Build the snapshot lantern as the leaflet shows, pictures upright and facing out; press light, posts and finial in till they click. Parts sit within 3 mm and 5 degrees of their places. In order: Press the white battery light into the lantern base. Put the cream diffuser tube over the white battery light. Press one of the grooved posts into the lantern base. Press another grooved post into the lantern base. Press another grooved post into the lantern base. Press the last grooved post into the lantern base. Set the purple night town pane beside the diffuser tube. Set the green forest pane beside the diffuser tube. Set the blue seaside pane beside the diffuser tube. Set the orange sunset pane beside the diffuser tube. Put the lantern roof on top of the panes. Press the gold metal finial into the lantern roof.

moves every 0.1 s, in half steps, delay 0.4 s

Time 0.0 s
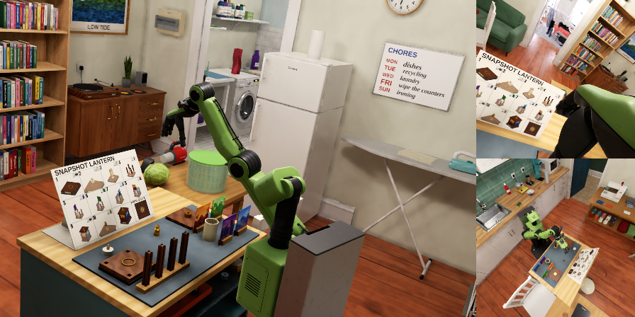C518 R464630660500600500430500571096t515488623i521606624m504606625r487607622e530633625

hold
R500498500
R500492500e500492500
R500486500e500486500
R500478500e500480500
R500472500e500472500
R500466500e500466500
R500460500e502460498
R500454500e504452496
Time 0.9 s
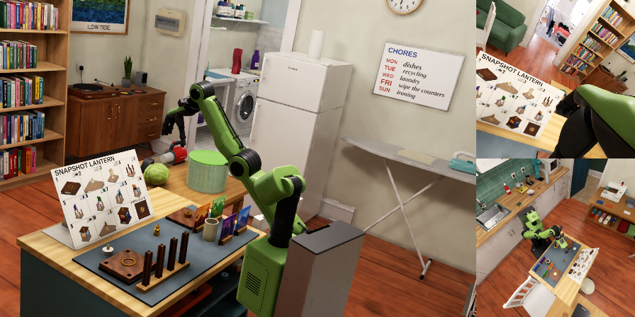C518 R464629660500600500430500571096t515488623i521606624m504606625r487607622e530632625

R498448500e506448495
R498444500e506448495
R498448500e504452498
R498452500e502454498
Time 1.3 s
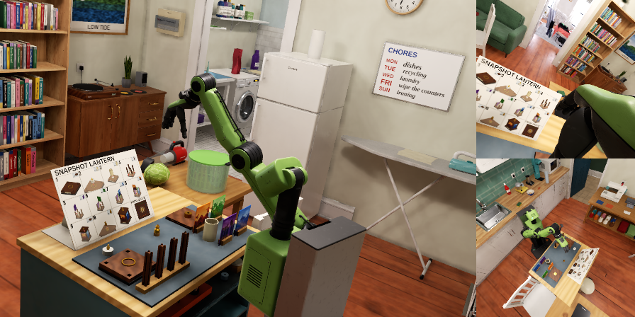C518 R464621660500600500430500571096t515488623i521606624m504606625r487607622e530624625

R498456500e500456500
R498454500e500456500
R498452500e500456500
R498452500e500456500
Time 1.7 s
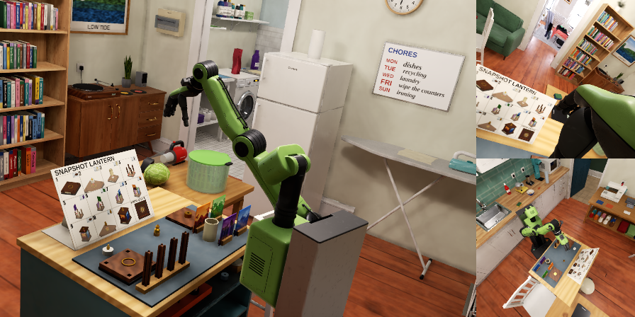C518 R464610660499600501430499572096t515488623i521606624m504606625r487607622e531613624

R498454502e500456500
R498454502e502456500
R498452500e502454498
R498452500e502454498
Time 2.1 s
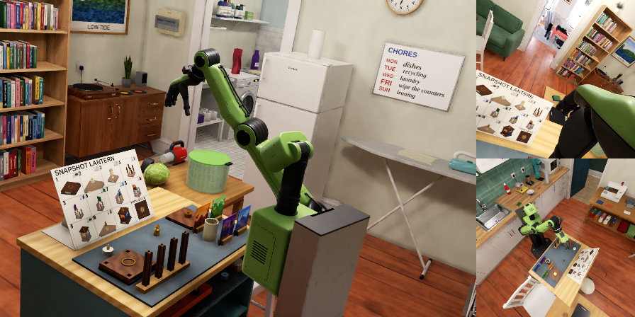C518 R464600660499600501430499572096t515488623i521606624m504606625r487607622e531603624

R498452500e502454498
R498452500e502454498
R498454500e500458500
R498454500e500458500
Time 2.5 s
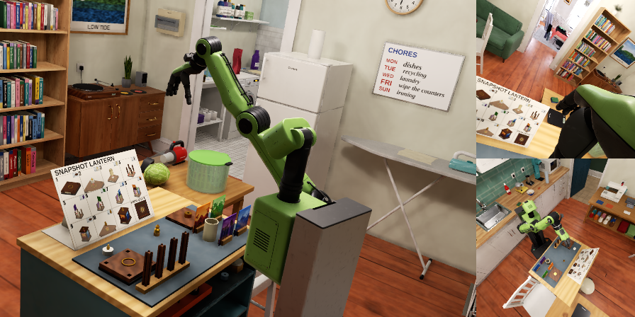C518 R464592660499600501430499572096t515488623i521606624m504606625r487607622e531593624

R498454500e500456500
R498452500e502454500
R498452500e502456500
R498454500e500456500
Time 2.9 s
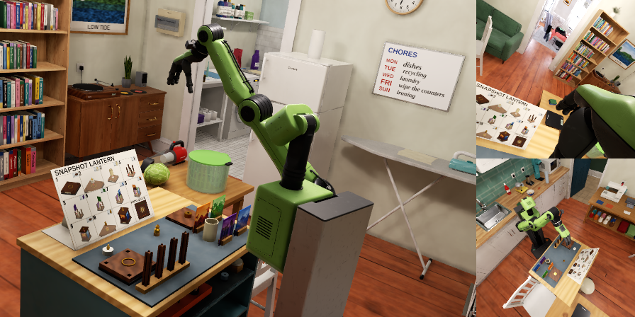C518 R464580660499600501430499572096t515488623i521606624m504606625r487607622e531583624

R498452502e502454498
R498452502e502454500
R498452500e502454500
R498452500e500456500
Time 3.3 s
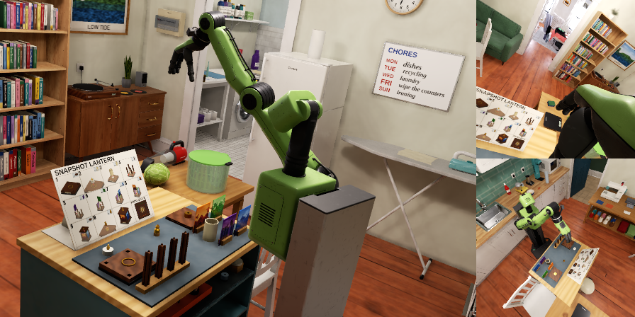C518 R464570660499600501430499572096t515488623i521606624m504606625r487607622e531573624

R498452500e500456500
R498452500e502456500
R498452500e502456500
R498452500e502456500
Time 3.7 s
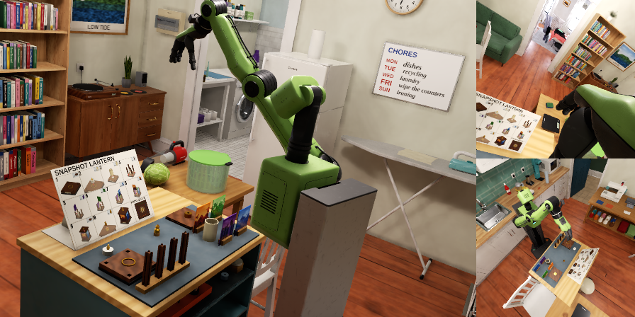C518 R464560660499600501430499572096t515488623i521606624m504606625r487607622e531563624

R498454500e500456500
R498456500e500458500
R498462500e496462504
R498468500e495470507
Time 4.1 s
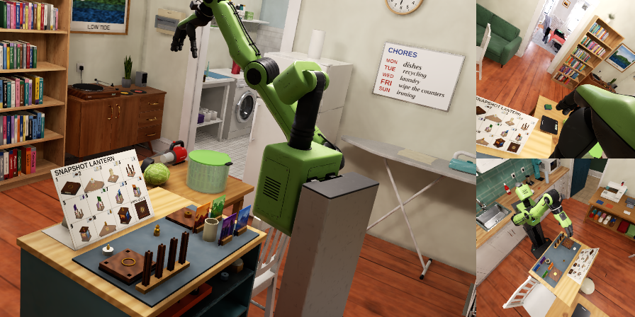C518 R464550660499600501430499572096t515488623i521606624m504606625r487607622e531553624

R498476502e496476504
R500484500e500484500
R502490500e500492500
hold
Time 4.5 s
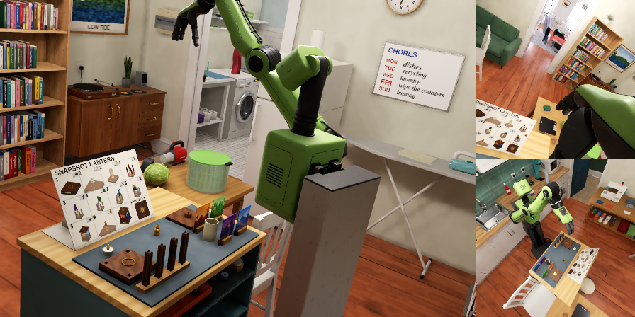C518 R464541660500600500430500571096t515488623i521606624m504606625r487607622e530544625

hold
hold
hold
Ri498500500m500487500r500495501
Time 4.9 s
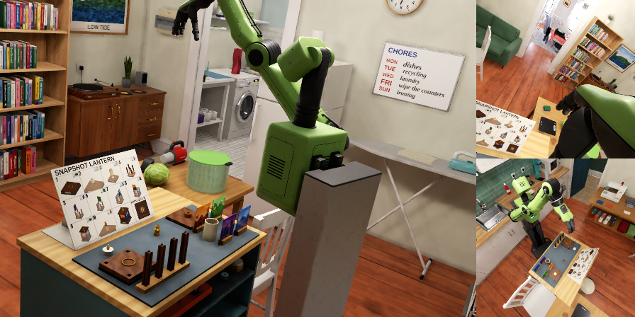C518 R464537660500600500430500571096t515488623i521606624m504606625r487607622e530540625

Ri496500500m500461491r500472499
Ri495500500m501444468r501440477
Rm502454454r502442452
Ri498500500m502478461r505468452
Rr502493469
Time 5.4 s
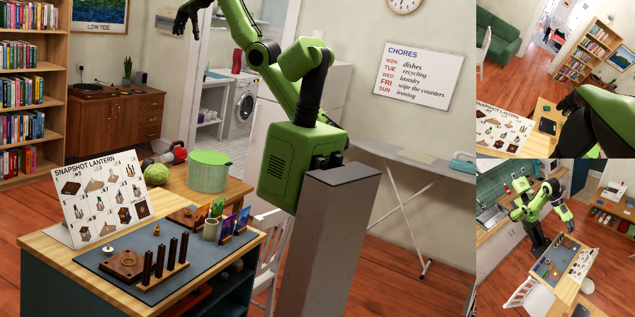C518 R464537660500600500430500571096t515488623i520606624m504598625r487603622e530540625

Rm501499493
Rm500500498r500500495
B500500501
B500500506
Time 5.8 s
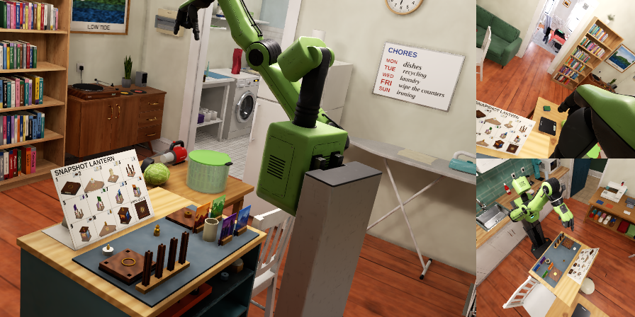C518 R464537660500600500430500571072t515488623i516605624m506544578r490540574e530540625

Rr500500499 B500500513
B500500521
R498500496 B500500528
B500500536
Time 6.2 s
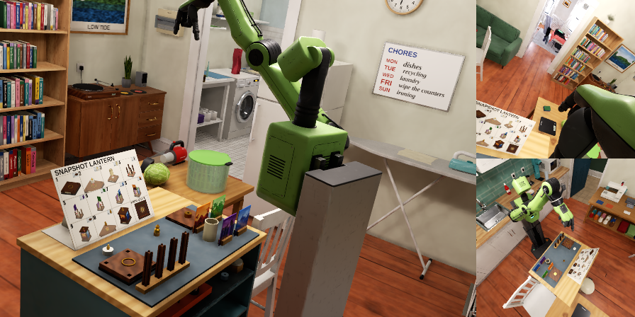C518 R464537660500600500430500571072t515488623i515605624m506544575r490540567e530540625

B500500543
R498500498 B500500549
B500500555
B500500560
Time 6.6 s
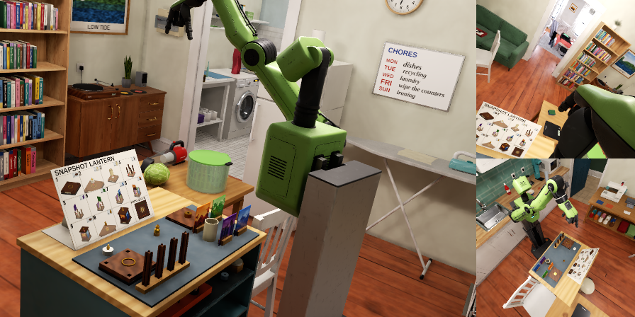C518 R457537652500600500425500566072t515488623i515606624m506544575r490540566e526540623

B500500565
B500500569
R500500498 B500500574
B500500577
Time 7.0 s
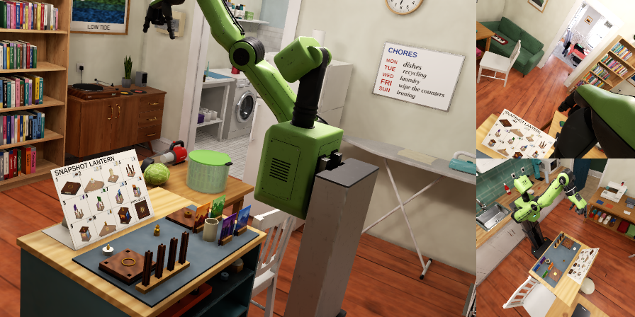C518 R443537633500600500416500554072t515488623i515606624m506544575r490540566e516540615

B500500580
B500500581
R502498498 B500500583
R502498498 B500500583
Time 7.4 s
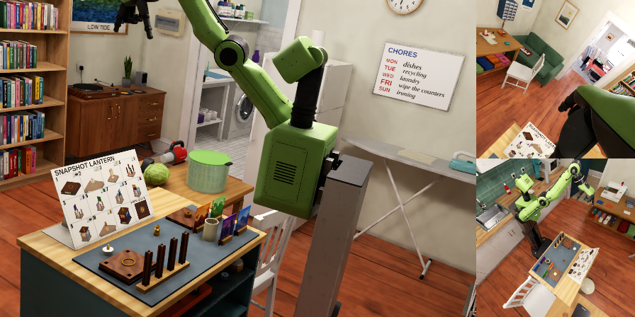C518 R429537604500600500406500534072t515488623i515606624m506544575r490540566e505540603

B500500583
B500500582
B500500580
B500500578
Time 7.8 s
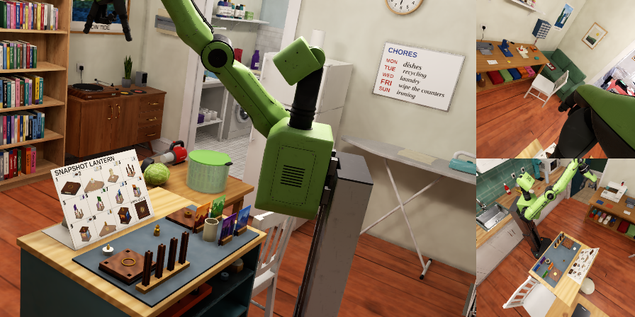C518 R422537567500600500401500510072t515488623i515606624m506544575r490540566e496540585

B500500575
B500500571
B500500567
B500500562
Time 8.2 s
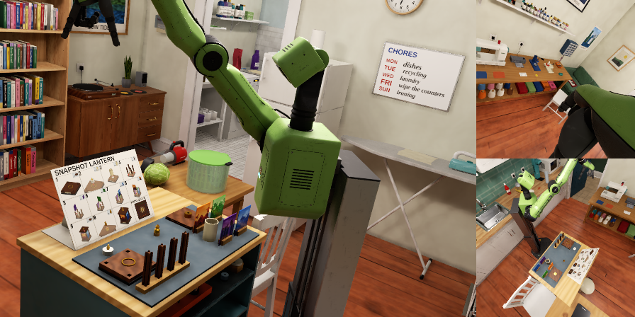C518 R423537530500600500401500485072t515488623i515606624m506544575r490540566e491540565

R500500502 B500500556
B500500550
B500500544
B500500537
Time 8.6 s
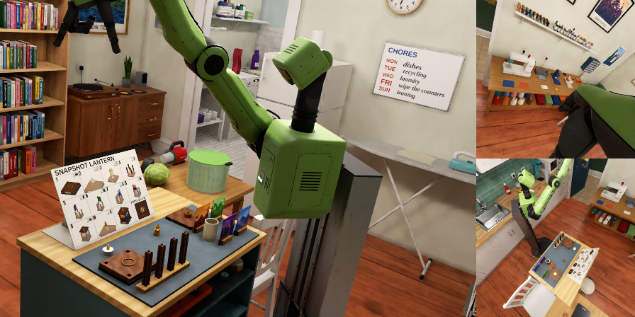C518 R432537499500600500406500465072t515488623i515606624m506544575r490540566e491540548

R498500502 B500500530
B500500523
B500500515
R498498504 B500500507
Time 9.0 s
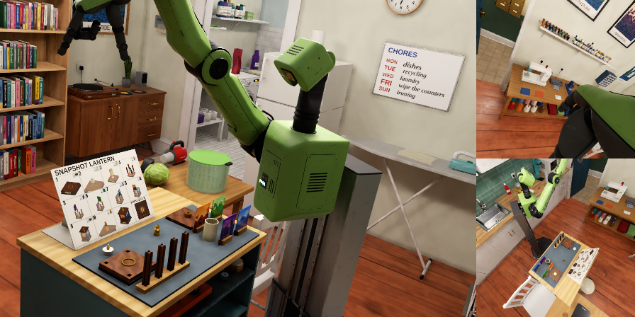C518 R442537480500600500413500451072t515488623i515606624m506544575r490540566e493540535

hold
hold
hold
hold
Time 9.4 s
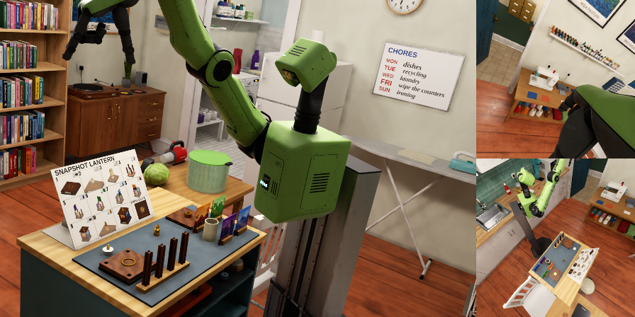C518 R447537472500600500416500446072t515488623i515606624m506544575r490540566e494540530

R498502498t500501500i500499500
R484512499500498500500t500509502i500491502
R468524501500494500500t500512501i500488501
R448540503500490500500t500515501i500485501
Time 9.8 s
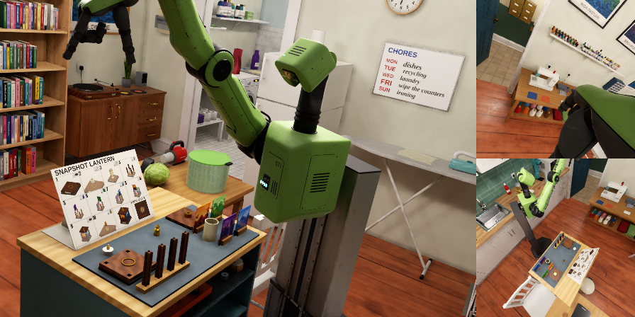C518 R447537472500600500416500446072t515488623i515606624m506544575r490540566e494540530

R434556506500490500500t500511500i500488500
R429568510502490500500t500510500i500495500
R429572514502490502500t500505500i500495500
R434576520500490504500t500501500i500499500
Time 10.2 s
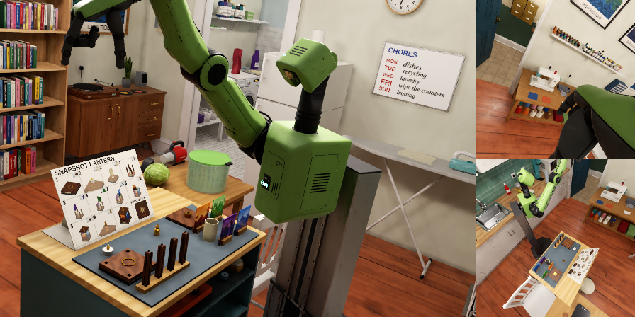C518 R442540472500600500418500443056t515498625i516594625m506544575r490540566e491543529

R436578524501492506500t500509500i500489500m500500498r500500499
R438580528501492506500t500502500i500499500m500500499r500499500
R443582531501494508500t500509499i500490499m500500499r500500499
R449586537503494510500t500497500i500504500m500500501r500500501
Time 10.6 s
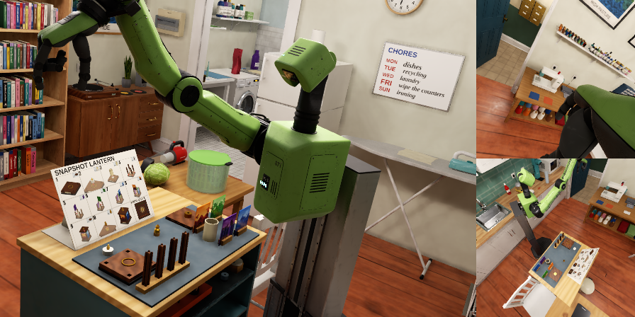C518 R426555475499600501422500437041t515509625i516585625m506544575r490540566e479558528

R457586540503494510500
R462586544503496512500
R464586545503498514500
R468588549505498514500
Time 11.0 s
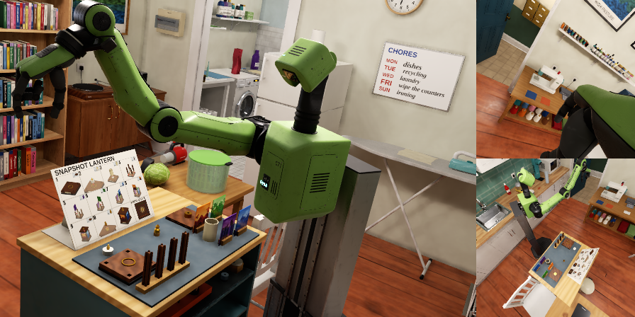C518 R413573481493600501426496433031t515515624i515577625m506544573r490540565e469579529

R473590553505500514500
R479588554505500516500
R485588556507500515500
R487588557509500515500
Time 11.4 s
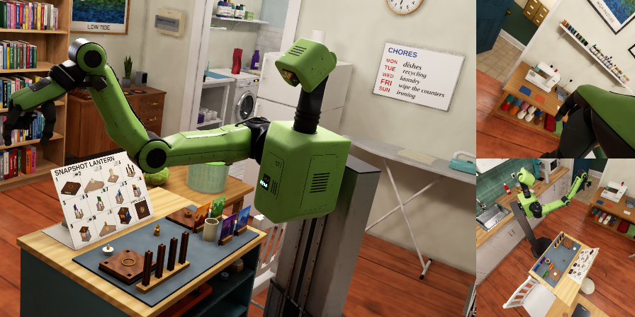C518 R405592491483599503428490431038t515510625i515583626m506544574r490540566e464601533

R487588557509502515500
R489588557507502515500
R491588559509502515500
R500586562512502517500
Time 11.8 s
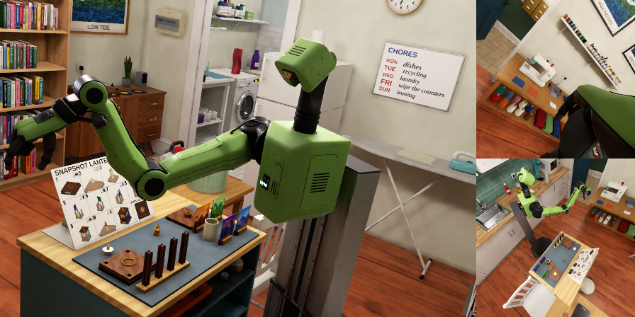C518 R400612503472596507430485430038t515510625i515583626m506544574r490540566e464624541

R504584566512500517500
R504582566512502517500
R500582564511502515500
R502584566511502515500
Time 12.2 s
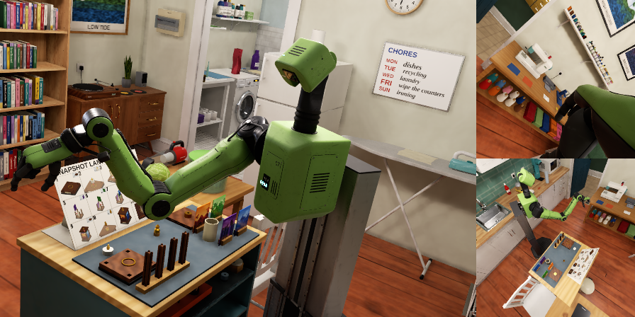C518 R397631516461591514431481430038t515510625i515583626m506544574r490540566e469643553

R508584568511500515500
R514580569513498515500
R516578571513496515500
R514576571513494515500
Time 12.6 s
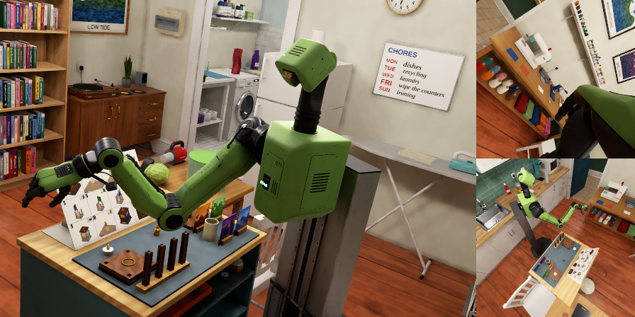C518 R398649530450584522433479429038t515510625i515583626m506544574r490540566e478659569

R511576573513494513500
R513576575513492511500
R517574577513490509500
R523572576513488507500
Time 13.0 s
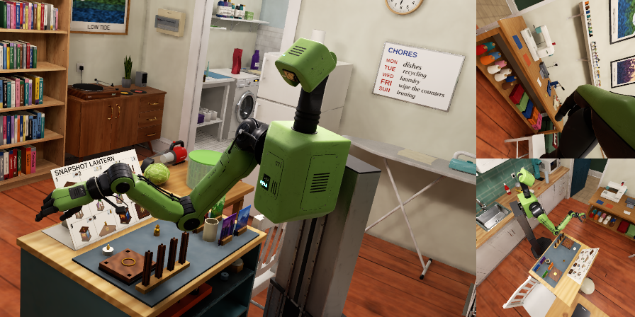C518 R400666546440575528437478425038t515510625i515583626m506544574r490540566e490668590

R525570576512484505500
R523568578512484503500
R519568581512482501500
R521564582510480499500
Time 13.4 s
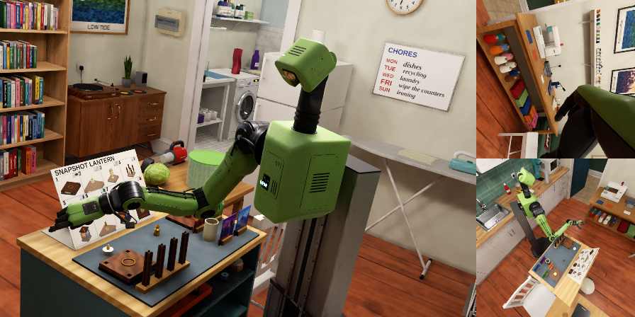C518 R403680560433568531443480420038t515510625i515583626m506544574r490540566e501668613

R528560584510480497500
R530558584510480495500
R530556584510480495500
R527550580507482493500
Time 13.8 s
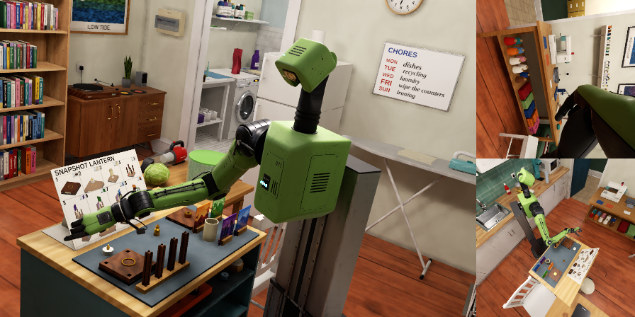C518 R408697580427563527456488411038t515510625i515583626m506544574r490540566e508658633

R524540570505486493500
R519528555504490496500
R514518539502492496500
R508508521502496498500
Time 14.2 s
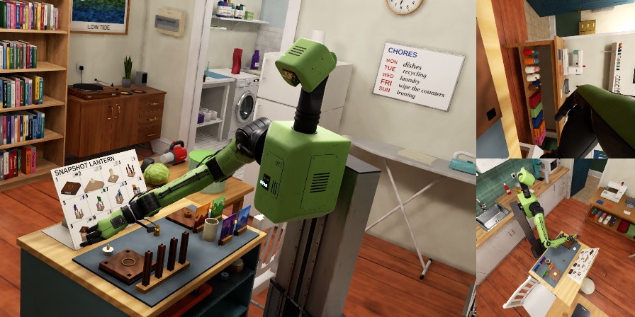C518 R414710598425564520470495405038t515510625i515583626m506544574r490540566e510646646

hold
hold
R500500500
R502502502
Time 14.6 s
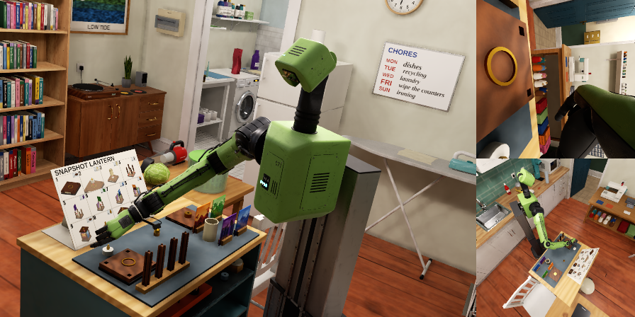C518 R417715609426566516478498403038t515510625i515583626m506544574r490540566e510640650

R505504512500496500500
R512508525502494498500
R517510537502492496500
R520512542502490496500
R518510539502490498500
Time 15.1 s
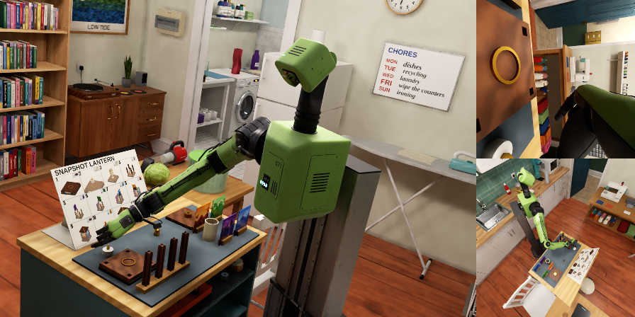C518 R418715609426566516478499403038t515510625i515583626m506544574r490540566e510640651

R513506529502492498500
R507502515
hold
hold
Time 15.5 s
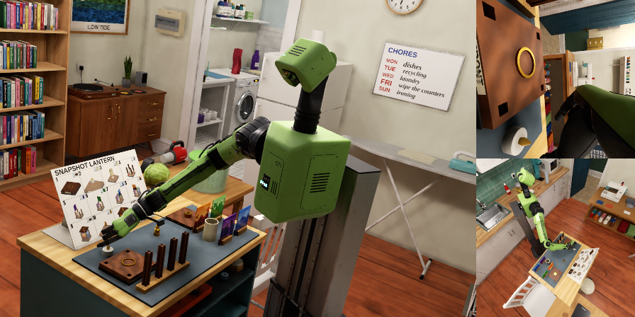C518 R421718616427567512484500401038t515510625i515583626m506544574r490540566e510636653

hold
hold
hold
hold
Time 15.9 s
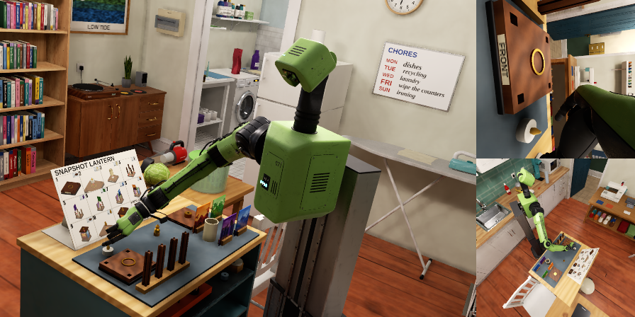C518 R423719620427568510487501401038t515510625i515583626m506544574r490540566e510634654

hold
R500506498500506500500t500501500i500499500
R500516496500510500500t500506500i500495500m500500499r500500498
R502522498500512502500t500503500i500497500m500499500r500500499
R500524498500514502500t500503500i500498500m500499500
R500528498498514502500t500507499i500493499m500500498r500500499
R500530498498514502500t500501500i500498500m500501500r500500501
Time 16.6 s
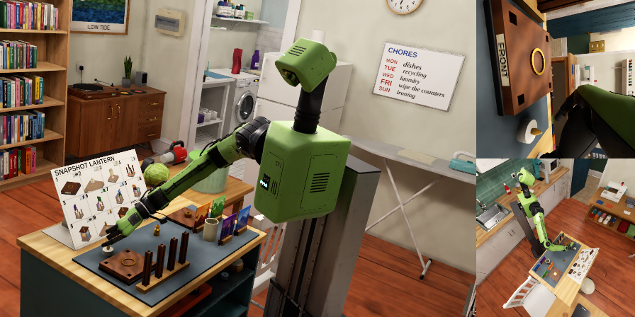C518 R423720620428568512485501401038t515511625i515583626m506544574r490540566e510635653

R500530498500512500500i500501500
R500524498500510500500
R502514498500506500500m500500501
R500504498
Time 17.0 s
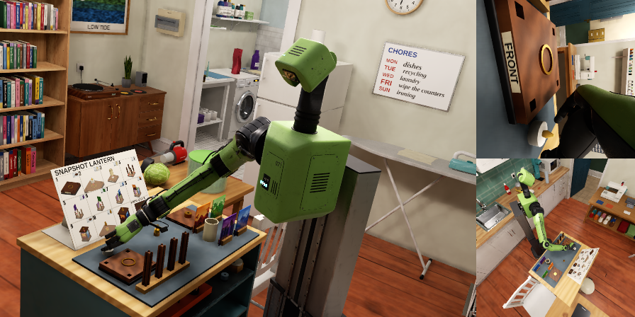C518 R423726620428567519475500403028t515517624i515576625m506543573r490540565e514642650

hold
hold
Rt500505500i500496500
Rt500506500i500495500
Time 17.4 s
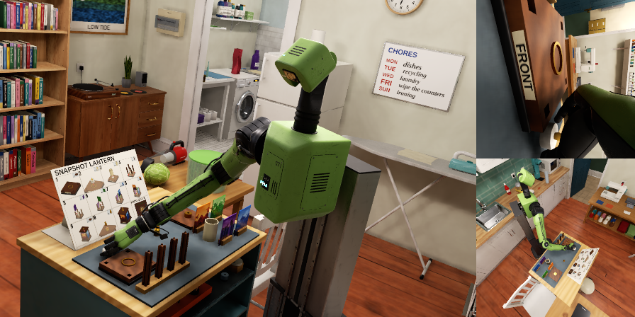C518 R423730620429567523469500405031t515515625i515579625m506544574r490540566e516648646

hold
Rt500505500i500495500
Rt500505500i500495500
Rt500505500i500495500
Rt500502499i500498499
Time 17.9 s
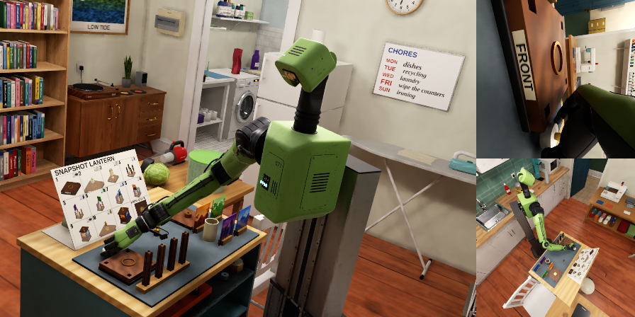C518 R423730620429567523469500405025t515520625i515575625m506544574r490540566e516648646

Rt500506499i500494499m500500498r500500499
Rt501510497i501490498m500500497r500500497
Rm500500497
Rt500511498i501490498m500500497r500500497
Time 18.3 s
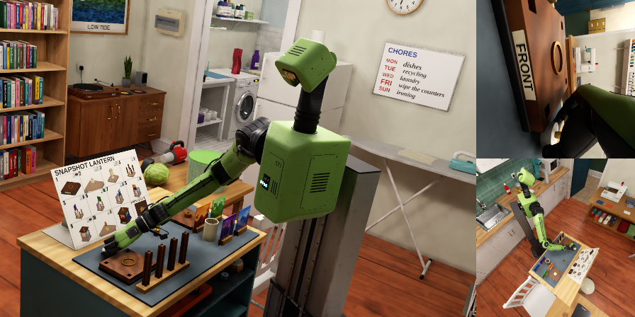C518 R423730620429567523469500405020t515523625i515572626m506544574r490540566e516648646

Rt500510498m500500497r500500497
Rm500500497
Rm500500497r500500497
hold
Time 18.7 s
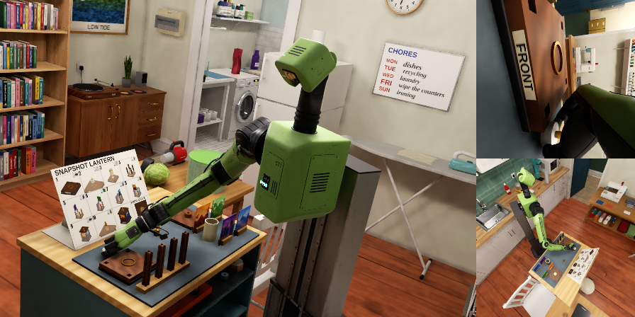C518 R423730620429567523469500405019t516524624i515571625m506544571r490540563e516648646

R500498500m500500497r500501497
R502486500500494500500
R502474502500490500500m500500497r500501498
R505468508496486496500
R507466515491484493500m500501498r500501499
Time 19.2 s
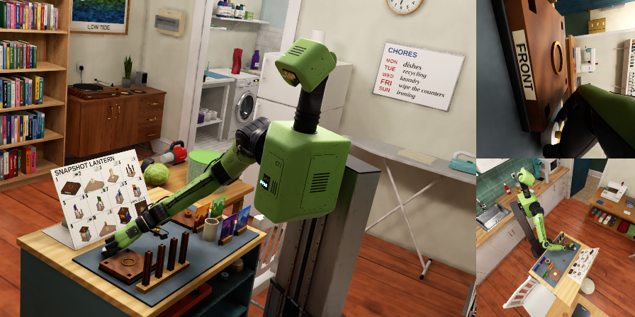C518 R423730620429567523469500405019t515524624i515571625m506544567r490540559e516648646

R510460519487482489500
R508452519485478485500
R502444518486476483500
R493438515490476483500
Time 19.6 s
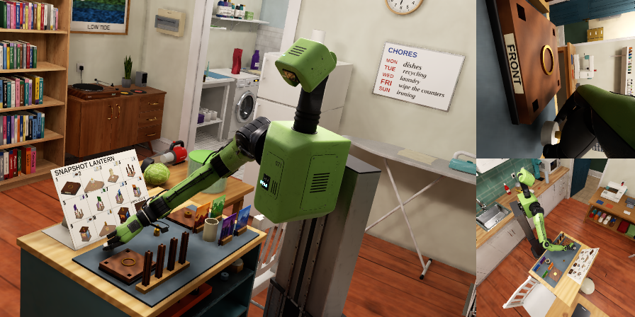C518 R424724621429569516477498403019t515524624i515571625m506544564r490542557e514642650

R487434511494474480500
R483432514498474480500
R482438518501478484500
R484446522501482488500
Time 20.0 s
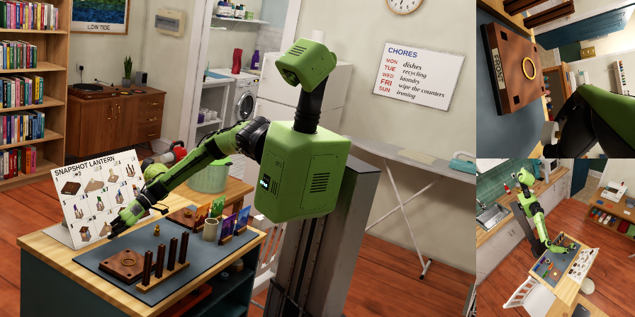C518 R425714624436577497493490401019t515524624i515571625m506545563r490542557e506628656

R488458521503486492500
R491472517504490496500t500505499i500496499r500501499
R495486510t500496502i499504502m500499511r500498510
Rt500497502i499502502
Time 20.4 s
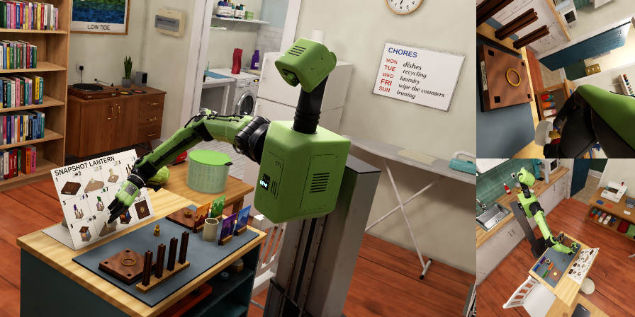C518 R422700627448585486509489401011t515529623i516565624m506545563r490542557e493612655

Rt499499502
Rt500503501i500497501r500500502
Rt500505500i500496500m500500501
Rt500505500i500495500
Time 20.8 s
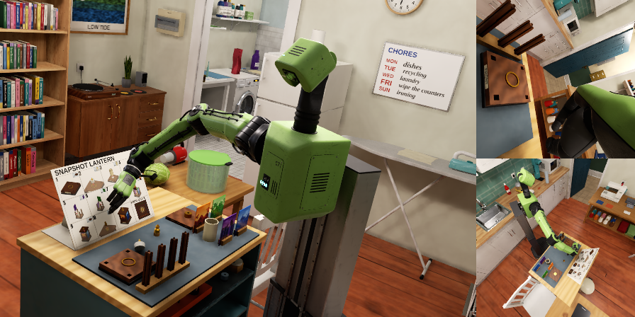C518 R420695631452586484514490402006t515532623i516563625m506543569r490541561e489606654

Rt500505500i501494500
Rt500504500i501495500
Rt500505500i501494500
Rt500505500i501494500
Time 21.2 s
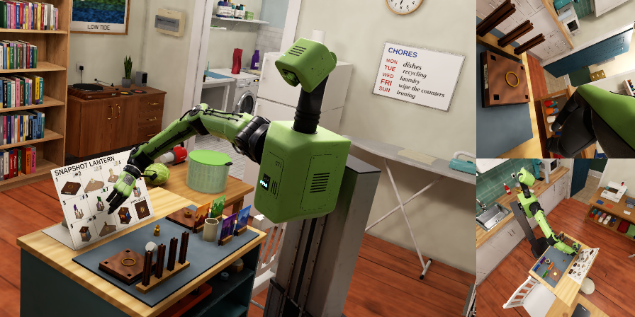C518 R420695630452586484514490402003t515535624i515561626m506544574r490540566e489606654

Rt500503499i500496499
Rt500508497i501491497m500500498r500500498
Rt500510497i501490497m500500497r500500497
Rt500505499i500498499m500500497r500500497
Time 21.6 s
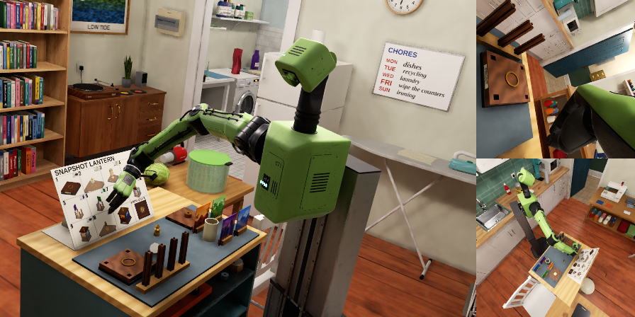C518 R420695630452586484514490402000t515540625i516555626m506544574r490540566e489607654

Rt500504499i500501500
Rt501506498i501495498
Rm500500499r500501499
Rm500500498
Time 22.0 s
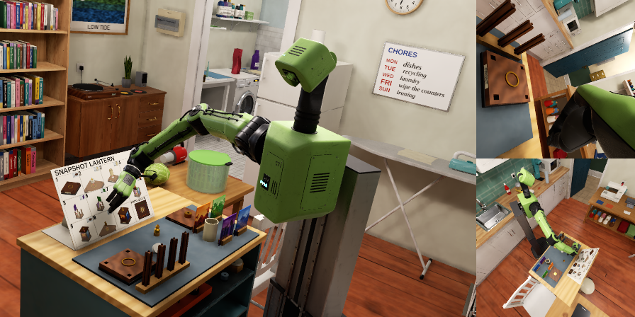C518 R420695630452586484514490402000t515540625i517550625m506544572r490540564e489607654

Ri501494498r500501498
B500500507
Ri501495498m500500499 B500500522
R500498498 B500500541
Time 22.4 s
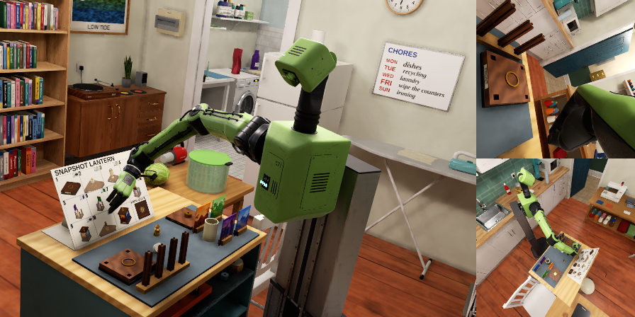C518 R420695630452586484514490402000t515542624i517553626m506544570r490541562e489607654

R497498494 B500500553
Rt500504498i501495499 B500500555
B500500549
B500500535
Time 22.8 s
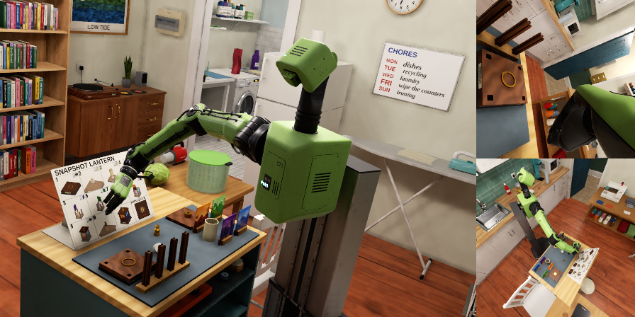C518 R417695624452586482518490402000t515542624i517553626m507544569r490541561e486607651

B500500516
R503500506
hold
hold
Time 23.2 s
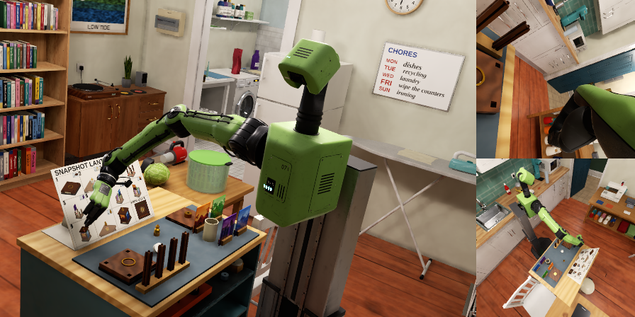C518 R408695598456586475534490406000t515541624i517553626m507544568r490541561e472606637

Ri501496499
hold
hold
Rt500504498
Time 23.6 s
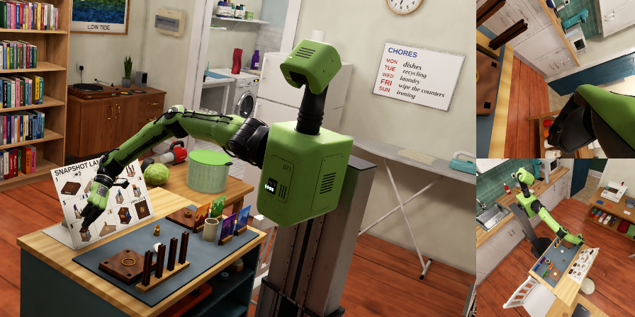C518 R408695597456586474535490407000t515541624i517552626m507544568r490541561e470606634

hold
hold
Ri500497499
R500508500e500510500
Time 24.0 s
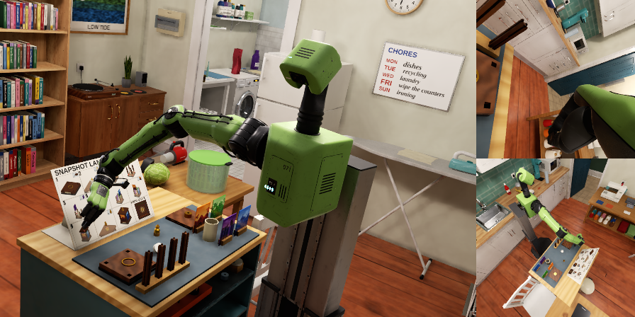C518 R407695597456586475535490407000t515541624i518552626m507544568r490541561e470606634

R500524500e500524500
R500534500i500498499e500534500
R500532500e500532500
R500520500t500504499e500520500
R500506498i500500499
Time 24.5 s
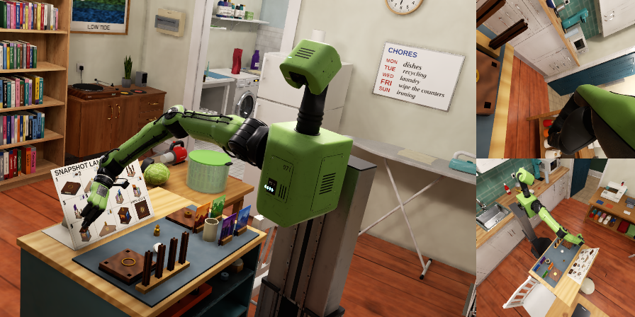C518 R408696597456586475535490407000t514540624i518551626m507544568r490541561e470607634

hold
Rt500504498i500501500m500500501r500500501
hold
hold
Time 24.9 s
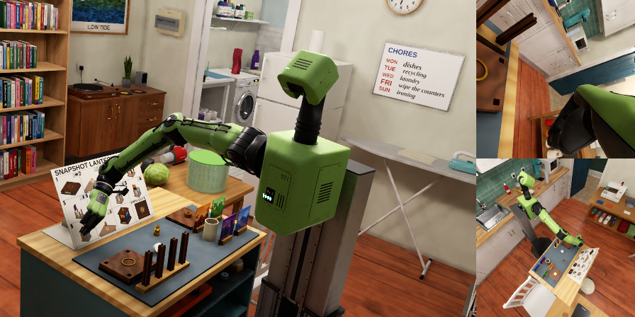C518 R408702597456586475535490407000t514540624i518550625m507544568r490541561e470613634

R502502500t501505499i501500500
R512508495499502494500t500501500i500505501
R523516490501506488500t500486501i498519503m500500503r500499502
R535526485502510482500t500472500i498531503m500500505r500499504
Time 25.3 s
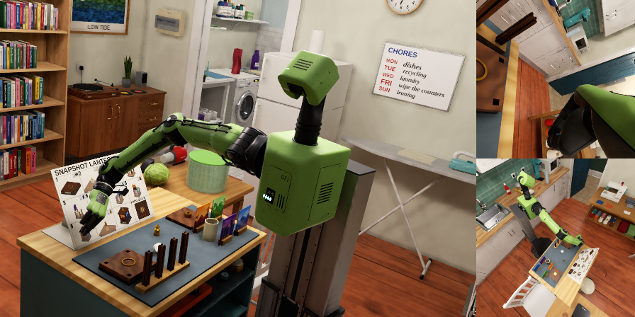C518 R408702597456586475535490407000t514539624i518550625m507544569r490541561e470613634

R547530482502512476500t500470500i498532501r500499504
R551528489499514472500t500481499i498526498
R552524499497516470500
R549520510495518470500t500499500i499507497
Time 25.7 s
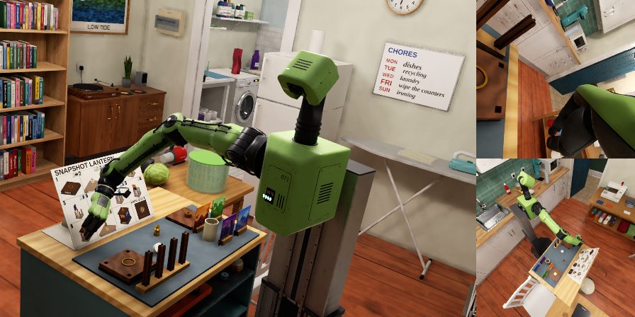C518 R411705596461589476531489406004t514532624i517558627m507544571r490541563e470614634

R548516516493518468500i500499498
R546512520493516468500
R544510524493516470500t501501500i500497500
R543508528491516471500
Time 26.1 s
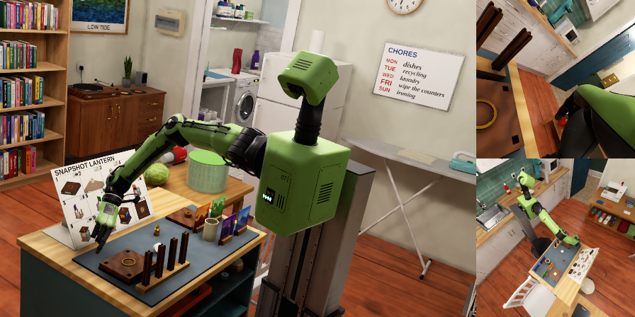C518 R423711594478595479517483403043t514508624i515587627m506544574r490540566e471614635

R543504530491516471500i500499500
R543504534493516468500t500501500
R541502536495518468500
R541502536493518470500i500499500
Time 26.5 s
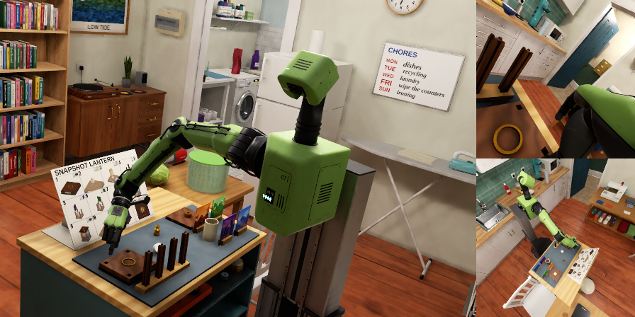C518 R433714599497597476499476403041t515509624i515585626m506544574r490540566e475617638

R540500539493518470500
R540498541493518470500
R540498543495518470500
R538498547497520472500
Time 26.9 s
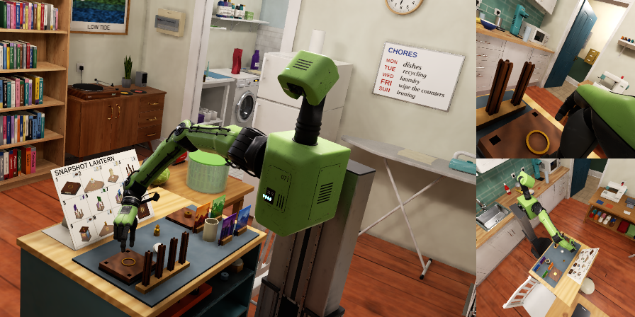C518 R443715607515594470480473406040t515509624i515584626m506544574r490540566e480620641

R537498549497522472500
R535500553500524474500
R533504557502524478500
R531514553505524484500
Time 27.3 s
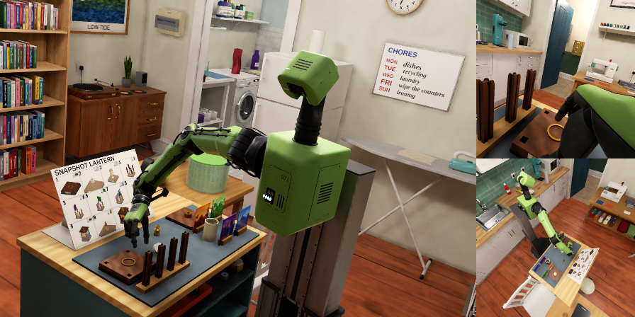C518 R452714616530588463461476411039t515510624i515583626m506544574r490540566e485622644

R526522548507524489500
R521522536507520493500
R516516527506514495500
R507508513
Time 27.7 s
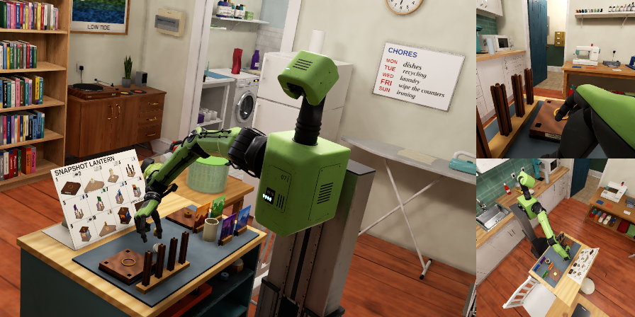C518 R460714627538581456442485420039t515510624i515583626m506544574r490540566e491626646

hold
hold
hold
R502508500500504500500t500504501i500496500
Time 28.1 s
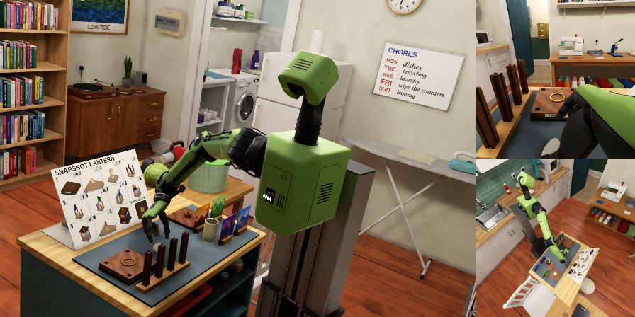C518 R464719635536581455431491428039t515510624i515583626m506544574r490540566e497629648

R502518500500510500500i500497500
R502524500500514500500t500508500i500493500m500500497r500500498
R502526500500516500500t500499500i500499500m499500500r500500501
R502528500502516500500t500504499i500494499m500499500r500500499
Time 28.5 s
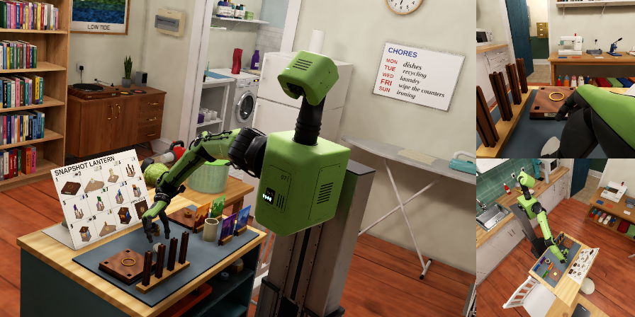C518 R464719635536582455431491428039t515510624i515583626m506544574r490540566e497629648

R502526500502514500500t500499500i500501500m500500502r500500501
R502524500502514500500
R502520500500512500500
R500512500
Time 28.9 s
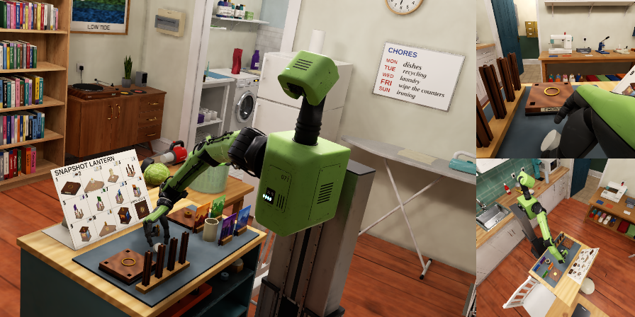C518 R464724635531582452423491436032t515514625i515578626m506544573r490540566e501633648

R500504500500502500500
hold
hold
R500500500
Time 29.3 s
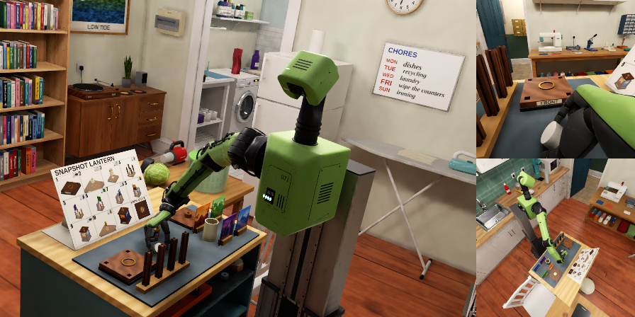C518 R465728634527582450418492443031t515515625i515578626m506544574r490540566e504637647

Rt500505500i500495500
Ri500494500
Rt500505500i500494500
Rt500505500i500494500
Rt500505500i500494500
Rt500505500i500494500
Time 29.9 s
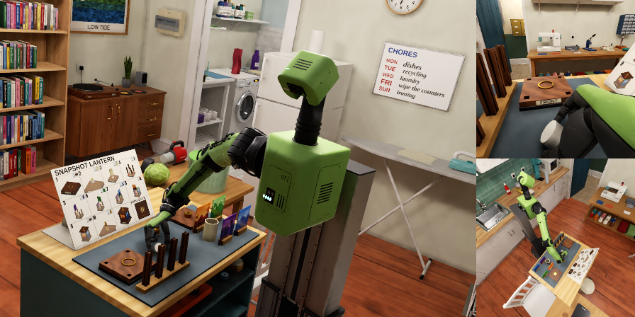C518 R465729635526582449417492444028t515517625i515576626m506544574r490540566e504637647

Rt500503499i500496499
Rt501507498i501492498m500500498r500500498
Rt501510498i502489497m500500497r500500497
Rm500500497
Rt501511498i501489498m500500497r500500497
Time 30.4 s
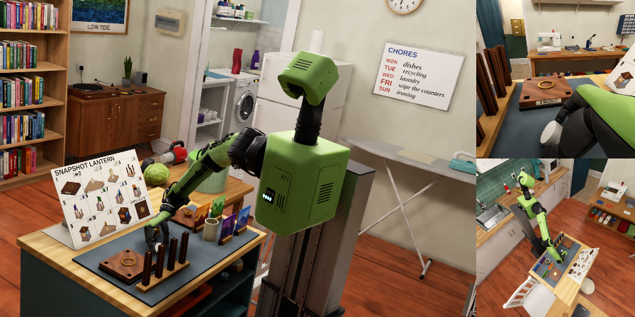C518 R464729635526582449418492444021t515522625i515570626m506544574r490540566e504637647

Rm500500497r500500497
Rm500500497
R500498500m500500497r500500497
R500490500500494500500
R500480498500488500500m500500497r500501497
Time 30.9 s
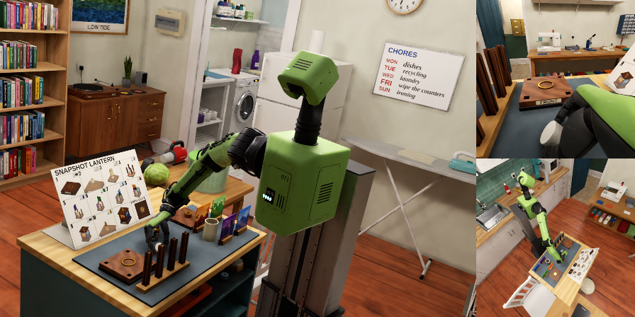C518 R464729635526582449418492444020t515522624i516569625m506544571r490540563e504637647

R498476496500486500500
R498476496498486500500m500500497r500501498
R499474490496482502500
R500474482495478507500
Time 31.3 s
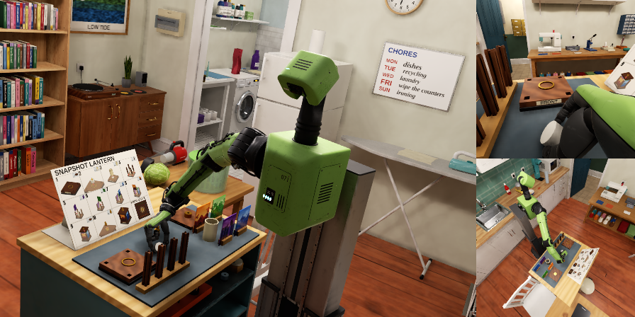C518 R465728635527582450418492443020t515522624i515569626m506544567r490540559e504636647

R497478470495474510500m500501499r500502499
R494482458493472517500
R483484445494470519500
R472486434494470521500
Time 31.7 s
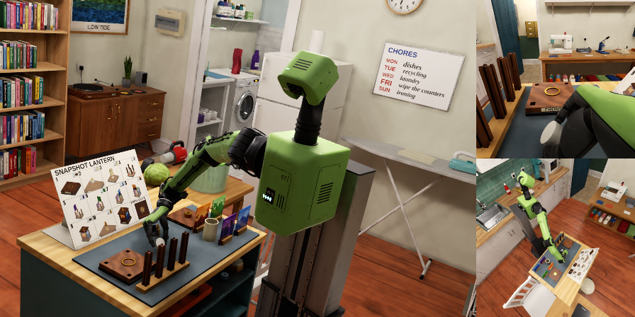C518 R464723634532582452426490434020t515522624i515569626m506544564r490541557e500632648

R463486425496472522500
R456486418498472522500
R452486412502474522500
R448484410502476524500
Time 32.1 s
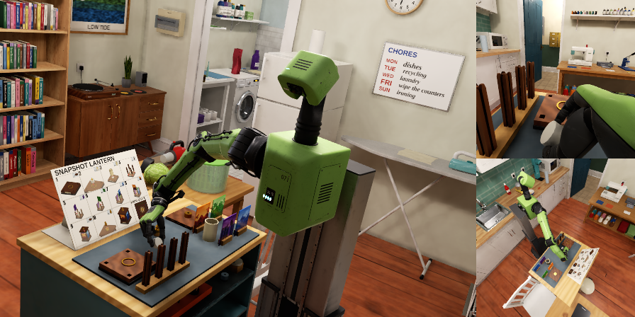C518 R463719625532584456443480420020t515522624i515569626m506545563r490543556e495628647

R438480419502480526500
R432474434501486528500
R429472450500490526500
R434472464500494524500
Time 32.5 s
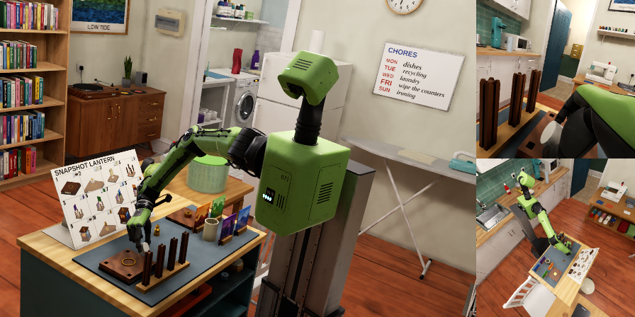C518 R453716608527588461465471411020t515522624i515569626m506545563r490543556e486624644

R447476473500496520500
R462482481501498514500
R481490492501500508500
hold
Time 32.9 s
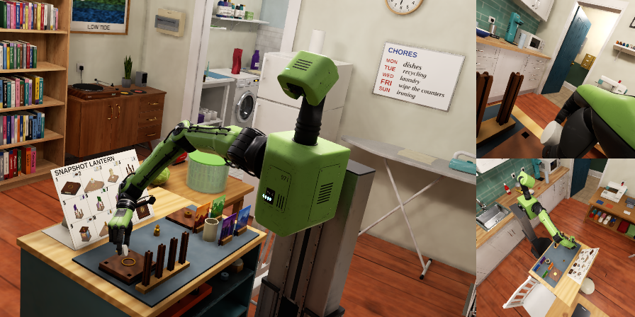C518 R438711593513593465483468407020t515522624i515569626m506545563r490543556e477620639

hold
hold
B500500504
B500500514
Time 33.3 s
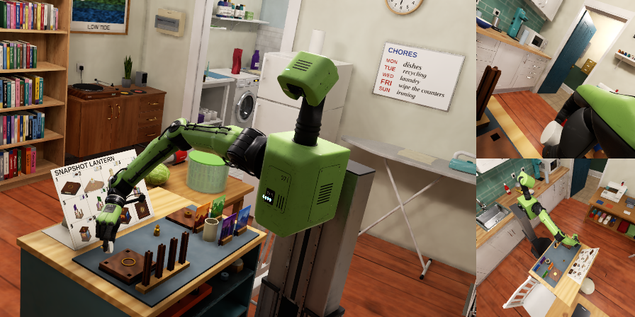C518 R429707588504594466488466407020t515522624i515569626m506545563r490543556e474618637

B500500522
B500500519
B498500508
B491500501
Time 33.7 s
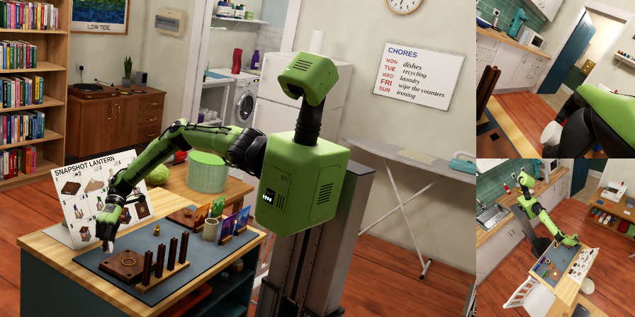C518 R429707588504594465489466407020t515522624i515569626m506545563r490543556e474618637

B480500499
B468500499
B458500499
B450500499
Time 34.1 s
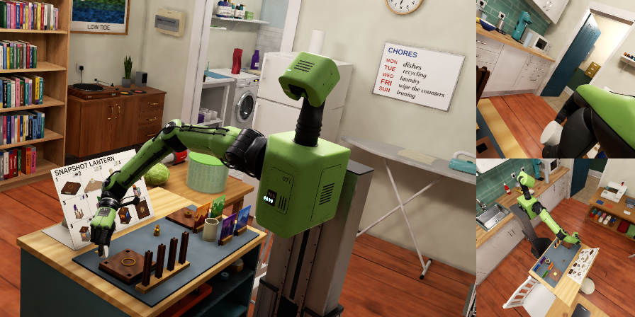C518 R428707581506594466493466406020t515522624i515569626m506545563r490543556e471618632

B443500499
B439500499
B435500499
R502498500 B434500499
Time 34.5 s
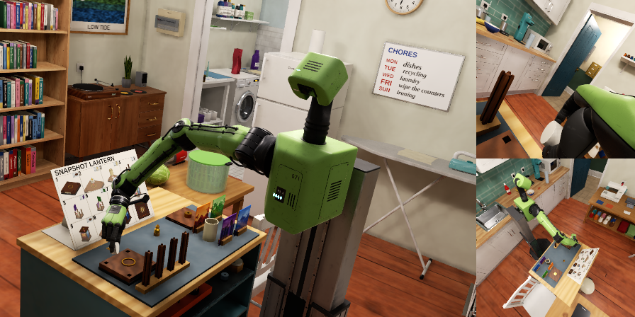C518 R436707591506594466493466406020t515522624i515569626m506545563r490543556e479618642

B435500499
B439500499
B443500499
B450500500
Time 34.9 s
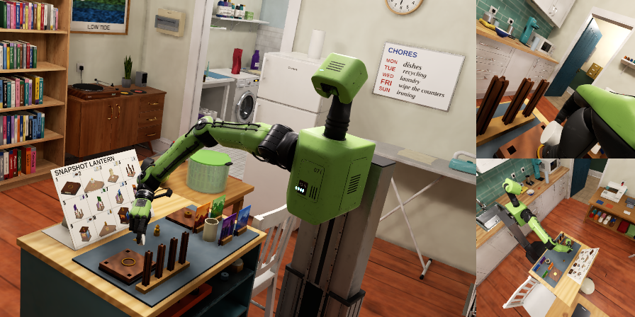C518 R454707611506594466493466406020t515522624i515569626m506545563r490543556e497618662

B459500500
B469500500
B479500499
B490500499
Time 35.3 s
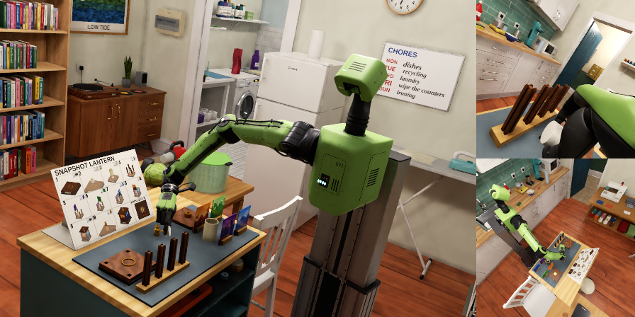C518 R473707631505594465493466406020t515522624i515569626m506545563r490543556e516618682

B498500493
B501500483
B501500475
R502498504 B500500480
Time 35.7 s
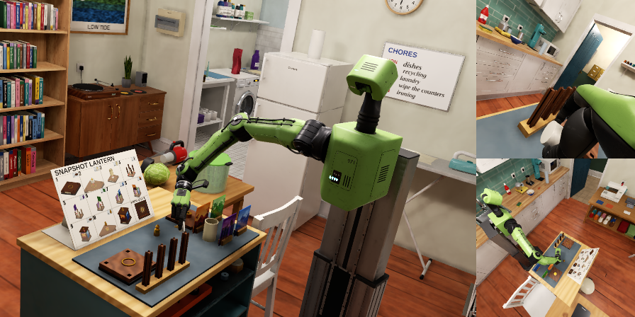C518 R483707642505594465492466406020t515522624i515569626m506545563r490543556e526618693

hold
hold
hold
hold
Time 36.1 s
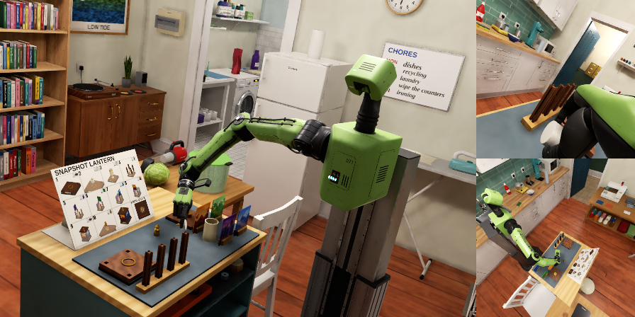C518 R484707648504594466488466407020t515522624i515569626m506545563r490543556e529618697

hold
Rt499511498i501489497
hold
hold
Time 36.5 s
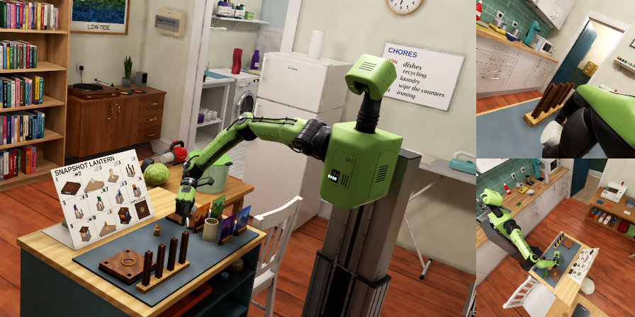C518 R485707651503594465487466407020t515522624i515569626m506545563r490543556e531618699

Rt501510498
hold
R494500501500500504500
R484500501501502510500
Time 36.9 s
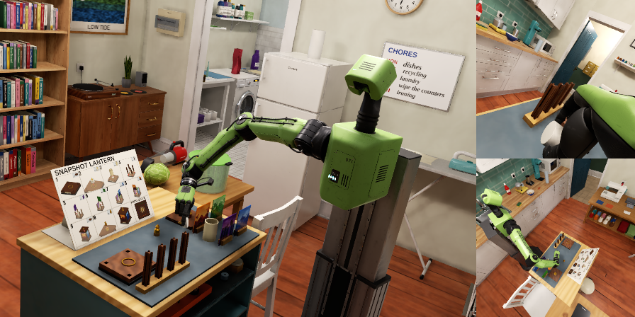C518 R485707651504594465487466407020t514522624i515569625m506545563r490543556e531618699

R470500501501504516500
R458500502502504524500
R450498502503506528500
R444500503503508532500
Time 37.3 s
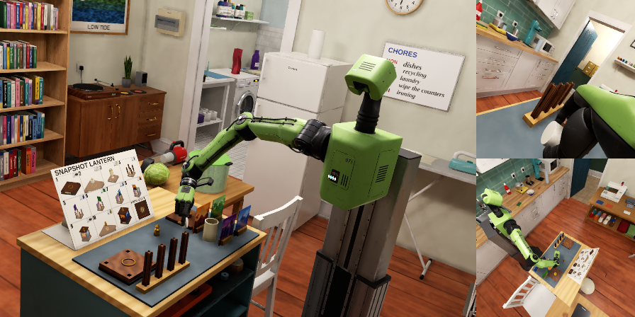C518 R484707651502594465487466407020t514521624i515568625m506545563r490543556e531618699

R444504503507508534500
R446506503511510533500
R448506501513510531500
R449504497513510531500
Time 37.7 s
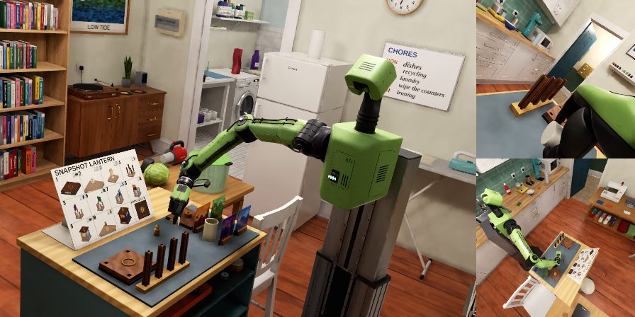C518 R475707651486593467490465407020t514521624i515568625m506545563r490543556e531621699

R449500493515512529500
R449494489519512528500
R452492482519512528500
R456494482517514529500
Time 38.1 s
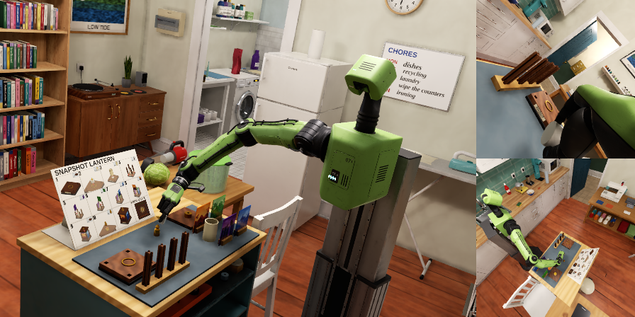C518 R462708652462589475492470405020t514521624i515568625m506545563r490543556e533625699

R460498480514518527500
R465504473512520527500
R471512472512520525500
R474522478512520521500
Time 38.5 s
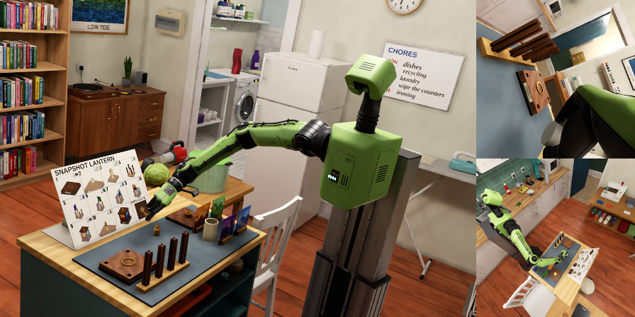C518 R450707650442581490489480403020t514521624i515568625m506545563r490543556e533627698

R479536486514516519500
R485552493515510515500
R493558493515506511500
R499558486513504509500
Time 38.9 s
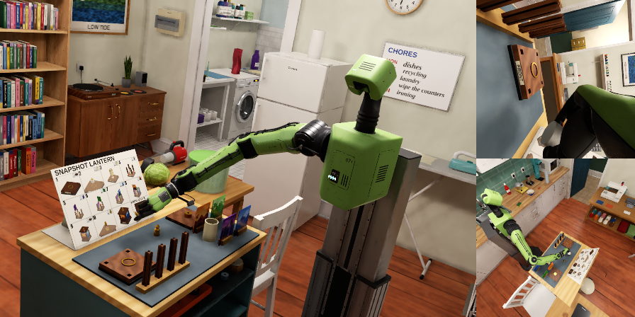C518 R442707646427568507478487403020t514521624i515568625m506545563r490543556e536638695

R500548482510502505500
R502536482508502503500
R503522488506500501500
R503510494
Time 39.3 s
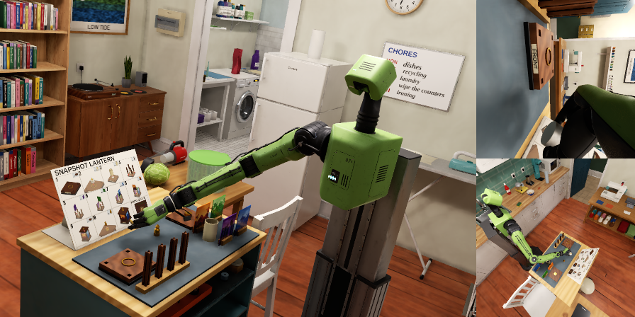C518 R439717645421558521471494405020t514521624i515568625m506545563r490543556e541655686

Rt502511498
hold
hold
R500502500
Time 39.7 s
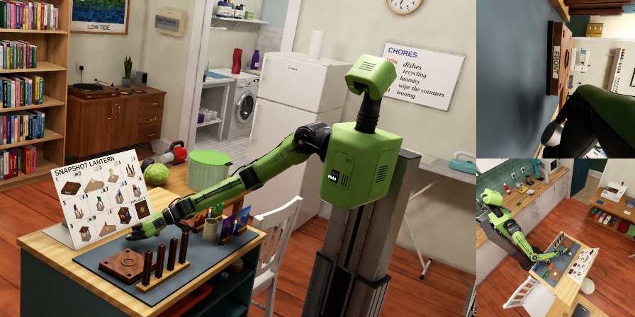C518 R439725641420554525470500405020t514521624i515568625m506545563r490543556e543663678

R500506500
R500508500500502500500
R500510500
R500510500
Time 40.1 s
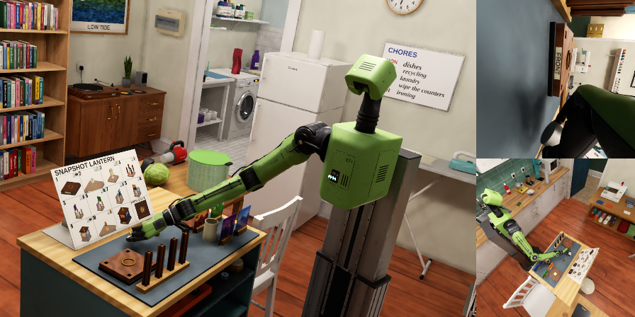C518 R439725641420554525470500405020t515521624i515568625m506545563r490543556e543663678

R502508500
R502508500
R506506499
R508504497500498500500
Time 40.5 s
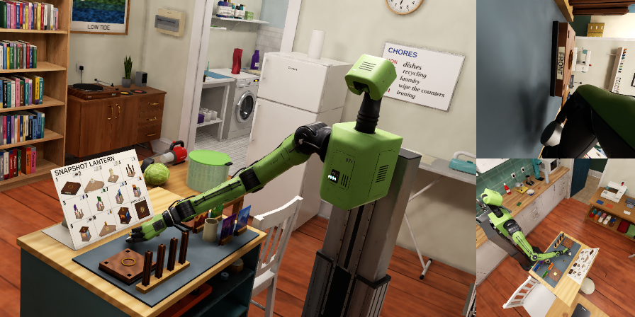C518 R439727641420554526469500405020t515521624i515568625m506545563r490543556e543664676

R508504497
R508506499500498500500
R508506499
R506506499
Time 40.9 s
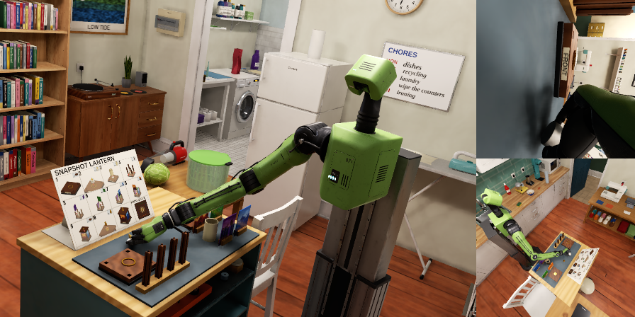C518 R439729641420554526469500405020t515521624i515568625m506545563r490543556e543665675

R504504500
R504504500500498500500
R504504500
hold
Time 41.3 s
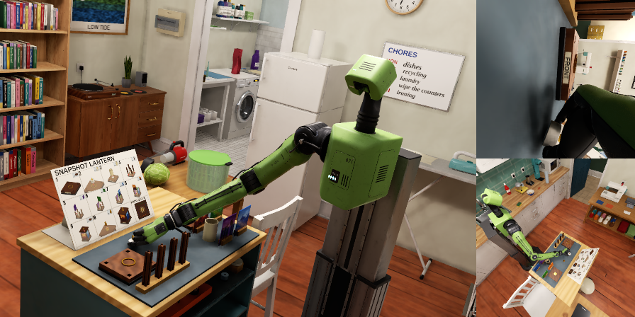C518 R441730641420554524471500404020t515522624i515568625m506545563r490543556e544665675

Rt501510498i502491498
Rt501511498i502490498
hold
hold
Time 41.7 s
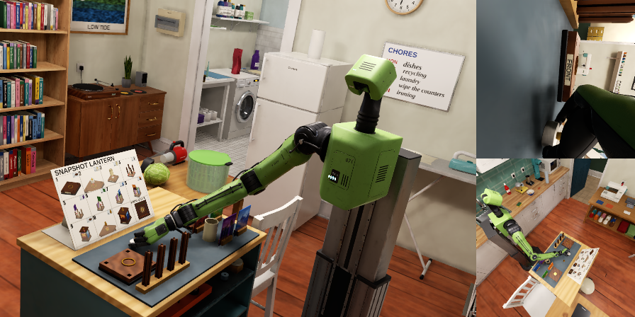C518 R442731641419554524472500404020t515522624i515568625m506545563r490543556e544666675

Rt501505499i501495499
Rt500499500i500499500
Rt500498500i500501500
Rt500497500i500503500
Rt500497500i500504500
R500500498t500493500i500509500m500499503r500499502
Rt501496500m500499507r500499505
Rm500498507r500499505
Rm500500506r500499505
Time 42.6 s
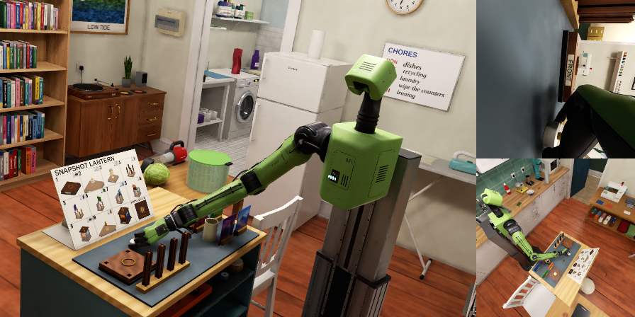C518 R442731641419554524472500404024t514519624i515571625m506545563r490543556e545666675

Rm500500504r500499505
Rm500500503r500499504
Rm500500502r500499503
R500498500500502498500
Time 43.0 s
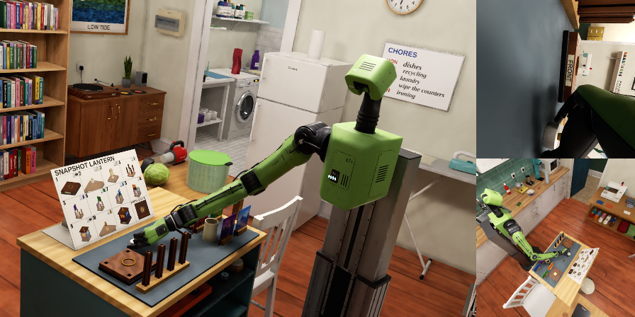C518 R442731641419554524472500404031t515515624i515579625m506543570r490542560e545666675

R500498500497506494500
R498498500497510492500
R498498498497512492500
R498498496495514492500
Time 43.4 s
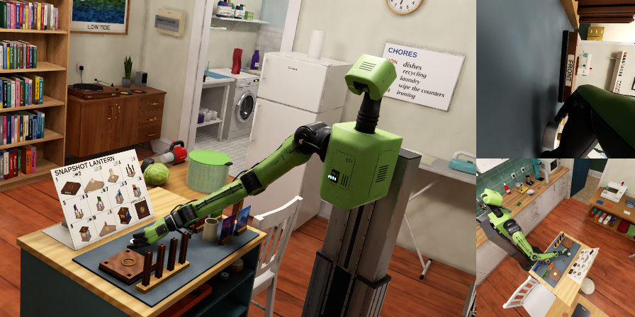C518 R442731641419554524472500404032t515515624i515579625m506543574r490541565e545666675

R500498496495514492500
R500498498497514492500
R500496498497514492500
R500496498497514492500
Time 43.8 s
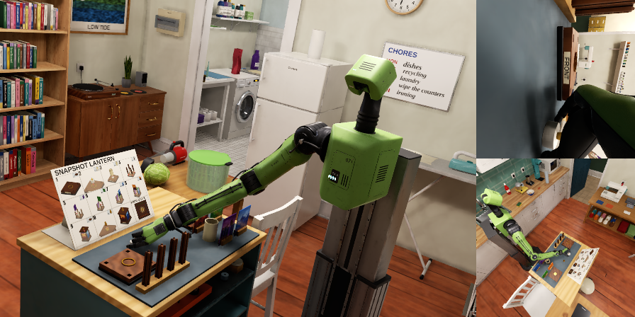C518 R441731641424559529464499407032t515515624i515579625m506543574r490540566e544666675

R498498498497514494500
R498498496495512494500
R500498498495512494500
R502498500498508496500
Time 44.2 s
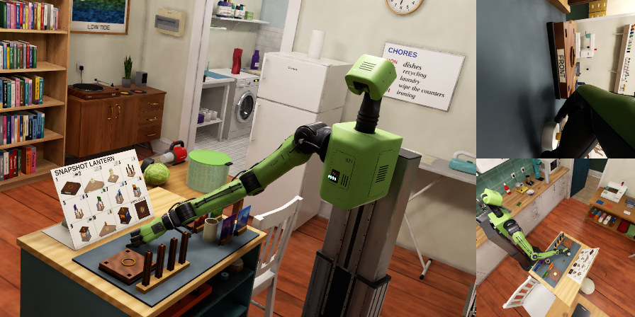C518 R442731640432564535454500411032t515515624i515579625m506543574r490540566e544666674

hold
R500500500
hold
hold
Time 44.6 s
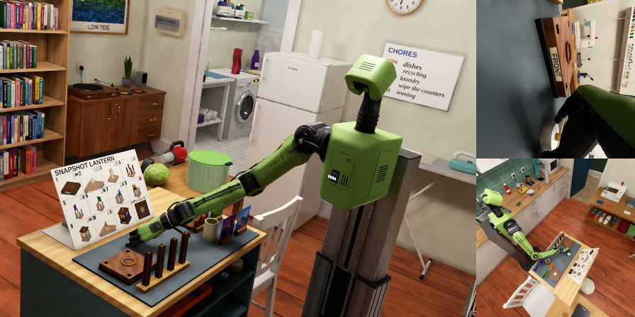C518 R442730640438568539446499416032t515515624i515579625m506543574r490540566e543666673

Rt500505500i500495500
hold
Rt500505500i500495500
Rt500504500i500495500
Ri500495500
Rt500503500i500495500
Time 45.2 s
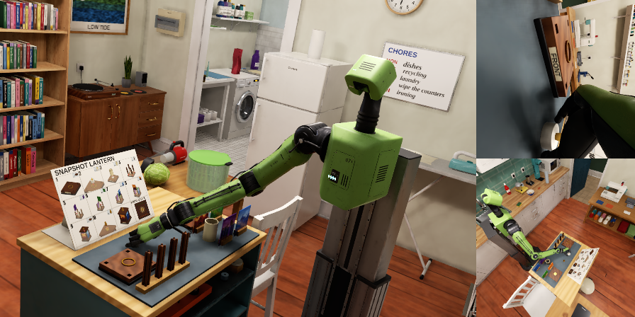C518 R442730640438568539446499416030t515516624i515578625m506543574r490540566e543666673

Rt500504500i500494500
Rt500501500i500497500
Rt500506499i501494498m500500499r500500499
Rt501510498i502490497m500500497r500500497
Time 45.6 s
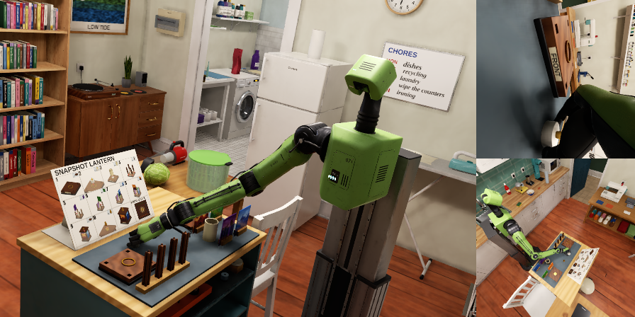C518 R442730640438568539446499416022t515521624i515571625m506543574r490540566e543666673

hold
Rt501511498i501490498m500500497r500500497
Rm500500497r500500497
Rm500500497
Rm500500497r500500497
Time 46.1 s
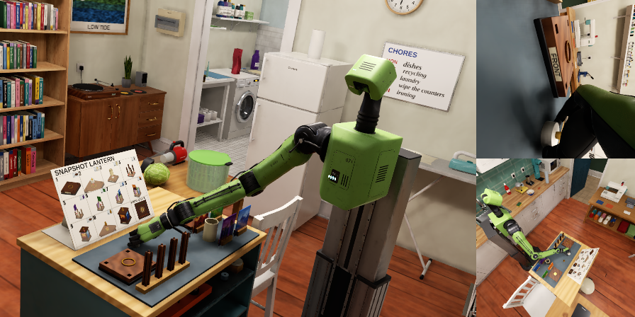C518 R442730640438568539446499416020t515522624i515569625m507543573r490540565e543666673

R500490500
R500474502502500502500m500500497r500501497
R499462514505494506500
R499458530509484509500m500500497r500501498
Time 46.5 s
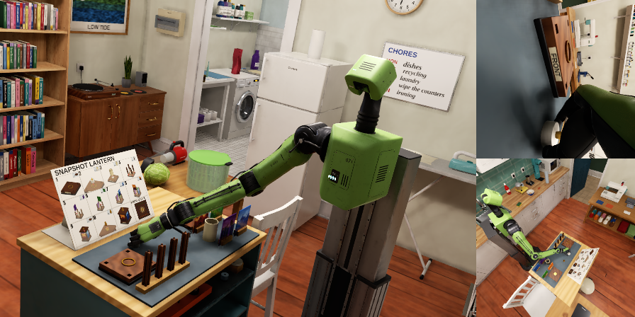C518 R442730640438568539446499416019t515522624i515569625m507544568r490540560e543666673

R500452546511476509500
R505442558513472507500
R509440555514472501500m500501499r500502499
R512446541514474495500
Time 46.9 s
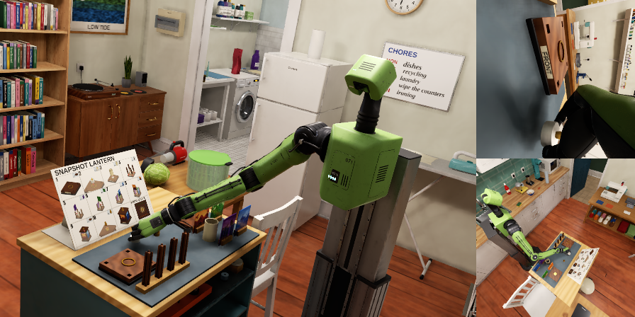C518 R441724642435566539449500414019t515522624i515569625m507544565r490541557e542664677

R510460525511480491500
R509472513507488491500
R507484505505492493500
hold
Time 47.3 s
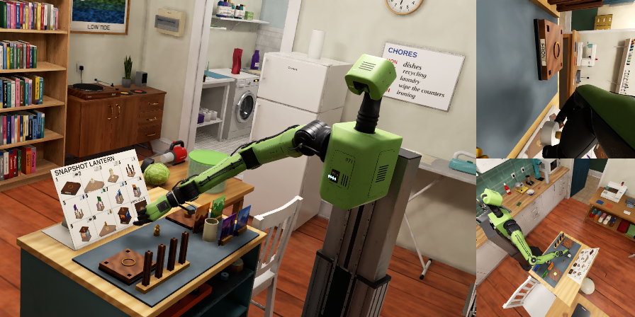C518 R442712654426560531467508406019t515522624i515569625m507544563r490543556e539646692

R502498502500500498500
hold
hold
B500500504
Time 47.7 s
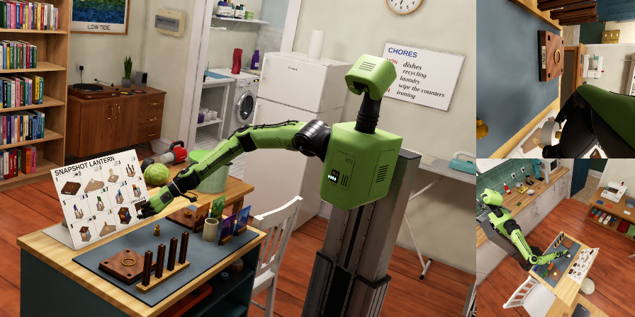C518 R444707656426562527477514404020t515522624i515569625m507545563r490544555e534629697

B500500517
B500500535
R500498496 B500500551
B500500561
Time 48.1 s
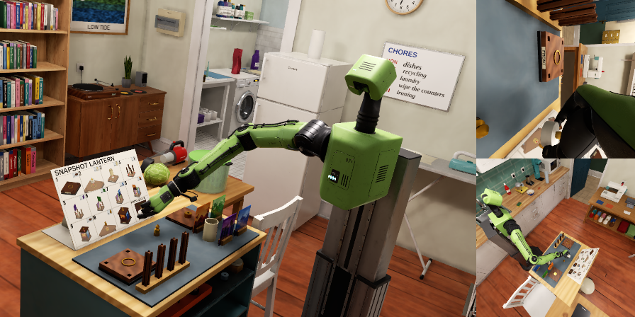C518 R444707656427563527477514404020t515522624i515569625m507545563r490544555e533628698

R502500496 B500500565
R502500498 B500500562
B500500554
B500500542
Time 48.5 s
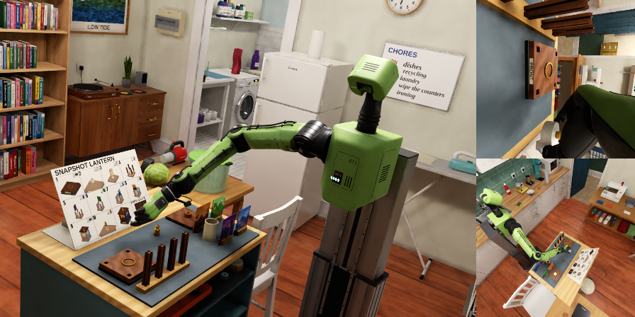C518 R440707634424563518488514402020t515522624i515569625m507545563r490544555e526628689

B500500525
R500500502
R498500504
hold
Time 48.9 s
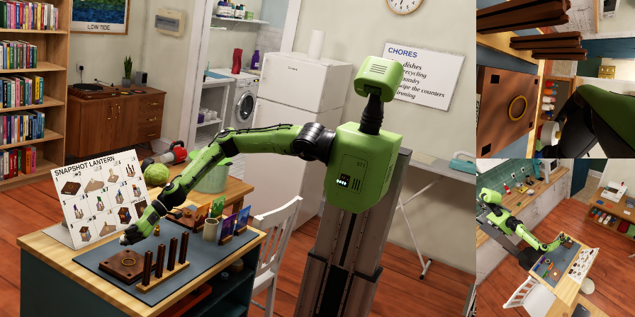C518 R440707604422563506504514401019t515522624i515569625m507545563r490544555e514629669

hold
hold
hold
R508498503504500498500
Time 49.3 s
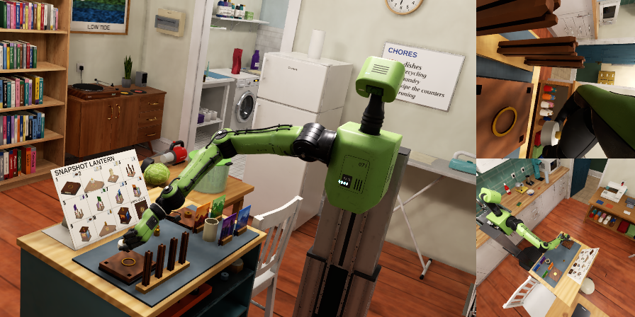C518 R440707596422563502509514401019t515522624i515569625m507545563r490544555e512628664

R515502509505500493500
R517520513499502492500
R518538516491502493500
R511544515488500495500
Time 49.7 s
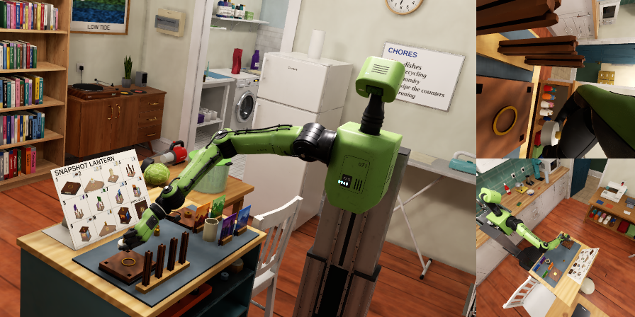C518 R441707596422563503508514401019t515522624i515569625m507545563r490544555e512628664

R507542511486498497500
R507536507488498499500
R504528504492500501500
R502514500494500501500
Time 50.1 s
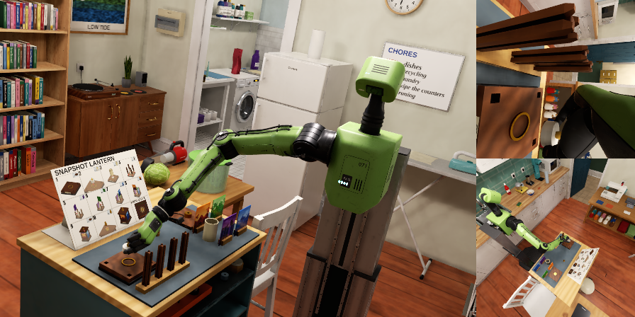C518 R444713599426567502509512401019t515522624i515569625m507545563r490544555e513630665

R502504500
R502500500500500500500
hold
R500500500t501514497i502487497m500500501r500499501
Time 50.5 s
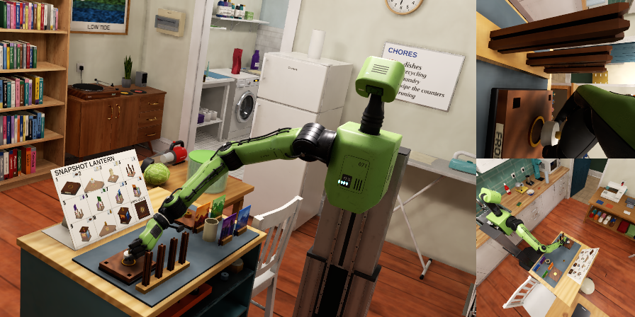C518 R445720601426568496509504400019t515522624i515569625m507545563r490544555e519640666

R500502500500502500500t502527492i504475492m500500502r500499502
R500506500500504502500t504539484i506463483m500500501
R500510500500504502500t504539484i506463483r499500500
R502510500500504502500t505539484i506462483m500500499
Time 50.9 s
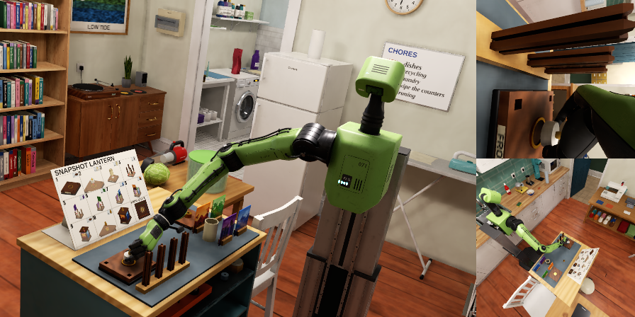C518 R445720600427568495509503400019t515522624i515569625m507545563r490544555e520641666

R502506500500504500500i506462482
R500504498
hold
hold
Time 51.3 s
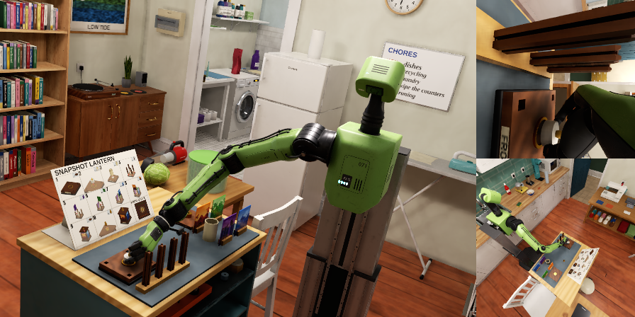C518 R445722601426567497507503400017t515524624i516568625m507545564r490543557e521643665

hold
R500502502
R500506502500502500500
R502508502500504500500
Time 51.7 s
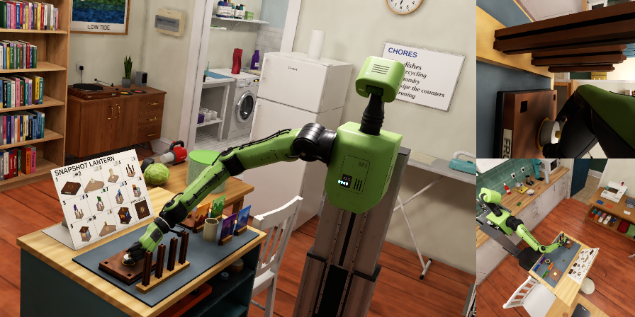C518 R445722600426567498505503400017t516524624i515568625m507545563r489543556e521645665

R502508500500504500500
R502508500500504500500
R502510502500504500500
R502514502500504500500
R502516502502506500500
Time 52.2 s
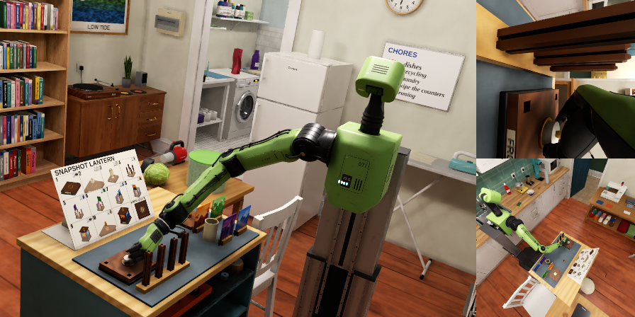C518 R445724601426567499504503400017t516524624i515568625m507545563r489543556e522646665

R502518502
R500522504500504498500
R500520504
R496504498500500500500
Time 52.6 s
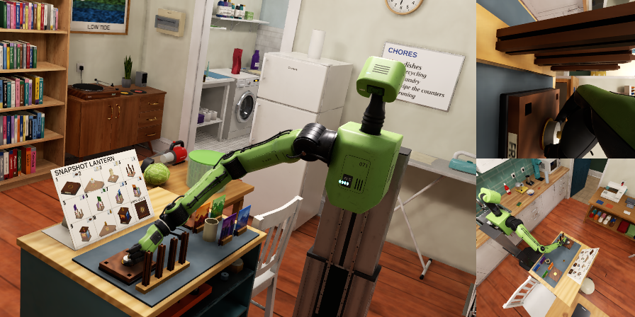C518 R445724601425566501501503400017t513524624i515568625m507545563r489543556e523648664

hold
hold
Rt505541484i507465484m500501499r501500499
hold
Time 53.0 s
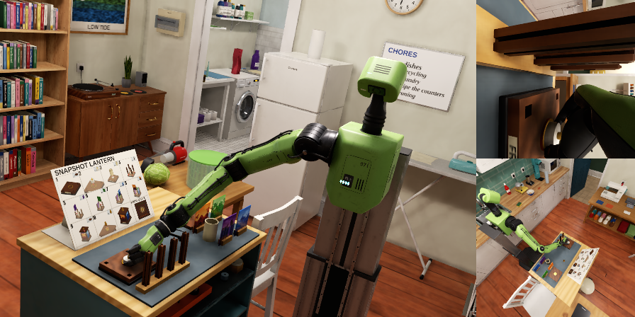C518 R445724600425566502499502400018t513523624i515567625m507545563r489543556e524650663

hold
R496504498
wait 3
Rt503539485i506466485
Rt501520495i503483495
Rt500499500i499500500
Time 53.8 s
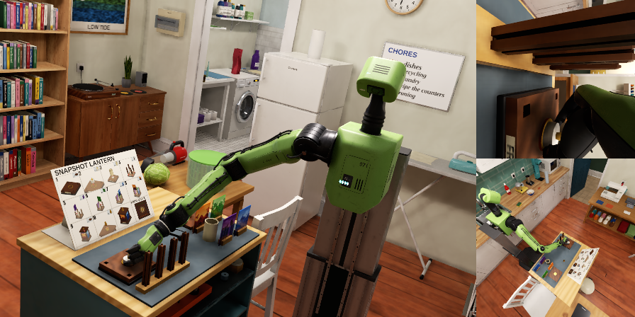C518 R445724600425566502499502400019t514522624i515566624m507546562r490543556e523649663

Rt500499500i499502500
Rt500498500i500503500
Rt500498500i500504500
Rt501493500i500510501m500499503r500499503
Ri500513501m500499506r500498506
Rt501496500i500508501r500498508
Rt501500500m500500506
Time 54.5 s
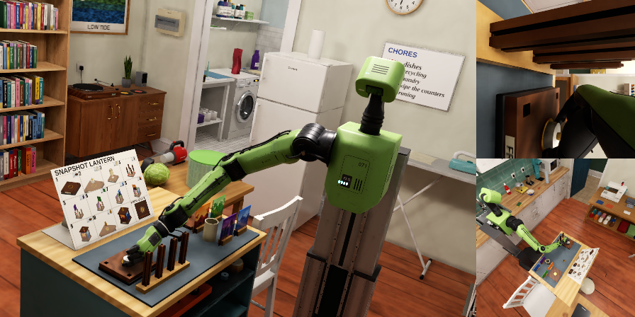C518 R444725600425566502500503400024t514518624i515569624m507546562r490543556e523649663

Rt500502500m500500505r500500504
R500492502500498500500i501500500m500499505
R502482504502494498500r500500502
R502474502502490498500
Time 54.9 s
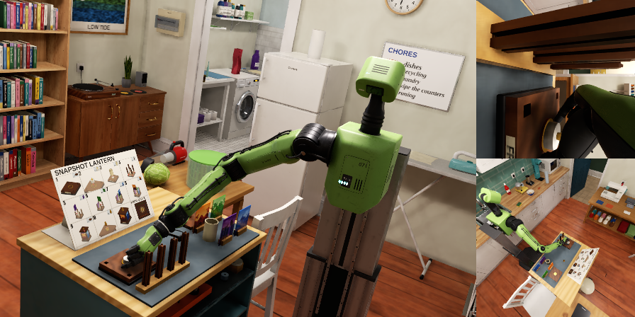C518 R444725600425566502500503400035t515512624i515580626m507544568r490540563e523649663

R500468502504490498500
R498458496506494497500
R495450486506502495500
R496446476506512495500
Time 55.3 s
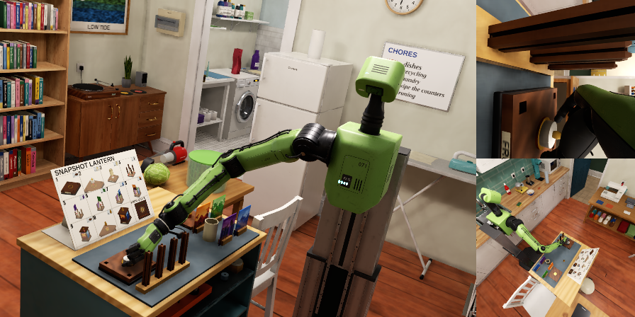C518 R444722600425567500503503400033t515514624i515580626m507543574r490540566e522646664

R501442472506518497500
R509444469504522498500
R519450468502522500500
R530456471500522502500
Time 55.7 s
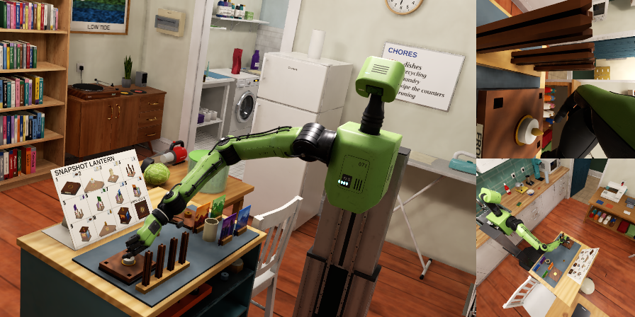C518 R444713598427569502504507400033t515514624i515580626m507543574r490540566e516635665

R536460473498520502500
R546466476496520500500
R556470479494522501500
R563478484492520499500
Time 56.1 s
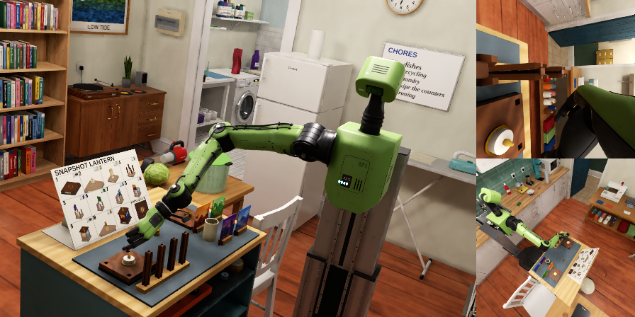C518 R446702592429569515488509401033t515514624i515580626m507543574r490540566e509622662

R565486490490518495500
R558494495489516493500
R546498498491512493500
R528500499
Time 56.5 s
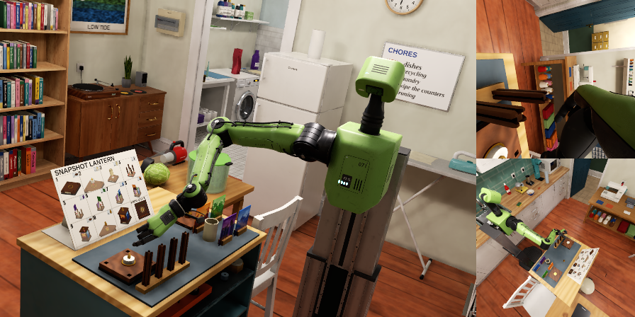C518 R457695587432569523472505404033t515514624i515580626m507543574r490540566e506617660

R510502501500502498500
hold
R500500500
hold
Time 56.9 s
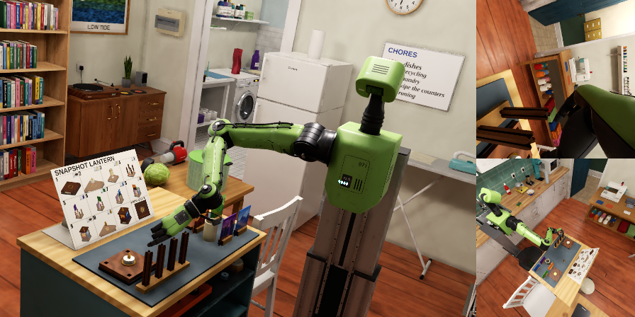C518 R469693586438574525463500407033t515514624i515580626m507543574r490540566e508620661

B500500505
B500500518
R500500498500500500500 B500500536
R502500496 B500500551
B500500561
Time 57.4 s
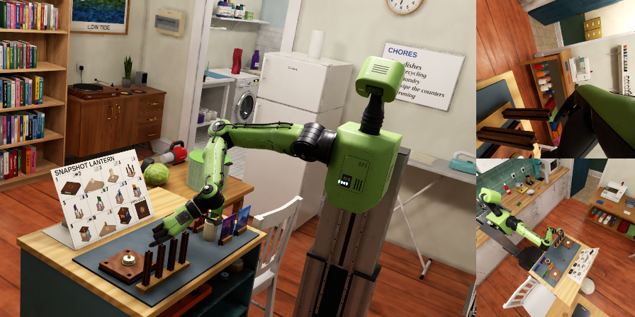C518 R470694586438575525462500407033t515514624i515580626m507543574r490540566e508620661

B500500564
B500500562
B500500553
B500500540
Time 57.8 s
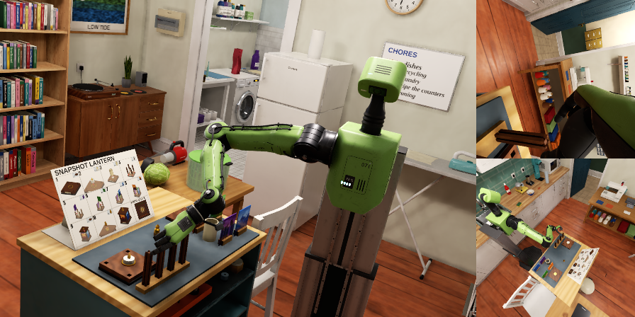C518 R473694572436575519472500404033t515514624i515580626m507543574r490540566e504621650

B500500523
B497500507
R498500502 B485500499
R498498504 B469500498
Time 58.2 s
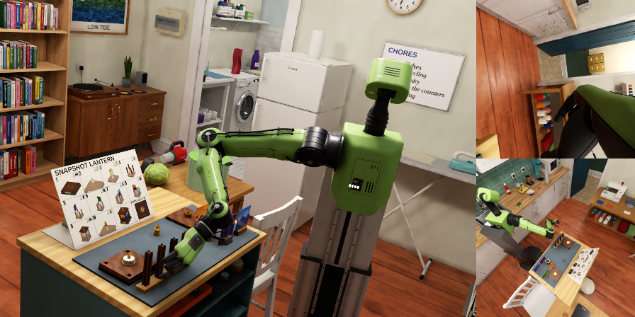C518 R484694544434575507490500401033t515514624i515580626m507543574r490540566e500621628

B457500499
B451500499
B451500499
B459500500
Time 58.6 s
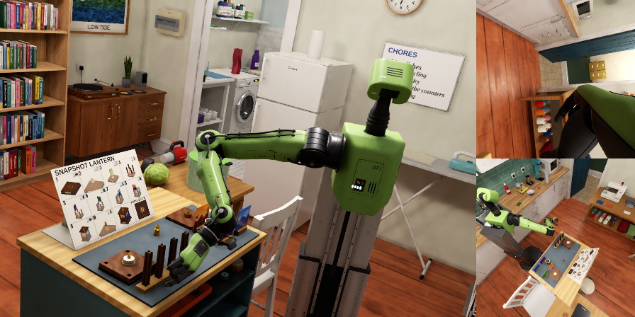C518 R487694540434575505494501400033t515514624i515580626m507543574r490540566e500620625

B473500500
B489500499
B499500493
B501500482
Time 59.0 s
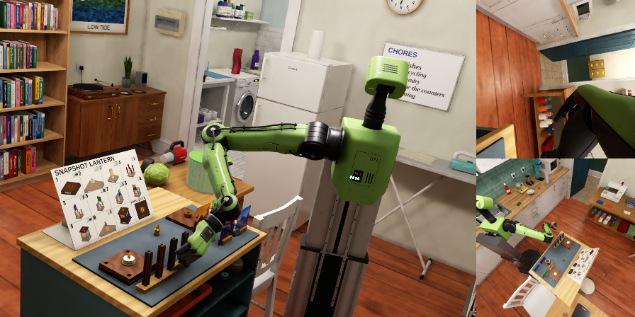C518 R490693562433574505493500400033t515514624i515580626m507543574r490540566e503620645

B500500470
R501498508 B500500458
B500500448
R500500502 B500500439
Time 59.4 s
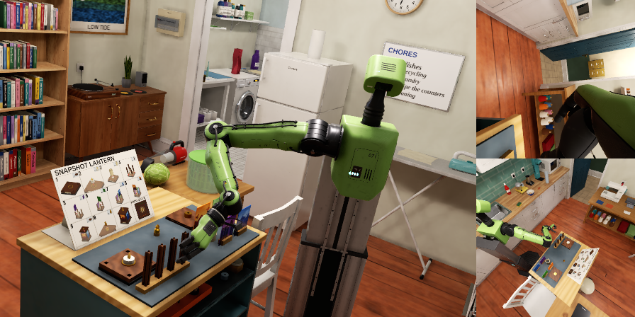C518 R491693569434575505493500400033t515514624i515580626m507543574r490540566e504620652

B500500433
R500500500500502500500 B500500428
B500500425
B500500423
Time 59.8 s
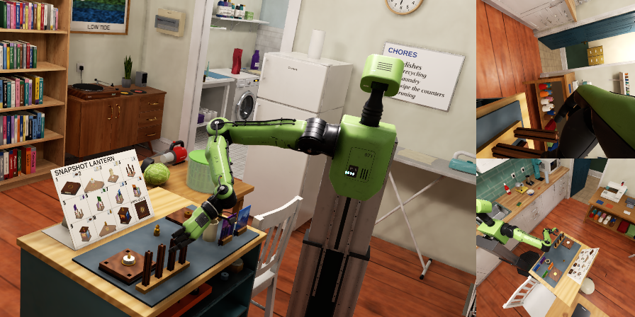C518 R483693587435575513481500402033t515514624i515580626m507543574r490540566e506619667

B500500423
B500500426
B500500431
B500500436
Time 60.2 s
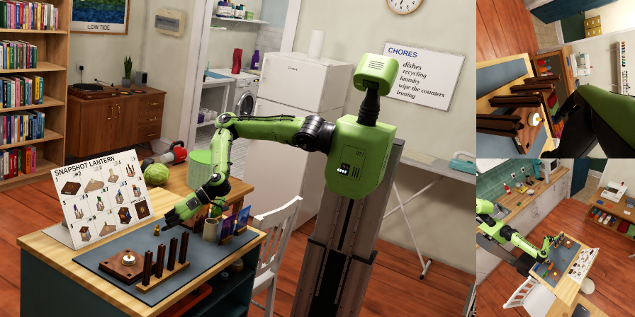C518 R474694620439575527459501409033t515514624i515580626m507543574r490540566e513619693

B500500444
B500500454
R500500498 B500500465
B500500476
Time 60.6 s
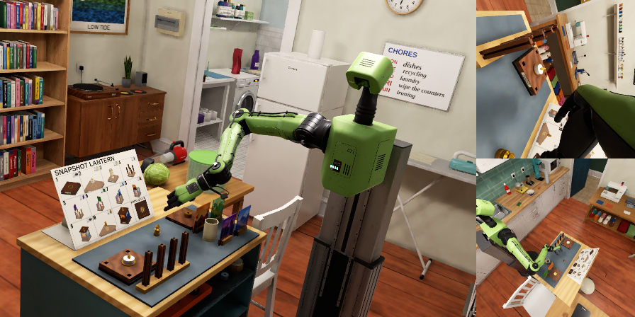C518 R472694656447575540440500420033t515514624i515580626m507543574r490540566e527619718

B500500487
R500498496500498500500
hold
hold
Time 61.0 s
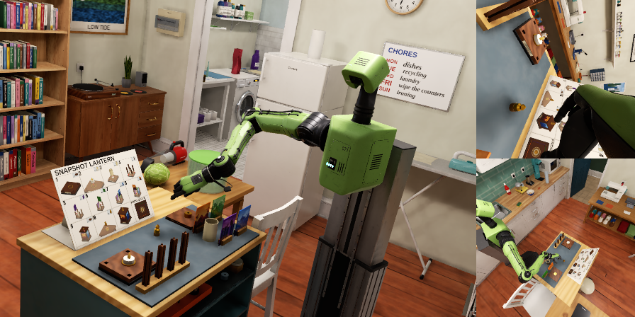C518 R475694677453575547430500429033t515514624i515580626m507543574r490540566e539620733

hold
hold
R514502495496504498500t500495500i499505500
R529504489492508497500t500487500i499513500
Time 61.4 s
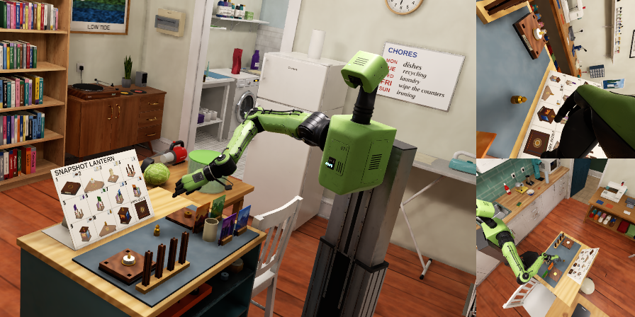C518 R476693682454575548428500431033t515514624i515580626m507543574r490540566e541619735

R545508484487510493500
R559512483483512491500
R569518484479516488500
R573522485477518486500
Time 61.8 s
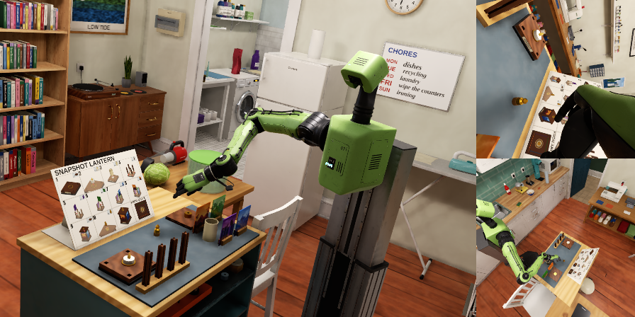C518 R478694681456576547427499432037t515512624i515583626m507543574r490540566e541620735

R571524490476516484500
R568526492478516482500
R558524495480514484500
R548522498483512486500
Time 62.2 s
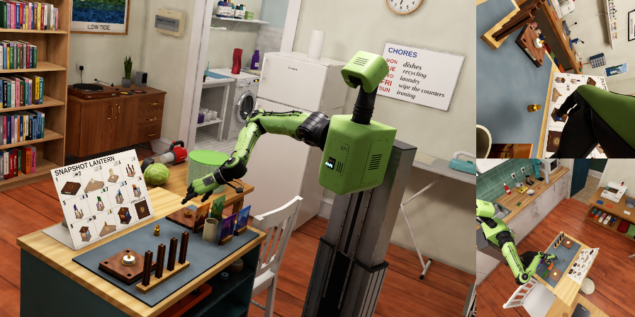C518 R491697677466585540420496440052t515501624i514593626m507543574r490540566e543621736

R536516497487508489500
R526512500491506493500
R516506501495504494500
hold
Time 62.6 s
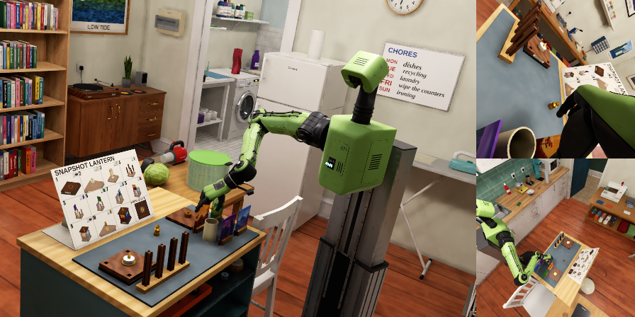C518 R505703675481594529413498450052t515501624i514593626m507543574r490540566e546621737

R500500500500500500500
R500500500
hold
hold
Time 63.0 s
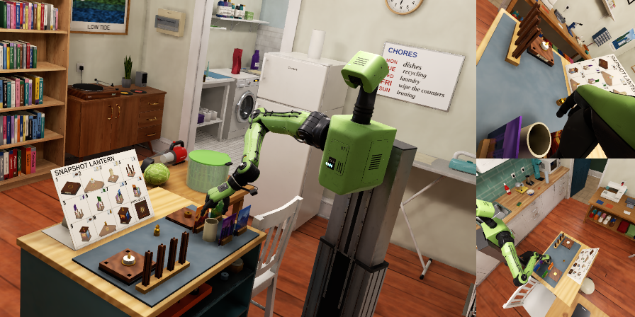C518 R510705674487596524411500454052t515501624i514593626m507543574r490540566e546620738

hold
hold
hold
hold
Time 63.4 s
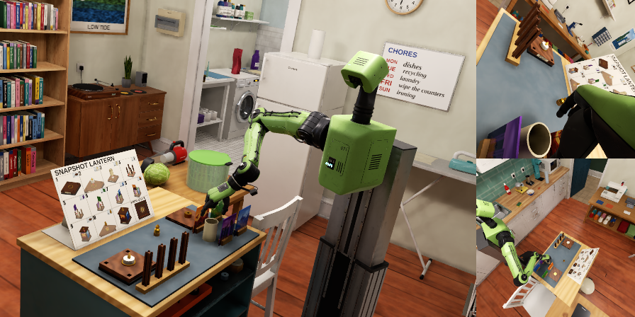C518 R510705674487596524411500454052t515501624i514593626m507543574r490540566e546620738

R500514500498496498500t500505500i501497500
R500526500498492496500
R500530502498490496500i500497500
R500530500496488496500t500503500i500498500
R500530498496486496500t500507500i500493500m500500499r500500498
R500528500496486498500t500502500i500499500m500500501r500499500
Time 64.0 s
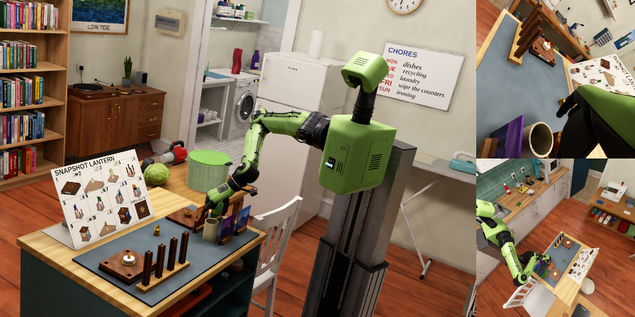C518 R510707674488596523412500453049t515503624i515591626m507543574r490540566e547621738

R500524500496486498500t500498500r500500501
R502520500496488498500r500500501
R502512500
hold
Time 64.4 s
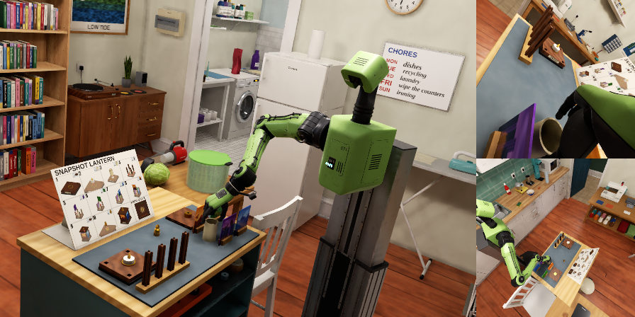C518 R510714674488597520417501444040t515509624i515586626m507543573r490540565e553627740

hold
hold
Rt500505500i500496500
hold
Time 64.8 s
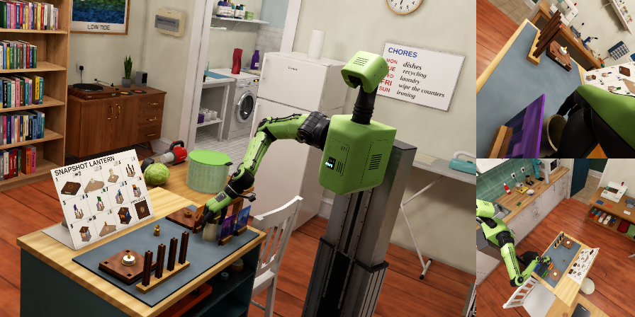C518 R510717675488598517421500439045t515506624i515588626m507543575r490540566e556629741

hold
Rt500504500i500496500
Ri500496500
Rt500503500i500496500
Rt500503500i500495500
Rt500503500i500495500
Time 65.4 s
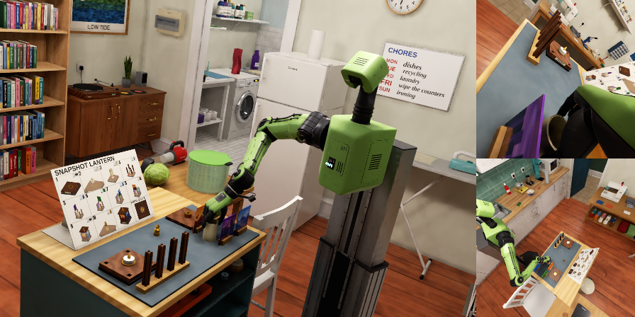C518 R510717674488598517421500439038t515510624i515584626m507543575r490540566e556629741

Rt501500500i500499500
Rt501506499i501495499m500500499r500500499
Rt501511499i501489499m500500497r500500497
Rt500515498i501486498
Rm500500497r500500497
Rt500516498i501485498m500500497r500500497
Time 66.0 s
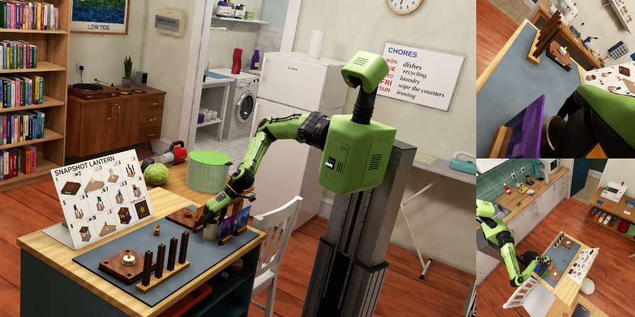C518 R510717674488598517421500439033t515513625i515579626m507543575r490540566e556629741

Rt501516498m500500497r500500497
Rm500500497r500500497
Rm500500497r500500497
R500494498500502500500
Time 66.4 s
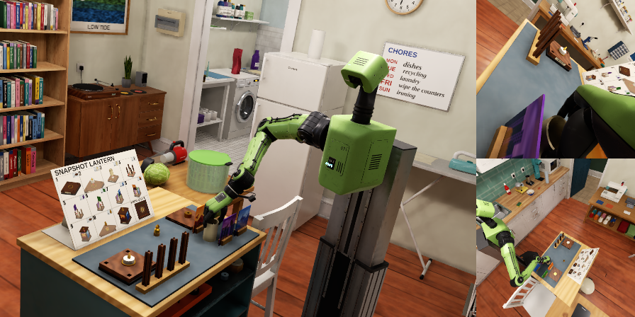C518 R510717674488598517421500439031t515515624i515578625m507543571r490540563e556629741

R500484498502506500500i502484497m500500497r500501498
R500478498504508502500
R500476498504510502500
R497474494500514502500m500501498r500501499
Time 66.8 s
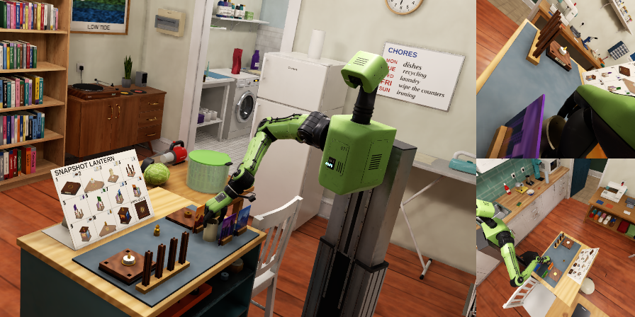C518 R510717674488598517421500439031t515515624i515578626m507544567r490540559e556629741

R491470491496514502500
R481466486492514503500
R472464476486514501500i501485498m500501499r500501499
R459464472482516502500
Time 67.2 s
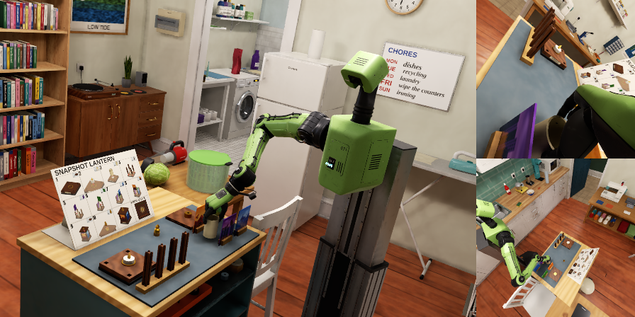C518 R510712674488597520417501445031t514515624i515578625m507544565r490541557e552626740

R447464471478518504500
R436468480479522508500
R428472498481526514500
R425478515486528519500
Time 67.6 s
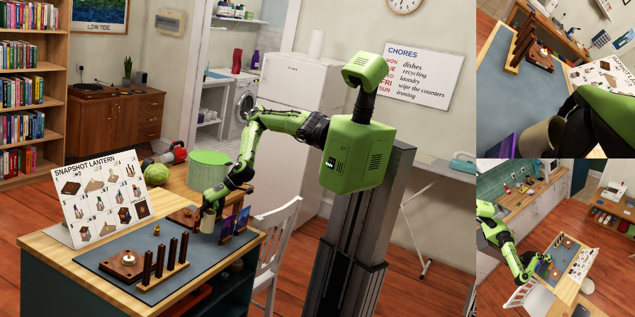C518 R505705670489599513411496455032t514515624i515578625m507545563r490543556e543618737

R424486525494528521500
R430496526500526520500
R438502520505524516500
R449504511507520509500
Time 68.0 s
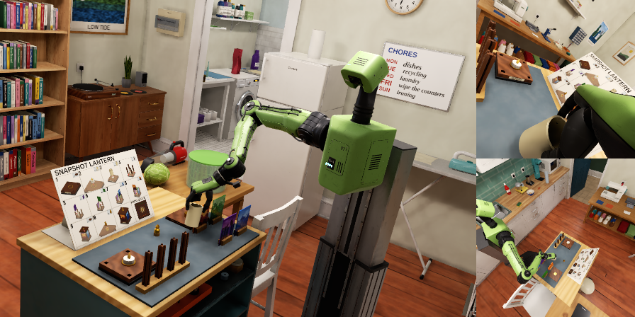C518 R490698667482598501405483472032t514515624i515578625m507545563r490543556e537612733

R462502503507514505500
R476500500504508502500
R490498499
hold
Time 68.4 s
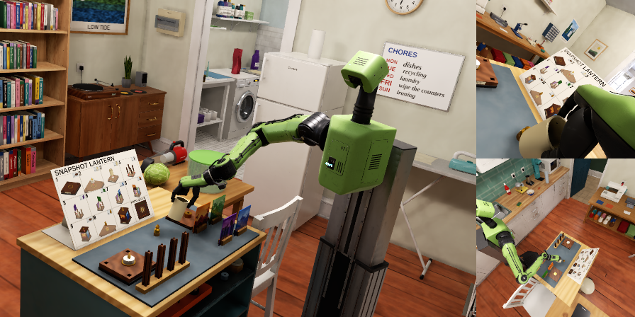C518 R476698673471596506405472491032t514515624i515578625m507545563r490543556e549634735

hold
hold
hold
hold
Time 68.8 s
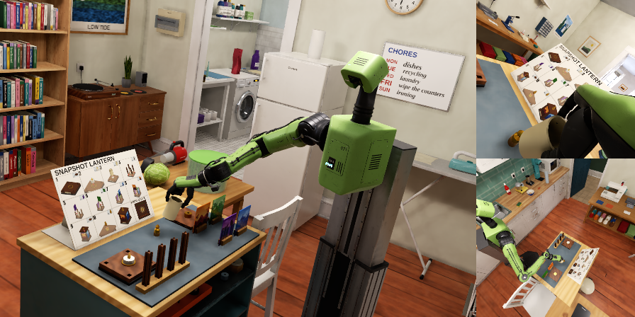C518 R472699673470595509405471495032t514515624i515578625m507545563r490543556e552645730

B500500509
B500500526
R500498496 B500500544
B500500556
R499500494 B500500563
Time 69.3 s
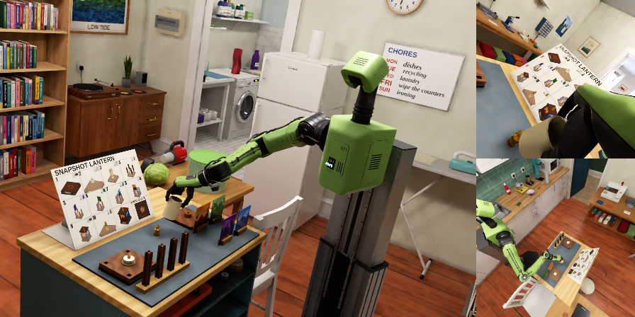C518 R472698673470595509405470495032t514515624i515578625m507545563r490543556e551644730

B500500564
B500500559
B500500548
B500500532
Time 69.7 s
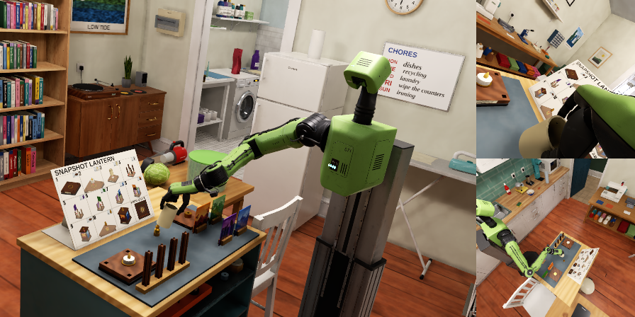C518 R469698650469595505406470481032t514515624i515578625m507545563r490543556e542645720

R500500502 B500500514
R500500504
hold
R500498502
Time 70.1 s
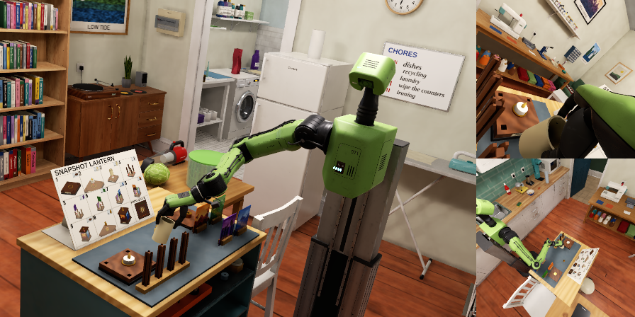C518 R471698623469595500411470466032t514515624i515578625m507545563r490543556e530645703

hold
hold
R488498495500504502500
R475498492502510502500
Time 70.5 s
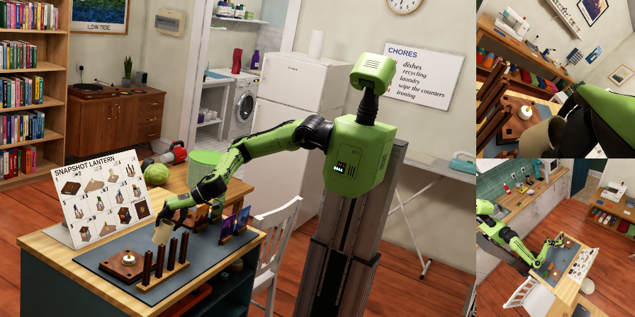C518 R471698622469595499411470465032t514515624i515578625m507545563r490543556e529645701

R467500485502514500500
R460498476504516500500
R453496468506516495500
R450496462507516491500
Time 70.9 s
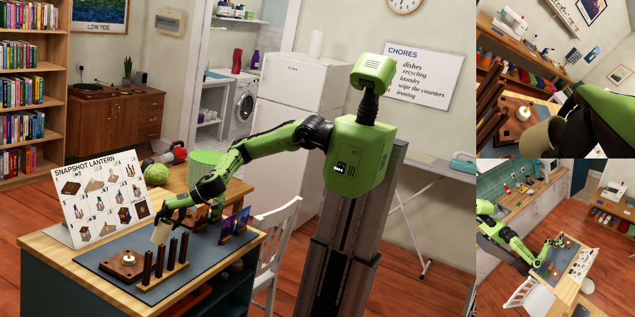C518 R469698622468595500410470467032t514515624i515578625m507545563r490543556e529646701

R450496458509514489500
R452494456509512485500
R454496456509510483500
R456498458508506481500
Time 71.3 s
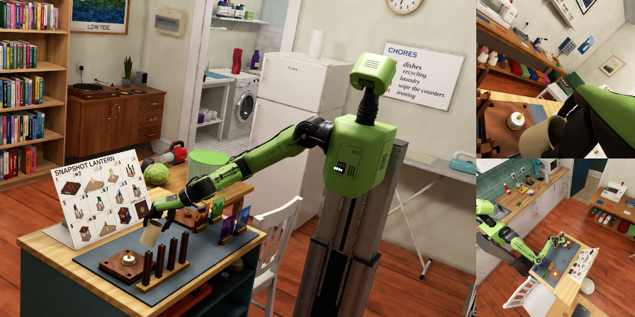C518 R460698616471595507406473477032t514515624i515578625m507545563r490543556e531659688

R465500465506504481500
R474502474505504484500
R482504484503502488500
R491502487501500492500
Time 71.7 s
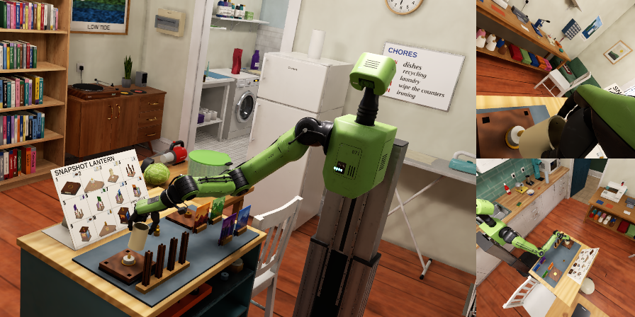C518 R450698606484597516402487484032t514515624i515578625m507545563r490543556e528665664

hold
R500498498
hold
R500500500500500500500
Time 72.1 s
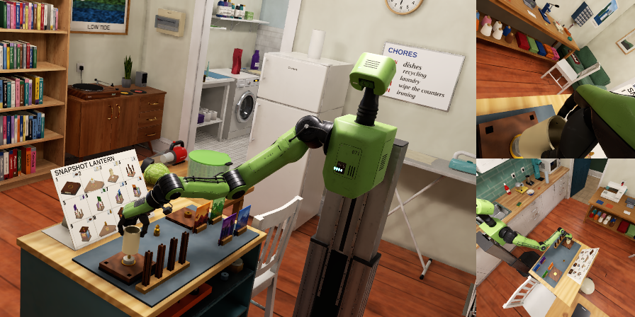C518 R445699601496598520401499486032t514515624i515578625m507545563r490543556e524661648

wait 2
R502502500
R502508502500498500500
R502514502
R500518500500496500500
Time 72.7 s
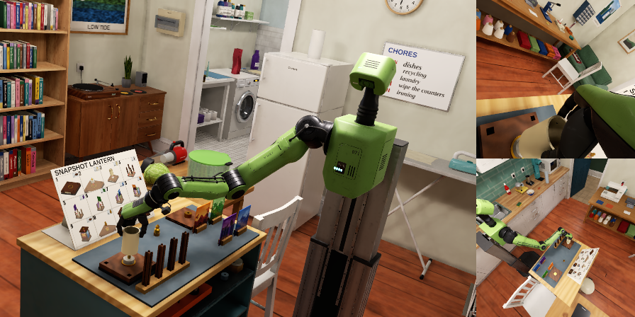C518 R445699600497598520401500486032t514515624i515578625m507545563r490543556e523660646

R500522500500496500500
R502526500500496500500
R502524500500496500500
R500520500
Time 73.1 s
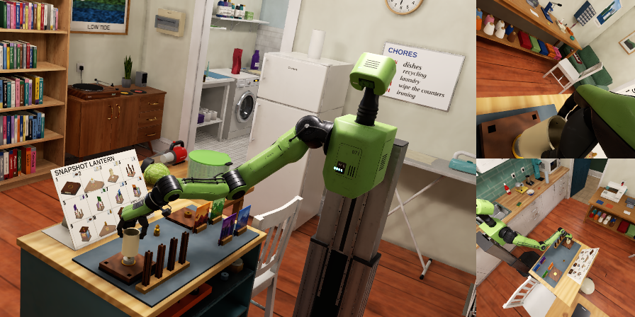C518 R445701601497598520401500485032t514515624i515578625m507545563r490543556e524661647

R500516500500498500500
R500514500500498500500
R500512500500498500500
R500508500500498500500
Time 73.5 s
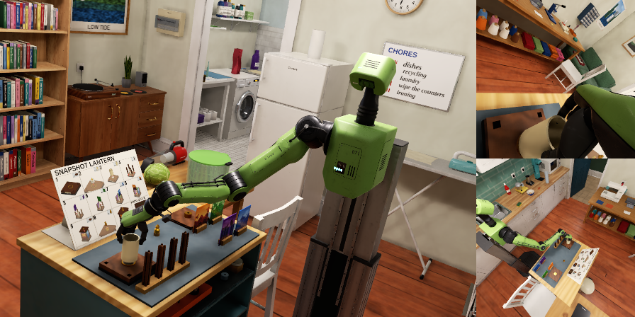C518 R445707600496598520402500482032t514515624i515578625m507545563r490543556e525662647

R502506500
R502506500
R500504500
hold
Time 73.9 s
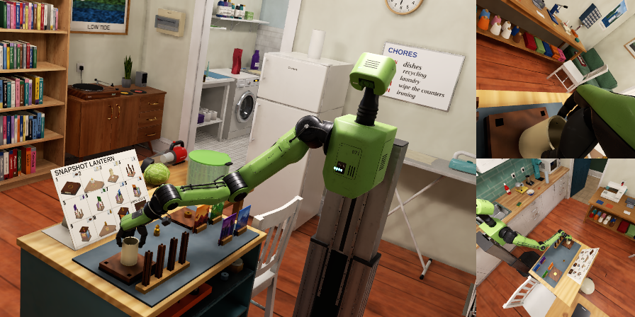C518 R445710601496598520402500480032t514515624i515578625m507545563r490543556e526663646

hold
R500502498t501508499i501492499
Rt501500500i500499500
Rt500498500i500502500
Rt500497500i500503500
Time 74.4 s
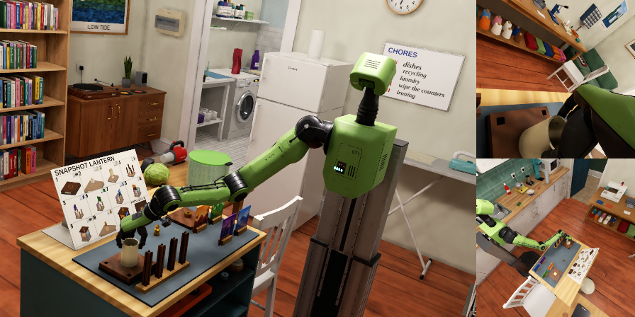C518 R445711601496598520402500480032t514515624i515578625m507545563r490543556e526663646

Rt500497500i500504500
Rt500493500i500507500m500499503r500499502
Ri500507500m500499506r500499505
Rr500499506
Rt501498500m500500506r500499506
Rm500500505r500499505
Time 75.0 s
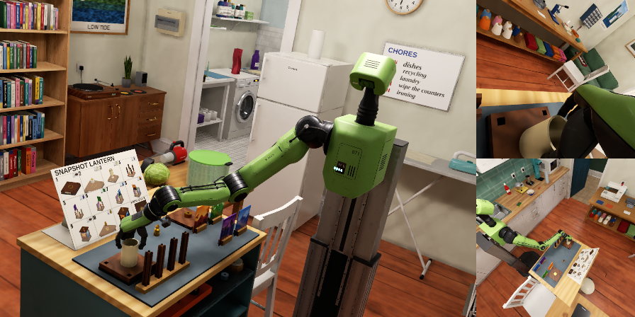C518 R445711600496598520402500480037t514512624i515581625m507545563r490543556e526663646

R500490500m500499505r500499504
R500472502502502500500
R501454508504502502500
R502442518509500505500
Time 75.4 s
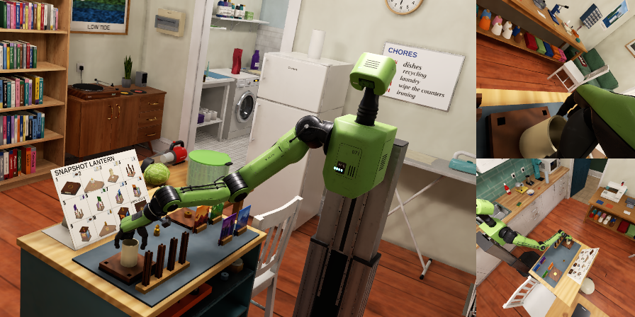C518 R445711600496598520402500480046t515506624i515588625m507544569r490541562e526663646

R505442536515494507500
R509448553521488510500
R510462563523484512500
R512478561523484512500
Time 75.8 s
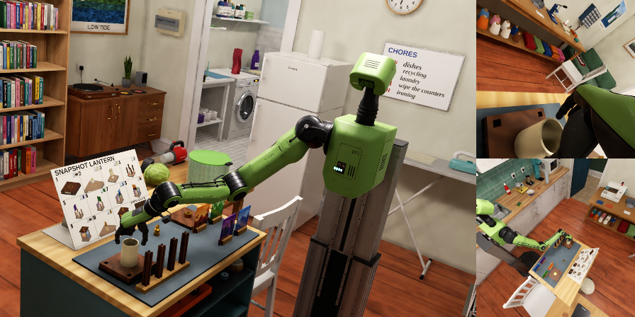C518 R445705601496598521402500481046t515505624i515588625m507543574r490540566e525662647

R510488549519488508500
R509494537515492507500
R506496522508494503500
R503500508504498502500
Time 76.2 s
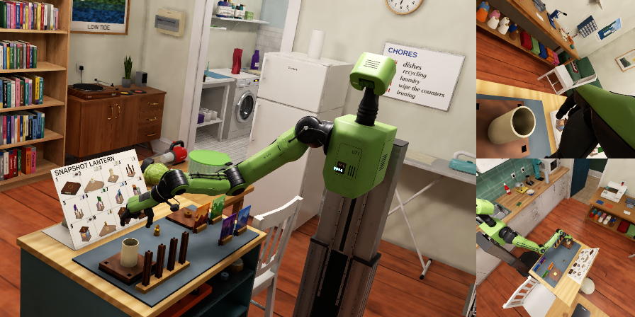C518 R446695610488594532403496474046t515505624i515588625m507543574r490540566e524661658

R500500502
hold
hold
B500500504
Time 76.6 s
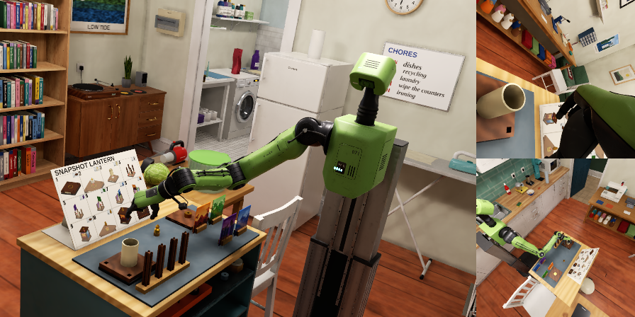C518 R448692621478588542407493465046t515505624i515588625m507543574r490540566e525660668

B500500516
B500500533
R501498494500498500500 B500500549
B500500560
B500500566
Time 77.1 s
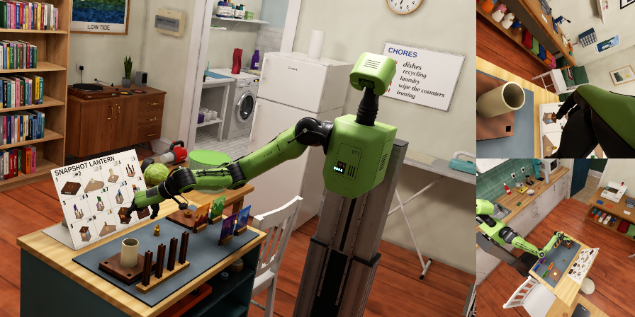C518 R448692621478588543407494465046t515505624i515588625m507543574r490540566e525660668

R502500500 B500500567
B500500563
B500500555
B500500542
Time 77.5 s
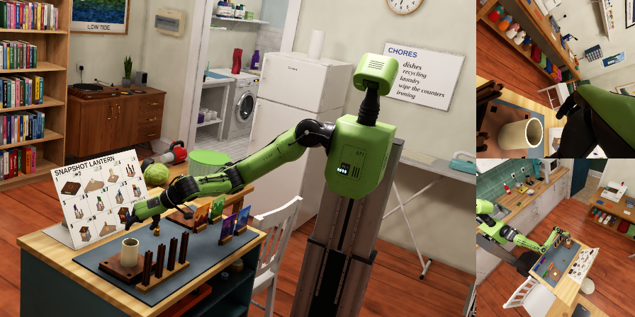C518 R453692596472588539413494452046t515505624i515588625m507543574r490540566e522660654

B500500526
R498500502 B500500510
R498500504500502500500
R498500504
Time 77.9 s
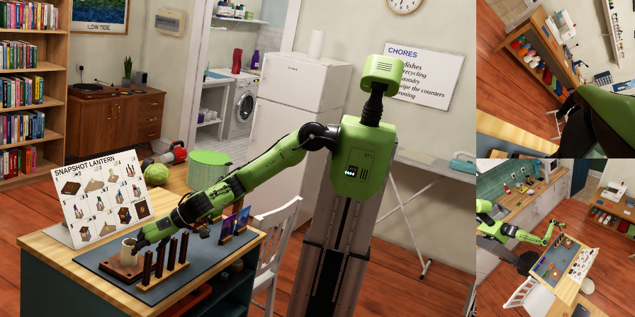C518 R466692563465588533423494436046t515505624i515588625m507543574r490540566e523660633

R500500500500500500500
hold
hold
hold
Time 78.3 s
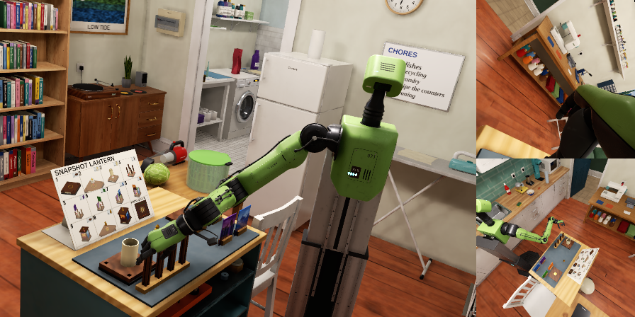C518 R470692555464588532426494433046t515505624i515588625m507543574r490540566e523660628

R500500504
R497500516504496504500t500509500i501491500
R495498531509492509500t500512500i501489500
R492498547513488513500t500511500i500489500
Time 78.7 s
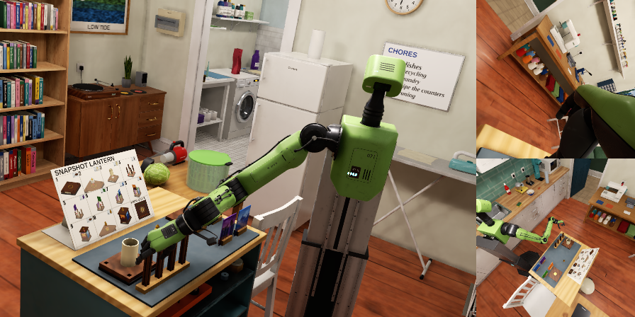C518 R469692556464588532426494433046t515505624i515588625m507543574r490540566e523660628

R491498559515486515500t500501500i500498500
R491500561518486516500t500505499i500494499m500500499r500500499
R493500557519486514500t500502500i500498500m499500500r500499500
R496500545517488511500t500503500r500500501
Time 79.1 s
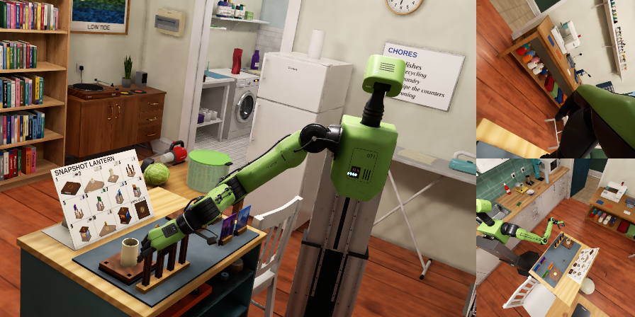C518 R469692559460585534428494431035t515512624i515581626m507543574r490540566e522659632

R497500530511492507500t500504500i500495500r499500500
R497500516506496503500t500499500i500499500r500501500
Rt499500500i500501500
Rt500499500
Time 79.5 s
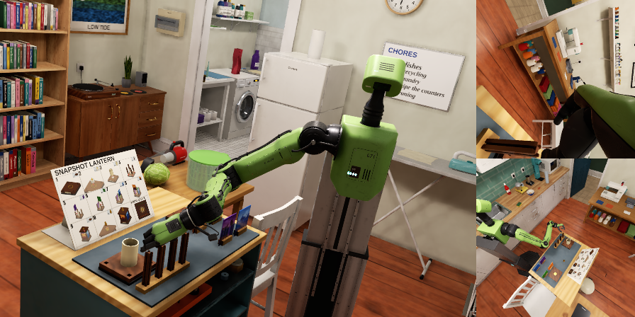C518 R466692572447575539437495423026t515518624i515574625m506543573r490540565e517653646

hold
R502502500t500504500i500496500r500499500
R502514500500496498500t500503500i500496500
R500528500500494496500t500508499i500491499m501500498r500500498
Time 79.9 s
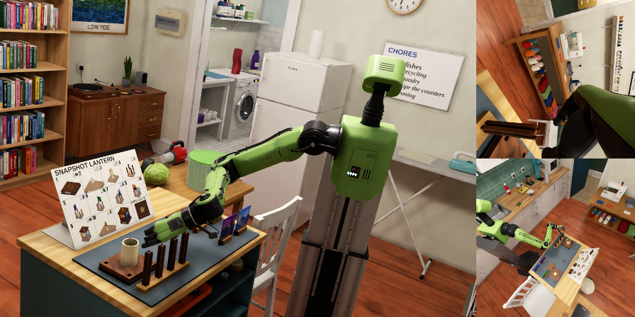C518 R465691577442571541440497420024t515519624i515573625m506543574r490541566e515649650

R500538500498492496500t500501500i500498500m500500501r499500500
R502542500497490494500t500506499i500493499m500501500r500500499
R502540500499492494500t500499500i500502500m500501502r500500501
R502532500500492496500
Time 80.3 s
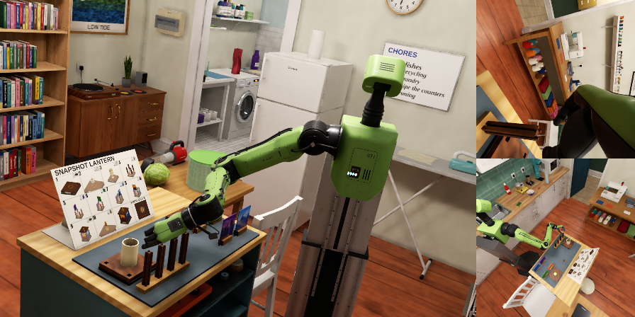C518 R466693577442571540441498419021t515522624i515572625m506543574r490540566e516650650

R502518500t500497501m500500501
hold
R500502500
hold
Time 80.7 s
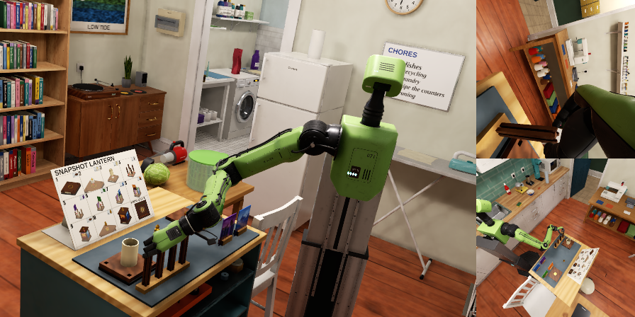C518 R466701577443574536446499416014t515526624i516567625m506544574r490540565e518652652

Rt500505500i499497500
Rt500506500
Rt500506500i500496500
Rt500505500i500496500
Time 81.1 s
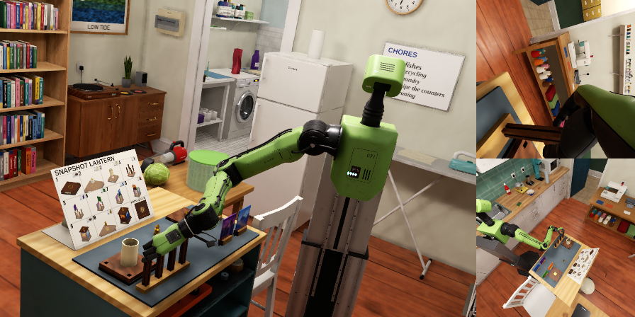C518 R466704577443574535448500415019t515523624i516570625m506544575r490540566e518653652

Rt500504500i500496500
Rt500504500i500496500
Rt500504500i500496500
Rt500505500i501495500
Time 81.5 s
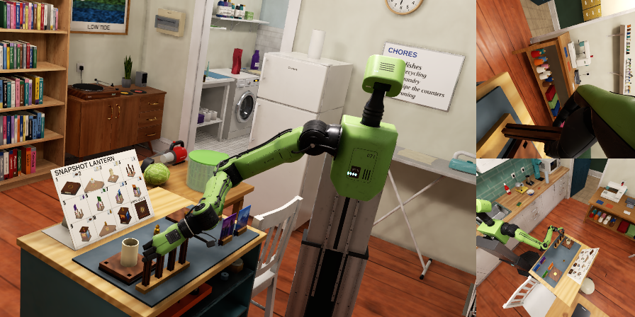C518 R466704577443574535448500415011t515529624i515567625m506544574r490540566e518653652

Rt500504499i500496499
Rt501509497i502491497m500500497r500500498
Rt501515494i502486494r500500497
Ri502486495m500500497
Rt501516494i502485495m500500497r500500497
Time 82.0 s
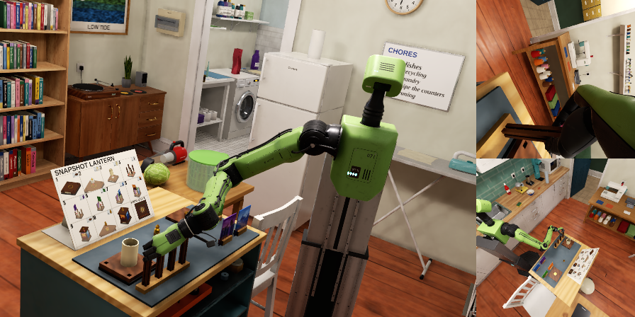C518 R466704577443574535448500415005t515533625i515563626m506544574r490540566e518653652

Rm500500497r500500497
Rt502515495m500500497
Rm500500497r500501497
hold
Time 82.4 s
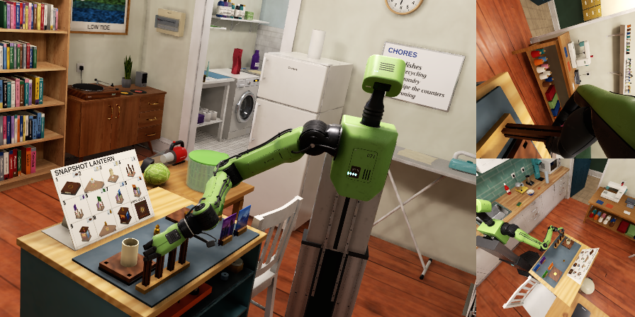C518 R466704576443574535448500415004t515534624i515562625m506544572r490540563e518653652

R502496500m500500497r500501497
R504482498500502502500
R508466495500502504500m500500497r500501498
R513450483501498506500
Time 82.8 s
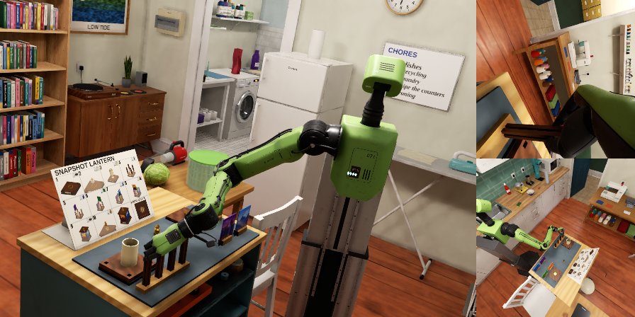C518 R466704577443574535448500415003t515535624i515562625m506544567r490541559e518653652

R519438468501494508500
R526428453501490508500m500501499r500501499
R531422443501486508500
R535426443499482506500
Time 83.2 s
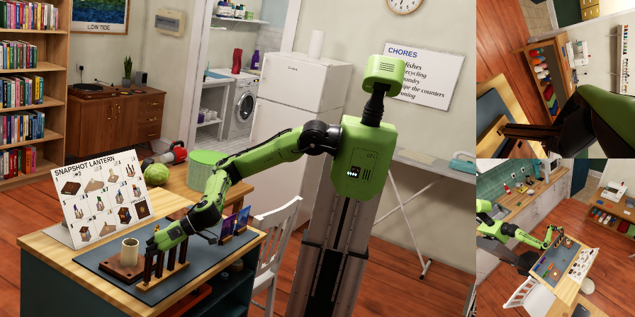C518 R467699576441573535447499415003t515535624i515562625m507544564r490542556e518652652

R534436449499482506500
R528454459498486504500
R521470470500488502500
R511484485500494502500
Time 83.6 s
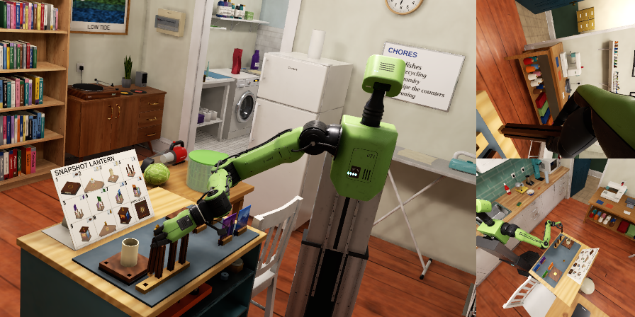C518 R472683565435570529455496411004t515535624i515562625m507545563r490543555e516652647

R504494496
hold
hold
B500500496
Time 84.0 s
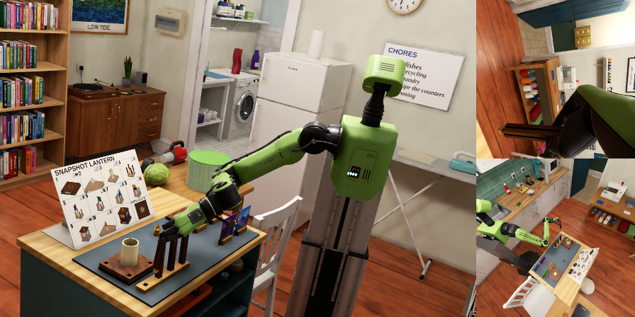C518 R478674556430568522465494407004t515535624i515562625m507545563r490543555e518654641

B500500485
B500500469
R498500504 B500500454
B500500443
B500500435
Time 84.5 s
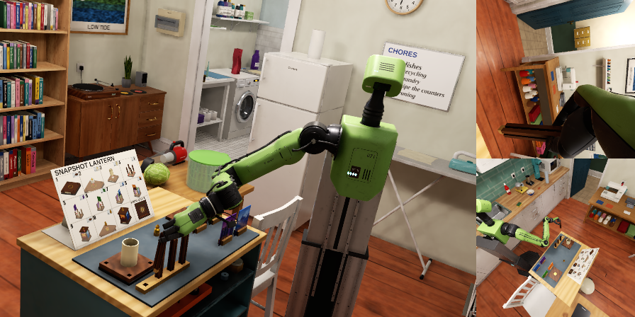C518 R478674557430568522465494407004t515535624i515562625m507545563r490543555e518654641

B500500431
R502500500 B500500431
B500500436
B500500444
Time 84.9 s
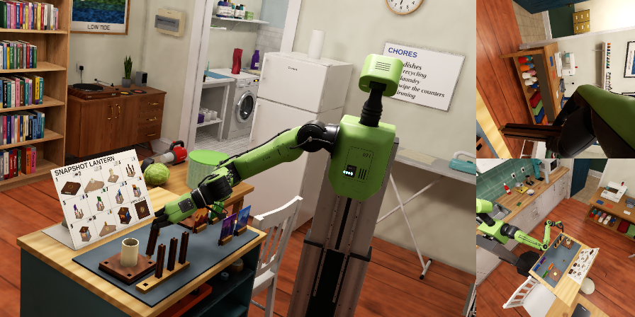C518 R467674577433568531453494412004t515535624i515562625m507545563r490543555e518654656

B500500456
B500500471
B500500486
R501498494
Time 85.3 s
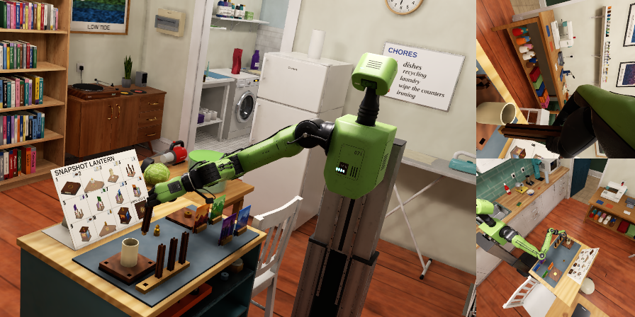C518 R457674612441568544436494423004t515535624i515562625m507545563r490543555e523654678

hold
hold
hold
hold
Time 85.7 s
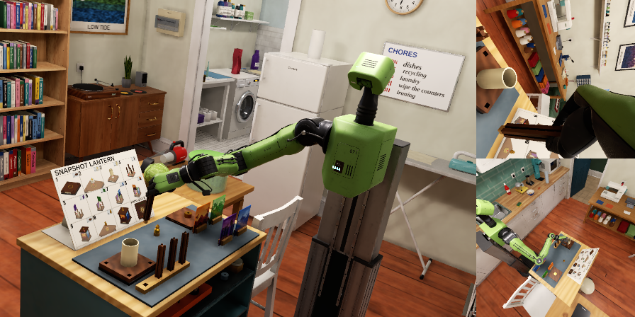C518 R455674629446568549429494430004t515535624i515562625m507545563r490543555e526654689

R505506486500494498500
R511516469500488496500
R516526456499484494500
R519536448499480494500
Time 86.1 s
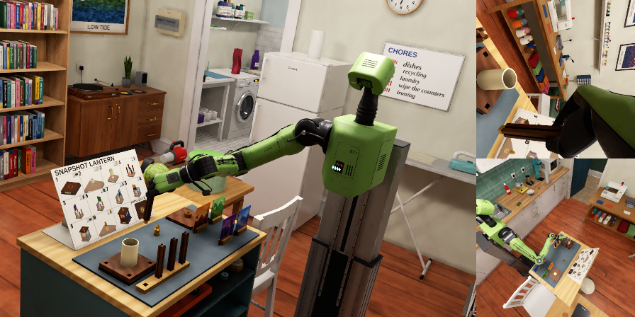C518 R455674628446568549429494430004t515535624i515562625m507545563r490543555e526654688

R525546442499478492500
R529554439497476492500
R527554443497478494500
R522550456498482496500
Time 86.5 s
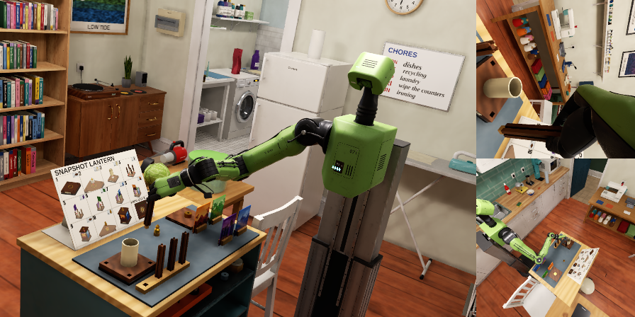C518 R457677622444569545434496425004t515535624i515562625m507545563r490543555e529659684

R513542471498488496500
R509534485498492498500
R503520494
hold
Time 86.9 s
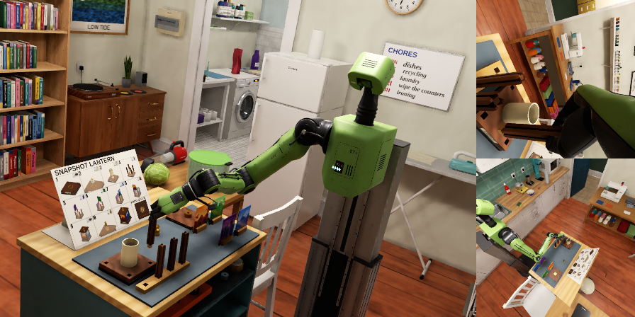C518 R462688610441573535448498415004t515535624i515562625m507545563r490543555e536668677

hold
hold
R502502500
R502504500500500498500
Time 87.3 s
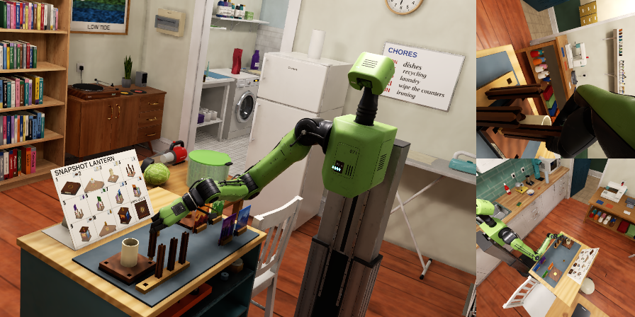C518 R464695606440574530453498412004t515535624i515562625m507545563r490543555e539671675

R502508500
R502508500
R500508502
R500508500
R500510500
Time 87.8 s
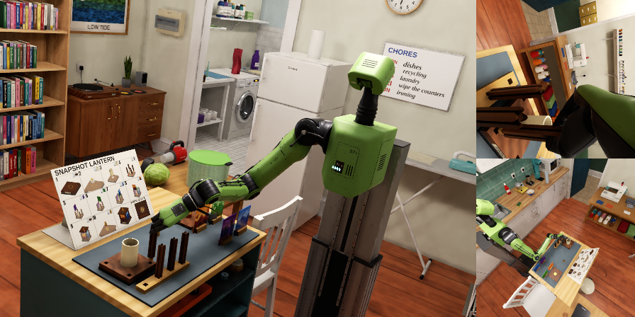C518 R464696606440574530453498412004t515535624i515562625m507545563r490543555e540672675

R500510500500498500500
R500510500
R500514502
R500500500
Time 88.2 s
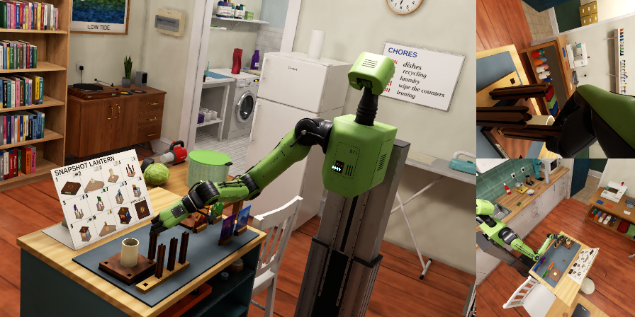C518 R464698606441575530453498412004t515535624i515562625m507545563r490543555e540672675

hold
hold
hold
hold
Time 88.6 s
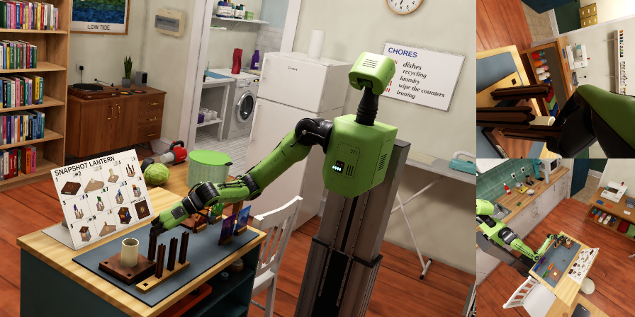C518 R464699605440574529454498411004t514535624i515562625m507545563r490543555e541672675

hold
R502488502500502500500
R502478502
hold
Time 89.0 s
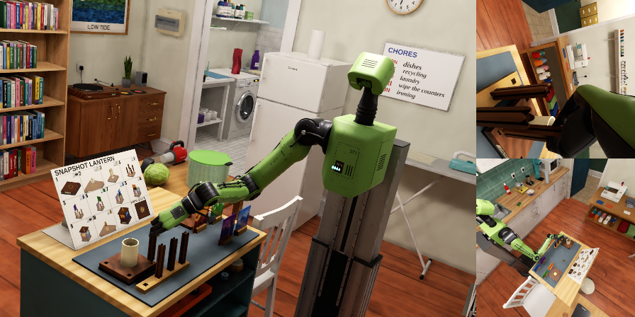C518 R464698605440575529454498411004t515535624i515562625m507545563r490543555e540672675

R500494500
R500498498500500500500
hold
R500498500
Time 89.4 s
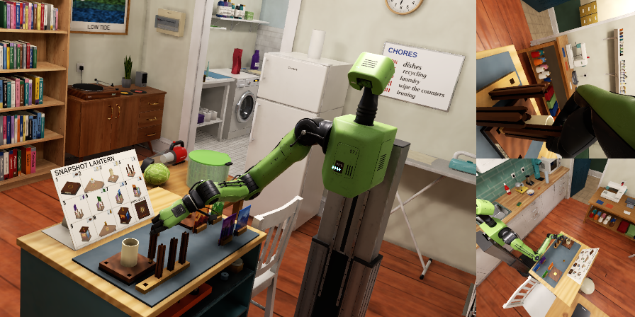C518 R464696606440574530453498412004t515535624i515562625m507545563r490543555e540672675

hold
R500502500502500500500
R498506500504500498500
R498508498
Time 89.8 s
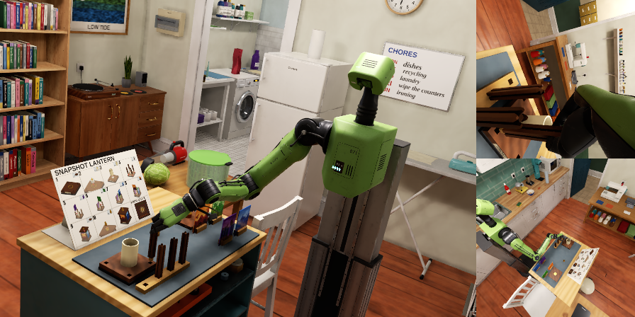C518 R464696606440574530453498412004t515535624i515562625m507545563r490543555e540672675

R500504498502500498500
hold
hold
hold
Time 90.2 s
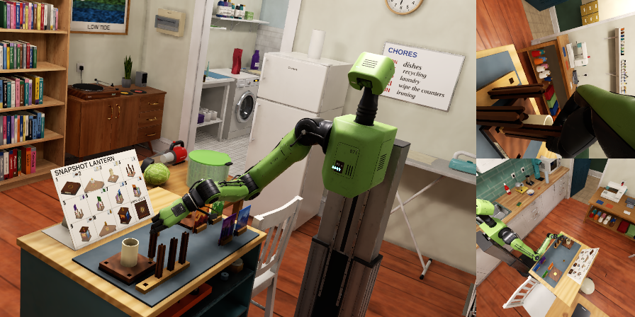C518 R464696606441574531453499412004t515535624i515562625m507545563r490543555e540672674

hold
R500502500
R500504500
R500504502498500500500
R500504502
R500506500
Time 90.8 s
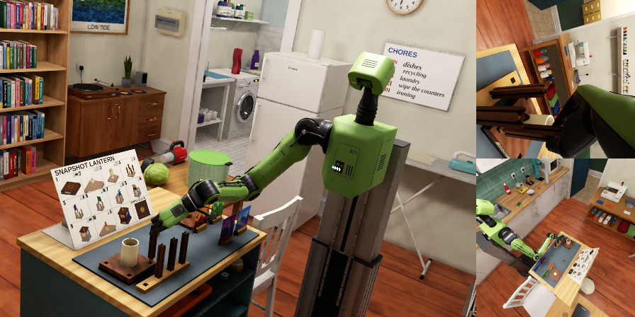C518 R464697606441574532453501412004t515535624i515562625m507545563r490543555e540672673

R500508500
R500510500500498500500
R500510500
R500510500t503514496
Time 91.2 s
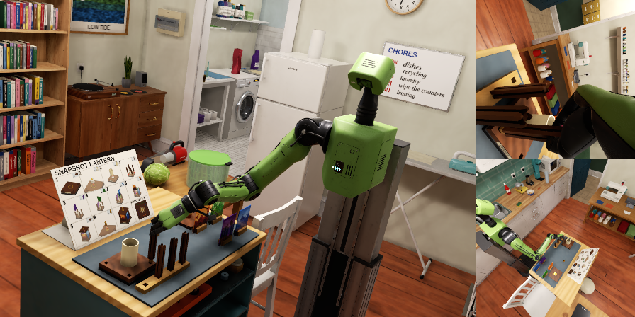C518 R464698606441575531453500412004t515535624i515562625m507545563r490543555e540672674

R500508500
hold
hold
R500498500500500500500
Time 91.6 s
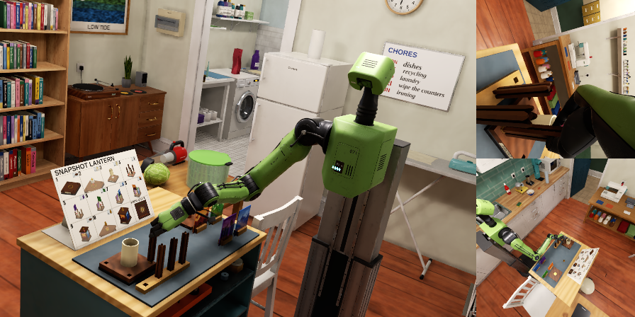C518 R464700606441575531454500411004t515535624i515562625m507545563r490543555e540672674

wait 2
R500500498t502518494i503481493r500500501
R500504498t504530486i506470485m500500501
R500506500t505537481i508464480
R500508500i508464480
R500508500m500500499
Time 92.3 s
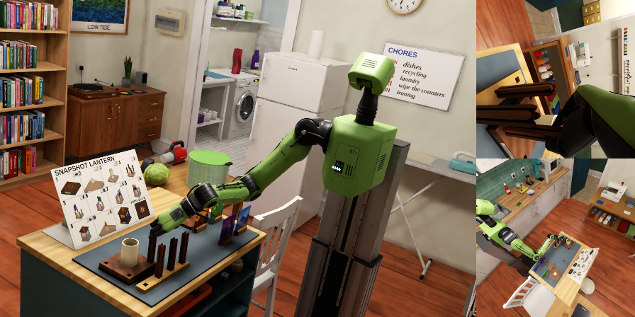C518 R464701606441575531454500411004t516534624i515562625m507545563r490543555e541672674

R502510500500500500500
R500514502r500500499
R498516502502500498500
R498518504502500498500
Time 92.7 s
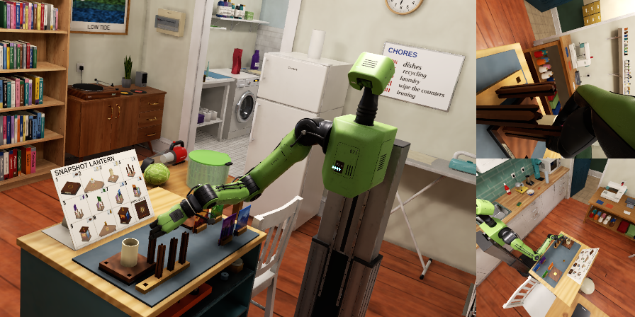C518 R463702606441575530454500411003t515536624i515561625m507545564r490543556e541673674

R498522504
hold
R498518504
R498512504
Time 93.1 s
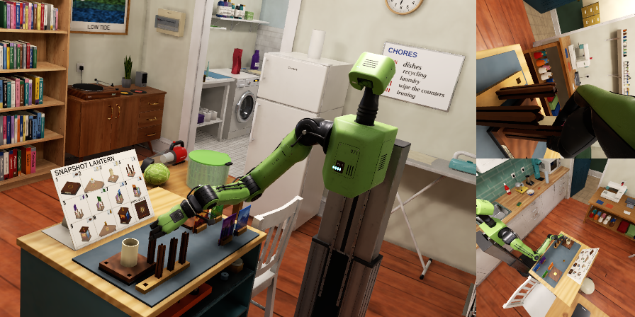C518 R464702605441575529454499411002t514536624i515561625m507545563r490543556e541673674

R498508502
R498504502
hold
hold
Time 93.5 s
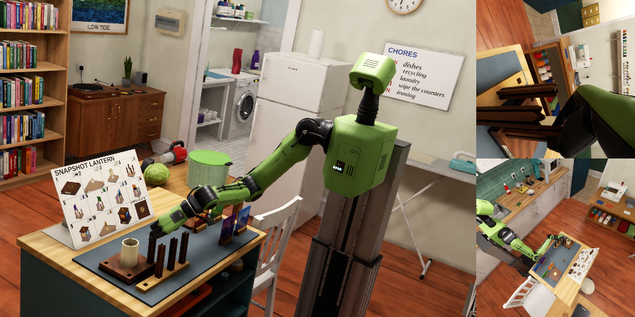C518 R464702606441575529455499411002t514536624i515561625m507545563r490543555e541673674

R500500500500500500500t508536481
hold
hold
hold
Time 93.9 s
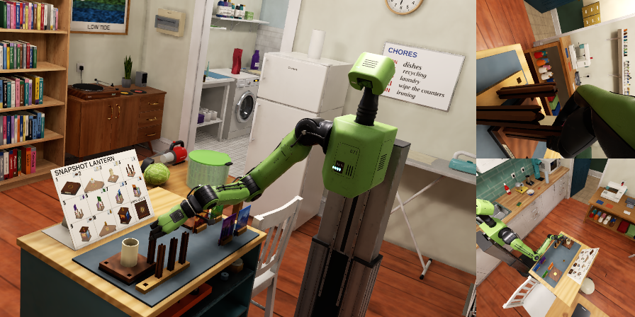C518 R464702606441575530454499411003t514536624i515561625m507545563r490543555e541673674

Rt505528487i505472487
Rt502510497i502490497
Rt500499500i500501500
Rt500498500i499502500
Rt500497500i499503500
Rt500497500i499503500
Rt501490500i500508500m500499505r500498504
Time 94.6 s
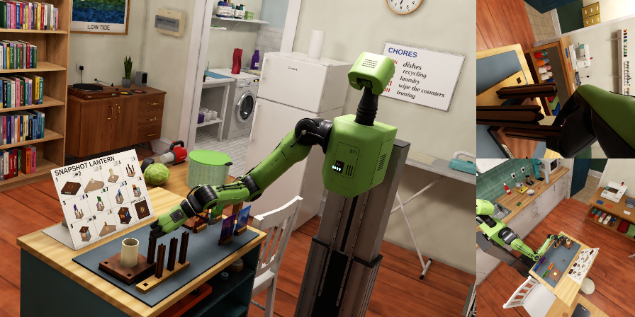C518 R464702606441575530455499411003t515535624i516562625m507545563r490543555e541673674

Rt500492500i500505500m500499504r500497506
Ri500502500m500499509r500498508
Rt500499500
R500498500m500500506r500500504
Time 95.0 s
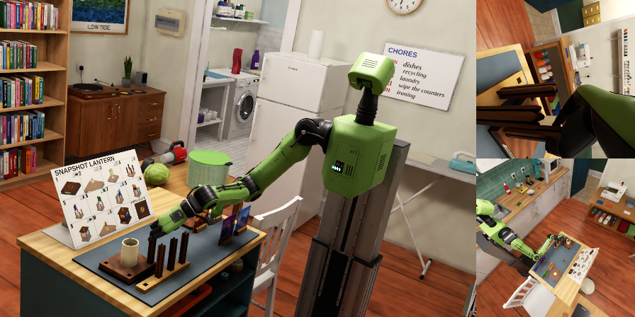C518 R464702606441575530454500411009t515531624i515565625m507545563r490543555e541673674

R500486500500502500500
R500472500500504502500r500500502
R500458500500504502500
R496450502500506502500
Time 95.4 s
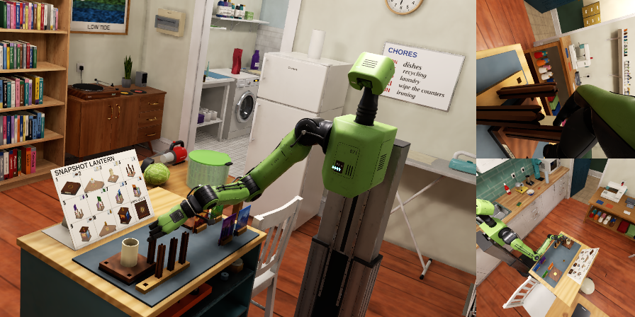C518 R464702606441575530454500411018t515524624i515570625m507543571r490541563e541673674

R491436507500508504500
R485426513501510506500
R484426522503514506500
R486432525503514506500
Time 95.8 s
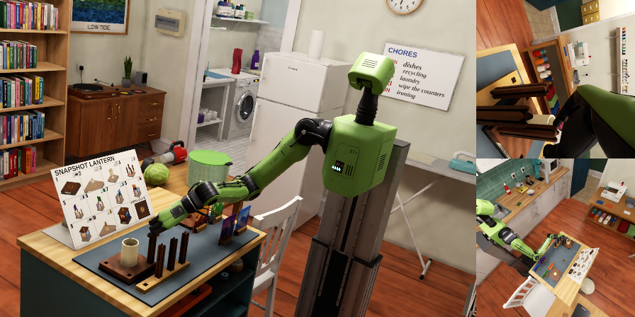C518 R464697606441575531452499412018t515524624i515570625m507543574r490540566e540672674

R492448523502512504500
R496462518502512502500
R497480512
hold
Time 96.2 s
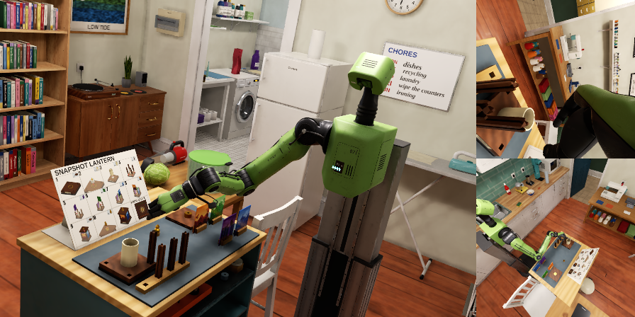C518 R461684608441572535447498415018t515524624i515570625m507543574r490541566e533667674

hold
hold
B500500505
B500500519
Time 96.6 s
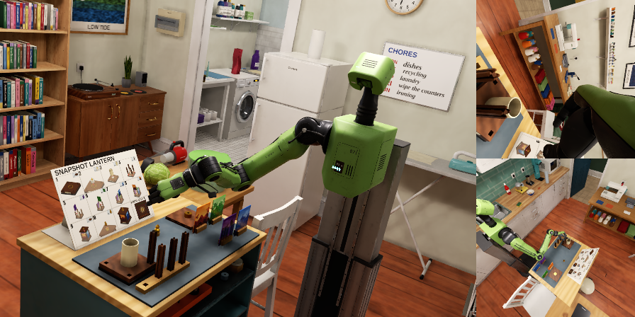C518 R460673613443571542439498420018t515524624i515570625m507543574r490541566e530664675

R502498498 B500500537
B500500550
R501500494 B500500555
B500500550
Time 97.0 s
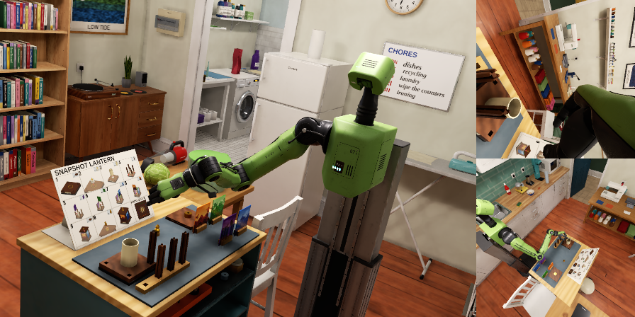C518 R460673611442570541440498420018t515524624i515570625m507543574r490541566e529664674

B500500537
B500500518
R498500504
R498500504
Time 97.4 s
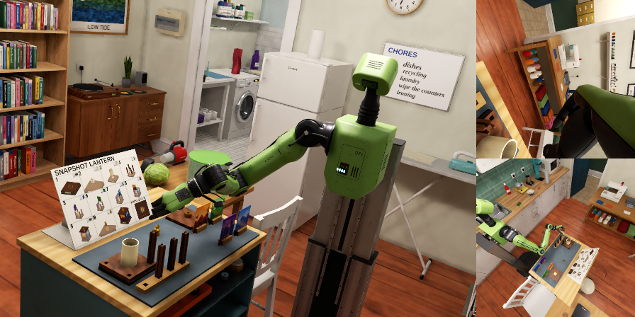C518 R467673586437571532453498412018t515524624i515570625m507543574r490541566e526664660

hold
hold
hold
R500502500
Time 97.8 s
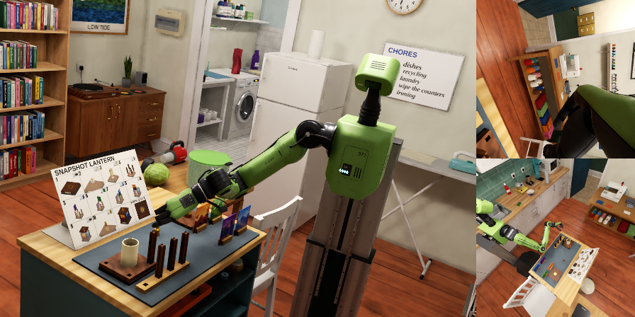C518 R470673578435570529457498410018t515524624i515570625m507543574r490541566e526664653

R500514500e500514500
R500530500e500530500
R500544500e502542500
R500552498e502546502
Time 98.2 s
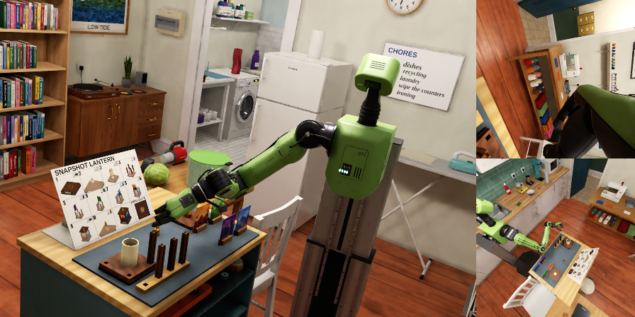C518 R470673578435570529457498410018t515524624i515570625m507543574r490541566e526664653

R502552498e502546502
R502548500e502546502
R502544500e500544500
R502538500e498542498
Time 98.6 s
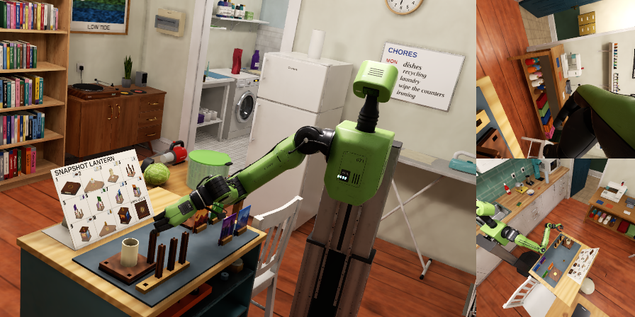C518 R470681579435570529457498410018t515524624i515570625m507543574r490541566e526669654

R500524498e497534494
R500508498
hold
hold
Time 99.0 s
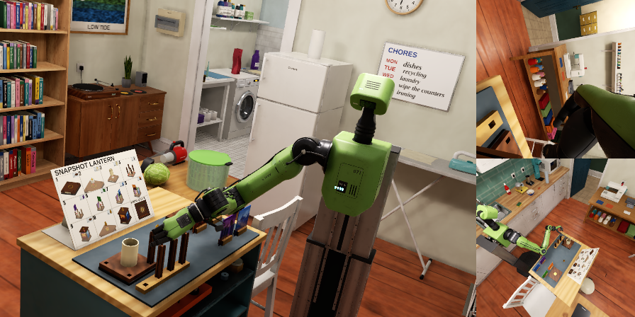C518 R470691579435571529457498410018t515524624i515570625m507543574r490541566e526679654

hold
hold
R501500512500506498500t500495500i500505500
R502496526500512498500
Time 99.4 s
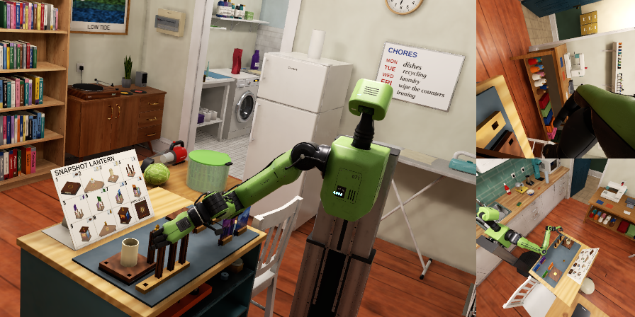C518 R470693578435570529457498410018t515524624i515570625m507543574r490541566e526684653

R507494537500516498500
R514494543500520496500
R515494537498518496500
R510494527498514498500
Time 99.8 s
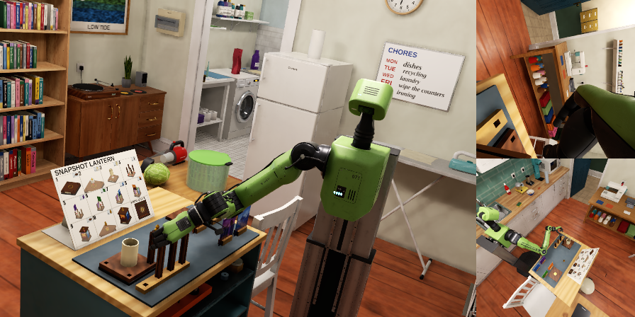C518 R470693579436571530455498410019t515523624i515571625m507543574r490541566e525683654

R505498516
hold
hold
hold
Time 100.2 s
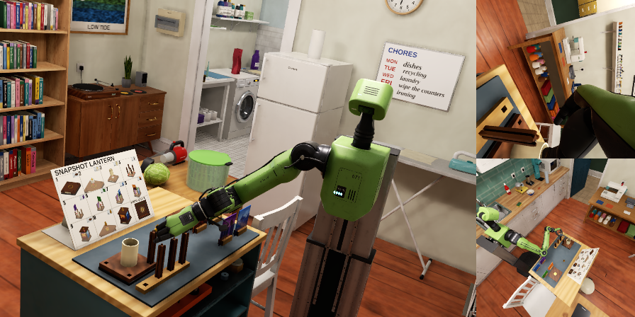C518 R473692589443573537444498417025t515519624i515574625m507544574r490541566e523681658

R502514500502498498500t500502500i500499500
R502528500502496498500t501507499i501495499m500500499r500500499
R500538500500494498500t500504500i500497500m500500501r500499500
R500542500500494498500t500503500i500497500m499500500
R502540500500494498500t500507499i500493499m500500498r500500498
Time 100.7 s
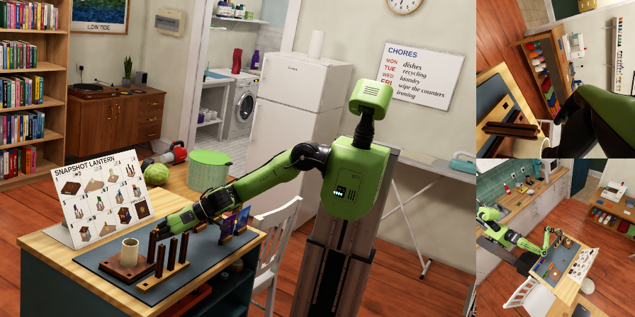C518 R473692590443573539442498419025t515519624i515574625m507544574r490541566e523680660

R502534500500494498500t500501500i500499500m499500500r500501500
R502518498t500506499i500494499m500500499r500501499
R502506498t500496501i500503501m500500502r500500501
hold
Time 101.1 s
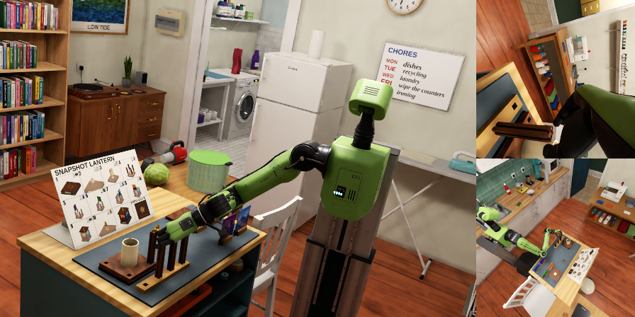C518 R474698590443573537445499417018t515524624i515571625m507543574r490540566e525682662

hold
R500500500t500504500i500497500
hold
Rt500505500i500495500
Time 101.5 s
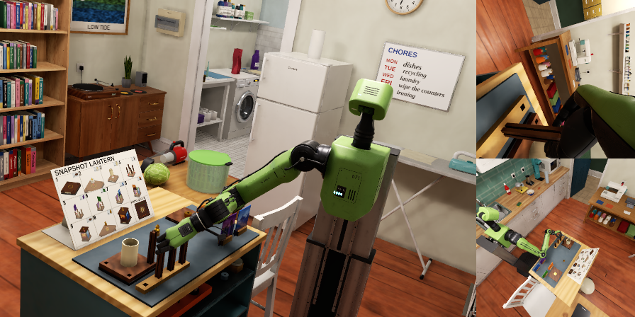C518 R474704590443574535447500415012t515528623i516567625m506543573r490541565e526682664

Rt500504500i500496500
Rt500503500i500496500
Rt500503500i500495500
Rt500504500i500495500
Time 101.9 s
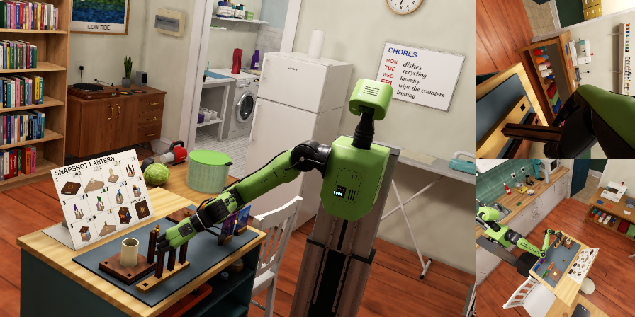C518 R474704590443574535447500415013t515528624i516568625m506543574r490540566e526682664

Rt500499500i500499500
Rt500505498i500495498m500500499
Rt501512496i502489496m500500497r500500497
Rt501516495i502486495
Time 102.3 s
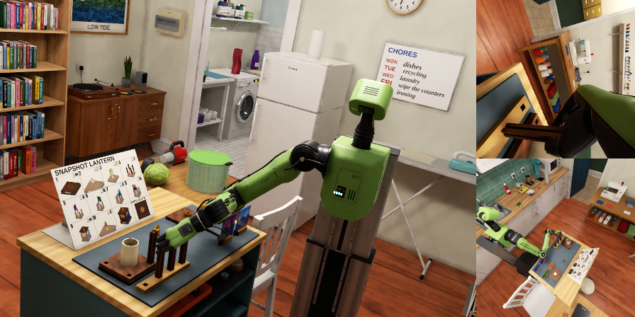C518 R474704590443574535447500415007t515532624i516563626m506543574r490540566e526682664

Rm500500497r500500497
Ri502486495m500500497r500500497
Rm500500497
Rm500500497r500500497
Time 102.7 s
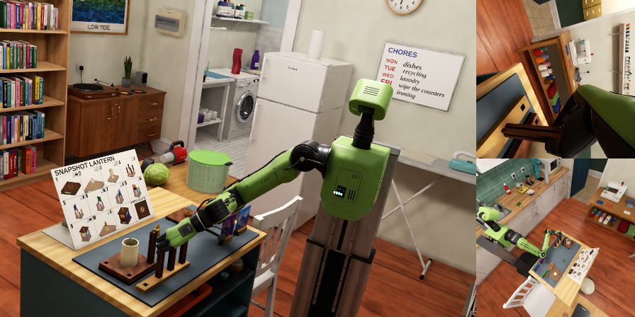C518 R474704590443574535447500415005t515532624i516561625m506544573r490540565e526682664

R502498500
R502484500502502502500m500500497r500501497
R502470496
R502466482496496504500m500500497r500501498
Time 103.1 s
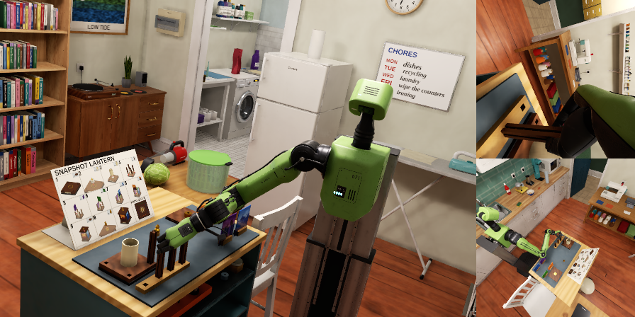C518 R474704590443574535447500415004t515533624i516561625m506544569r490540561e526682664

R501472468493490507500
R498482456489482507500m500501498r500501499
R497490448485478509500
R497492448481474510500
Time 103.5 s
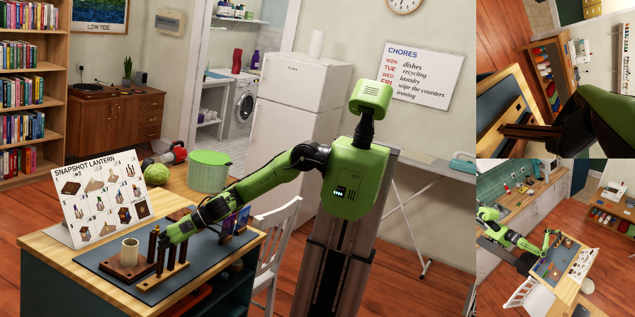C518 R474700589442573536447500415004t515533624i516561625m507544566r490541557e526682662

R500492454481474512500
R501492466483478510500
R502490474485482509500
R500490478487484507500
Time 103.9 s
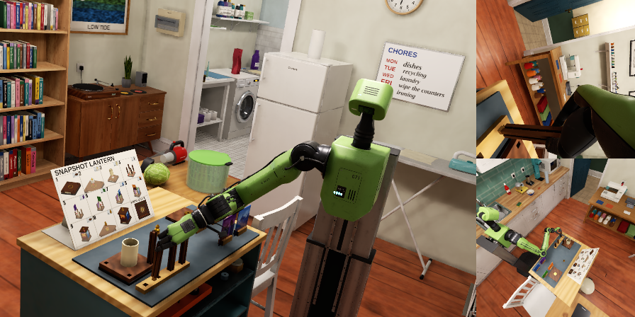C518 R473696578434573520460489409005t515533624i516561625m507545564r490542556e526683660

R501492484490488505500
hold
R502498498498498500500
hold
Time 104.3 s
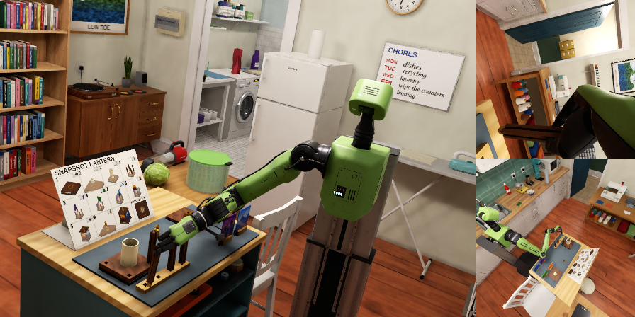C518 R473694570427569500476475406005t515533624i516561625m507545564r490542556e526682663

hold
B500500499
B500500489
B500500472
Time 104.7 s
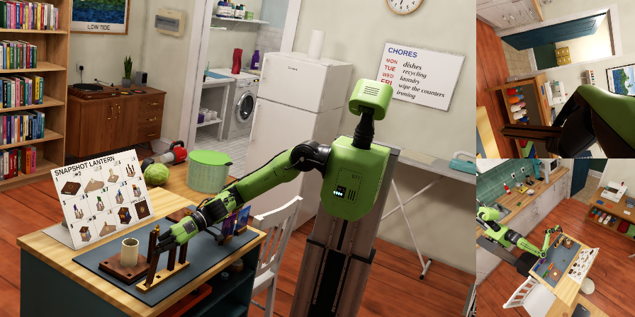C518 R473693569426568495480471406005t515533624i516561625m507545564r490542556e526682664

R498500504 B500500456
B500500451
B500500459
B500500477
R502498496
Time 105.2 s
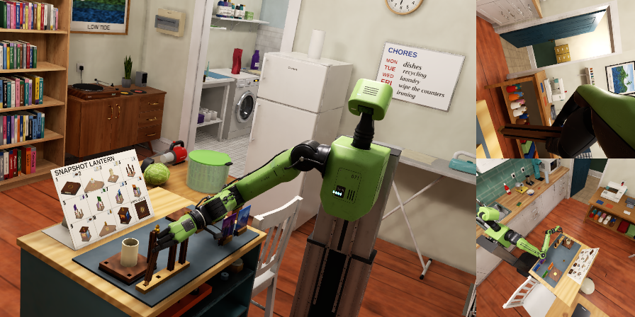C518 R470693574426568498476471407005t515533624i516561625m507545564r490542556e526681668

R501498494
hold
R500500500
hold
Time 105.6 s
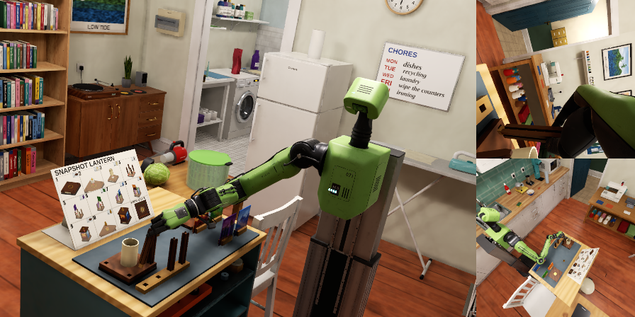C518 R463693595427568506466471411005t515533624i516561625m507545564r490542556e530681681

hold
R500498498
R495492492502502502500
R489488487506504501500
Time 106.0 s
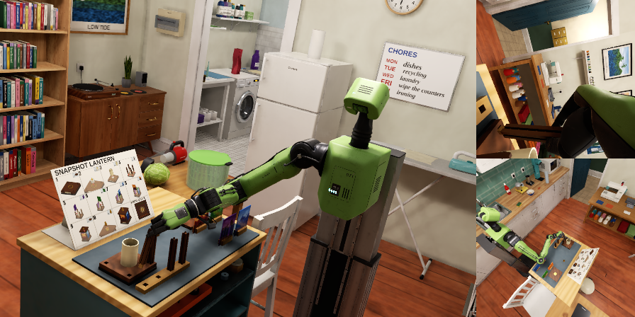C518 R463693593427568507466471411005t515533624i516561625m507545564r490542556e530681680

R482486480510508499500
R476488476514512495500
R467494471517514488500
R463500467519512484500
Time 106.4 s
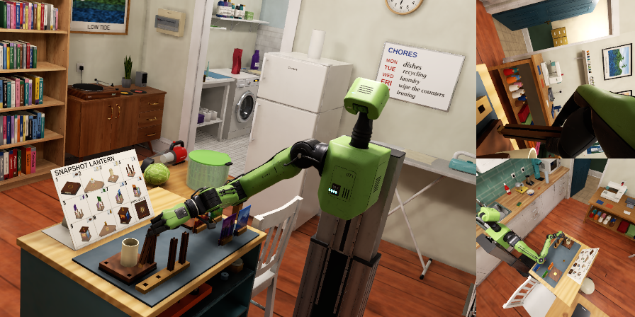C518 R463692593426567507465472411005t515533624i516561625m507545564r490542556e530682679

R465506467518510482500
R470512475514506483500
R480518484509502489500
R491522491503500494500
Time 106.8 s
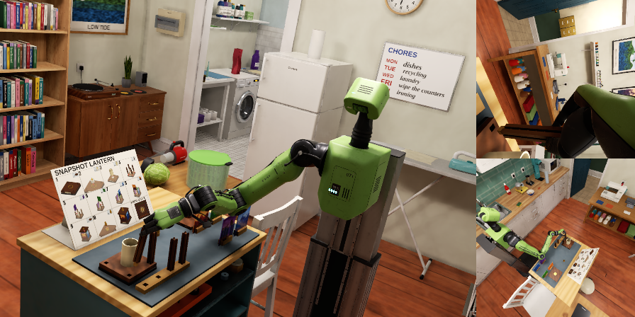C518 R457690588430569520457482411005t515533624i516561625m507545564r490542556e529686662

R498514498
R500504500500500500500
hold
hold
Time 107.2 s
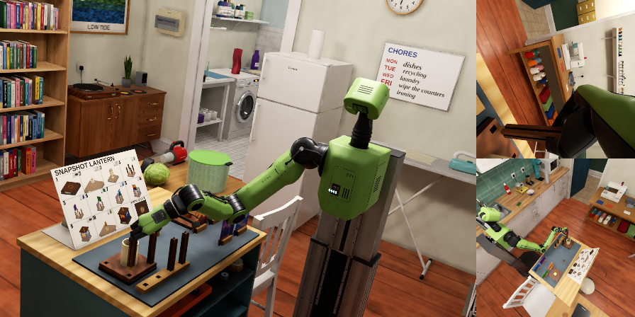C518 R451693583440574531452498412005t515533624i516561625m507545564r490542556e528685646

R500502500
R500504500
R500506500
R500508500
R500508500500500500500
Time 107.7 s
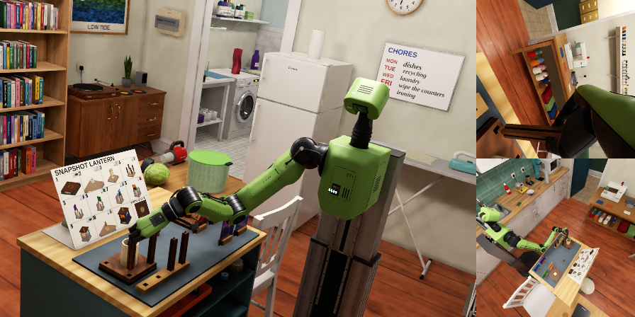C518 R451695583441574531452499412005t515533624i516561625m507545564r490542556e528685645

R500510500
R500510500
R500510500
R502510500500500500500
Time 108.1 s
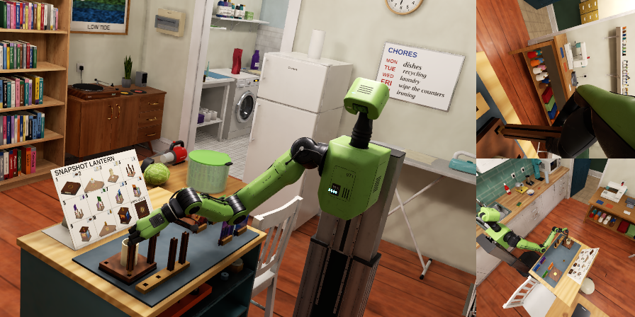C518 R451697583441575531452499412005t515533624i516561625m507545564r490542556e528685645

R502510500
R500506500500500500500t502515495m500500499r500501499
hold
R500500498
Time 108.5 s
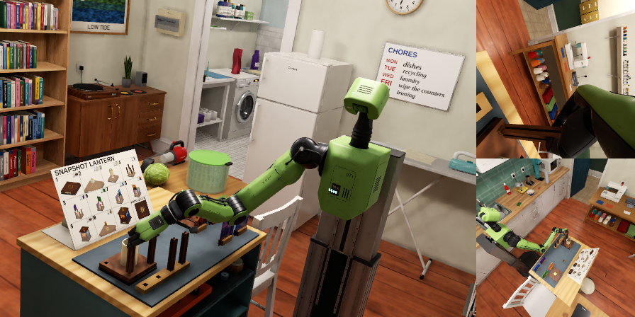C518 R450699583441575531452498412005t515533624i516561625m507545564r490542556e529686646

hold
hold
R502500500t503524490i504477490m500500501r500499501
R502504500t505536482i507466482
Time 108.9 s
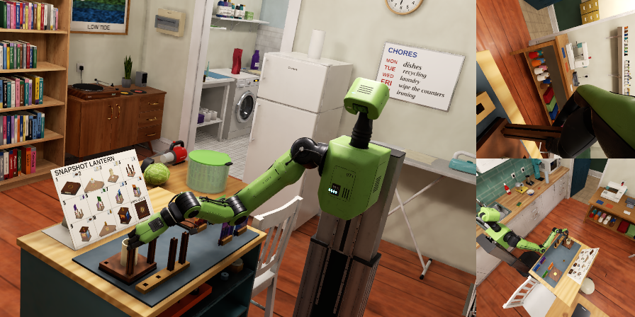C518 R451700583441575531452499412004t515533624i516561625m507545563r490543556e529686646

R500508500i506465481r500500501
R500508500t505536481i506464480
R500508500500500500500m500500499r500501500
R500510500r500500499
R500514500
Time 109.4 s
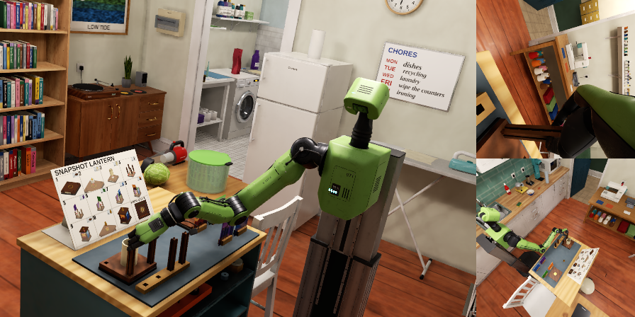C518 R451701583441575530452498412003t516535623i517561625m507545563r490543556e529686646

R500516502
R498518502502500498500
R498522502
R498520502502500498500
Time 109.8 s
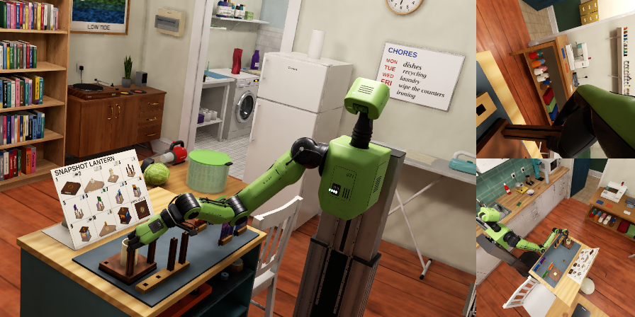C518 R451701583441575530453498412003t515535623i516561625m507545563r490543556e529686646

R498514502
R498508502
R498504500
R498502500
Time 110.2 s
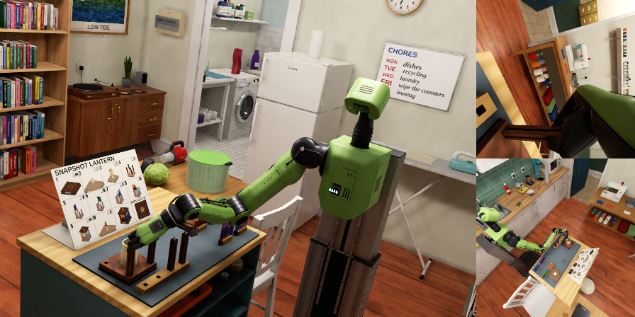C518 R451702582440575529453497412002t514536623i515561625m507545563r490543555e530686646

hold
hold
Rt504524490i504475489
Rt501506498i501494498
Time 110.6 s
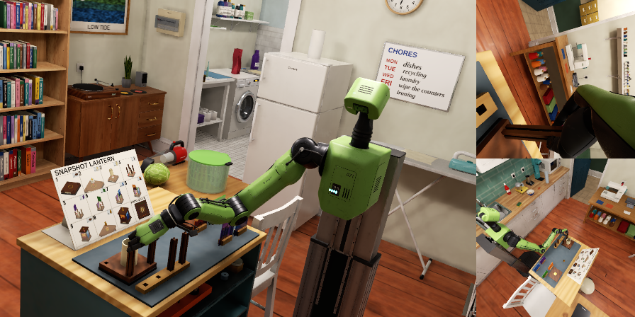C518 R451702583441575530453498412003t514535623i516561625m507545563r490543555e529686646

Rt500499500i499501500
Rt499498500i499502500
Rt499497500i499503500
Rt500494500i499505500m500500501r500500501
R500500500500500500500t500491500i499507500m500499505r500499505
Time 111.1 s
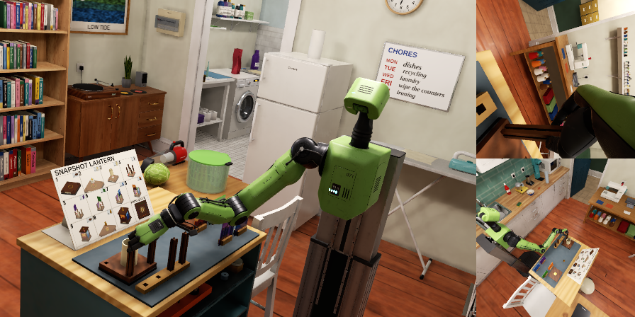C518 R451702583441575530453498412004t515534623i517562625m507545563r490543555e529686646

Ri500504500m500499506
Rt501497501i500502500m500500506r500499505
Rm500500506r500499505
R500494500m499500505r500499505
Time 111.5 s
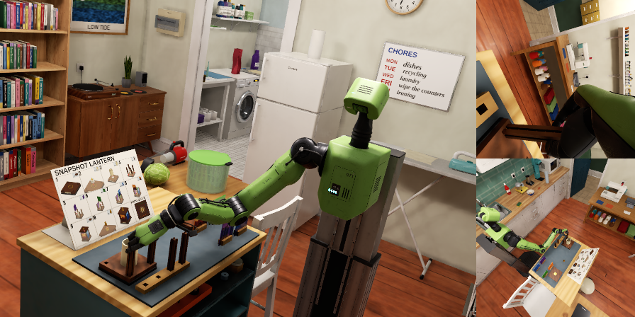C518 R451702583441575530453499412012t514529624i515566625m507545563r490543556e529686646

R500480500r500499504
R502466500500502502500m500500502
R504454504498504502500
R511450513498506502500m500500501
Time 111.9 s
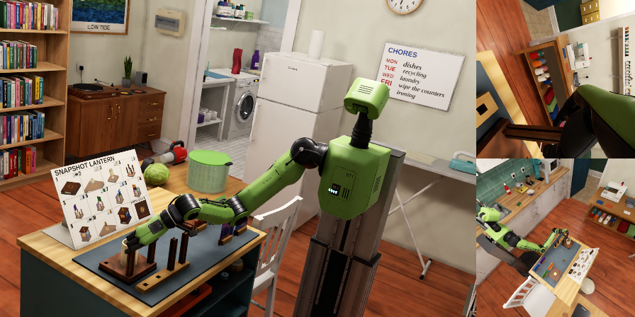C518 R451702583441575530453499412018t515524624i515570625m507544571r490541563e529686646

R525448532498508504500
R539456551498510504500
R545476558500510504500
R545494556502510502500
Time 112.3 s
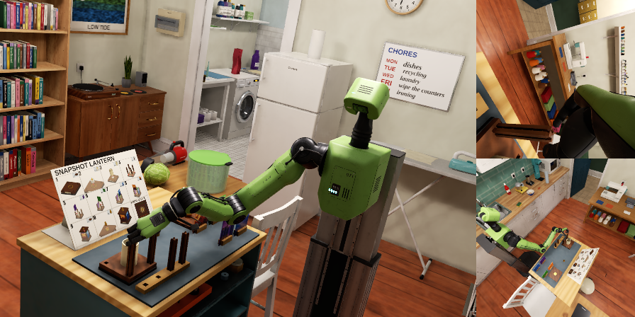C518 R451694583441575531451497413018t515524625i515570625m506543574r490540566e528685646

R536504545502508500500
R525506530502506500500
R511504515
hold
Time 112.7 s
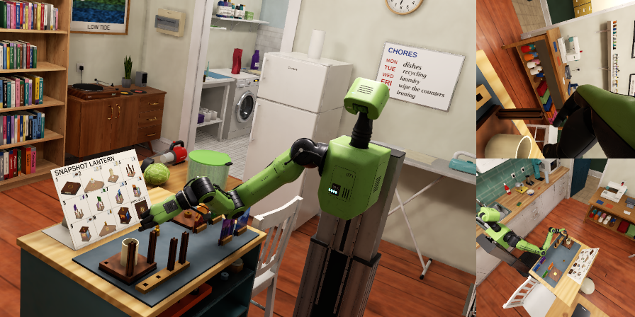C518 R460687594441573534445495416018t515524625i515570625m506543574r490540566e527684655

hold
hold
hold
B500500502
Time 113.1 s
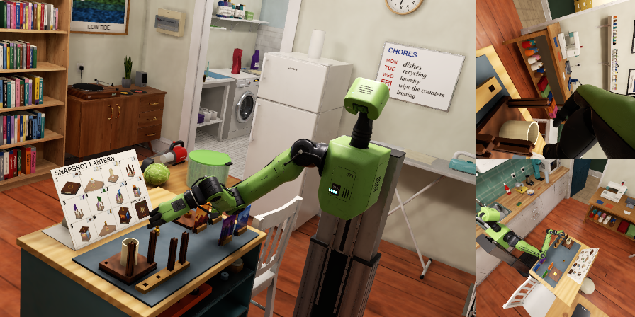C518 R464687600442573537443496418018t515524625i515570625m506543574r490540566e527684663

B500500513
B500500528
R502500496 B500500536
R502500496500500500500 B500500528
B500500512
hold
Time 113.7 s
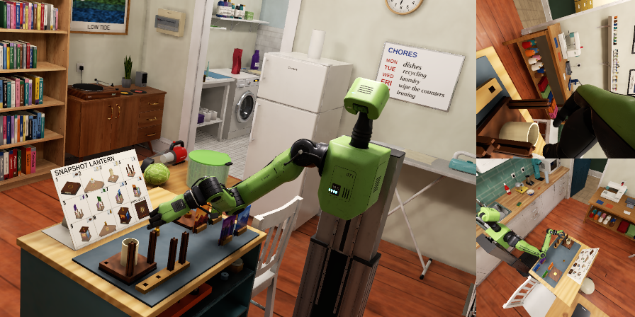C518 R465687597442573536444496417018t515524625i515570625m506543574r490540566e527684662

hold
R500500502
hold
hold
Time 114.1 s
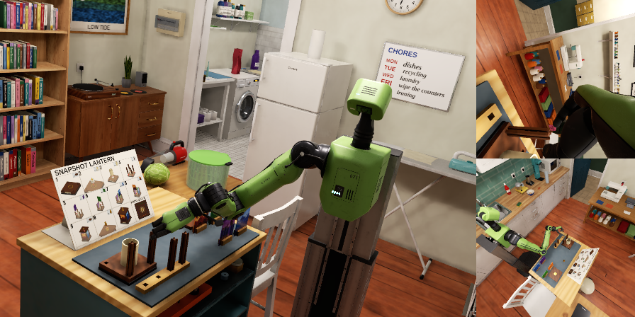C518 R469687584439573531450496413018t515524625i515570625m506543574r490540566e526684653

R509502513500502500500t500495500i500505500
R519506528500504500500
R528510542502506500500
R537510549502508500500
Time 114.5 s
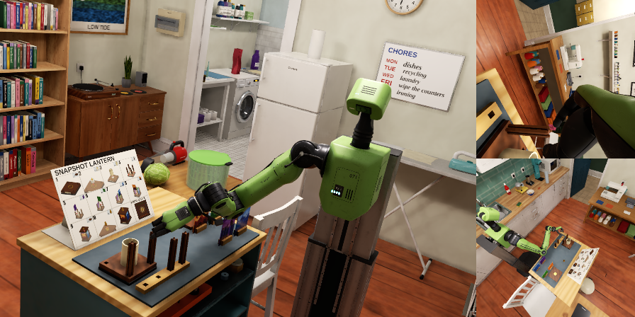C518 R469687585439573532450496413018t515524625i515570625m506543574r490540566e526684654

R539512553502508500500
R537512551502508500500
R530510539502508498500
R523506528
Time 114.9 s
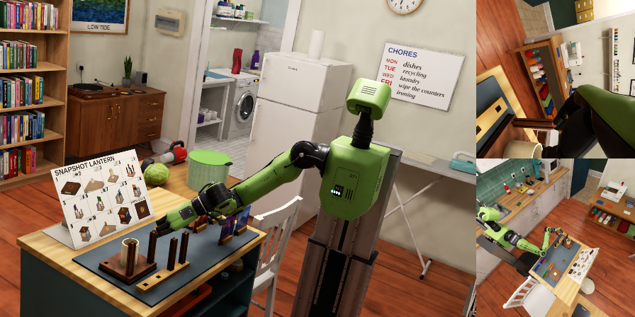C518 R472689590440572533448496415024t515520625i515574625m506544574r490540566e526684660

R513504513
hold
R500500500
hold
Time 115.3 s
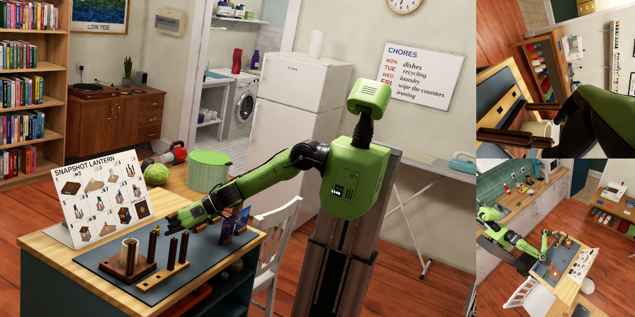C518 R480691601442572537443497418025t515519625i515575625m506544574r490540566e526680672

R500502500t500504500i500496500
R500514500
R500530502502496498500i500498500
R500540502502494496500t500509499i500494499m500500499r500500499
R500542500500494496500t500503499i500497499m501500500r500500499
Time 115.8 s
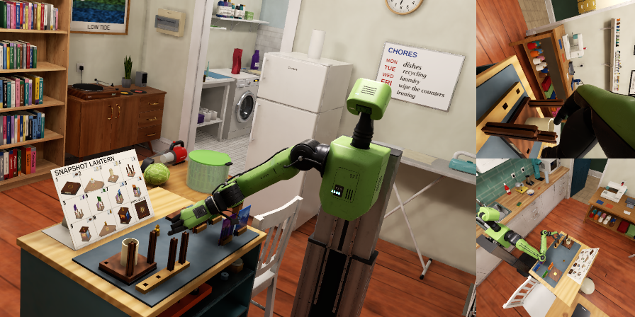C518 R482692603443572538442498418025t515519625i515575625m506544574r490540566e526679674

R500538500500494496500t500508498i500492498m500500498r500500498
R500532500t500496501i500502501m500500501r500500501
R500520500500498498500i499503501r500500501
Rt500495501
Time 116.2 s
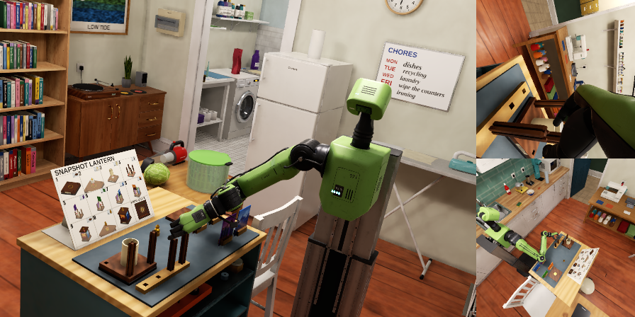C518 R482697603443573537444499417018t515525624i516571625m506543574r490540566e528680676

hold
hold
hold
hold
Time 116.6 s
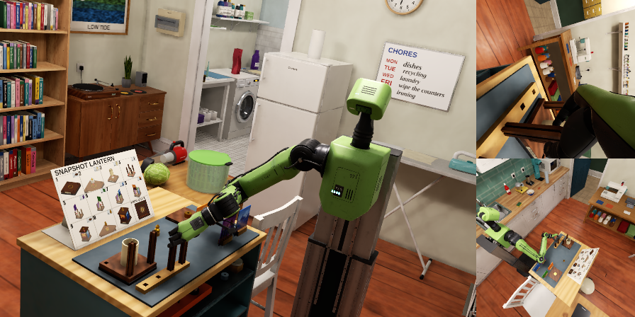C518 R482704603444574536447500415016t515526624i515569625m506543574r490540566e530681678

Rt500506500i500495500
hold
Rt500506500i500495500
Rt500505500i501495500
Rt500504500i501495500
Rt499504500i500495500
Rt500501500i500499500
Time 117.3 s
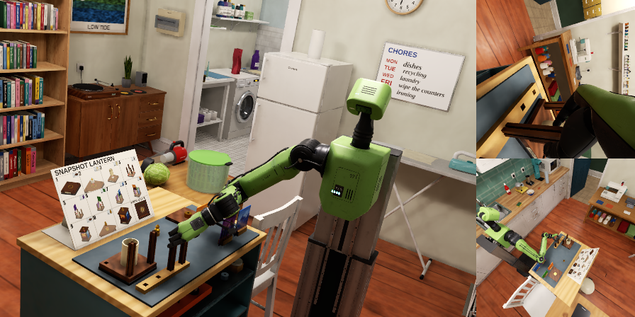C518 R482704603444575535447500415012t515528625i515567625m506543574r490540566e530681678

Rt501507498i501494498m500500499r500500499
Rt502513496i502488496m500500497r500500497
Rt501516494i502485494
Ri502485495m500500497r500500497
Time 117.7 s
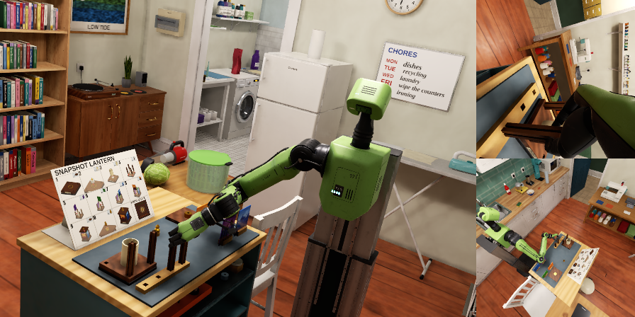C518 R482704603444575535447500415006t515532625i516563626m506543574r490540566e530681678

Rt501515495i502484495m500500497r500500497
Rm500500497
Rm500500497r500500497
hold
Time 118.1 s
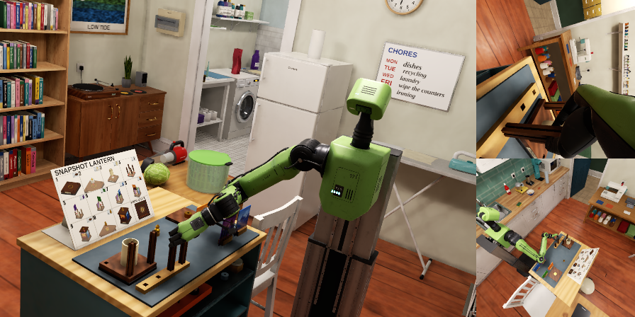C518 R482704603444575535447500415004t516534624i516561625m506544572r490540563e530681678

R502490500m500500497r500501497
R504476500502502502500
R499460492500502504500m500500497r500501498
R494450478499500506500
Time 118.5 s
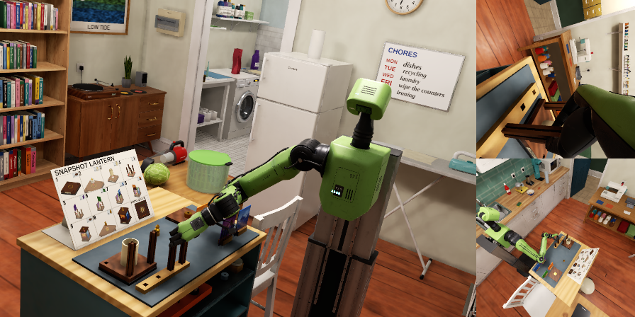C518 R482704603444575535447500415004t515534624i515561625m507544568r490540560e530681678

R487440463499498506500m500501497r500501499
R479434448497494506500
R472432438497492508500
R470430436497490508500
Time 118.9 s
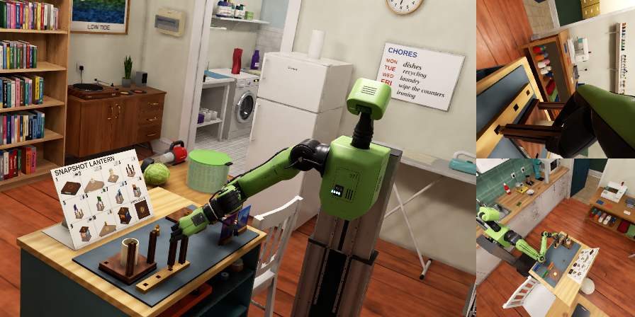C518 R481698602442573536446499416004t515534624i515561625m507544565r490542557e528681676

R472430436497490506500
R472430436495488507500
R472436436495488507500
R475446440497488506500
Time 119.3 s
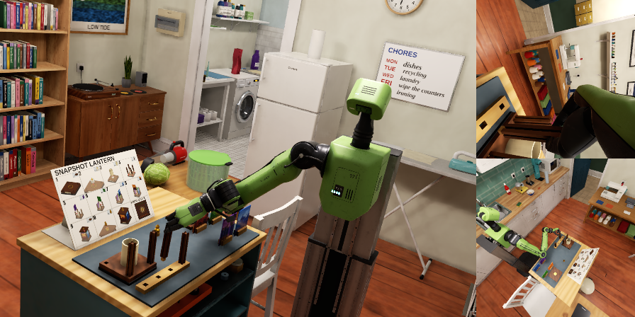C518 R476683590437571531451495413004t515534624i515561625m507545563r490542556e526683662

R479458450498490504500
R484472461498492502500
R490484475
R497492490
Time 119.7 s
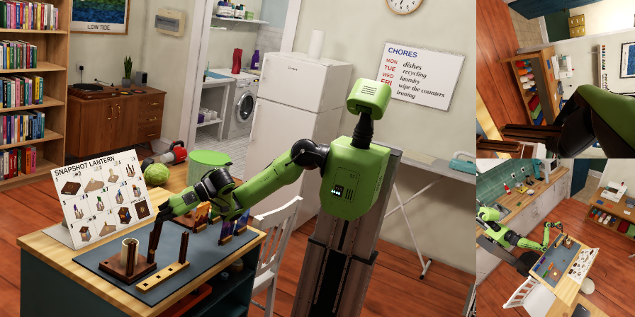C518 R470669576432569524458490410004t515534624i515561625m507545563r490542556e524682644

hold
hold
R500500500
B500500496
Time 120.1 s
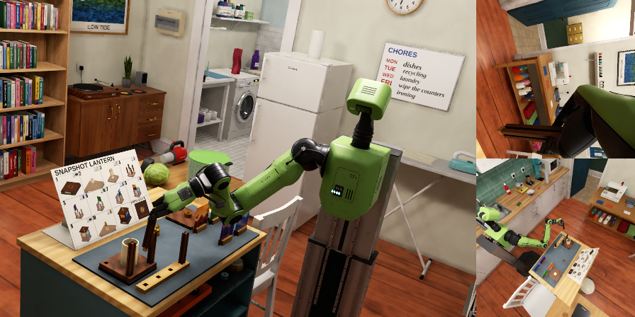C518 R467664568430568520463489408004t515534624i515561625m507545563r490542556e524680633

B500500484
B500500466
R500500504 B500500451
R499500506 B500500440
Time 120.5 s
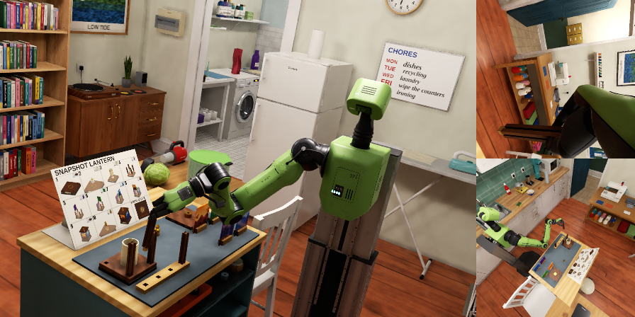C518 R467663568430568520463489408004t515534624i515561625m507545563r490542556e524680633

B500500435
B500500435
B500500441
B500500451
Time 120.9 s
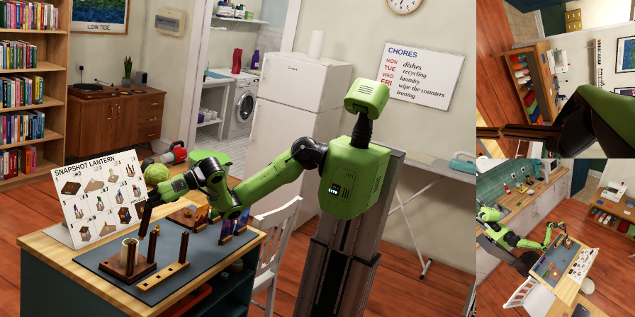C518 R459664587432568528453489413004t515534624i515561625m507545563r490542556e523680643

B500500466
R502500498 B500500483
R502500496
hold
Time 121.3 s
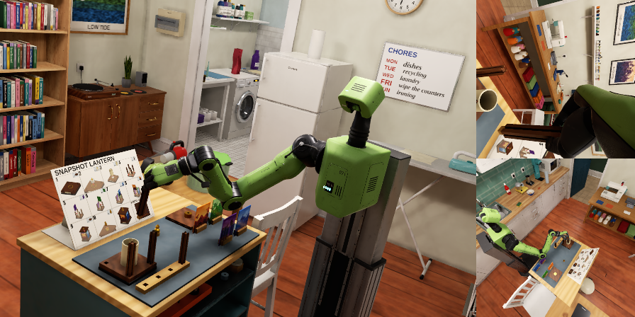C518 R452664617438568539438489422004t515534624i515561625m507545563r490542556e525680664

R500498498
hold
hold
hold
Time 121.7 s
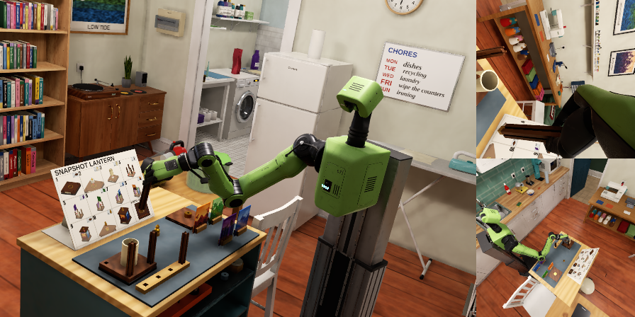C518 R451664629441568543434488426004t515534624i515561625m507545563r490542556e526680671

R488504483500496500500
R473508466500492498500
R459518447502488496500
R452530436501486494500
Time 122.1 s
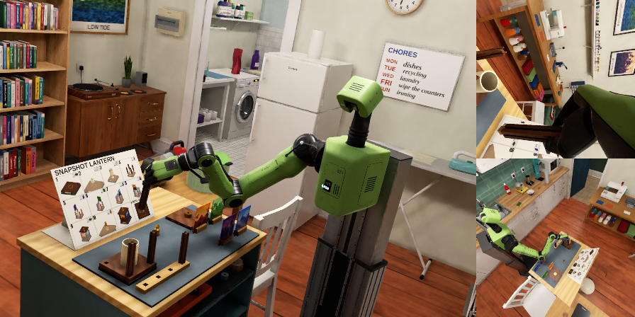C518 R451664629441568543434489426004t515534624i515561625m507545563r490542556e526680670

R450544430501486494500
R449556428501484494500
R453568428501484494500
R458574434501486494500
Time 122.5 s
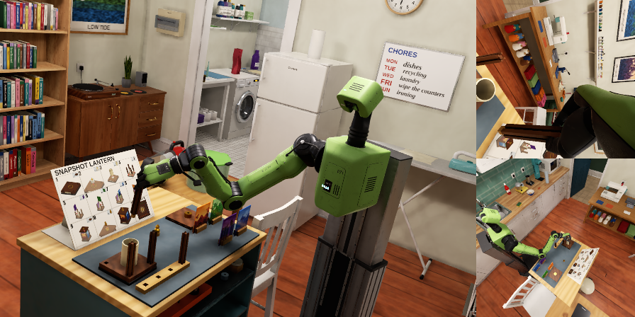C518 R444667620440570539438491422004t515534624i515561625m507545563r490542556e525679663

R467572441501488494500
R475568450501490494500
R487558467
R495544484500496500500
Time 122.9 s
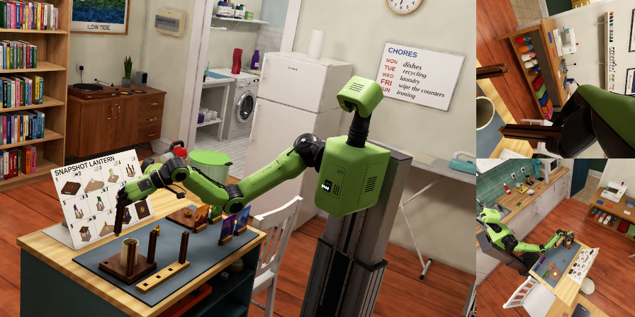C518 R433680605440572534447495415004t515534624i515561625m507545563r490542556e525677650

R499526492
hold
hold
hold
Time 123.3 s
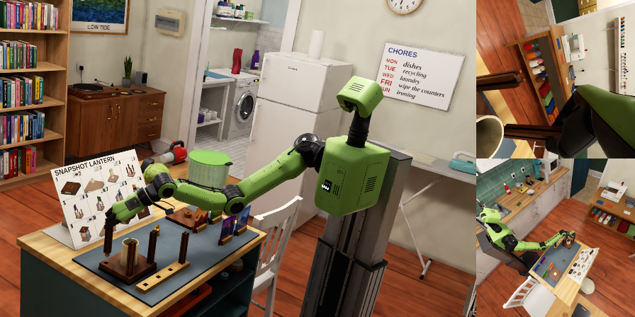C518 R428693596441574531452498413004t515534624i515561625m507545563r490542556e525674642

R502502500500500500500
R502506500
R502508500
R502508500
R500506500
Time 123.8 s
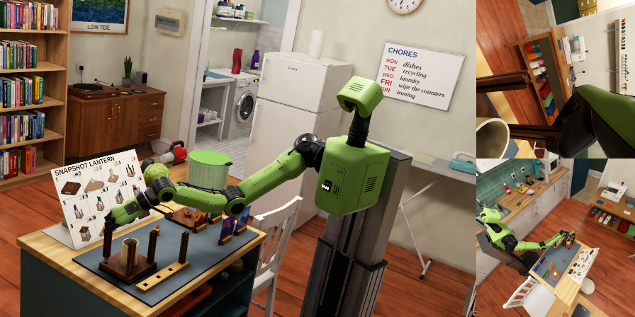C518 R428696596440574531452498412004t515534624i515561625m507545563r490542556e525674642

R500508500
R500508500
R500510500
R500508500
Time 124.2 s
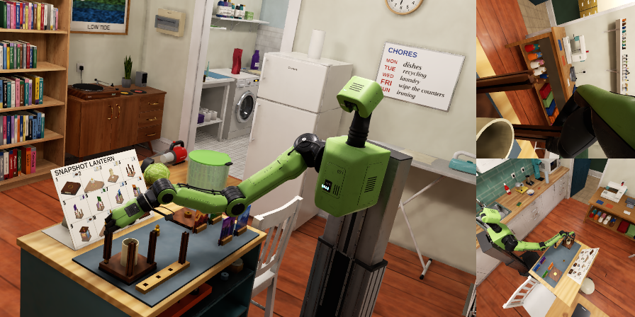C518 R428697596441574531452498412004t515534624i515561625m507545563r490542556e526675642

R502510500500500500500
R500508498
hold
hold
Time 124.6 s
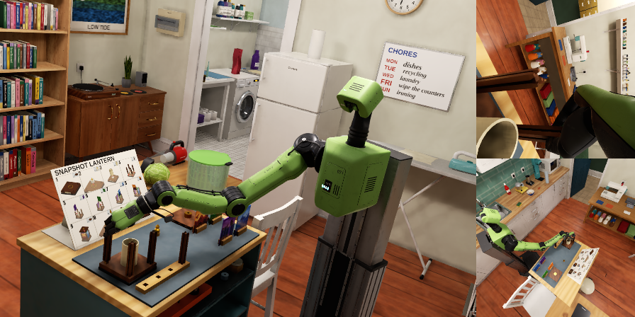C518 R428699596441574530453498412004t515534624i515561625m507545563r490542556e526675642

R502498500
hold
hold
R500502500t502525490i505475489m500500501
R500506500t504537482i507464480
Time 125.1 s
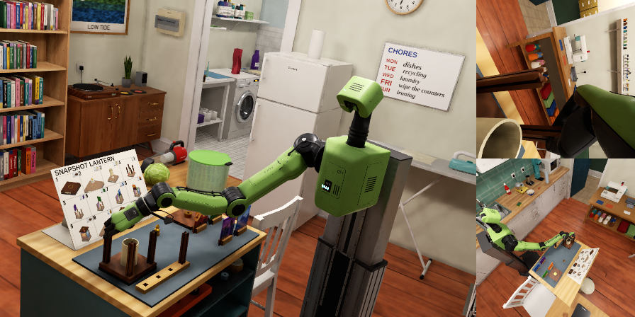C518 R428701596441575530453498412004t515534624i515561625m507545563r490542556e526676642

R500508500t505537481i508463479
R500508500t505538481r500501500
R500508500500500500500m500500499
R500512500
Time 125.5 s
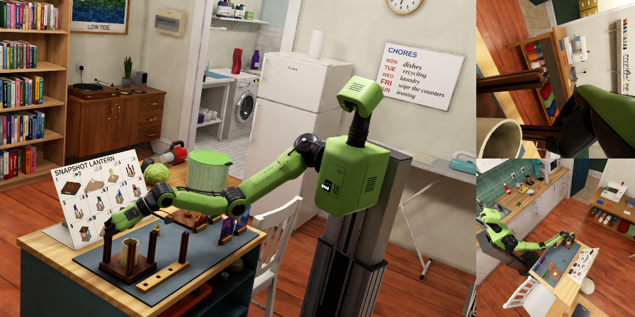C518 R428701596440574530453498412004t515534624i515560625m507545563r490542556e526676642

R500516500
R502518502
R502522502
R500524502
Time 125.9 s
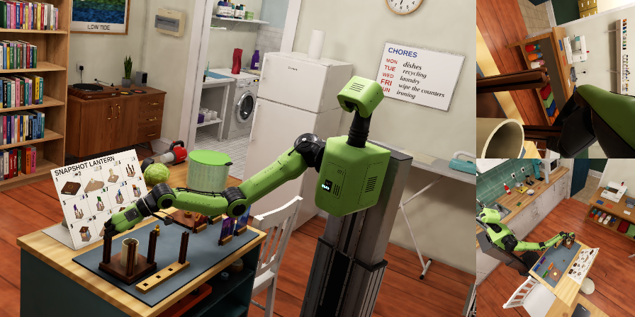C518 R428702596440574530453497412003t514535624i516561625m507545563r490543556e527676642

hold
R500518502
R500512502
R498508502t508537481
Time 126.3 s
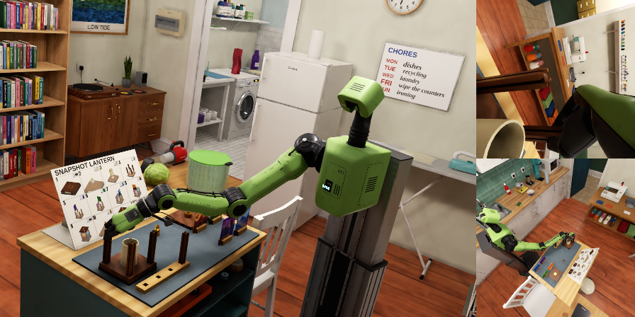C518 R428702595439574529453496412003t513535624i515561625m507545563r490543556e527676643

R498506502
hold
hold
R500504502500502498500
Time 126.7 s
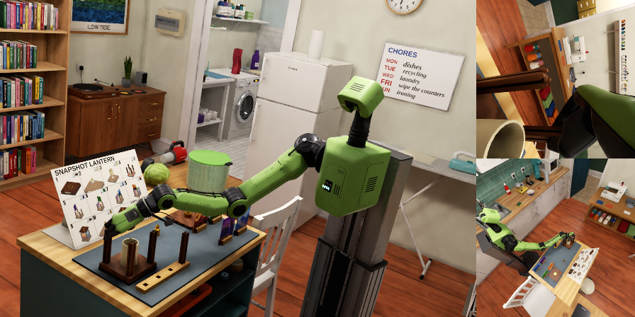C518 R428702595440574529453497412003t513535624i516561625m507545563r490543556e527676643

R498502504t507531486i507468484r500500499
Rt506527488i505473487
Rt505524490i504476489
Rt505521492i504478491
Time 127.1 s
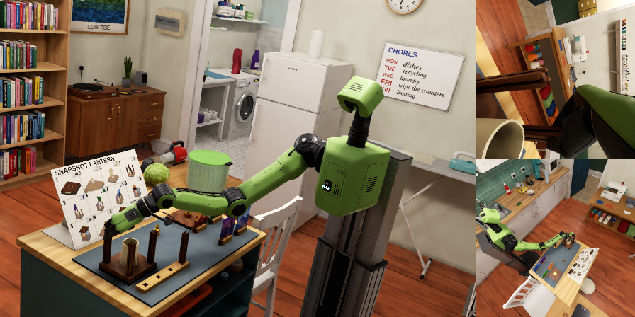C518 R428702596440574530453497412003t514535624i516560625m507545563r490543556e527676643

Rt503519493i501479492
Rt502522492i500477490r500500501
R500508500t506534484i506466482m500500501
R500510500t507537481i508463479
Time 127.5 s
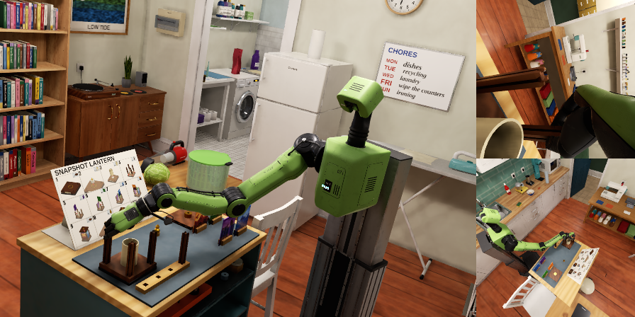C518 R428701596441575530452497412003t515535624i518561625m507545563r490543555e527676643

R500512500t507538480i508463479
R500516500
R500520500500500498500m500500499
R500522500
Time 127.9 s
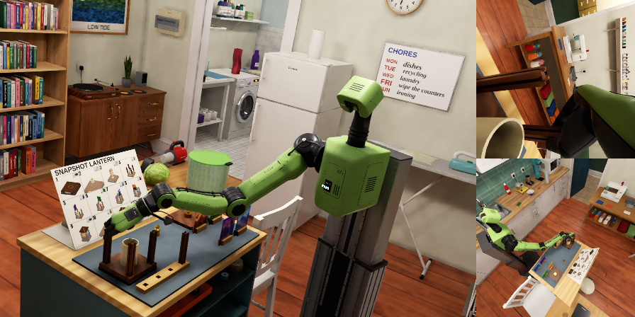C518 R428702596441575530452497412003t515535624i516560625m507545563r490543556e527676643

R500526502
R500528502
R500532502
hold
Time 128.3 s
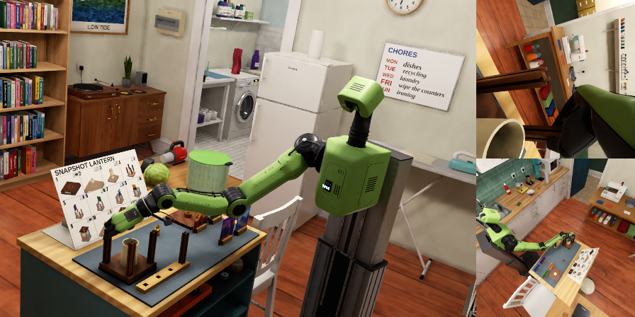C518 R428702596440574529452496412002t514535624i515561625m507545563r490543556e527676643

R498528502
R498524502t507538480r500500499
R498518502
R498514502
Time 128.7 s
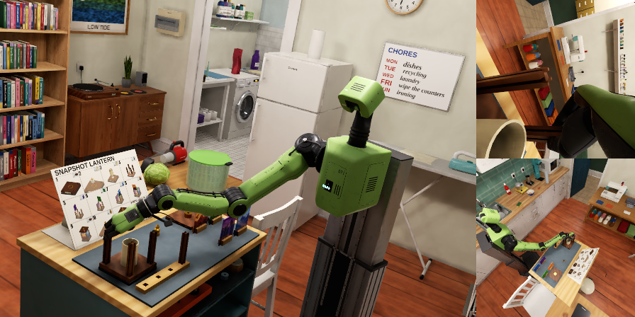C518 R428702596439574529452495412002t513536624i515561625m507545562r490543556e527676643

R498510502
hold
hold
R498502500500500500500
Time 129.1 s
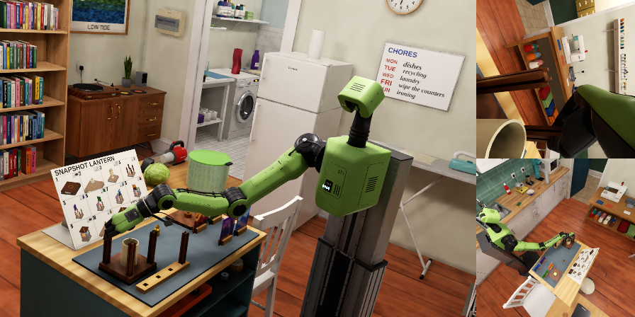C518 R428702596440575529452496412002t513535624i515561625m507545562r490543555e527676643

hold
hold
hold
R500500500
hold
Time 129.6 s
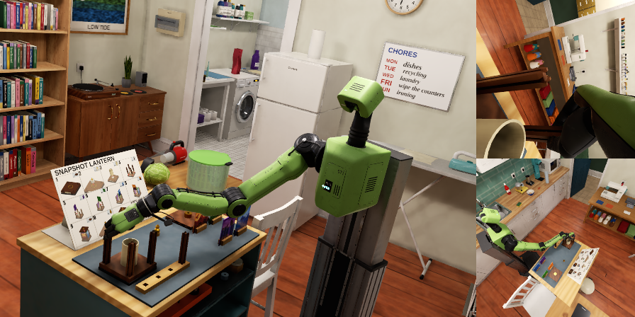C518 R428702596440575529452496412002t513535624i515561625m507545562r490543555e527676643

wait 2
Rt505533484i507467483
Rt502515495i503485495
Rt500499500i500501500
Rt500498500i500502500
Rt500497500i499503500
Rt500497500i499503500
Rt501490500i500508500m500499504r500498504
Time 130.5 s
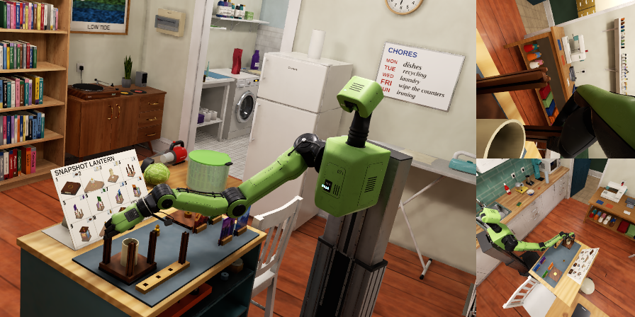C518 R428702596440575529452496412004t514534624i516561625m507545562r490543555e527677643

Rt501492500i500506500r500497506
Rt501495500i500503500m499499509r500498508
hold
Rm500500506r500500504
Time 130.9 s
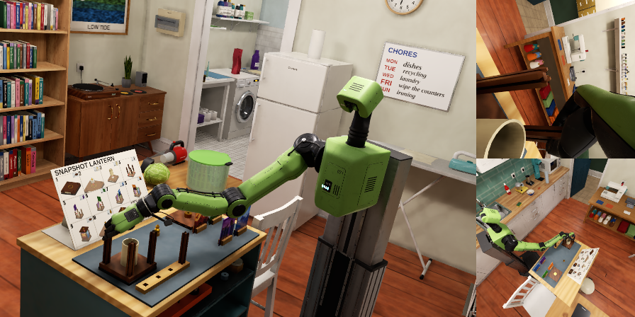C518 R428702596440575529452496412008t513531624i515564626m507545562r490543555e527677643

R500492500m500500502
R500482502500502498500m500500502r500500502
R504468504
R512458503500504498500m500501501
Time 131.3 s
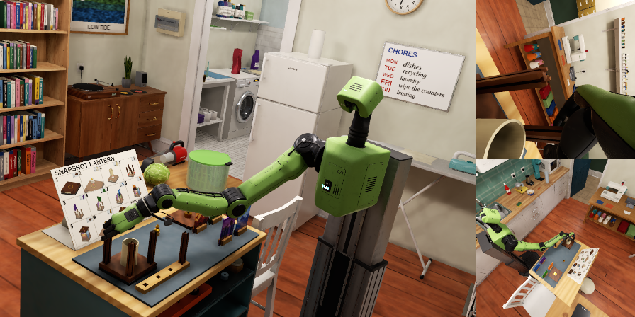C518 R428702596440575529452496412018t514524624i515570626m506543571r490541563e527676643

R527464512498506496500m500501501
R544476522495510494500
R559488535493510495500
R566492540494510497500
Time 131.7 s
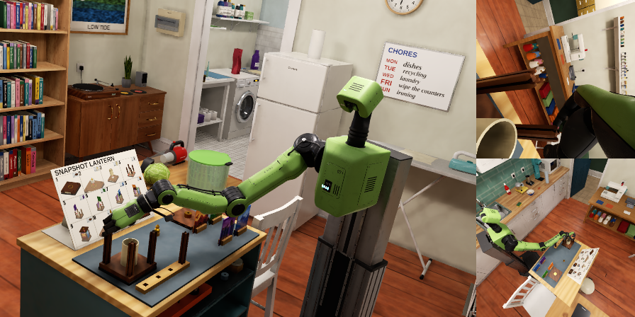C518 R429697596441575530451497413018t514524624i515570626m506543574r490541566e526676643

R564496542497512492500
R556496539499514486500
R543496528501514486500
R530496519501512488500
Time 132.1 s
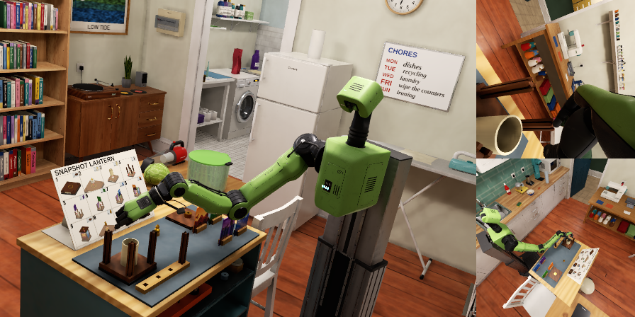C518 R440692602446578531445495417018t514524624i515570626m506544574r490541566e529681648

R515498511501506492500
R505500506502502496500
hold
R500500500
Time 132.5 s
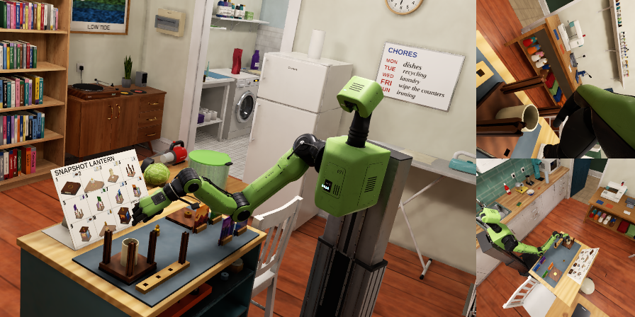C518 R451691609455583534437499422018t514524624i515570626m506544574r490541566e533686655

hold
B500500507
B500500519
B500500527
R500500496 B500500522
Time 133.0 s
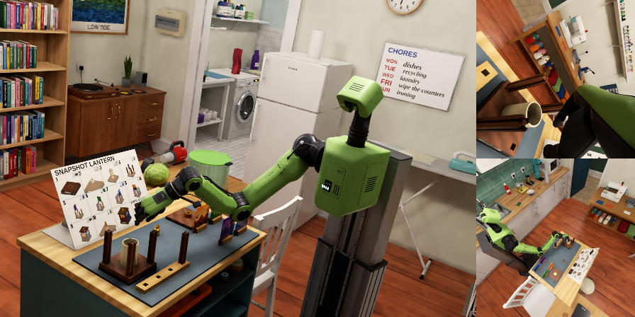C518 R452691610458584536436501423018t514524624i515570626m506544574r490541566e533686655

R500500500
hold
R500500504
hold
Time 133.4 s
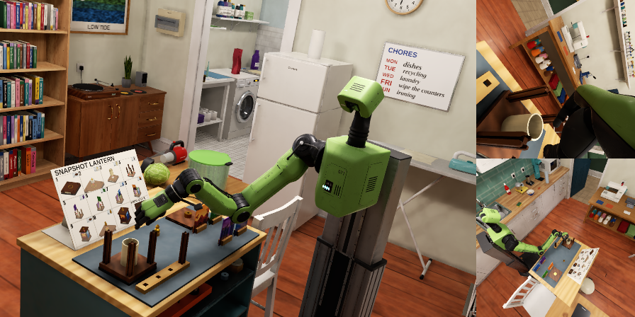C518 R454691602457584534440501420018t514524624i515570626m506544574r490541566e532686650

hold
R508496501502504496500t501497500i500503500
R519490508501508490500t501495500i500504500
R535486515501510486500i500504500
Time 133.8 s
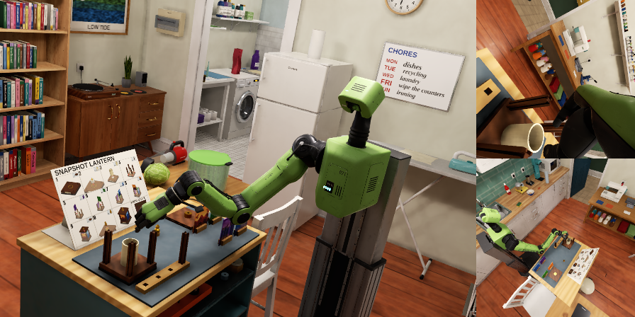C518 R455691599456584533441501419018t514524624i515570626m506544574r490541566e532686649

R550486520503510486500
R566490524t500499500
R577494529502498500500
R579502533501492508500
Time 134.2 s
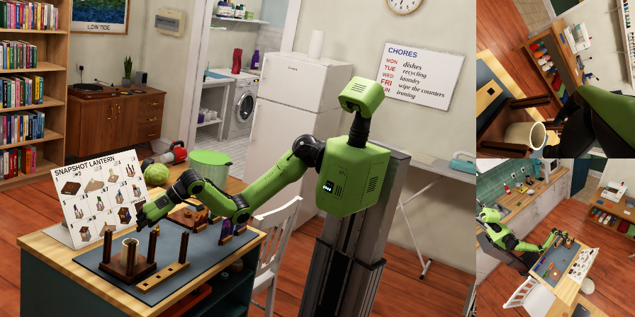C518 R457691600460585535439504421022t515521624i515572626m506544574r490541566e532685648

R575510535499488514500
R568514538499488516500
R560514537499490514500
R549512532501492508500
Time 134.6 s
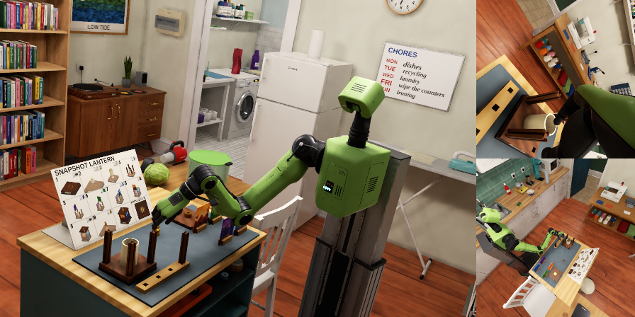C518 R471688605466586537436508423025t515519624i515574626m506544574r490541566e535689651

R534510523500496504500
R517506513500498502500
hold
hold
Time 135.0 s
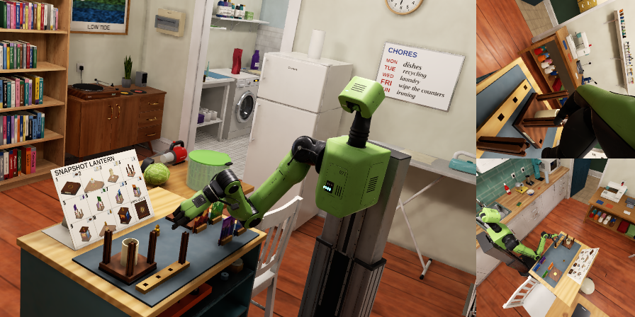C518 R485691613454582532443500418025t515519624i515574626m506544574r490541566e545696666

hold
hold
R502514500500498500500t500504500i500495500
R500528500i500496499
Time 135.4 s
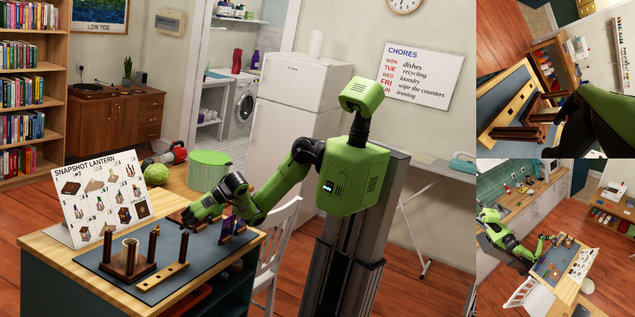C518 R490692616451581531445499417025t515519624i515574626m506544574r490541566e549698673

R500538500500498498500t500509499i501491498m500500498r500500498
R500542500500496498500t500501500i500498500m500499500r500499500
R502540500t500505499i500494499m500500499r500500499
R500530500500498498500t499498501i499503501m500500501r500500501
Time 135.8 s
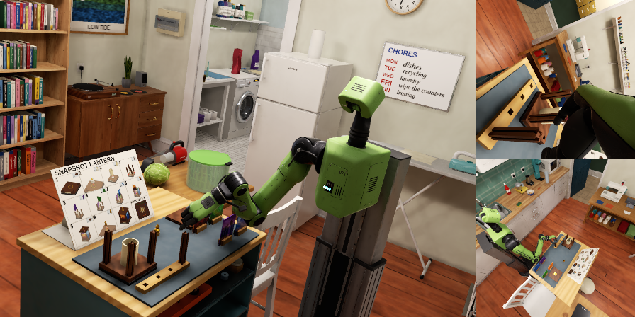C518 R490693616451581531445499416024t515520624i515574626m506544574r490541566e549698673

R500518498t500498501
R502506498500498500500
Ri500501500
hold
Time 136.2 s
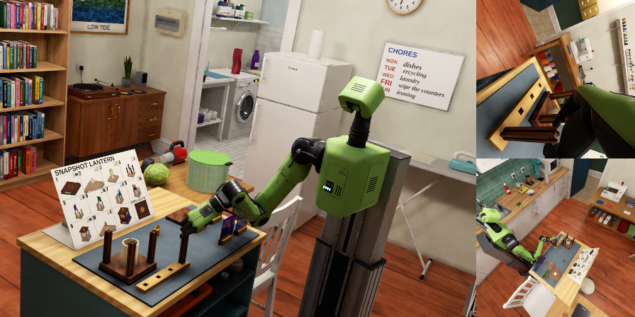C518 R490702616451582530447500415015t515525624i516568625m506543574r490540565e554699677

R500500500t500506500i500495500
Rt500507500
Rt500507500i500495500
Rt500506500i500495500
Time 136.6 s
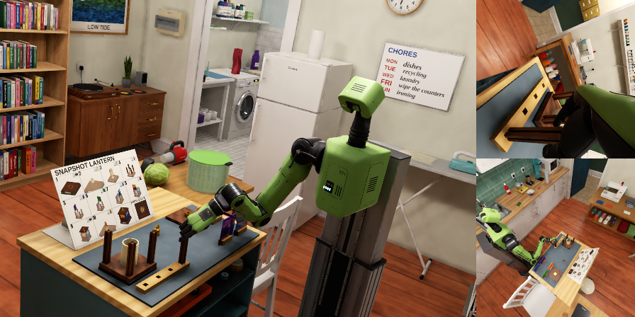C518 R490704616451582530448500415019t515523625i515570625m506544574r490540566e555700678

Rt500505500i500495500
Rt500506500i501495500
Rt500503499i500497499
Rt500509497i501491497m500500498r500500499
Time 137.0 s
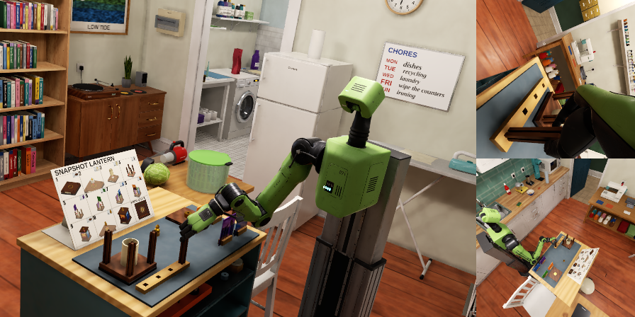C518 R490704616451582530448500415009t515530625i515565626m506544574r490540566e555700678

Rt501514495i502486495m500500497r500500497
Rt502516494i503484494m500500497
Rt502516495m500500497r500500497
Rm500500497r500500497
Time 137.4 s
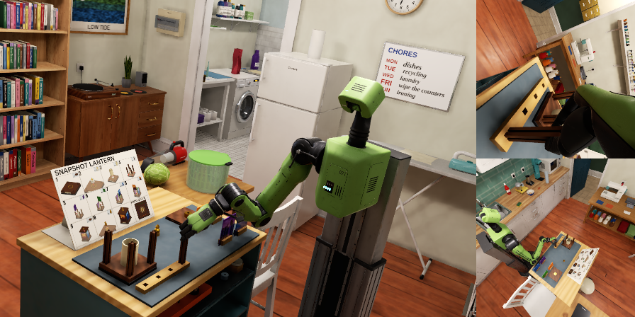C518 R490704616451582530448500415005t515533625i515562626m506544574r490540566e555700678

Rt501516495i502485495m500500497
Rm500500497r500500497
hold
R500496500m500500497r500501497
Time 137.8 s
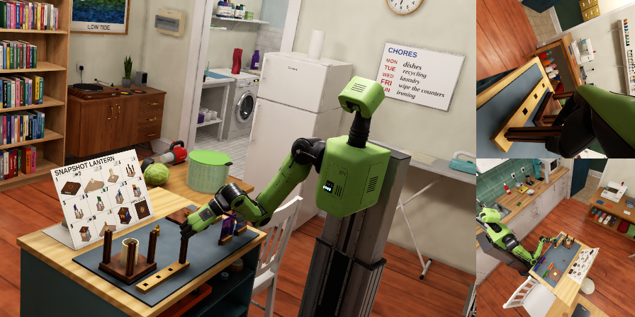C518 R490704616451582530448500415004t515534624i516561625m506544571r490540563e555700678

R502484500
R502472496m500500497r500501498
R500464482
R501462466500496498500
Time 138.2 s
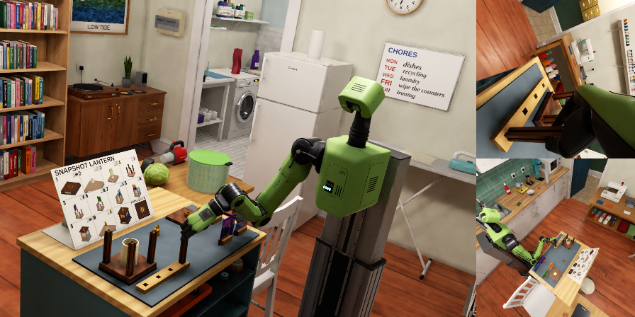C518 R490704616451582530448500415004t515534624i515561625m507544567r490541559e555700678

R499468442501490494500m500501499r500501499
R497476422501484490500
R498478412501482490500
R498478412501482490500
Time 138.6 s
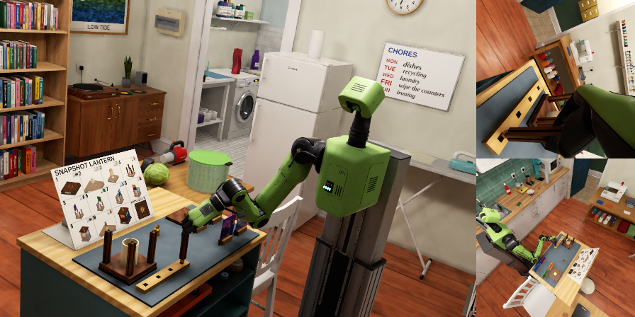C518 R490698614451582530448500414004t515534624i515561625m507544564r490542557e553699674

R497480420501482490500
R496484430501486492500
R495490446500488496500
R497494462500492498500
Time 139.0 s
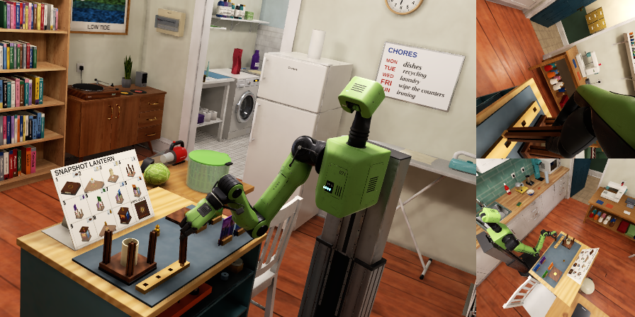C518 R490692597454585525459504409004t515534624i515561625m507545563r490543556e551699653

R500496480500496498500
R501498492
hold
hold
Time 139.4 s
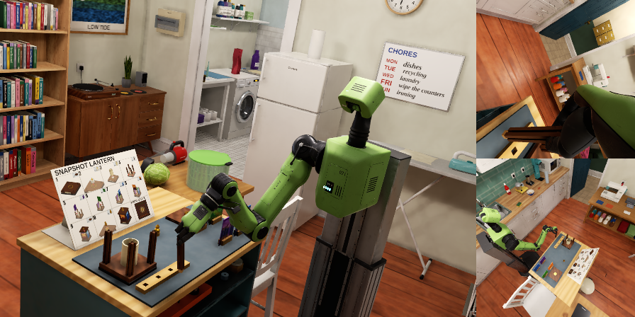C518 R488690583456587521468507405004t515534624i515561625m507545563r490543556e549694637

R500500500
hold
B500500497
B500500487
B500500472
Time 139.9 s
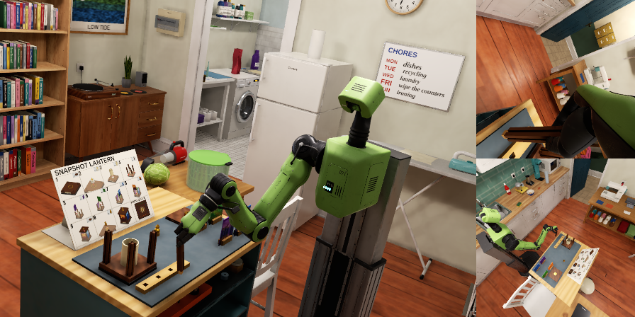C518 R488689581456588521470507405004t515534624i515561625m507545563r490543556e549693634

R500500504 B500500457
B500500445
B500500436
B500500431
R500498500 B500500428
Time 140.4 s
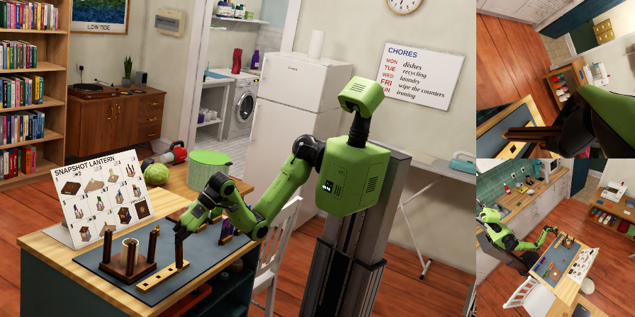C518 R486689587457587523466507406004t515534624i515561625m507545563r490543556e548693637

B500500428
B500500432
B500500439
B500500449
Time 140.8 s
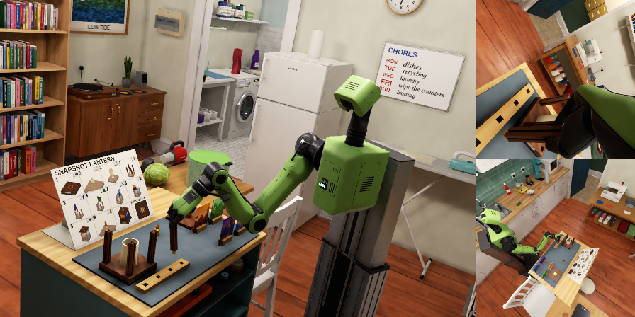C518 R478689615462587530449507414004t515534624i515561625m507545563r490543556e548693653

B500500460
R500500498 B500500474
B500500489
R500500496
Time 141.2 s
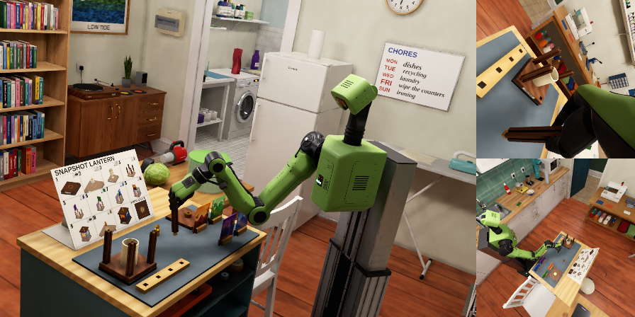C518 R475689647469587537432507427004t515534624i515561625m507545563r490543556e552693670

hold
R500500500
hold
hold
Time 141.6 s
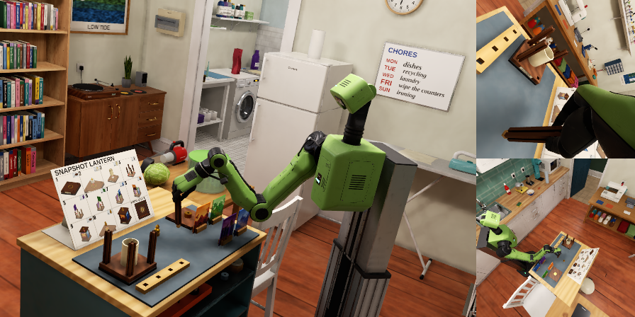C518 R476689660472588540426507433004t515534624i515561625m507545563r490543556e554693676

hold
hold
R489500487500496500500
R473500472498492502500
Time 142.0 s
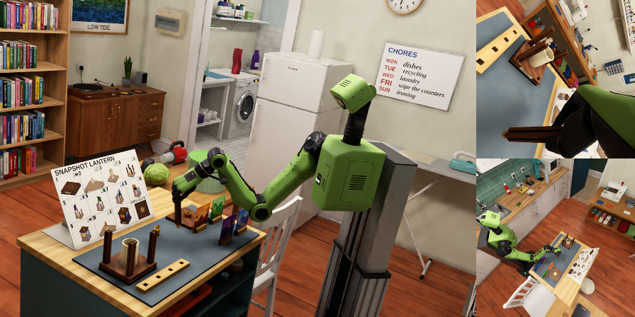C518 R475689660472588540426507433004t515534624i515561625m507545563r490543556e554693676

R460500457498490502500
R451502448498488502500
R444502437498484504500
R440504431499482506500
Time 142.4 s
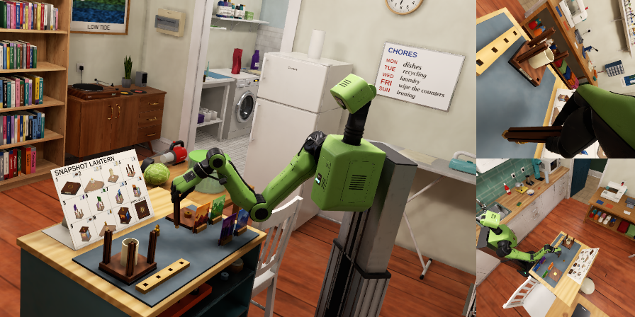C518 R474689658471588539428507431004t515534624i515561625m507545563r490543556e554693675

R439504427499482508500
R439504425499484508500t503516495
R441504423499484508500
R445506423501484510500
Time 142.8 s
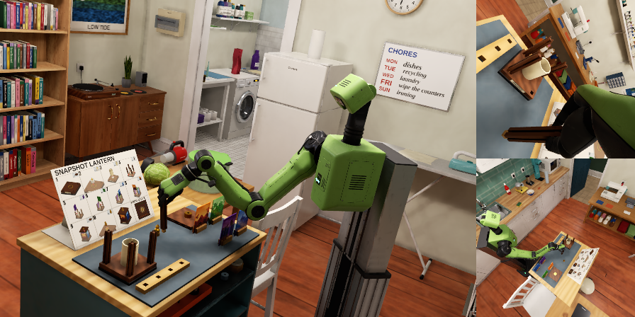C518 R462690646466587535435505424004t515534624i515561625m507545563r490543556e549688668

R454506430501484510500
R465508441501488508500
R478514460501492506500
R488522477500496504500
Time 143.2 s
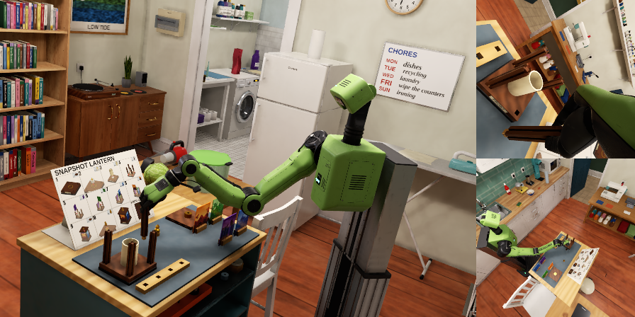C518 R449691630457585530445501417004t516534624i515561625m507545563r490543556e543680659

R495516488t501516495
hold
R502500498500500502500
hold
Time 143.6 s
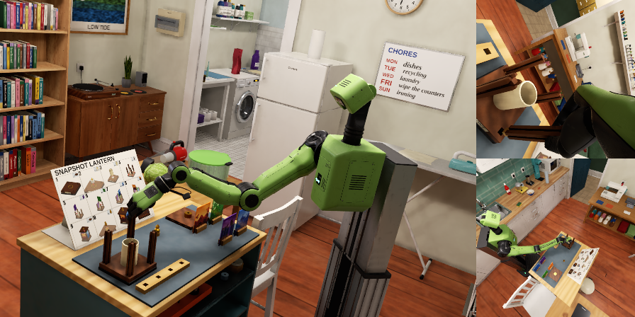C518 R441694619451583527451500413004t517534625i515561625m507545563r490543556e539673653

hold
R500502500502498500500
R500506500504496500500
R500506500
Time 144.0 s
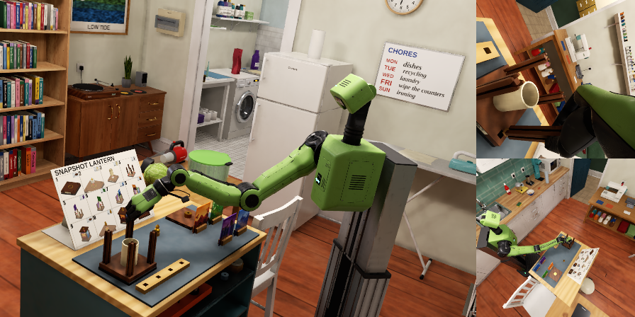C518 R441695618450583526452499412004t516534625i515561625m507545563r490543556e539673653

R502504500502498502500t500516495
R502504500502498500500
R500500500502498500500
hold
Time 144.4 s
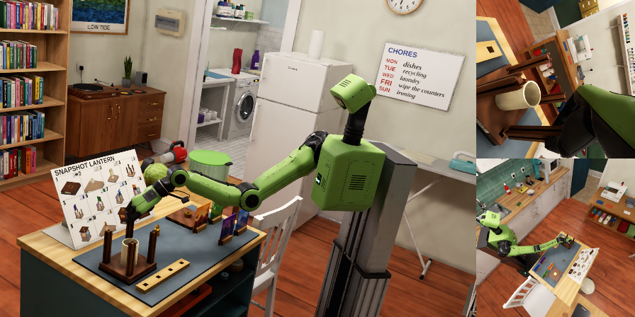C518 R441696618450582527453501412004t516534625i515561625m507545563r490543556e539673653

R500500500
hold
R500502500498502500500
hold
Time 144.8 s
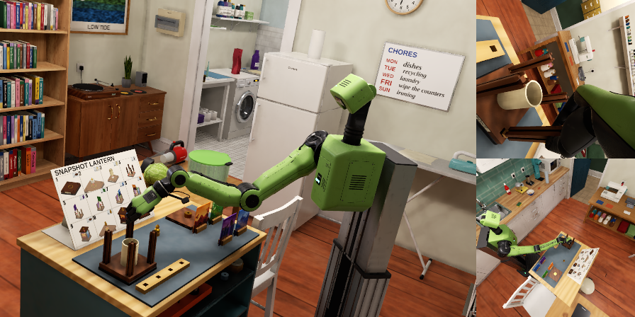C518 R441697618449582528455502411004t515534625i515561625m507545563r490543556e539673653

R500502500498502500500
R500502500
R500506500
R500508500
R500510500
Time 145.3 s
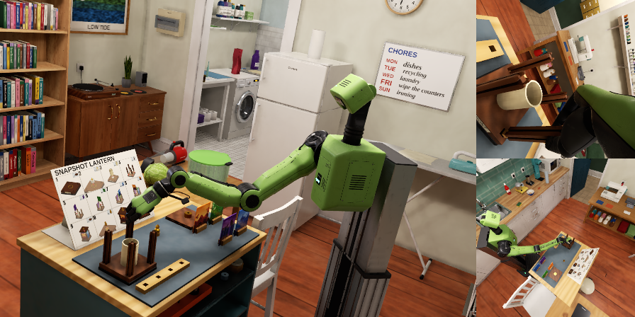C518 R441697618450582527454501411004t515534625i515561625m507545563r490543556e540673653

R500510500
R502510500
R502508500
R500506500
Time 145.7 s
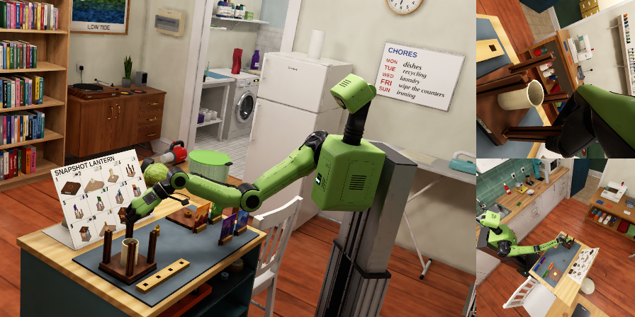C518 R441698618450582527453500412004t515534625i515561625m507545563r490543556e540674653

hold
hold
R500498500
hold
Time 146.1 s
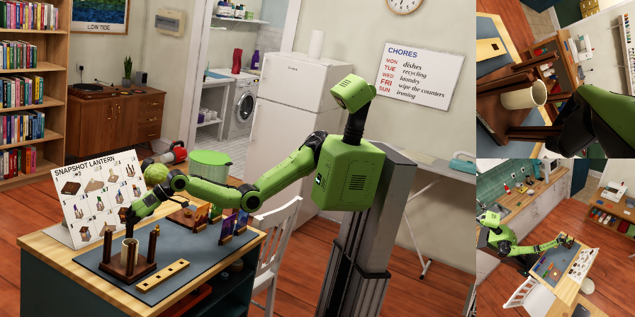C518 R441700618450582527453500412004t515534625i515561625m507545563r490543556e540674653

hold
R500502500t503525489i505475489r500500501
R500504500t505537481i508464481
R500508500t505538480i508463480
R500508500i508462479r500500499
R502508500
R502512500500502498500
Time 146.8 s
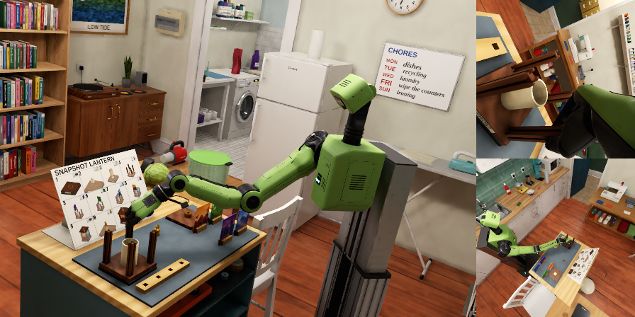C518 R441701618450582527453500412003t516535624i515561625m507545563r490543556e540674653

R500514500
R500518500
R500520500
R502524500
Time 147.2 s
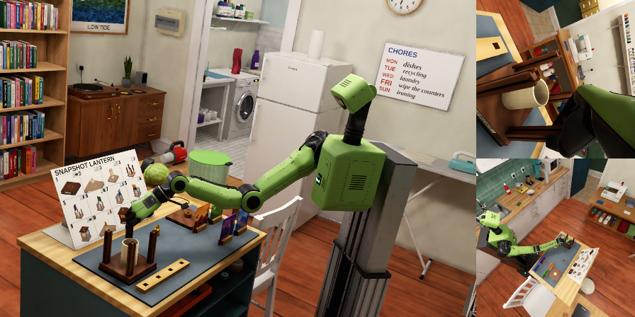C518 R441701618449582527453500412002t515536624i515562625m507545563r490543556e540675653

R502522500
R500516502
R500512502
R500508502
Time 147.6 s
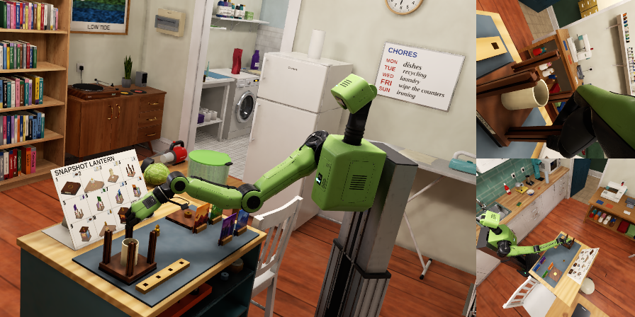C518 R441702618449582527453499412002t515536624i515562625m507545563r490543556e540674653

R502506500
hold
hold
R500506502500500500500
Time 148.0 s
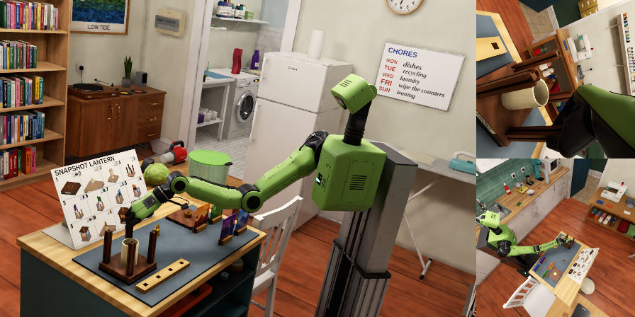C518 R441702618449582527453499412002t515536624i515562625m507545563r490543556e540675653

R500504502500502500500t504530485i506468484r500501500
R500502502t503526488i505472487
Rt503523491i504475490
Rt502521492i503477491
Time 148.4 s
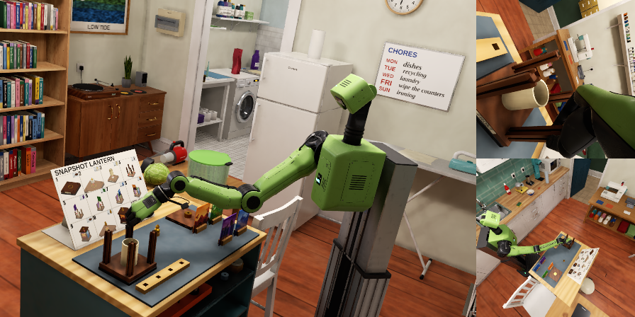C518 R441701618450582527453500412002t515536624i515562625m507545563r490543556e540675653

Rt502519493i501479492
R500506502t501523491i501476490
R500506500t505534483i507466482r500499501
R500512500t505537480i505462479
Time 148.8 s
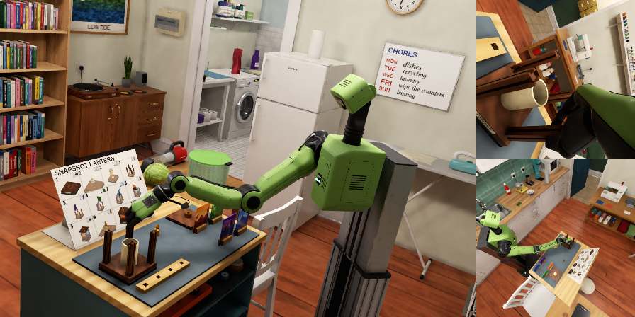C518 R441701618450582527452499412003t517535624i520561626m507545563r490544556e541675653

R500516500500500498500t504538480i502462478
R500516500r500500499
R500518500t508537480i507462479
R500522502
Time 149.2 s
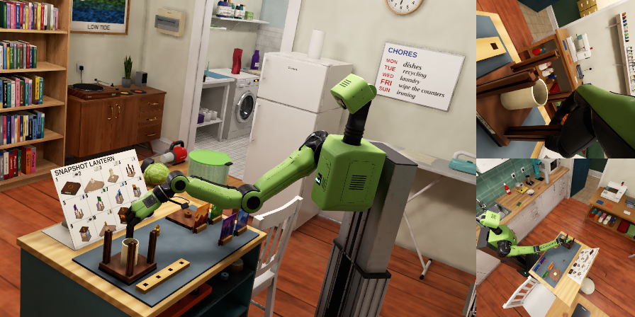C518 R441701619449582527452499412003t516535624i519561625m507545563r490543556e541675653

R500524502
R500528502
R500530502
R500532502
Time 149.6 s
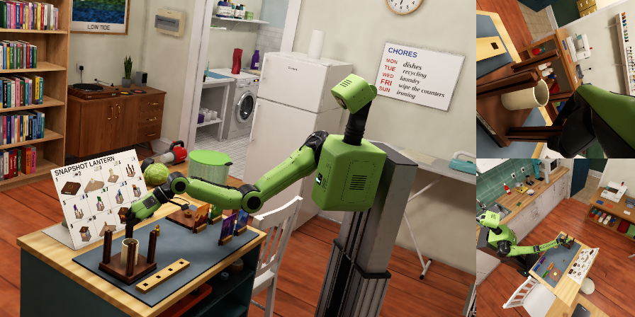C518 R441702618449582526452498412002t513536624i516561625m507545563r490543556e541675653

R500528502t507537480
R500522500
R498518500
R498512500
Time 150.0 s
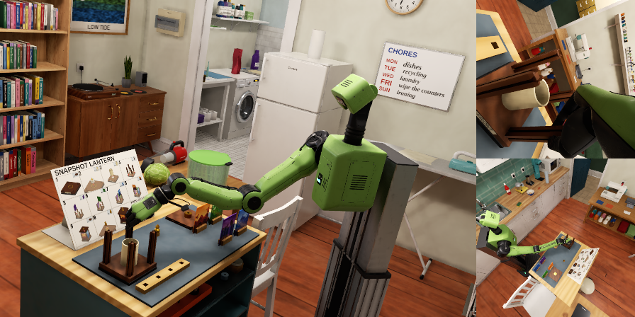C518 R441702619448582526452498412002t513536624i516562625m507545563r490543555e541675653

R498510500
R498510500
hold
hold
R498502500500500500500
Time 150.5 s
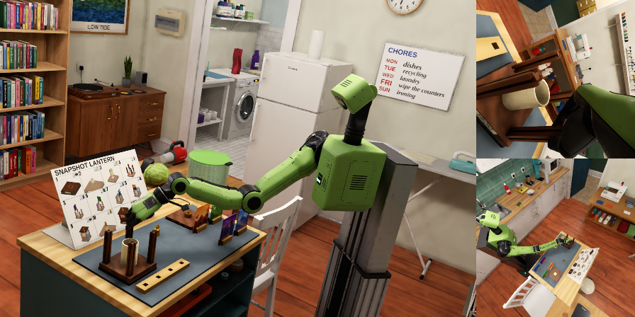C518 R441702619449582526452498412002t513536624i516562625m507545563r490543555e541675653

hold
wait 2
R500500500
hold
hold
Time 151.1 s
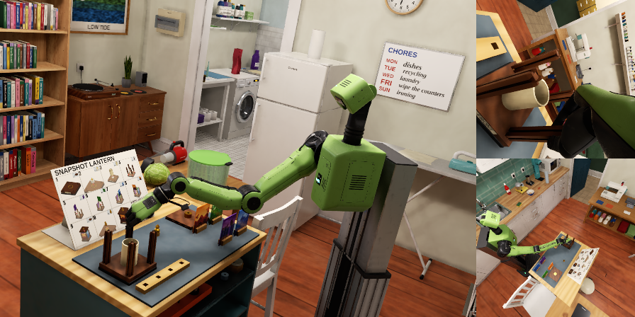C518 R441702619449582526452498412002t513536624i516562625m507545563r490543555e541675653

hold
Rt505532484i506467483
Rt502514495i502485495
Rt500499500i500501500
R498502500t500499500i500502500
Rt500498500i500503500
Rt500497500i500504500
Rt501490500i500508500m500498503r500499504
Rt502491500i500506500m500498507r500497506
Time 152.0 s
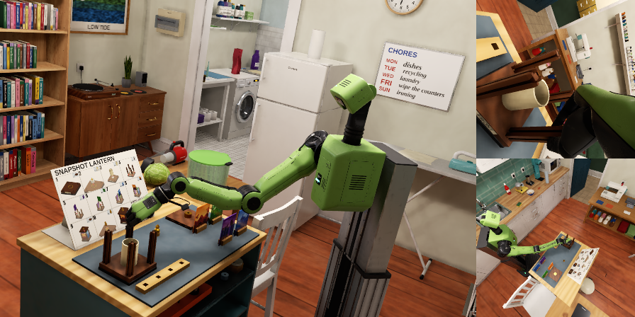C518 R441702618449582526452499412004t513534624i516562625m507545563r490543555e541675653

Ri499502500m500498507r500497507
Rt501498500m499500506r500499506
R500498500m499501505
R500490500m500500502r500501503
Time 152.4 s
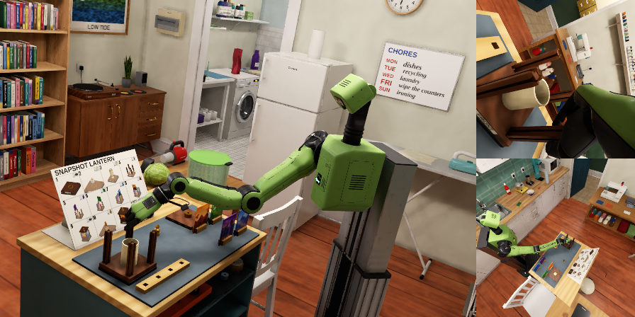C518 R441702619450582526452499412014t513527624i516569626m507544565r490542558e541675653

R500478502500500498500m500501502
R501464508500502500500r500500501
R497452516496504504500
R495444537493510511500
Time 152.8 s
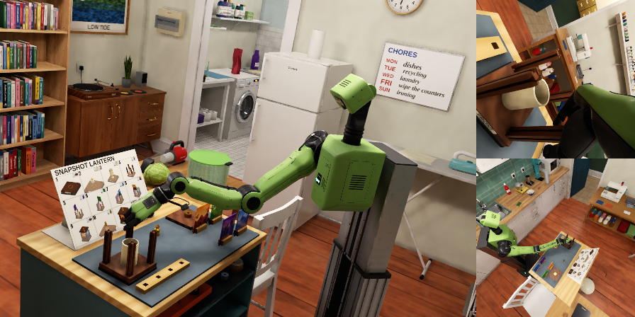C518 R441702619450582526452499412018t515524624i515570626m506543573r490540565e541675653

R493440559489518515500
R497436573486520519500
R501430576484522522500
R509428576484520522500
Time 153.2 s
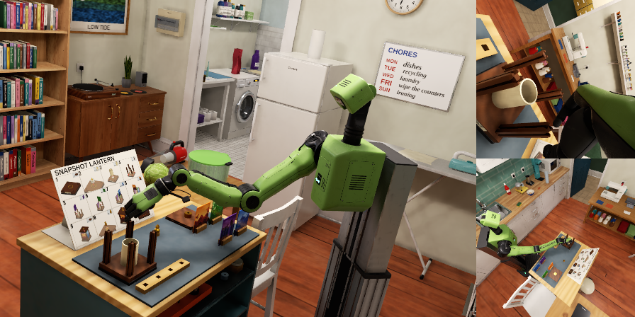C518 R440693621448582526450496414018t515524624i515570626m506544574r490540566e540674654

R513428577486520523500
R511432579486520525500
R510436583484520526500
R513436581484518526500
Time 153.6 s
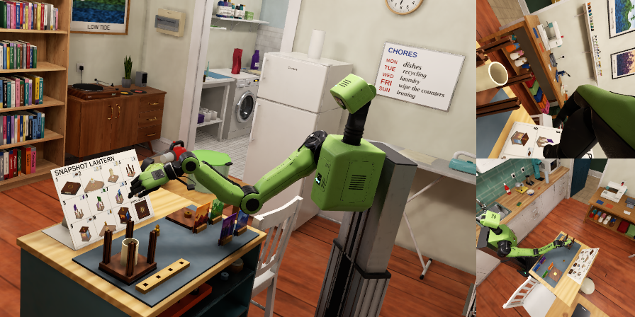C518 R440678637441576526439479424018t515524624i515570626m506544574r490540566e542680662

R519432577484516526500
R525432576482514528500
R527434578483512530500
R529440580485510531500
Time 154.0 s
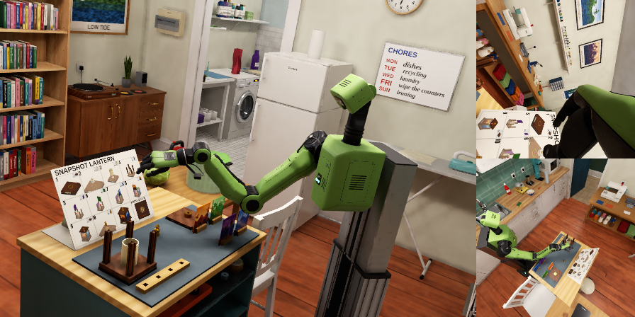C518 R442663654431567527435458437018t515524624i515570626m506544574r490540566e544684673

R533442581487506531500
R540442569489498533500
R547438552491492533500
R544438544495488529500
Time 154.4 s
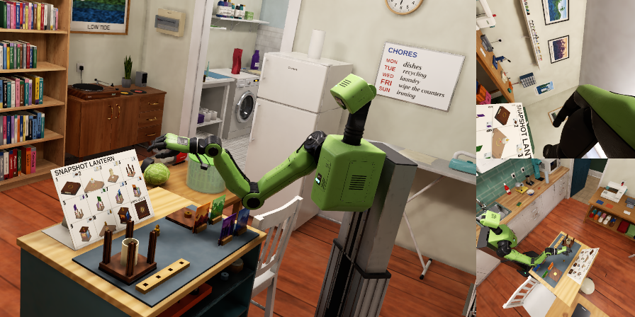C518 R448648670420555526440437450018t515524624i515570626m506544574r490540566e547687689

R534442543500486522500
R527446538506484518500
R527448530507482511500
R528452516509478507500
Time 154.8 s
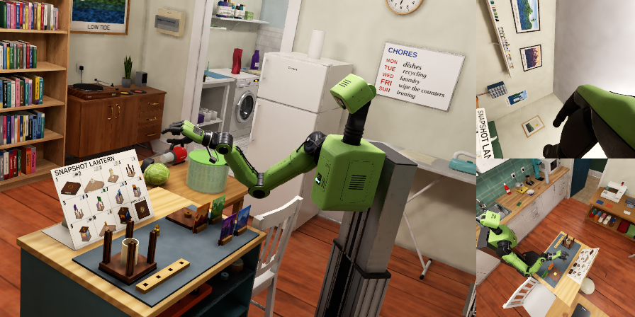C518 R457634683409536520459421454018t515524624i515570626m506544574r490540566e554685715

R528456501510476503500
R528456494514476501500
R525454490516474499500
R521452490518474496500
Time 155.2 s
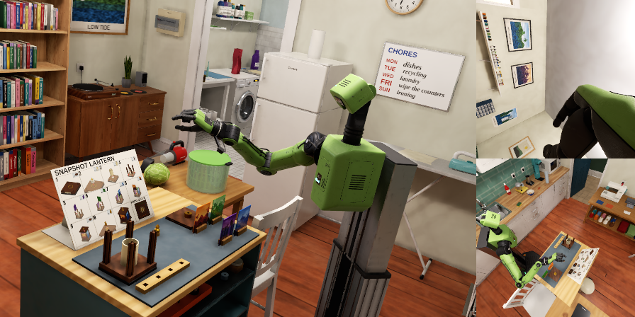C518 R463622690403525508475419447018t515524624i515570626m506544574r490540566e562668741

R519448490520476494500
R519452490521480492500
R521460486519482490500
R517470486515486491500
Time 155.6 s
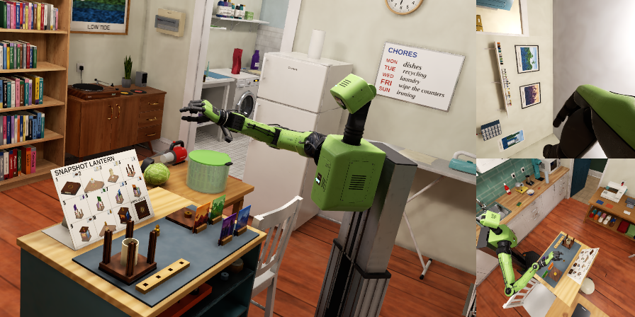C518 R468614689403524494485424436018t515524624i515570626m506544574r490540566e568641757

R513480489511490493500
R506490495508494495500
hold
R500500500
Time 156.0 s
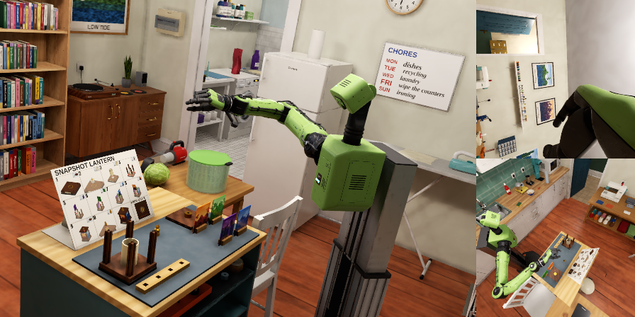C518 R473603685407532482493436423018t515524624i515570626m506544574r490540566e574612761

hold
hold
hold
Ri500501500m500500501
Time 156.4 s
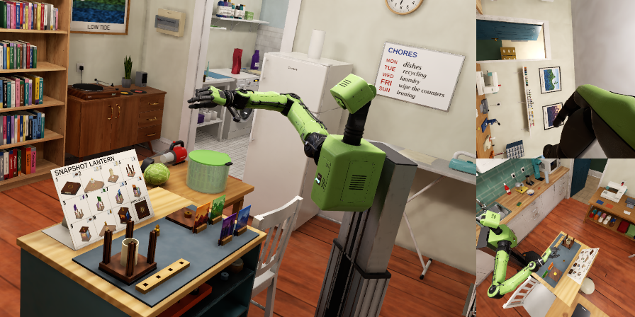C518 R474601685409536480494440420018t515524624i515570626m506544574r490540566e576603760

Rt500494502i501508502m500500509
Rt500482502i503520502m499506527
Rt500471500i506528499m498531545
Rt500472497i505524497m500552541
Rt500481497i502515497m501555522
Ri503507498
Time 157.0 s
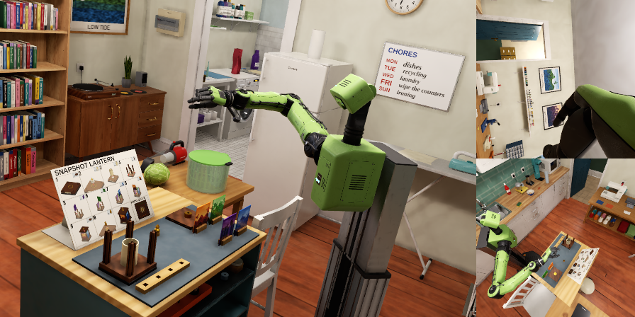C518 R474601684409536480494440420021t515522625i515573626m506543576r490540566e576603760

Rm501515499
hold
Ri501503499 B500500497
B500500488
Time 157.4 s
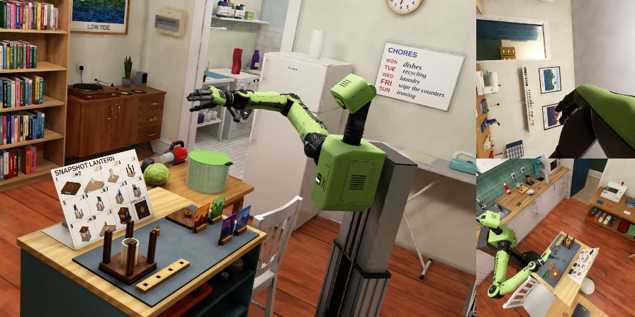C518 R474601684409536480494440420092t515491624i521603625m505591626r490540566e576603760

B500500479
B500500478
hold
hold
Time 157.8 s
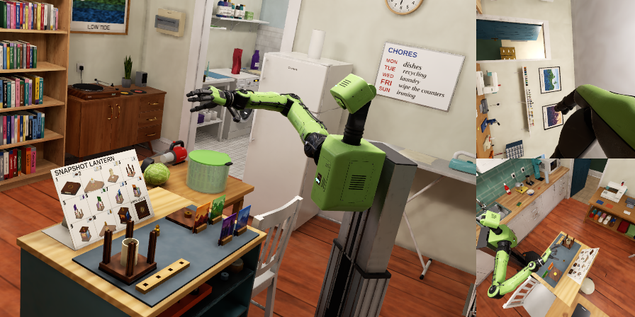C518 R474601685409536480494440420096t515488623i523602626m506606625r490540566e576603760

hold
B500500500
R500504500
R502510502e500512500
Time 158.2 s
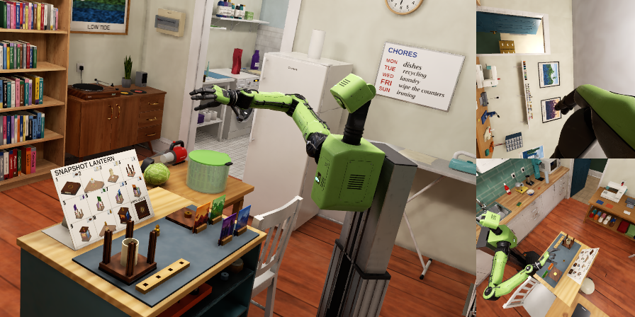C518 R477601693408536485490440421096t515488623i523604625m506606625r490540566e582603762

R502520500e500520500
R500526498e502526500
R500532498e500532500
R500540500e500540500
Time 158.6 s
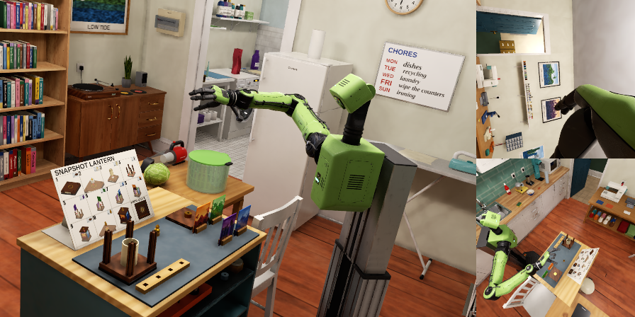C518 R477602693408536485489440420096t515488623i523604625m506606625r490540566e582603762

R500546502e500546500
R500552500e498550500
R500554500e496554502
R500550500e498550500
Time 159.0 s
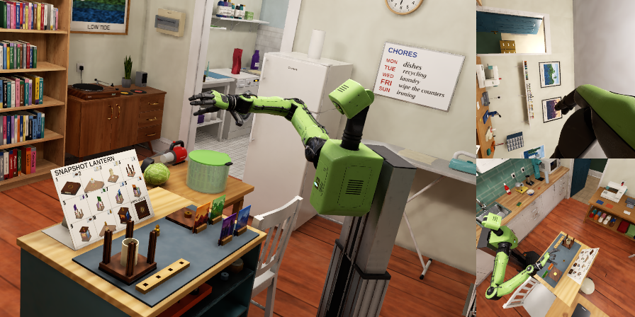C518 R477608693408536485489440420096t515488623i523604625m506606625r490540566e582609762

R502544500e500544500
R504544500e500542500
R502544500e500544500
R502544500e500544500
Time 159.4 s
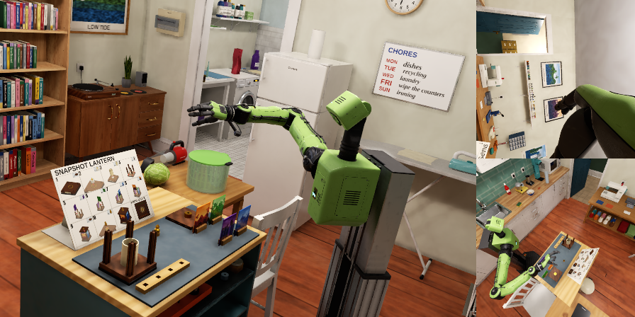C518 R477619693408536485490440421096t515488623i523604625m506606625r490540566e581620763

R502544500e500544500
R502544500e500544500
R502544502e500544500
R500544502e500544500
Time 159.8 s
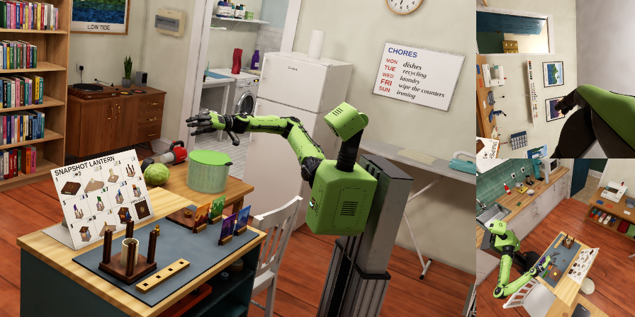C518 R477629693408536485490440420096t515488623i523604625m506606625r490540566e581630763

R502546502e500546500
R502546500e500546500
R502546500e500546500
R502546500e500544500
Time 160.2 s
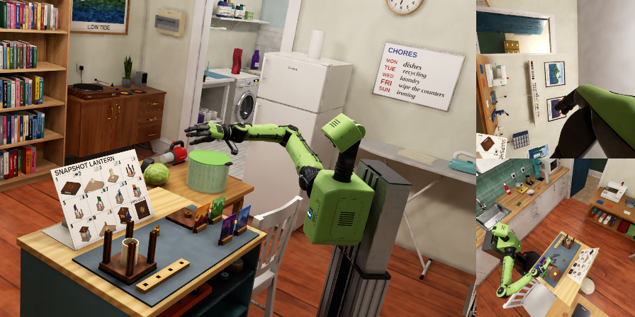C518 R477639693408536485490440420096t515488623i523604625m506606625r490540566e582640763

R502546500e500544500
R502544500e500544500
R502546502e500546500
R502544502e500544500
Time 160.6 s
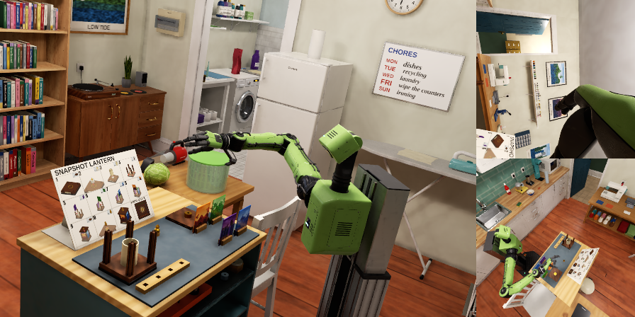C518 R477647693408536485490440421096t515488623i523604625m506606625r490540566e581650763

R502546502e500544500
R502546500e500544500
R502544500e500544500
R502544500e500544500
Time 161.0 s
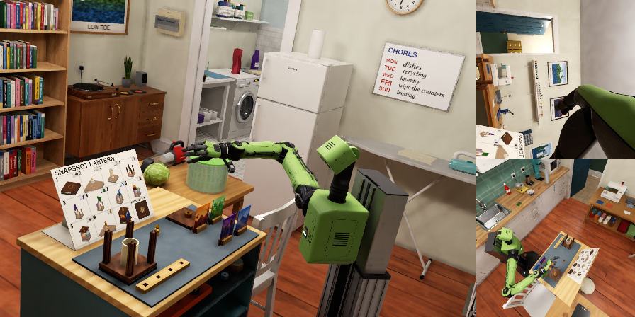C518 R477658693408536485490440421096t515488623i523604625m506606625r490540566e581660763

R502544502e500544500
R502546502e500546500
R502544500e500544500
R502538500e502538500
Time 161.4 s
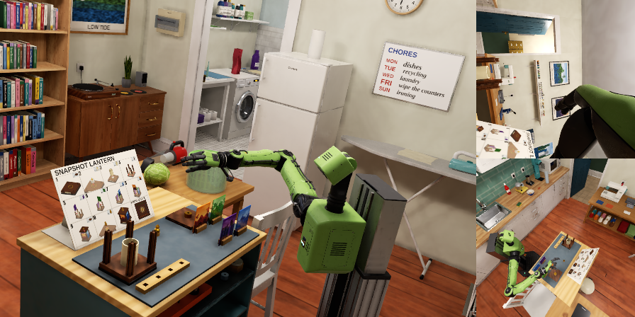C518 R477669693408536485490440420096t515488623i523604625m506606625r490540566e582670763

R502530500e504530498
R500522500e502524500
R500514500e500516500
R500508500
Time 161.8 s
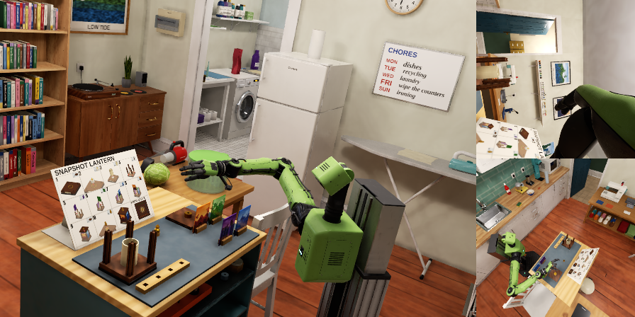C518 R477679693408536485490440421096t515488623i523604625m506606625r490540566e582680763

hold
hold
hold
R506496495504494500500t500510502i500495501m500494500
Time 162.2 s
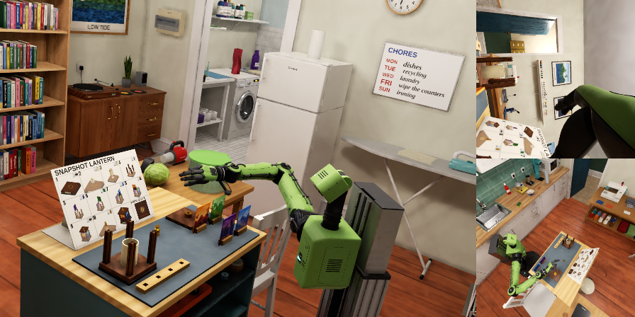C518 R477683693408536485490440421096t515488623i523604625m506606625r490540566e582685762

R513488489508488499500t500516502i500488501m500488500
R521482484514484497500t500515501m500488500
R526482482518480496500t500510500m500488500
R532486479522474494500t500509500i501494499m500488500
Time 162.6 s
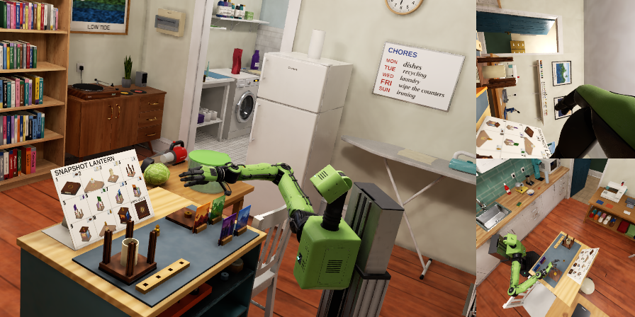C518 R477684693408536485490441420096t515488623i523604625m506606625r490540566e582686762

R538492478524472494500t500511500i501492499m500488500
R540500480522472496500t500511500i500491500m500488500
R544506478522470498500t500509500i500489500m500488500
R544510480522470498500t500508500i500488500m500488500
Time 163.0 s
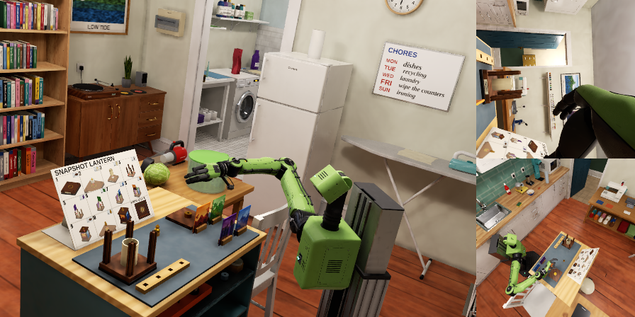C518 R482680689411540477500450413071t515506625i523591626m506590625r490540566e584678761

R546514480520470498500t500508500i500488500m500495500
R549518482520470500500t500504500i500494500m500496500
R549522482520468500500t500500499i500499500
R551522481520468498500t501507498i500496499m500495499r500500499
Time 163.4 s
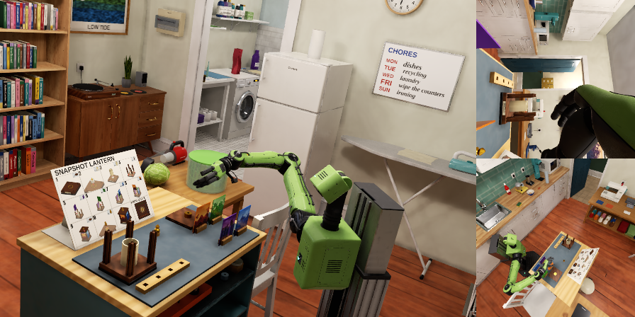C518 R491681684419547466519466408044t515518625i524579626m506575626r490540566e587670758

R551524483520470498500t500502500i500498500m500499500r500500501
R553528483520470498500r500500501
R553530485520470500500
R553530487520468500500
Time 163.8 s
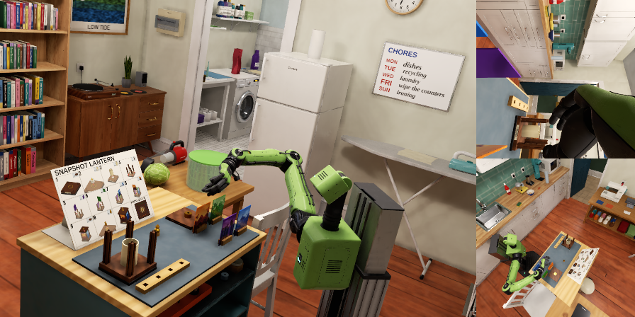C518 R502685679428553455540480411032t515523624i524571626m506569626r490540566e588667757

R553530487520468498500r500500499
R549526490518472496500
R545524490516474497500
R536520495512480497500
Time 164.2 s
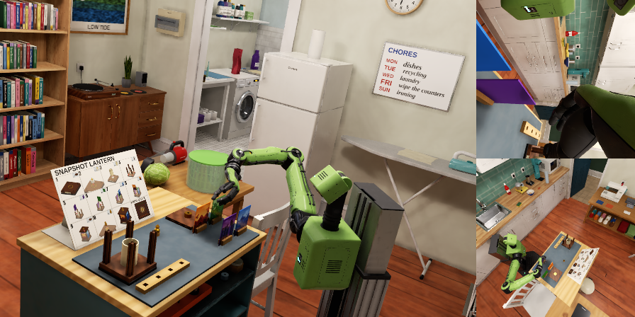C518 R514691676439561449560493420029t515525625i524569626m506568625r490540567e588663754

R526514498508486497500
R514508499
R504502500502498500500
hold
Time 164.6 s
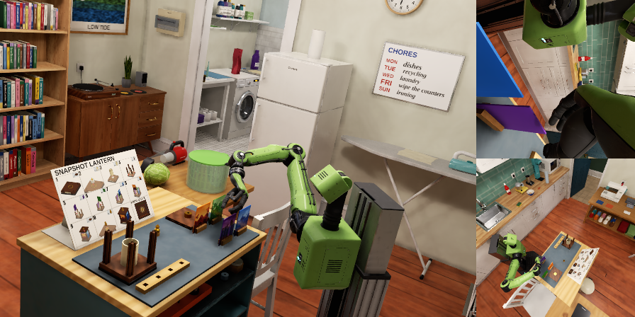C518 R525697673451568446575501434029t515525625i524569626m506568625r490540566e589657751

hold
R498512500500496500500t500505500i500495500m500496500
R498524500500492498500t500505499i500497499m500498499
R498532500500488498500t500504500i500496500m500497500
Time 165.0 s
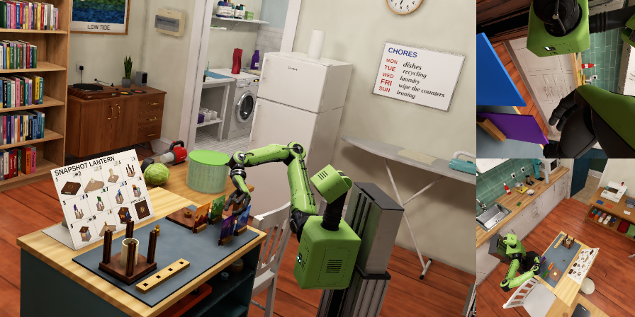C518 R528699673455571445578502438029t515525625i524569626m506568625r490540566e589655750

R498534502500488498500t500504499i500497499m500498499
R498532502500490498500t500501500i500499500m500498500
R500526500502492498500t500499500m500499500
R500514500
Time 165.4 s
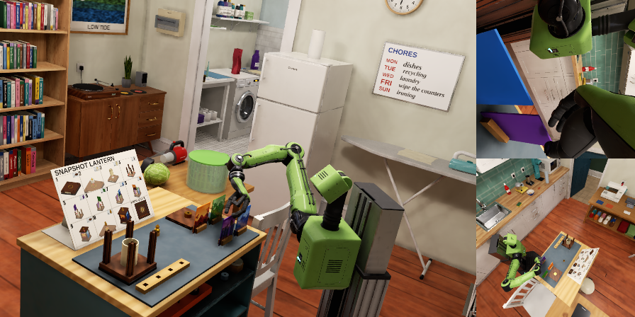C518 R527702673458571443581501441021t515529624i524565625m506566625r490540566e587656750

R500504498500498500500t500499500
hold
hold
Rt500503500i499498500m499498500
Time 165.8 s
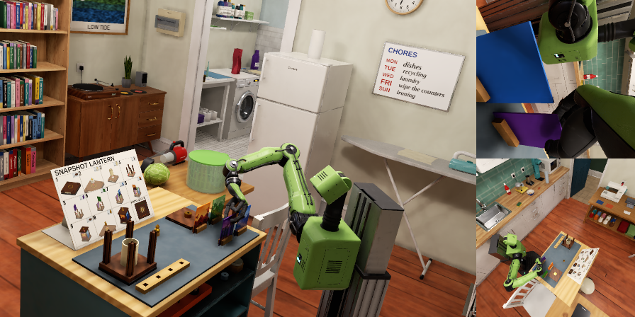C518 R527708673463572441585500447019t515530624i524564625m506564625r490540566e583657749

Rt501510497i498495498m499495498
Rt501510497
Rt501510497i499495498m499495498
Rt501507498i499495498m499496498
Rt501506499m499496498
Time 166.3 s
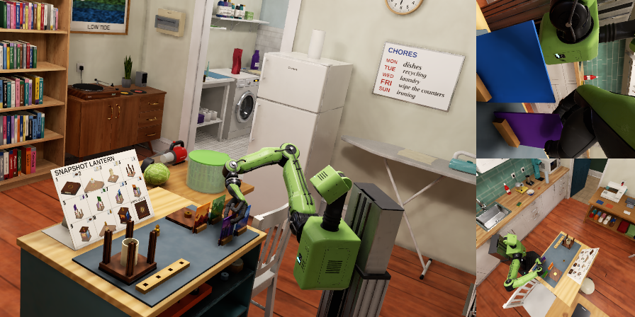C518 R527709673463571440585500447019t515530624i524563625m506564625r490540566e582657749

Rt501506499i500495498m500496498
Rm500496498
hold
Rm500496498
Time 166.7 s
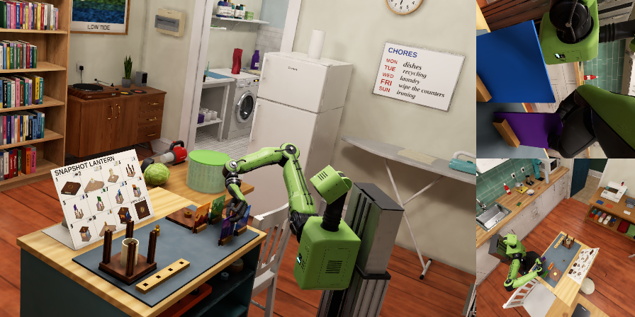C518 R527709673463571440585500447001t516541621i522557623m505558623r490540566e582657749

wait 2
R500496500e498492498
R500486500e498484498
R500474498e498472500
R500462498e500462500
R500450500e504456500
R500444500e506454501
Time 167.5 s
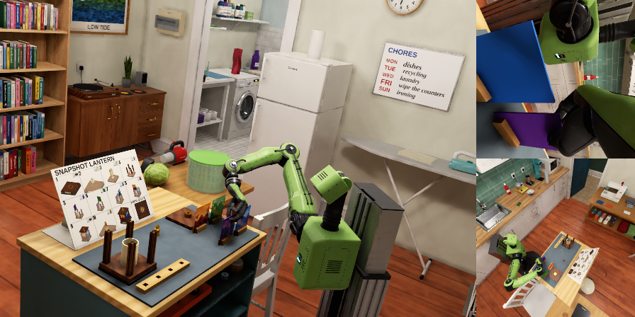C518 R527708673463571440585500447000t516542622i522556622m504557622r490540566e582657749

R500448498e504456502
R500452498e502456500
R500456498e500456500
R498456498e500456500
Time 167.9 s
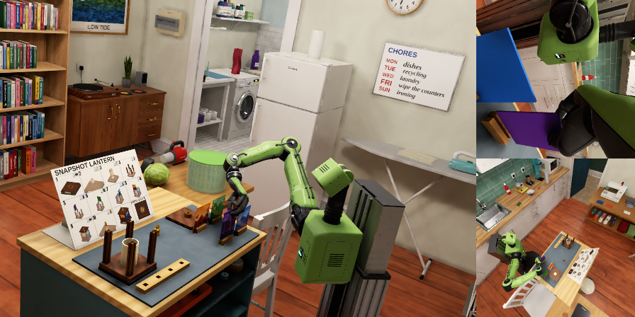C518 R527700673463571441585500447000t517542622i522556622m504556622r490540566e582649749

R498454498e502456500
R500454498e500456500
R500456498e500456500
R500458498e498456500
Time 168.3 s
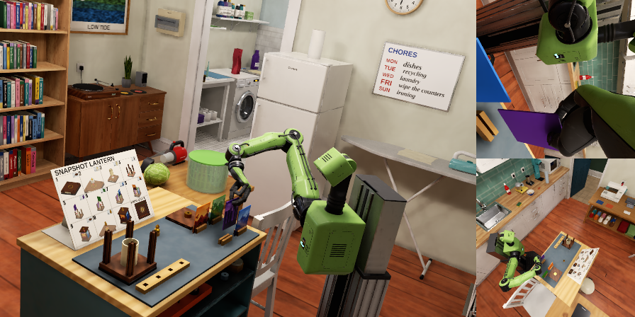C518 R527689673463571441585500447000t517542622i522556622m504556622r490540566e583639749

R498464498e496456498
R500478498e496468498
R500492498e498488498
hold
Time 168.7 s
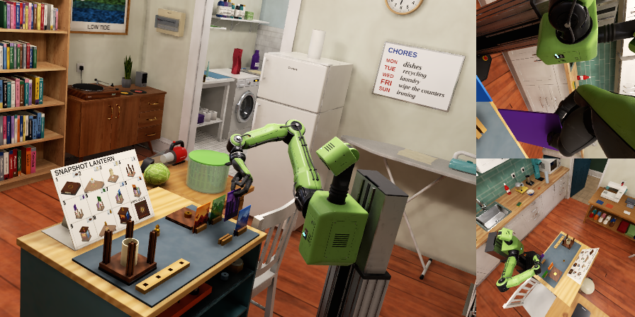C518 R527679673463571441585500447000t517542622i522556622m504556622r490540566e583629749

R500498502
hold
hold
R487496507500504500500
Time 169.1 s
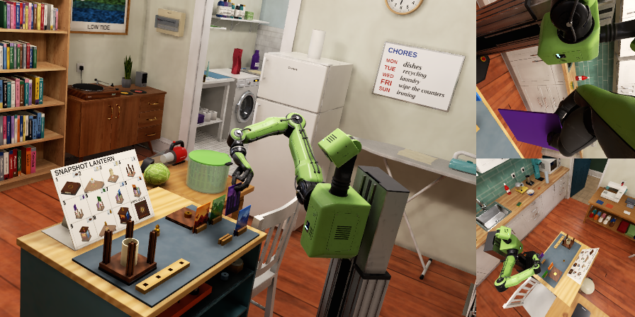C518 R527674673463571441585500447000t517542622i522556622m504556622r490540566e582622749

R472494519500508498500
R459492530500510498500
R449488539502514498500
R440484546502518498500
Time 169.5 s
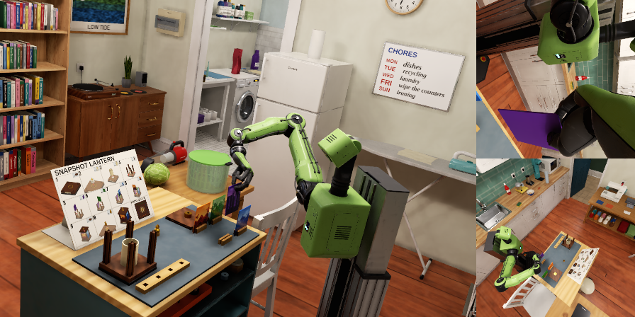C518 R527674673463571440585500447000t517542622i522556622m504556622r490540566e582623749

R434482552502520500500
R433482558502522500500
R437482558502522500500
R447484553502520500500
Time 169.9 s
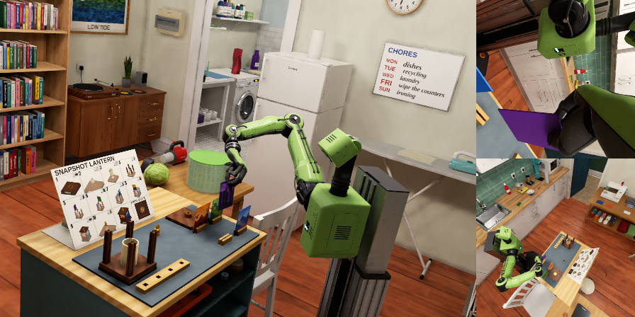C518 R520673678460572443582499442000t517542622i522556622m504556622r490540566e580623749

R454486546502518500500
R465490535502514502500
R474492524502510502500
R487496513502506500500
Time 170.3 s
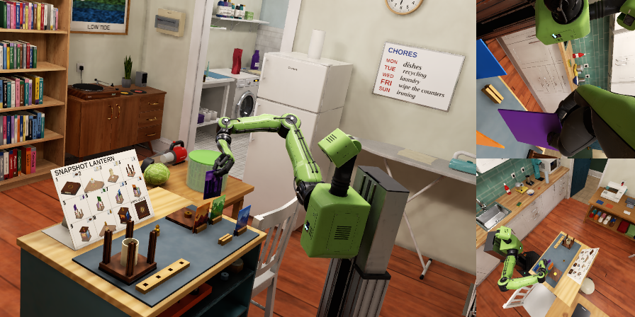C518 R506669691453573450572499431000t517542622i522556622m504556622r490540566e577624748

hold
hold
R500498498
hold
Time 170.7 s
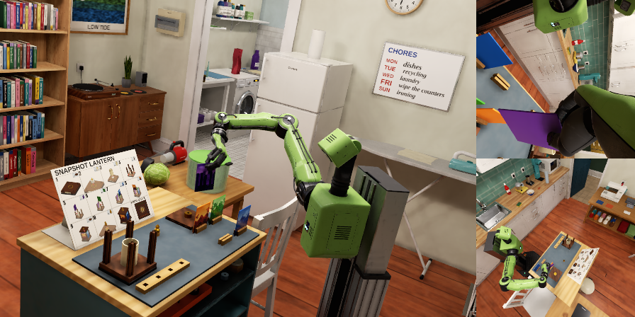C518 R496667701447573457563500422000t517542622i522556622m504556622r490540566e574624747

hold
B500500502
B500500510
B500500522
B500500534
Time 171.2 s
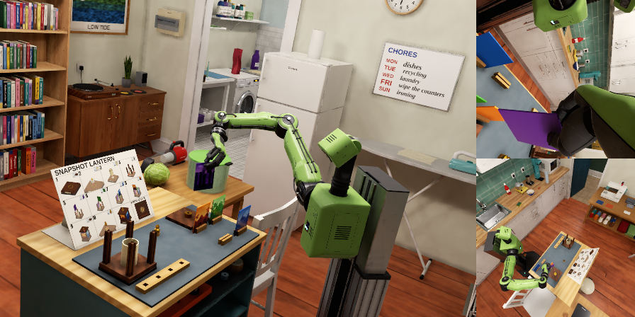C518 R496667701447574458562500421000t517542622i522556622m504556622r490540566e574624747

B500500544
R500500496 B500500553
B500500561
R500500498 B500500568
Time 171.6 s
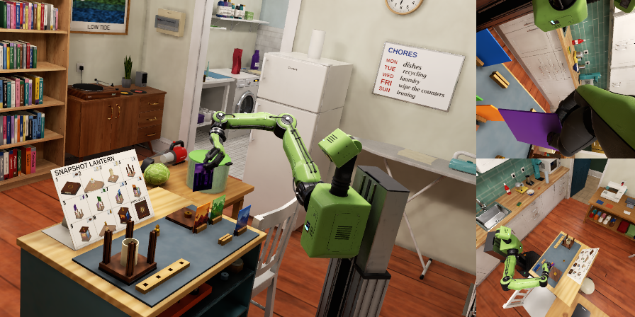C518 R494666698448573457564500423000t517542622i522556622m504556622r490540566e571624745

B500500572
R500500498 B500500576
B500500578
B500500578
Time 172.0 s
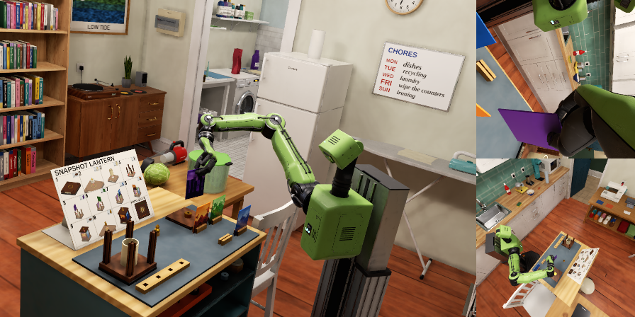C518 R488667675455574449575500434000t517542622i522556622m504556622r490540566e556624735

B500500577
B500500573
B500500568
B500500561
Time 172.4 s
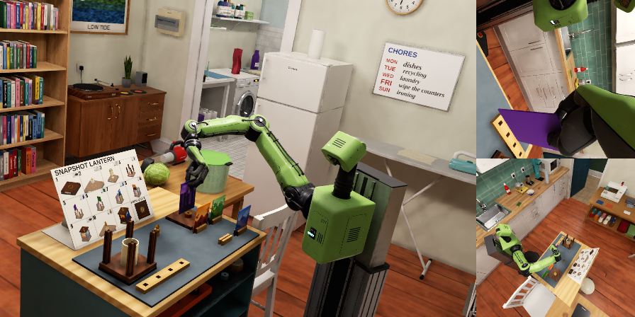C518 R484667642468574440588500453000t517542622i522556622m504556622r490540566e538624716

B500500553
B500500544
B500500534
R500498502 B500500523
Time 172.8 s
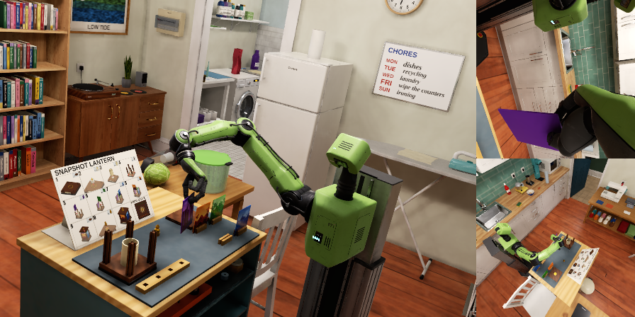C518 R489667609482574435596500474000t517542622i522556622m504556622r490540566e525624693

B500500511
R498498502
hold
hold
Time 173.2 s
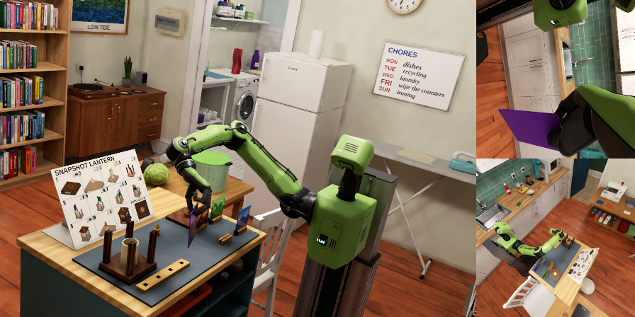C518 R495667590491574433599500487000t517542622i522556622m504556622r490540566e519624678

hold
R498498500
R482496502500506500500
R460494504500512502500
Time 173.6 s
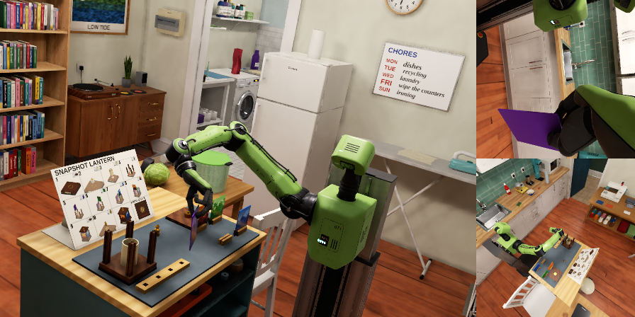C518 R496667588493574433599500489000t517542622i522556622m504556622r490540566e518624676

R436492506500518502500
R419492509500524504500
R407494514502528504500
R403498519503530506500
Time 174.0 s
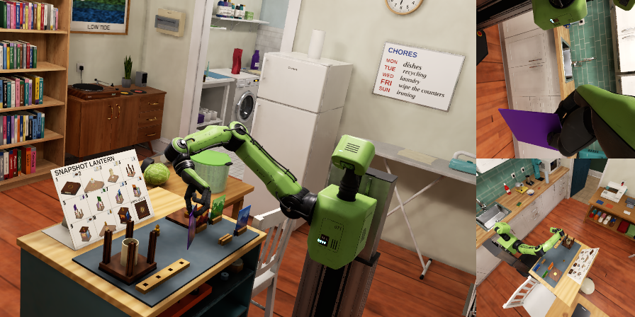C518 R493666588490574433599500486000t517542622i522556622m504556622r490540566e518624676

R409508520503528506500
R419516519500524504500
R439518516500520504500
R457516512500514504500
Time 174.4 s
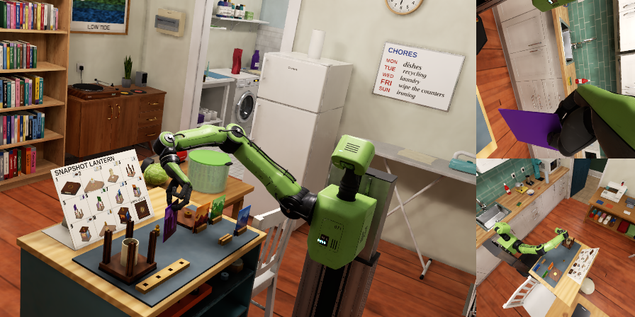C518 R474665591477574437595503469000t517542622i522556622m504556622r490540566e516625673

R478510506
R494502501
R500498498502502500500
hold
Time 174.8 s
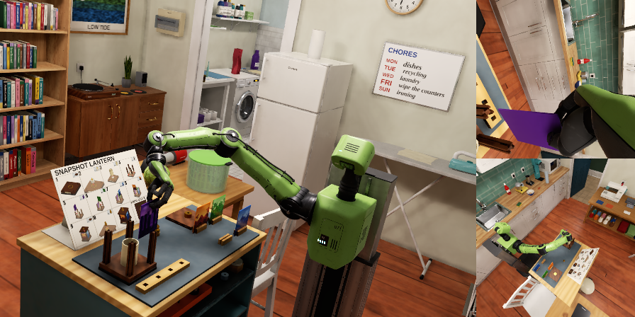C518 R458668596465573442589505454000t517542622i522556622m504556622r490540566e513629669

hold
hold
hold
hold
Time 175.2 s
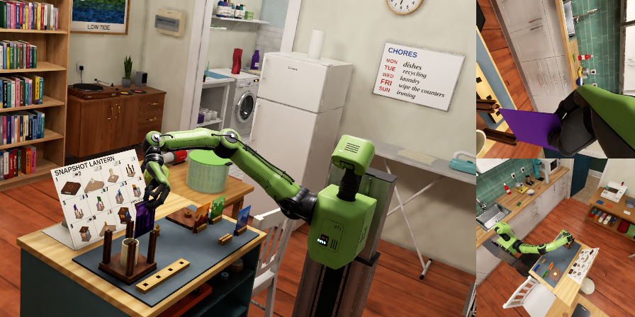C518 R456669596463574443587506452000t517542622i522556622m504556622r490540566e512630669

R502500498
hold
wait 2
R502502500
R502512500e500514502
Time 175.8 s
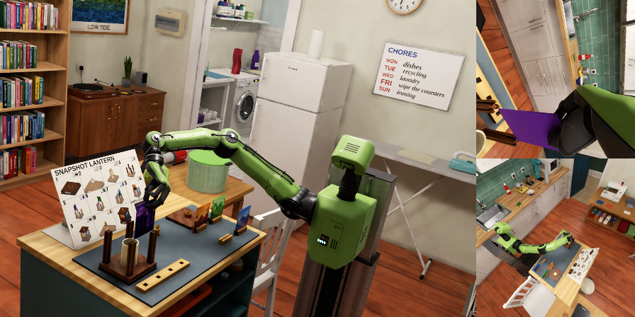C518 R457669596463574443587506452000t517542622i522556622m504556622r490540566e512630669

R500522500e500524502
R500520500e500522500
hold
hold
hold
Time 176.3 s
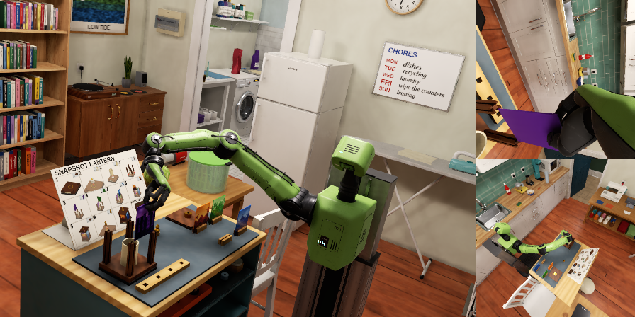C518 R457671596464574443587506452000t517542622i522556622m504556622r490540566e512631669

R500500500
hold
R500502500
R502510500e500510502
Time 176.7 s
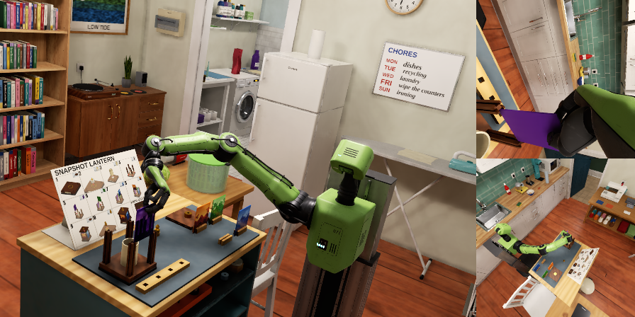C518 R457673596463574443587506452000t517542622i522556622m504556622r490540566e512634669

R502524500e500526502
R500538500e500540500
R500548500e498546502
R500556500e498550502
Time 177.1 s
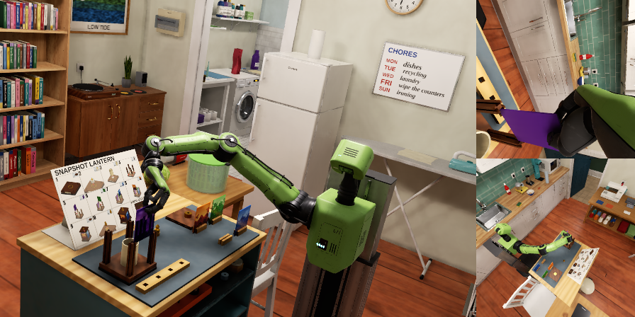C518 R457673596463574443587506452000t517542622i522556622m504556622r490540566e512634669

R500552500e498548502
R502546500e500546502
R502542500e500544500
R500544500e500544500
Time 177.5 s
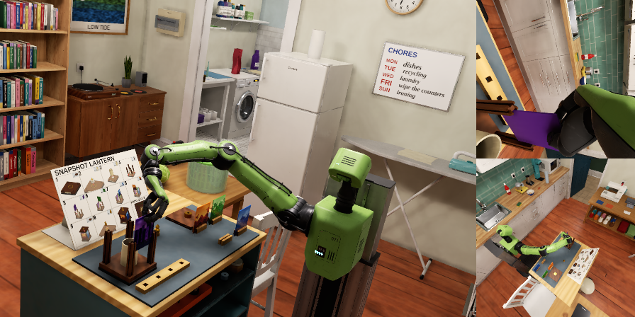C518 R457683596464574443587506452000t517542622i522556622m504556622r490540566e512641669

R500544502e500544500
R502542502e500544502
R500532500e502540500
R500518500e502526500
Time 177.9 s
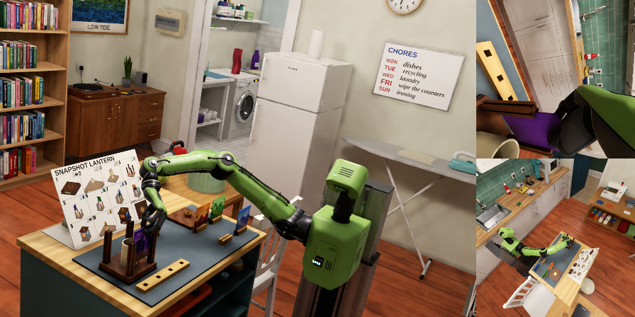C518 R457693596464574443587506452000t517542622i522556622m504556622r490540566e512652669

hold
hold
hold
hold
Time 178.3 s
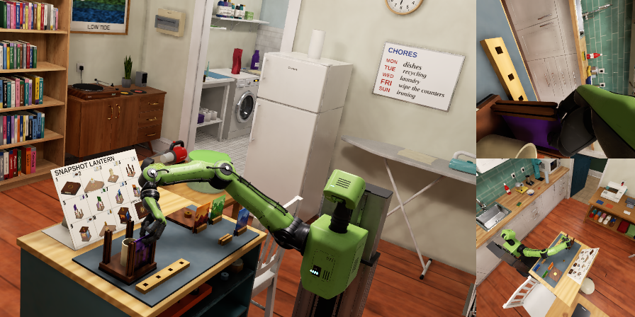C518 R457702596463574443587506452000t517542622i522556622m504556622r490540566e512661669

Rt500504499i500497499m500498499
Rt500502500i500499500m500499500
Rt500499500i500501500m500501500
Rt500498500i500502500m500502500
Rt500497500i500502500m500502500
Rt500498500m500502500
Rt500497500i500502500m500501500
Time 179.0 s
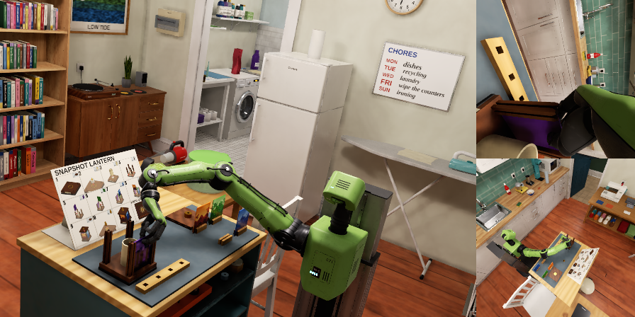C518 R457702596463574443587506452000t517541623i522557623m504556622r490540566e512662669

Rt499494501i501502501m501503502
Rt499493502i501503502m502504503
R502486500t499494501i501503502m502504502
R502468500500502502500t499496501i500503501m501503501
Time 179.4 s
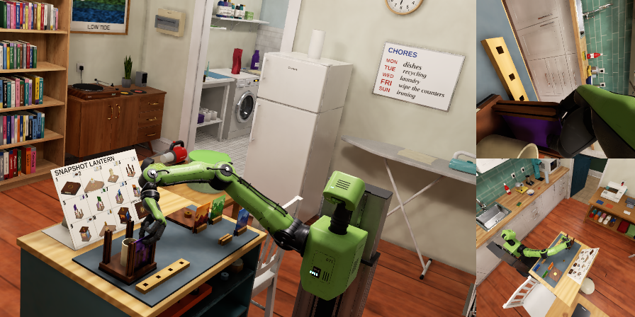C518 R457702596463574443587506452005t516539623i522559623m504558622r490540566e512662669

R512456497500500502500
R528452494500496502500t500498500
R547460490502484502500t500499500
R563472490504474502500
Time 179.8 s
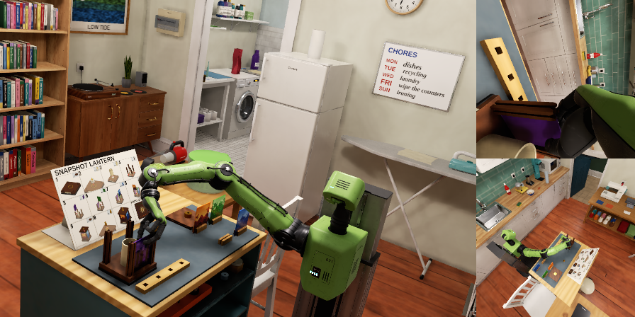C518 R457700596463574443587506451016t515531624i524563625m506563624r490540566e513662669

R566486492506468501500
R564496496508468501500
R556502497508470501500
R548506500508474499500
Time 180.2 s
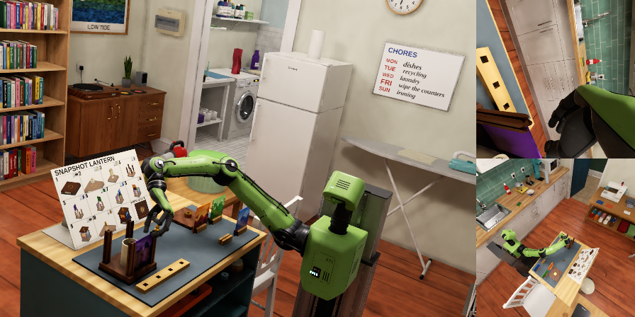C518 R464691594466574441591508458020t515529624i523564625m506564625r490540566e516657668

R538506501508478499500
R526504502506484499500
R514502501
hold
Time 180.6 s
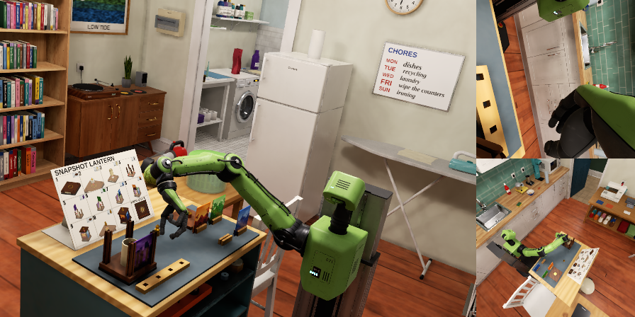C518 R477690593479577439597511481020t515529624i523564625m506564625r490540566e519653667

hold
hold
B500500499
B500500492
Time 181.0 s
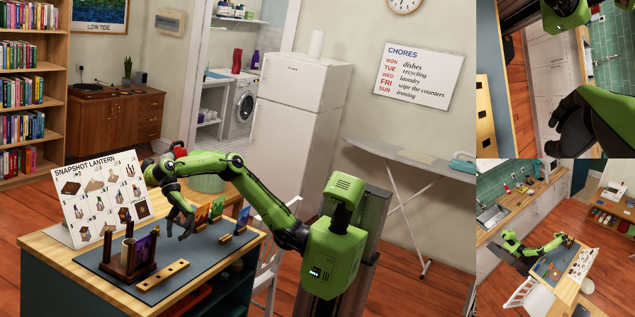C518 R483691593485579441599511490020t515529624i523564625m506564625r490540566e520651666

B500500482
B500500471
B500500461
R500498502 B500500453
B500500445
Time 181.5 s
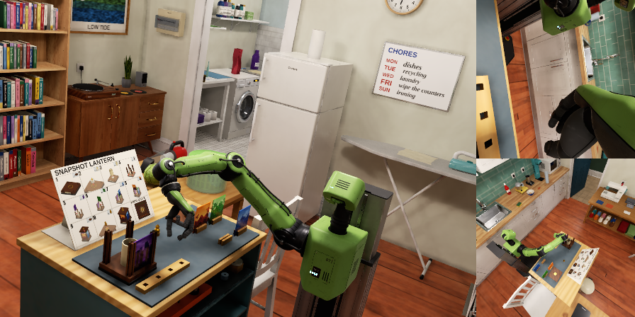C518 R482691595484579441599511489020t515529624i523564625m506564625r490540566e520651667

R500500502 B500500438
R500500502 B500500432
B500500427
B500500424
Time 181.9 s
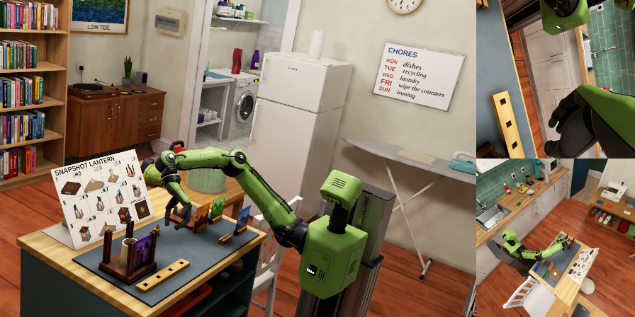C518 R477691614477579443597511476020t515529624i523564625m506564625r490540566e523651679

B500500422
B500500420
B500500420
B500500422
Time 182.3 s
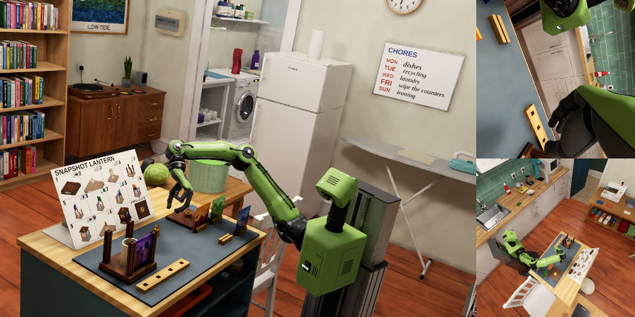C518 R474691648466579449589511457020t515529624i523564625m506564625r490540566e532651700

B500500426
B500500430
B500500435
B500500441
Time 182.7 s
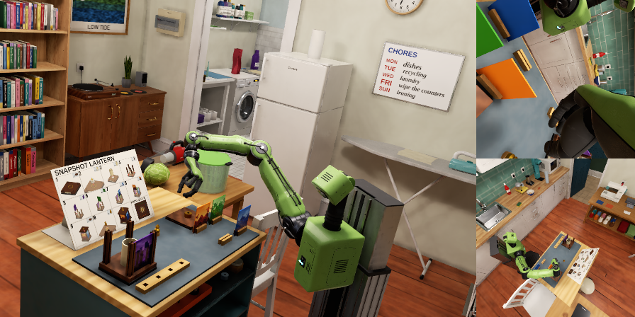C518 R479691685454579459576511436020t515529624i523564625m506564625r490540566e548651722

B500500449
B500500458
B500500467
B500500477
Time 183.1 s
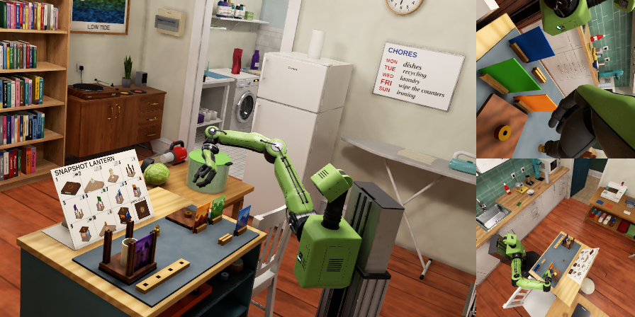C518 R491691716447579469561511422020t515529624i523564625m506564625r490540566e567651738

R500500496 B500500487
hold
hold
hold
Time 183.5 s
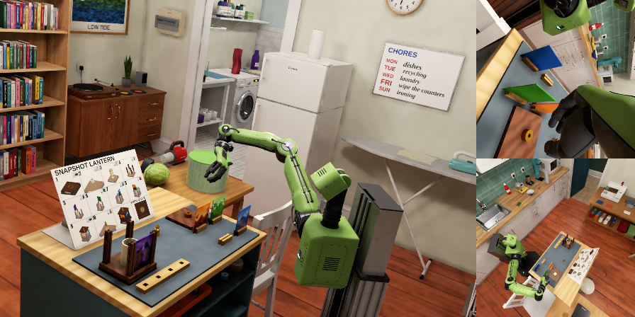C518 R500691732443579476552511415020t515529624i523564625m506564625r490540566e580651746

R500500500
hold
hold
R507500489502494498500t500496500i500504500m500505500
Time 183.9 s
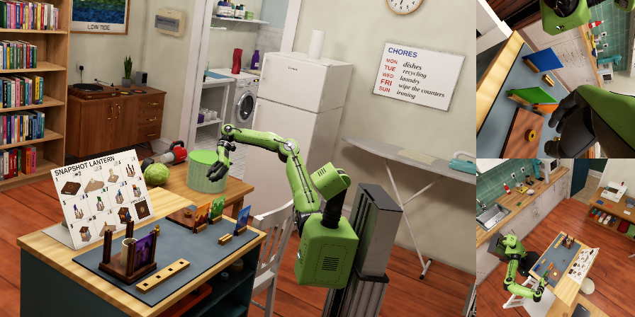C518 R501691734443579477550511414020t515529624i523564625m506564625r490540566e582651747

R514502479504486498500
R521504466506478495500
R526508457505474493500
R532512451505470493500
R534514449507466491500
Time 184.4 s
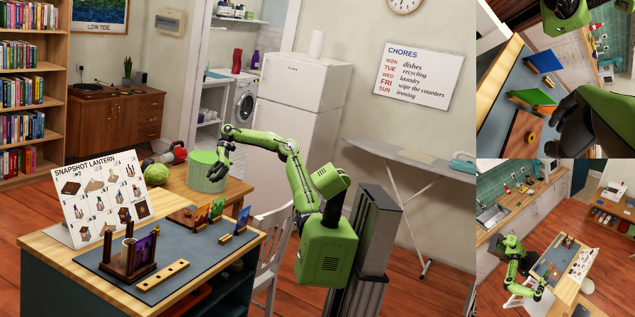C518 R502691732445580476553511416024t515527624i523566625m506566625r490540566e582651747

R532516455507468491500
R527520461505474490500
R518520474503480492500
R513516483501486494500
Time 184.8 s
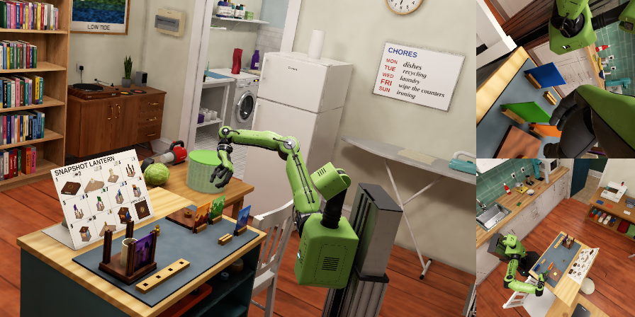C518 R509693722454583469570512430028t515525624i523568625m506569625r490540566e581647743

R507508491500492496500
hold
R500500500500500500500
hold
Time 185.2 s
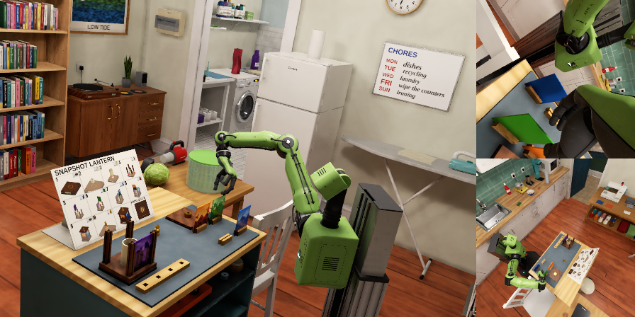C518 R514697715466587465582510444028t515525624i523568625m506569625r490540566e578644738

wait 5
R500512500498500498500t500504500i500497500m500496500
R498526500496498496500
R498536502495498494500i500497500
R498536500495498494500t500504499i500499500
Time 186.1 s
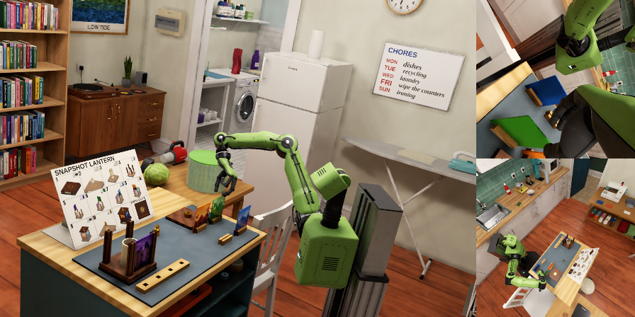C518 R515698714467587464584509446028t515525624i523568625m506569625r490540566e578644737

R500532500496498496500t500501500i500499500
R500526500496498496500t500503499m500499500
R500516500t501506498i500498499m500497499r500500498
Rt500499500i500499500m500500501r500500501
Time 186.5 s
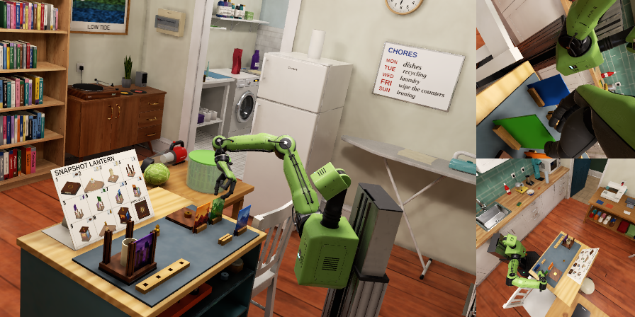C518 R514703714470587462584506446022t515529624i523565625m506565625r490540566e576646738

Rt500501500m501500500r500500501
Rt500504500i500499500m500499500r500500498
Rt499502501i499498500m499498500
Rt501509498i499495499m499495498r500500497
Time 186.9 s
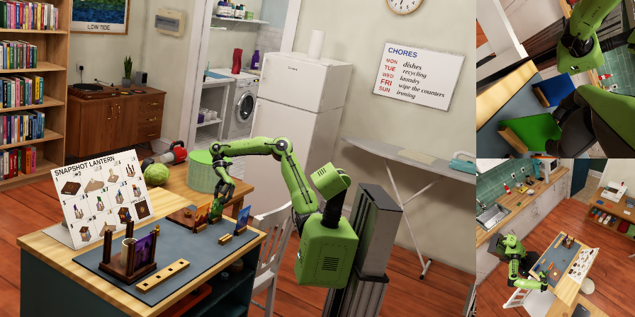C518 R515708714472587459585502447017t515532623i523564625m506564625r490540565e574648740

Rt501510497i499495499
Rt502510497i499495499m499495498
Rt501508497i499495498m499496498
Rt501508497m499496498
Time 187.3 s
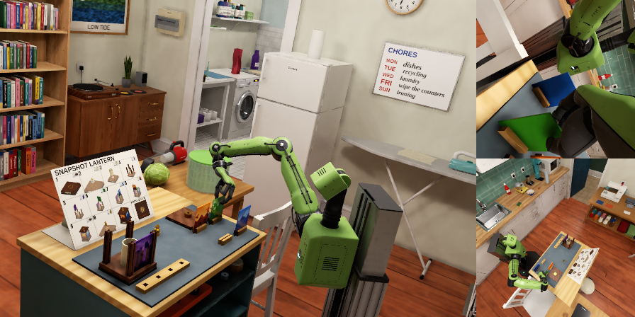C518 R515708714472587459585502447012t515535623i523563625m506563625r490540564e574648740

Rt501509496i499495498m499496498
Rm500496498
hold
hold
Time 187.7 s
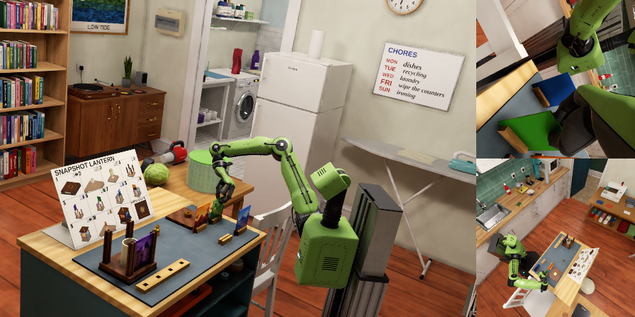C518 R514708714472587459585502447000t516543621i522557623m504558623r490540563e574648740

R500496500
R500490500e500490500
R500480498e500478500
R500470498e500468500
R500460498e500462500
R500452500e502454500
R500444500e504452498
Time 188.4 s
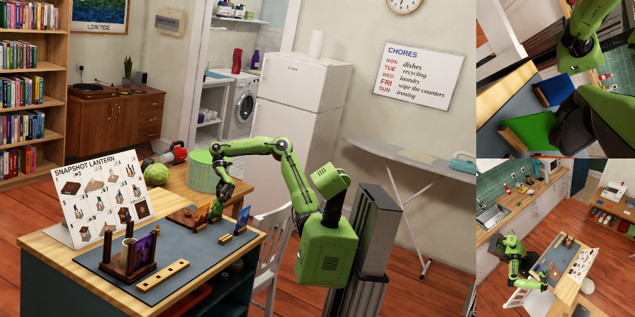C518 R514707714472587459585502447000t516544621i521557623m504558622r490540563e574648740

R500444498e504452498
R500448498e504452498
R498454498e500456500
R498456500e500456500
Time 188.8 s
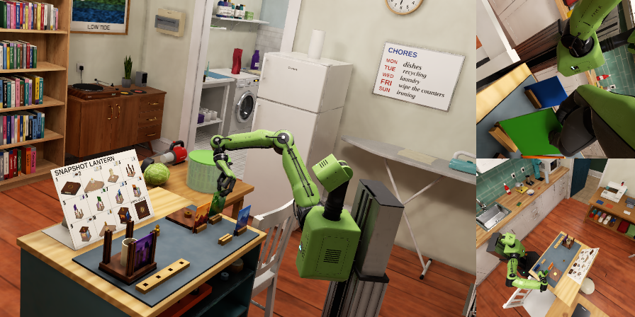C518 R515699714472587459585502447000t516544621i521558624m504557622r490540563e574639740

R498454498e500456500
R500452498e502456500
R500454498e500456500
R498456498e500456500
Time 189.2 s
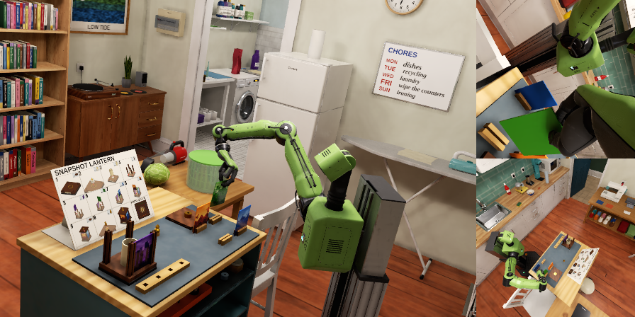C518 R515688714472587460585503447000t516544621i521558624m504557622r490540563e574628739

R498454498e500456500
R498452498e502456500
R500452498e500456500
R500456498e500456500
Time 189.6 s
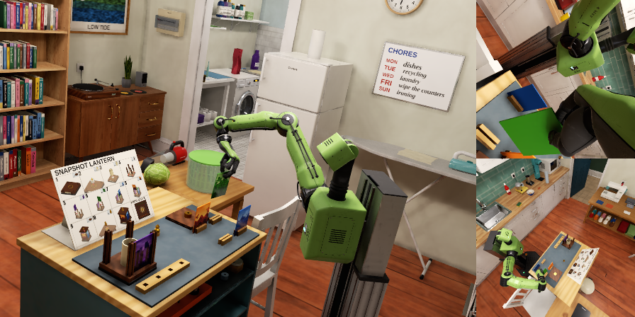C518 R515677714472587459585503447000t516544621i521558624m504557622r490540563e574618739

R498454498e500456500
R498456500e500456500
R498458500e500458500
R500464498e498460502
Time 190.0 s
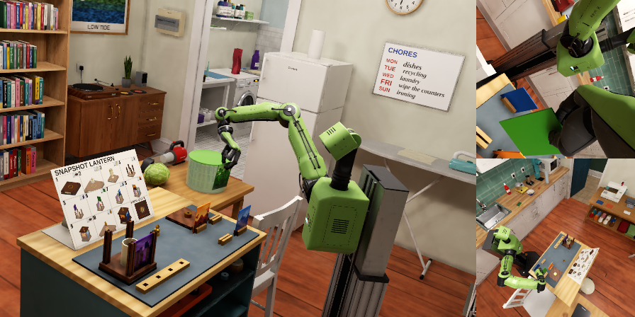C518 R515667714472587460585503447000t516544621i521558624m504557622r490540563e574608739

R500474498e498468500
R500486498e498484500
hold
R500498500
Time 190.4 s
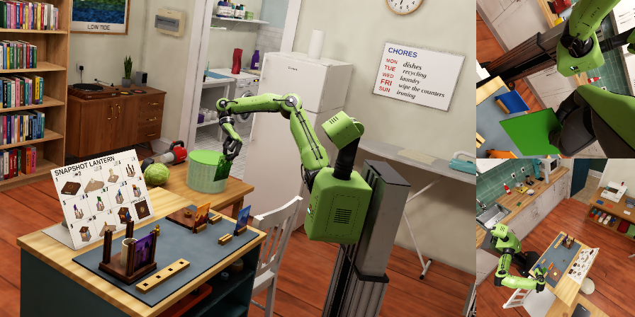C518 R515658714472587459585503447000t516544621i521558624m504557622r490540563e574599740

hold
hold
hold
R500494500
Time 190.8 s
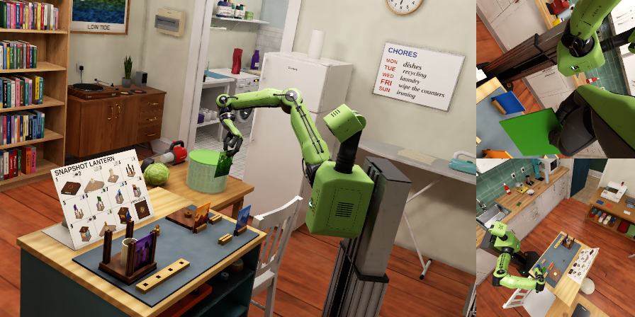C518 R515655714472587459585502447000t516544621i521558624m504557622r490540563e573594740

R500486500e500488500
R500476500e500476500
R500466498e500466500
R500458498e500458500
R500448498e502452498
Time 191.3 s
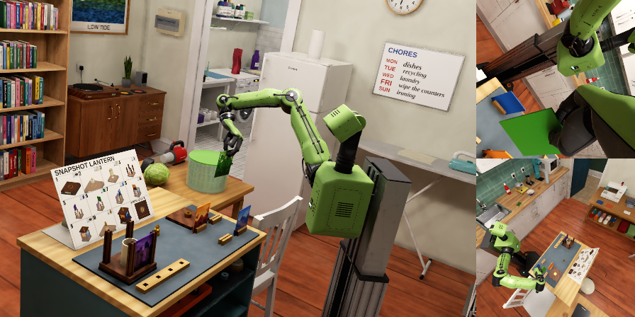C518 R515654714472587459585502447000t516544621i521558624m504557622r490540563e574594740

R500442500e504450498
R500446500e504452498
R500452498e502454500
R498454498e500456498
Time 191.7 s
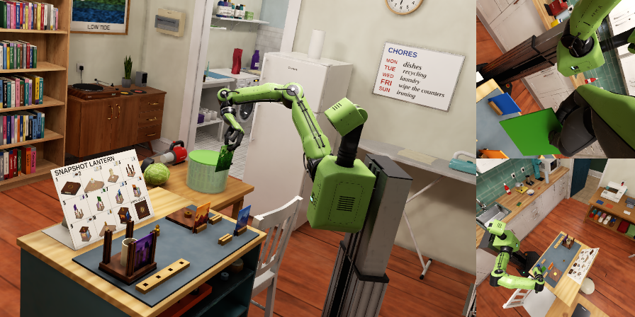C518 R515648714472587459585502447000t516544621i521558624m504557622r490540563e574587740

R498454498e500456500
R498456498e500456500
R500456498e500456500
R500452498e502456500
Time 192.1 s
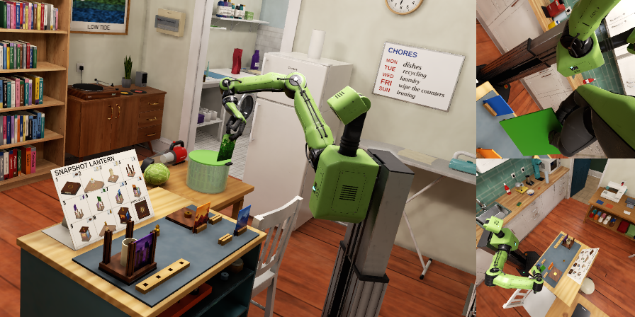C518 R515636714472587459585503447000t516544621i521558624m504557622r490540563e574576739

R500452498e502456500
R498456498e500456500
R498456498e500456500
R498454500e500456500
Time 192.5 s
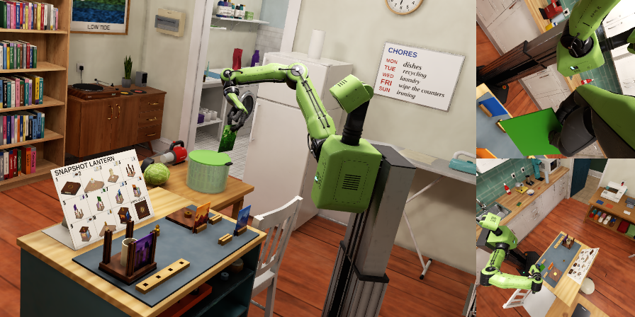C518 R515626714472587459585503447000t516544621i521558624m504557622r490540563e574566739

R500452500e502456500
R500452498e502456500
R500454498e502454500
R498458498e498458500
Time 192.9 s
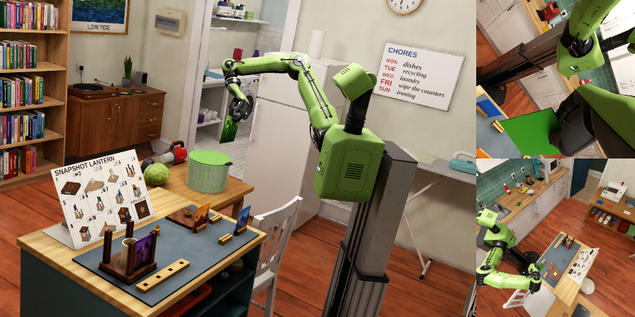C518 R515617714472587459585503447000t516544621i521558624m504557622r490540563e574556739

R498466498e496460502
R498478498e500474502
R500490500
hold
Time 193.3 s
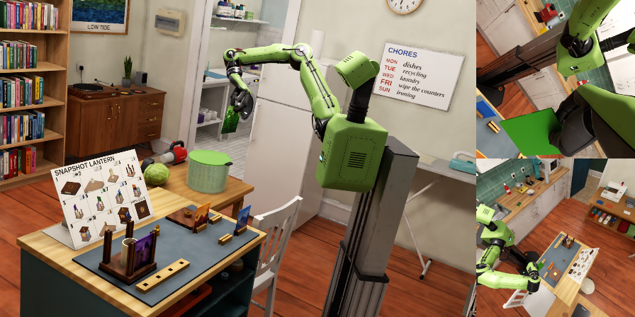C518 R515606714472587459585503447000t516544621i521558624m504557622r490540563e574546739

hold
hold
R500500498
R495512494502506500500
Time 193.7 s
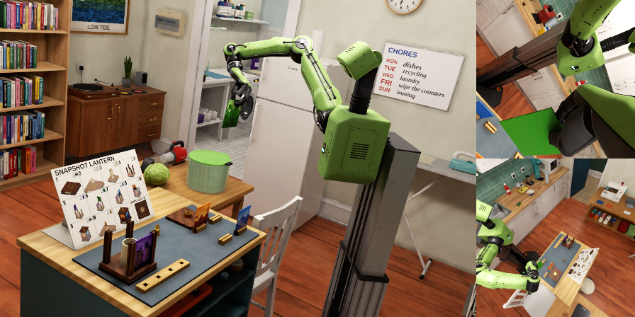C518 R514601714472587459585502447000t516544621i521558624m504557622r490540563e573541740

R491526489502514500500
R488540483502522498500
R486552479504528498500
R486558475504532496500
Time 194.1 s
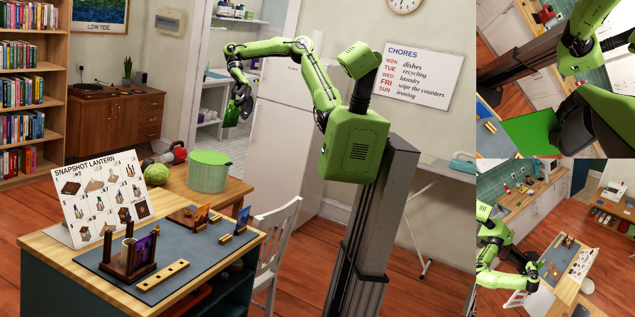C518 R514601714472587459585502447000t516544621i521558624m504557622r490540563e574541740

R488562473502536496500
R488564473500538498500
R488564475500536498500
R490562477500536498500
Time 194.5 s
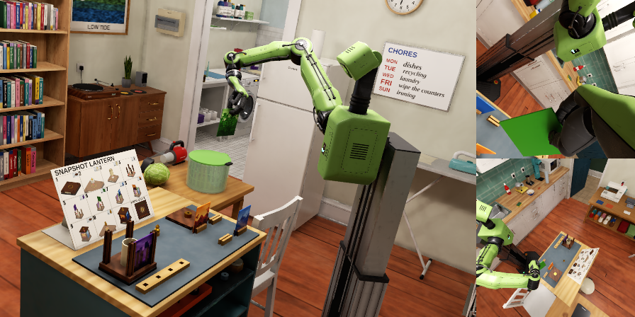C518 R511611711467588467574503433000t516544621i521558624m504557622r490540563e574542741

R490562479498536500500
R492562481496536500500
R495560484494536501500
R497558488494536503500
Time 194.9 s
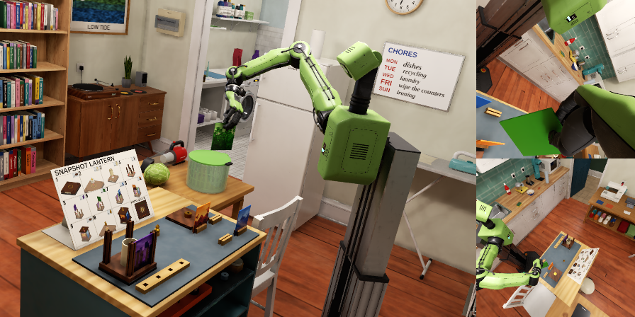C518 R509626706462590478553501415000t516544621i521558624m504557622r490540563e573546745

R499558490492536505500
R503556492492536505500
R506552495492534503500
R508548499490534505500
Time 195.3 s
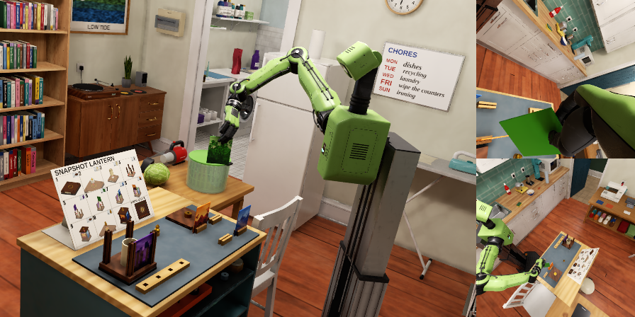C518 R507639702457589486527499404000t516544621i521558624m504557622r490540563e573553750

R508546501491534509500
R510544505491534509500
R515542507489534509500
R517538507491534509500
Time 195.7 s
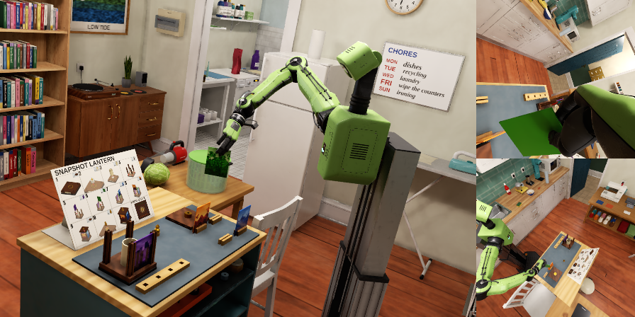C518 R507651701452587494501493400000t516544621i521558624m504557622r490540563e576563757

R517534509493534507500
R513528511491534509500
R511524511491534513500
R511522511493532513500
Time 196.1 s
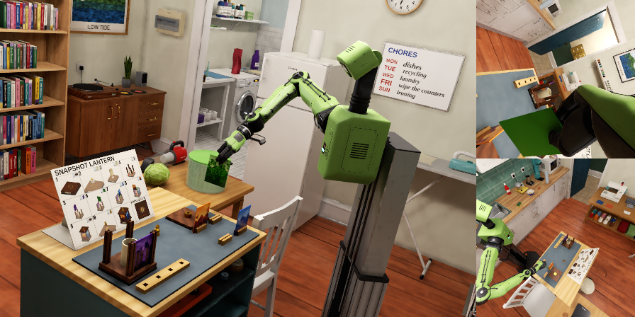C518 R510661703445584500476484404000t516544621i521558624m504557622r490540563e583579765

R513522511493532511500
R513522507493532507500
R514520503494528505500
R514516501496522502500
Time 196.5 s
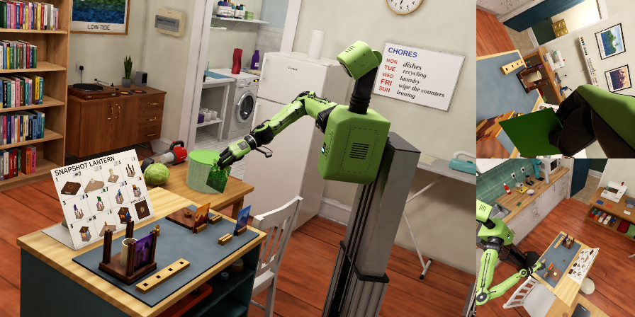C518 R513667706440579510454476415000t516544621i521558624m504557622r490540563e596599770

R512512501498516500500
R506506499498508500500
R502502498
hold
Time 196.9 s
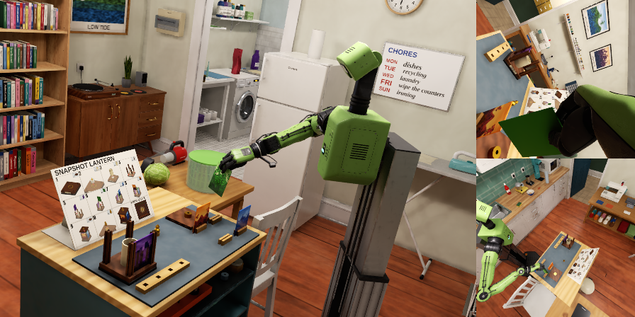C518 R516671708440577520437469428000t516544621i521558624m504557622r490540563e610623767

hold
B500500505
B500500519
B500500536
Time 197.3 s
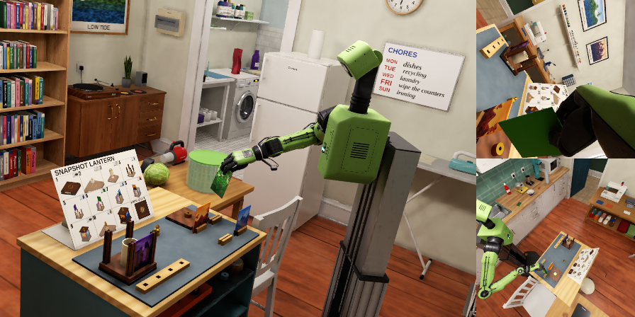C518 R517673708441577522434468432000t516544621i521558624m504557622r490540563e615631763

B500500546
B500500543
B500500529
hold
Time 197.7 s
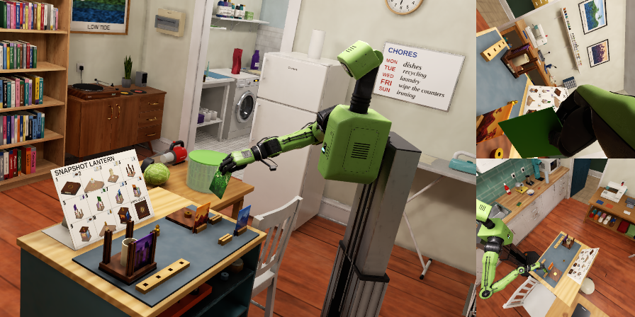C518 R515673704440577519436468430000t516544621i521558624m504557622r490540563e612630763

hold
hold
hold
hold
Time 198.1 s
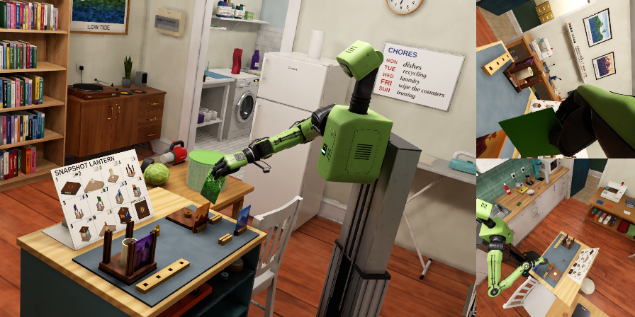C518 R508673691438578513444469423000t516544621i521558624m504557622r490540563e598630760

hold
hold
hold
R494496505500506504500
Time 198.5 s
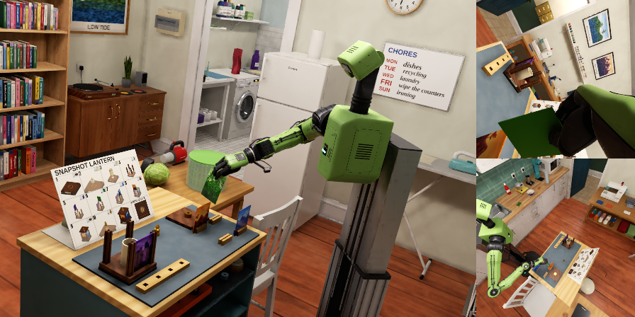C518 R509673691438578513444468423000t516544621i521558624m504557622r490540563e598630760

R486496505501512506500e514544479
R482498506503518506500
R478502506503524506500
R478504498500526504500
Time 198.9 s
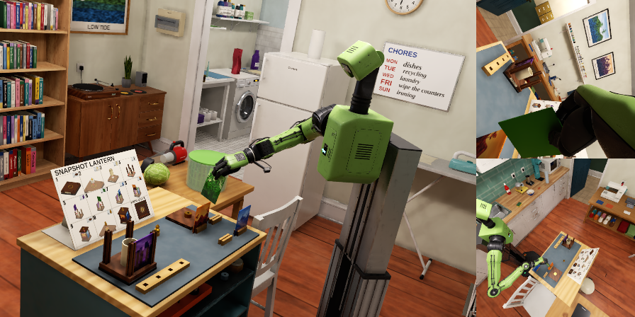C518 R509673691438577514444468424000t516544621i521558624m504557622r490540563e598630760

R481508488500524500500
R483510471498520496500
R482510459497516494500
R473508448497512490500
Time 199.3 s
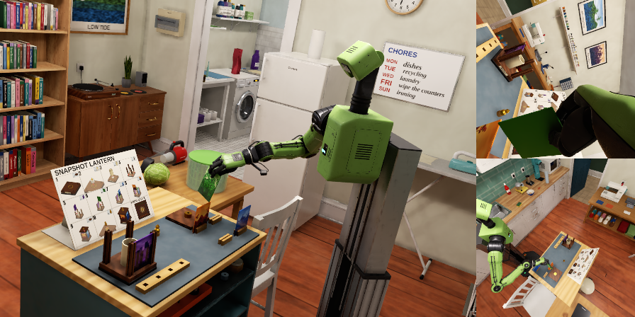C518 R505673694438574524434466433000t516544621i521558624m504557622r490540563e603644752

R463506441497508488500
R448502434501500488500
R433498430505494488500
R433488422505488488500
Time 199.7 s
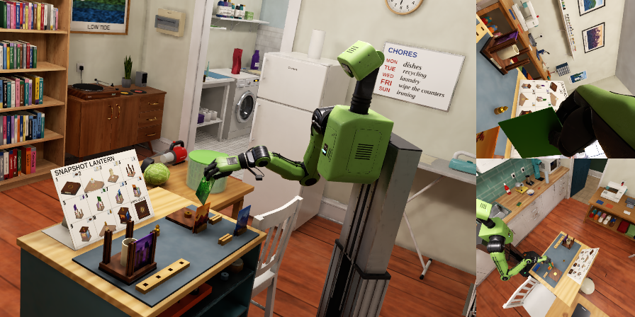C518 R501675687444577531424468444000t516544621i521558624m504557622r490540563e604667728

R438482417503484490500
R438484417503482492500
R435490422503484492500
R435490422501484492500
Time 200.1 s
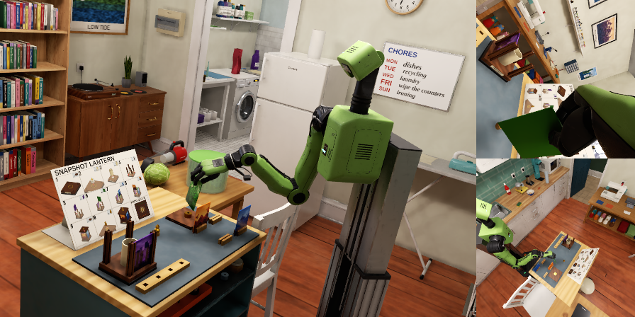C518 R489675673451581532422476442000t516544621i521558624m504557622r490540563e591678698

R437488419501482492500
R440484415501482494500
R444482413502480496500
R446486413502482496500
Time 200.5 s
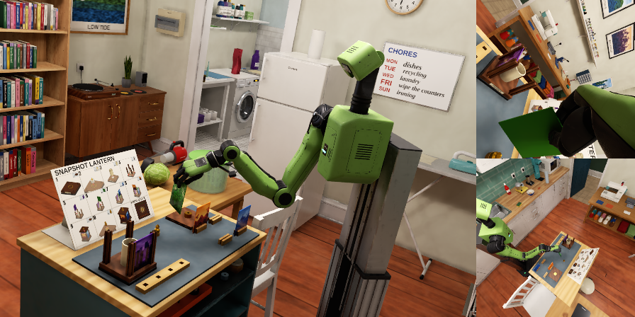C518 R475673655453584528428483432000t516544621i521558624m504557622r490540563e574675677

R444490415502484496500
R446492414502484496500
R452492412502484498500
R460494413502484500500
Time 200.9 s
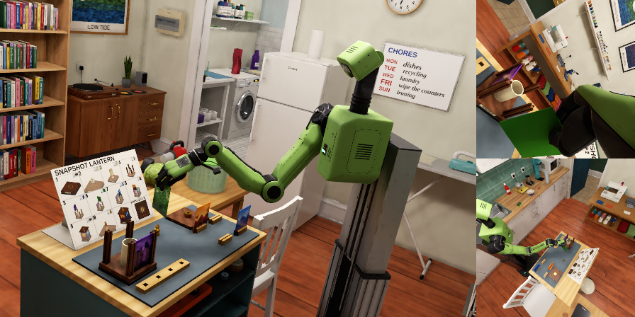C518 R462669637454586523438488423000t516544621i521558624m504557622r490540563e560666663

R464496417502486502500
R469500424500488502500
R474504430500490504500
R478506434500490504500
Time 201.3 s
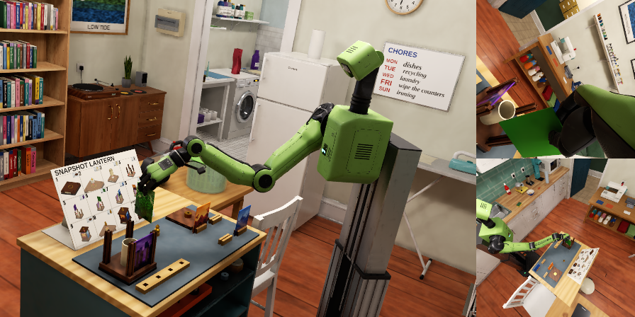C518 R450668618454587520448491415000t516544621i521558624m504557622r490540563e548653653

R484508437502490504500
R491506445502490504500
R496506454502492504500
R501504466500494504500
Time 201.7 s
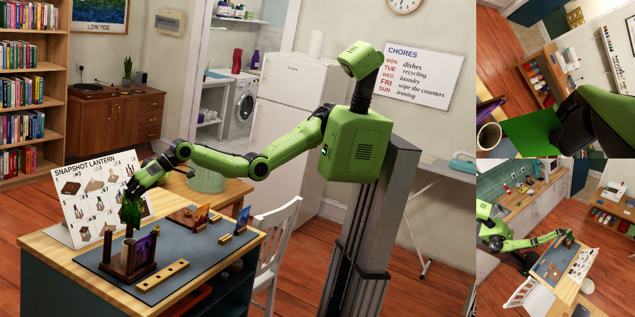C518 R443668602451586517456492411000t516544621i521558624m504557622r490540563e541640647

R504502476500496502500
hold
hold
hold
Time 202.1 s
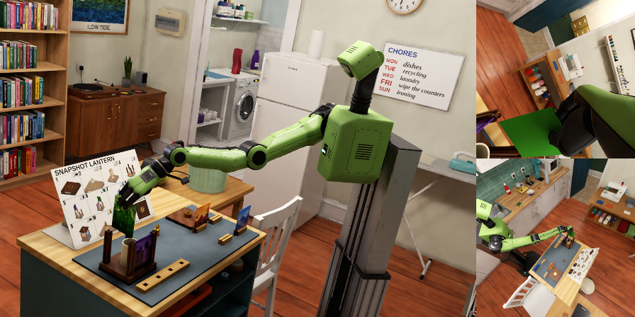C518 R441669591448584515462494408000t516544621i521558624m504557622r490540563e536628642

R500500500
hold
hold
R500502500502498502500
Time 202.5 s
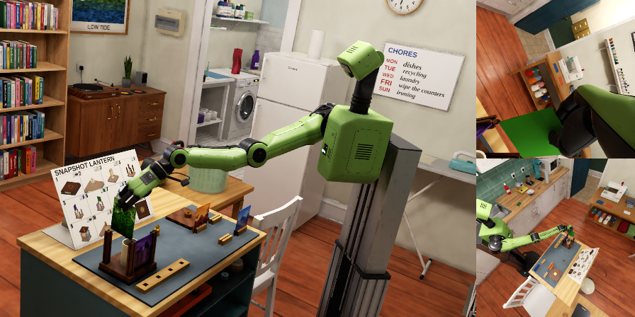C518 R441670588448584515463493407000t516544621i521558624m504557622r490540563e536626641

R498502500
R498502500
hold
hold
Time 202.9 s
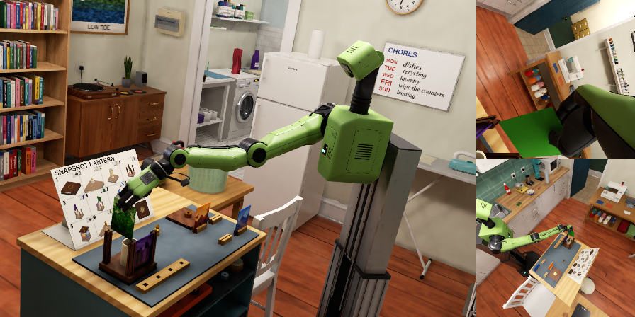C518 R441670588448584515464493407000t516544621i521558624m504557622r490540563e536626641

hold
hold
B500500499
B500500498
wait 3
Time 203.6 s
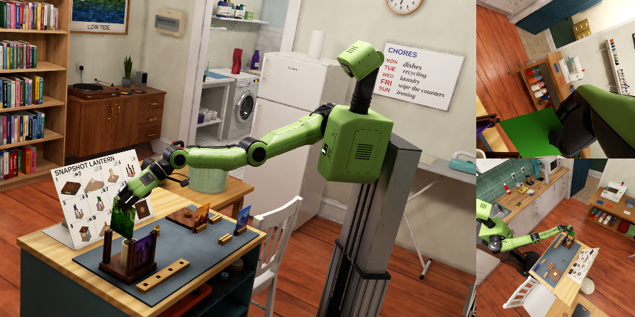C518 R441670588447583515464494407000t516544621i521558624m504557622r490540563e536625641

hold
R502500498
R502500496
hold
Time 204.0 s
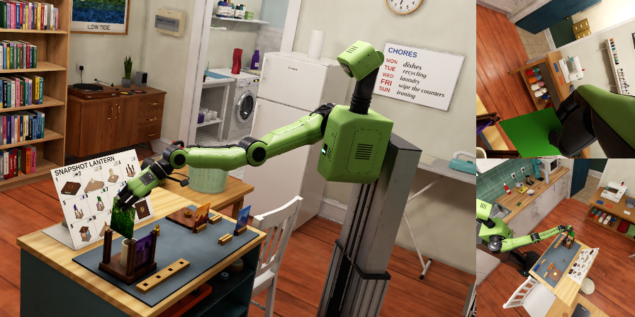C518 R441670589447583515464494407000t516544621i521558624m504557622r490540563e536625641

hold
hold
R502498500
hold
R502500500500500498500
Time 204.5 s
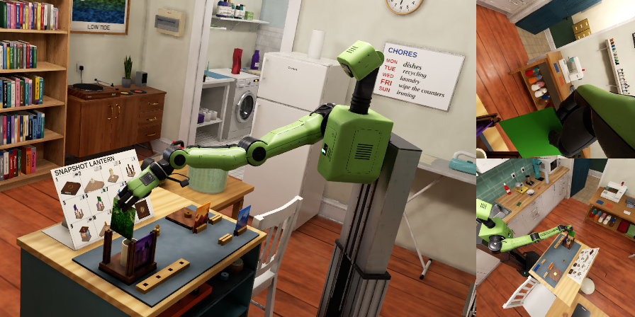C518 R441670589447584515464494407000t516544621i521558624m504557622r490540563e536625641

hold
hold
hold
R499484506500502500500
R497470514498504498500
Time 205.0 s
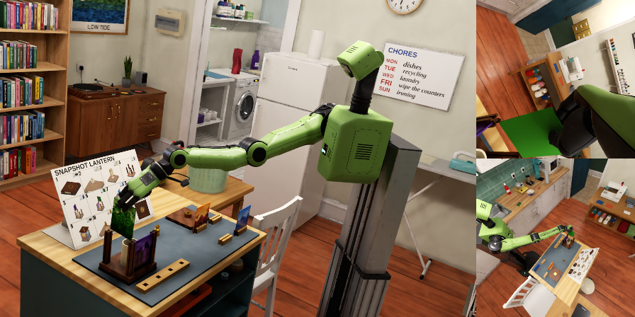C518 R441670589448584515464494407000t516544621i521558624m504557622r490540563e536625641

R497474532498508496500
R501488550496510496500
R504492566496512496500
R509494574496514496500
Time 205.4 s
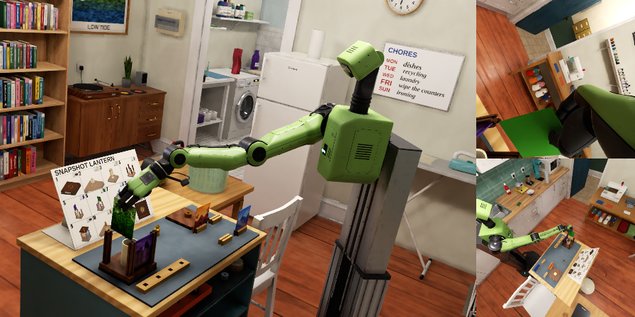C518 R441669589448584515464494407000t516544621i521558624m504557622r490540563e536625641

R512496583496516498500
R518498589494518499500
R523498594494520501500
R527498598496520500500
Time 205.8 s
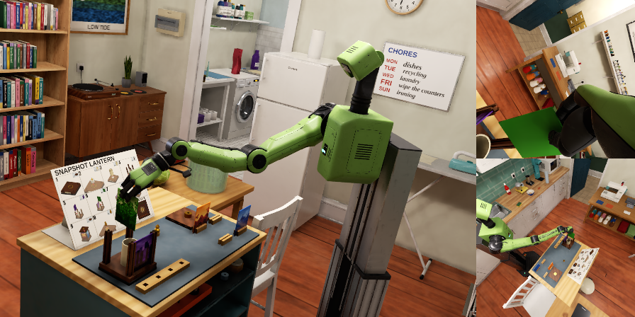C518 R442665599451586516457492410000t516544621i521558624m504557622r490540563e538634645

R531502602496522502500
R533502603496522504500
R537502603498522504500
R541500601498522504500
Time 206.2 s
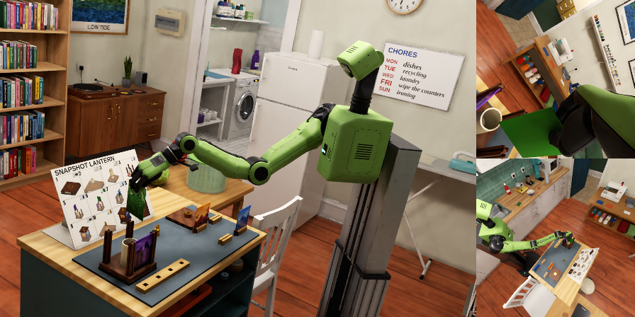C518 R446664618454587519445489417000t516544621i521558624m504557622r490540563e544647652

R541504601498522504500
R541504601498522504500
R545504600501522506500
R549502598501522506500
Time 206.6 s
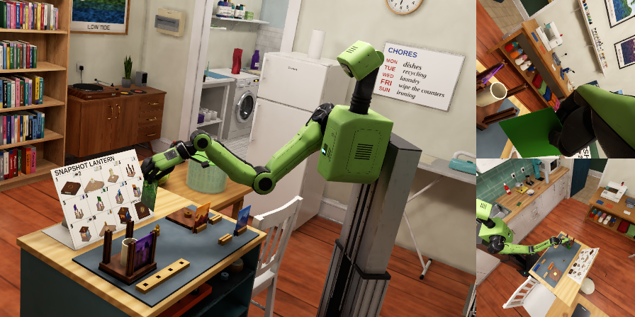C518 R454664639455586523433485427000t516544621i521558624m504557622r490540563e551659664

R549504596501524506500
R547504596501524506500
R549504596501522506500
R551502596501522508500
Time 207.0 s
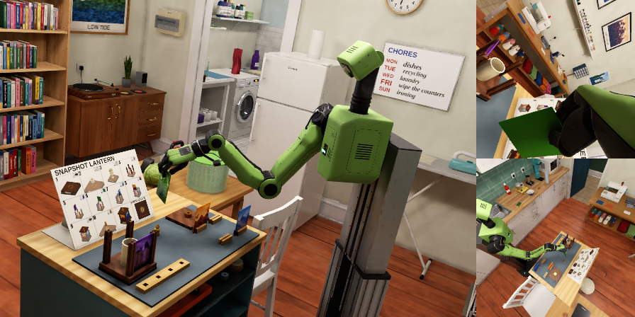C518 R463665661456585530423481439000t516544621i521558624m504557622r490540563e560668678

R549504598501522508500
R543506597501520508500
R538506585503516506500
R532502569503512506500
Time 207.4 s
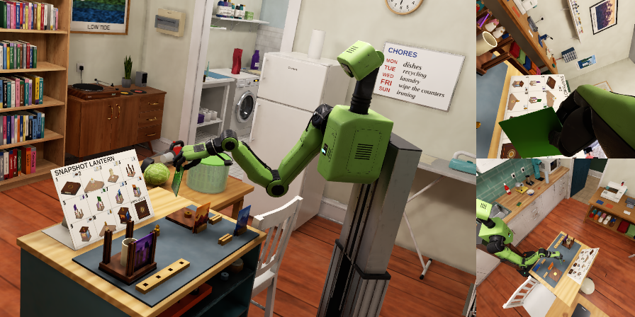C518 R474666682458583537415477453000t516544621i521558624m504557622r490540563e570672698

R524498548500508504500
R517498529500506502500
R507498513
hold
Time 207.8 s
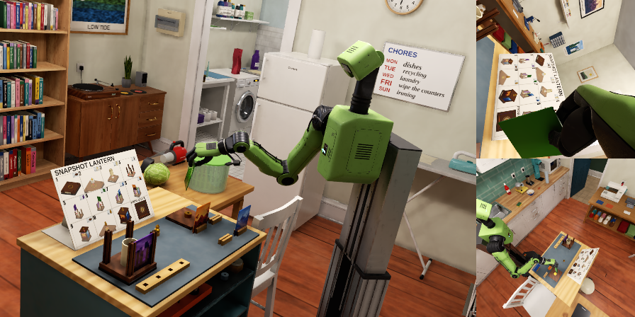C518 R484667702459580543410472466000t516544621i521558624m504557622r490540563e582667724

hold
R500500500
hold
hold
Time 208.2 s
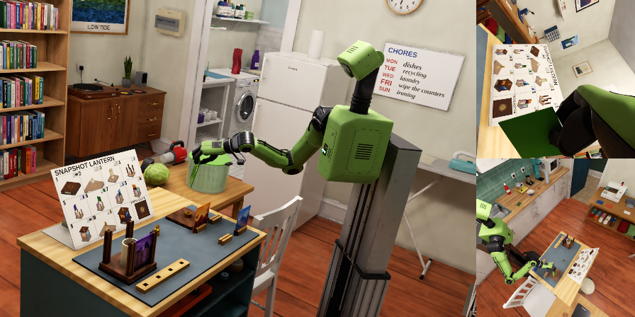C518 R488667710459579545410470470000t516544621i521558624m504557622r490540563e586660735

B500500502
B500500509
B500500520
B500500531
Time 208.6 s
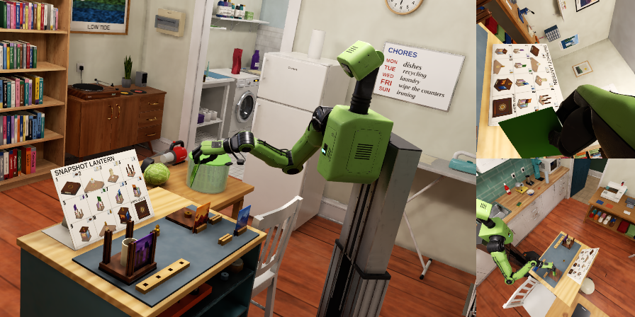C518 R488667710459579545409470470000t516544621i521558624m504557622r490540563e586660735

R498500496 B500500541
B500500550
R500498496 B500500557
B500500564
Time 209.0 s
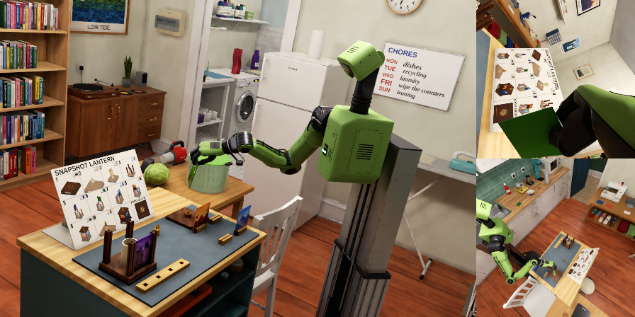C518 R486667704457579544411470466000t516544621i521558624m504557622r490540563e584660734

B500500570
B500500574
B500500577
R500500498500498502500 B500500579
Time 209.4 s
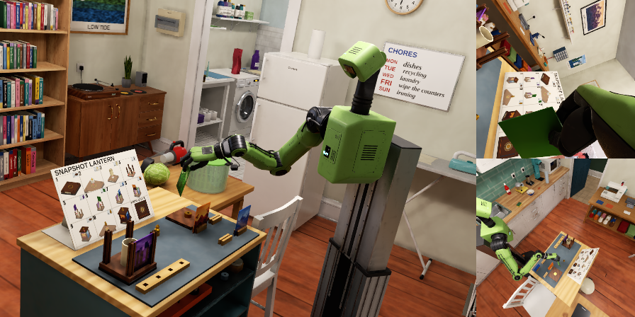C518 R478667680451579536417470453000t516544621i521558624m504557622r490540563e571660726

B500500580
R502500500500500500500 B500500579
B500500576
B500500572
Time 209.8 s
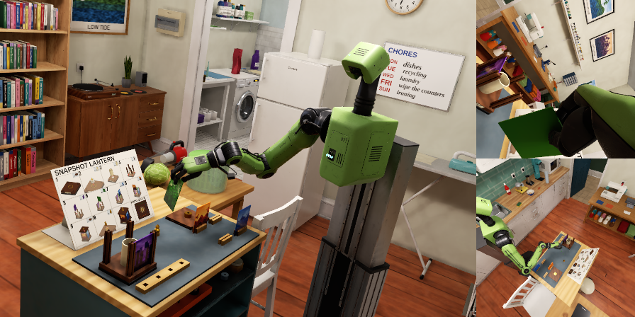C518 R474667644444579524430470435000t516544621i521558624m504557622r490540563e555660711

B500500567
B500500561
B500500553
R500500502 B500500544
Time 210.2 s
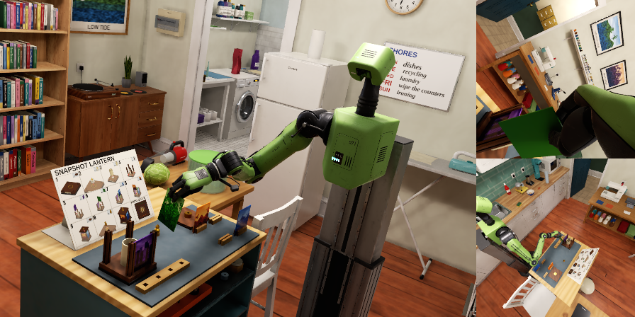C518 R478667608439579510448470420000t516544621i521558624m504557622r490540563e542660691

B500500535
B500500525
R500498502 B500500515
R498498504
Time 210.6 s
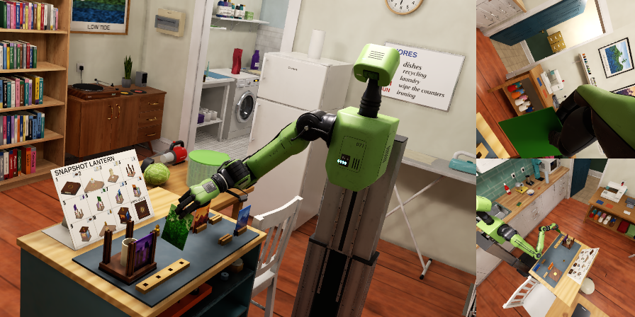C518 R487667581439579499463470412000t516544621i521558624m504557622r490540563e535660674

hold
hold
R502500500
hold
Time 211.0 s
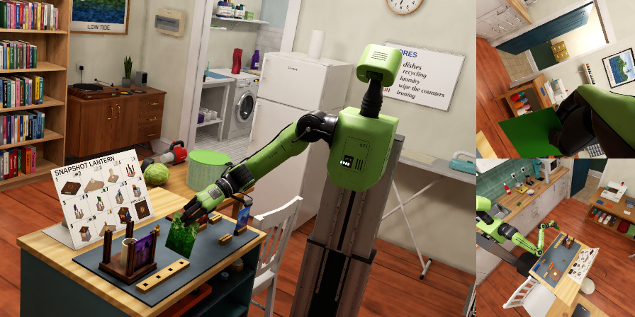C518 R492666572439579495469470410000t516544621i521558624m504557622r490540563e532660666

hold
hold
R491502513500502500500
R480506526
R469508537498502502500
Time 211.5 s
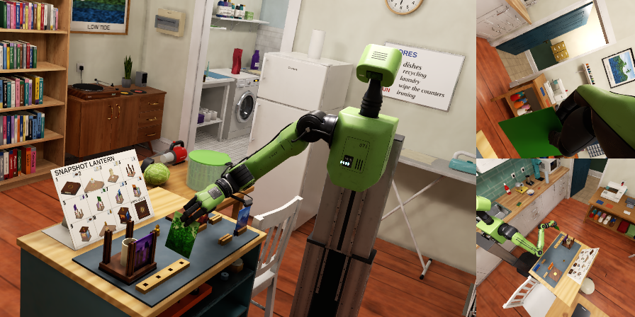C518 R492667573439579495469470410000t516544621i521558624m504557622r490540563e532660666

R464508541498502502500
R460504542498502500500
R453500536
R448494529500498500500
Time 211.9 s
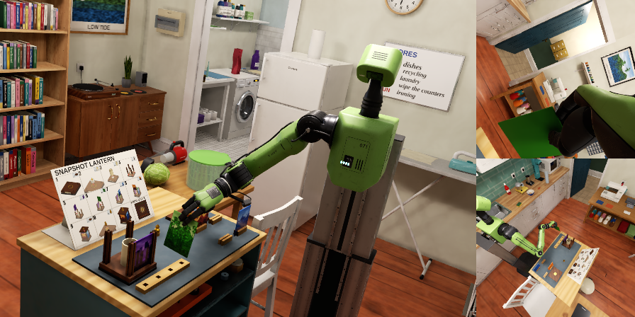C518 R490667575438578496468470410000t516544621i521558624m504557622r490540563e529656670

R446490521
R441486513502496500500
R434484506502496498500
R426480501500498496500
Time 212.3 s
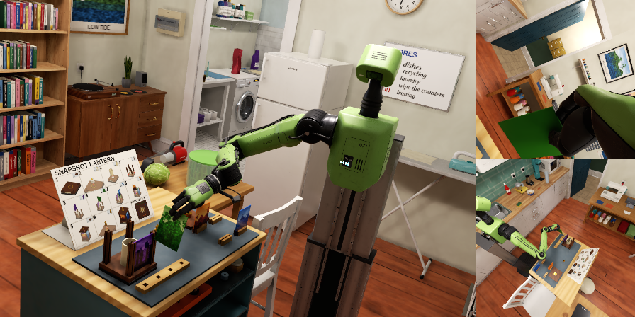C518 R480668584437578495467468411000t516544621i521558624m504557622r490540563e518635682

R418478499499500494500
R416484500501502490500
R418494503505502488500
R429512510513502487500
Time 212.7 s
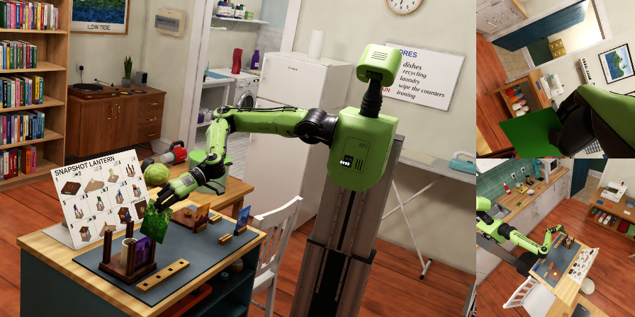C518 R469666587438578494469469410000t516544621i521558624m504557622r490540563e507608681

R443530515519502486500
R463532511517500488500
R478526506513500493500
R490514503508500497500
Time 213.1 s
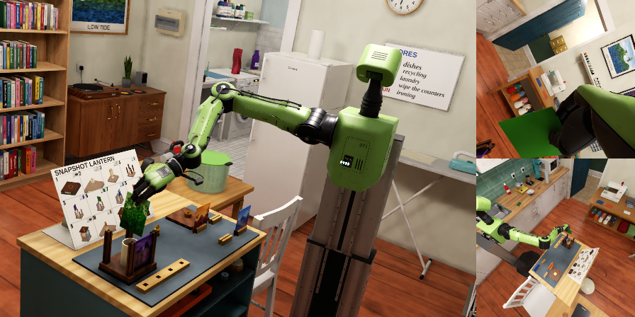C518 R449663588443582495467472410000t516544621i521558624m504557622r490540563e503586669

hold
hold
R500500502500502500500
hold
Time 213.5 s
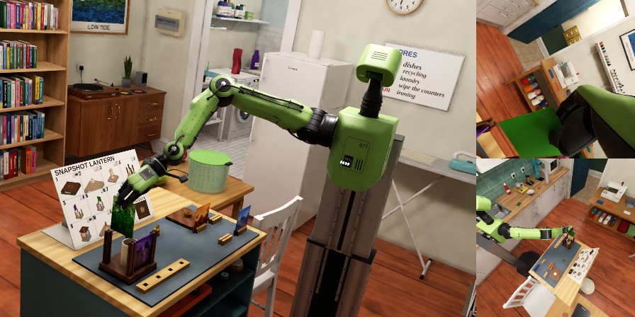C518 R440669590451587506465486407000t516544621i521558624m504557622r490540563e501579654

hold
R502500500500500500500
hold
hold
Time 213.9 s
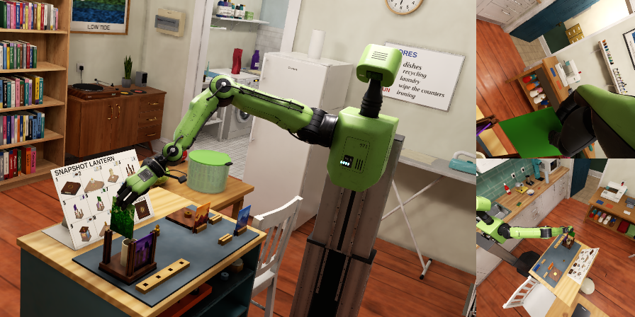C518 R440670591451587507465487407000t516544621i521558624m504557622r490540563e501579653

hold
R500508500e500508502
R500518500e500518502
R500522500e500522500
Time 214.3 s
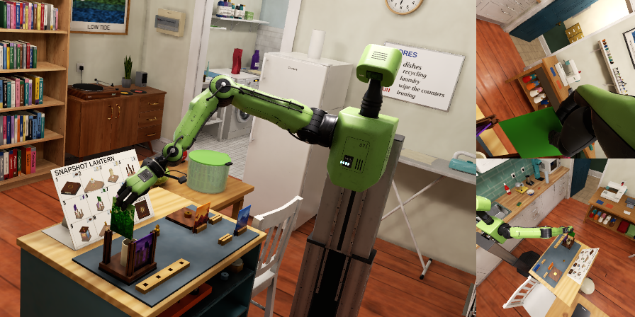C518 R440670591451587507464487407000t516544621i521558624m504557622r490540563e501579653

Re500514500
hold
hold
hold
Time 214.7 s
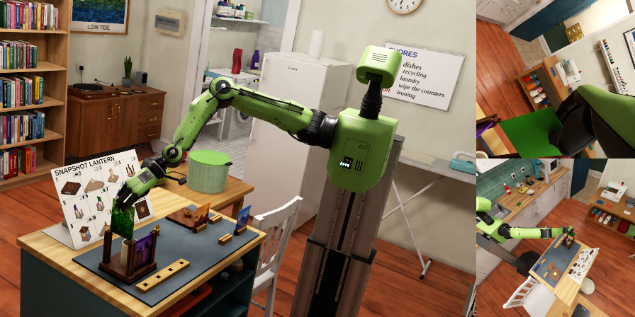C518 R440672591451587507464487407000t516544621i521558624m504557622r490540563e501581653

R502500500
hold
R500506500e500508500
R500518500e500520500
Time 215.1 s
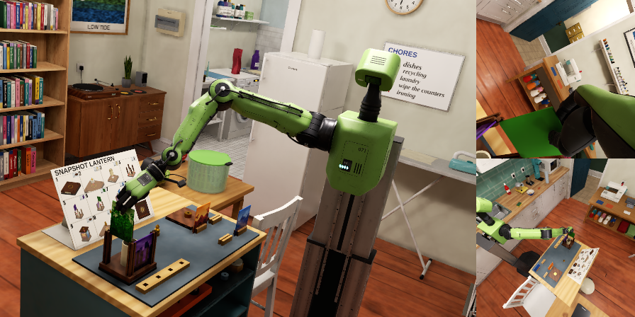C518 R440673591451587507464487407000t516544621i521558624m504557622r490540563e501582653

R500532500e500532498
R500546498e499538492
R500556498e499542484
R500554498e499544490
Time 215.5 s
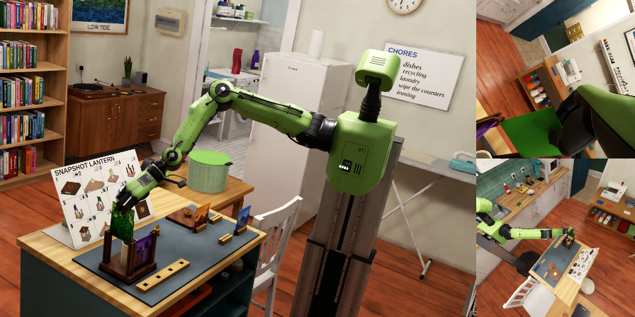C518 R440674591451587507464487407000t516544621i521558624m504557622r490540563e501583653

R500550500e500544498
R498548502e500544500
R498546502e500544502
R500546502e500544502
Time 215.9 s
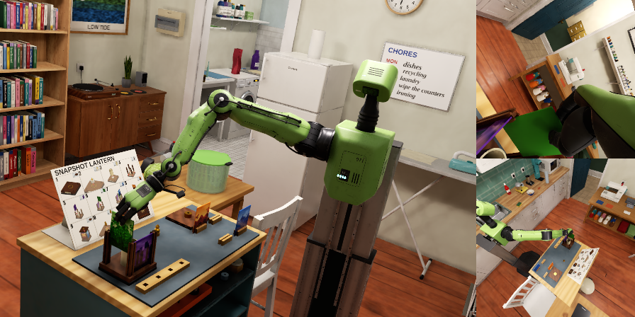C518 R440684591451587508464488408000t516545621i521558624m504558622r490540563e501591651

R500548502e500544502
R500544502e501544506
R500532502e501542514
R502514502e501524512
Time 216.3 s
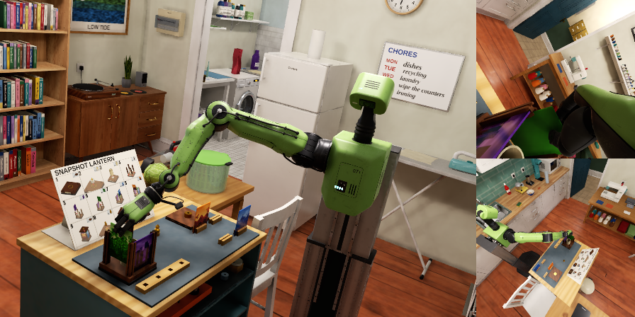C518 R440694590451587508464488408000t516545620i521559624m504558622r490540563e501601651

hold
hold
hold
hold
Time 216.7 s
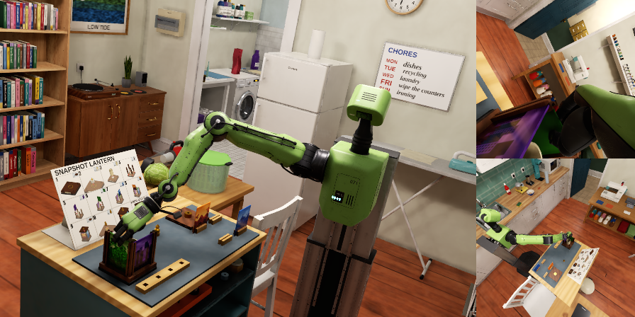C518 R440702591451587507464487408000t516545620i521559624m504558622r490540563e501611652

Rt501504499i500496499m500497499
Rt500501500i500499500m500499500
Rt500499500i500501500m500501500
Rt500497500i500502500m500502500
Rt500498500
hold
R500496500500498500500
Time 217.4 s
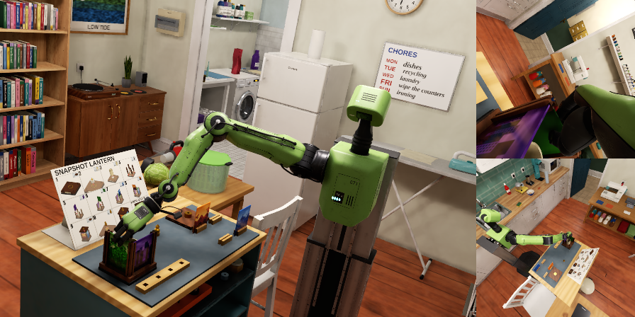C518 R440702591451587507464487407000t516545621i521559624m504559623r490540563e501611653

R500490500498496500500
R500484502496494502500
R500482502496492502500t500494501r500500501
R500482500494494505500t499492502i501500500m501501501r500500502
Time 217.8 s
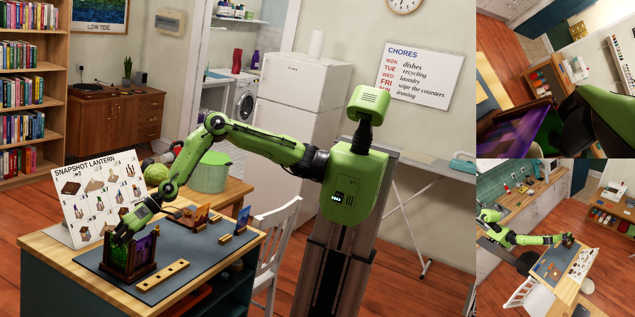C518 R440702591451587507465487407004t516543621i521562624m504561623r490540563e501611653

R500482500495496507500
R504482498495496507500t500495502i501501501m501502502
R507476491493498511500t500495502i501502501m501502501r500500501
R512470481495496510500m501502501r500500501
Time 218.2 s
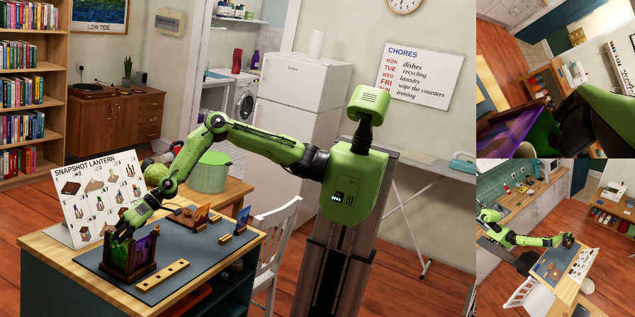C518 R440699591449586502469484406007t516540621i521562624m504561623r490540563e501612658

R519466466499484508500t500497501i501501500r500500501
R526462457503472506500t500498500i501501500r500500501
R532468457505466506500
R537474463504464504500t500499500m500501500
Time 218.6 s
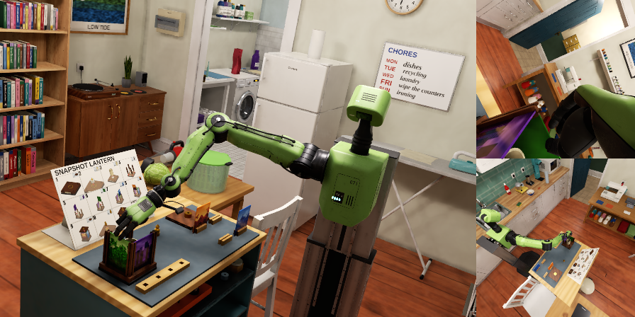C518 R440694589444583497472478406016t515532624i523563625m506563625r490540565e502615664

R539482470504464502500
R542492476504466502500
R544496480504466500500
R545500484504466500500
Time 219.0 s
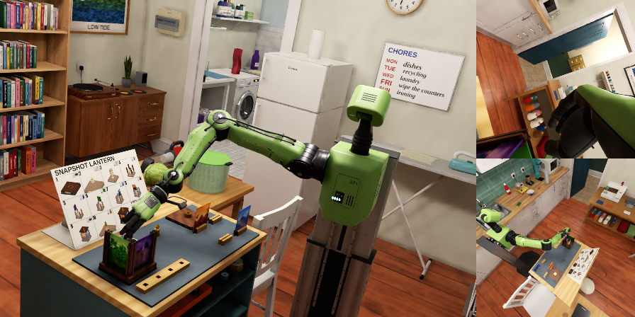C518 R446687580442580487494479402019t515530624i524564625m506564625r490540566e503613665

R547502488504464500500
R549504490504464500500
R549506492504466502500
R550508496504466502500
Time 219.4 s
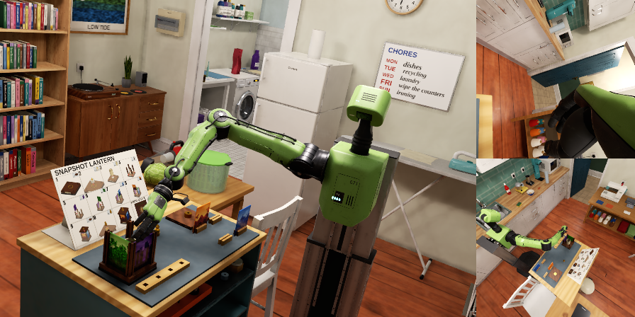C518 R456685574447581475520483403020t515529624i524564625m506565625r490540566e503612665

R552508497504464500500
R552510499504464500500
R552510501504466500500
R551508503504468500500
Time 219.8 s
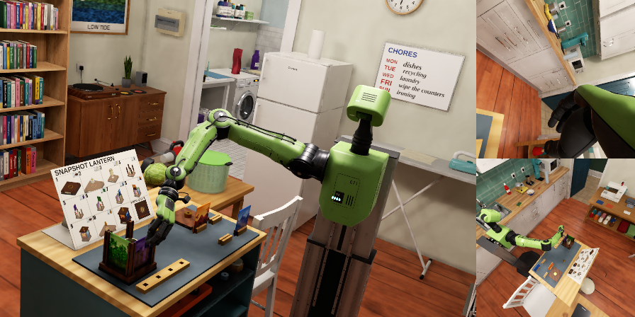C518 R465686572453581465542486410020t515529624i524564625m506565625r490540566e503612666

R547508506504470502500
R539506507502474500500
R530504503502480500500
R520502502502486500500
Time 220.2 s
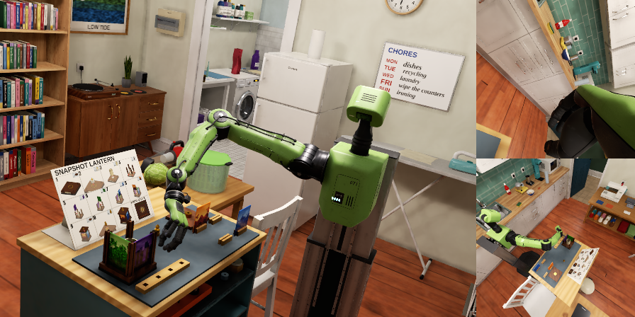C518 R477688572463582456564488424020t515529624i524564625m506565625r490540566e503612665

hold
hold
hold
B500500497
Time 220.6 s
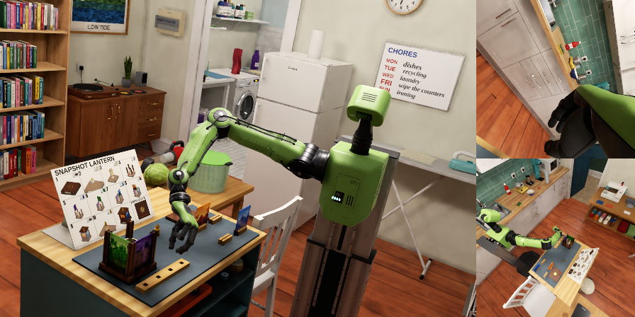C518 R487690572472583451578490439020t515529624i524564625m506565625r490540566e503610664

B500500489
B500500479
R500500502 B500500470
B500500462
R500500502 B500500454
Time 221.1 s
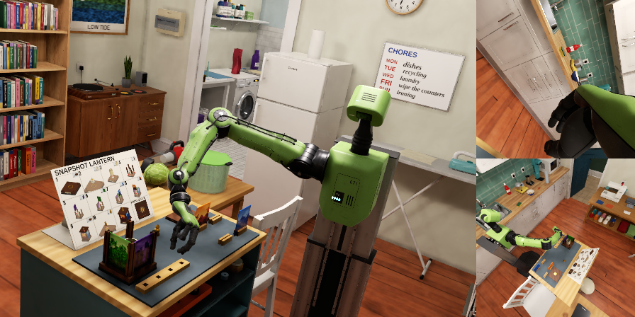C518 R487690573473583451579490439020t515529624i524564625m506565625r490540566e503610663

B500500447
R500500502 B500500441
B500500435
R500500502 B500500429
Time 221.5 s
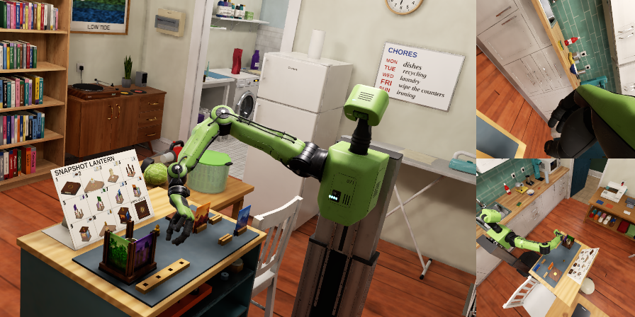C518 R480690588468583454573490432020t515529624i524564625m506565625r490540566e505610674

B500500425
B500500422
B500500420
B500500419
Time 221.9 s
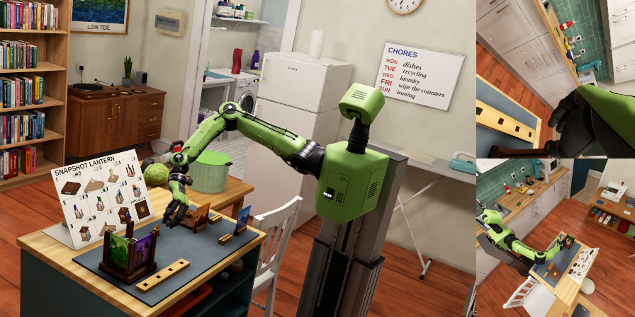C518 R473690613462583460561490421020t515529624i524564625m506565625r490540566e512610696

B500500419
B500500420
B500500422
B500500425
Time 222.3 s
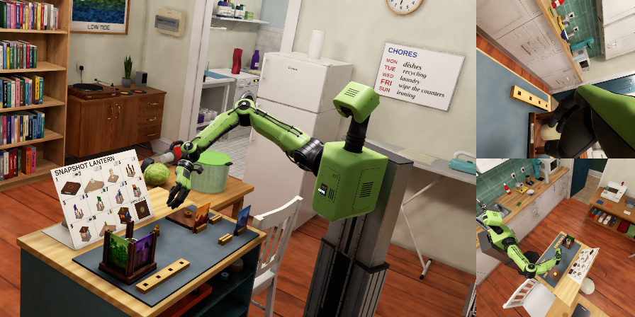C518 R470690656452583471538490408020t515529624i524564625m506565625r490540566e527610722

B500500429
B500500434
R500500498 B500500439
B500500446
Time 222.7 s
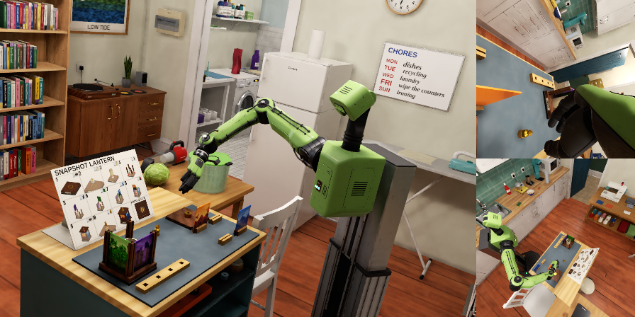C518 R477690694447583483515490402020t515529624i524564625m506565625r490540566e549610745

B500500454
B500500462
B500500471
B500500479
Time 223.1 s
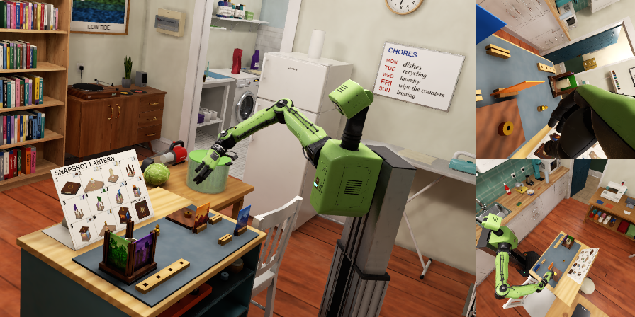C518 R490690723445583494495490401020t515529624i524564625m506565625r490540566e571610759

R498500496 B500500488
R500498496
hold
R500500498
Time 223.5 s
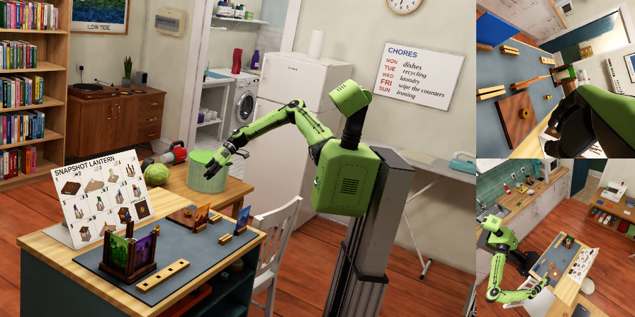C518 R499690737444583500485490402020t515529624i524564625m506565625r490540566e585610766

hold
hold
R505502491500494500500t500496500i500504500m500504500
R512502481502486500500
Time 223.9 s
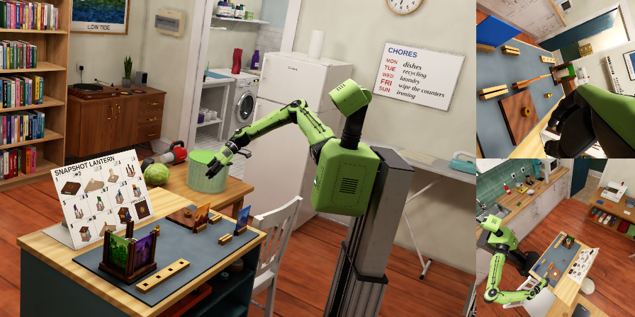C518 R500690739444583501483490402020t515529624i524564625m506565625r490540566e588610767

R520504472502478498500
R527506465502472498500
R531508461502468500500t500499500i500501500
R534508459502466500500
R536506459502464498500
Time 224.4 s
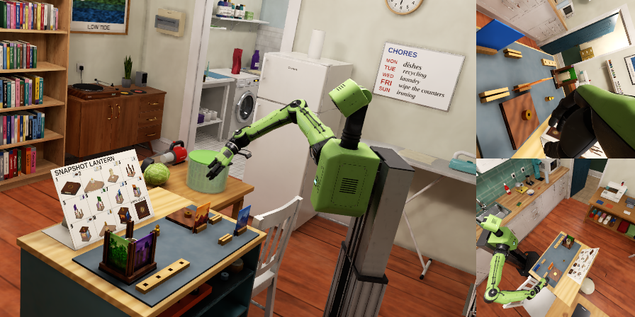C518 R502690737444583499488490401026t515527624i524567625m506568625r490540566e587610766

R536506459502464498500
R538508458502464498500
R539506460502464498500
R539506462502464498500
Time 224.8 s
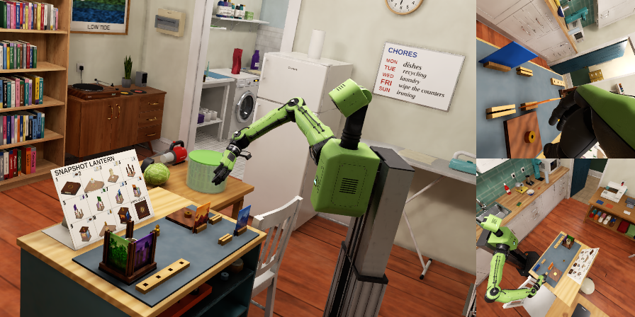C518 R508692728447584487511492401029t515525624i524569625m506569625r490540566e584608765

R541506462500466498500
R541506462500466498500
R541506462500464498500
R541508462502464498500
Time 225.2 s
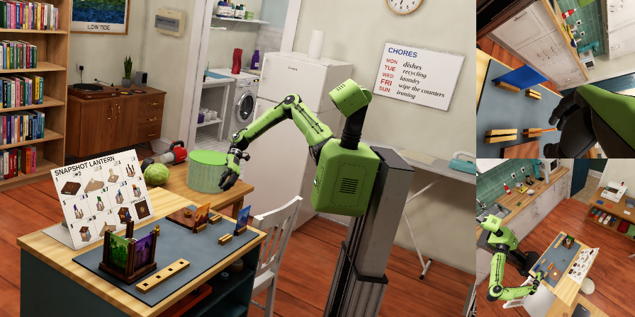C518 R517694719453585475538493408029t515525624i524569625m506569625r490540566e579604762

R541508464500464498500
R541506464500464498500
R541506466500466498500
R539508470500468498500
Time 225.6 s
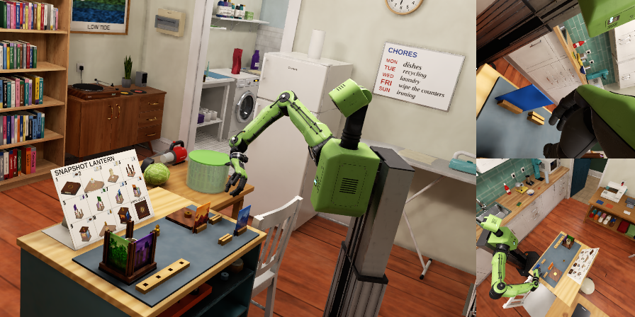C518 R526695710462585463561493421029t515525624i524569625m506569625r490540566e572600757

R536506473500472498500
R526504480500478498500
R519504486498484498500
R512502495
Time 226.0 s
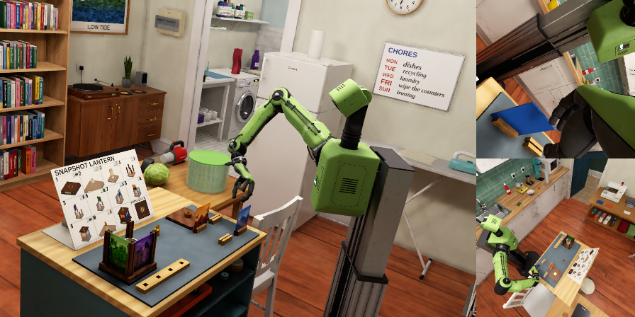C518 R535697702474586455579492440029t515525624i524569625m506569625r490540566e564597750

R504500500500498500500
hold
hold
R498510498502502502500t500504500i500496500m500496500
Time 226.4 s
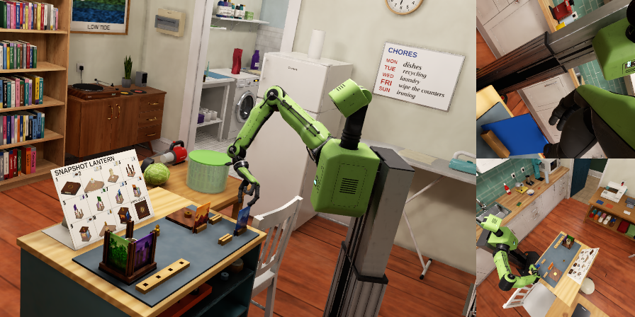C518 R542698697484585451589490455029t515525624i524569625m506569625r490540566e558595745

R500520498505506506500i500498500m500498500
R502524500505506506500t501508498i499496499m500497499r500500498
R502526500505506508500t500501500i500499500m500499500r500500501
R500526498507508507500t500503499i500498499m500498499r500500499
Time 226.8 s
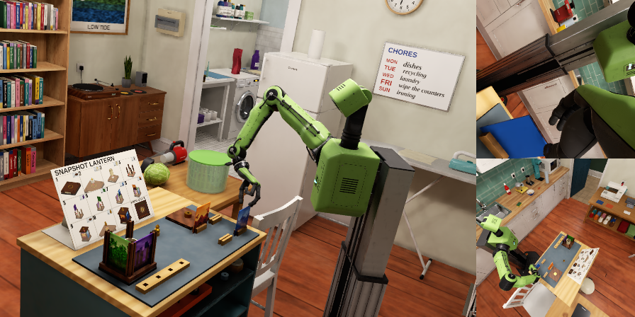C518 R542698697485585450589490456029t515525624i524569625m506569625r490540566e557595744

R500524498507508507500t500498501i500499501m500499501r500500501
R502520498505506506500t500501500i500499500m500499500
R502516498505504506500t500499501
R500510500
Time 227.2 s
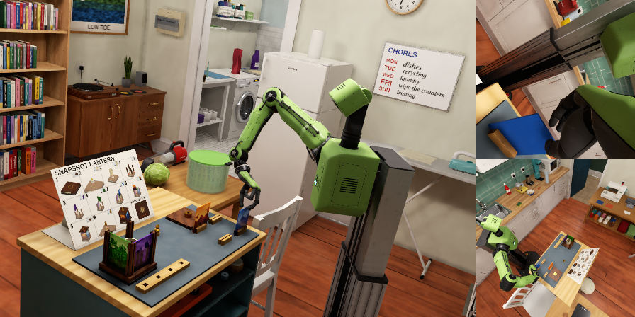C518 R542703697479586454587496452019t515531623i523565625m506565625r490540565e557597745

hold
hold
hold
Rt500507499i498496499m499495498
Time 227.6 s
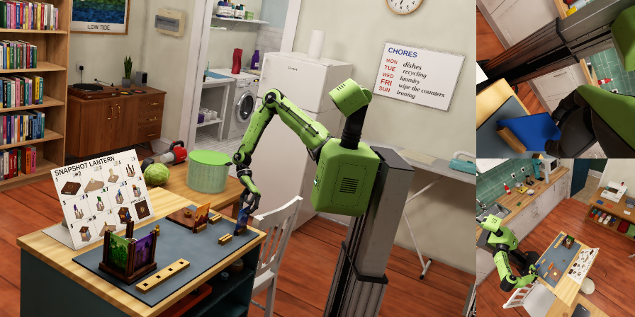C518 R542708697472587459585502448019t515530624i524564625m506564625r490540566e557599746

Rt501511497
Rt501511497i499495499m499495498
Rt502510497i500495499m499496498
Rt502508498i500495499m499496498
Rt501508497i499495498m500496497
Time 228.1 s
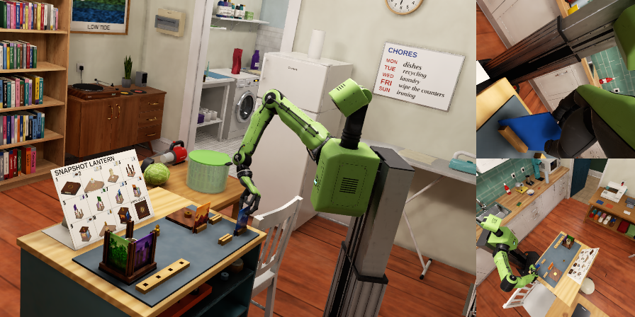C518 R542708697472587459585503447017t515531624i523563625m506563624r490540566e557599746

Rt501509496m500496498
Rt501510496m500496498
Rm500496498
hold
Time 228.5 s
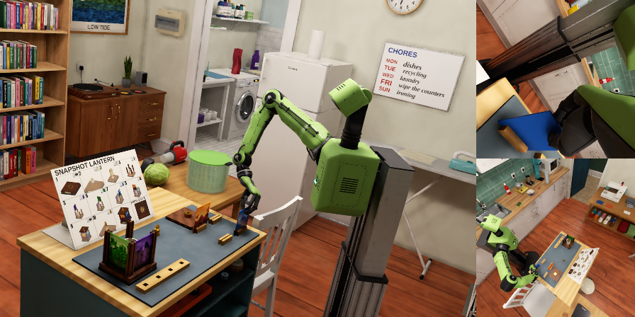C518 R542708697472587459585503447000t517542622i522557624m504558622r490540566e557599746

Rt501509496
Rm500495497
hold
R500492498
R500478498e502480500
R500464500e502466502
R502454500e502458502
R502446500e502452502
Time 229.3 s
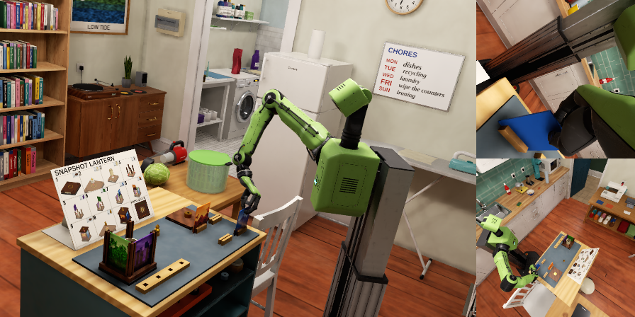C518 R542708697472587459585503448000t516544621i521557623m504557621r490540566e557599746

R502444500e502452500
R500448502e502454500
R502452502e500456500
R502454502e500458500
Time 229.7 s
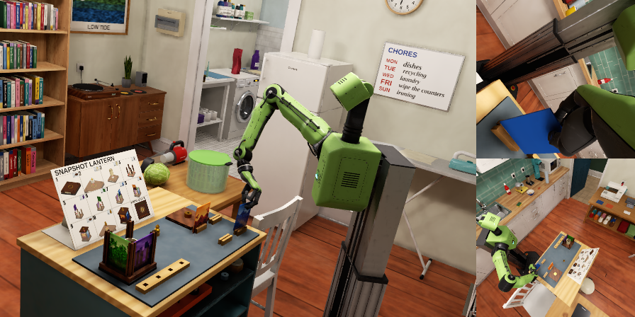C518 R542701697472587459585503448000t517544621i522558623m504557621r490540566e557592746

R502456502e500458500
R502454504e500458500
R502454502e500458500
R502462502e500460502
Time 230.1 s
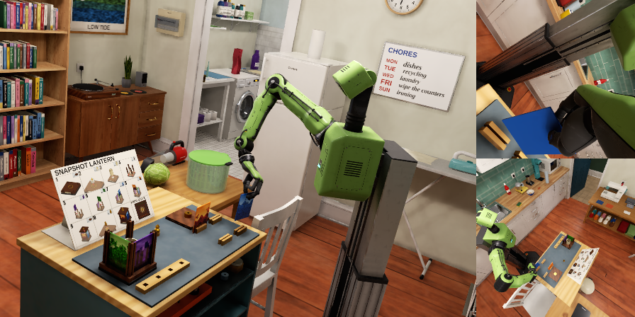C518 R542690697473587458585502447000t517544621i521558623m504557621r490540566e557581746

R504474502e498470502
hold
hold
hold
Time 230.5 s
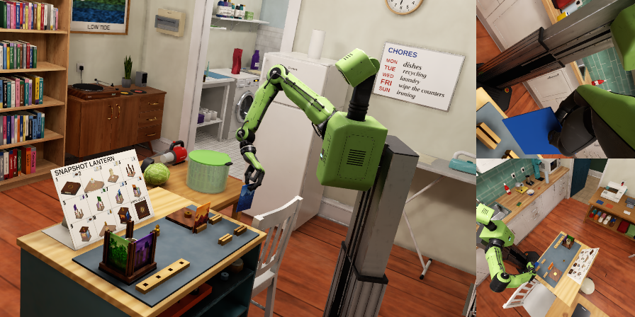C518 R542680697472587459585502447000t517544621i521558623m504557621r490540566e557572746

hold
hold
R494498501500506502500
R490500503500514502500
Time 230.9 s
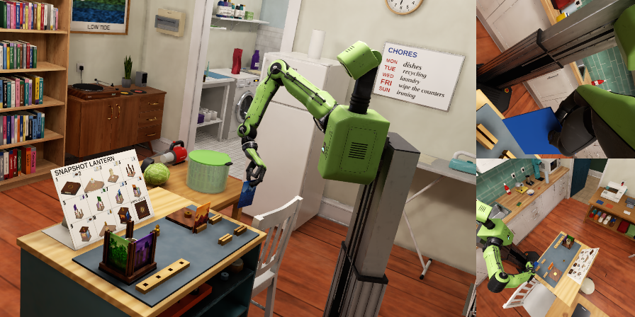C518 R542677697472587459585503447000t517544621i521558623m504557621r490540566e557568746

R487500507500524502500
R483500510500530504500
R479498510500534504500
R477498510500536504500
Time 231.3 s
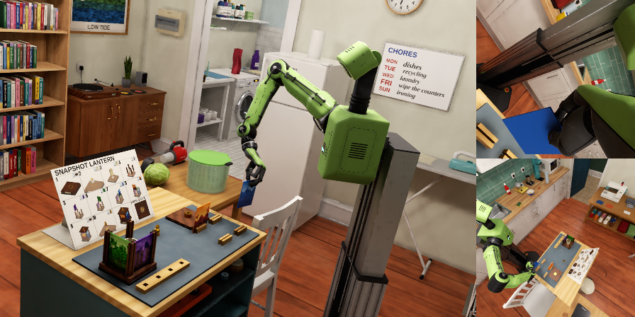C518 R542677697472587459585503447000t517544621i521558623m504557621r490540566e558568747

R477498508498536504500
R477498508498536504500
R477500510498536504500
R477500512496536504500
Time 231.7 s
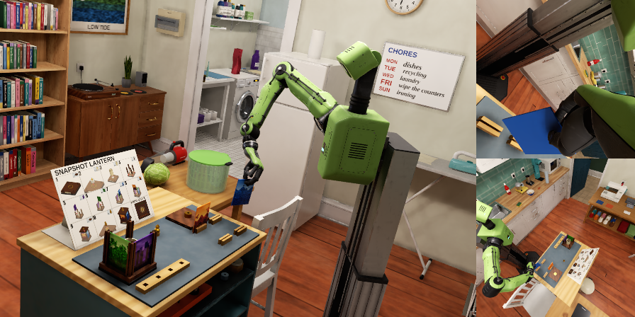C518 R538677700461586467571505429000t517544621i521558623m504557621r490540566e565570753

R477500512496536502500
R477498512496538502500
R479498512496538504500
R479498514494536505500
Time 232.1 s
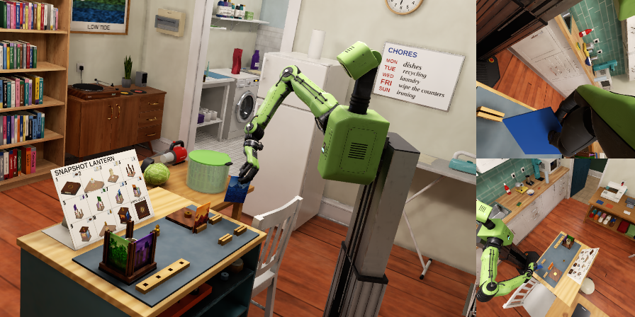C518 R532677702451584479548506413000t517544621i521558623m504557621r490540566e573574760

R479498516494536503500
R480498518496536502500
R482496518496536504500
R484496518494536505500
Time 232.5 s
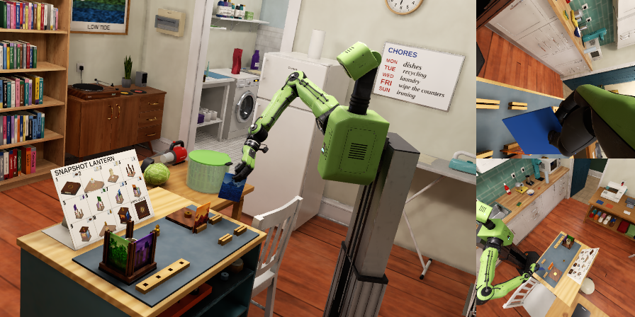C518 R527676706445583491522504402000t517544621i521558623m504557621r490540566e582580765

R484496520494536505500
R486498519494536505500
R486498521494536505500
R486496523494536503500
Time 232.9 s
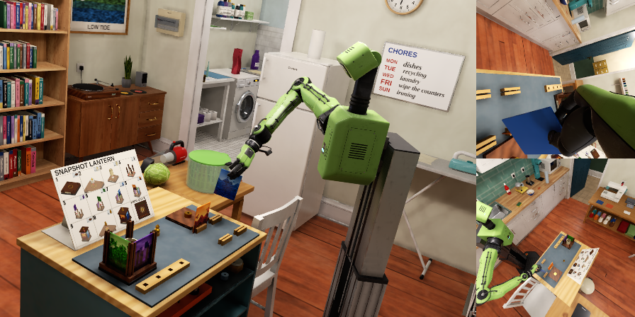C518 R522676710442582504494501400000t517544621i521558623m504557621r490540566e589586768

R488494525494536503500
R490494525496536504500
R494496527496536504500
R495496529494536505500
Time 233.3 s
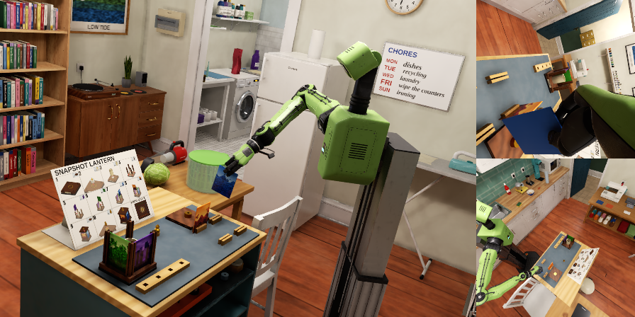C518 R519675715443580516467496406000t517544621i521558623m504557621r490540566e596593770

R495494531494538505500
R497494530494536505500
R501494528496532504500
R502496524496530504500
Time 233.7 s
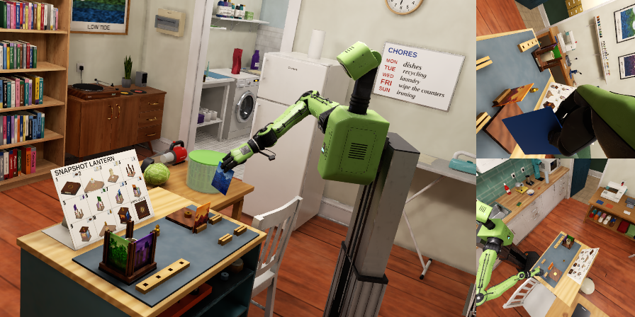C518 R517674721447580529443491418000t517544621i521558623m504557621r490540566e601599771

R504498520496524504500
R503498514498516502500
hold
R500498502500502500500
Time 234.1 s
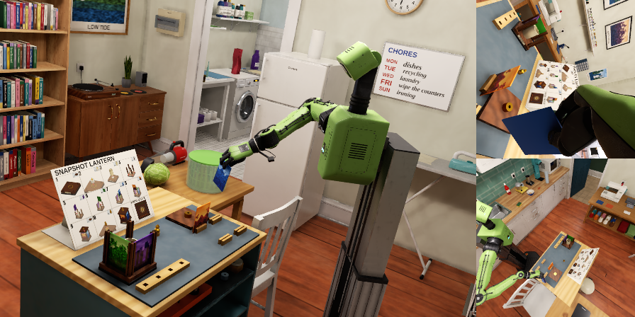C518 R516673729454580539424486437000t517544621i521558623m504557621r490540566e606606771

hold
hold
hold
B500500503
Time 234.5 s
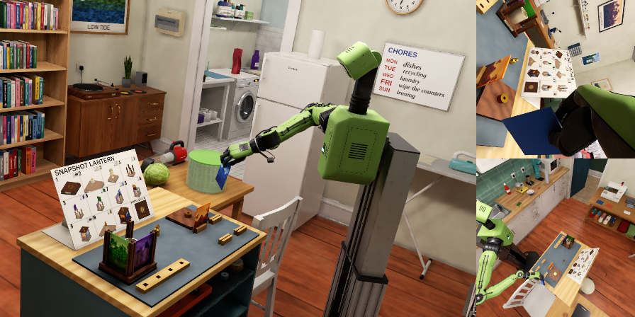C518 R517673732458580543416484448000t517544621i521558623m504557621r490540566e609611771

B500500509
B500500518
B500500525
B500500532
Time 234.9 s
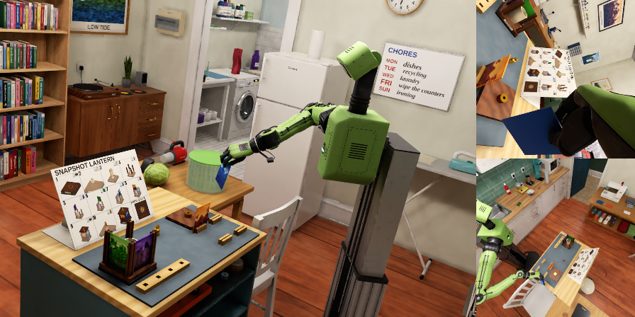C518 R517673732458580543416484448000t517544621i521558623m504557621r490540566e608610771

R500498498 B500500538
R500498498 B500500545
B500500551
R500500498 B500500556
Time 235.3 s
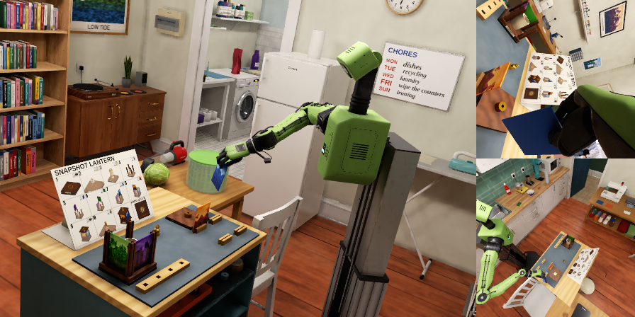C518 R512673725456580541419484443000t517544621i521558623m504557621r490540566e603610770

B500500561
B500500566
B500500570
B500500573
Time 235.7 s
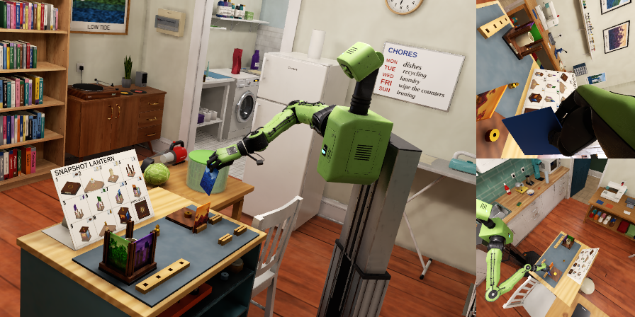C518 R502673708450580534428484432000t517544621i521558623m504557621r490540566e586610765

B500500577
B500500579
R500500498500498500500 B500500582
B500500583
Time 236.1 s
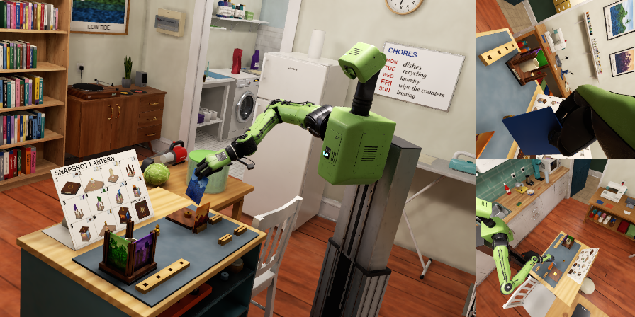C518 R492673680444580523444484419000t517544621i521558623m504557621r490540566e564610754

B500500584
B500500584
B500500584
R502498500 B500500582
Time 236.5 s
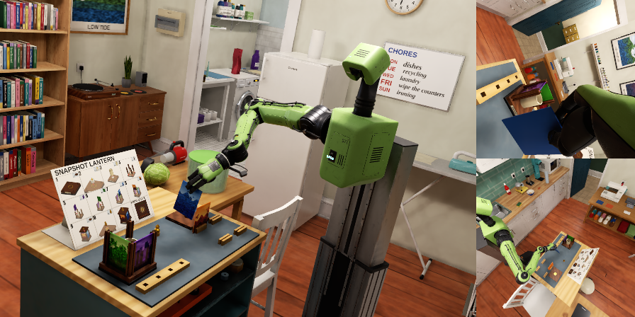C518 R487673645440580508466484407000t517544621i521558623m504557621r490540566e539610735

B500500580
B500500578
B500500576
B500500572
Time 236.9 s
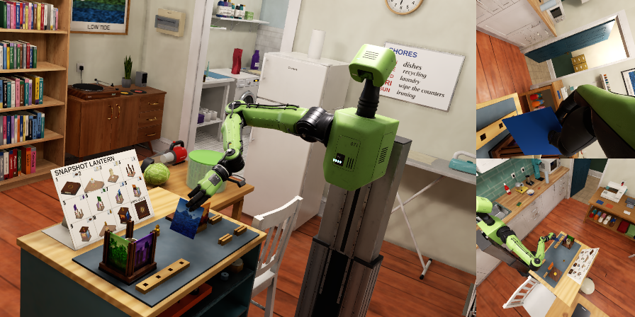C518 R492673609440580493490484402000t517544621i521558623m504557621r490540566e520610709

B500500567
B500500563
B500500558
B500500552
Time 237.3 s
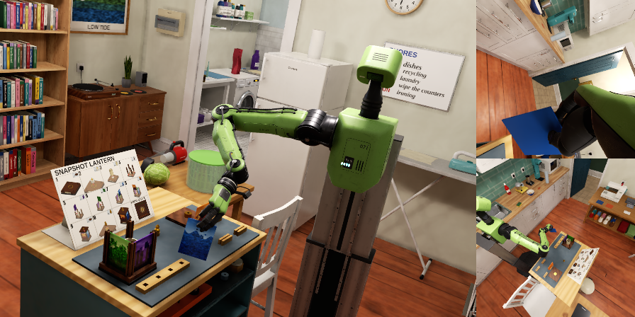C518 R504673578444580479513484402000t517544621i521558623m504557621r490540566e508610680

B500500546
B500500541
B500500534
B500500527
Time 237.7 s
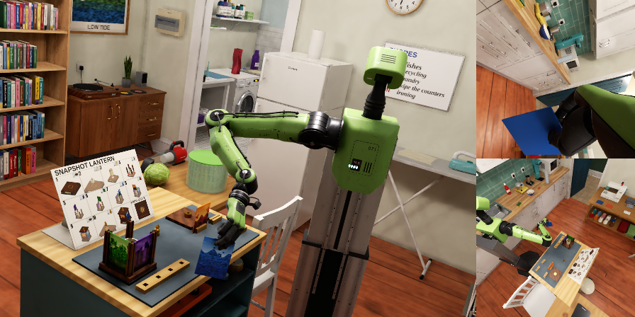C518 R519673555448580469531484406000t517544621i521558623m504557621r490540566e503610656

B500500520
B500500513
R498500502500502500500
B505500501
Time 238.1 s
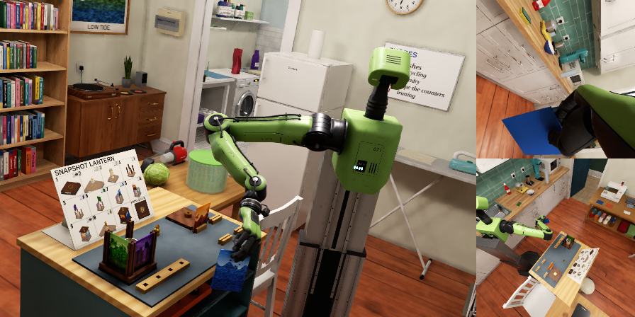C518 R530673543452580463542484411000t517544621i521558623m504557621r490540566e503610640

B514500500
B526500499
B537500499
B547500500
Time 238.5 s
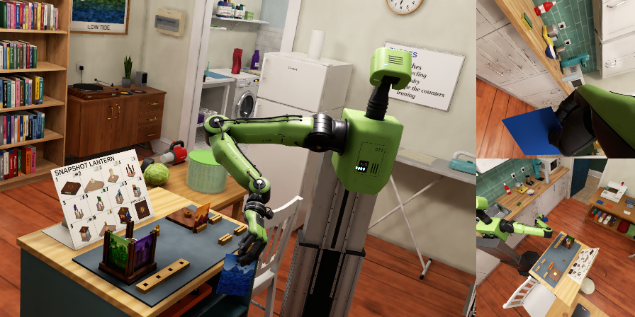C518 R534673540453580462544484412000t517544621i521558623m504557621r490540566e503610634

B555500500
B561500500
B564500500
B565500500
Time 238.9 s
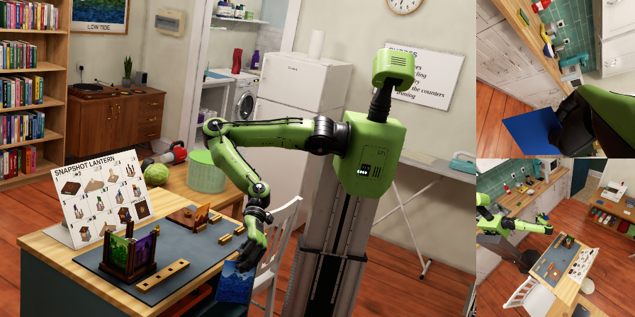C518 R533673528453580462544484412000t517544621i521558623m504557621r490540566e503610624

B563500500
B560500500
B554500500
B546500500
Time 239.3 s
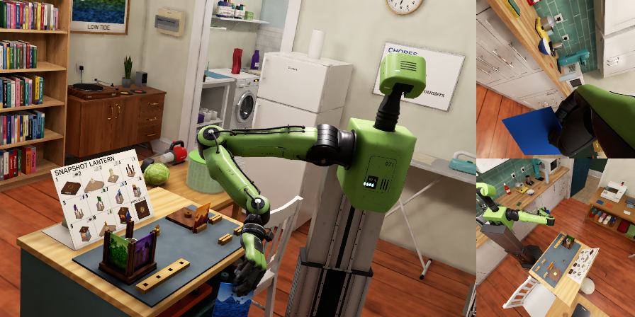C518 R531673500453580462544484412000t517544621i521558623m504557621r490540566e501610598

B537500500
B527500500
B515500500
B504500498
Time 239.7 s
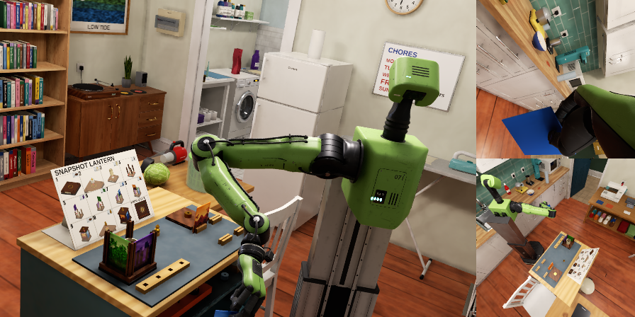C518 R530673475453580462544484412000t517544621i521558623m504557621r490540566e500610572

B500500490
B499500478
B500500465
B500500454
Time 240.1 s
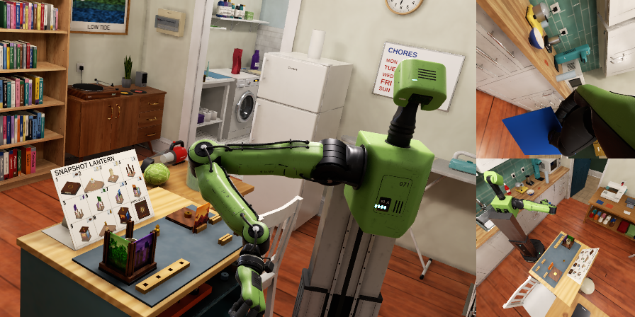C518 R529673464453580463544484412000t517544621i521558623m504557621r490540566e499610560

B500500445
B500500437
R500498504 B500500430
B500500426
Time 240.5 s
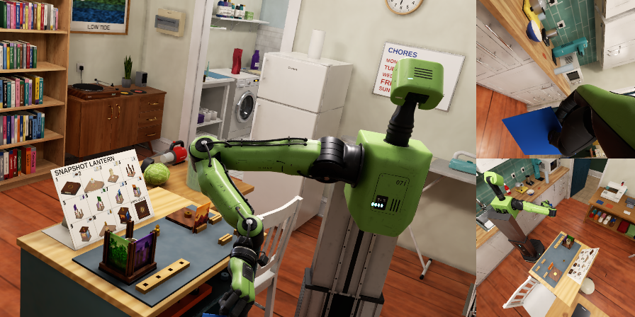C518 R522673473450580466537484409000t517544621i521558623m504557621r490540566e499610567

B500500424
B500500423
B500500425
B500500428
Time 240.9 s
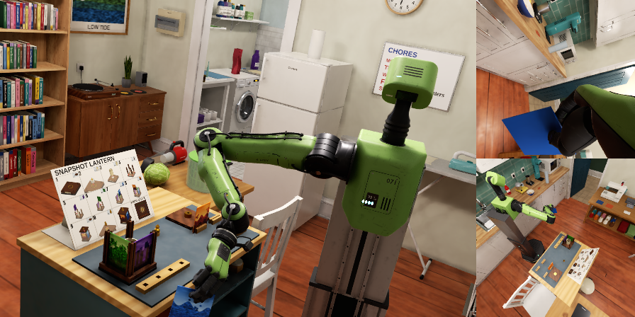C518 R504673496445580476518484403000t517544621i521558623m504557621r490540566e500610591

B500500434
B500500441
B500500450
B500500461
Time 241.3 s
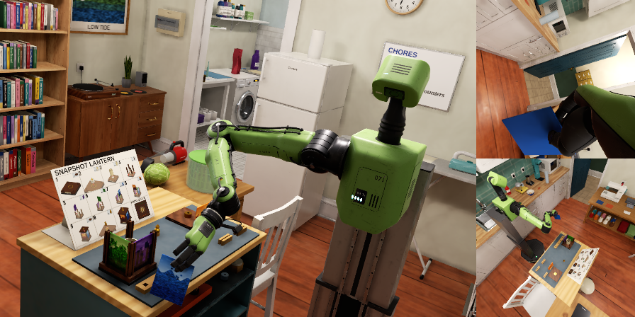C518 R492673522441580488498484401000t517544621i521558623m504557621r490540566e509610620

B500500472
B500500484
R502500498
hold
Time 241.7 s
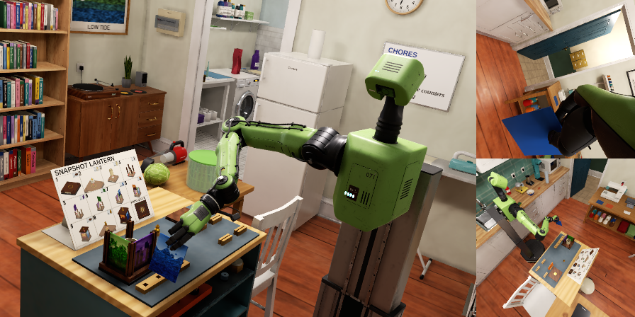C518 R485673550440580500479484404000t517544621i521558623m504557621r490540566e519610640

hold
hold
hold
R494500505498506500500
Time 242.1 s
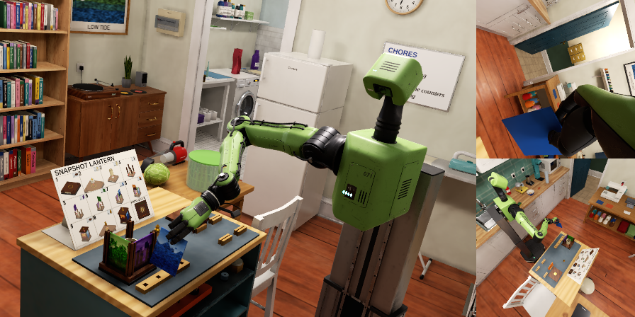C518 R484673556440580502475484405000t517544621i521558623m504557621r490540566e524610646

R489498511498514502500
R485496515496522502500
R482496520494526501500
R480496524494532501500
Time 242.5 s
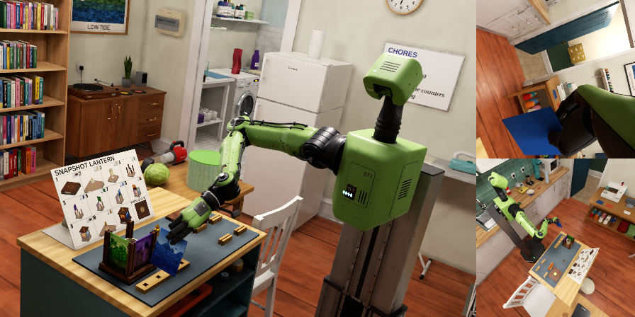C518 R484673555440580502475484405000t517544621i521558623m504557621r490540566e524610646

R480494526494534501500
R478494526494534501500
R472494527494536503500
R468492527496536502500
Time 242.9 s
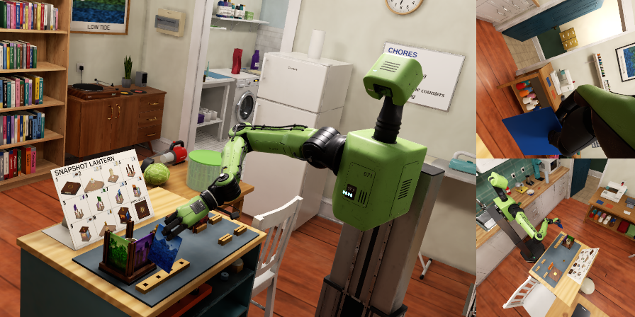C518 R481672560440580510459480411000t517544621i521558623m504557621r490540566e526616647

R464490527496536502500
R464490527498536500500
R466492525498536500500
R462490527498536498500
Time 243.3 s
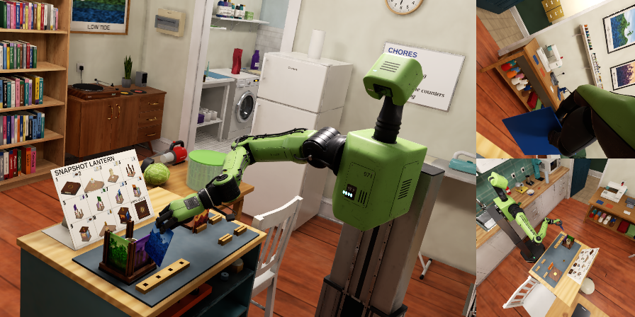C518 R475671566444580522437476426000t517544621i521558623m504557621r490540566e531627647

R459490532500536498500
R453490536500534498500
R449490539500534498500
R447490541502536496500
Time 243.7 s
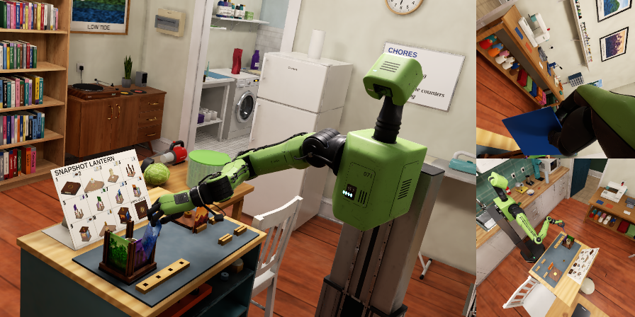C518 R468670572452581534419475447000t517544621i521558623m504557621r490540566e533639641

R449490541499536494500
R449492541499534494500
R448494545497534494500
R450494549497534494500
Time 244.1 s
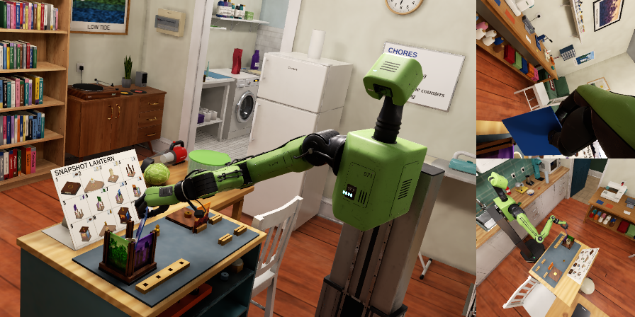C518 R458669580465582545407477470000t517544621i521558623m504556621r490540566e531644633

R454496548495534492500
R454500550493534493500
R454504550493532491500
R462506548493530491500
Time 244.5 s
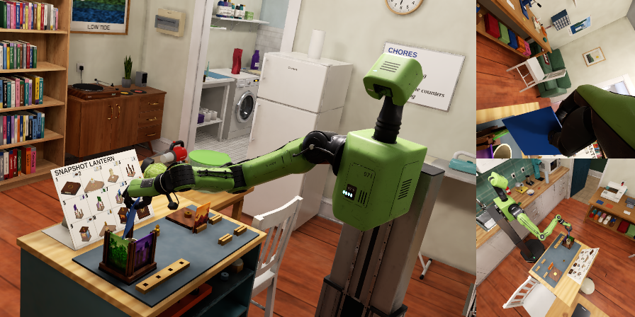C518 R447668590483585551402482496000t517544621i521558623m504556621r490540566e525646624

R470508543493526493500
R479506534495518494500
R488504523497512494500
R497502510498506498500
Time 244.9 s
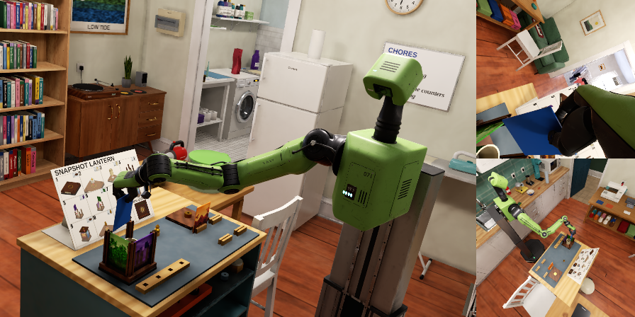C518 R438668600502588548403490522000t517544621i521558623m504556621r490540566e519644617

hold
hold
hold
R500498502500500500500
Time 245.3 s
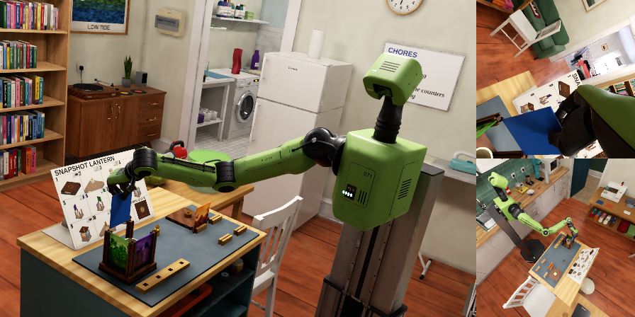C518 R434670606513589544406497535000t517544621i521558624m504556621r490540566e515641612

hold
R500504500
R500514498e500514500
R502520498e500524500
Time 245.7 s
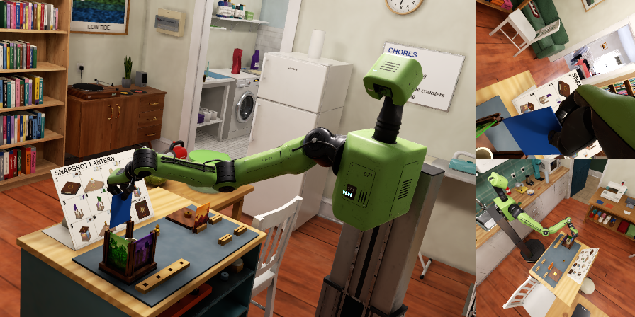C518 R434670606513589544406496535000t517544621i521558623m504556621r490540566e515641612

R500518500e500520500
R500506500
hold
hold
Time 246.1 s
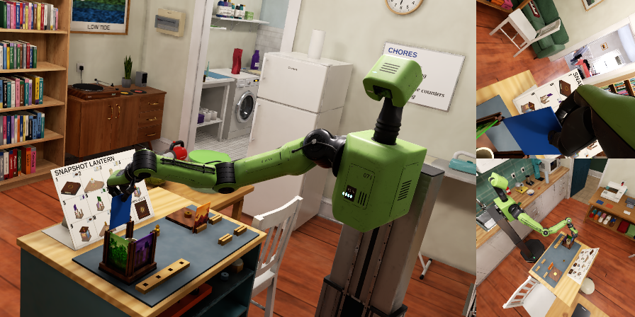C518 R434672606513589544406496535000t517544621i521558623m504556621r490540566e515642612

hold
R500500500
R500502500
R500510500e500512500
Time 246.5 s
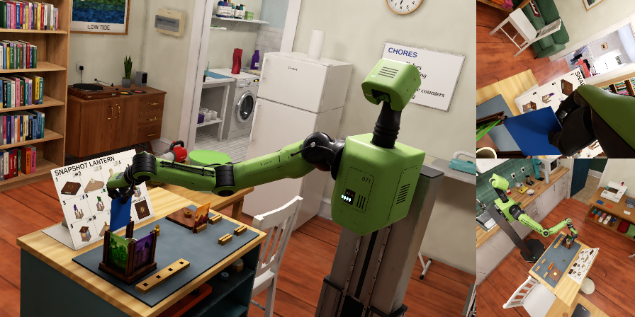C518 R434674606513589544406496535000t517544621i521558623m504556621r490540566e515644612

R500526500e500528500
R500540500e500540500
R500548500e502544500
R500548500e502544500
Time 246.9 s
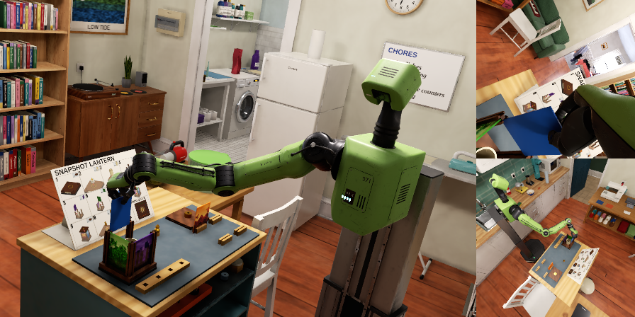C518 R434674606513589544406496535000t517544621i521558623m504556621r490540566e515644612

R500546498e500542500
R502540498e500542500
R502540500e500542500
R500540500e500542500
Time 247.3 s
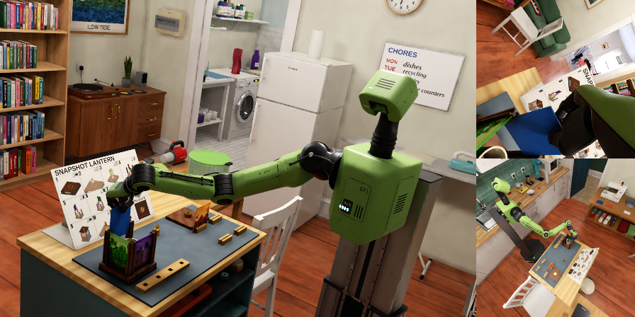C518 R434684607513589544406496535000t517544621i521558623m504556621r490540566e516652612

R500542500e500542500
R500540500e500542500
R500536500e498540500
R500526500e498534500
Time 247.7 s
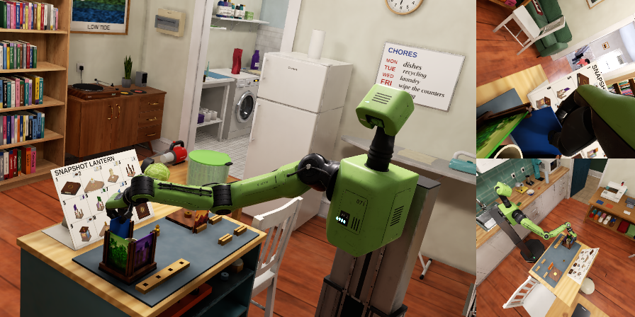C518 R434693606513589544406496535000t517544621i521558623m504556621r490540566e516661612

Re498518500
hold
hold
Rt501507497i500496498m500497498
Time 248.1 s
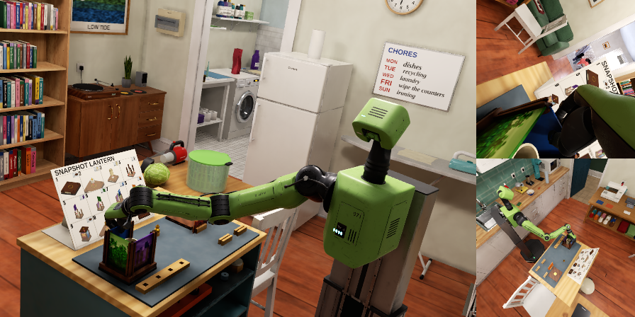C518 R434702606513589544406496535000t517544621i521558623m504556621r490540566e516671612

Rt500503499i500499500m500499500
Rt500499500i500501500m500501500
Rt500498500i500502500m500502500
Rt500498500
R500502500
R500498500m500499500
R500484500i500498500m500497500
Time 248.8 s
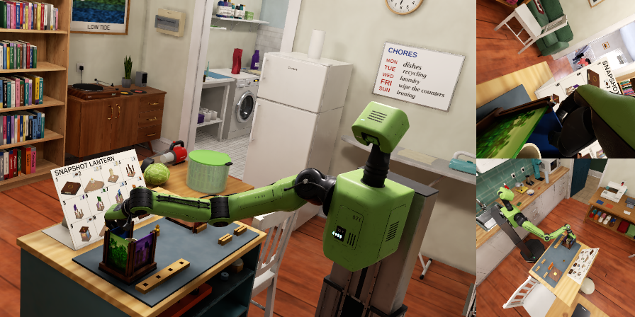C518 R434702606513589544406496535000t517543621i522559624m503557621r490540566e515673612

R500468498500502500500
R502454496
R505448491502498502500
R512444475504490502500
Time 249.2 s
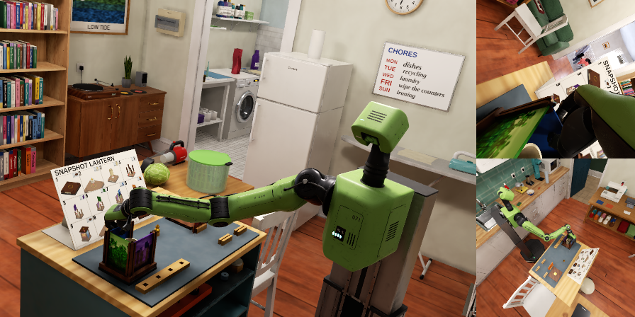C518 R434702606513589544406496535003t516541621i522560623m503558621r490540566e515673612

R522446458504482502500t499494502i501502501m501503502
R527466447504478500500t499491502i501504501m502506503
R529494447504476498500t499491502i501504501m502507503
R526510455504480496500t499493501i501503501m502505502
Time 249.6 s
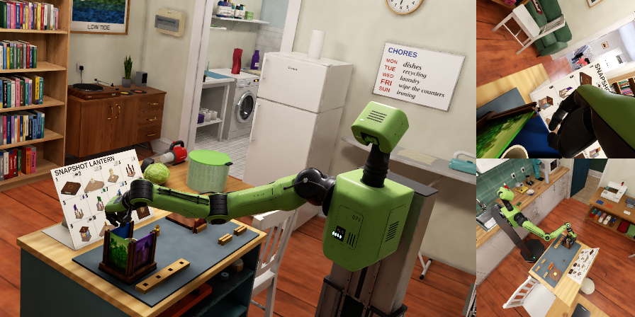C518 R434695606513589544407496536001t516541621i522559624m503556621r490540566e513670612

R519514470502486496500t500496501i501502501m501503502
R511508483
R505504493500498500500t500499501
hold
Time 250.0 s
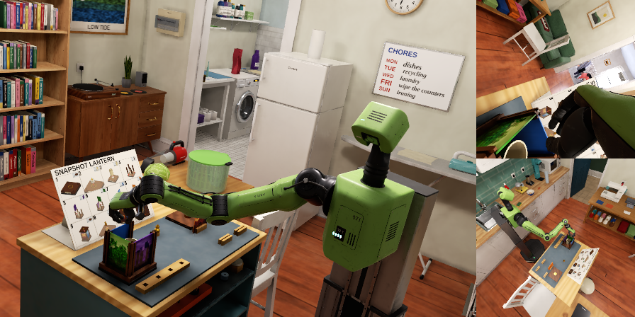C518 R440686595504587548402494520013t515534623i523562624m505561623r490540566e514672611

hold
B500500499
B500500494
B500500484
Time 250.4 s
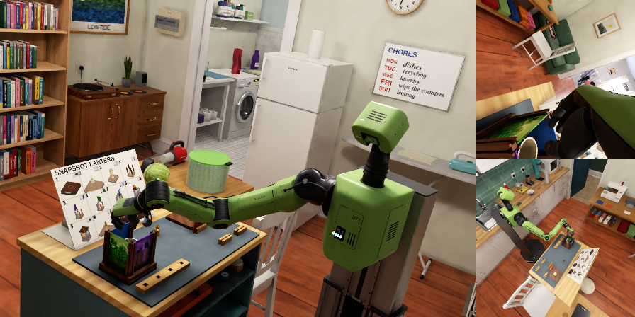C518 R442688591503587550401496513020t515530624i524564625m506564625r490540566e516674611

B500500471
R500498502 B500500459
B500500449
R500500502 B500500441
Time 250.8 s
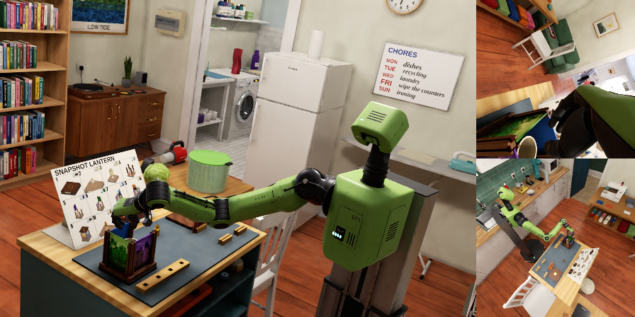C518 R443688593503587550401495514020t515529625i524564625m506564625r490540566e516674611

R500500502 B500500434
B500500428
B500500425
B500500423
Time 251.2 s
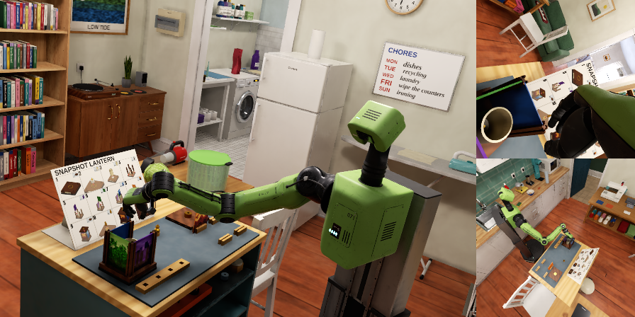C518 R447688618510587549404495527020t515529625i524564625m506564625r490540566e521674624

B500500424
R502500500 B500500427
B500500433
B500500439
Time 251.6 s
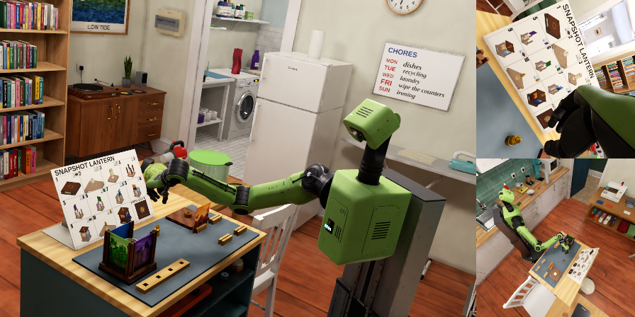C518 R462688656520587546412495548020t515529625i524564625m506564625r490540566e535674645

R500498498 B500500448
B500500458
B500500469
R500500498 B500500481
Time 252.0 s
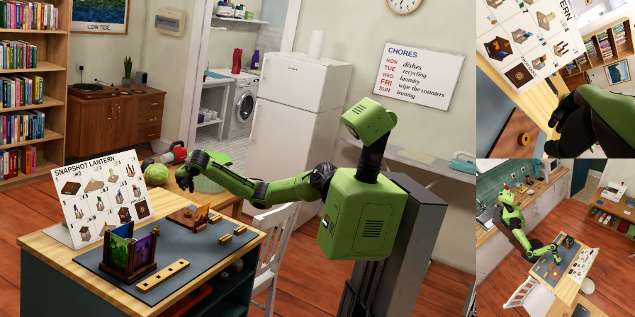C518 R484688689529587540425495565020t515529625i524564625m506564625r490540566e554674663

hold
R498500496
hold
hold
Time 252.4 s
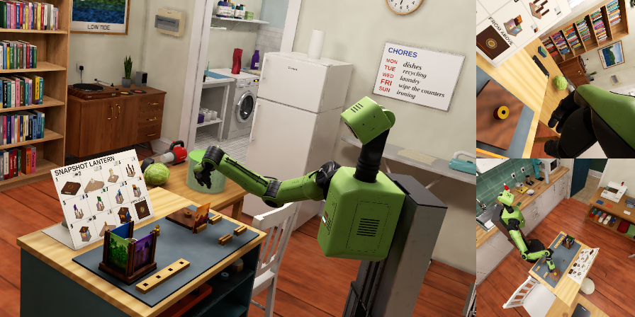C518 R499688705534587536433495574020t515529625i524564625m506564625r490540566e567674672

hold
R500500498
R499506486500494498500t500496500i500505500m500505500
R498512474500490498500
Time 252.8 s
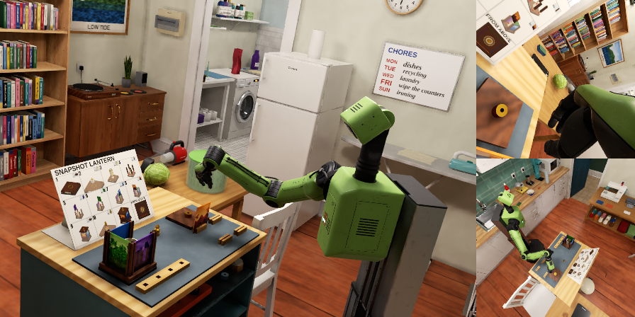C518 R499688705534587536433495574020t515529625i524564625m506564625r490540566e568674673

R498520460500484498500t500496500
R498526452500480498500i500501500m500501500
R499528448500480496500
R502528452498482496500
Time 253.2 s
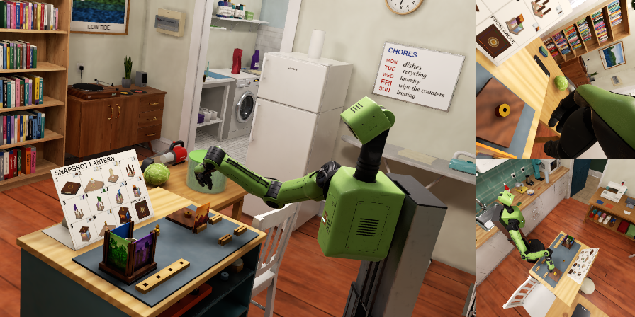C518 R499688704534587537432496573021t515529625i524565625m506565625r490540566e568675672

R500526460498484498500
R499520470498488498500
R501510484
hold
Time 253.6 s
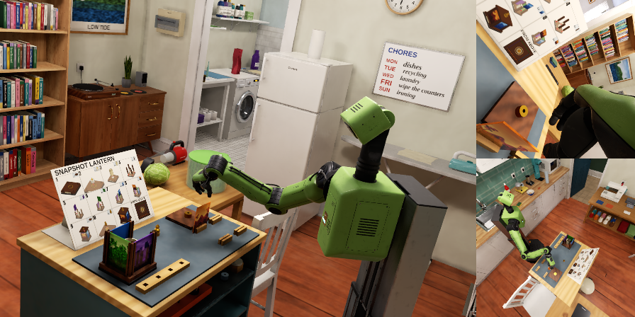C518 R499694693530586542421497562029t515525625i524569625m506569625r490540566e571680670

R500500500500500500500
hold
R500502500t500504500i500496500m500495500
R498512498500498500500t500505499i500498499m500498499
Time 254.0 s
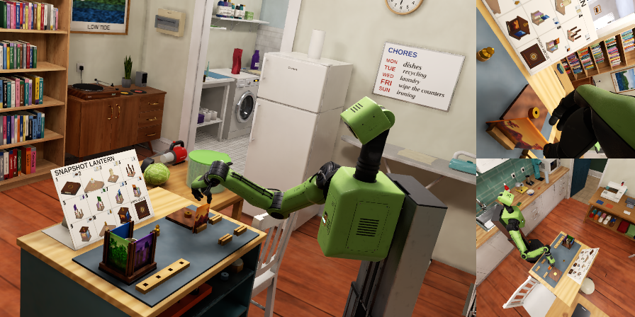C518 R499698688528586543417499556029t515525625i524569625m506569625r490540566e573683668

R500524498t501509498i500496499m500496499r500500498
R500534500500498500500t500501500i500499500m500499500r499500500
R500538500498496500500t500503499i500498500m500497500r500500499
R500534500t500506499i499496500m500496499r500500497
R500526500500496500500t500499500i500501500m501500500r500500501
R500514500500498500500t500502500i500499500m500499500r500500501
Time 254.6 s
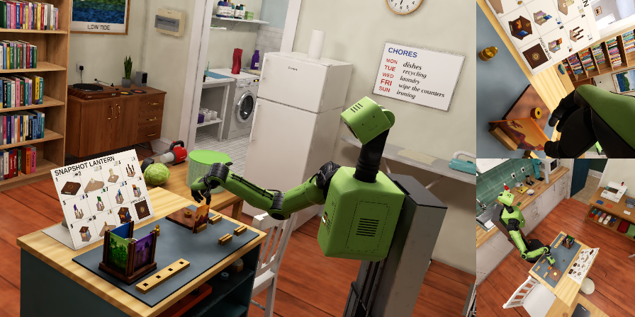C518 R499700688528586543417499555021t515530624i524566625m506566625r490540566e574684668

Rt500495501i501501500m500502501r500500502
Rr500500501
R500500498
Rt500502501i499498500m499498500
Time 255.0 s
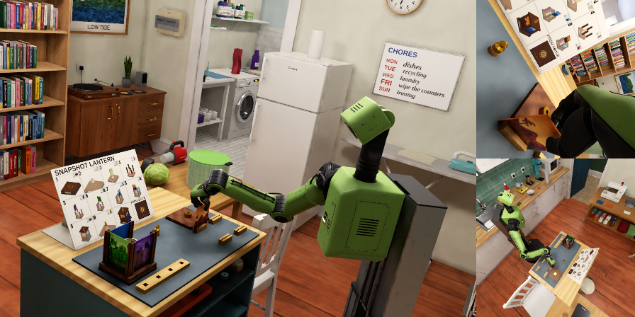C518 R499708689526586543415500553013t515535623i523563625m506562624r490540564e577686667

Rt501509498i498495499m499495498
Rt501510497
Rt501511497i499495499m499495498
Rt501508498i499495499m499496498
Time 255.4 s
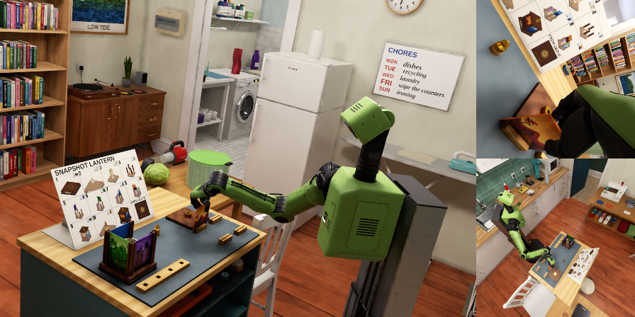C518 R499708689527586543415500553019t515530624i524564625m506564625r490540566e577686667

Rt501507498i499495498m499496498
Rt501508497i499495498m499496498
Rm500496498
hold
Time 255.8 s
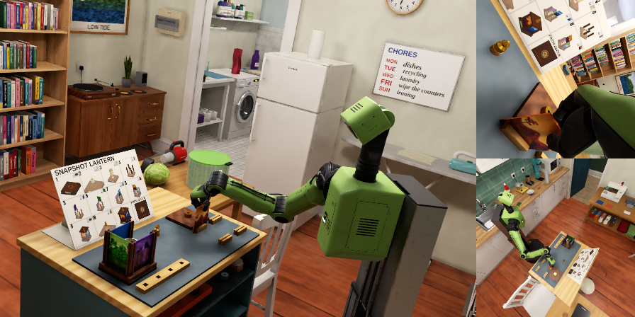C518 R499708689527586543415500553004t516540622i522559624m505559623r490540566e577686667

hold
R500496500m500496498
R500486500i500495498e500486500
R500472500e500472500
R500460498e500462500
R500450498e496458500
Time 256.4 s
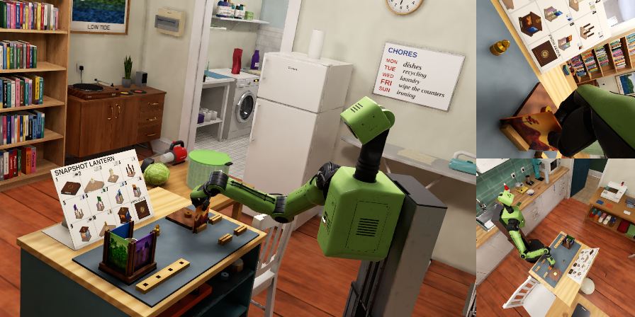C518 R499708689527586543415500553000t517543621i521557623m504557622r490540566e577686667

R500448500e496456500
R502452500e498456502
R502456500e500458500
R500460500e500458500
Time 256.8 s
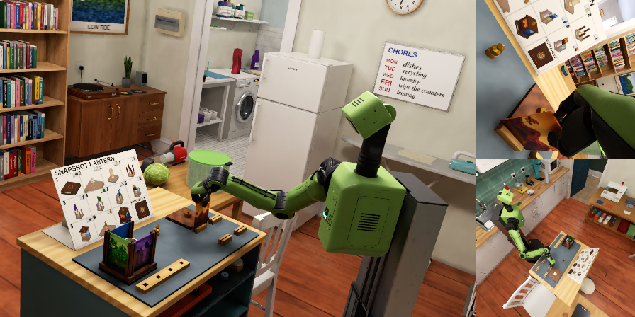C518 R499703689527586543415500553000t517543621i522557623m504557622r490540566e577681667

R500458500e500458500
R500456500e500458500
R500458500e500458500
R500458500e500458500
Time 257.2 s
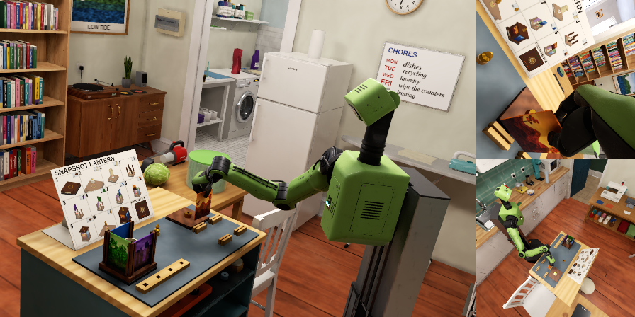C518 R499692688527586543415500553000t517543621i522557623m504556622r490540566e576672667

R502458500e500458500
R502464500e504460500
R500478500e504470500
Re502488498
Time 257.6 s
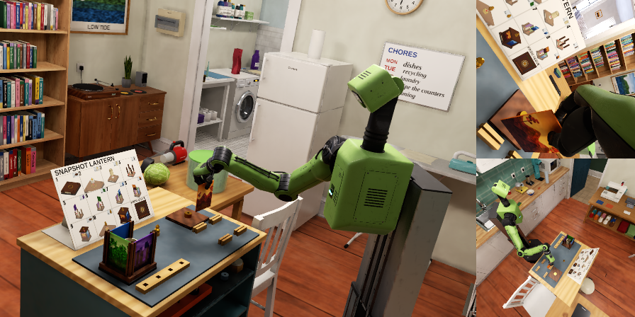C518 R499683689527586543415500553000t517543621i522557623m504556622r490540566e576662667

hold
hold
hold
hold
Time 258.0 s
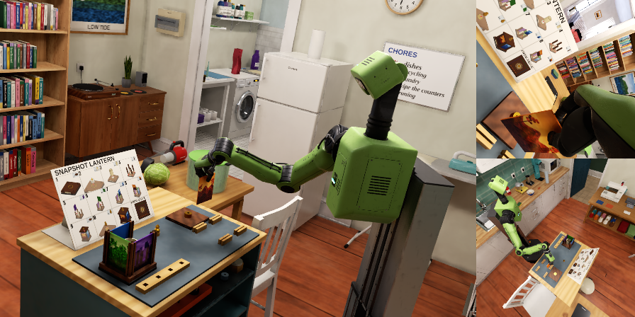C518 R499676689527586543415500553000t517543621i522557623m504556622r490540566e577654667

R504502500504494502500
R506508501507488505500
R510514501509484509500
R514518501511478511500
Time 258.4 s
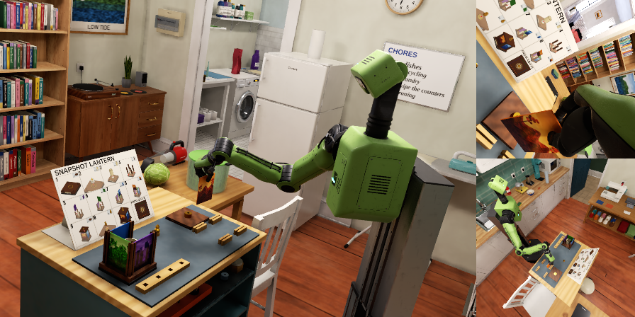C518 R499676689527586543415500553000t517543621i522557623m504556622r490540566e577654667

R518522500511474511500
R520522498511470509500
R518518498509468509500
R516516499507466509500
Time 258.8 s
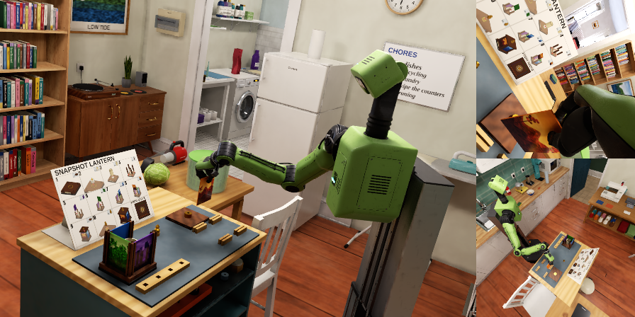C518 R500678689520585548412494546000t517543621i522557623m504556622r490540566e582654670

R514512499507466505500
R510506499504466504500
R504502498502470502500
R500498496500474500500
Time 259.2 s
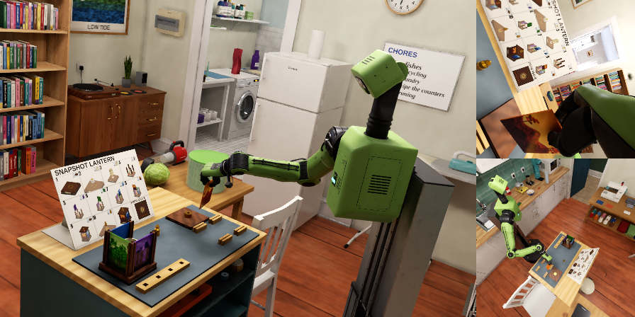C518 R503682690502581558404484525000t517543621i522557623m504556622r490540566e596648678

R498496496500478498500
R498496496500484498500
hold
hold
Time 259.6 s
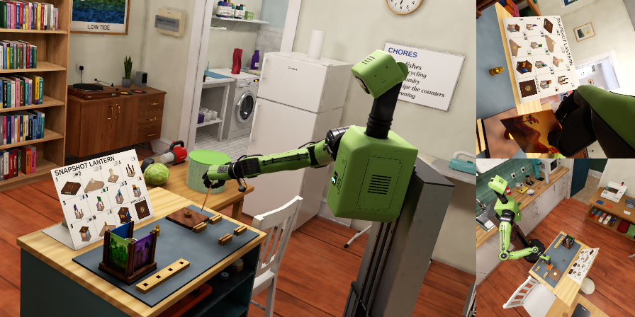C518 R504683690484579559402480500000t517543621i522557623m504556622r490540566e603631688

hold
hold
hold
B500500508
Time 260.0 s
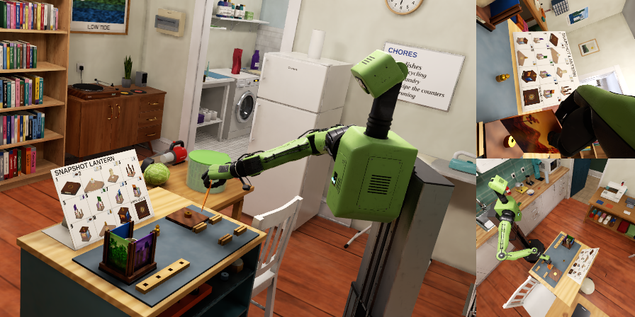C518 R504682689478579557403481488000t517543621i522557623m504556622r490540566e602621692

B500500523
R500500498500498500500 B500500540
R498500496 B500500553
R498500496 B500500562
R498500496 B500500567
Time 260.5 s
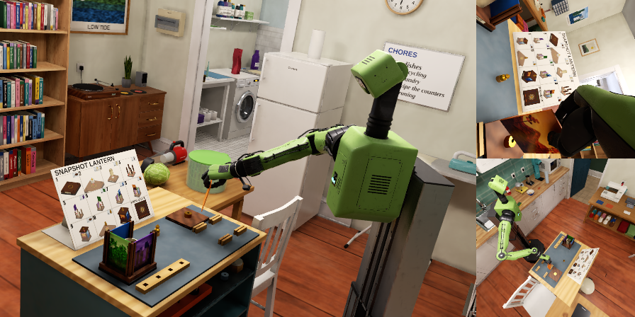C518 R503682688477579557403481488000t517543621i522557623m504556622r490540566e601621692

B500500569
B500500566
B500500559
B500500549
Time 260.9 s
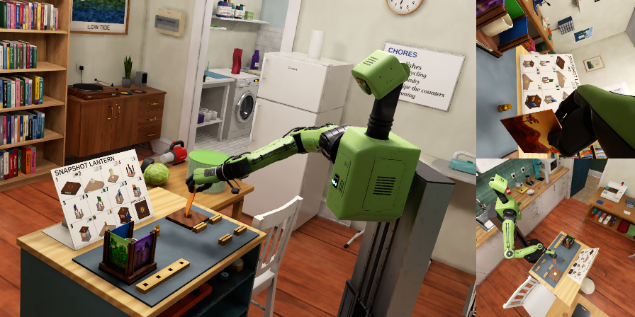C518 R487683668469579553406481472000t517543621i522557623m504556622r490540566e583621687

R502498500 B500500535
R502498502 B500500519
hold
R502500504
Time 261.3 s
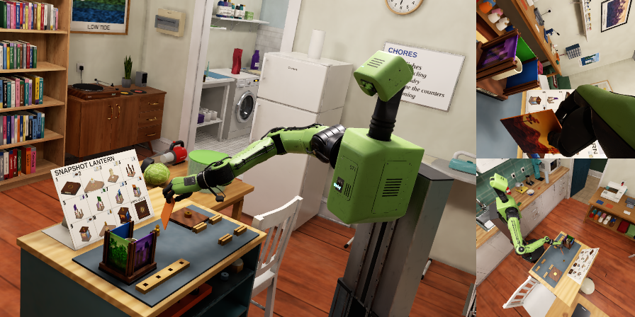C518 R470683639459579545413481454000t517543621i522557623m504556622r490540566e561622676

hold
hold
hold
R494492499502494500500
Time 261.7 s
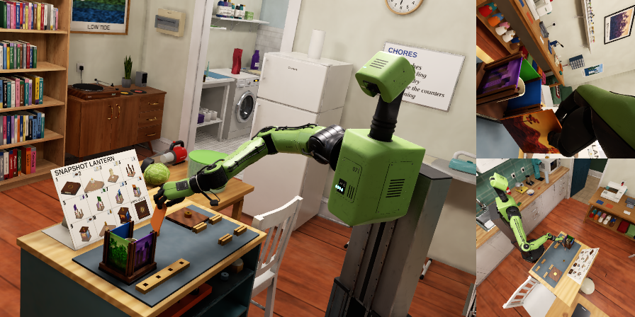C518 R466682627456579543416481448000t517543621i522557623m504556622r490540566e553621671

R488486497502488500500
R479478492504480500500
R473472486506476499500
R464462479506472497500
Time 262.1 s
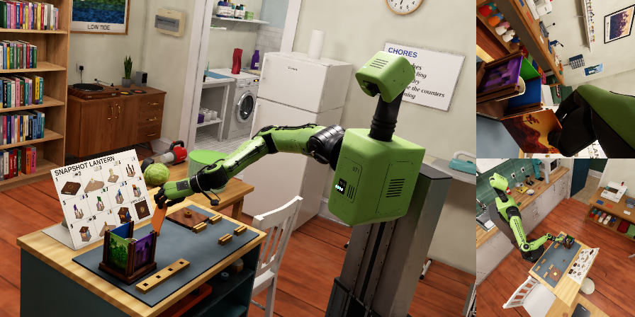C518 R466683628456579543416481449000t517543621i522557623m504556622r490540566e553620672

R457456472506468497500
R457456464504468496500
R462460461499468492500
R475472464497470488500
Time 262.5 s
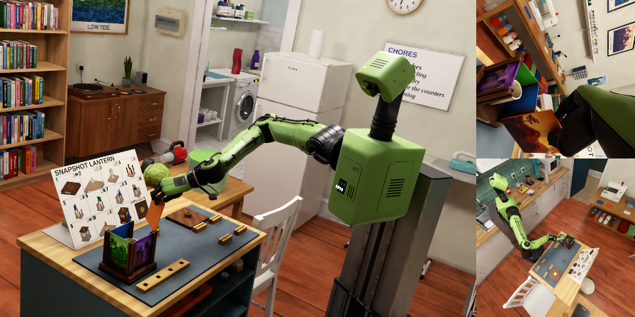C518 R461678627451578539424483437000t517543621i522557623m504556622r490540566e547608671

R487486469499472484500
R498498478501476484500
R507508483503480484500
R509510489503486488500
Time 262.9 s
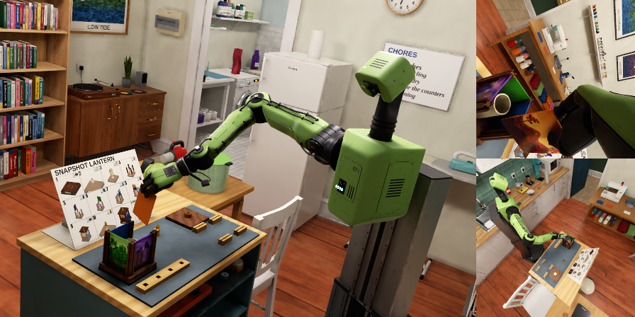C518 R452669619446579528441487420000t517543621i522557623m504556622r490540566e536589664

R507508491503490490500
hold
hold
hold
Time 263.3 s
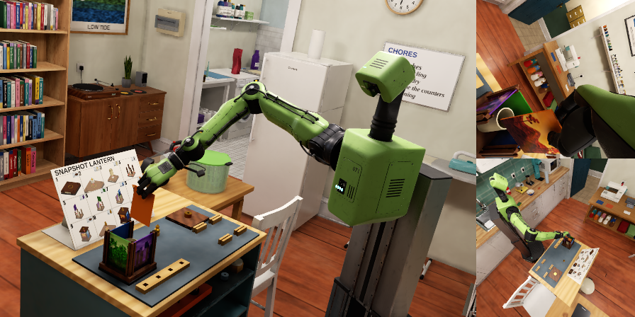C518 R451668613451585518456494411000t517543621i522557623m504556622r490540566e531580657

R500500502500500498500
R498500504
hold
hold
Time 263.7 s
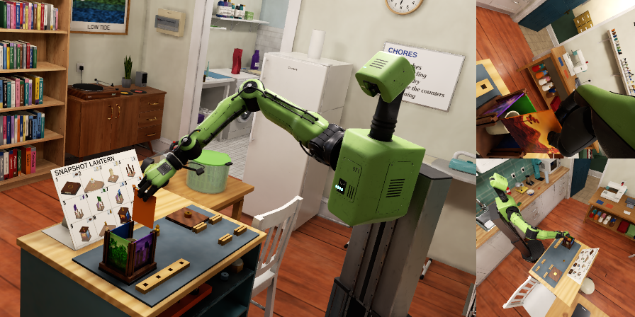C518 R452670612455587518459497409000t517543621i522557623m504556622r490540566e529579655

hold
R500504500
R500514500e500514500
R500520500e500522500
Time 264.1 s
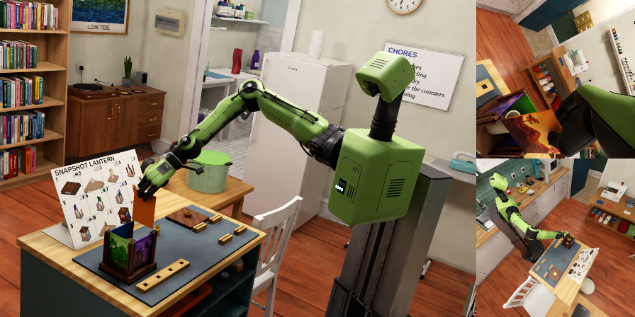C518 R452670613455588517459497409000t517543621i522557623m504556622r490540566e529579655

R500518500e500518500
hold
hold
hold
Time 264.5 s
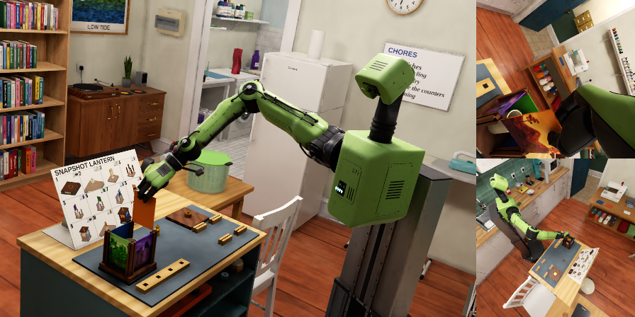C518 R452672613455588517459498409000t517543621i522557623m504556622r490540566e529580655

hold
hold
R500502500
R500512498e500512500
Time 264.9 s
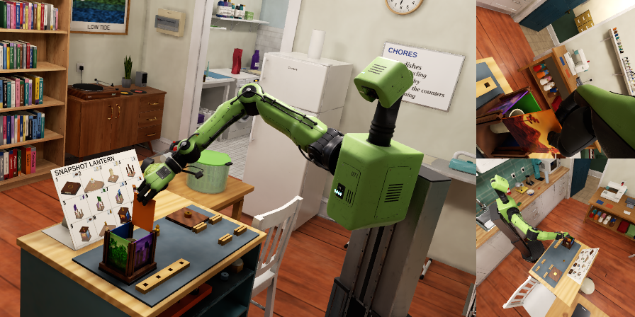C518 R452673613455588517459498409000t517543621i522557623m504556622r490540566e529582655

R500526498e500526500
R500538498e500538498
R498548500e498542496
R498556500e496544496
R498554498e498544496
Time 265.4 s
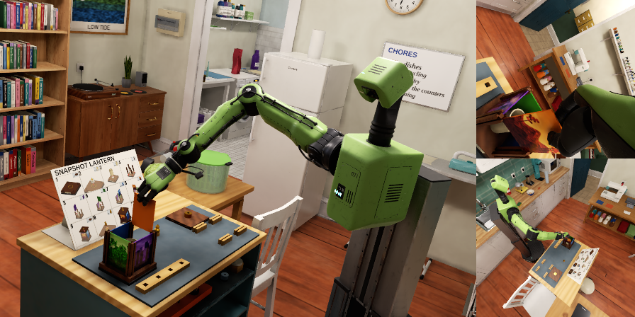C518 R452675613455588518459498409000t517543621i522557623m504556622r490540566e529583655

R500552498e500544500
R500550500e500544500
R498550500e500544500
R498550500e500544500
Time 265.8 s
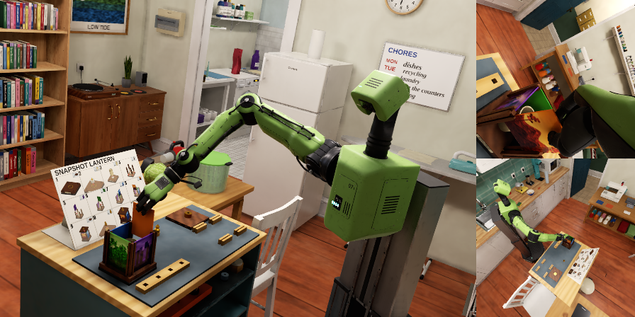C518 R452684613456588518459498409000t517543621i522557623m504556622r490540566e528592654

R498546500e500544502
R498538500i500495498e502546504
R500522500e502530504
hold
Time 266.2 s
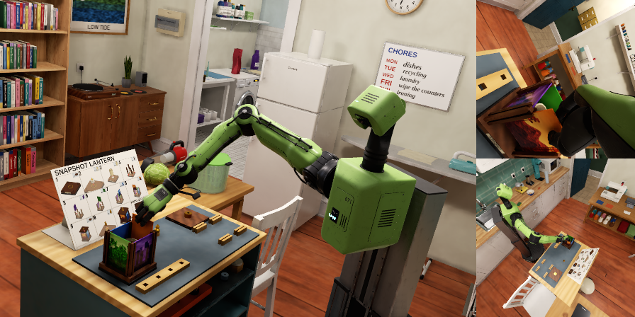C518 R452694613456588518459499409000t517544621i522558624m504557622r490540566e528602654

R500500502
hold
hold
Rt500505498i500496499m500497499
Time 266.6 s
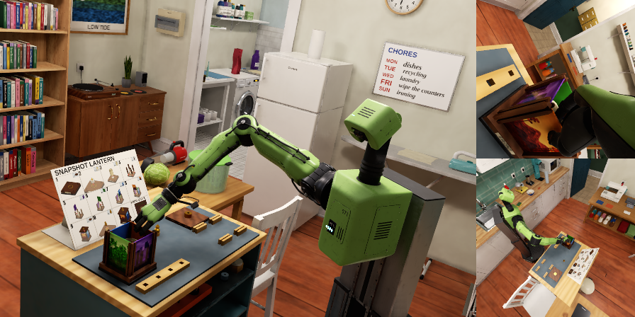C518 R452702613455588517459497409000t517544621i522558623m504556622r490540566e528611655

Rt500502499i500498499m500499499
Rt500499500i500501500m500501500
Rt500498500i500502500m500502500
Rt500498500i500502500m500502500
Rt500498500
hold
R502496498498494500500
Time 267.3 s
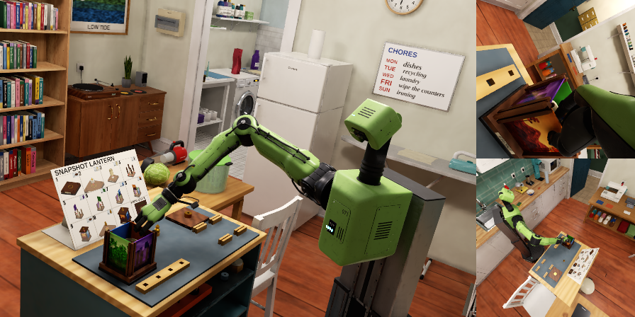C518 R452702613455588518459498409000t517543621i523559624m504558622r490540566e529611655

R502492500496490500500m500498500
R500492502496488500500t499495501m501501501
R500492502498486500500t499492502i501502501m501503502
R500490500498486500500t499492502m502504502
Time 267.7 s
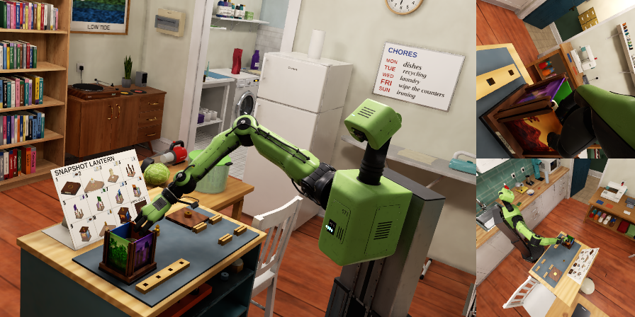C518 R452702613455588518459498409005t517541621i523561624m504559622r490540566e529611655

R500490500498488498500
R500490500498488498500t499497501i500501501m501502501
R500488500498486498500t499497501i500502501
R500488500498486498500
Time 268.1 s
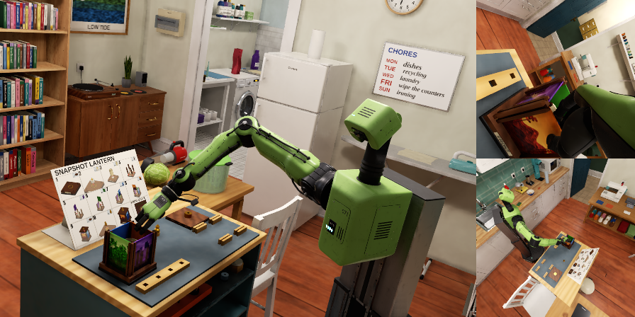C518 R452700613454588512468496406009t516537622i523561624m504560623r490540566e530612657

R498486502498488500500m500501501
R491480507498494504500
R479474516497502508500
R470478523495514512500
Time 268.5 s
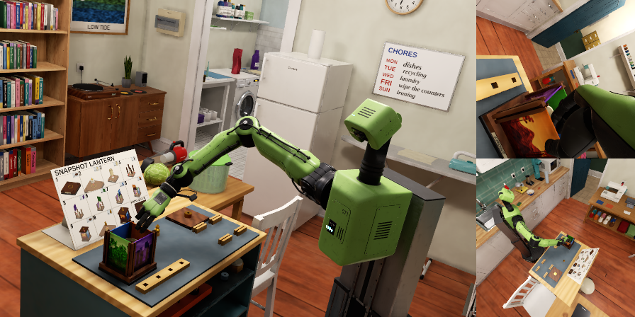C518 R452698613454589506477494403018t515531624i524563625m506563625r490540566e531612657

R464484527495526514500
R465488531495532516500
R471494535498532518500
R477498536498534518500
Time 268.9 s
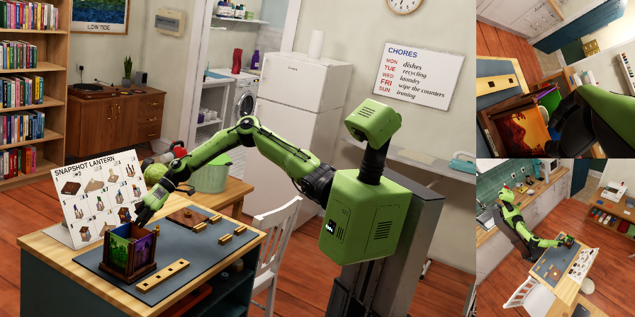C518 R450694614451587502482492402020t515530624i524564625m506564626r490540566e532612658

R482500540499534516500
R486504543499534514500
R492510545501534514500
R498516546503536514500
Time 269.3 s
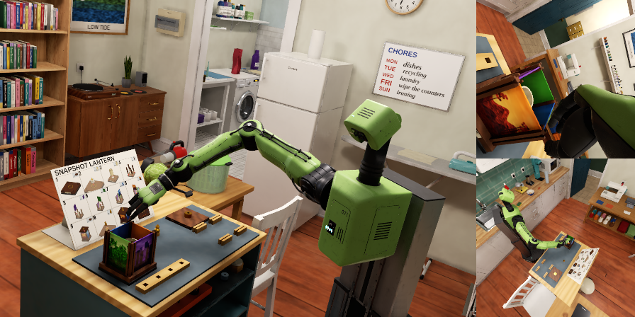C518 R442691622442581511463485408020t515530624i524564625m506564626r490540566e535617662

R504518548503536512500
R510520549503536508500
R514522549503536506500
R519522551505536506500
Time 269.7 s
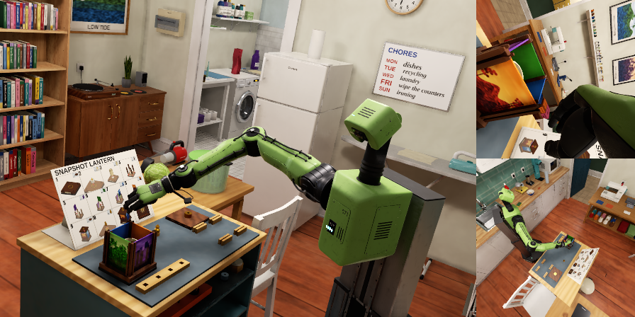C518 R438692632438574526442480421020t515530624i524564625m506564626r490540566e539624666

R521522550505536506500
R520520548504534504500
R520520542504530502500
R517516531502524500500
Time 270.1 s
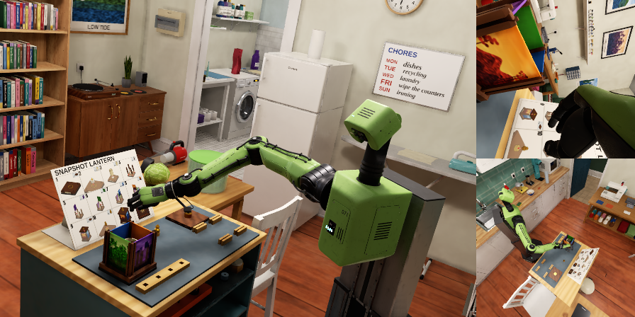C518 R440696643443570544424476439020t515530624i524564625m506564626r490540566e543633669

R514512521502516500500
R509506511502508500500
hold
R502498500500502500500
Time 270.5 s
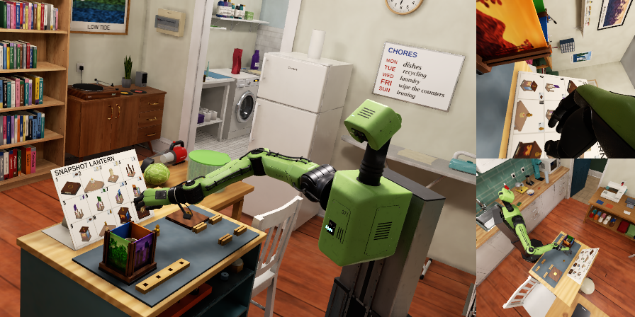C518 R445701655455567559412476460020t515530624i524564625m506564626r490540566e547644671

hold
hold
R500500498
hold
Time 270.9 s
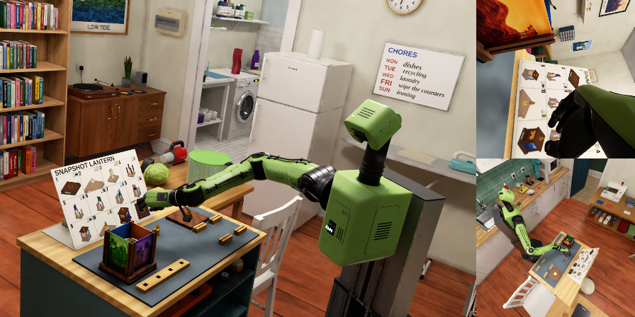C518 R447702658460567563409477466020t515530624i524564625m506564626r490540566e548647671

Rt500499500i500502500m500500499
Rt500491502i500511502m500493494
Rt500477502i498526502m499482478
Rt500467500i494533499m500480462
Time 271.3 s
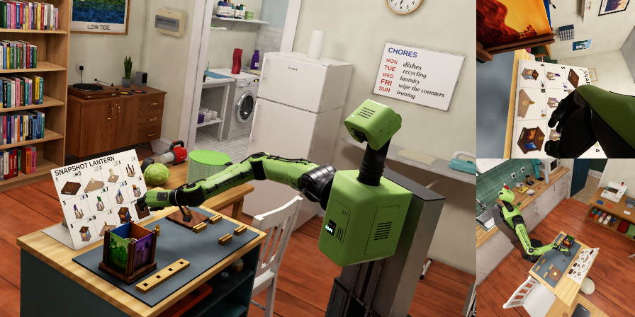C518 R447702658460567563409476467020t515530624i524564625m506564626r490540566e548648671

Rt500468497i494529496m500487461
Rm501497473
Ri496507498
hold
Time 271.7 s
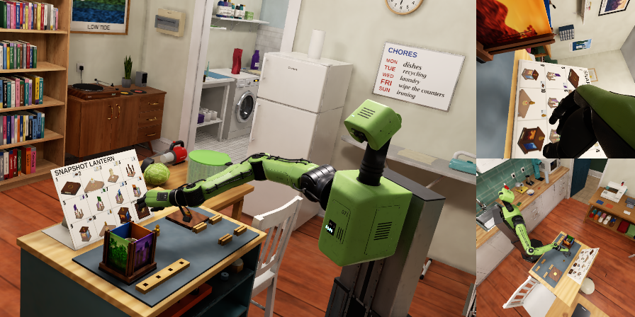C518 R447702658460567563409476467031t515520626i523577628m506555617r490540566e549648670

Rm500501498
B500500499
B500500495
B500500492
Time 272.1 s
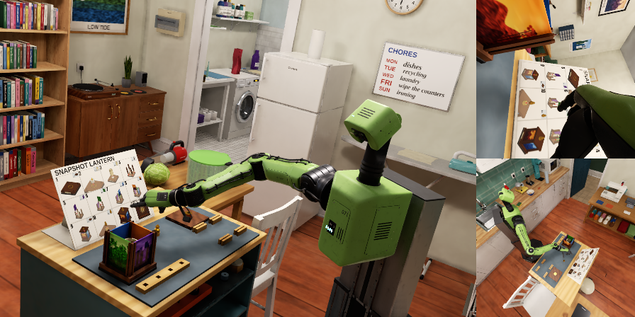C518 R447702658460567563409476467070t515489623i517606624m506543576r490540566e549648670

hold
hold
hold
R500500500t500502501i500499501
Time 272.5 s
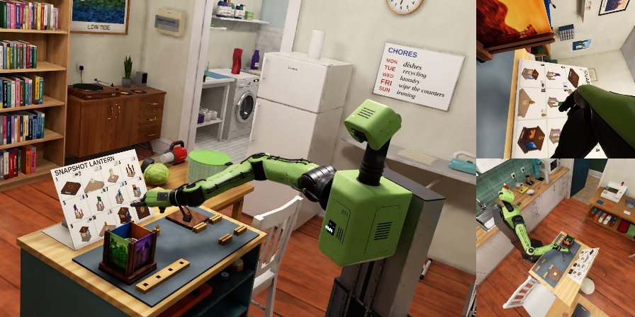C518 R448702658460567563408476467072t515488623i515606624m506544574r490540566e549648671

R503502510500506500500t500514502i500491502
R508506519502514500500t500516501i500488502
R515512529502520498500i500488500
R519514534502526498500t500509500
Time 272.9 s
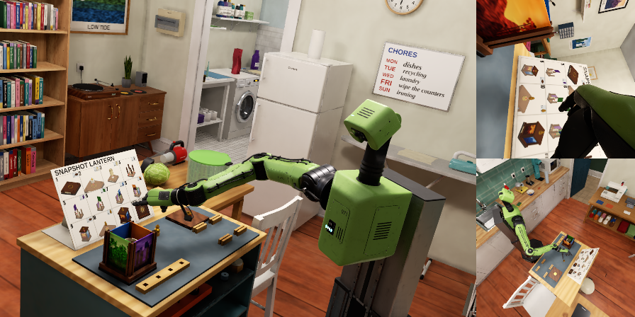C518 R449702660461567563408476468072t515488623i515606624m506544574r490540566e550648672

R524514540502530496500t500506500i500498498
R528516542504534496500t500507500i500493499
R528514544503534494500i500497501
R528514544501534494500t500508499i500493500m500500498r500500498
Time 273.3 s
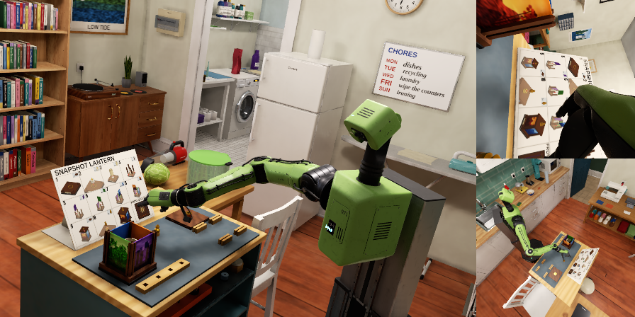C518 R451704664467566567406477477049t515504625i515592627m506544574r490540566e551651671

R528512544501534494500t500499500i500500499m500499500r501500500
R530512543501534494500t500501500i500496499
R530512543501534492500t500498500i500499500m500500501r500500501
R532510543501534492500
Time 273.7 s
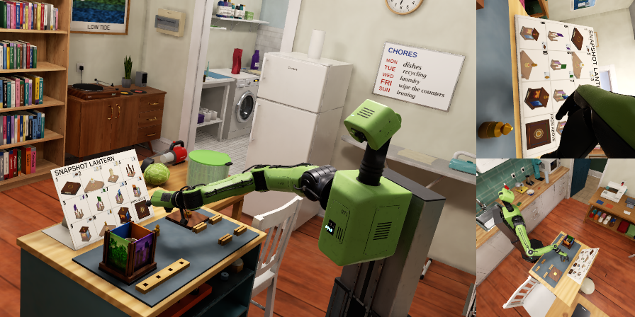C518 R457708674487566574402480500039t515511624i515585626m506544574r490540566e552659669

R532510543501534492500
R532510543499534492500
R532510543499534492500
R532510545499534492500
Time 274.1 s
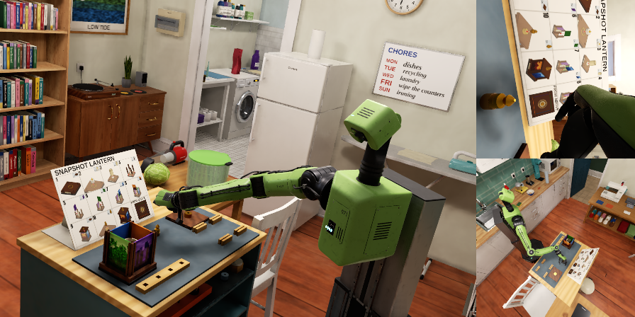C518 R464711683510565575404485525035t515513624i515582625m506543574r491540566e551665665

R533510549497534492500
R533510549497534492500
R531510549497530494500
R526510548498526496500
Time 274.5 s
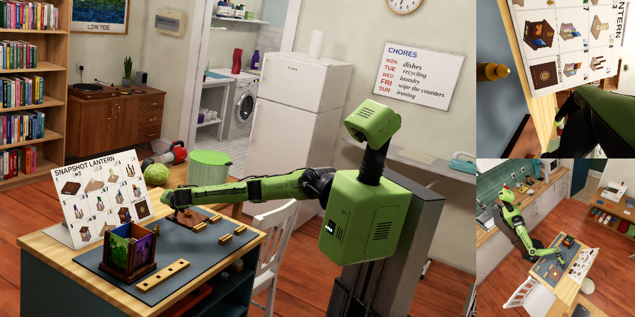C518 R471713693532564569413491549035t515512624i515582625m506544574r490540566e549669661

R524510538498520498500
R518508524498514498500
R509502511
R502500502500502500500
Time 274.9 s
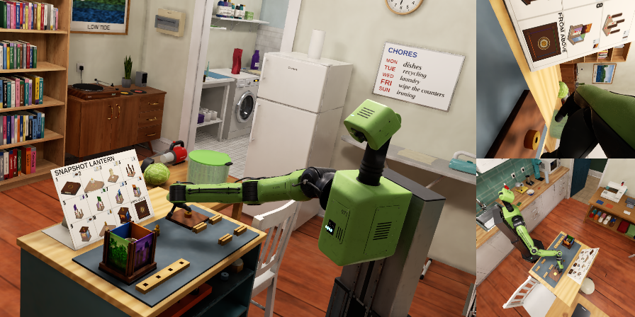C518 R479716703552564557428497569035t515512624i515582625m506544574r490540566e544670658

R500498500
hold
hold
hold
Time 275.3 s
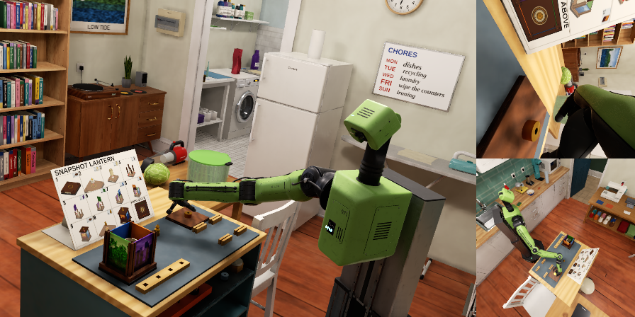C518 R483718709559564549436499577035t515512624i515582625m506544574r490540566e542669656

R502520500500494500500t500501500i500499500
R502538498500488500500t500506500i500494500m500500499r500500499
R502546498498488500500t500503500i500497500m500500501r500501500
R502540498498490502500t500503500i500497500m501500500r500501500
R500524500498494502500t501507499i501493499m500500498r500500499
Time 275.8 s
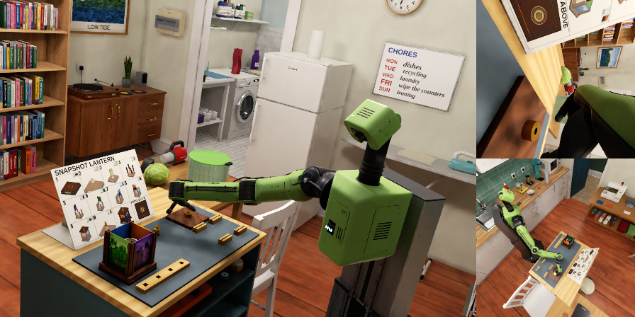C518 R483718709558564550436499577035t515512624i515582625m506544574r490540566e542669656

R500508500t500501500i500498500m501500500r500499500
Ri500501500m500500501
R500500498r500500501
Rt500503500i500496500
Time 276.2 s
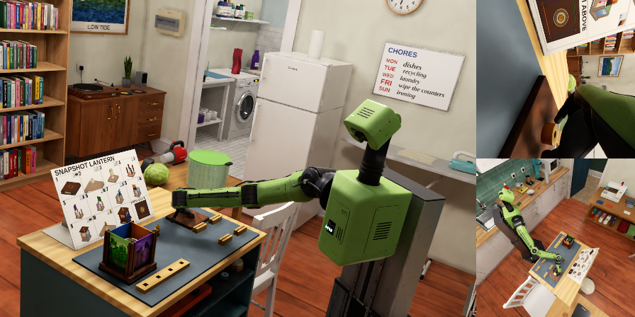C518 R483727709554565554430500571029t515516624i515578625m506544574r490541566e545672656

Rt500505500
hold
Rt500504500i500496500
Rt500503500i500496500
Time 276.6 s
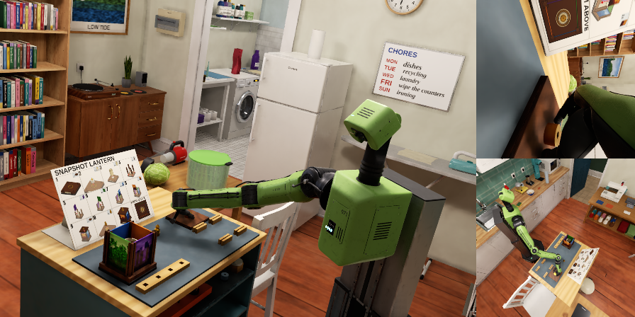C518 R483727709554565554429500571028t515517624i515577625m506544574r490540566e545673656

Rt500503500i500496500
Rt500503500i500496500
Rt500503500i500501500
Rt500503500i500501500
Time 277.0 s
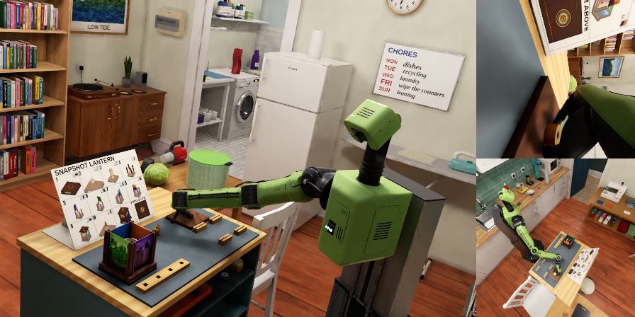C518 R483727709554565554429500571019t515523624i515570625m506544574r490540566e545673656

Rt500501500i500497500
Rt500504499i500492499m500500499r500500499
Rt500509498i501488497m500500497r500500497
Ri501490497
Rt501510498i502490498m500500497r500500497
Rm500500497r500500497
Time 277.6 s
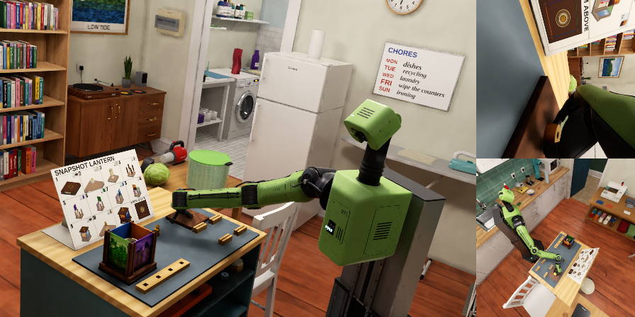C518 R483727709554565554429500571015t515526624i515569626m506544574r490540566e545673656

Ri501490498m500500497
Rm500500497r500500497
R500496500
R500484498504500498500m500500497r500501497
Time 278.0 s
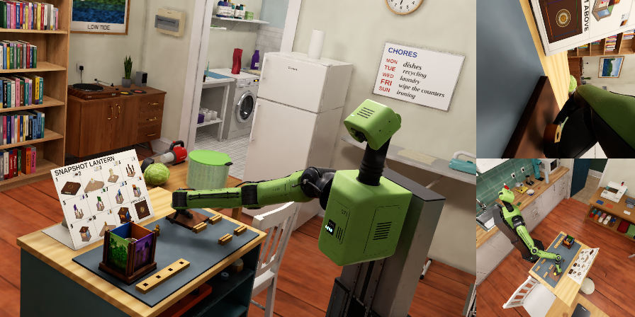C518 R483727709554565554429500571014t515526624i515567625m507544571r490540563e545673656

R497468494506498495500
R490458479504496496500m500500497r500501498
R480454460502492496500
R472458436500486496500
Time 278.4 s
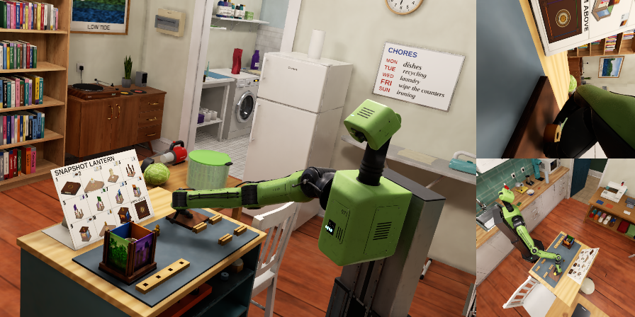C518 R483727709554565554430500571014t516527624i515567626m507544568r490540559e545673656

R468460417496482496500t500510497m500501498r500501499
R469460406494478497500
R471458404494474497500
R473458404494472497500
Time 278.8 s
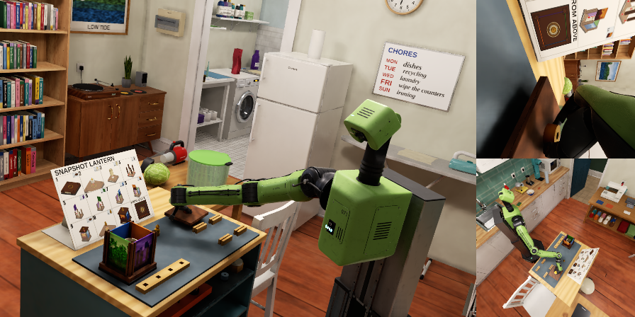C518 R481719704553562557427500568014t516527624i515567626m507544564r490542557e545671657

R475458406494470497500
R474462410494468497500
R472464414494466499500
R471468420496464500500
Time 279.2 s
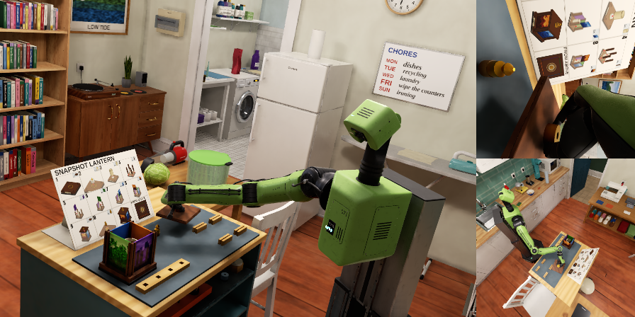C518 R474710685545563563417504555014t516527624i515567626m507545563r490543556e544672657

R469470426496464500500
R470474432496468500500
R472476438496472500500
R478480452498476500500
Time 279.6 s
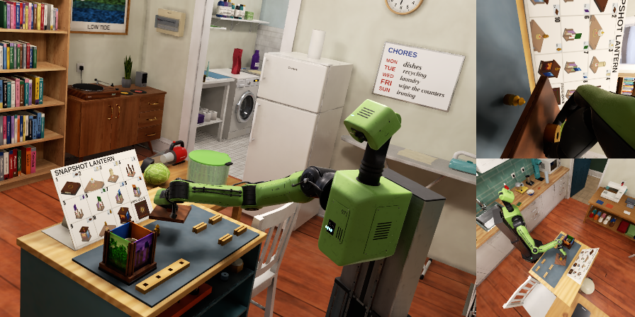C518 R467702666530565570406508533014t516527624i515567626m507545562r490543556e543674654

R485486465500484500500
R492492483500492500500
R497498494
R500500498
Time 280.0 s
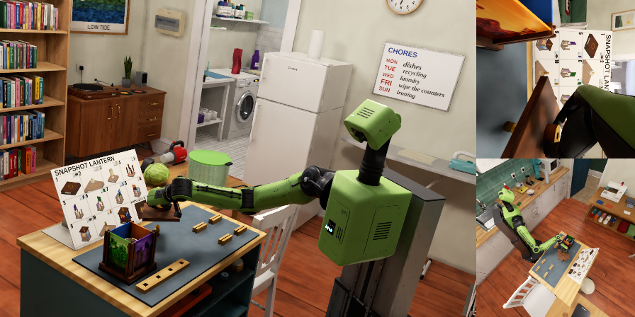C518 R461697653514567573401508511014t516527624i515567626m507545562r490543556e541676649

hold
Rt499510498r500501500 B500500498
B500500489
B500500472
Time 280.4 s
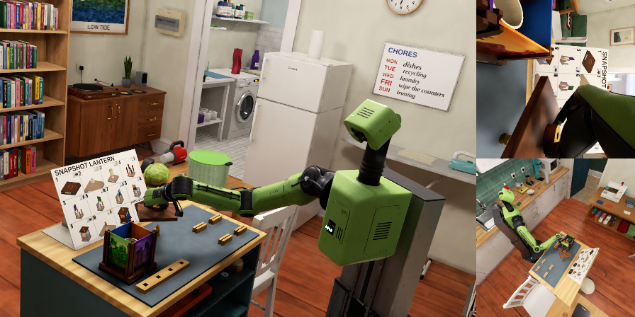C518 R458695647506567574400508501014t516527624i515567626m507545562r490543556e540677647

R502498502 B500500455
R502500504 B500500446
B500500447
B500500458
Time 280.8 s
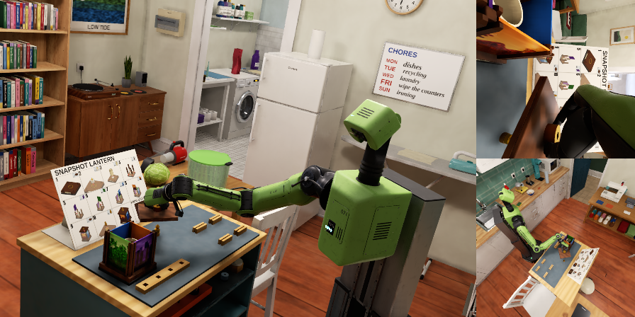C518 R459695648507567574400508502014t515527624i515567626m507545562r490543556e541677648

B500500476
hold
R498498496500500500500
hold
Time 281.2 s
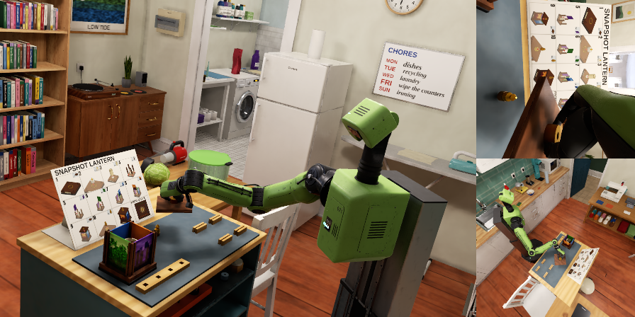C518 R472695673518567572402508517014t515527624i515567626m507545562r490543556e553677660

hold
R502498500
hold
hold
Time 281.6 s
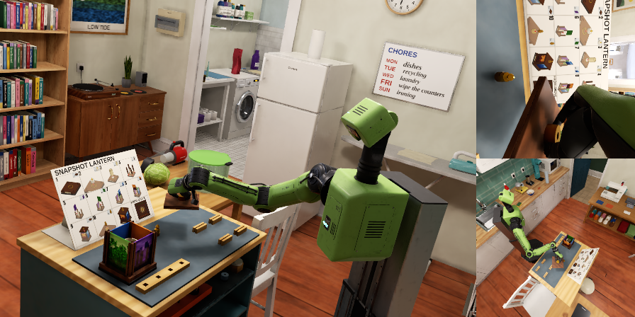C518 R477695679521567571403508521014t515527624i515567626m507545562r490543556e557677663

R490496483498494500500
R479492466496486500500
R465486447496478500500
R458484432496472502500
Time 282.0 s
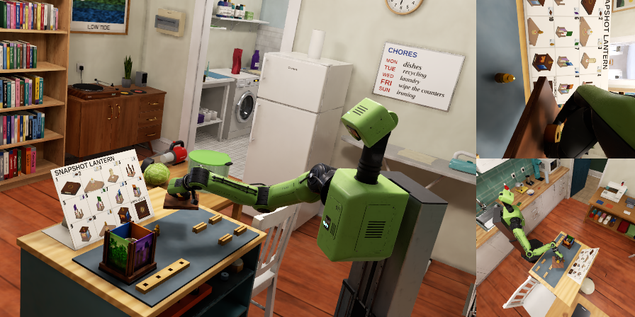C518 R477695679521567571402508521014t515527624i515567626m507545562r490543556e557677663

R452482418494466505500
R452480410496464504500
R453478406496464502500
R457480403496466502500
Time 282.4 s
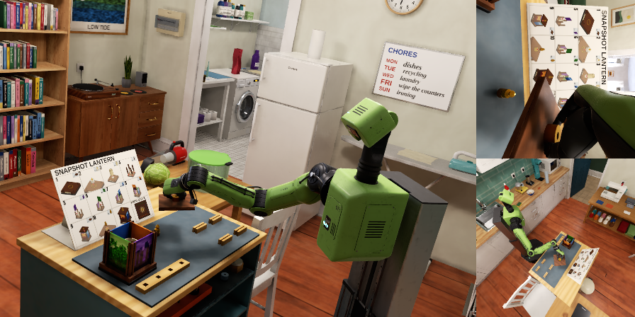C518 R471693670511569571401508508014t514527624i515567626m507545562r490543556e554679659

R459484401496466502500
R463486399498466502500
R469488398500464504500
R475492396501464506500
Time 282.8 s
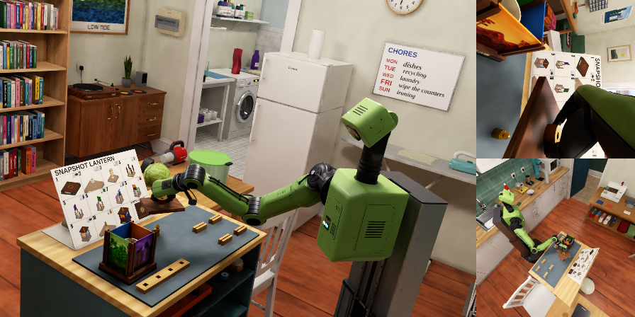C518 R460689651491572569402506481014t514527624i515567626m507545562r490543556e548684648

R478492394501466508500
R481492395501466508500
R483494403503468508500
R488500415501474508500
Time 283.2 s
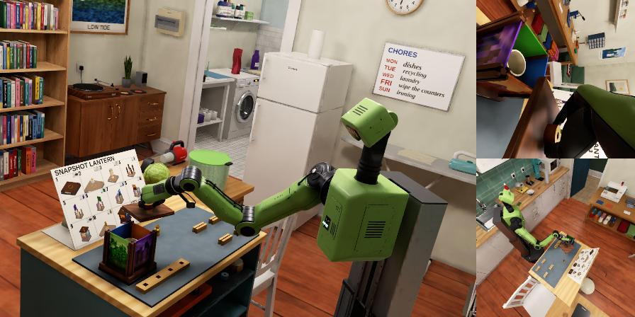C518 R451686629472572564410504456014t514527624i515567626m507545562r490543556e542688633

R494512438501482506500t502510498
R497520462500488504500
R498514482
hold
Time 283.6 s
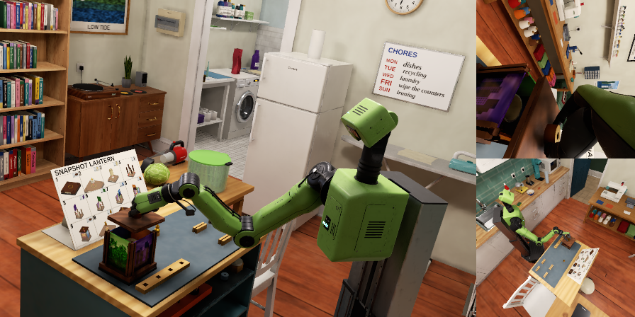C518 R446685607453569556423500436014t514527624i515567626m507545562r490543556e541692619

R502500498
R502500498
hold
hold
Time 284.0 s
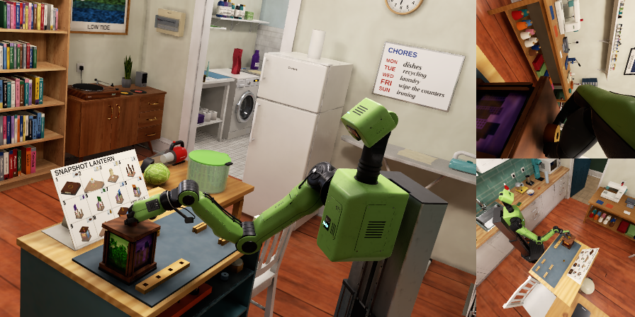C518 R445688600448567552428498430014t516527624i515567625m507545562r490543556e543694613

R500500500
R500504500502500498500
R500508500
R500508500504498498500t499510497
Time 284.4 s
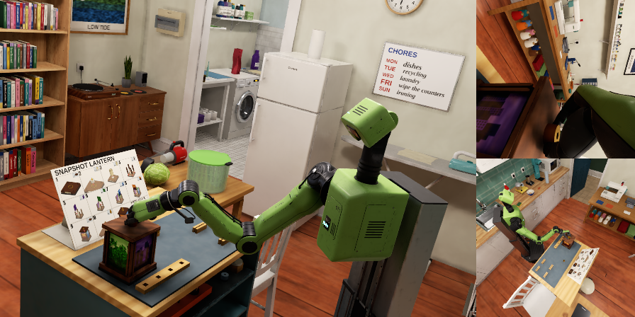C518 R446688600448567552428498430014t516527624i515567626m507545562r490543556e543694613

R502508500
R502508500
R500508500
R500510500
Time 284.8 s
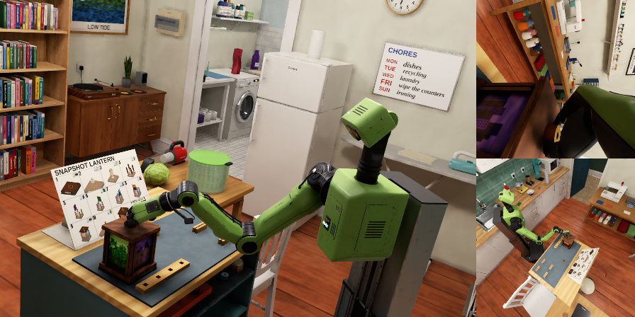C518 R445689600448568552429499430014t516527624i515567625m507545562r490543556e543694613

R502510500
R502510500
R500508500
R500504500500500500500
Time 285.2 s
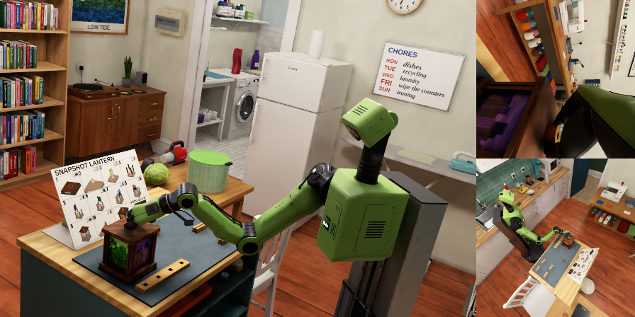C518 R445691600448567553429500430014t515527624i515567626m507545562r490543556e544695613

hold
hold
Rt501505499i501495499
Rt501500500i500500501
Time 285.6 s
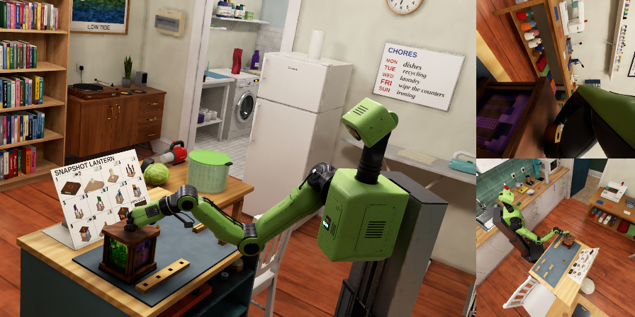C518 R446693600448567552429500429014t514527624i515567625m507545562r490543556e545695613

Rt500498500i500502500
Rt500497500i500502500
Rt500496500i500504499
Rt500492500i500509499m500499503r500499502
Rt501494500i501510499m500499507r500499505
Ri501508500m500499509r500499505
Rt501498500i501505500r500499505
Rt501498501m499500505r500499504
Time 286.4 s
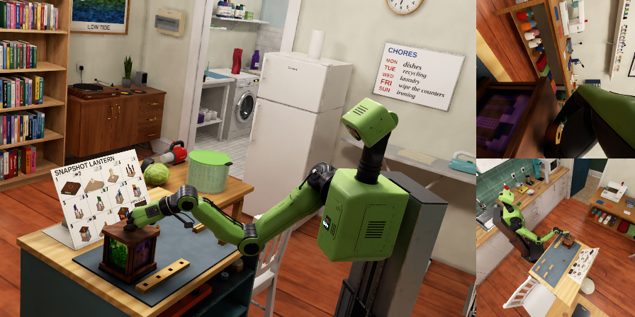C518 R446693600448567552429500429019t514523624i514569626m507545562r490543556e545696613

R498490500i500501501r500498504
R498472504500502502500t501503500i500498500
R494456519505502508500t500509499i500492500m500500498r500500499
R488452541512500517500t501511498i501489499m501500497r500500497
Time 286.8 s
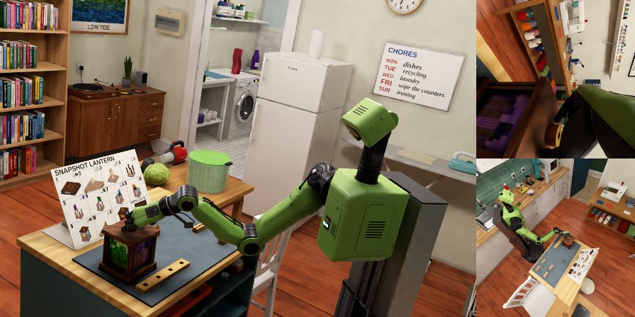C518 R446693600448567552429500429028t515518624i515579625m507543571r490542562e545695613

R484466566516502521500t500497500i500499500m500500501r500500501
R484496586518504518500
R489522597513508513500
R499534599507512509500
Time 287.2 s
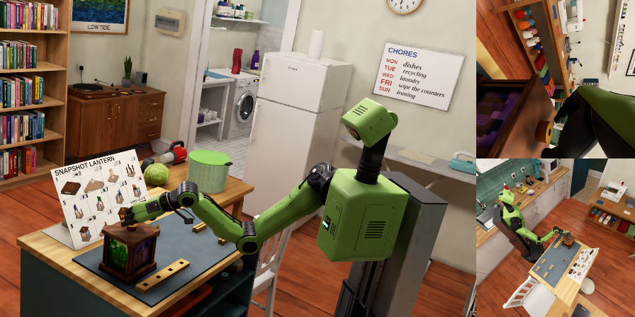C518 R445689601448567553429500430028t515518624i515579625m506543574r490540565e543694614

R511536595501514506500
R522538592494516505500
R528542590490520501500
R532548587488522497500
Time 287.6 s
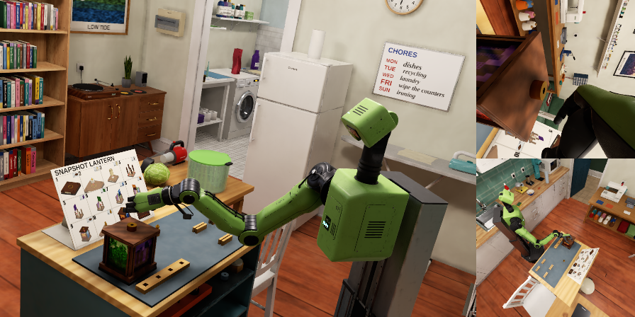C518 R442685619441552562427498432027t515518624i515576625m506543574r490540566e546693628

R531554582487524491500
R533560575487528487500
R530560568489528487500
R527554560491526489500
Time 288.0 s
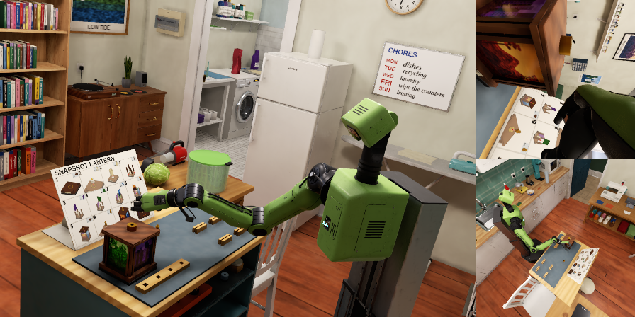C518 R446694640448552567419494442027t515517624i515576625m506543574r490540566e555691645

R525546550491522491500
R519534536493516493500
R512522521497510494500
R505508510
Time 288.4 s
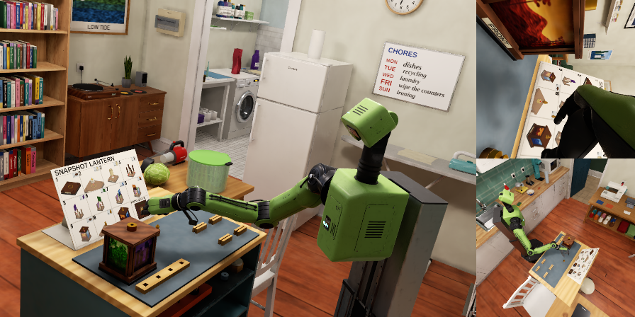C518 R453707657466562571409495460027t515517624i515576625m506543574r490540566e560688654

R500500502500502500500
hold
hold
R502512500500498500500t500505500i500496500
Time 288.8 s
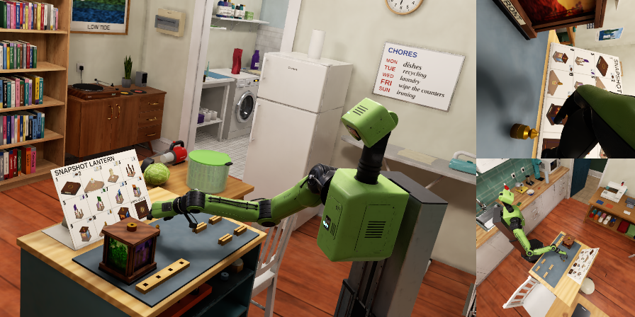C518 R458715665478567571404499472027t515517624i515576625m506543574r490540566e562688656

R502526498500496500500
R500534498498496498500i500496500
R500534500498496498500t500504500i500496500
R500532500500494500500
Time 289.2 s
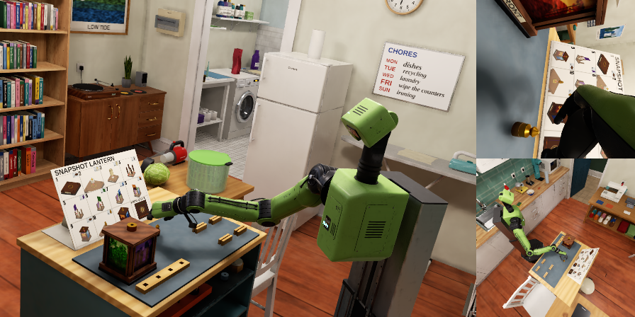C518 R458716666479567571404499472027t515517624i515576625m506543574r490540566e562688656

R502526500500494500500t499503500i499496500
R502514500t500502500i500497500
R500504498t500501500i500498500
Rt500503500i500497500
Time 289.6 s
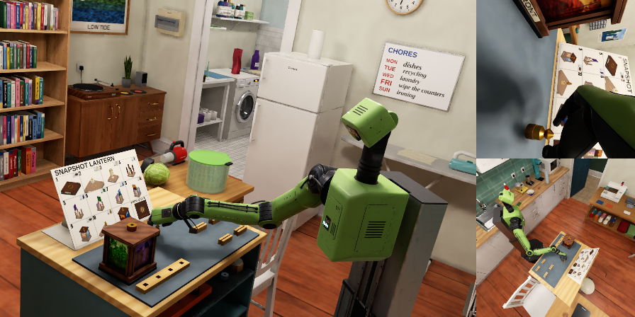C518 R458723666477568570405500469019t515523624i516571625m506543574r490540566e563689655

Rt500499500i500501500
Rt500504499i500496499m500500499r500500499
Rt500504500i500496500m501500500r500500501
Ri499497500
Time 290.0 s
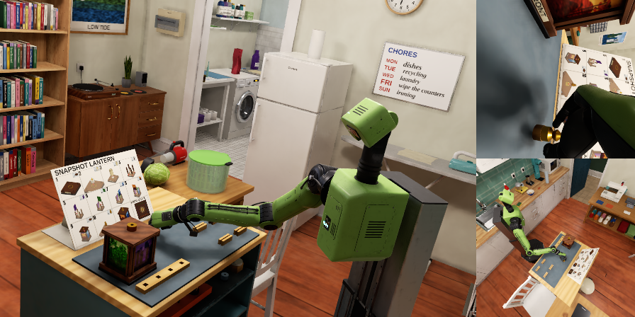C518 R458726666476568569405500467016t515525624i516568625m506543574r490540566e564690655

Ri500497501m500500501r500500501
Rt500503500i500496500
Rt500504500i501495500
Rt500504500i501494500
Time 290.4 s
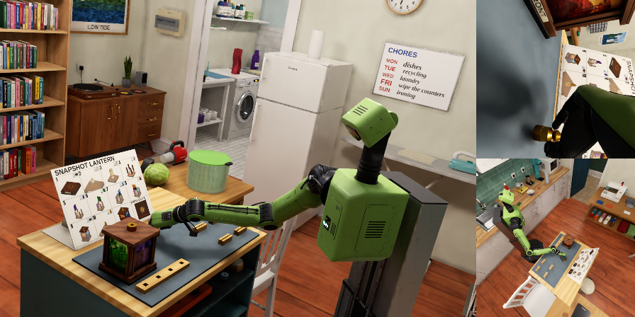C518 R458726665476568569405500467010t515529624i516565625m506543574r490540566e564690655

Rt500501499i500498499r500500499
Rt501504499i501495498m500500498r500500497
Rt501503499i500496498m500500497
Rt501505499i501496499m500500497r500500497
Ri500496499m500500497r500500497
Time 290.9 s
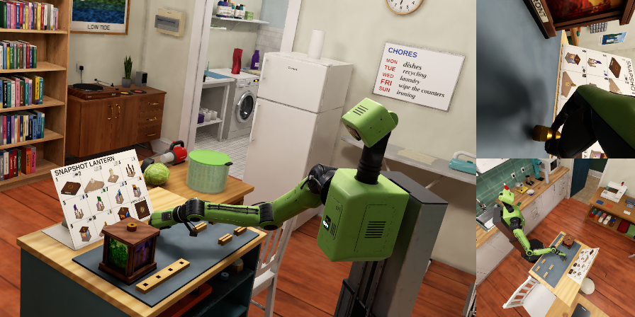C518 R458725665476568569405500467006t515532625i516561626m506543574r490540567e564690655

Rm500500497
Rt501505499i501495499m500500497r500501498
Ri501495499m500500497r500501498
R502498500t501506498i501494498m500500497r500501498
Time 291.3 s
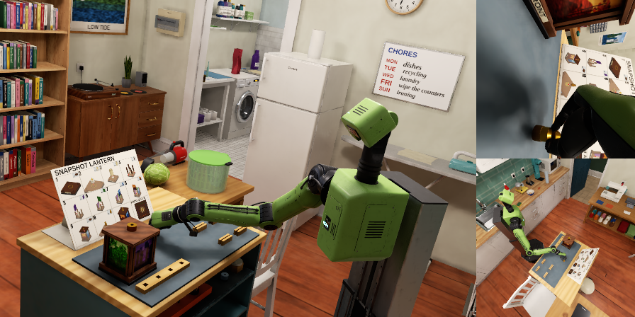C518 R458725665476568569405500467004t515533624i516560625m506544572r490540563e564690655

R500482500500504500500r500501498
R497462494500506500500t501506498i501493498m500500498
R490444477502502500500t500504499i500496499
R486436457t500503500i500498500
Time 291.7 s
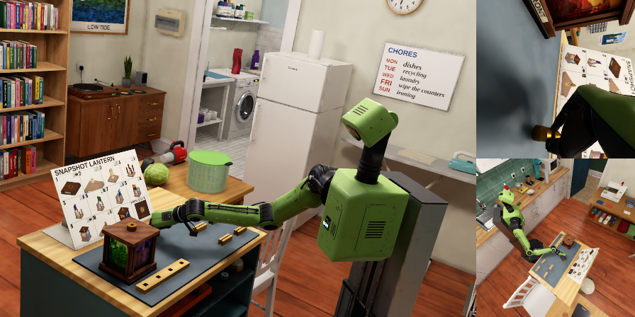C518 R458725665476568569405500467003t515533624i516559625m506544568r490541560e564690655

R480430438502496498500t500504499i500496499m500500501
R477428426502492496500t500503499i500497499
R477426422502490496500r500499501
R479426422500486498500m500500501
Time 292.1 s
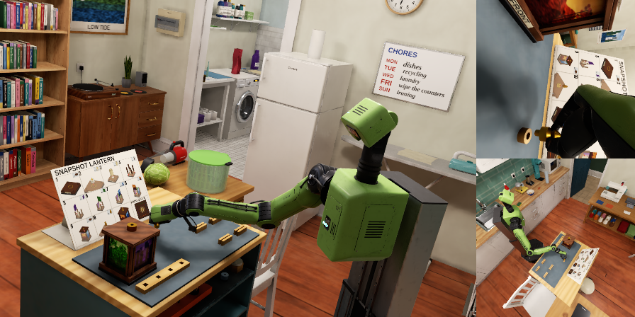C518 R457718663478568570405500470002t516534624i516558625m506544566r490542559e562689654

R481430419500484498500
R482434417502480500500
R484436413502478502500
R488438411500478502500
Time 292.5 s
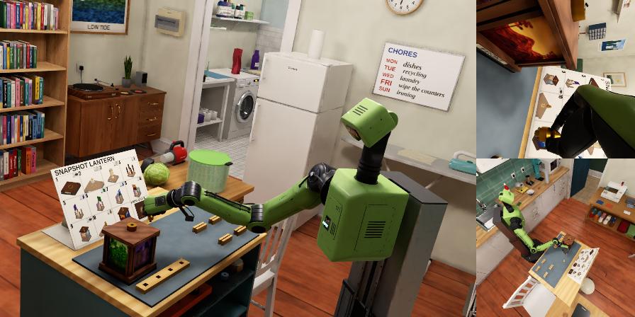C518 R452701646475568569407503463002t516534624i516558625m507544567r490542559e553690645

R490446407498478502500
R491456402498476500500
R494472406498478498500
R494484416496480498500
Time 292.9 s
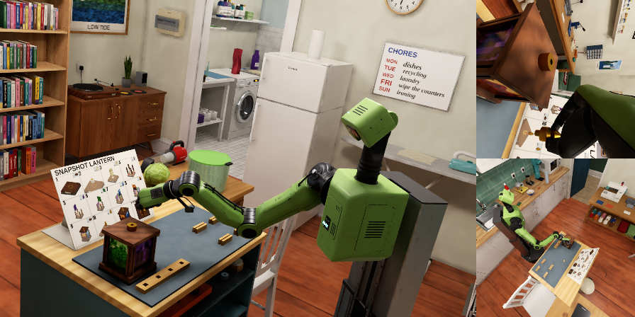C518 R448687628464567565414503450002t516534624i516558625m507544567r490541559e544690633

R496502438498486500500
R499516462498490500500
R500516482
hold
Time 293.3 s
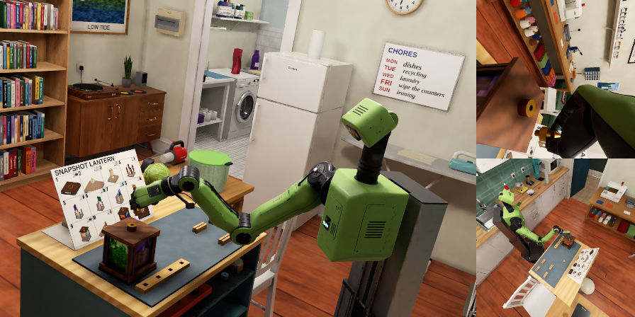C518 R446678607454568557423502436002t516534624i516559625m507544567r490541559e538689618

hold
hold
hold
R500502500498500502500
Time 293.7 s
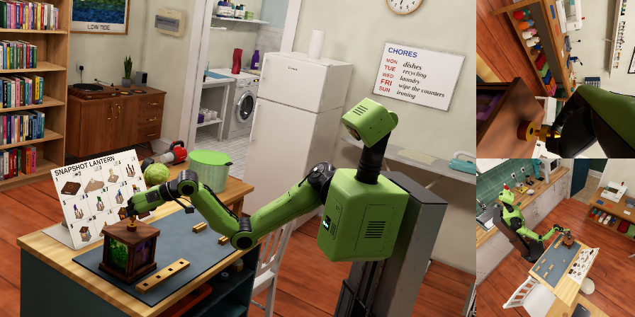C518 R445680600451569553428501431002t516534624i516559625m507544567r490541559e538690611

R500506500
R502506500498500504500
R502506500
R500508500
R500508500
R500508498
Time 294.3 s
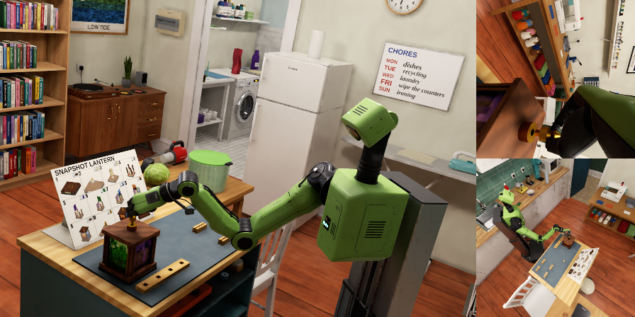C518 R445681600450569553427500431002t516534624i516559625m507544567r490541559e539691612

R500508498
R500508500
R502506500
hold
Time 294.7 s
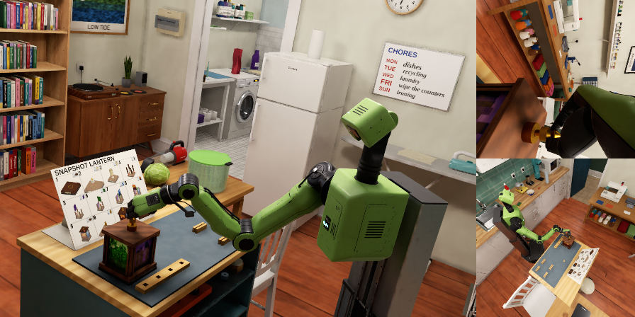C518 R446683600449568552427499431002t516534624i516559625m507544567r490541559e540692612

hold
hold
R500500500
R500504500
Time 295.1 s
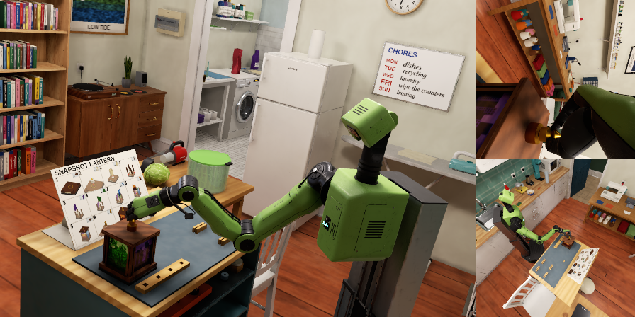C518 R446685600449568552428499431002t516534624i516558625m507544567r490541559e541692612

R500508500
R500510500
R500510500
R498514500i501496499
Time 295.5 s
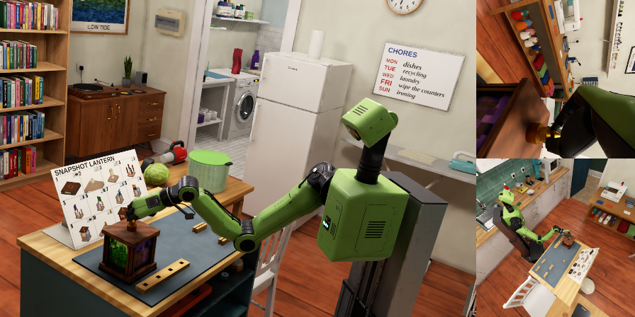C518 R446685600449568552428499431002t515534624i516558625m507544567r490541559e541692612

R498516500500500498500t501505499i501495498m500500499
R498520500t502506499i501494498r500501499
R498522502t503507499i501493498m500501498r500501498
R498524502t503508498i501492498m500500497
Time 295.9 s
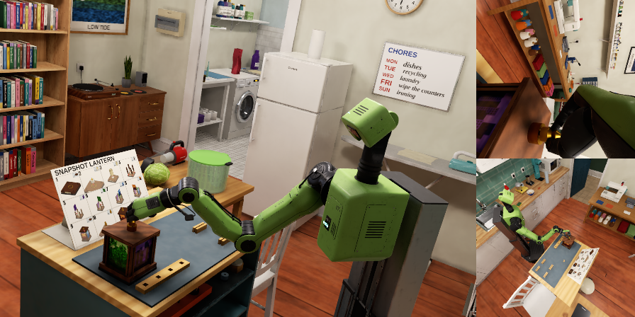C518 R446686600448568552428498431002t515534624i516559625m507544567r490541559e542693613

Rt504508498m500500497r500501498
R498518502i501491497m500501498
R498514500
R498510500
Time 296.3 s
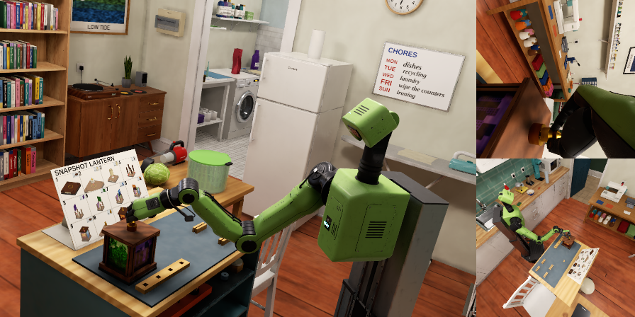C518 R445686600448568552428497431002t513535624i516559625m507544566r490542558e542693613

R498508500
hold
hold
R498502500500500500500
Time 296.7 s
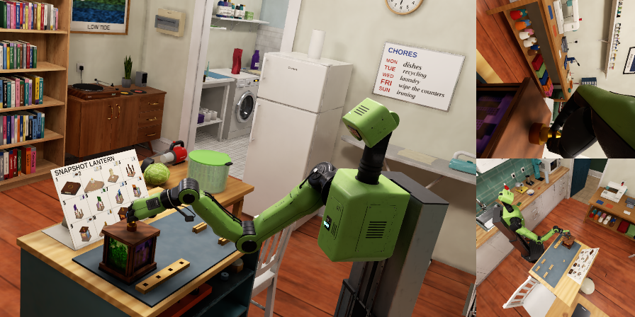C518 R446686600448568552428497431002t514534624i516558625m507545563r490543557e542693613

hold
R498502500
hold
R500500500
hold
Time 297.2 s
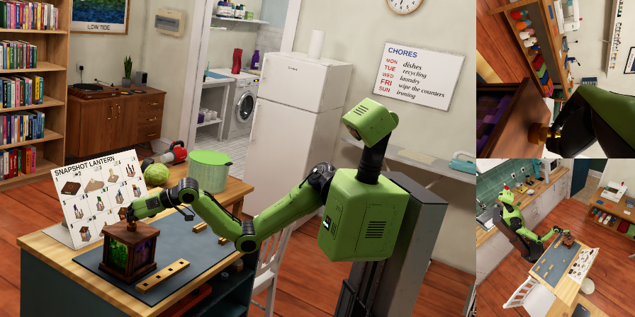C518 R445686600448568552428498431003t515534624i516557625m507545563r490543557e542693613

hold
Rt503509497i501493498m500500499r500500499
Rt503508497i501494498
Rt501504499i500497499m500499500
Rt500499500i500501500m500500501r500500501
Rt500498500i500502500
Rt500497500i500503500
Rt500496500i500504500
Rt500492500i499508500m500499503r500499503
Ri499508500m500500504r500498506
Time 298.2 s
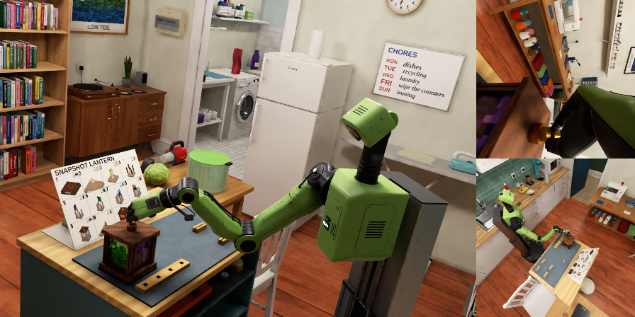C518 R445686600448568552428498431004t515533624i516558625m507545563r490543556e542693613

Rm500499507r500498507
Ri500503501m499500504
Rr500499503
R500490498m500500502
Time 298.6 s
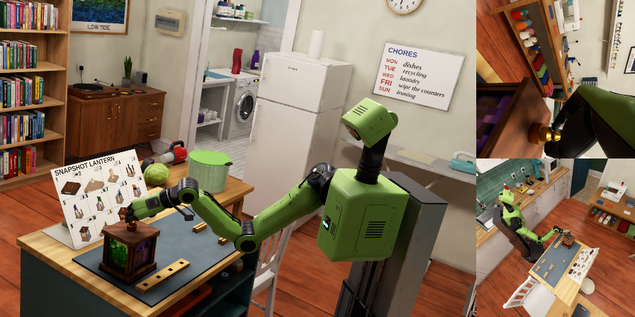C518 R445686600448568552428498431013t515527624i516565625m507545565r490542558e542693613

R500474498m500500502r500500501
R514458499500502500500m500500502r500500501
R532448501m500500502
R556444503500502502500
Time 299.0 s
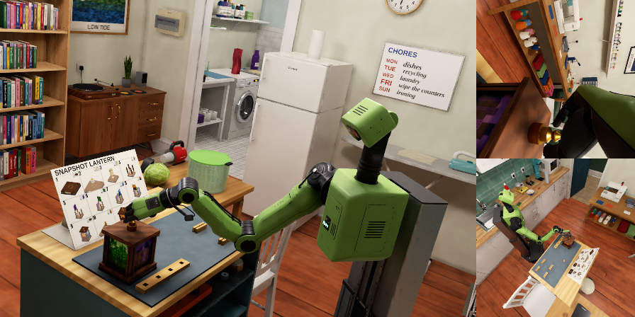C518 R445686600448568552428498431018t515524624i515570626m506544570r490540565e542693613

R579446503m500500502
R585454502500502500500
R581464503500502498500
R567474504
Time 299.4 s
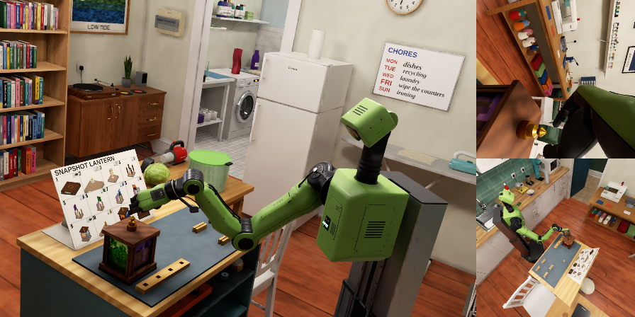C518 R450676600449568553427498432018t515524624i515570626m506544573r490540566e540691612

R549482504
R528490503
hold
hold
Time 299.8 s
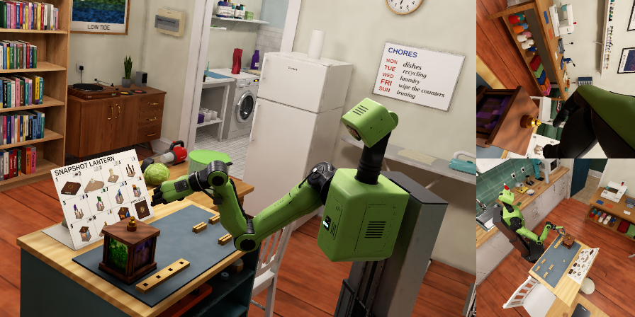C518 R468667600448568553427497432018t515524624i515570626m506544574r490540566e541693614

hold
hold
hold
hold
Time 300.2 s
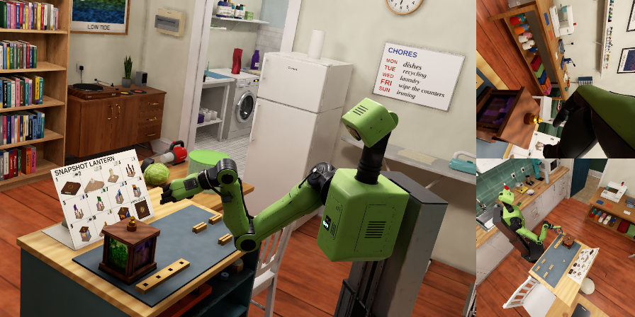C518 R473665601449568553426497432018t515524624i515570626m506544574r490540566e542693614

hold
hold
hold
hold
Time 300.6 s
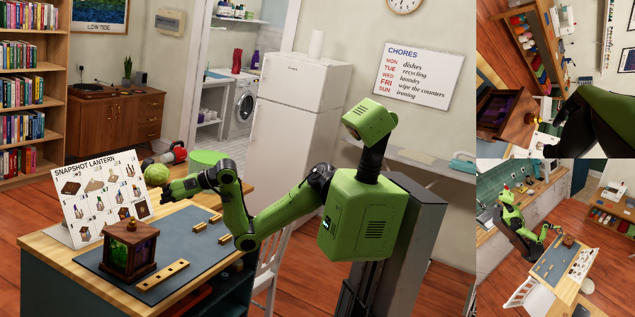C518 R473665601449568553426498432018t515524624i515570626m506544574r490540566e542693614

hold
hold
hold
hold
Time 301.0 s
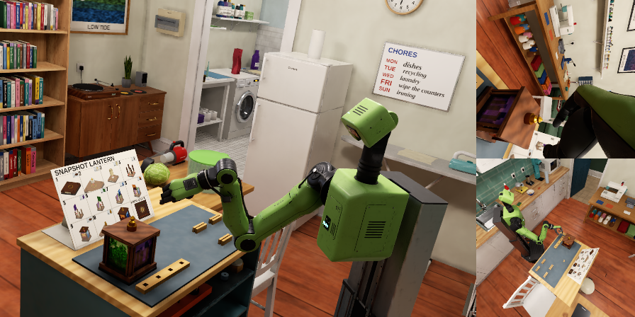C518 R473665601449568553426498432018t515524624i515570626m506544574r490540566e542693614

done
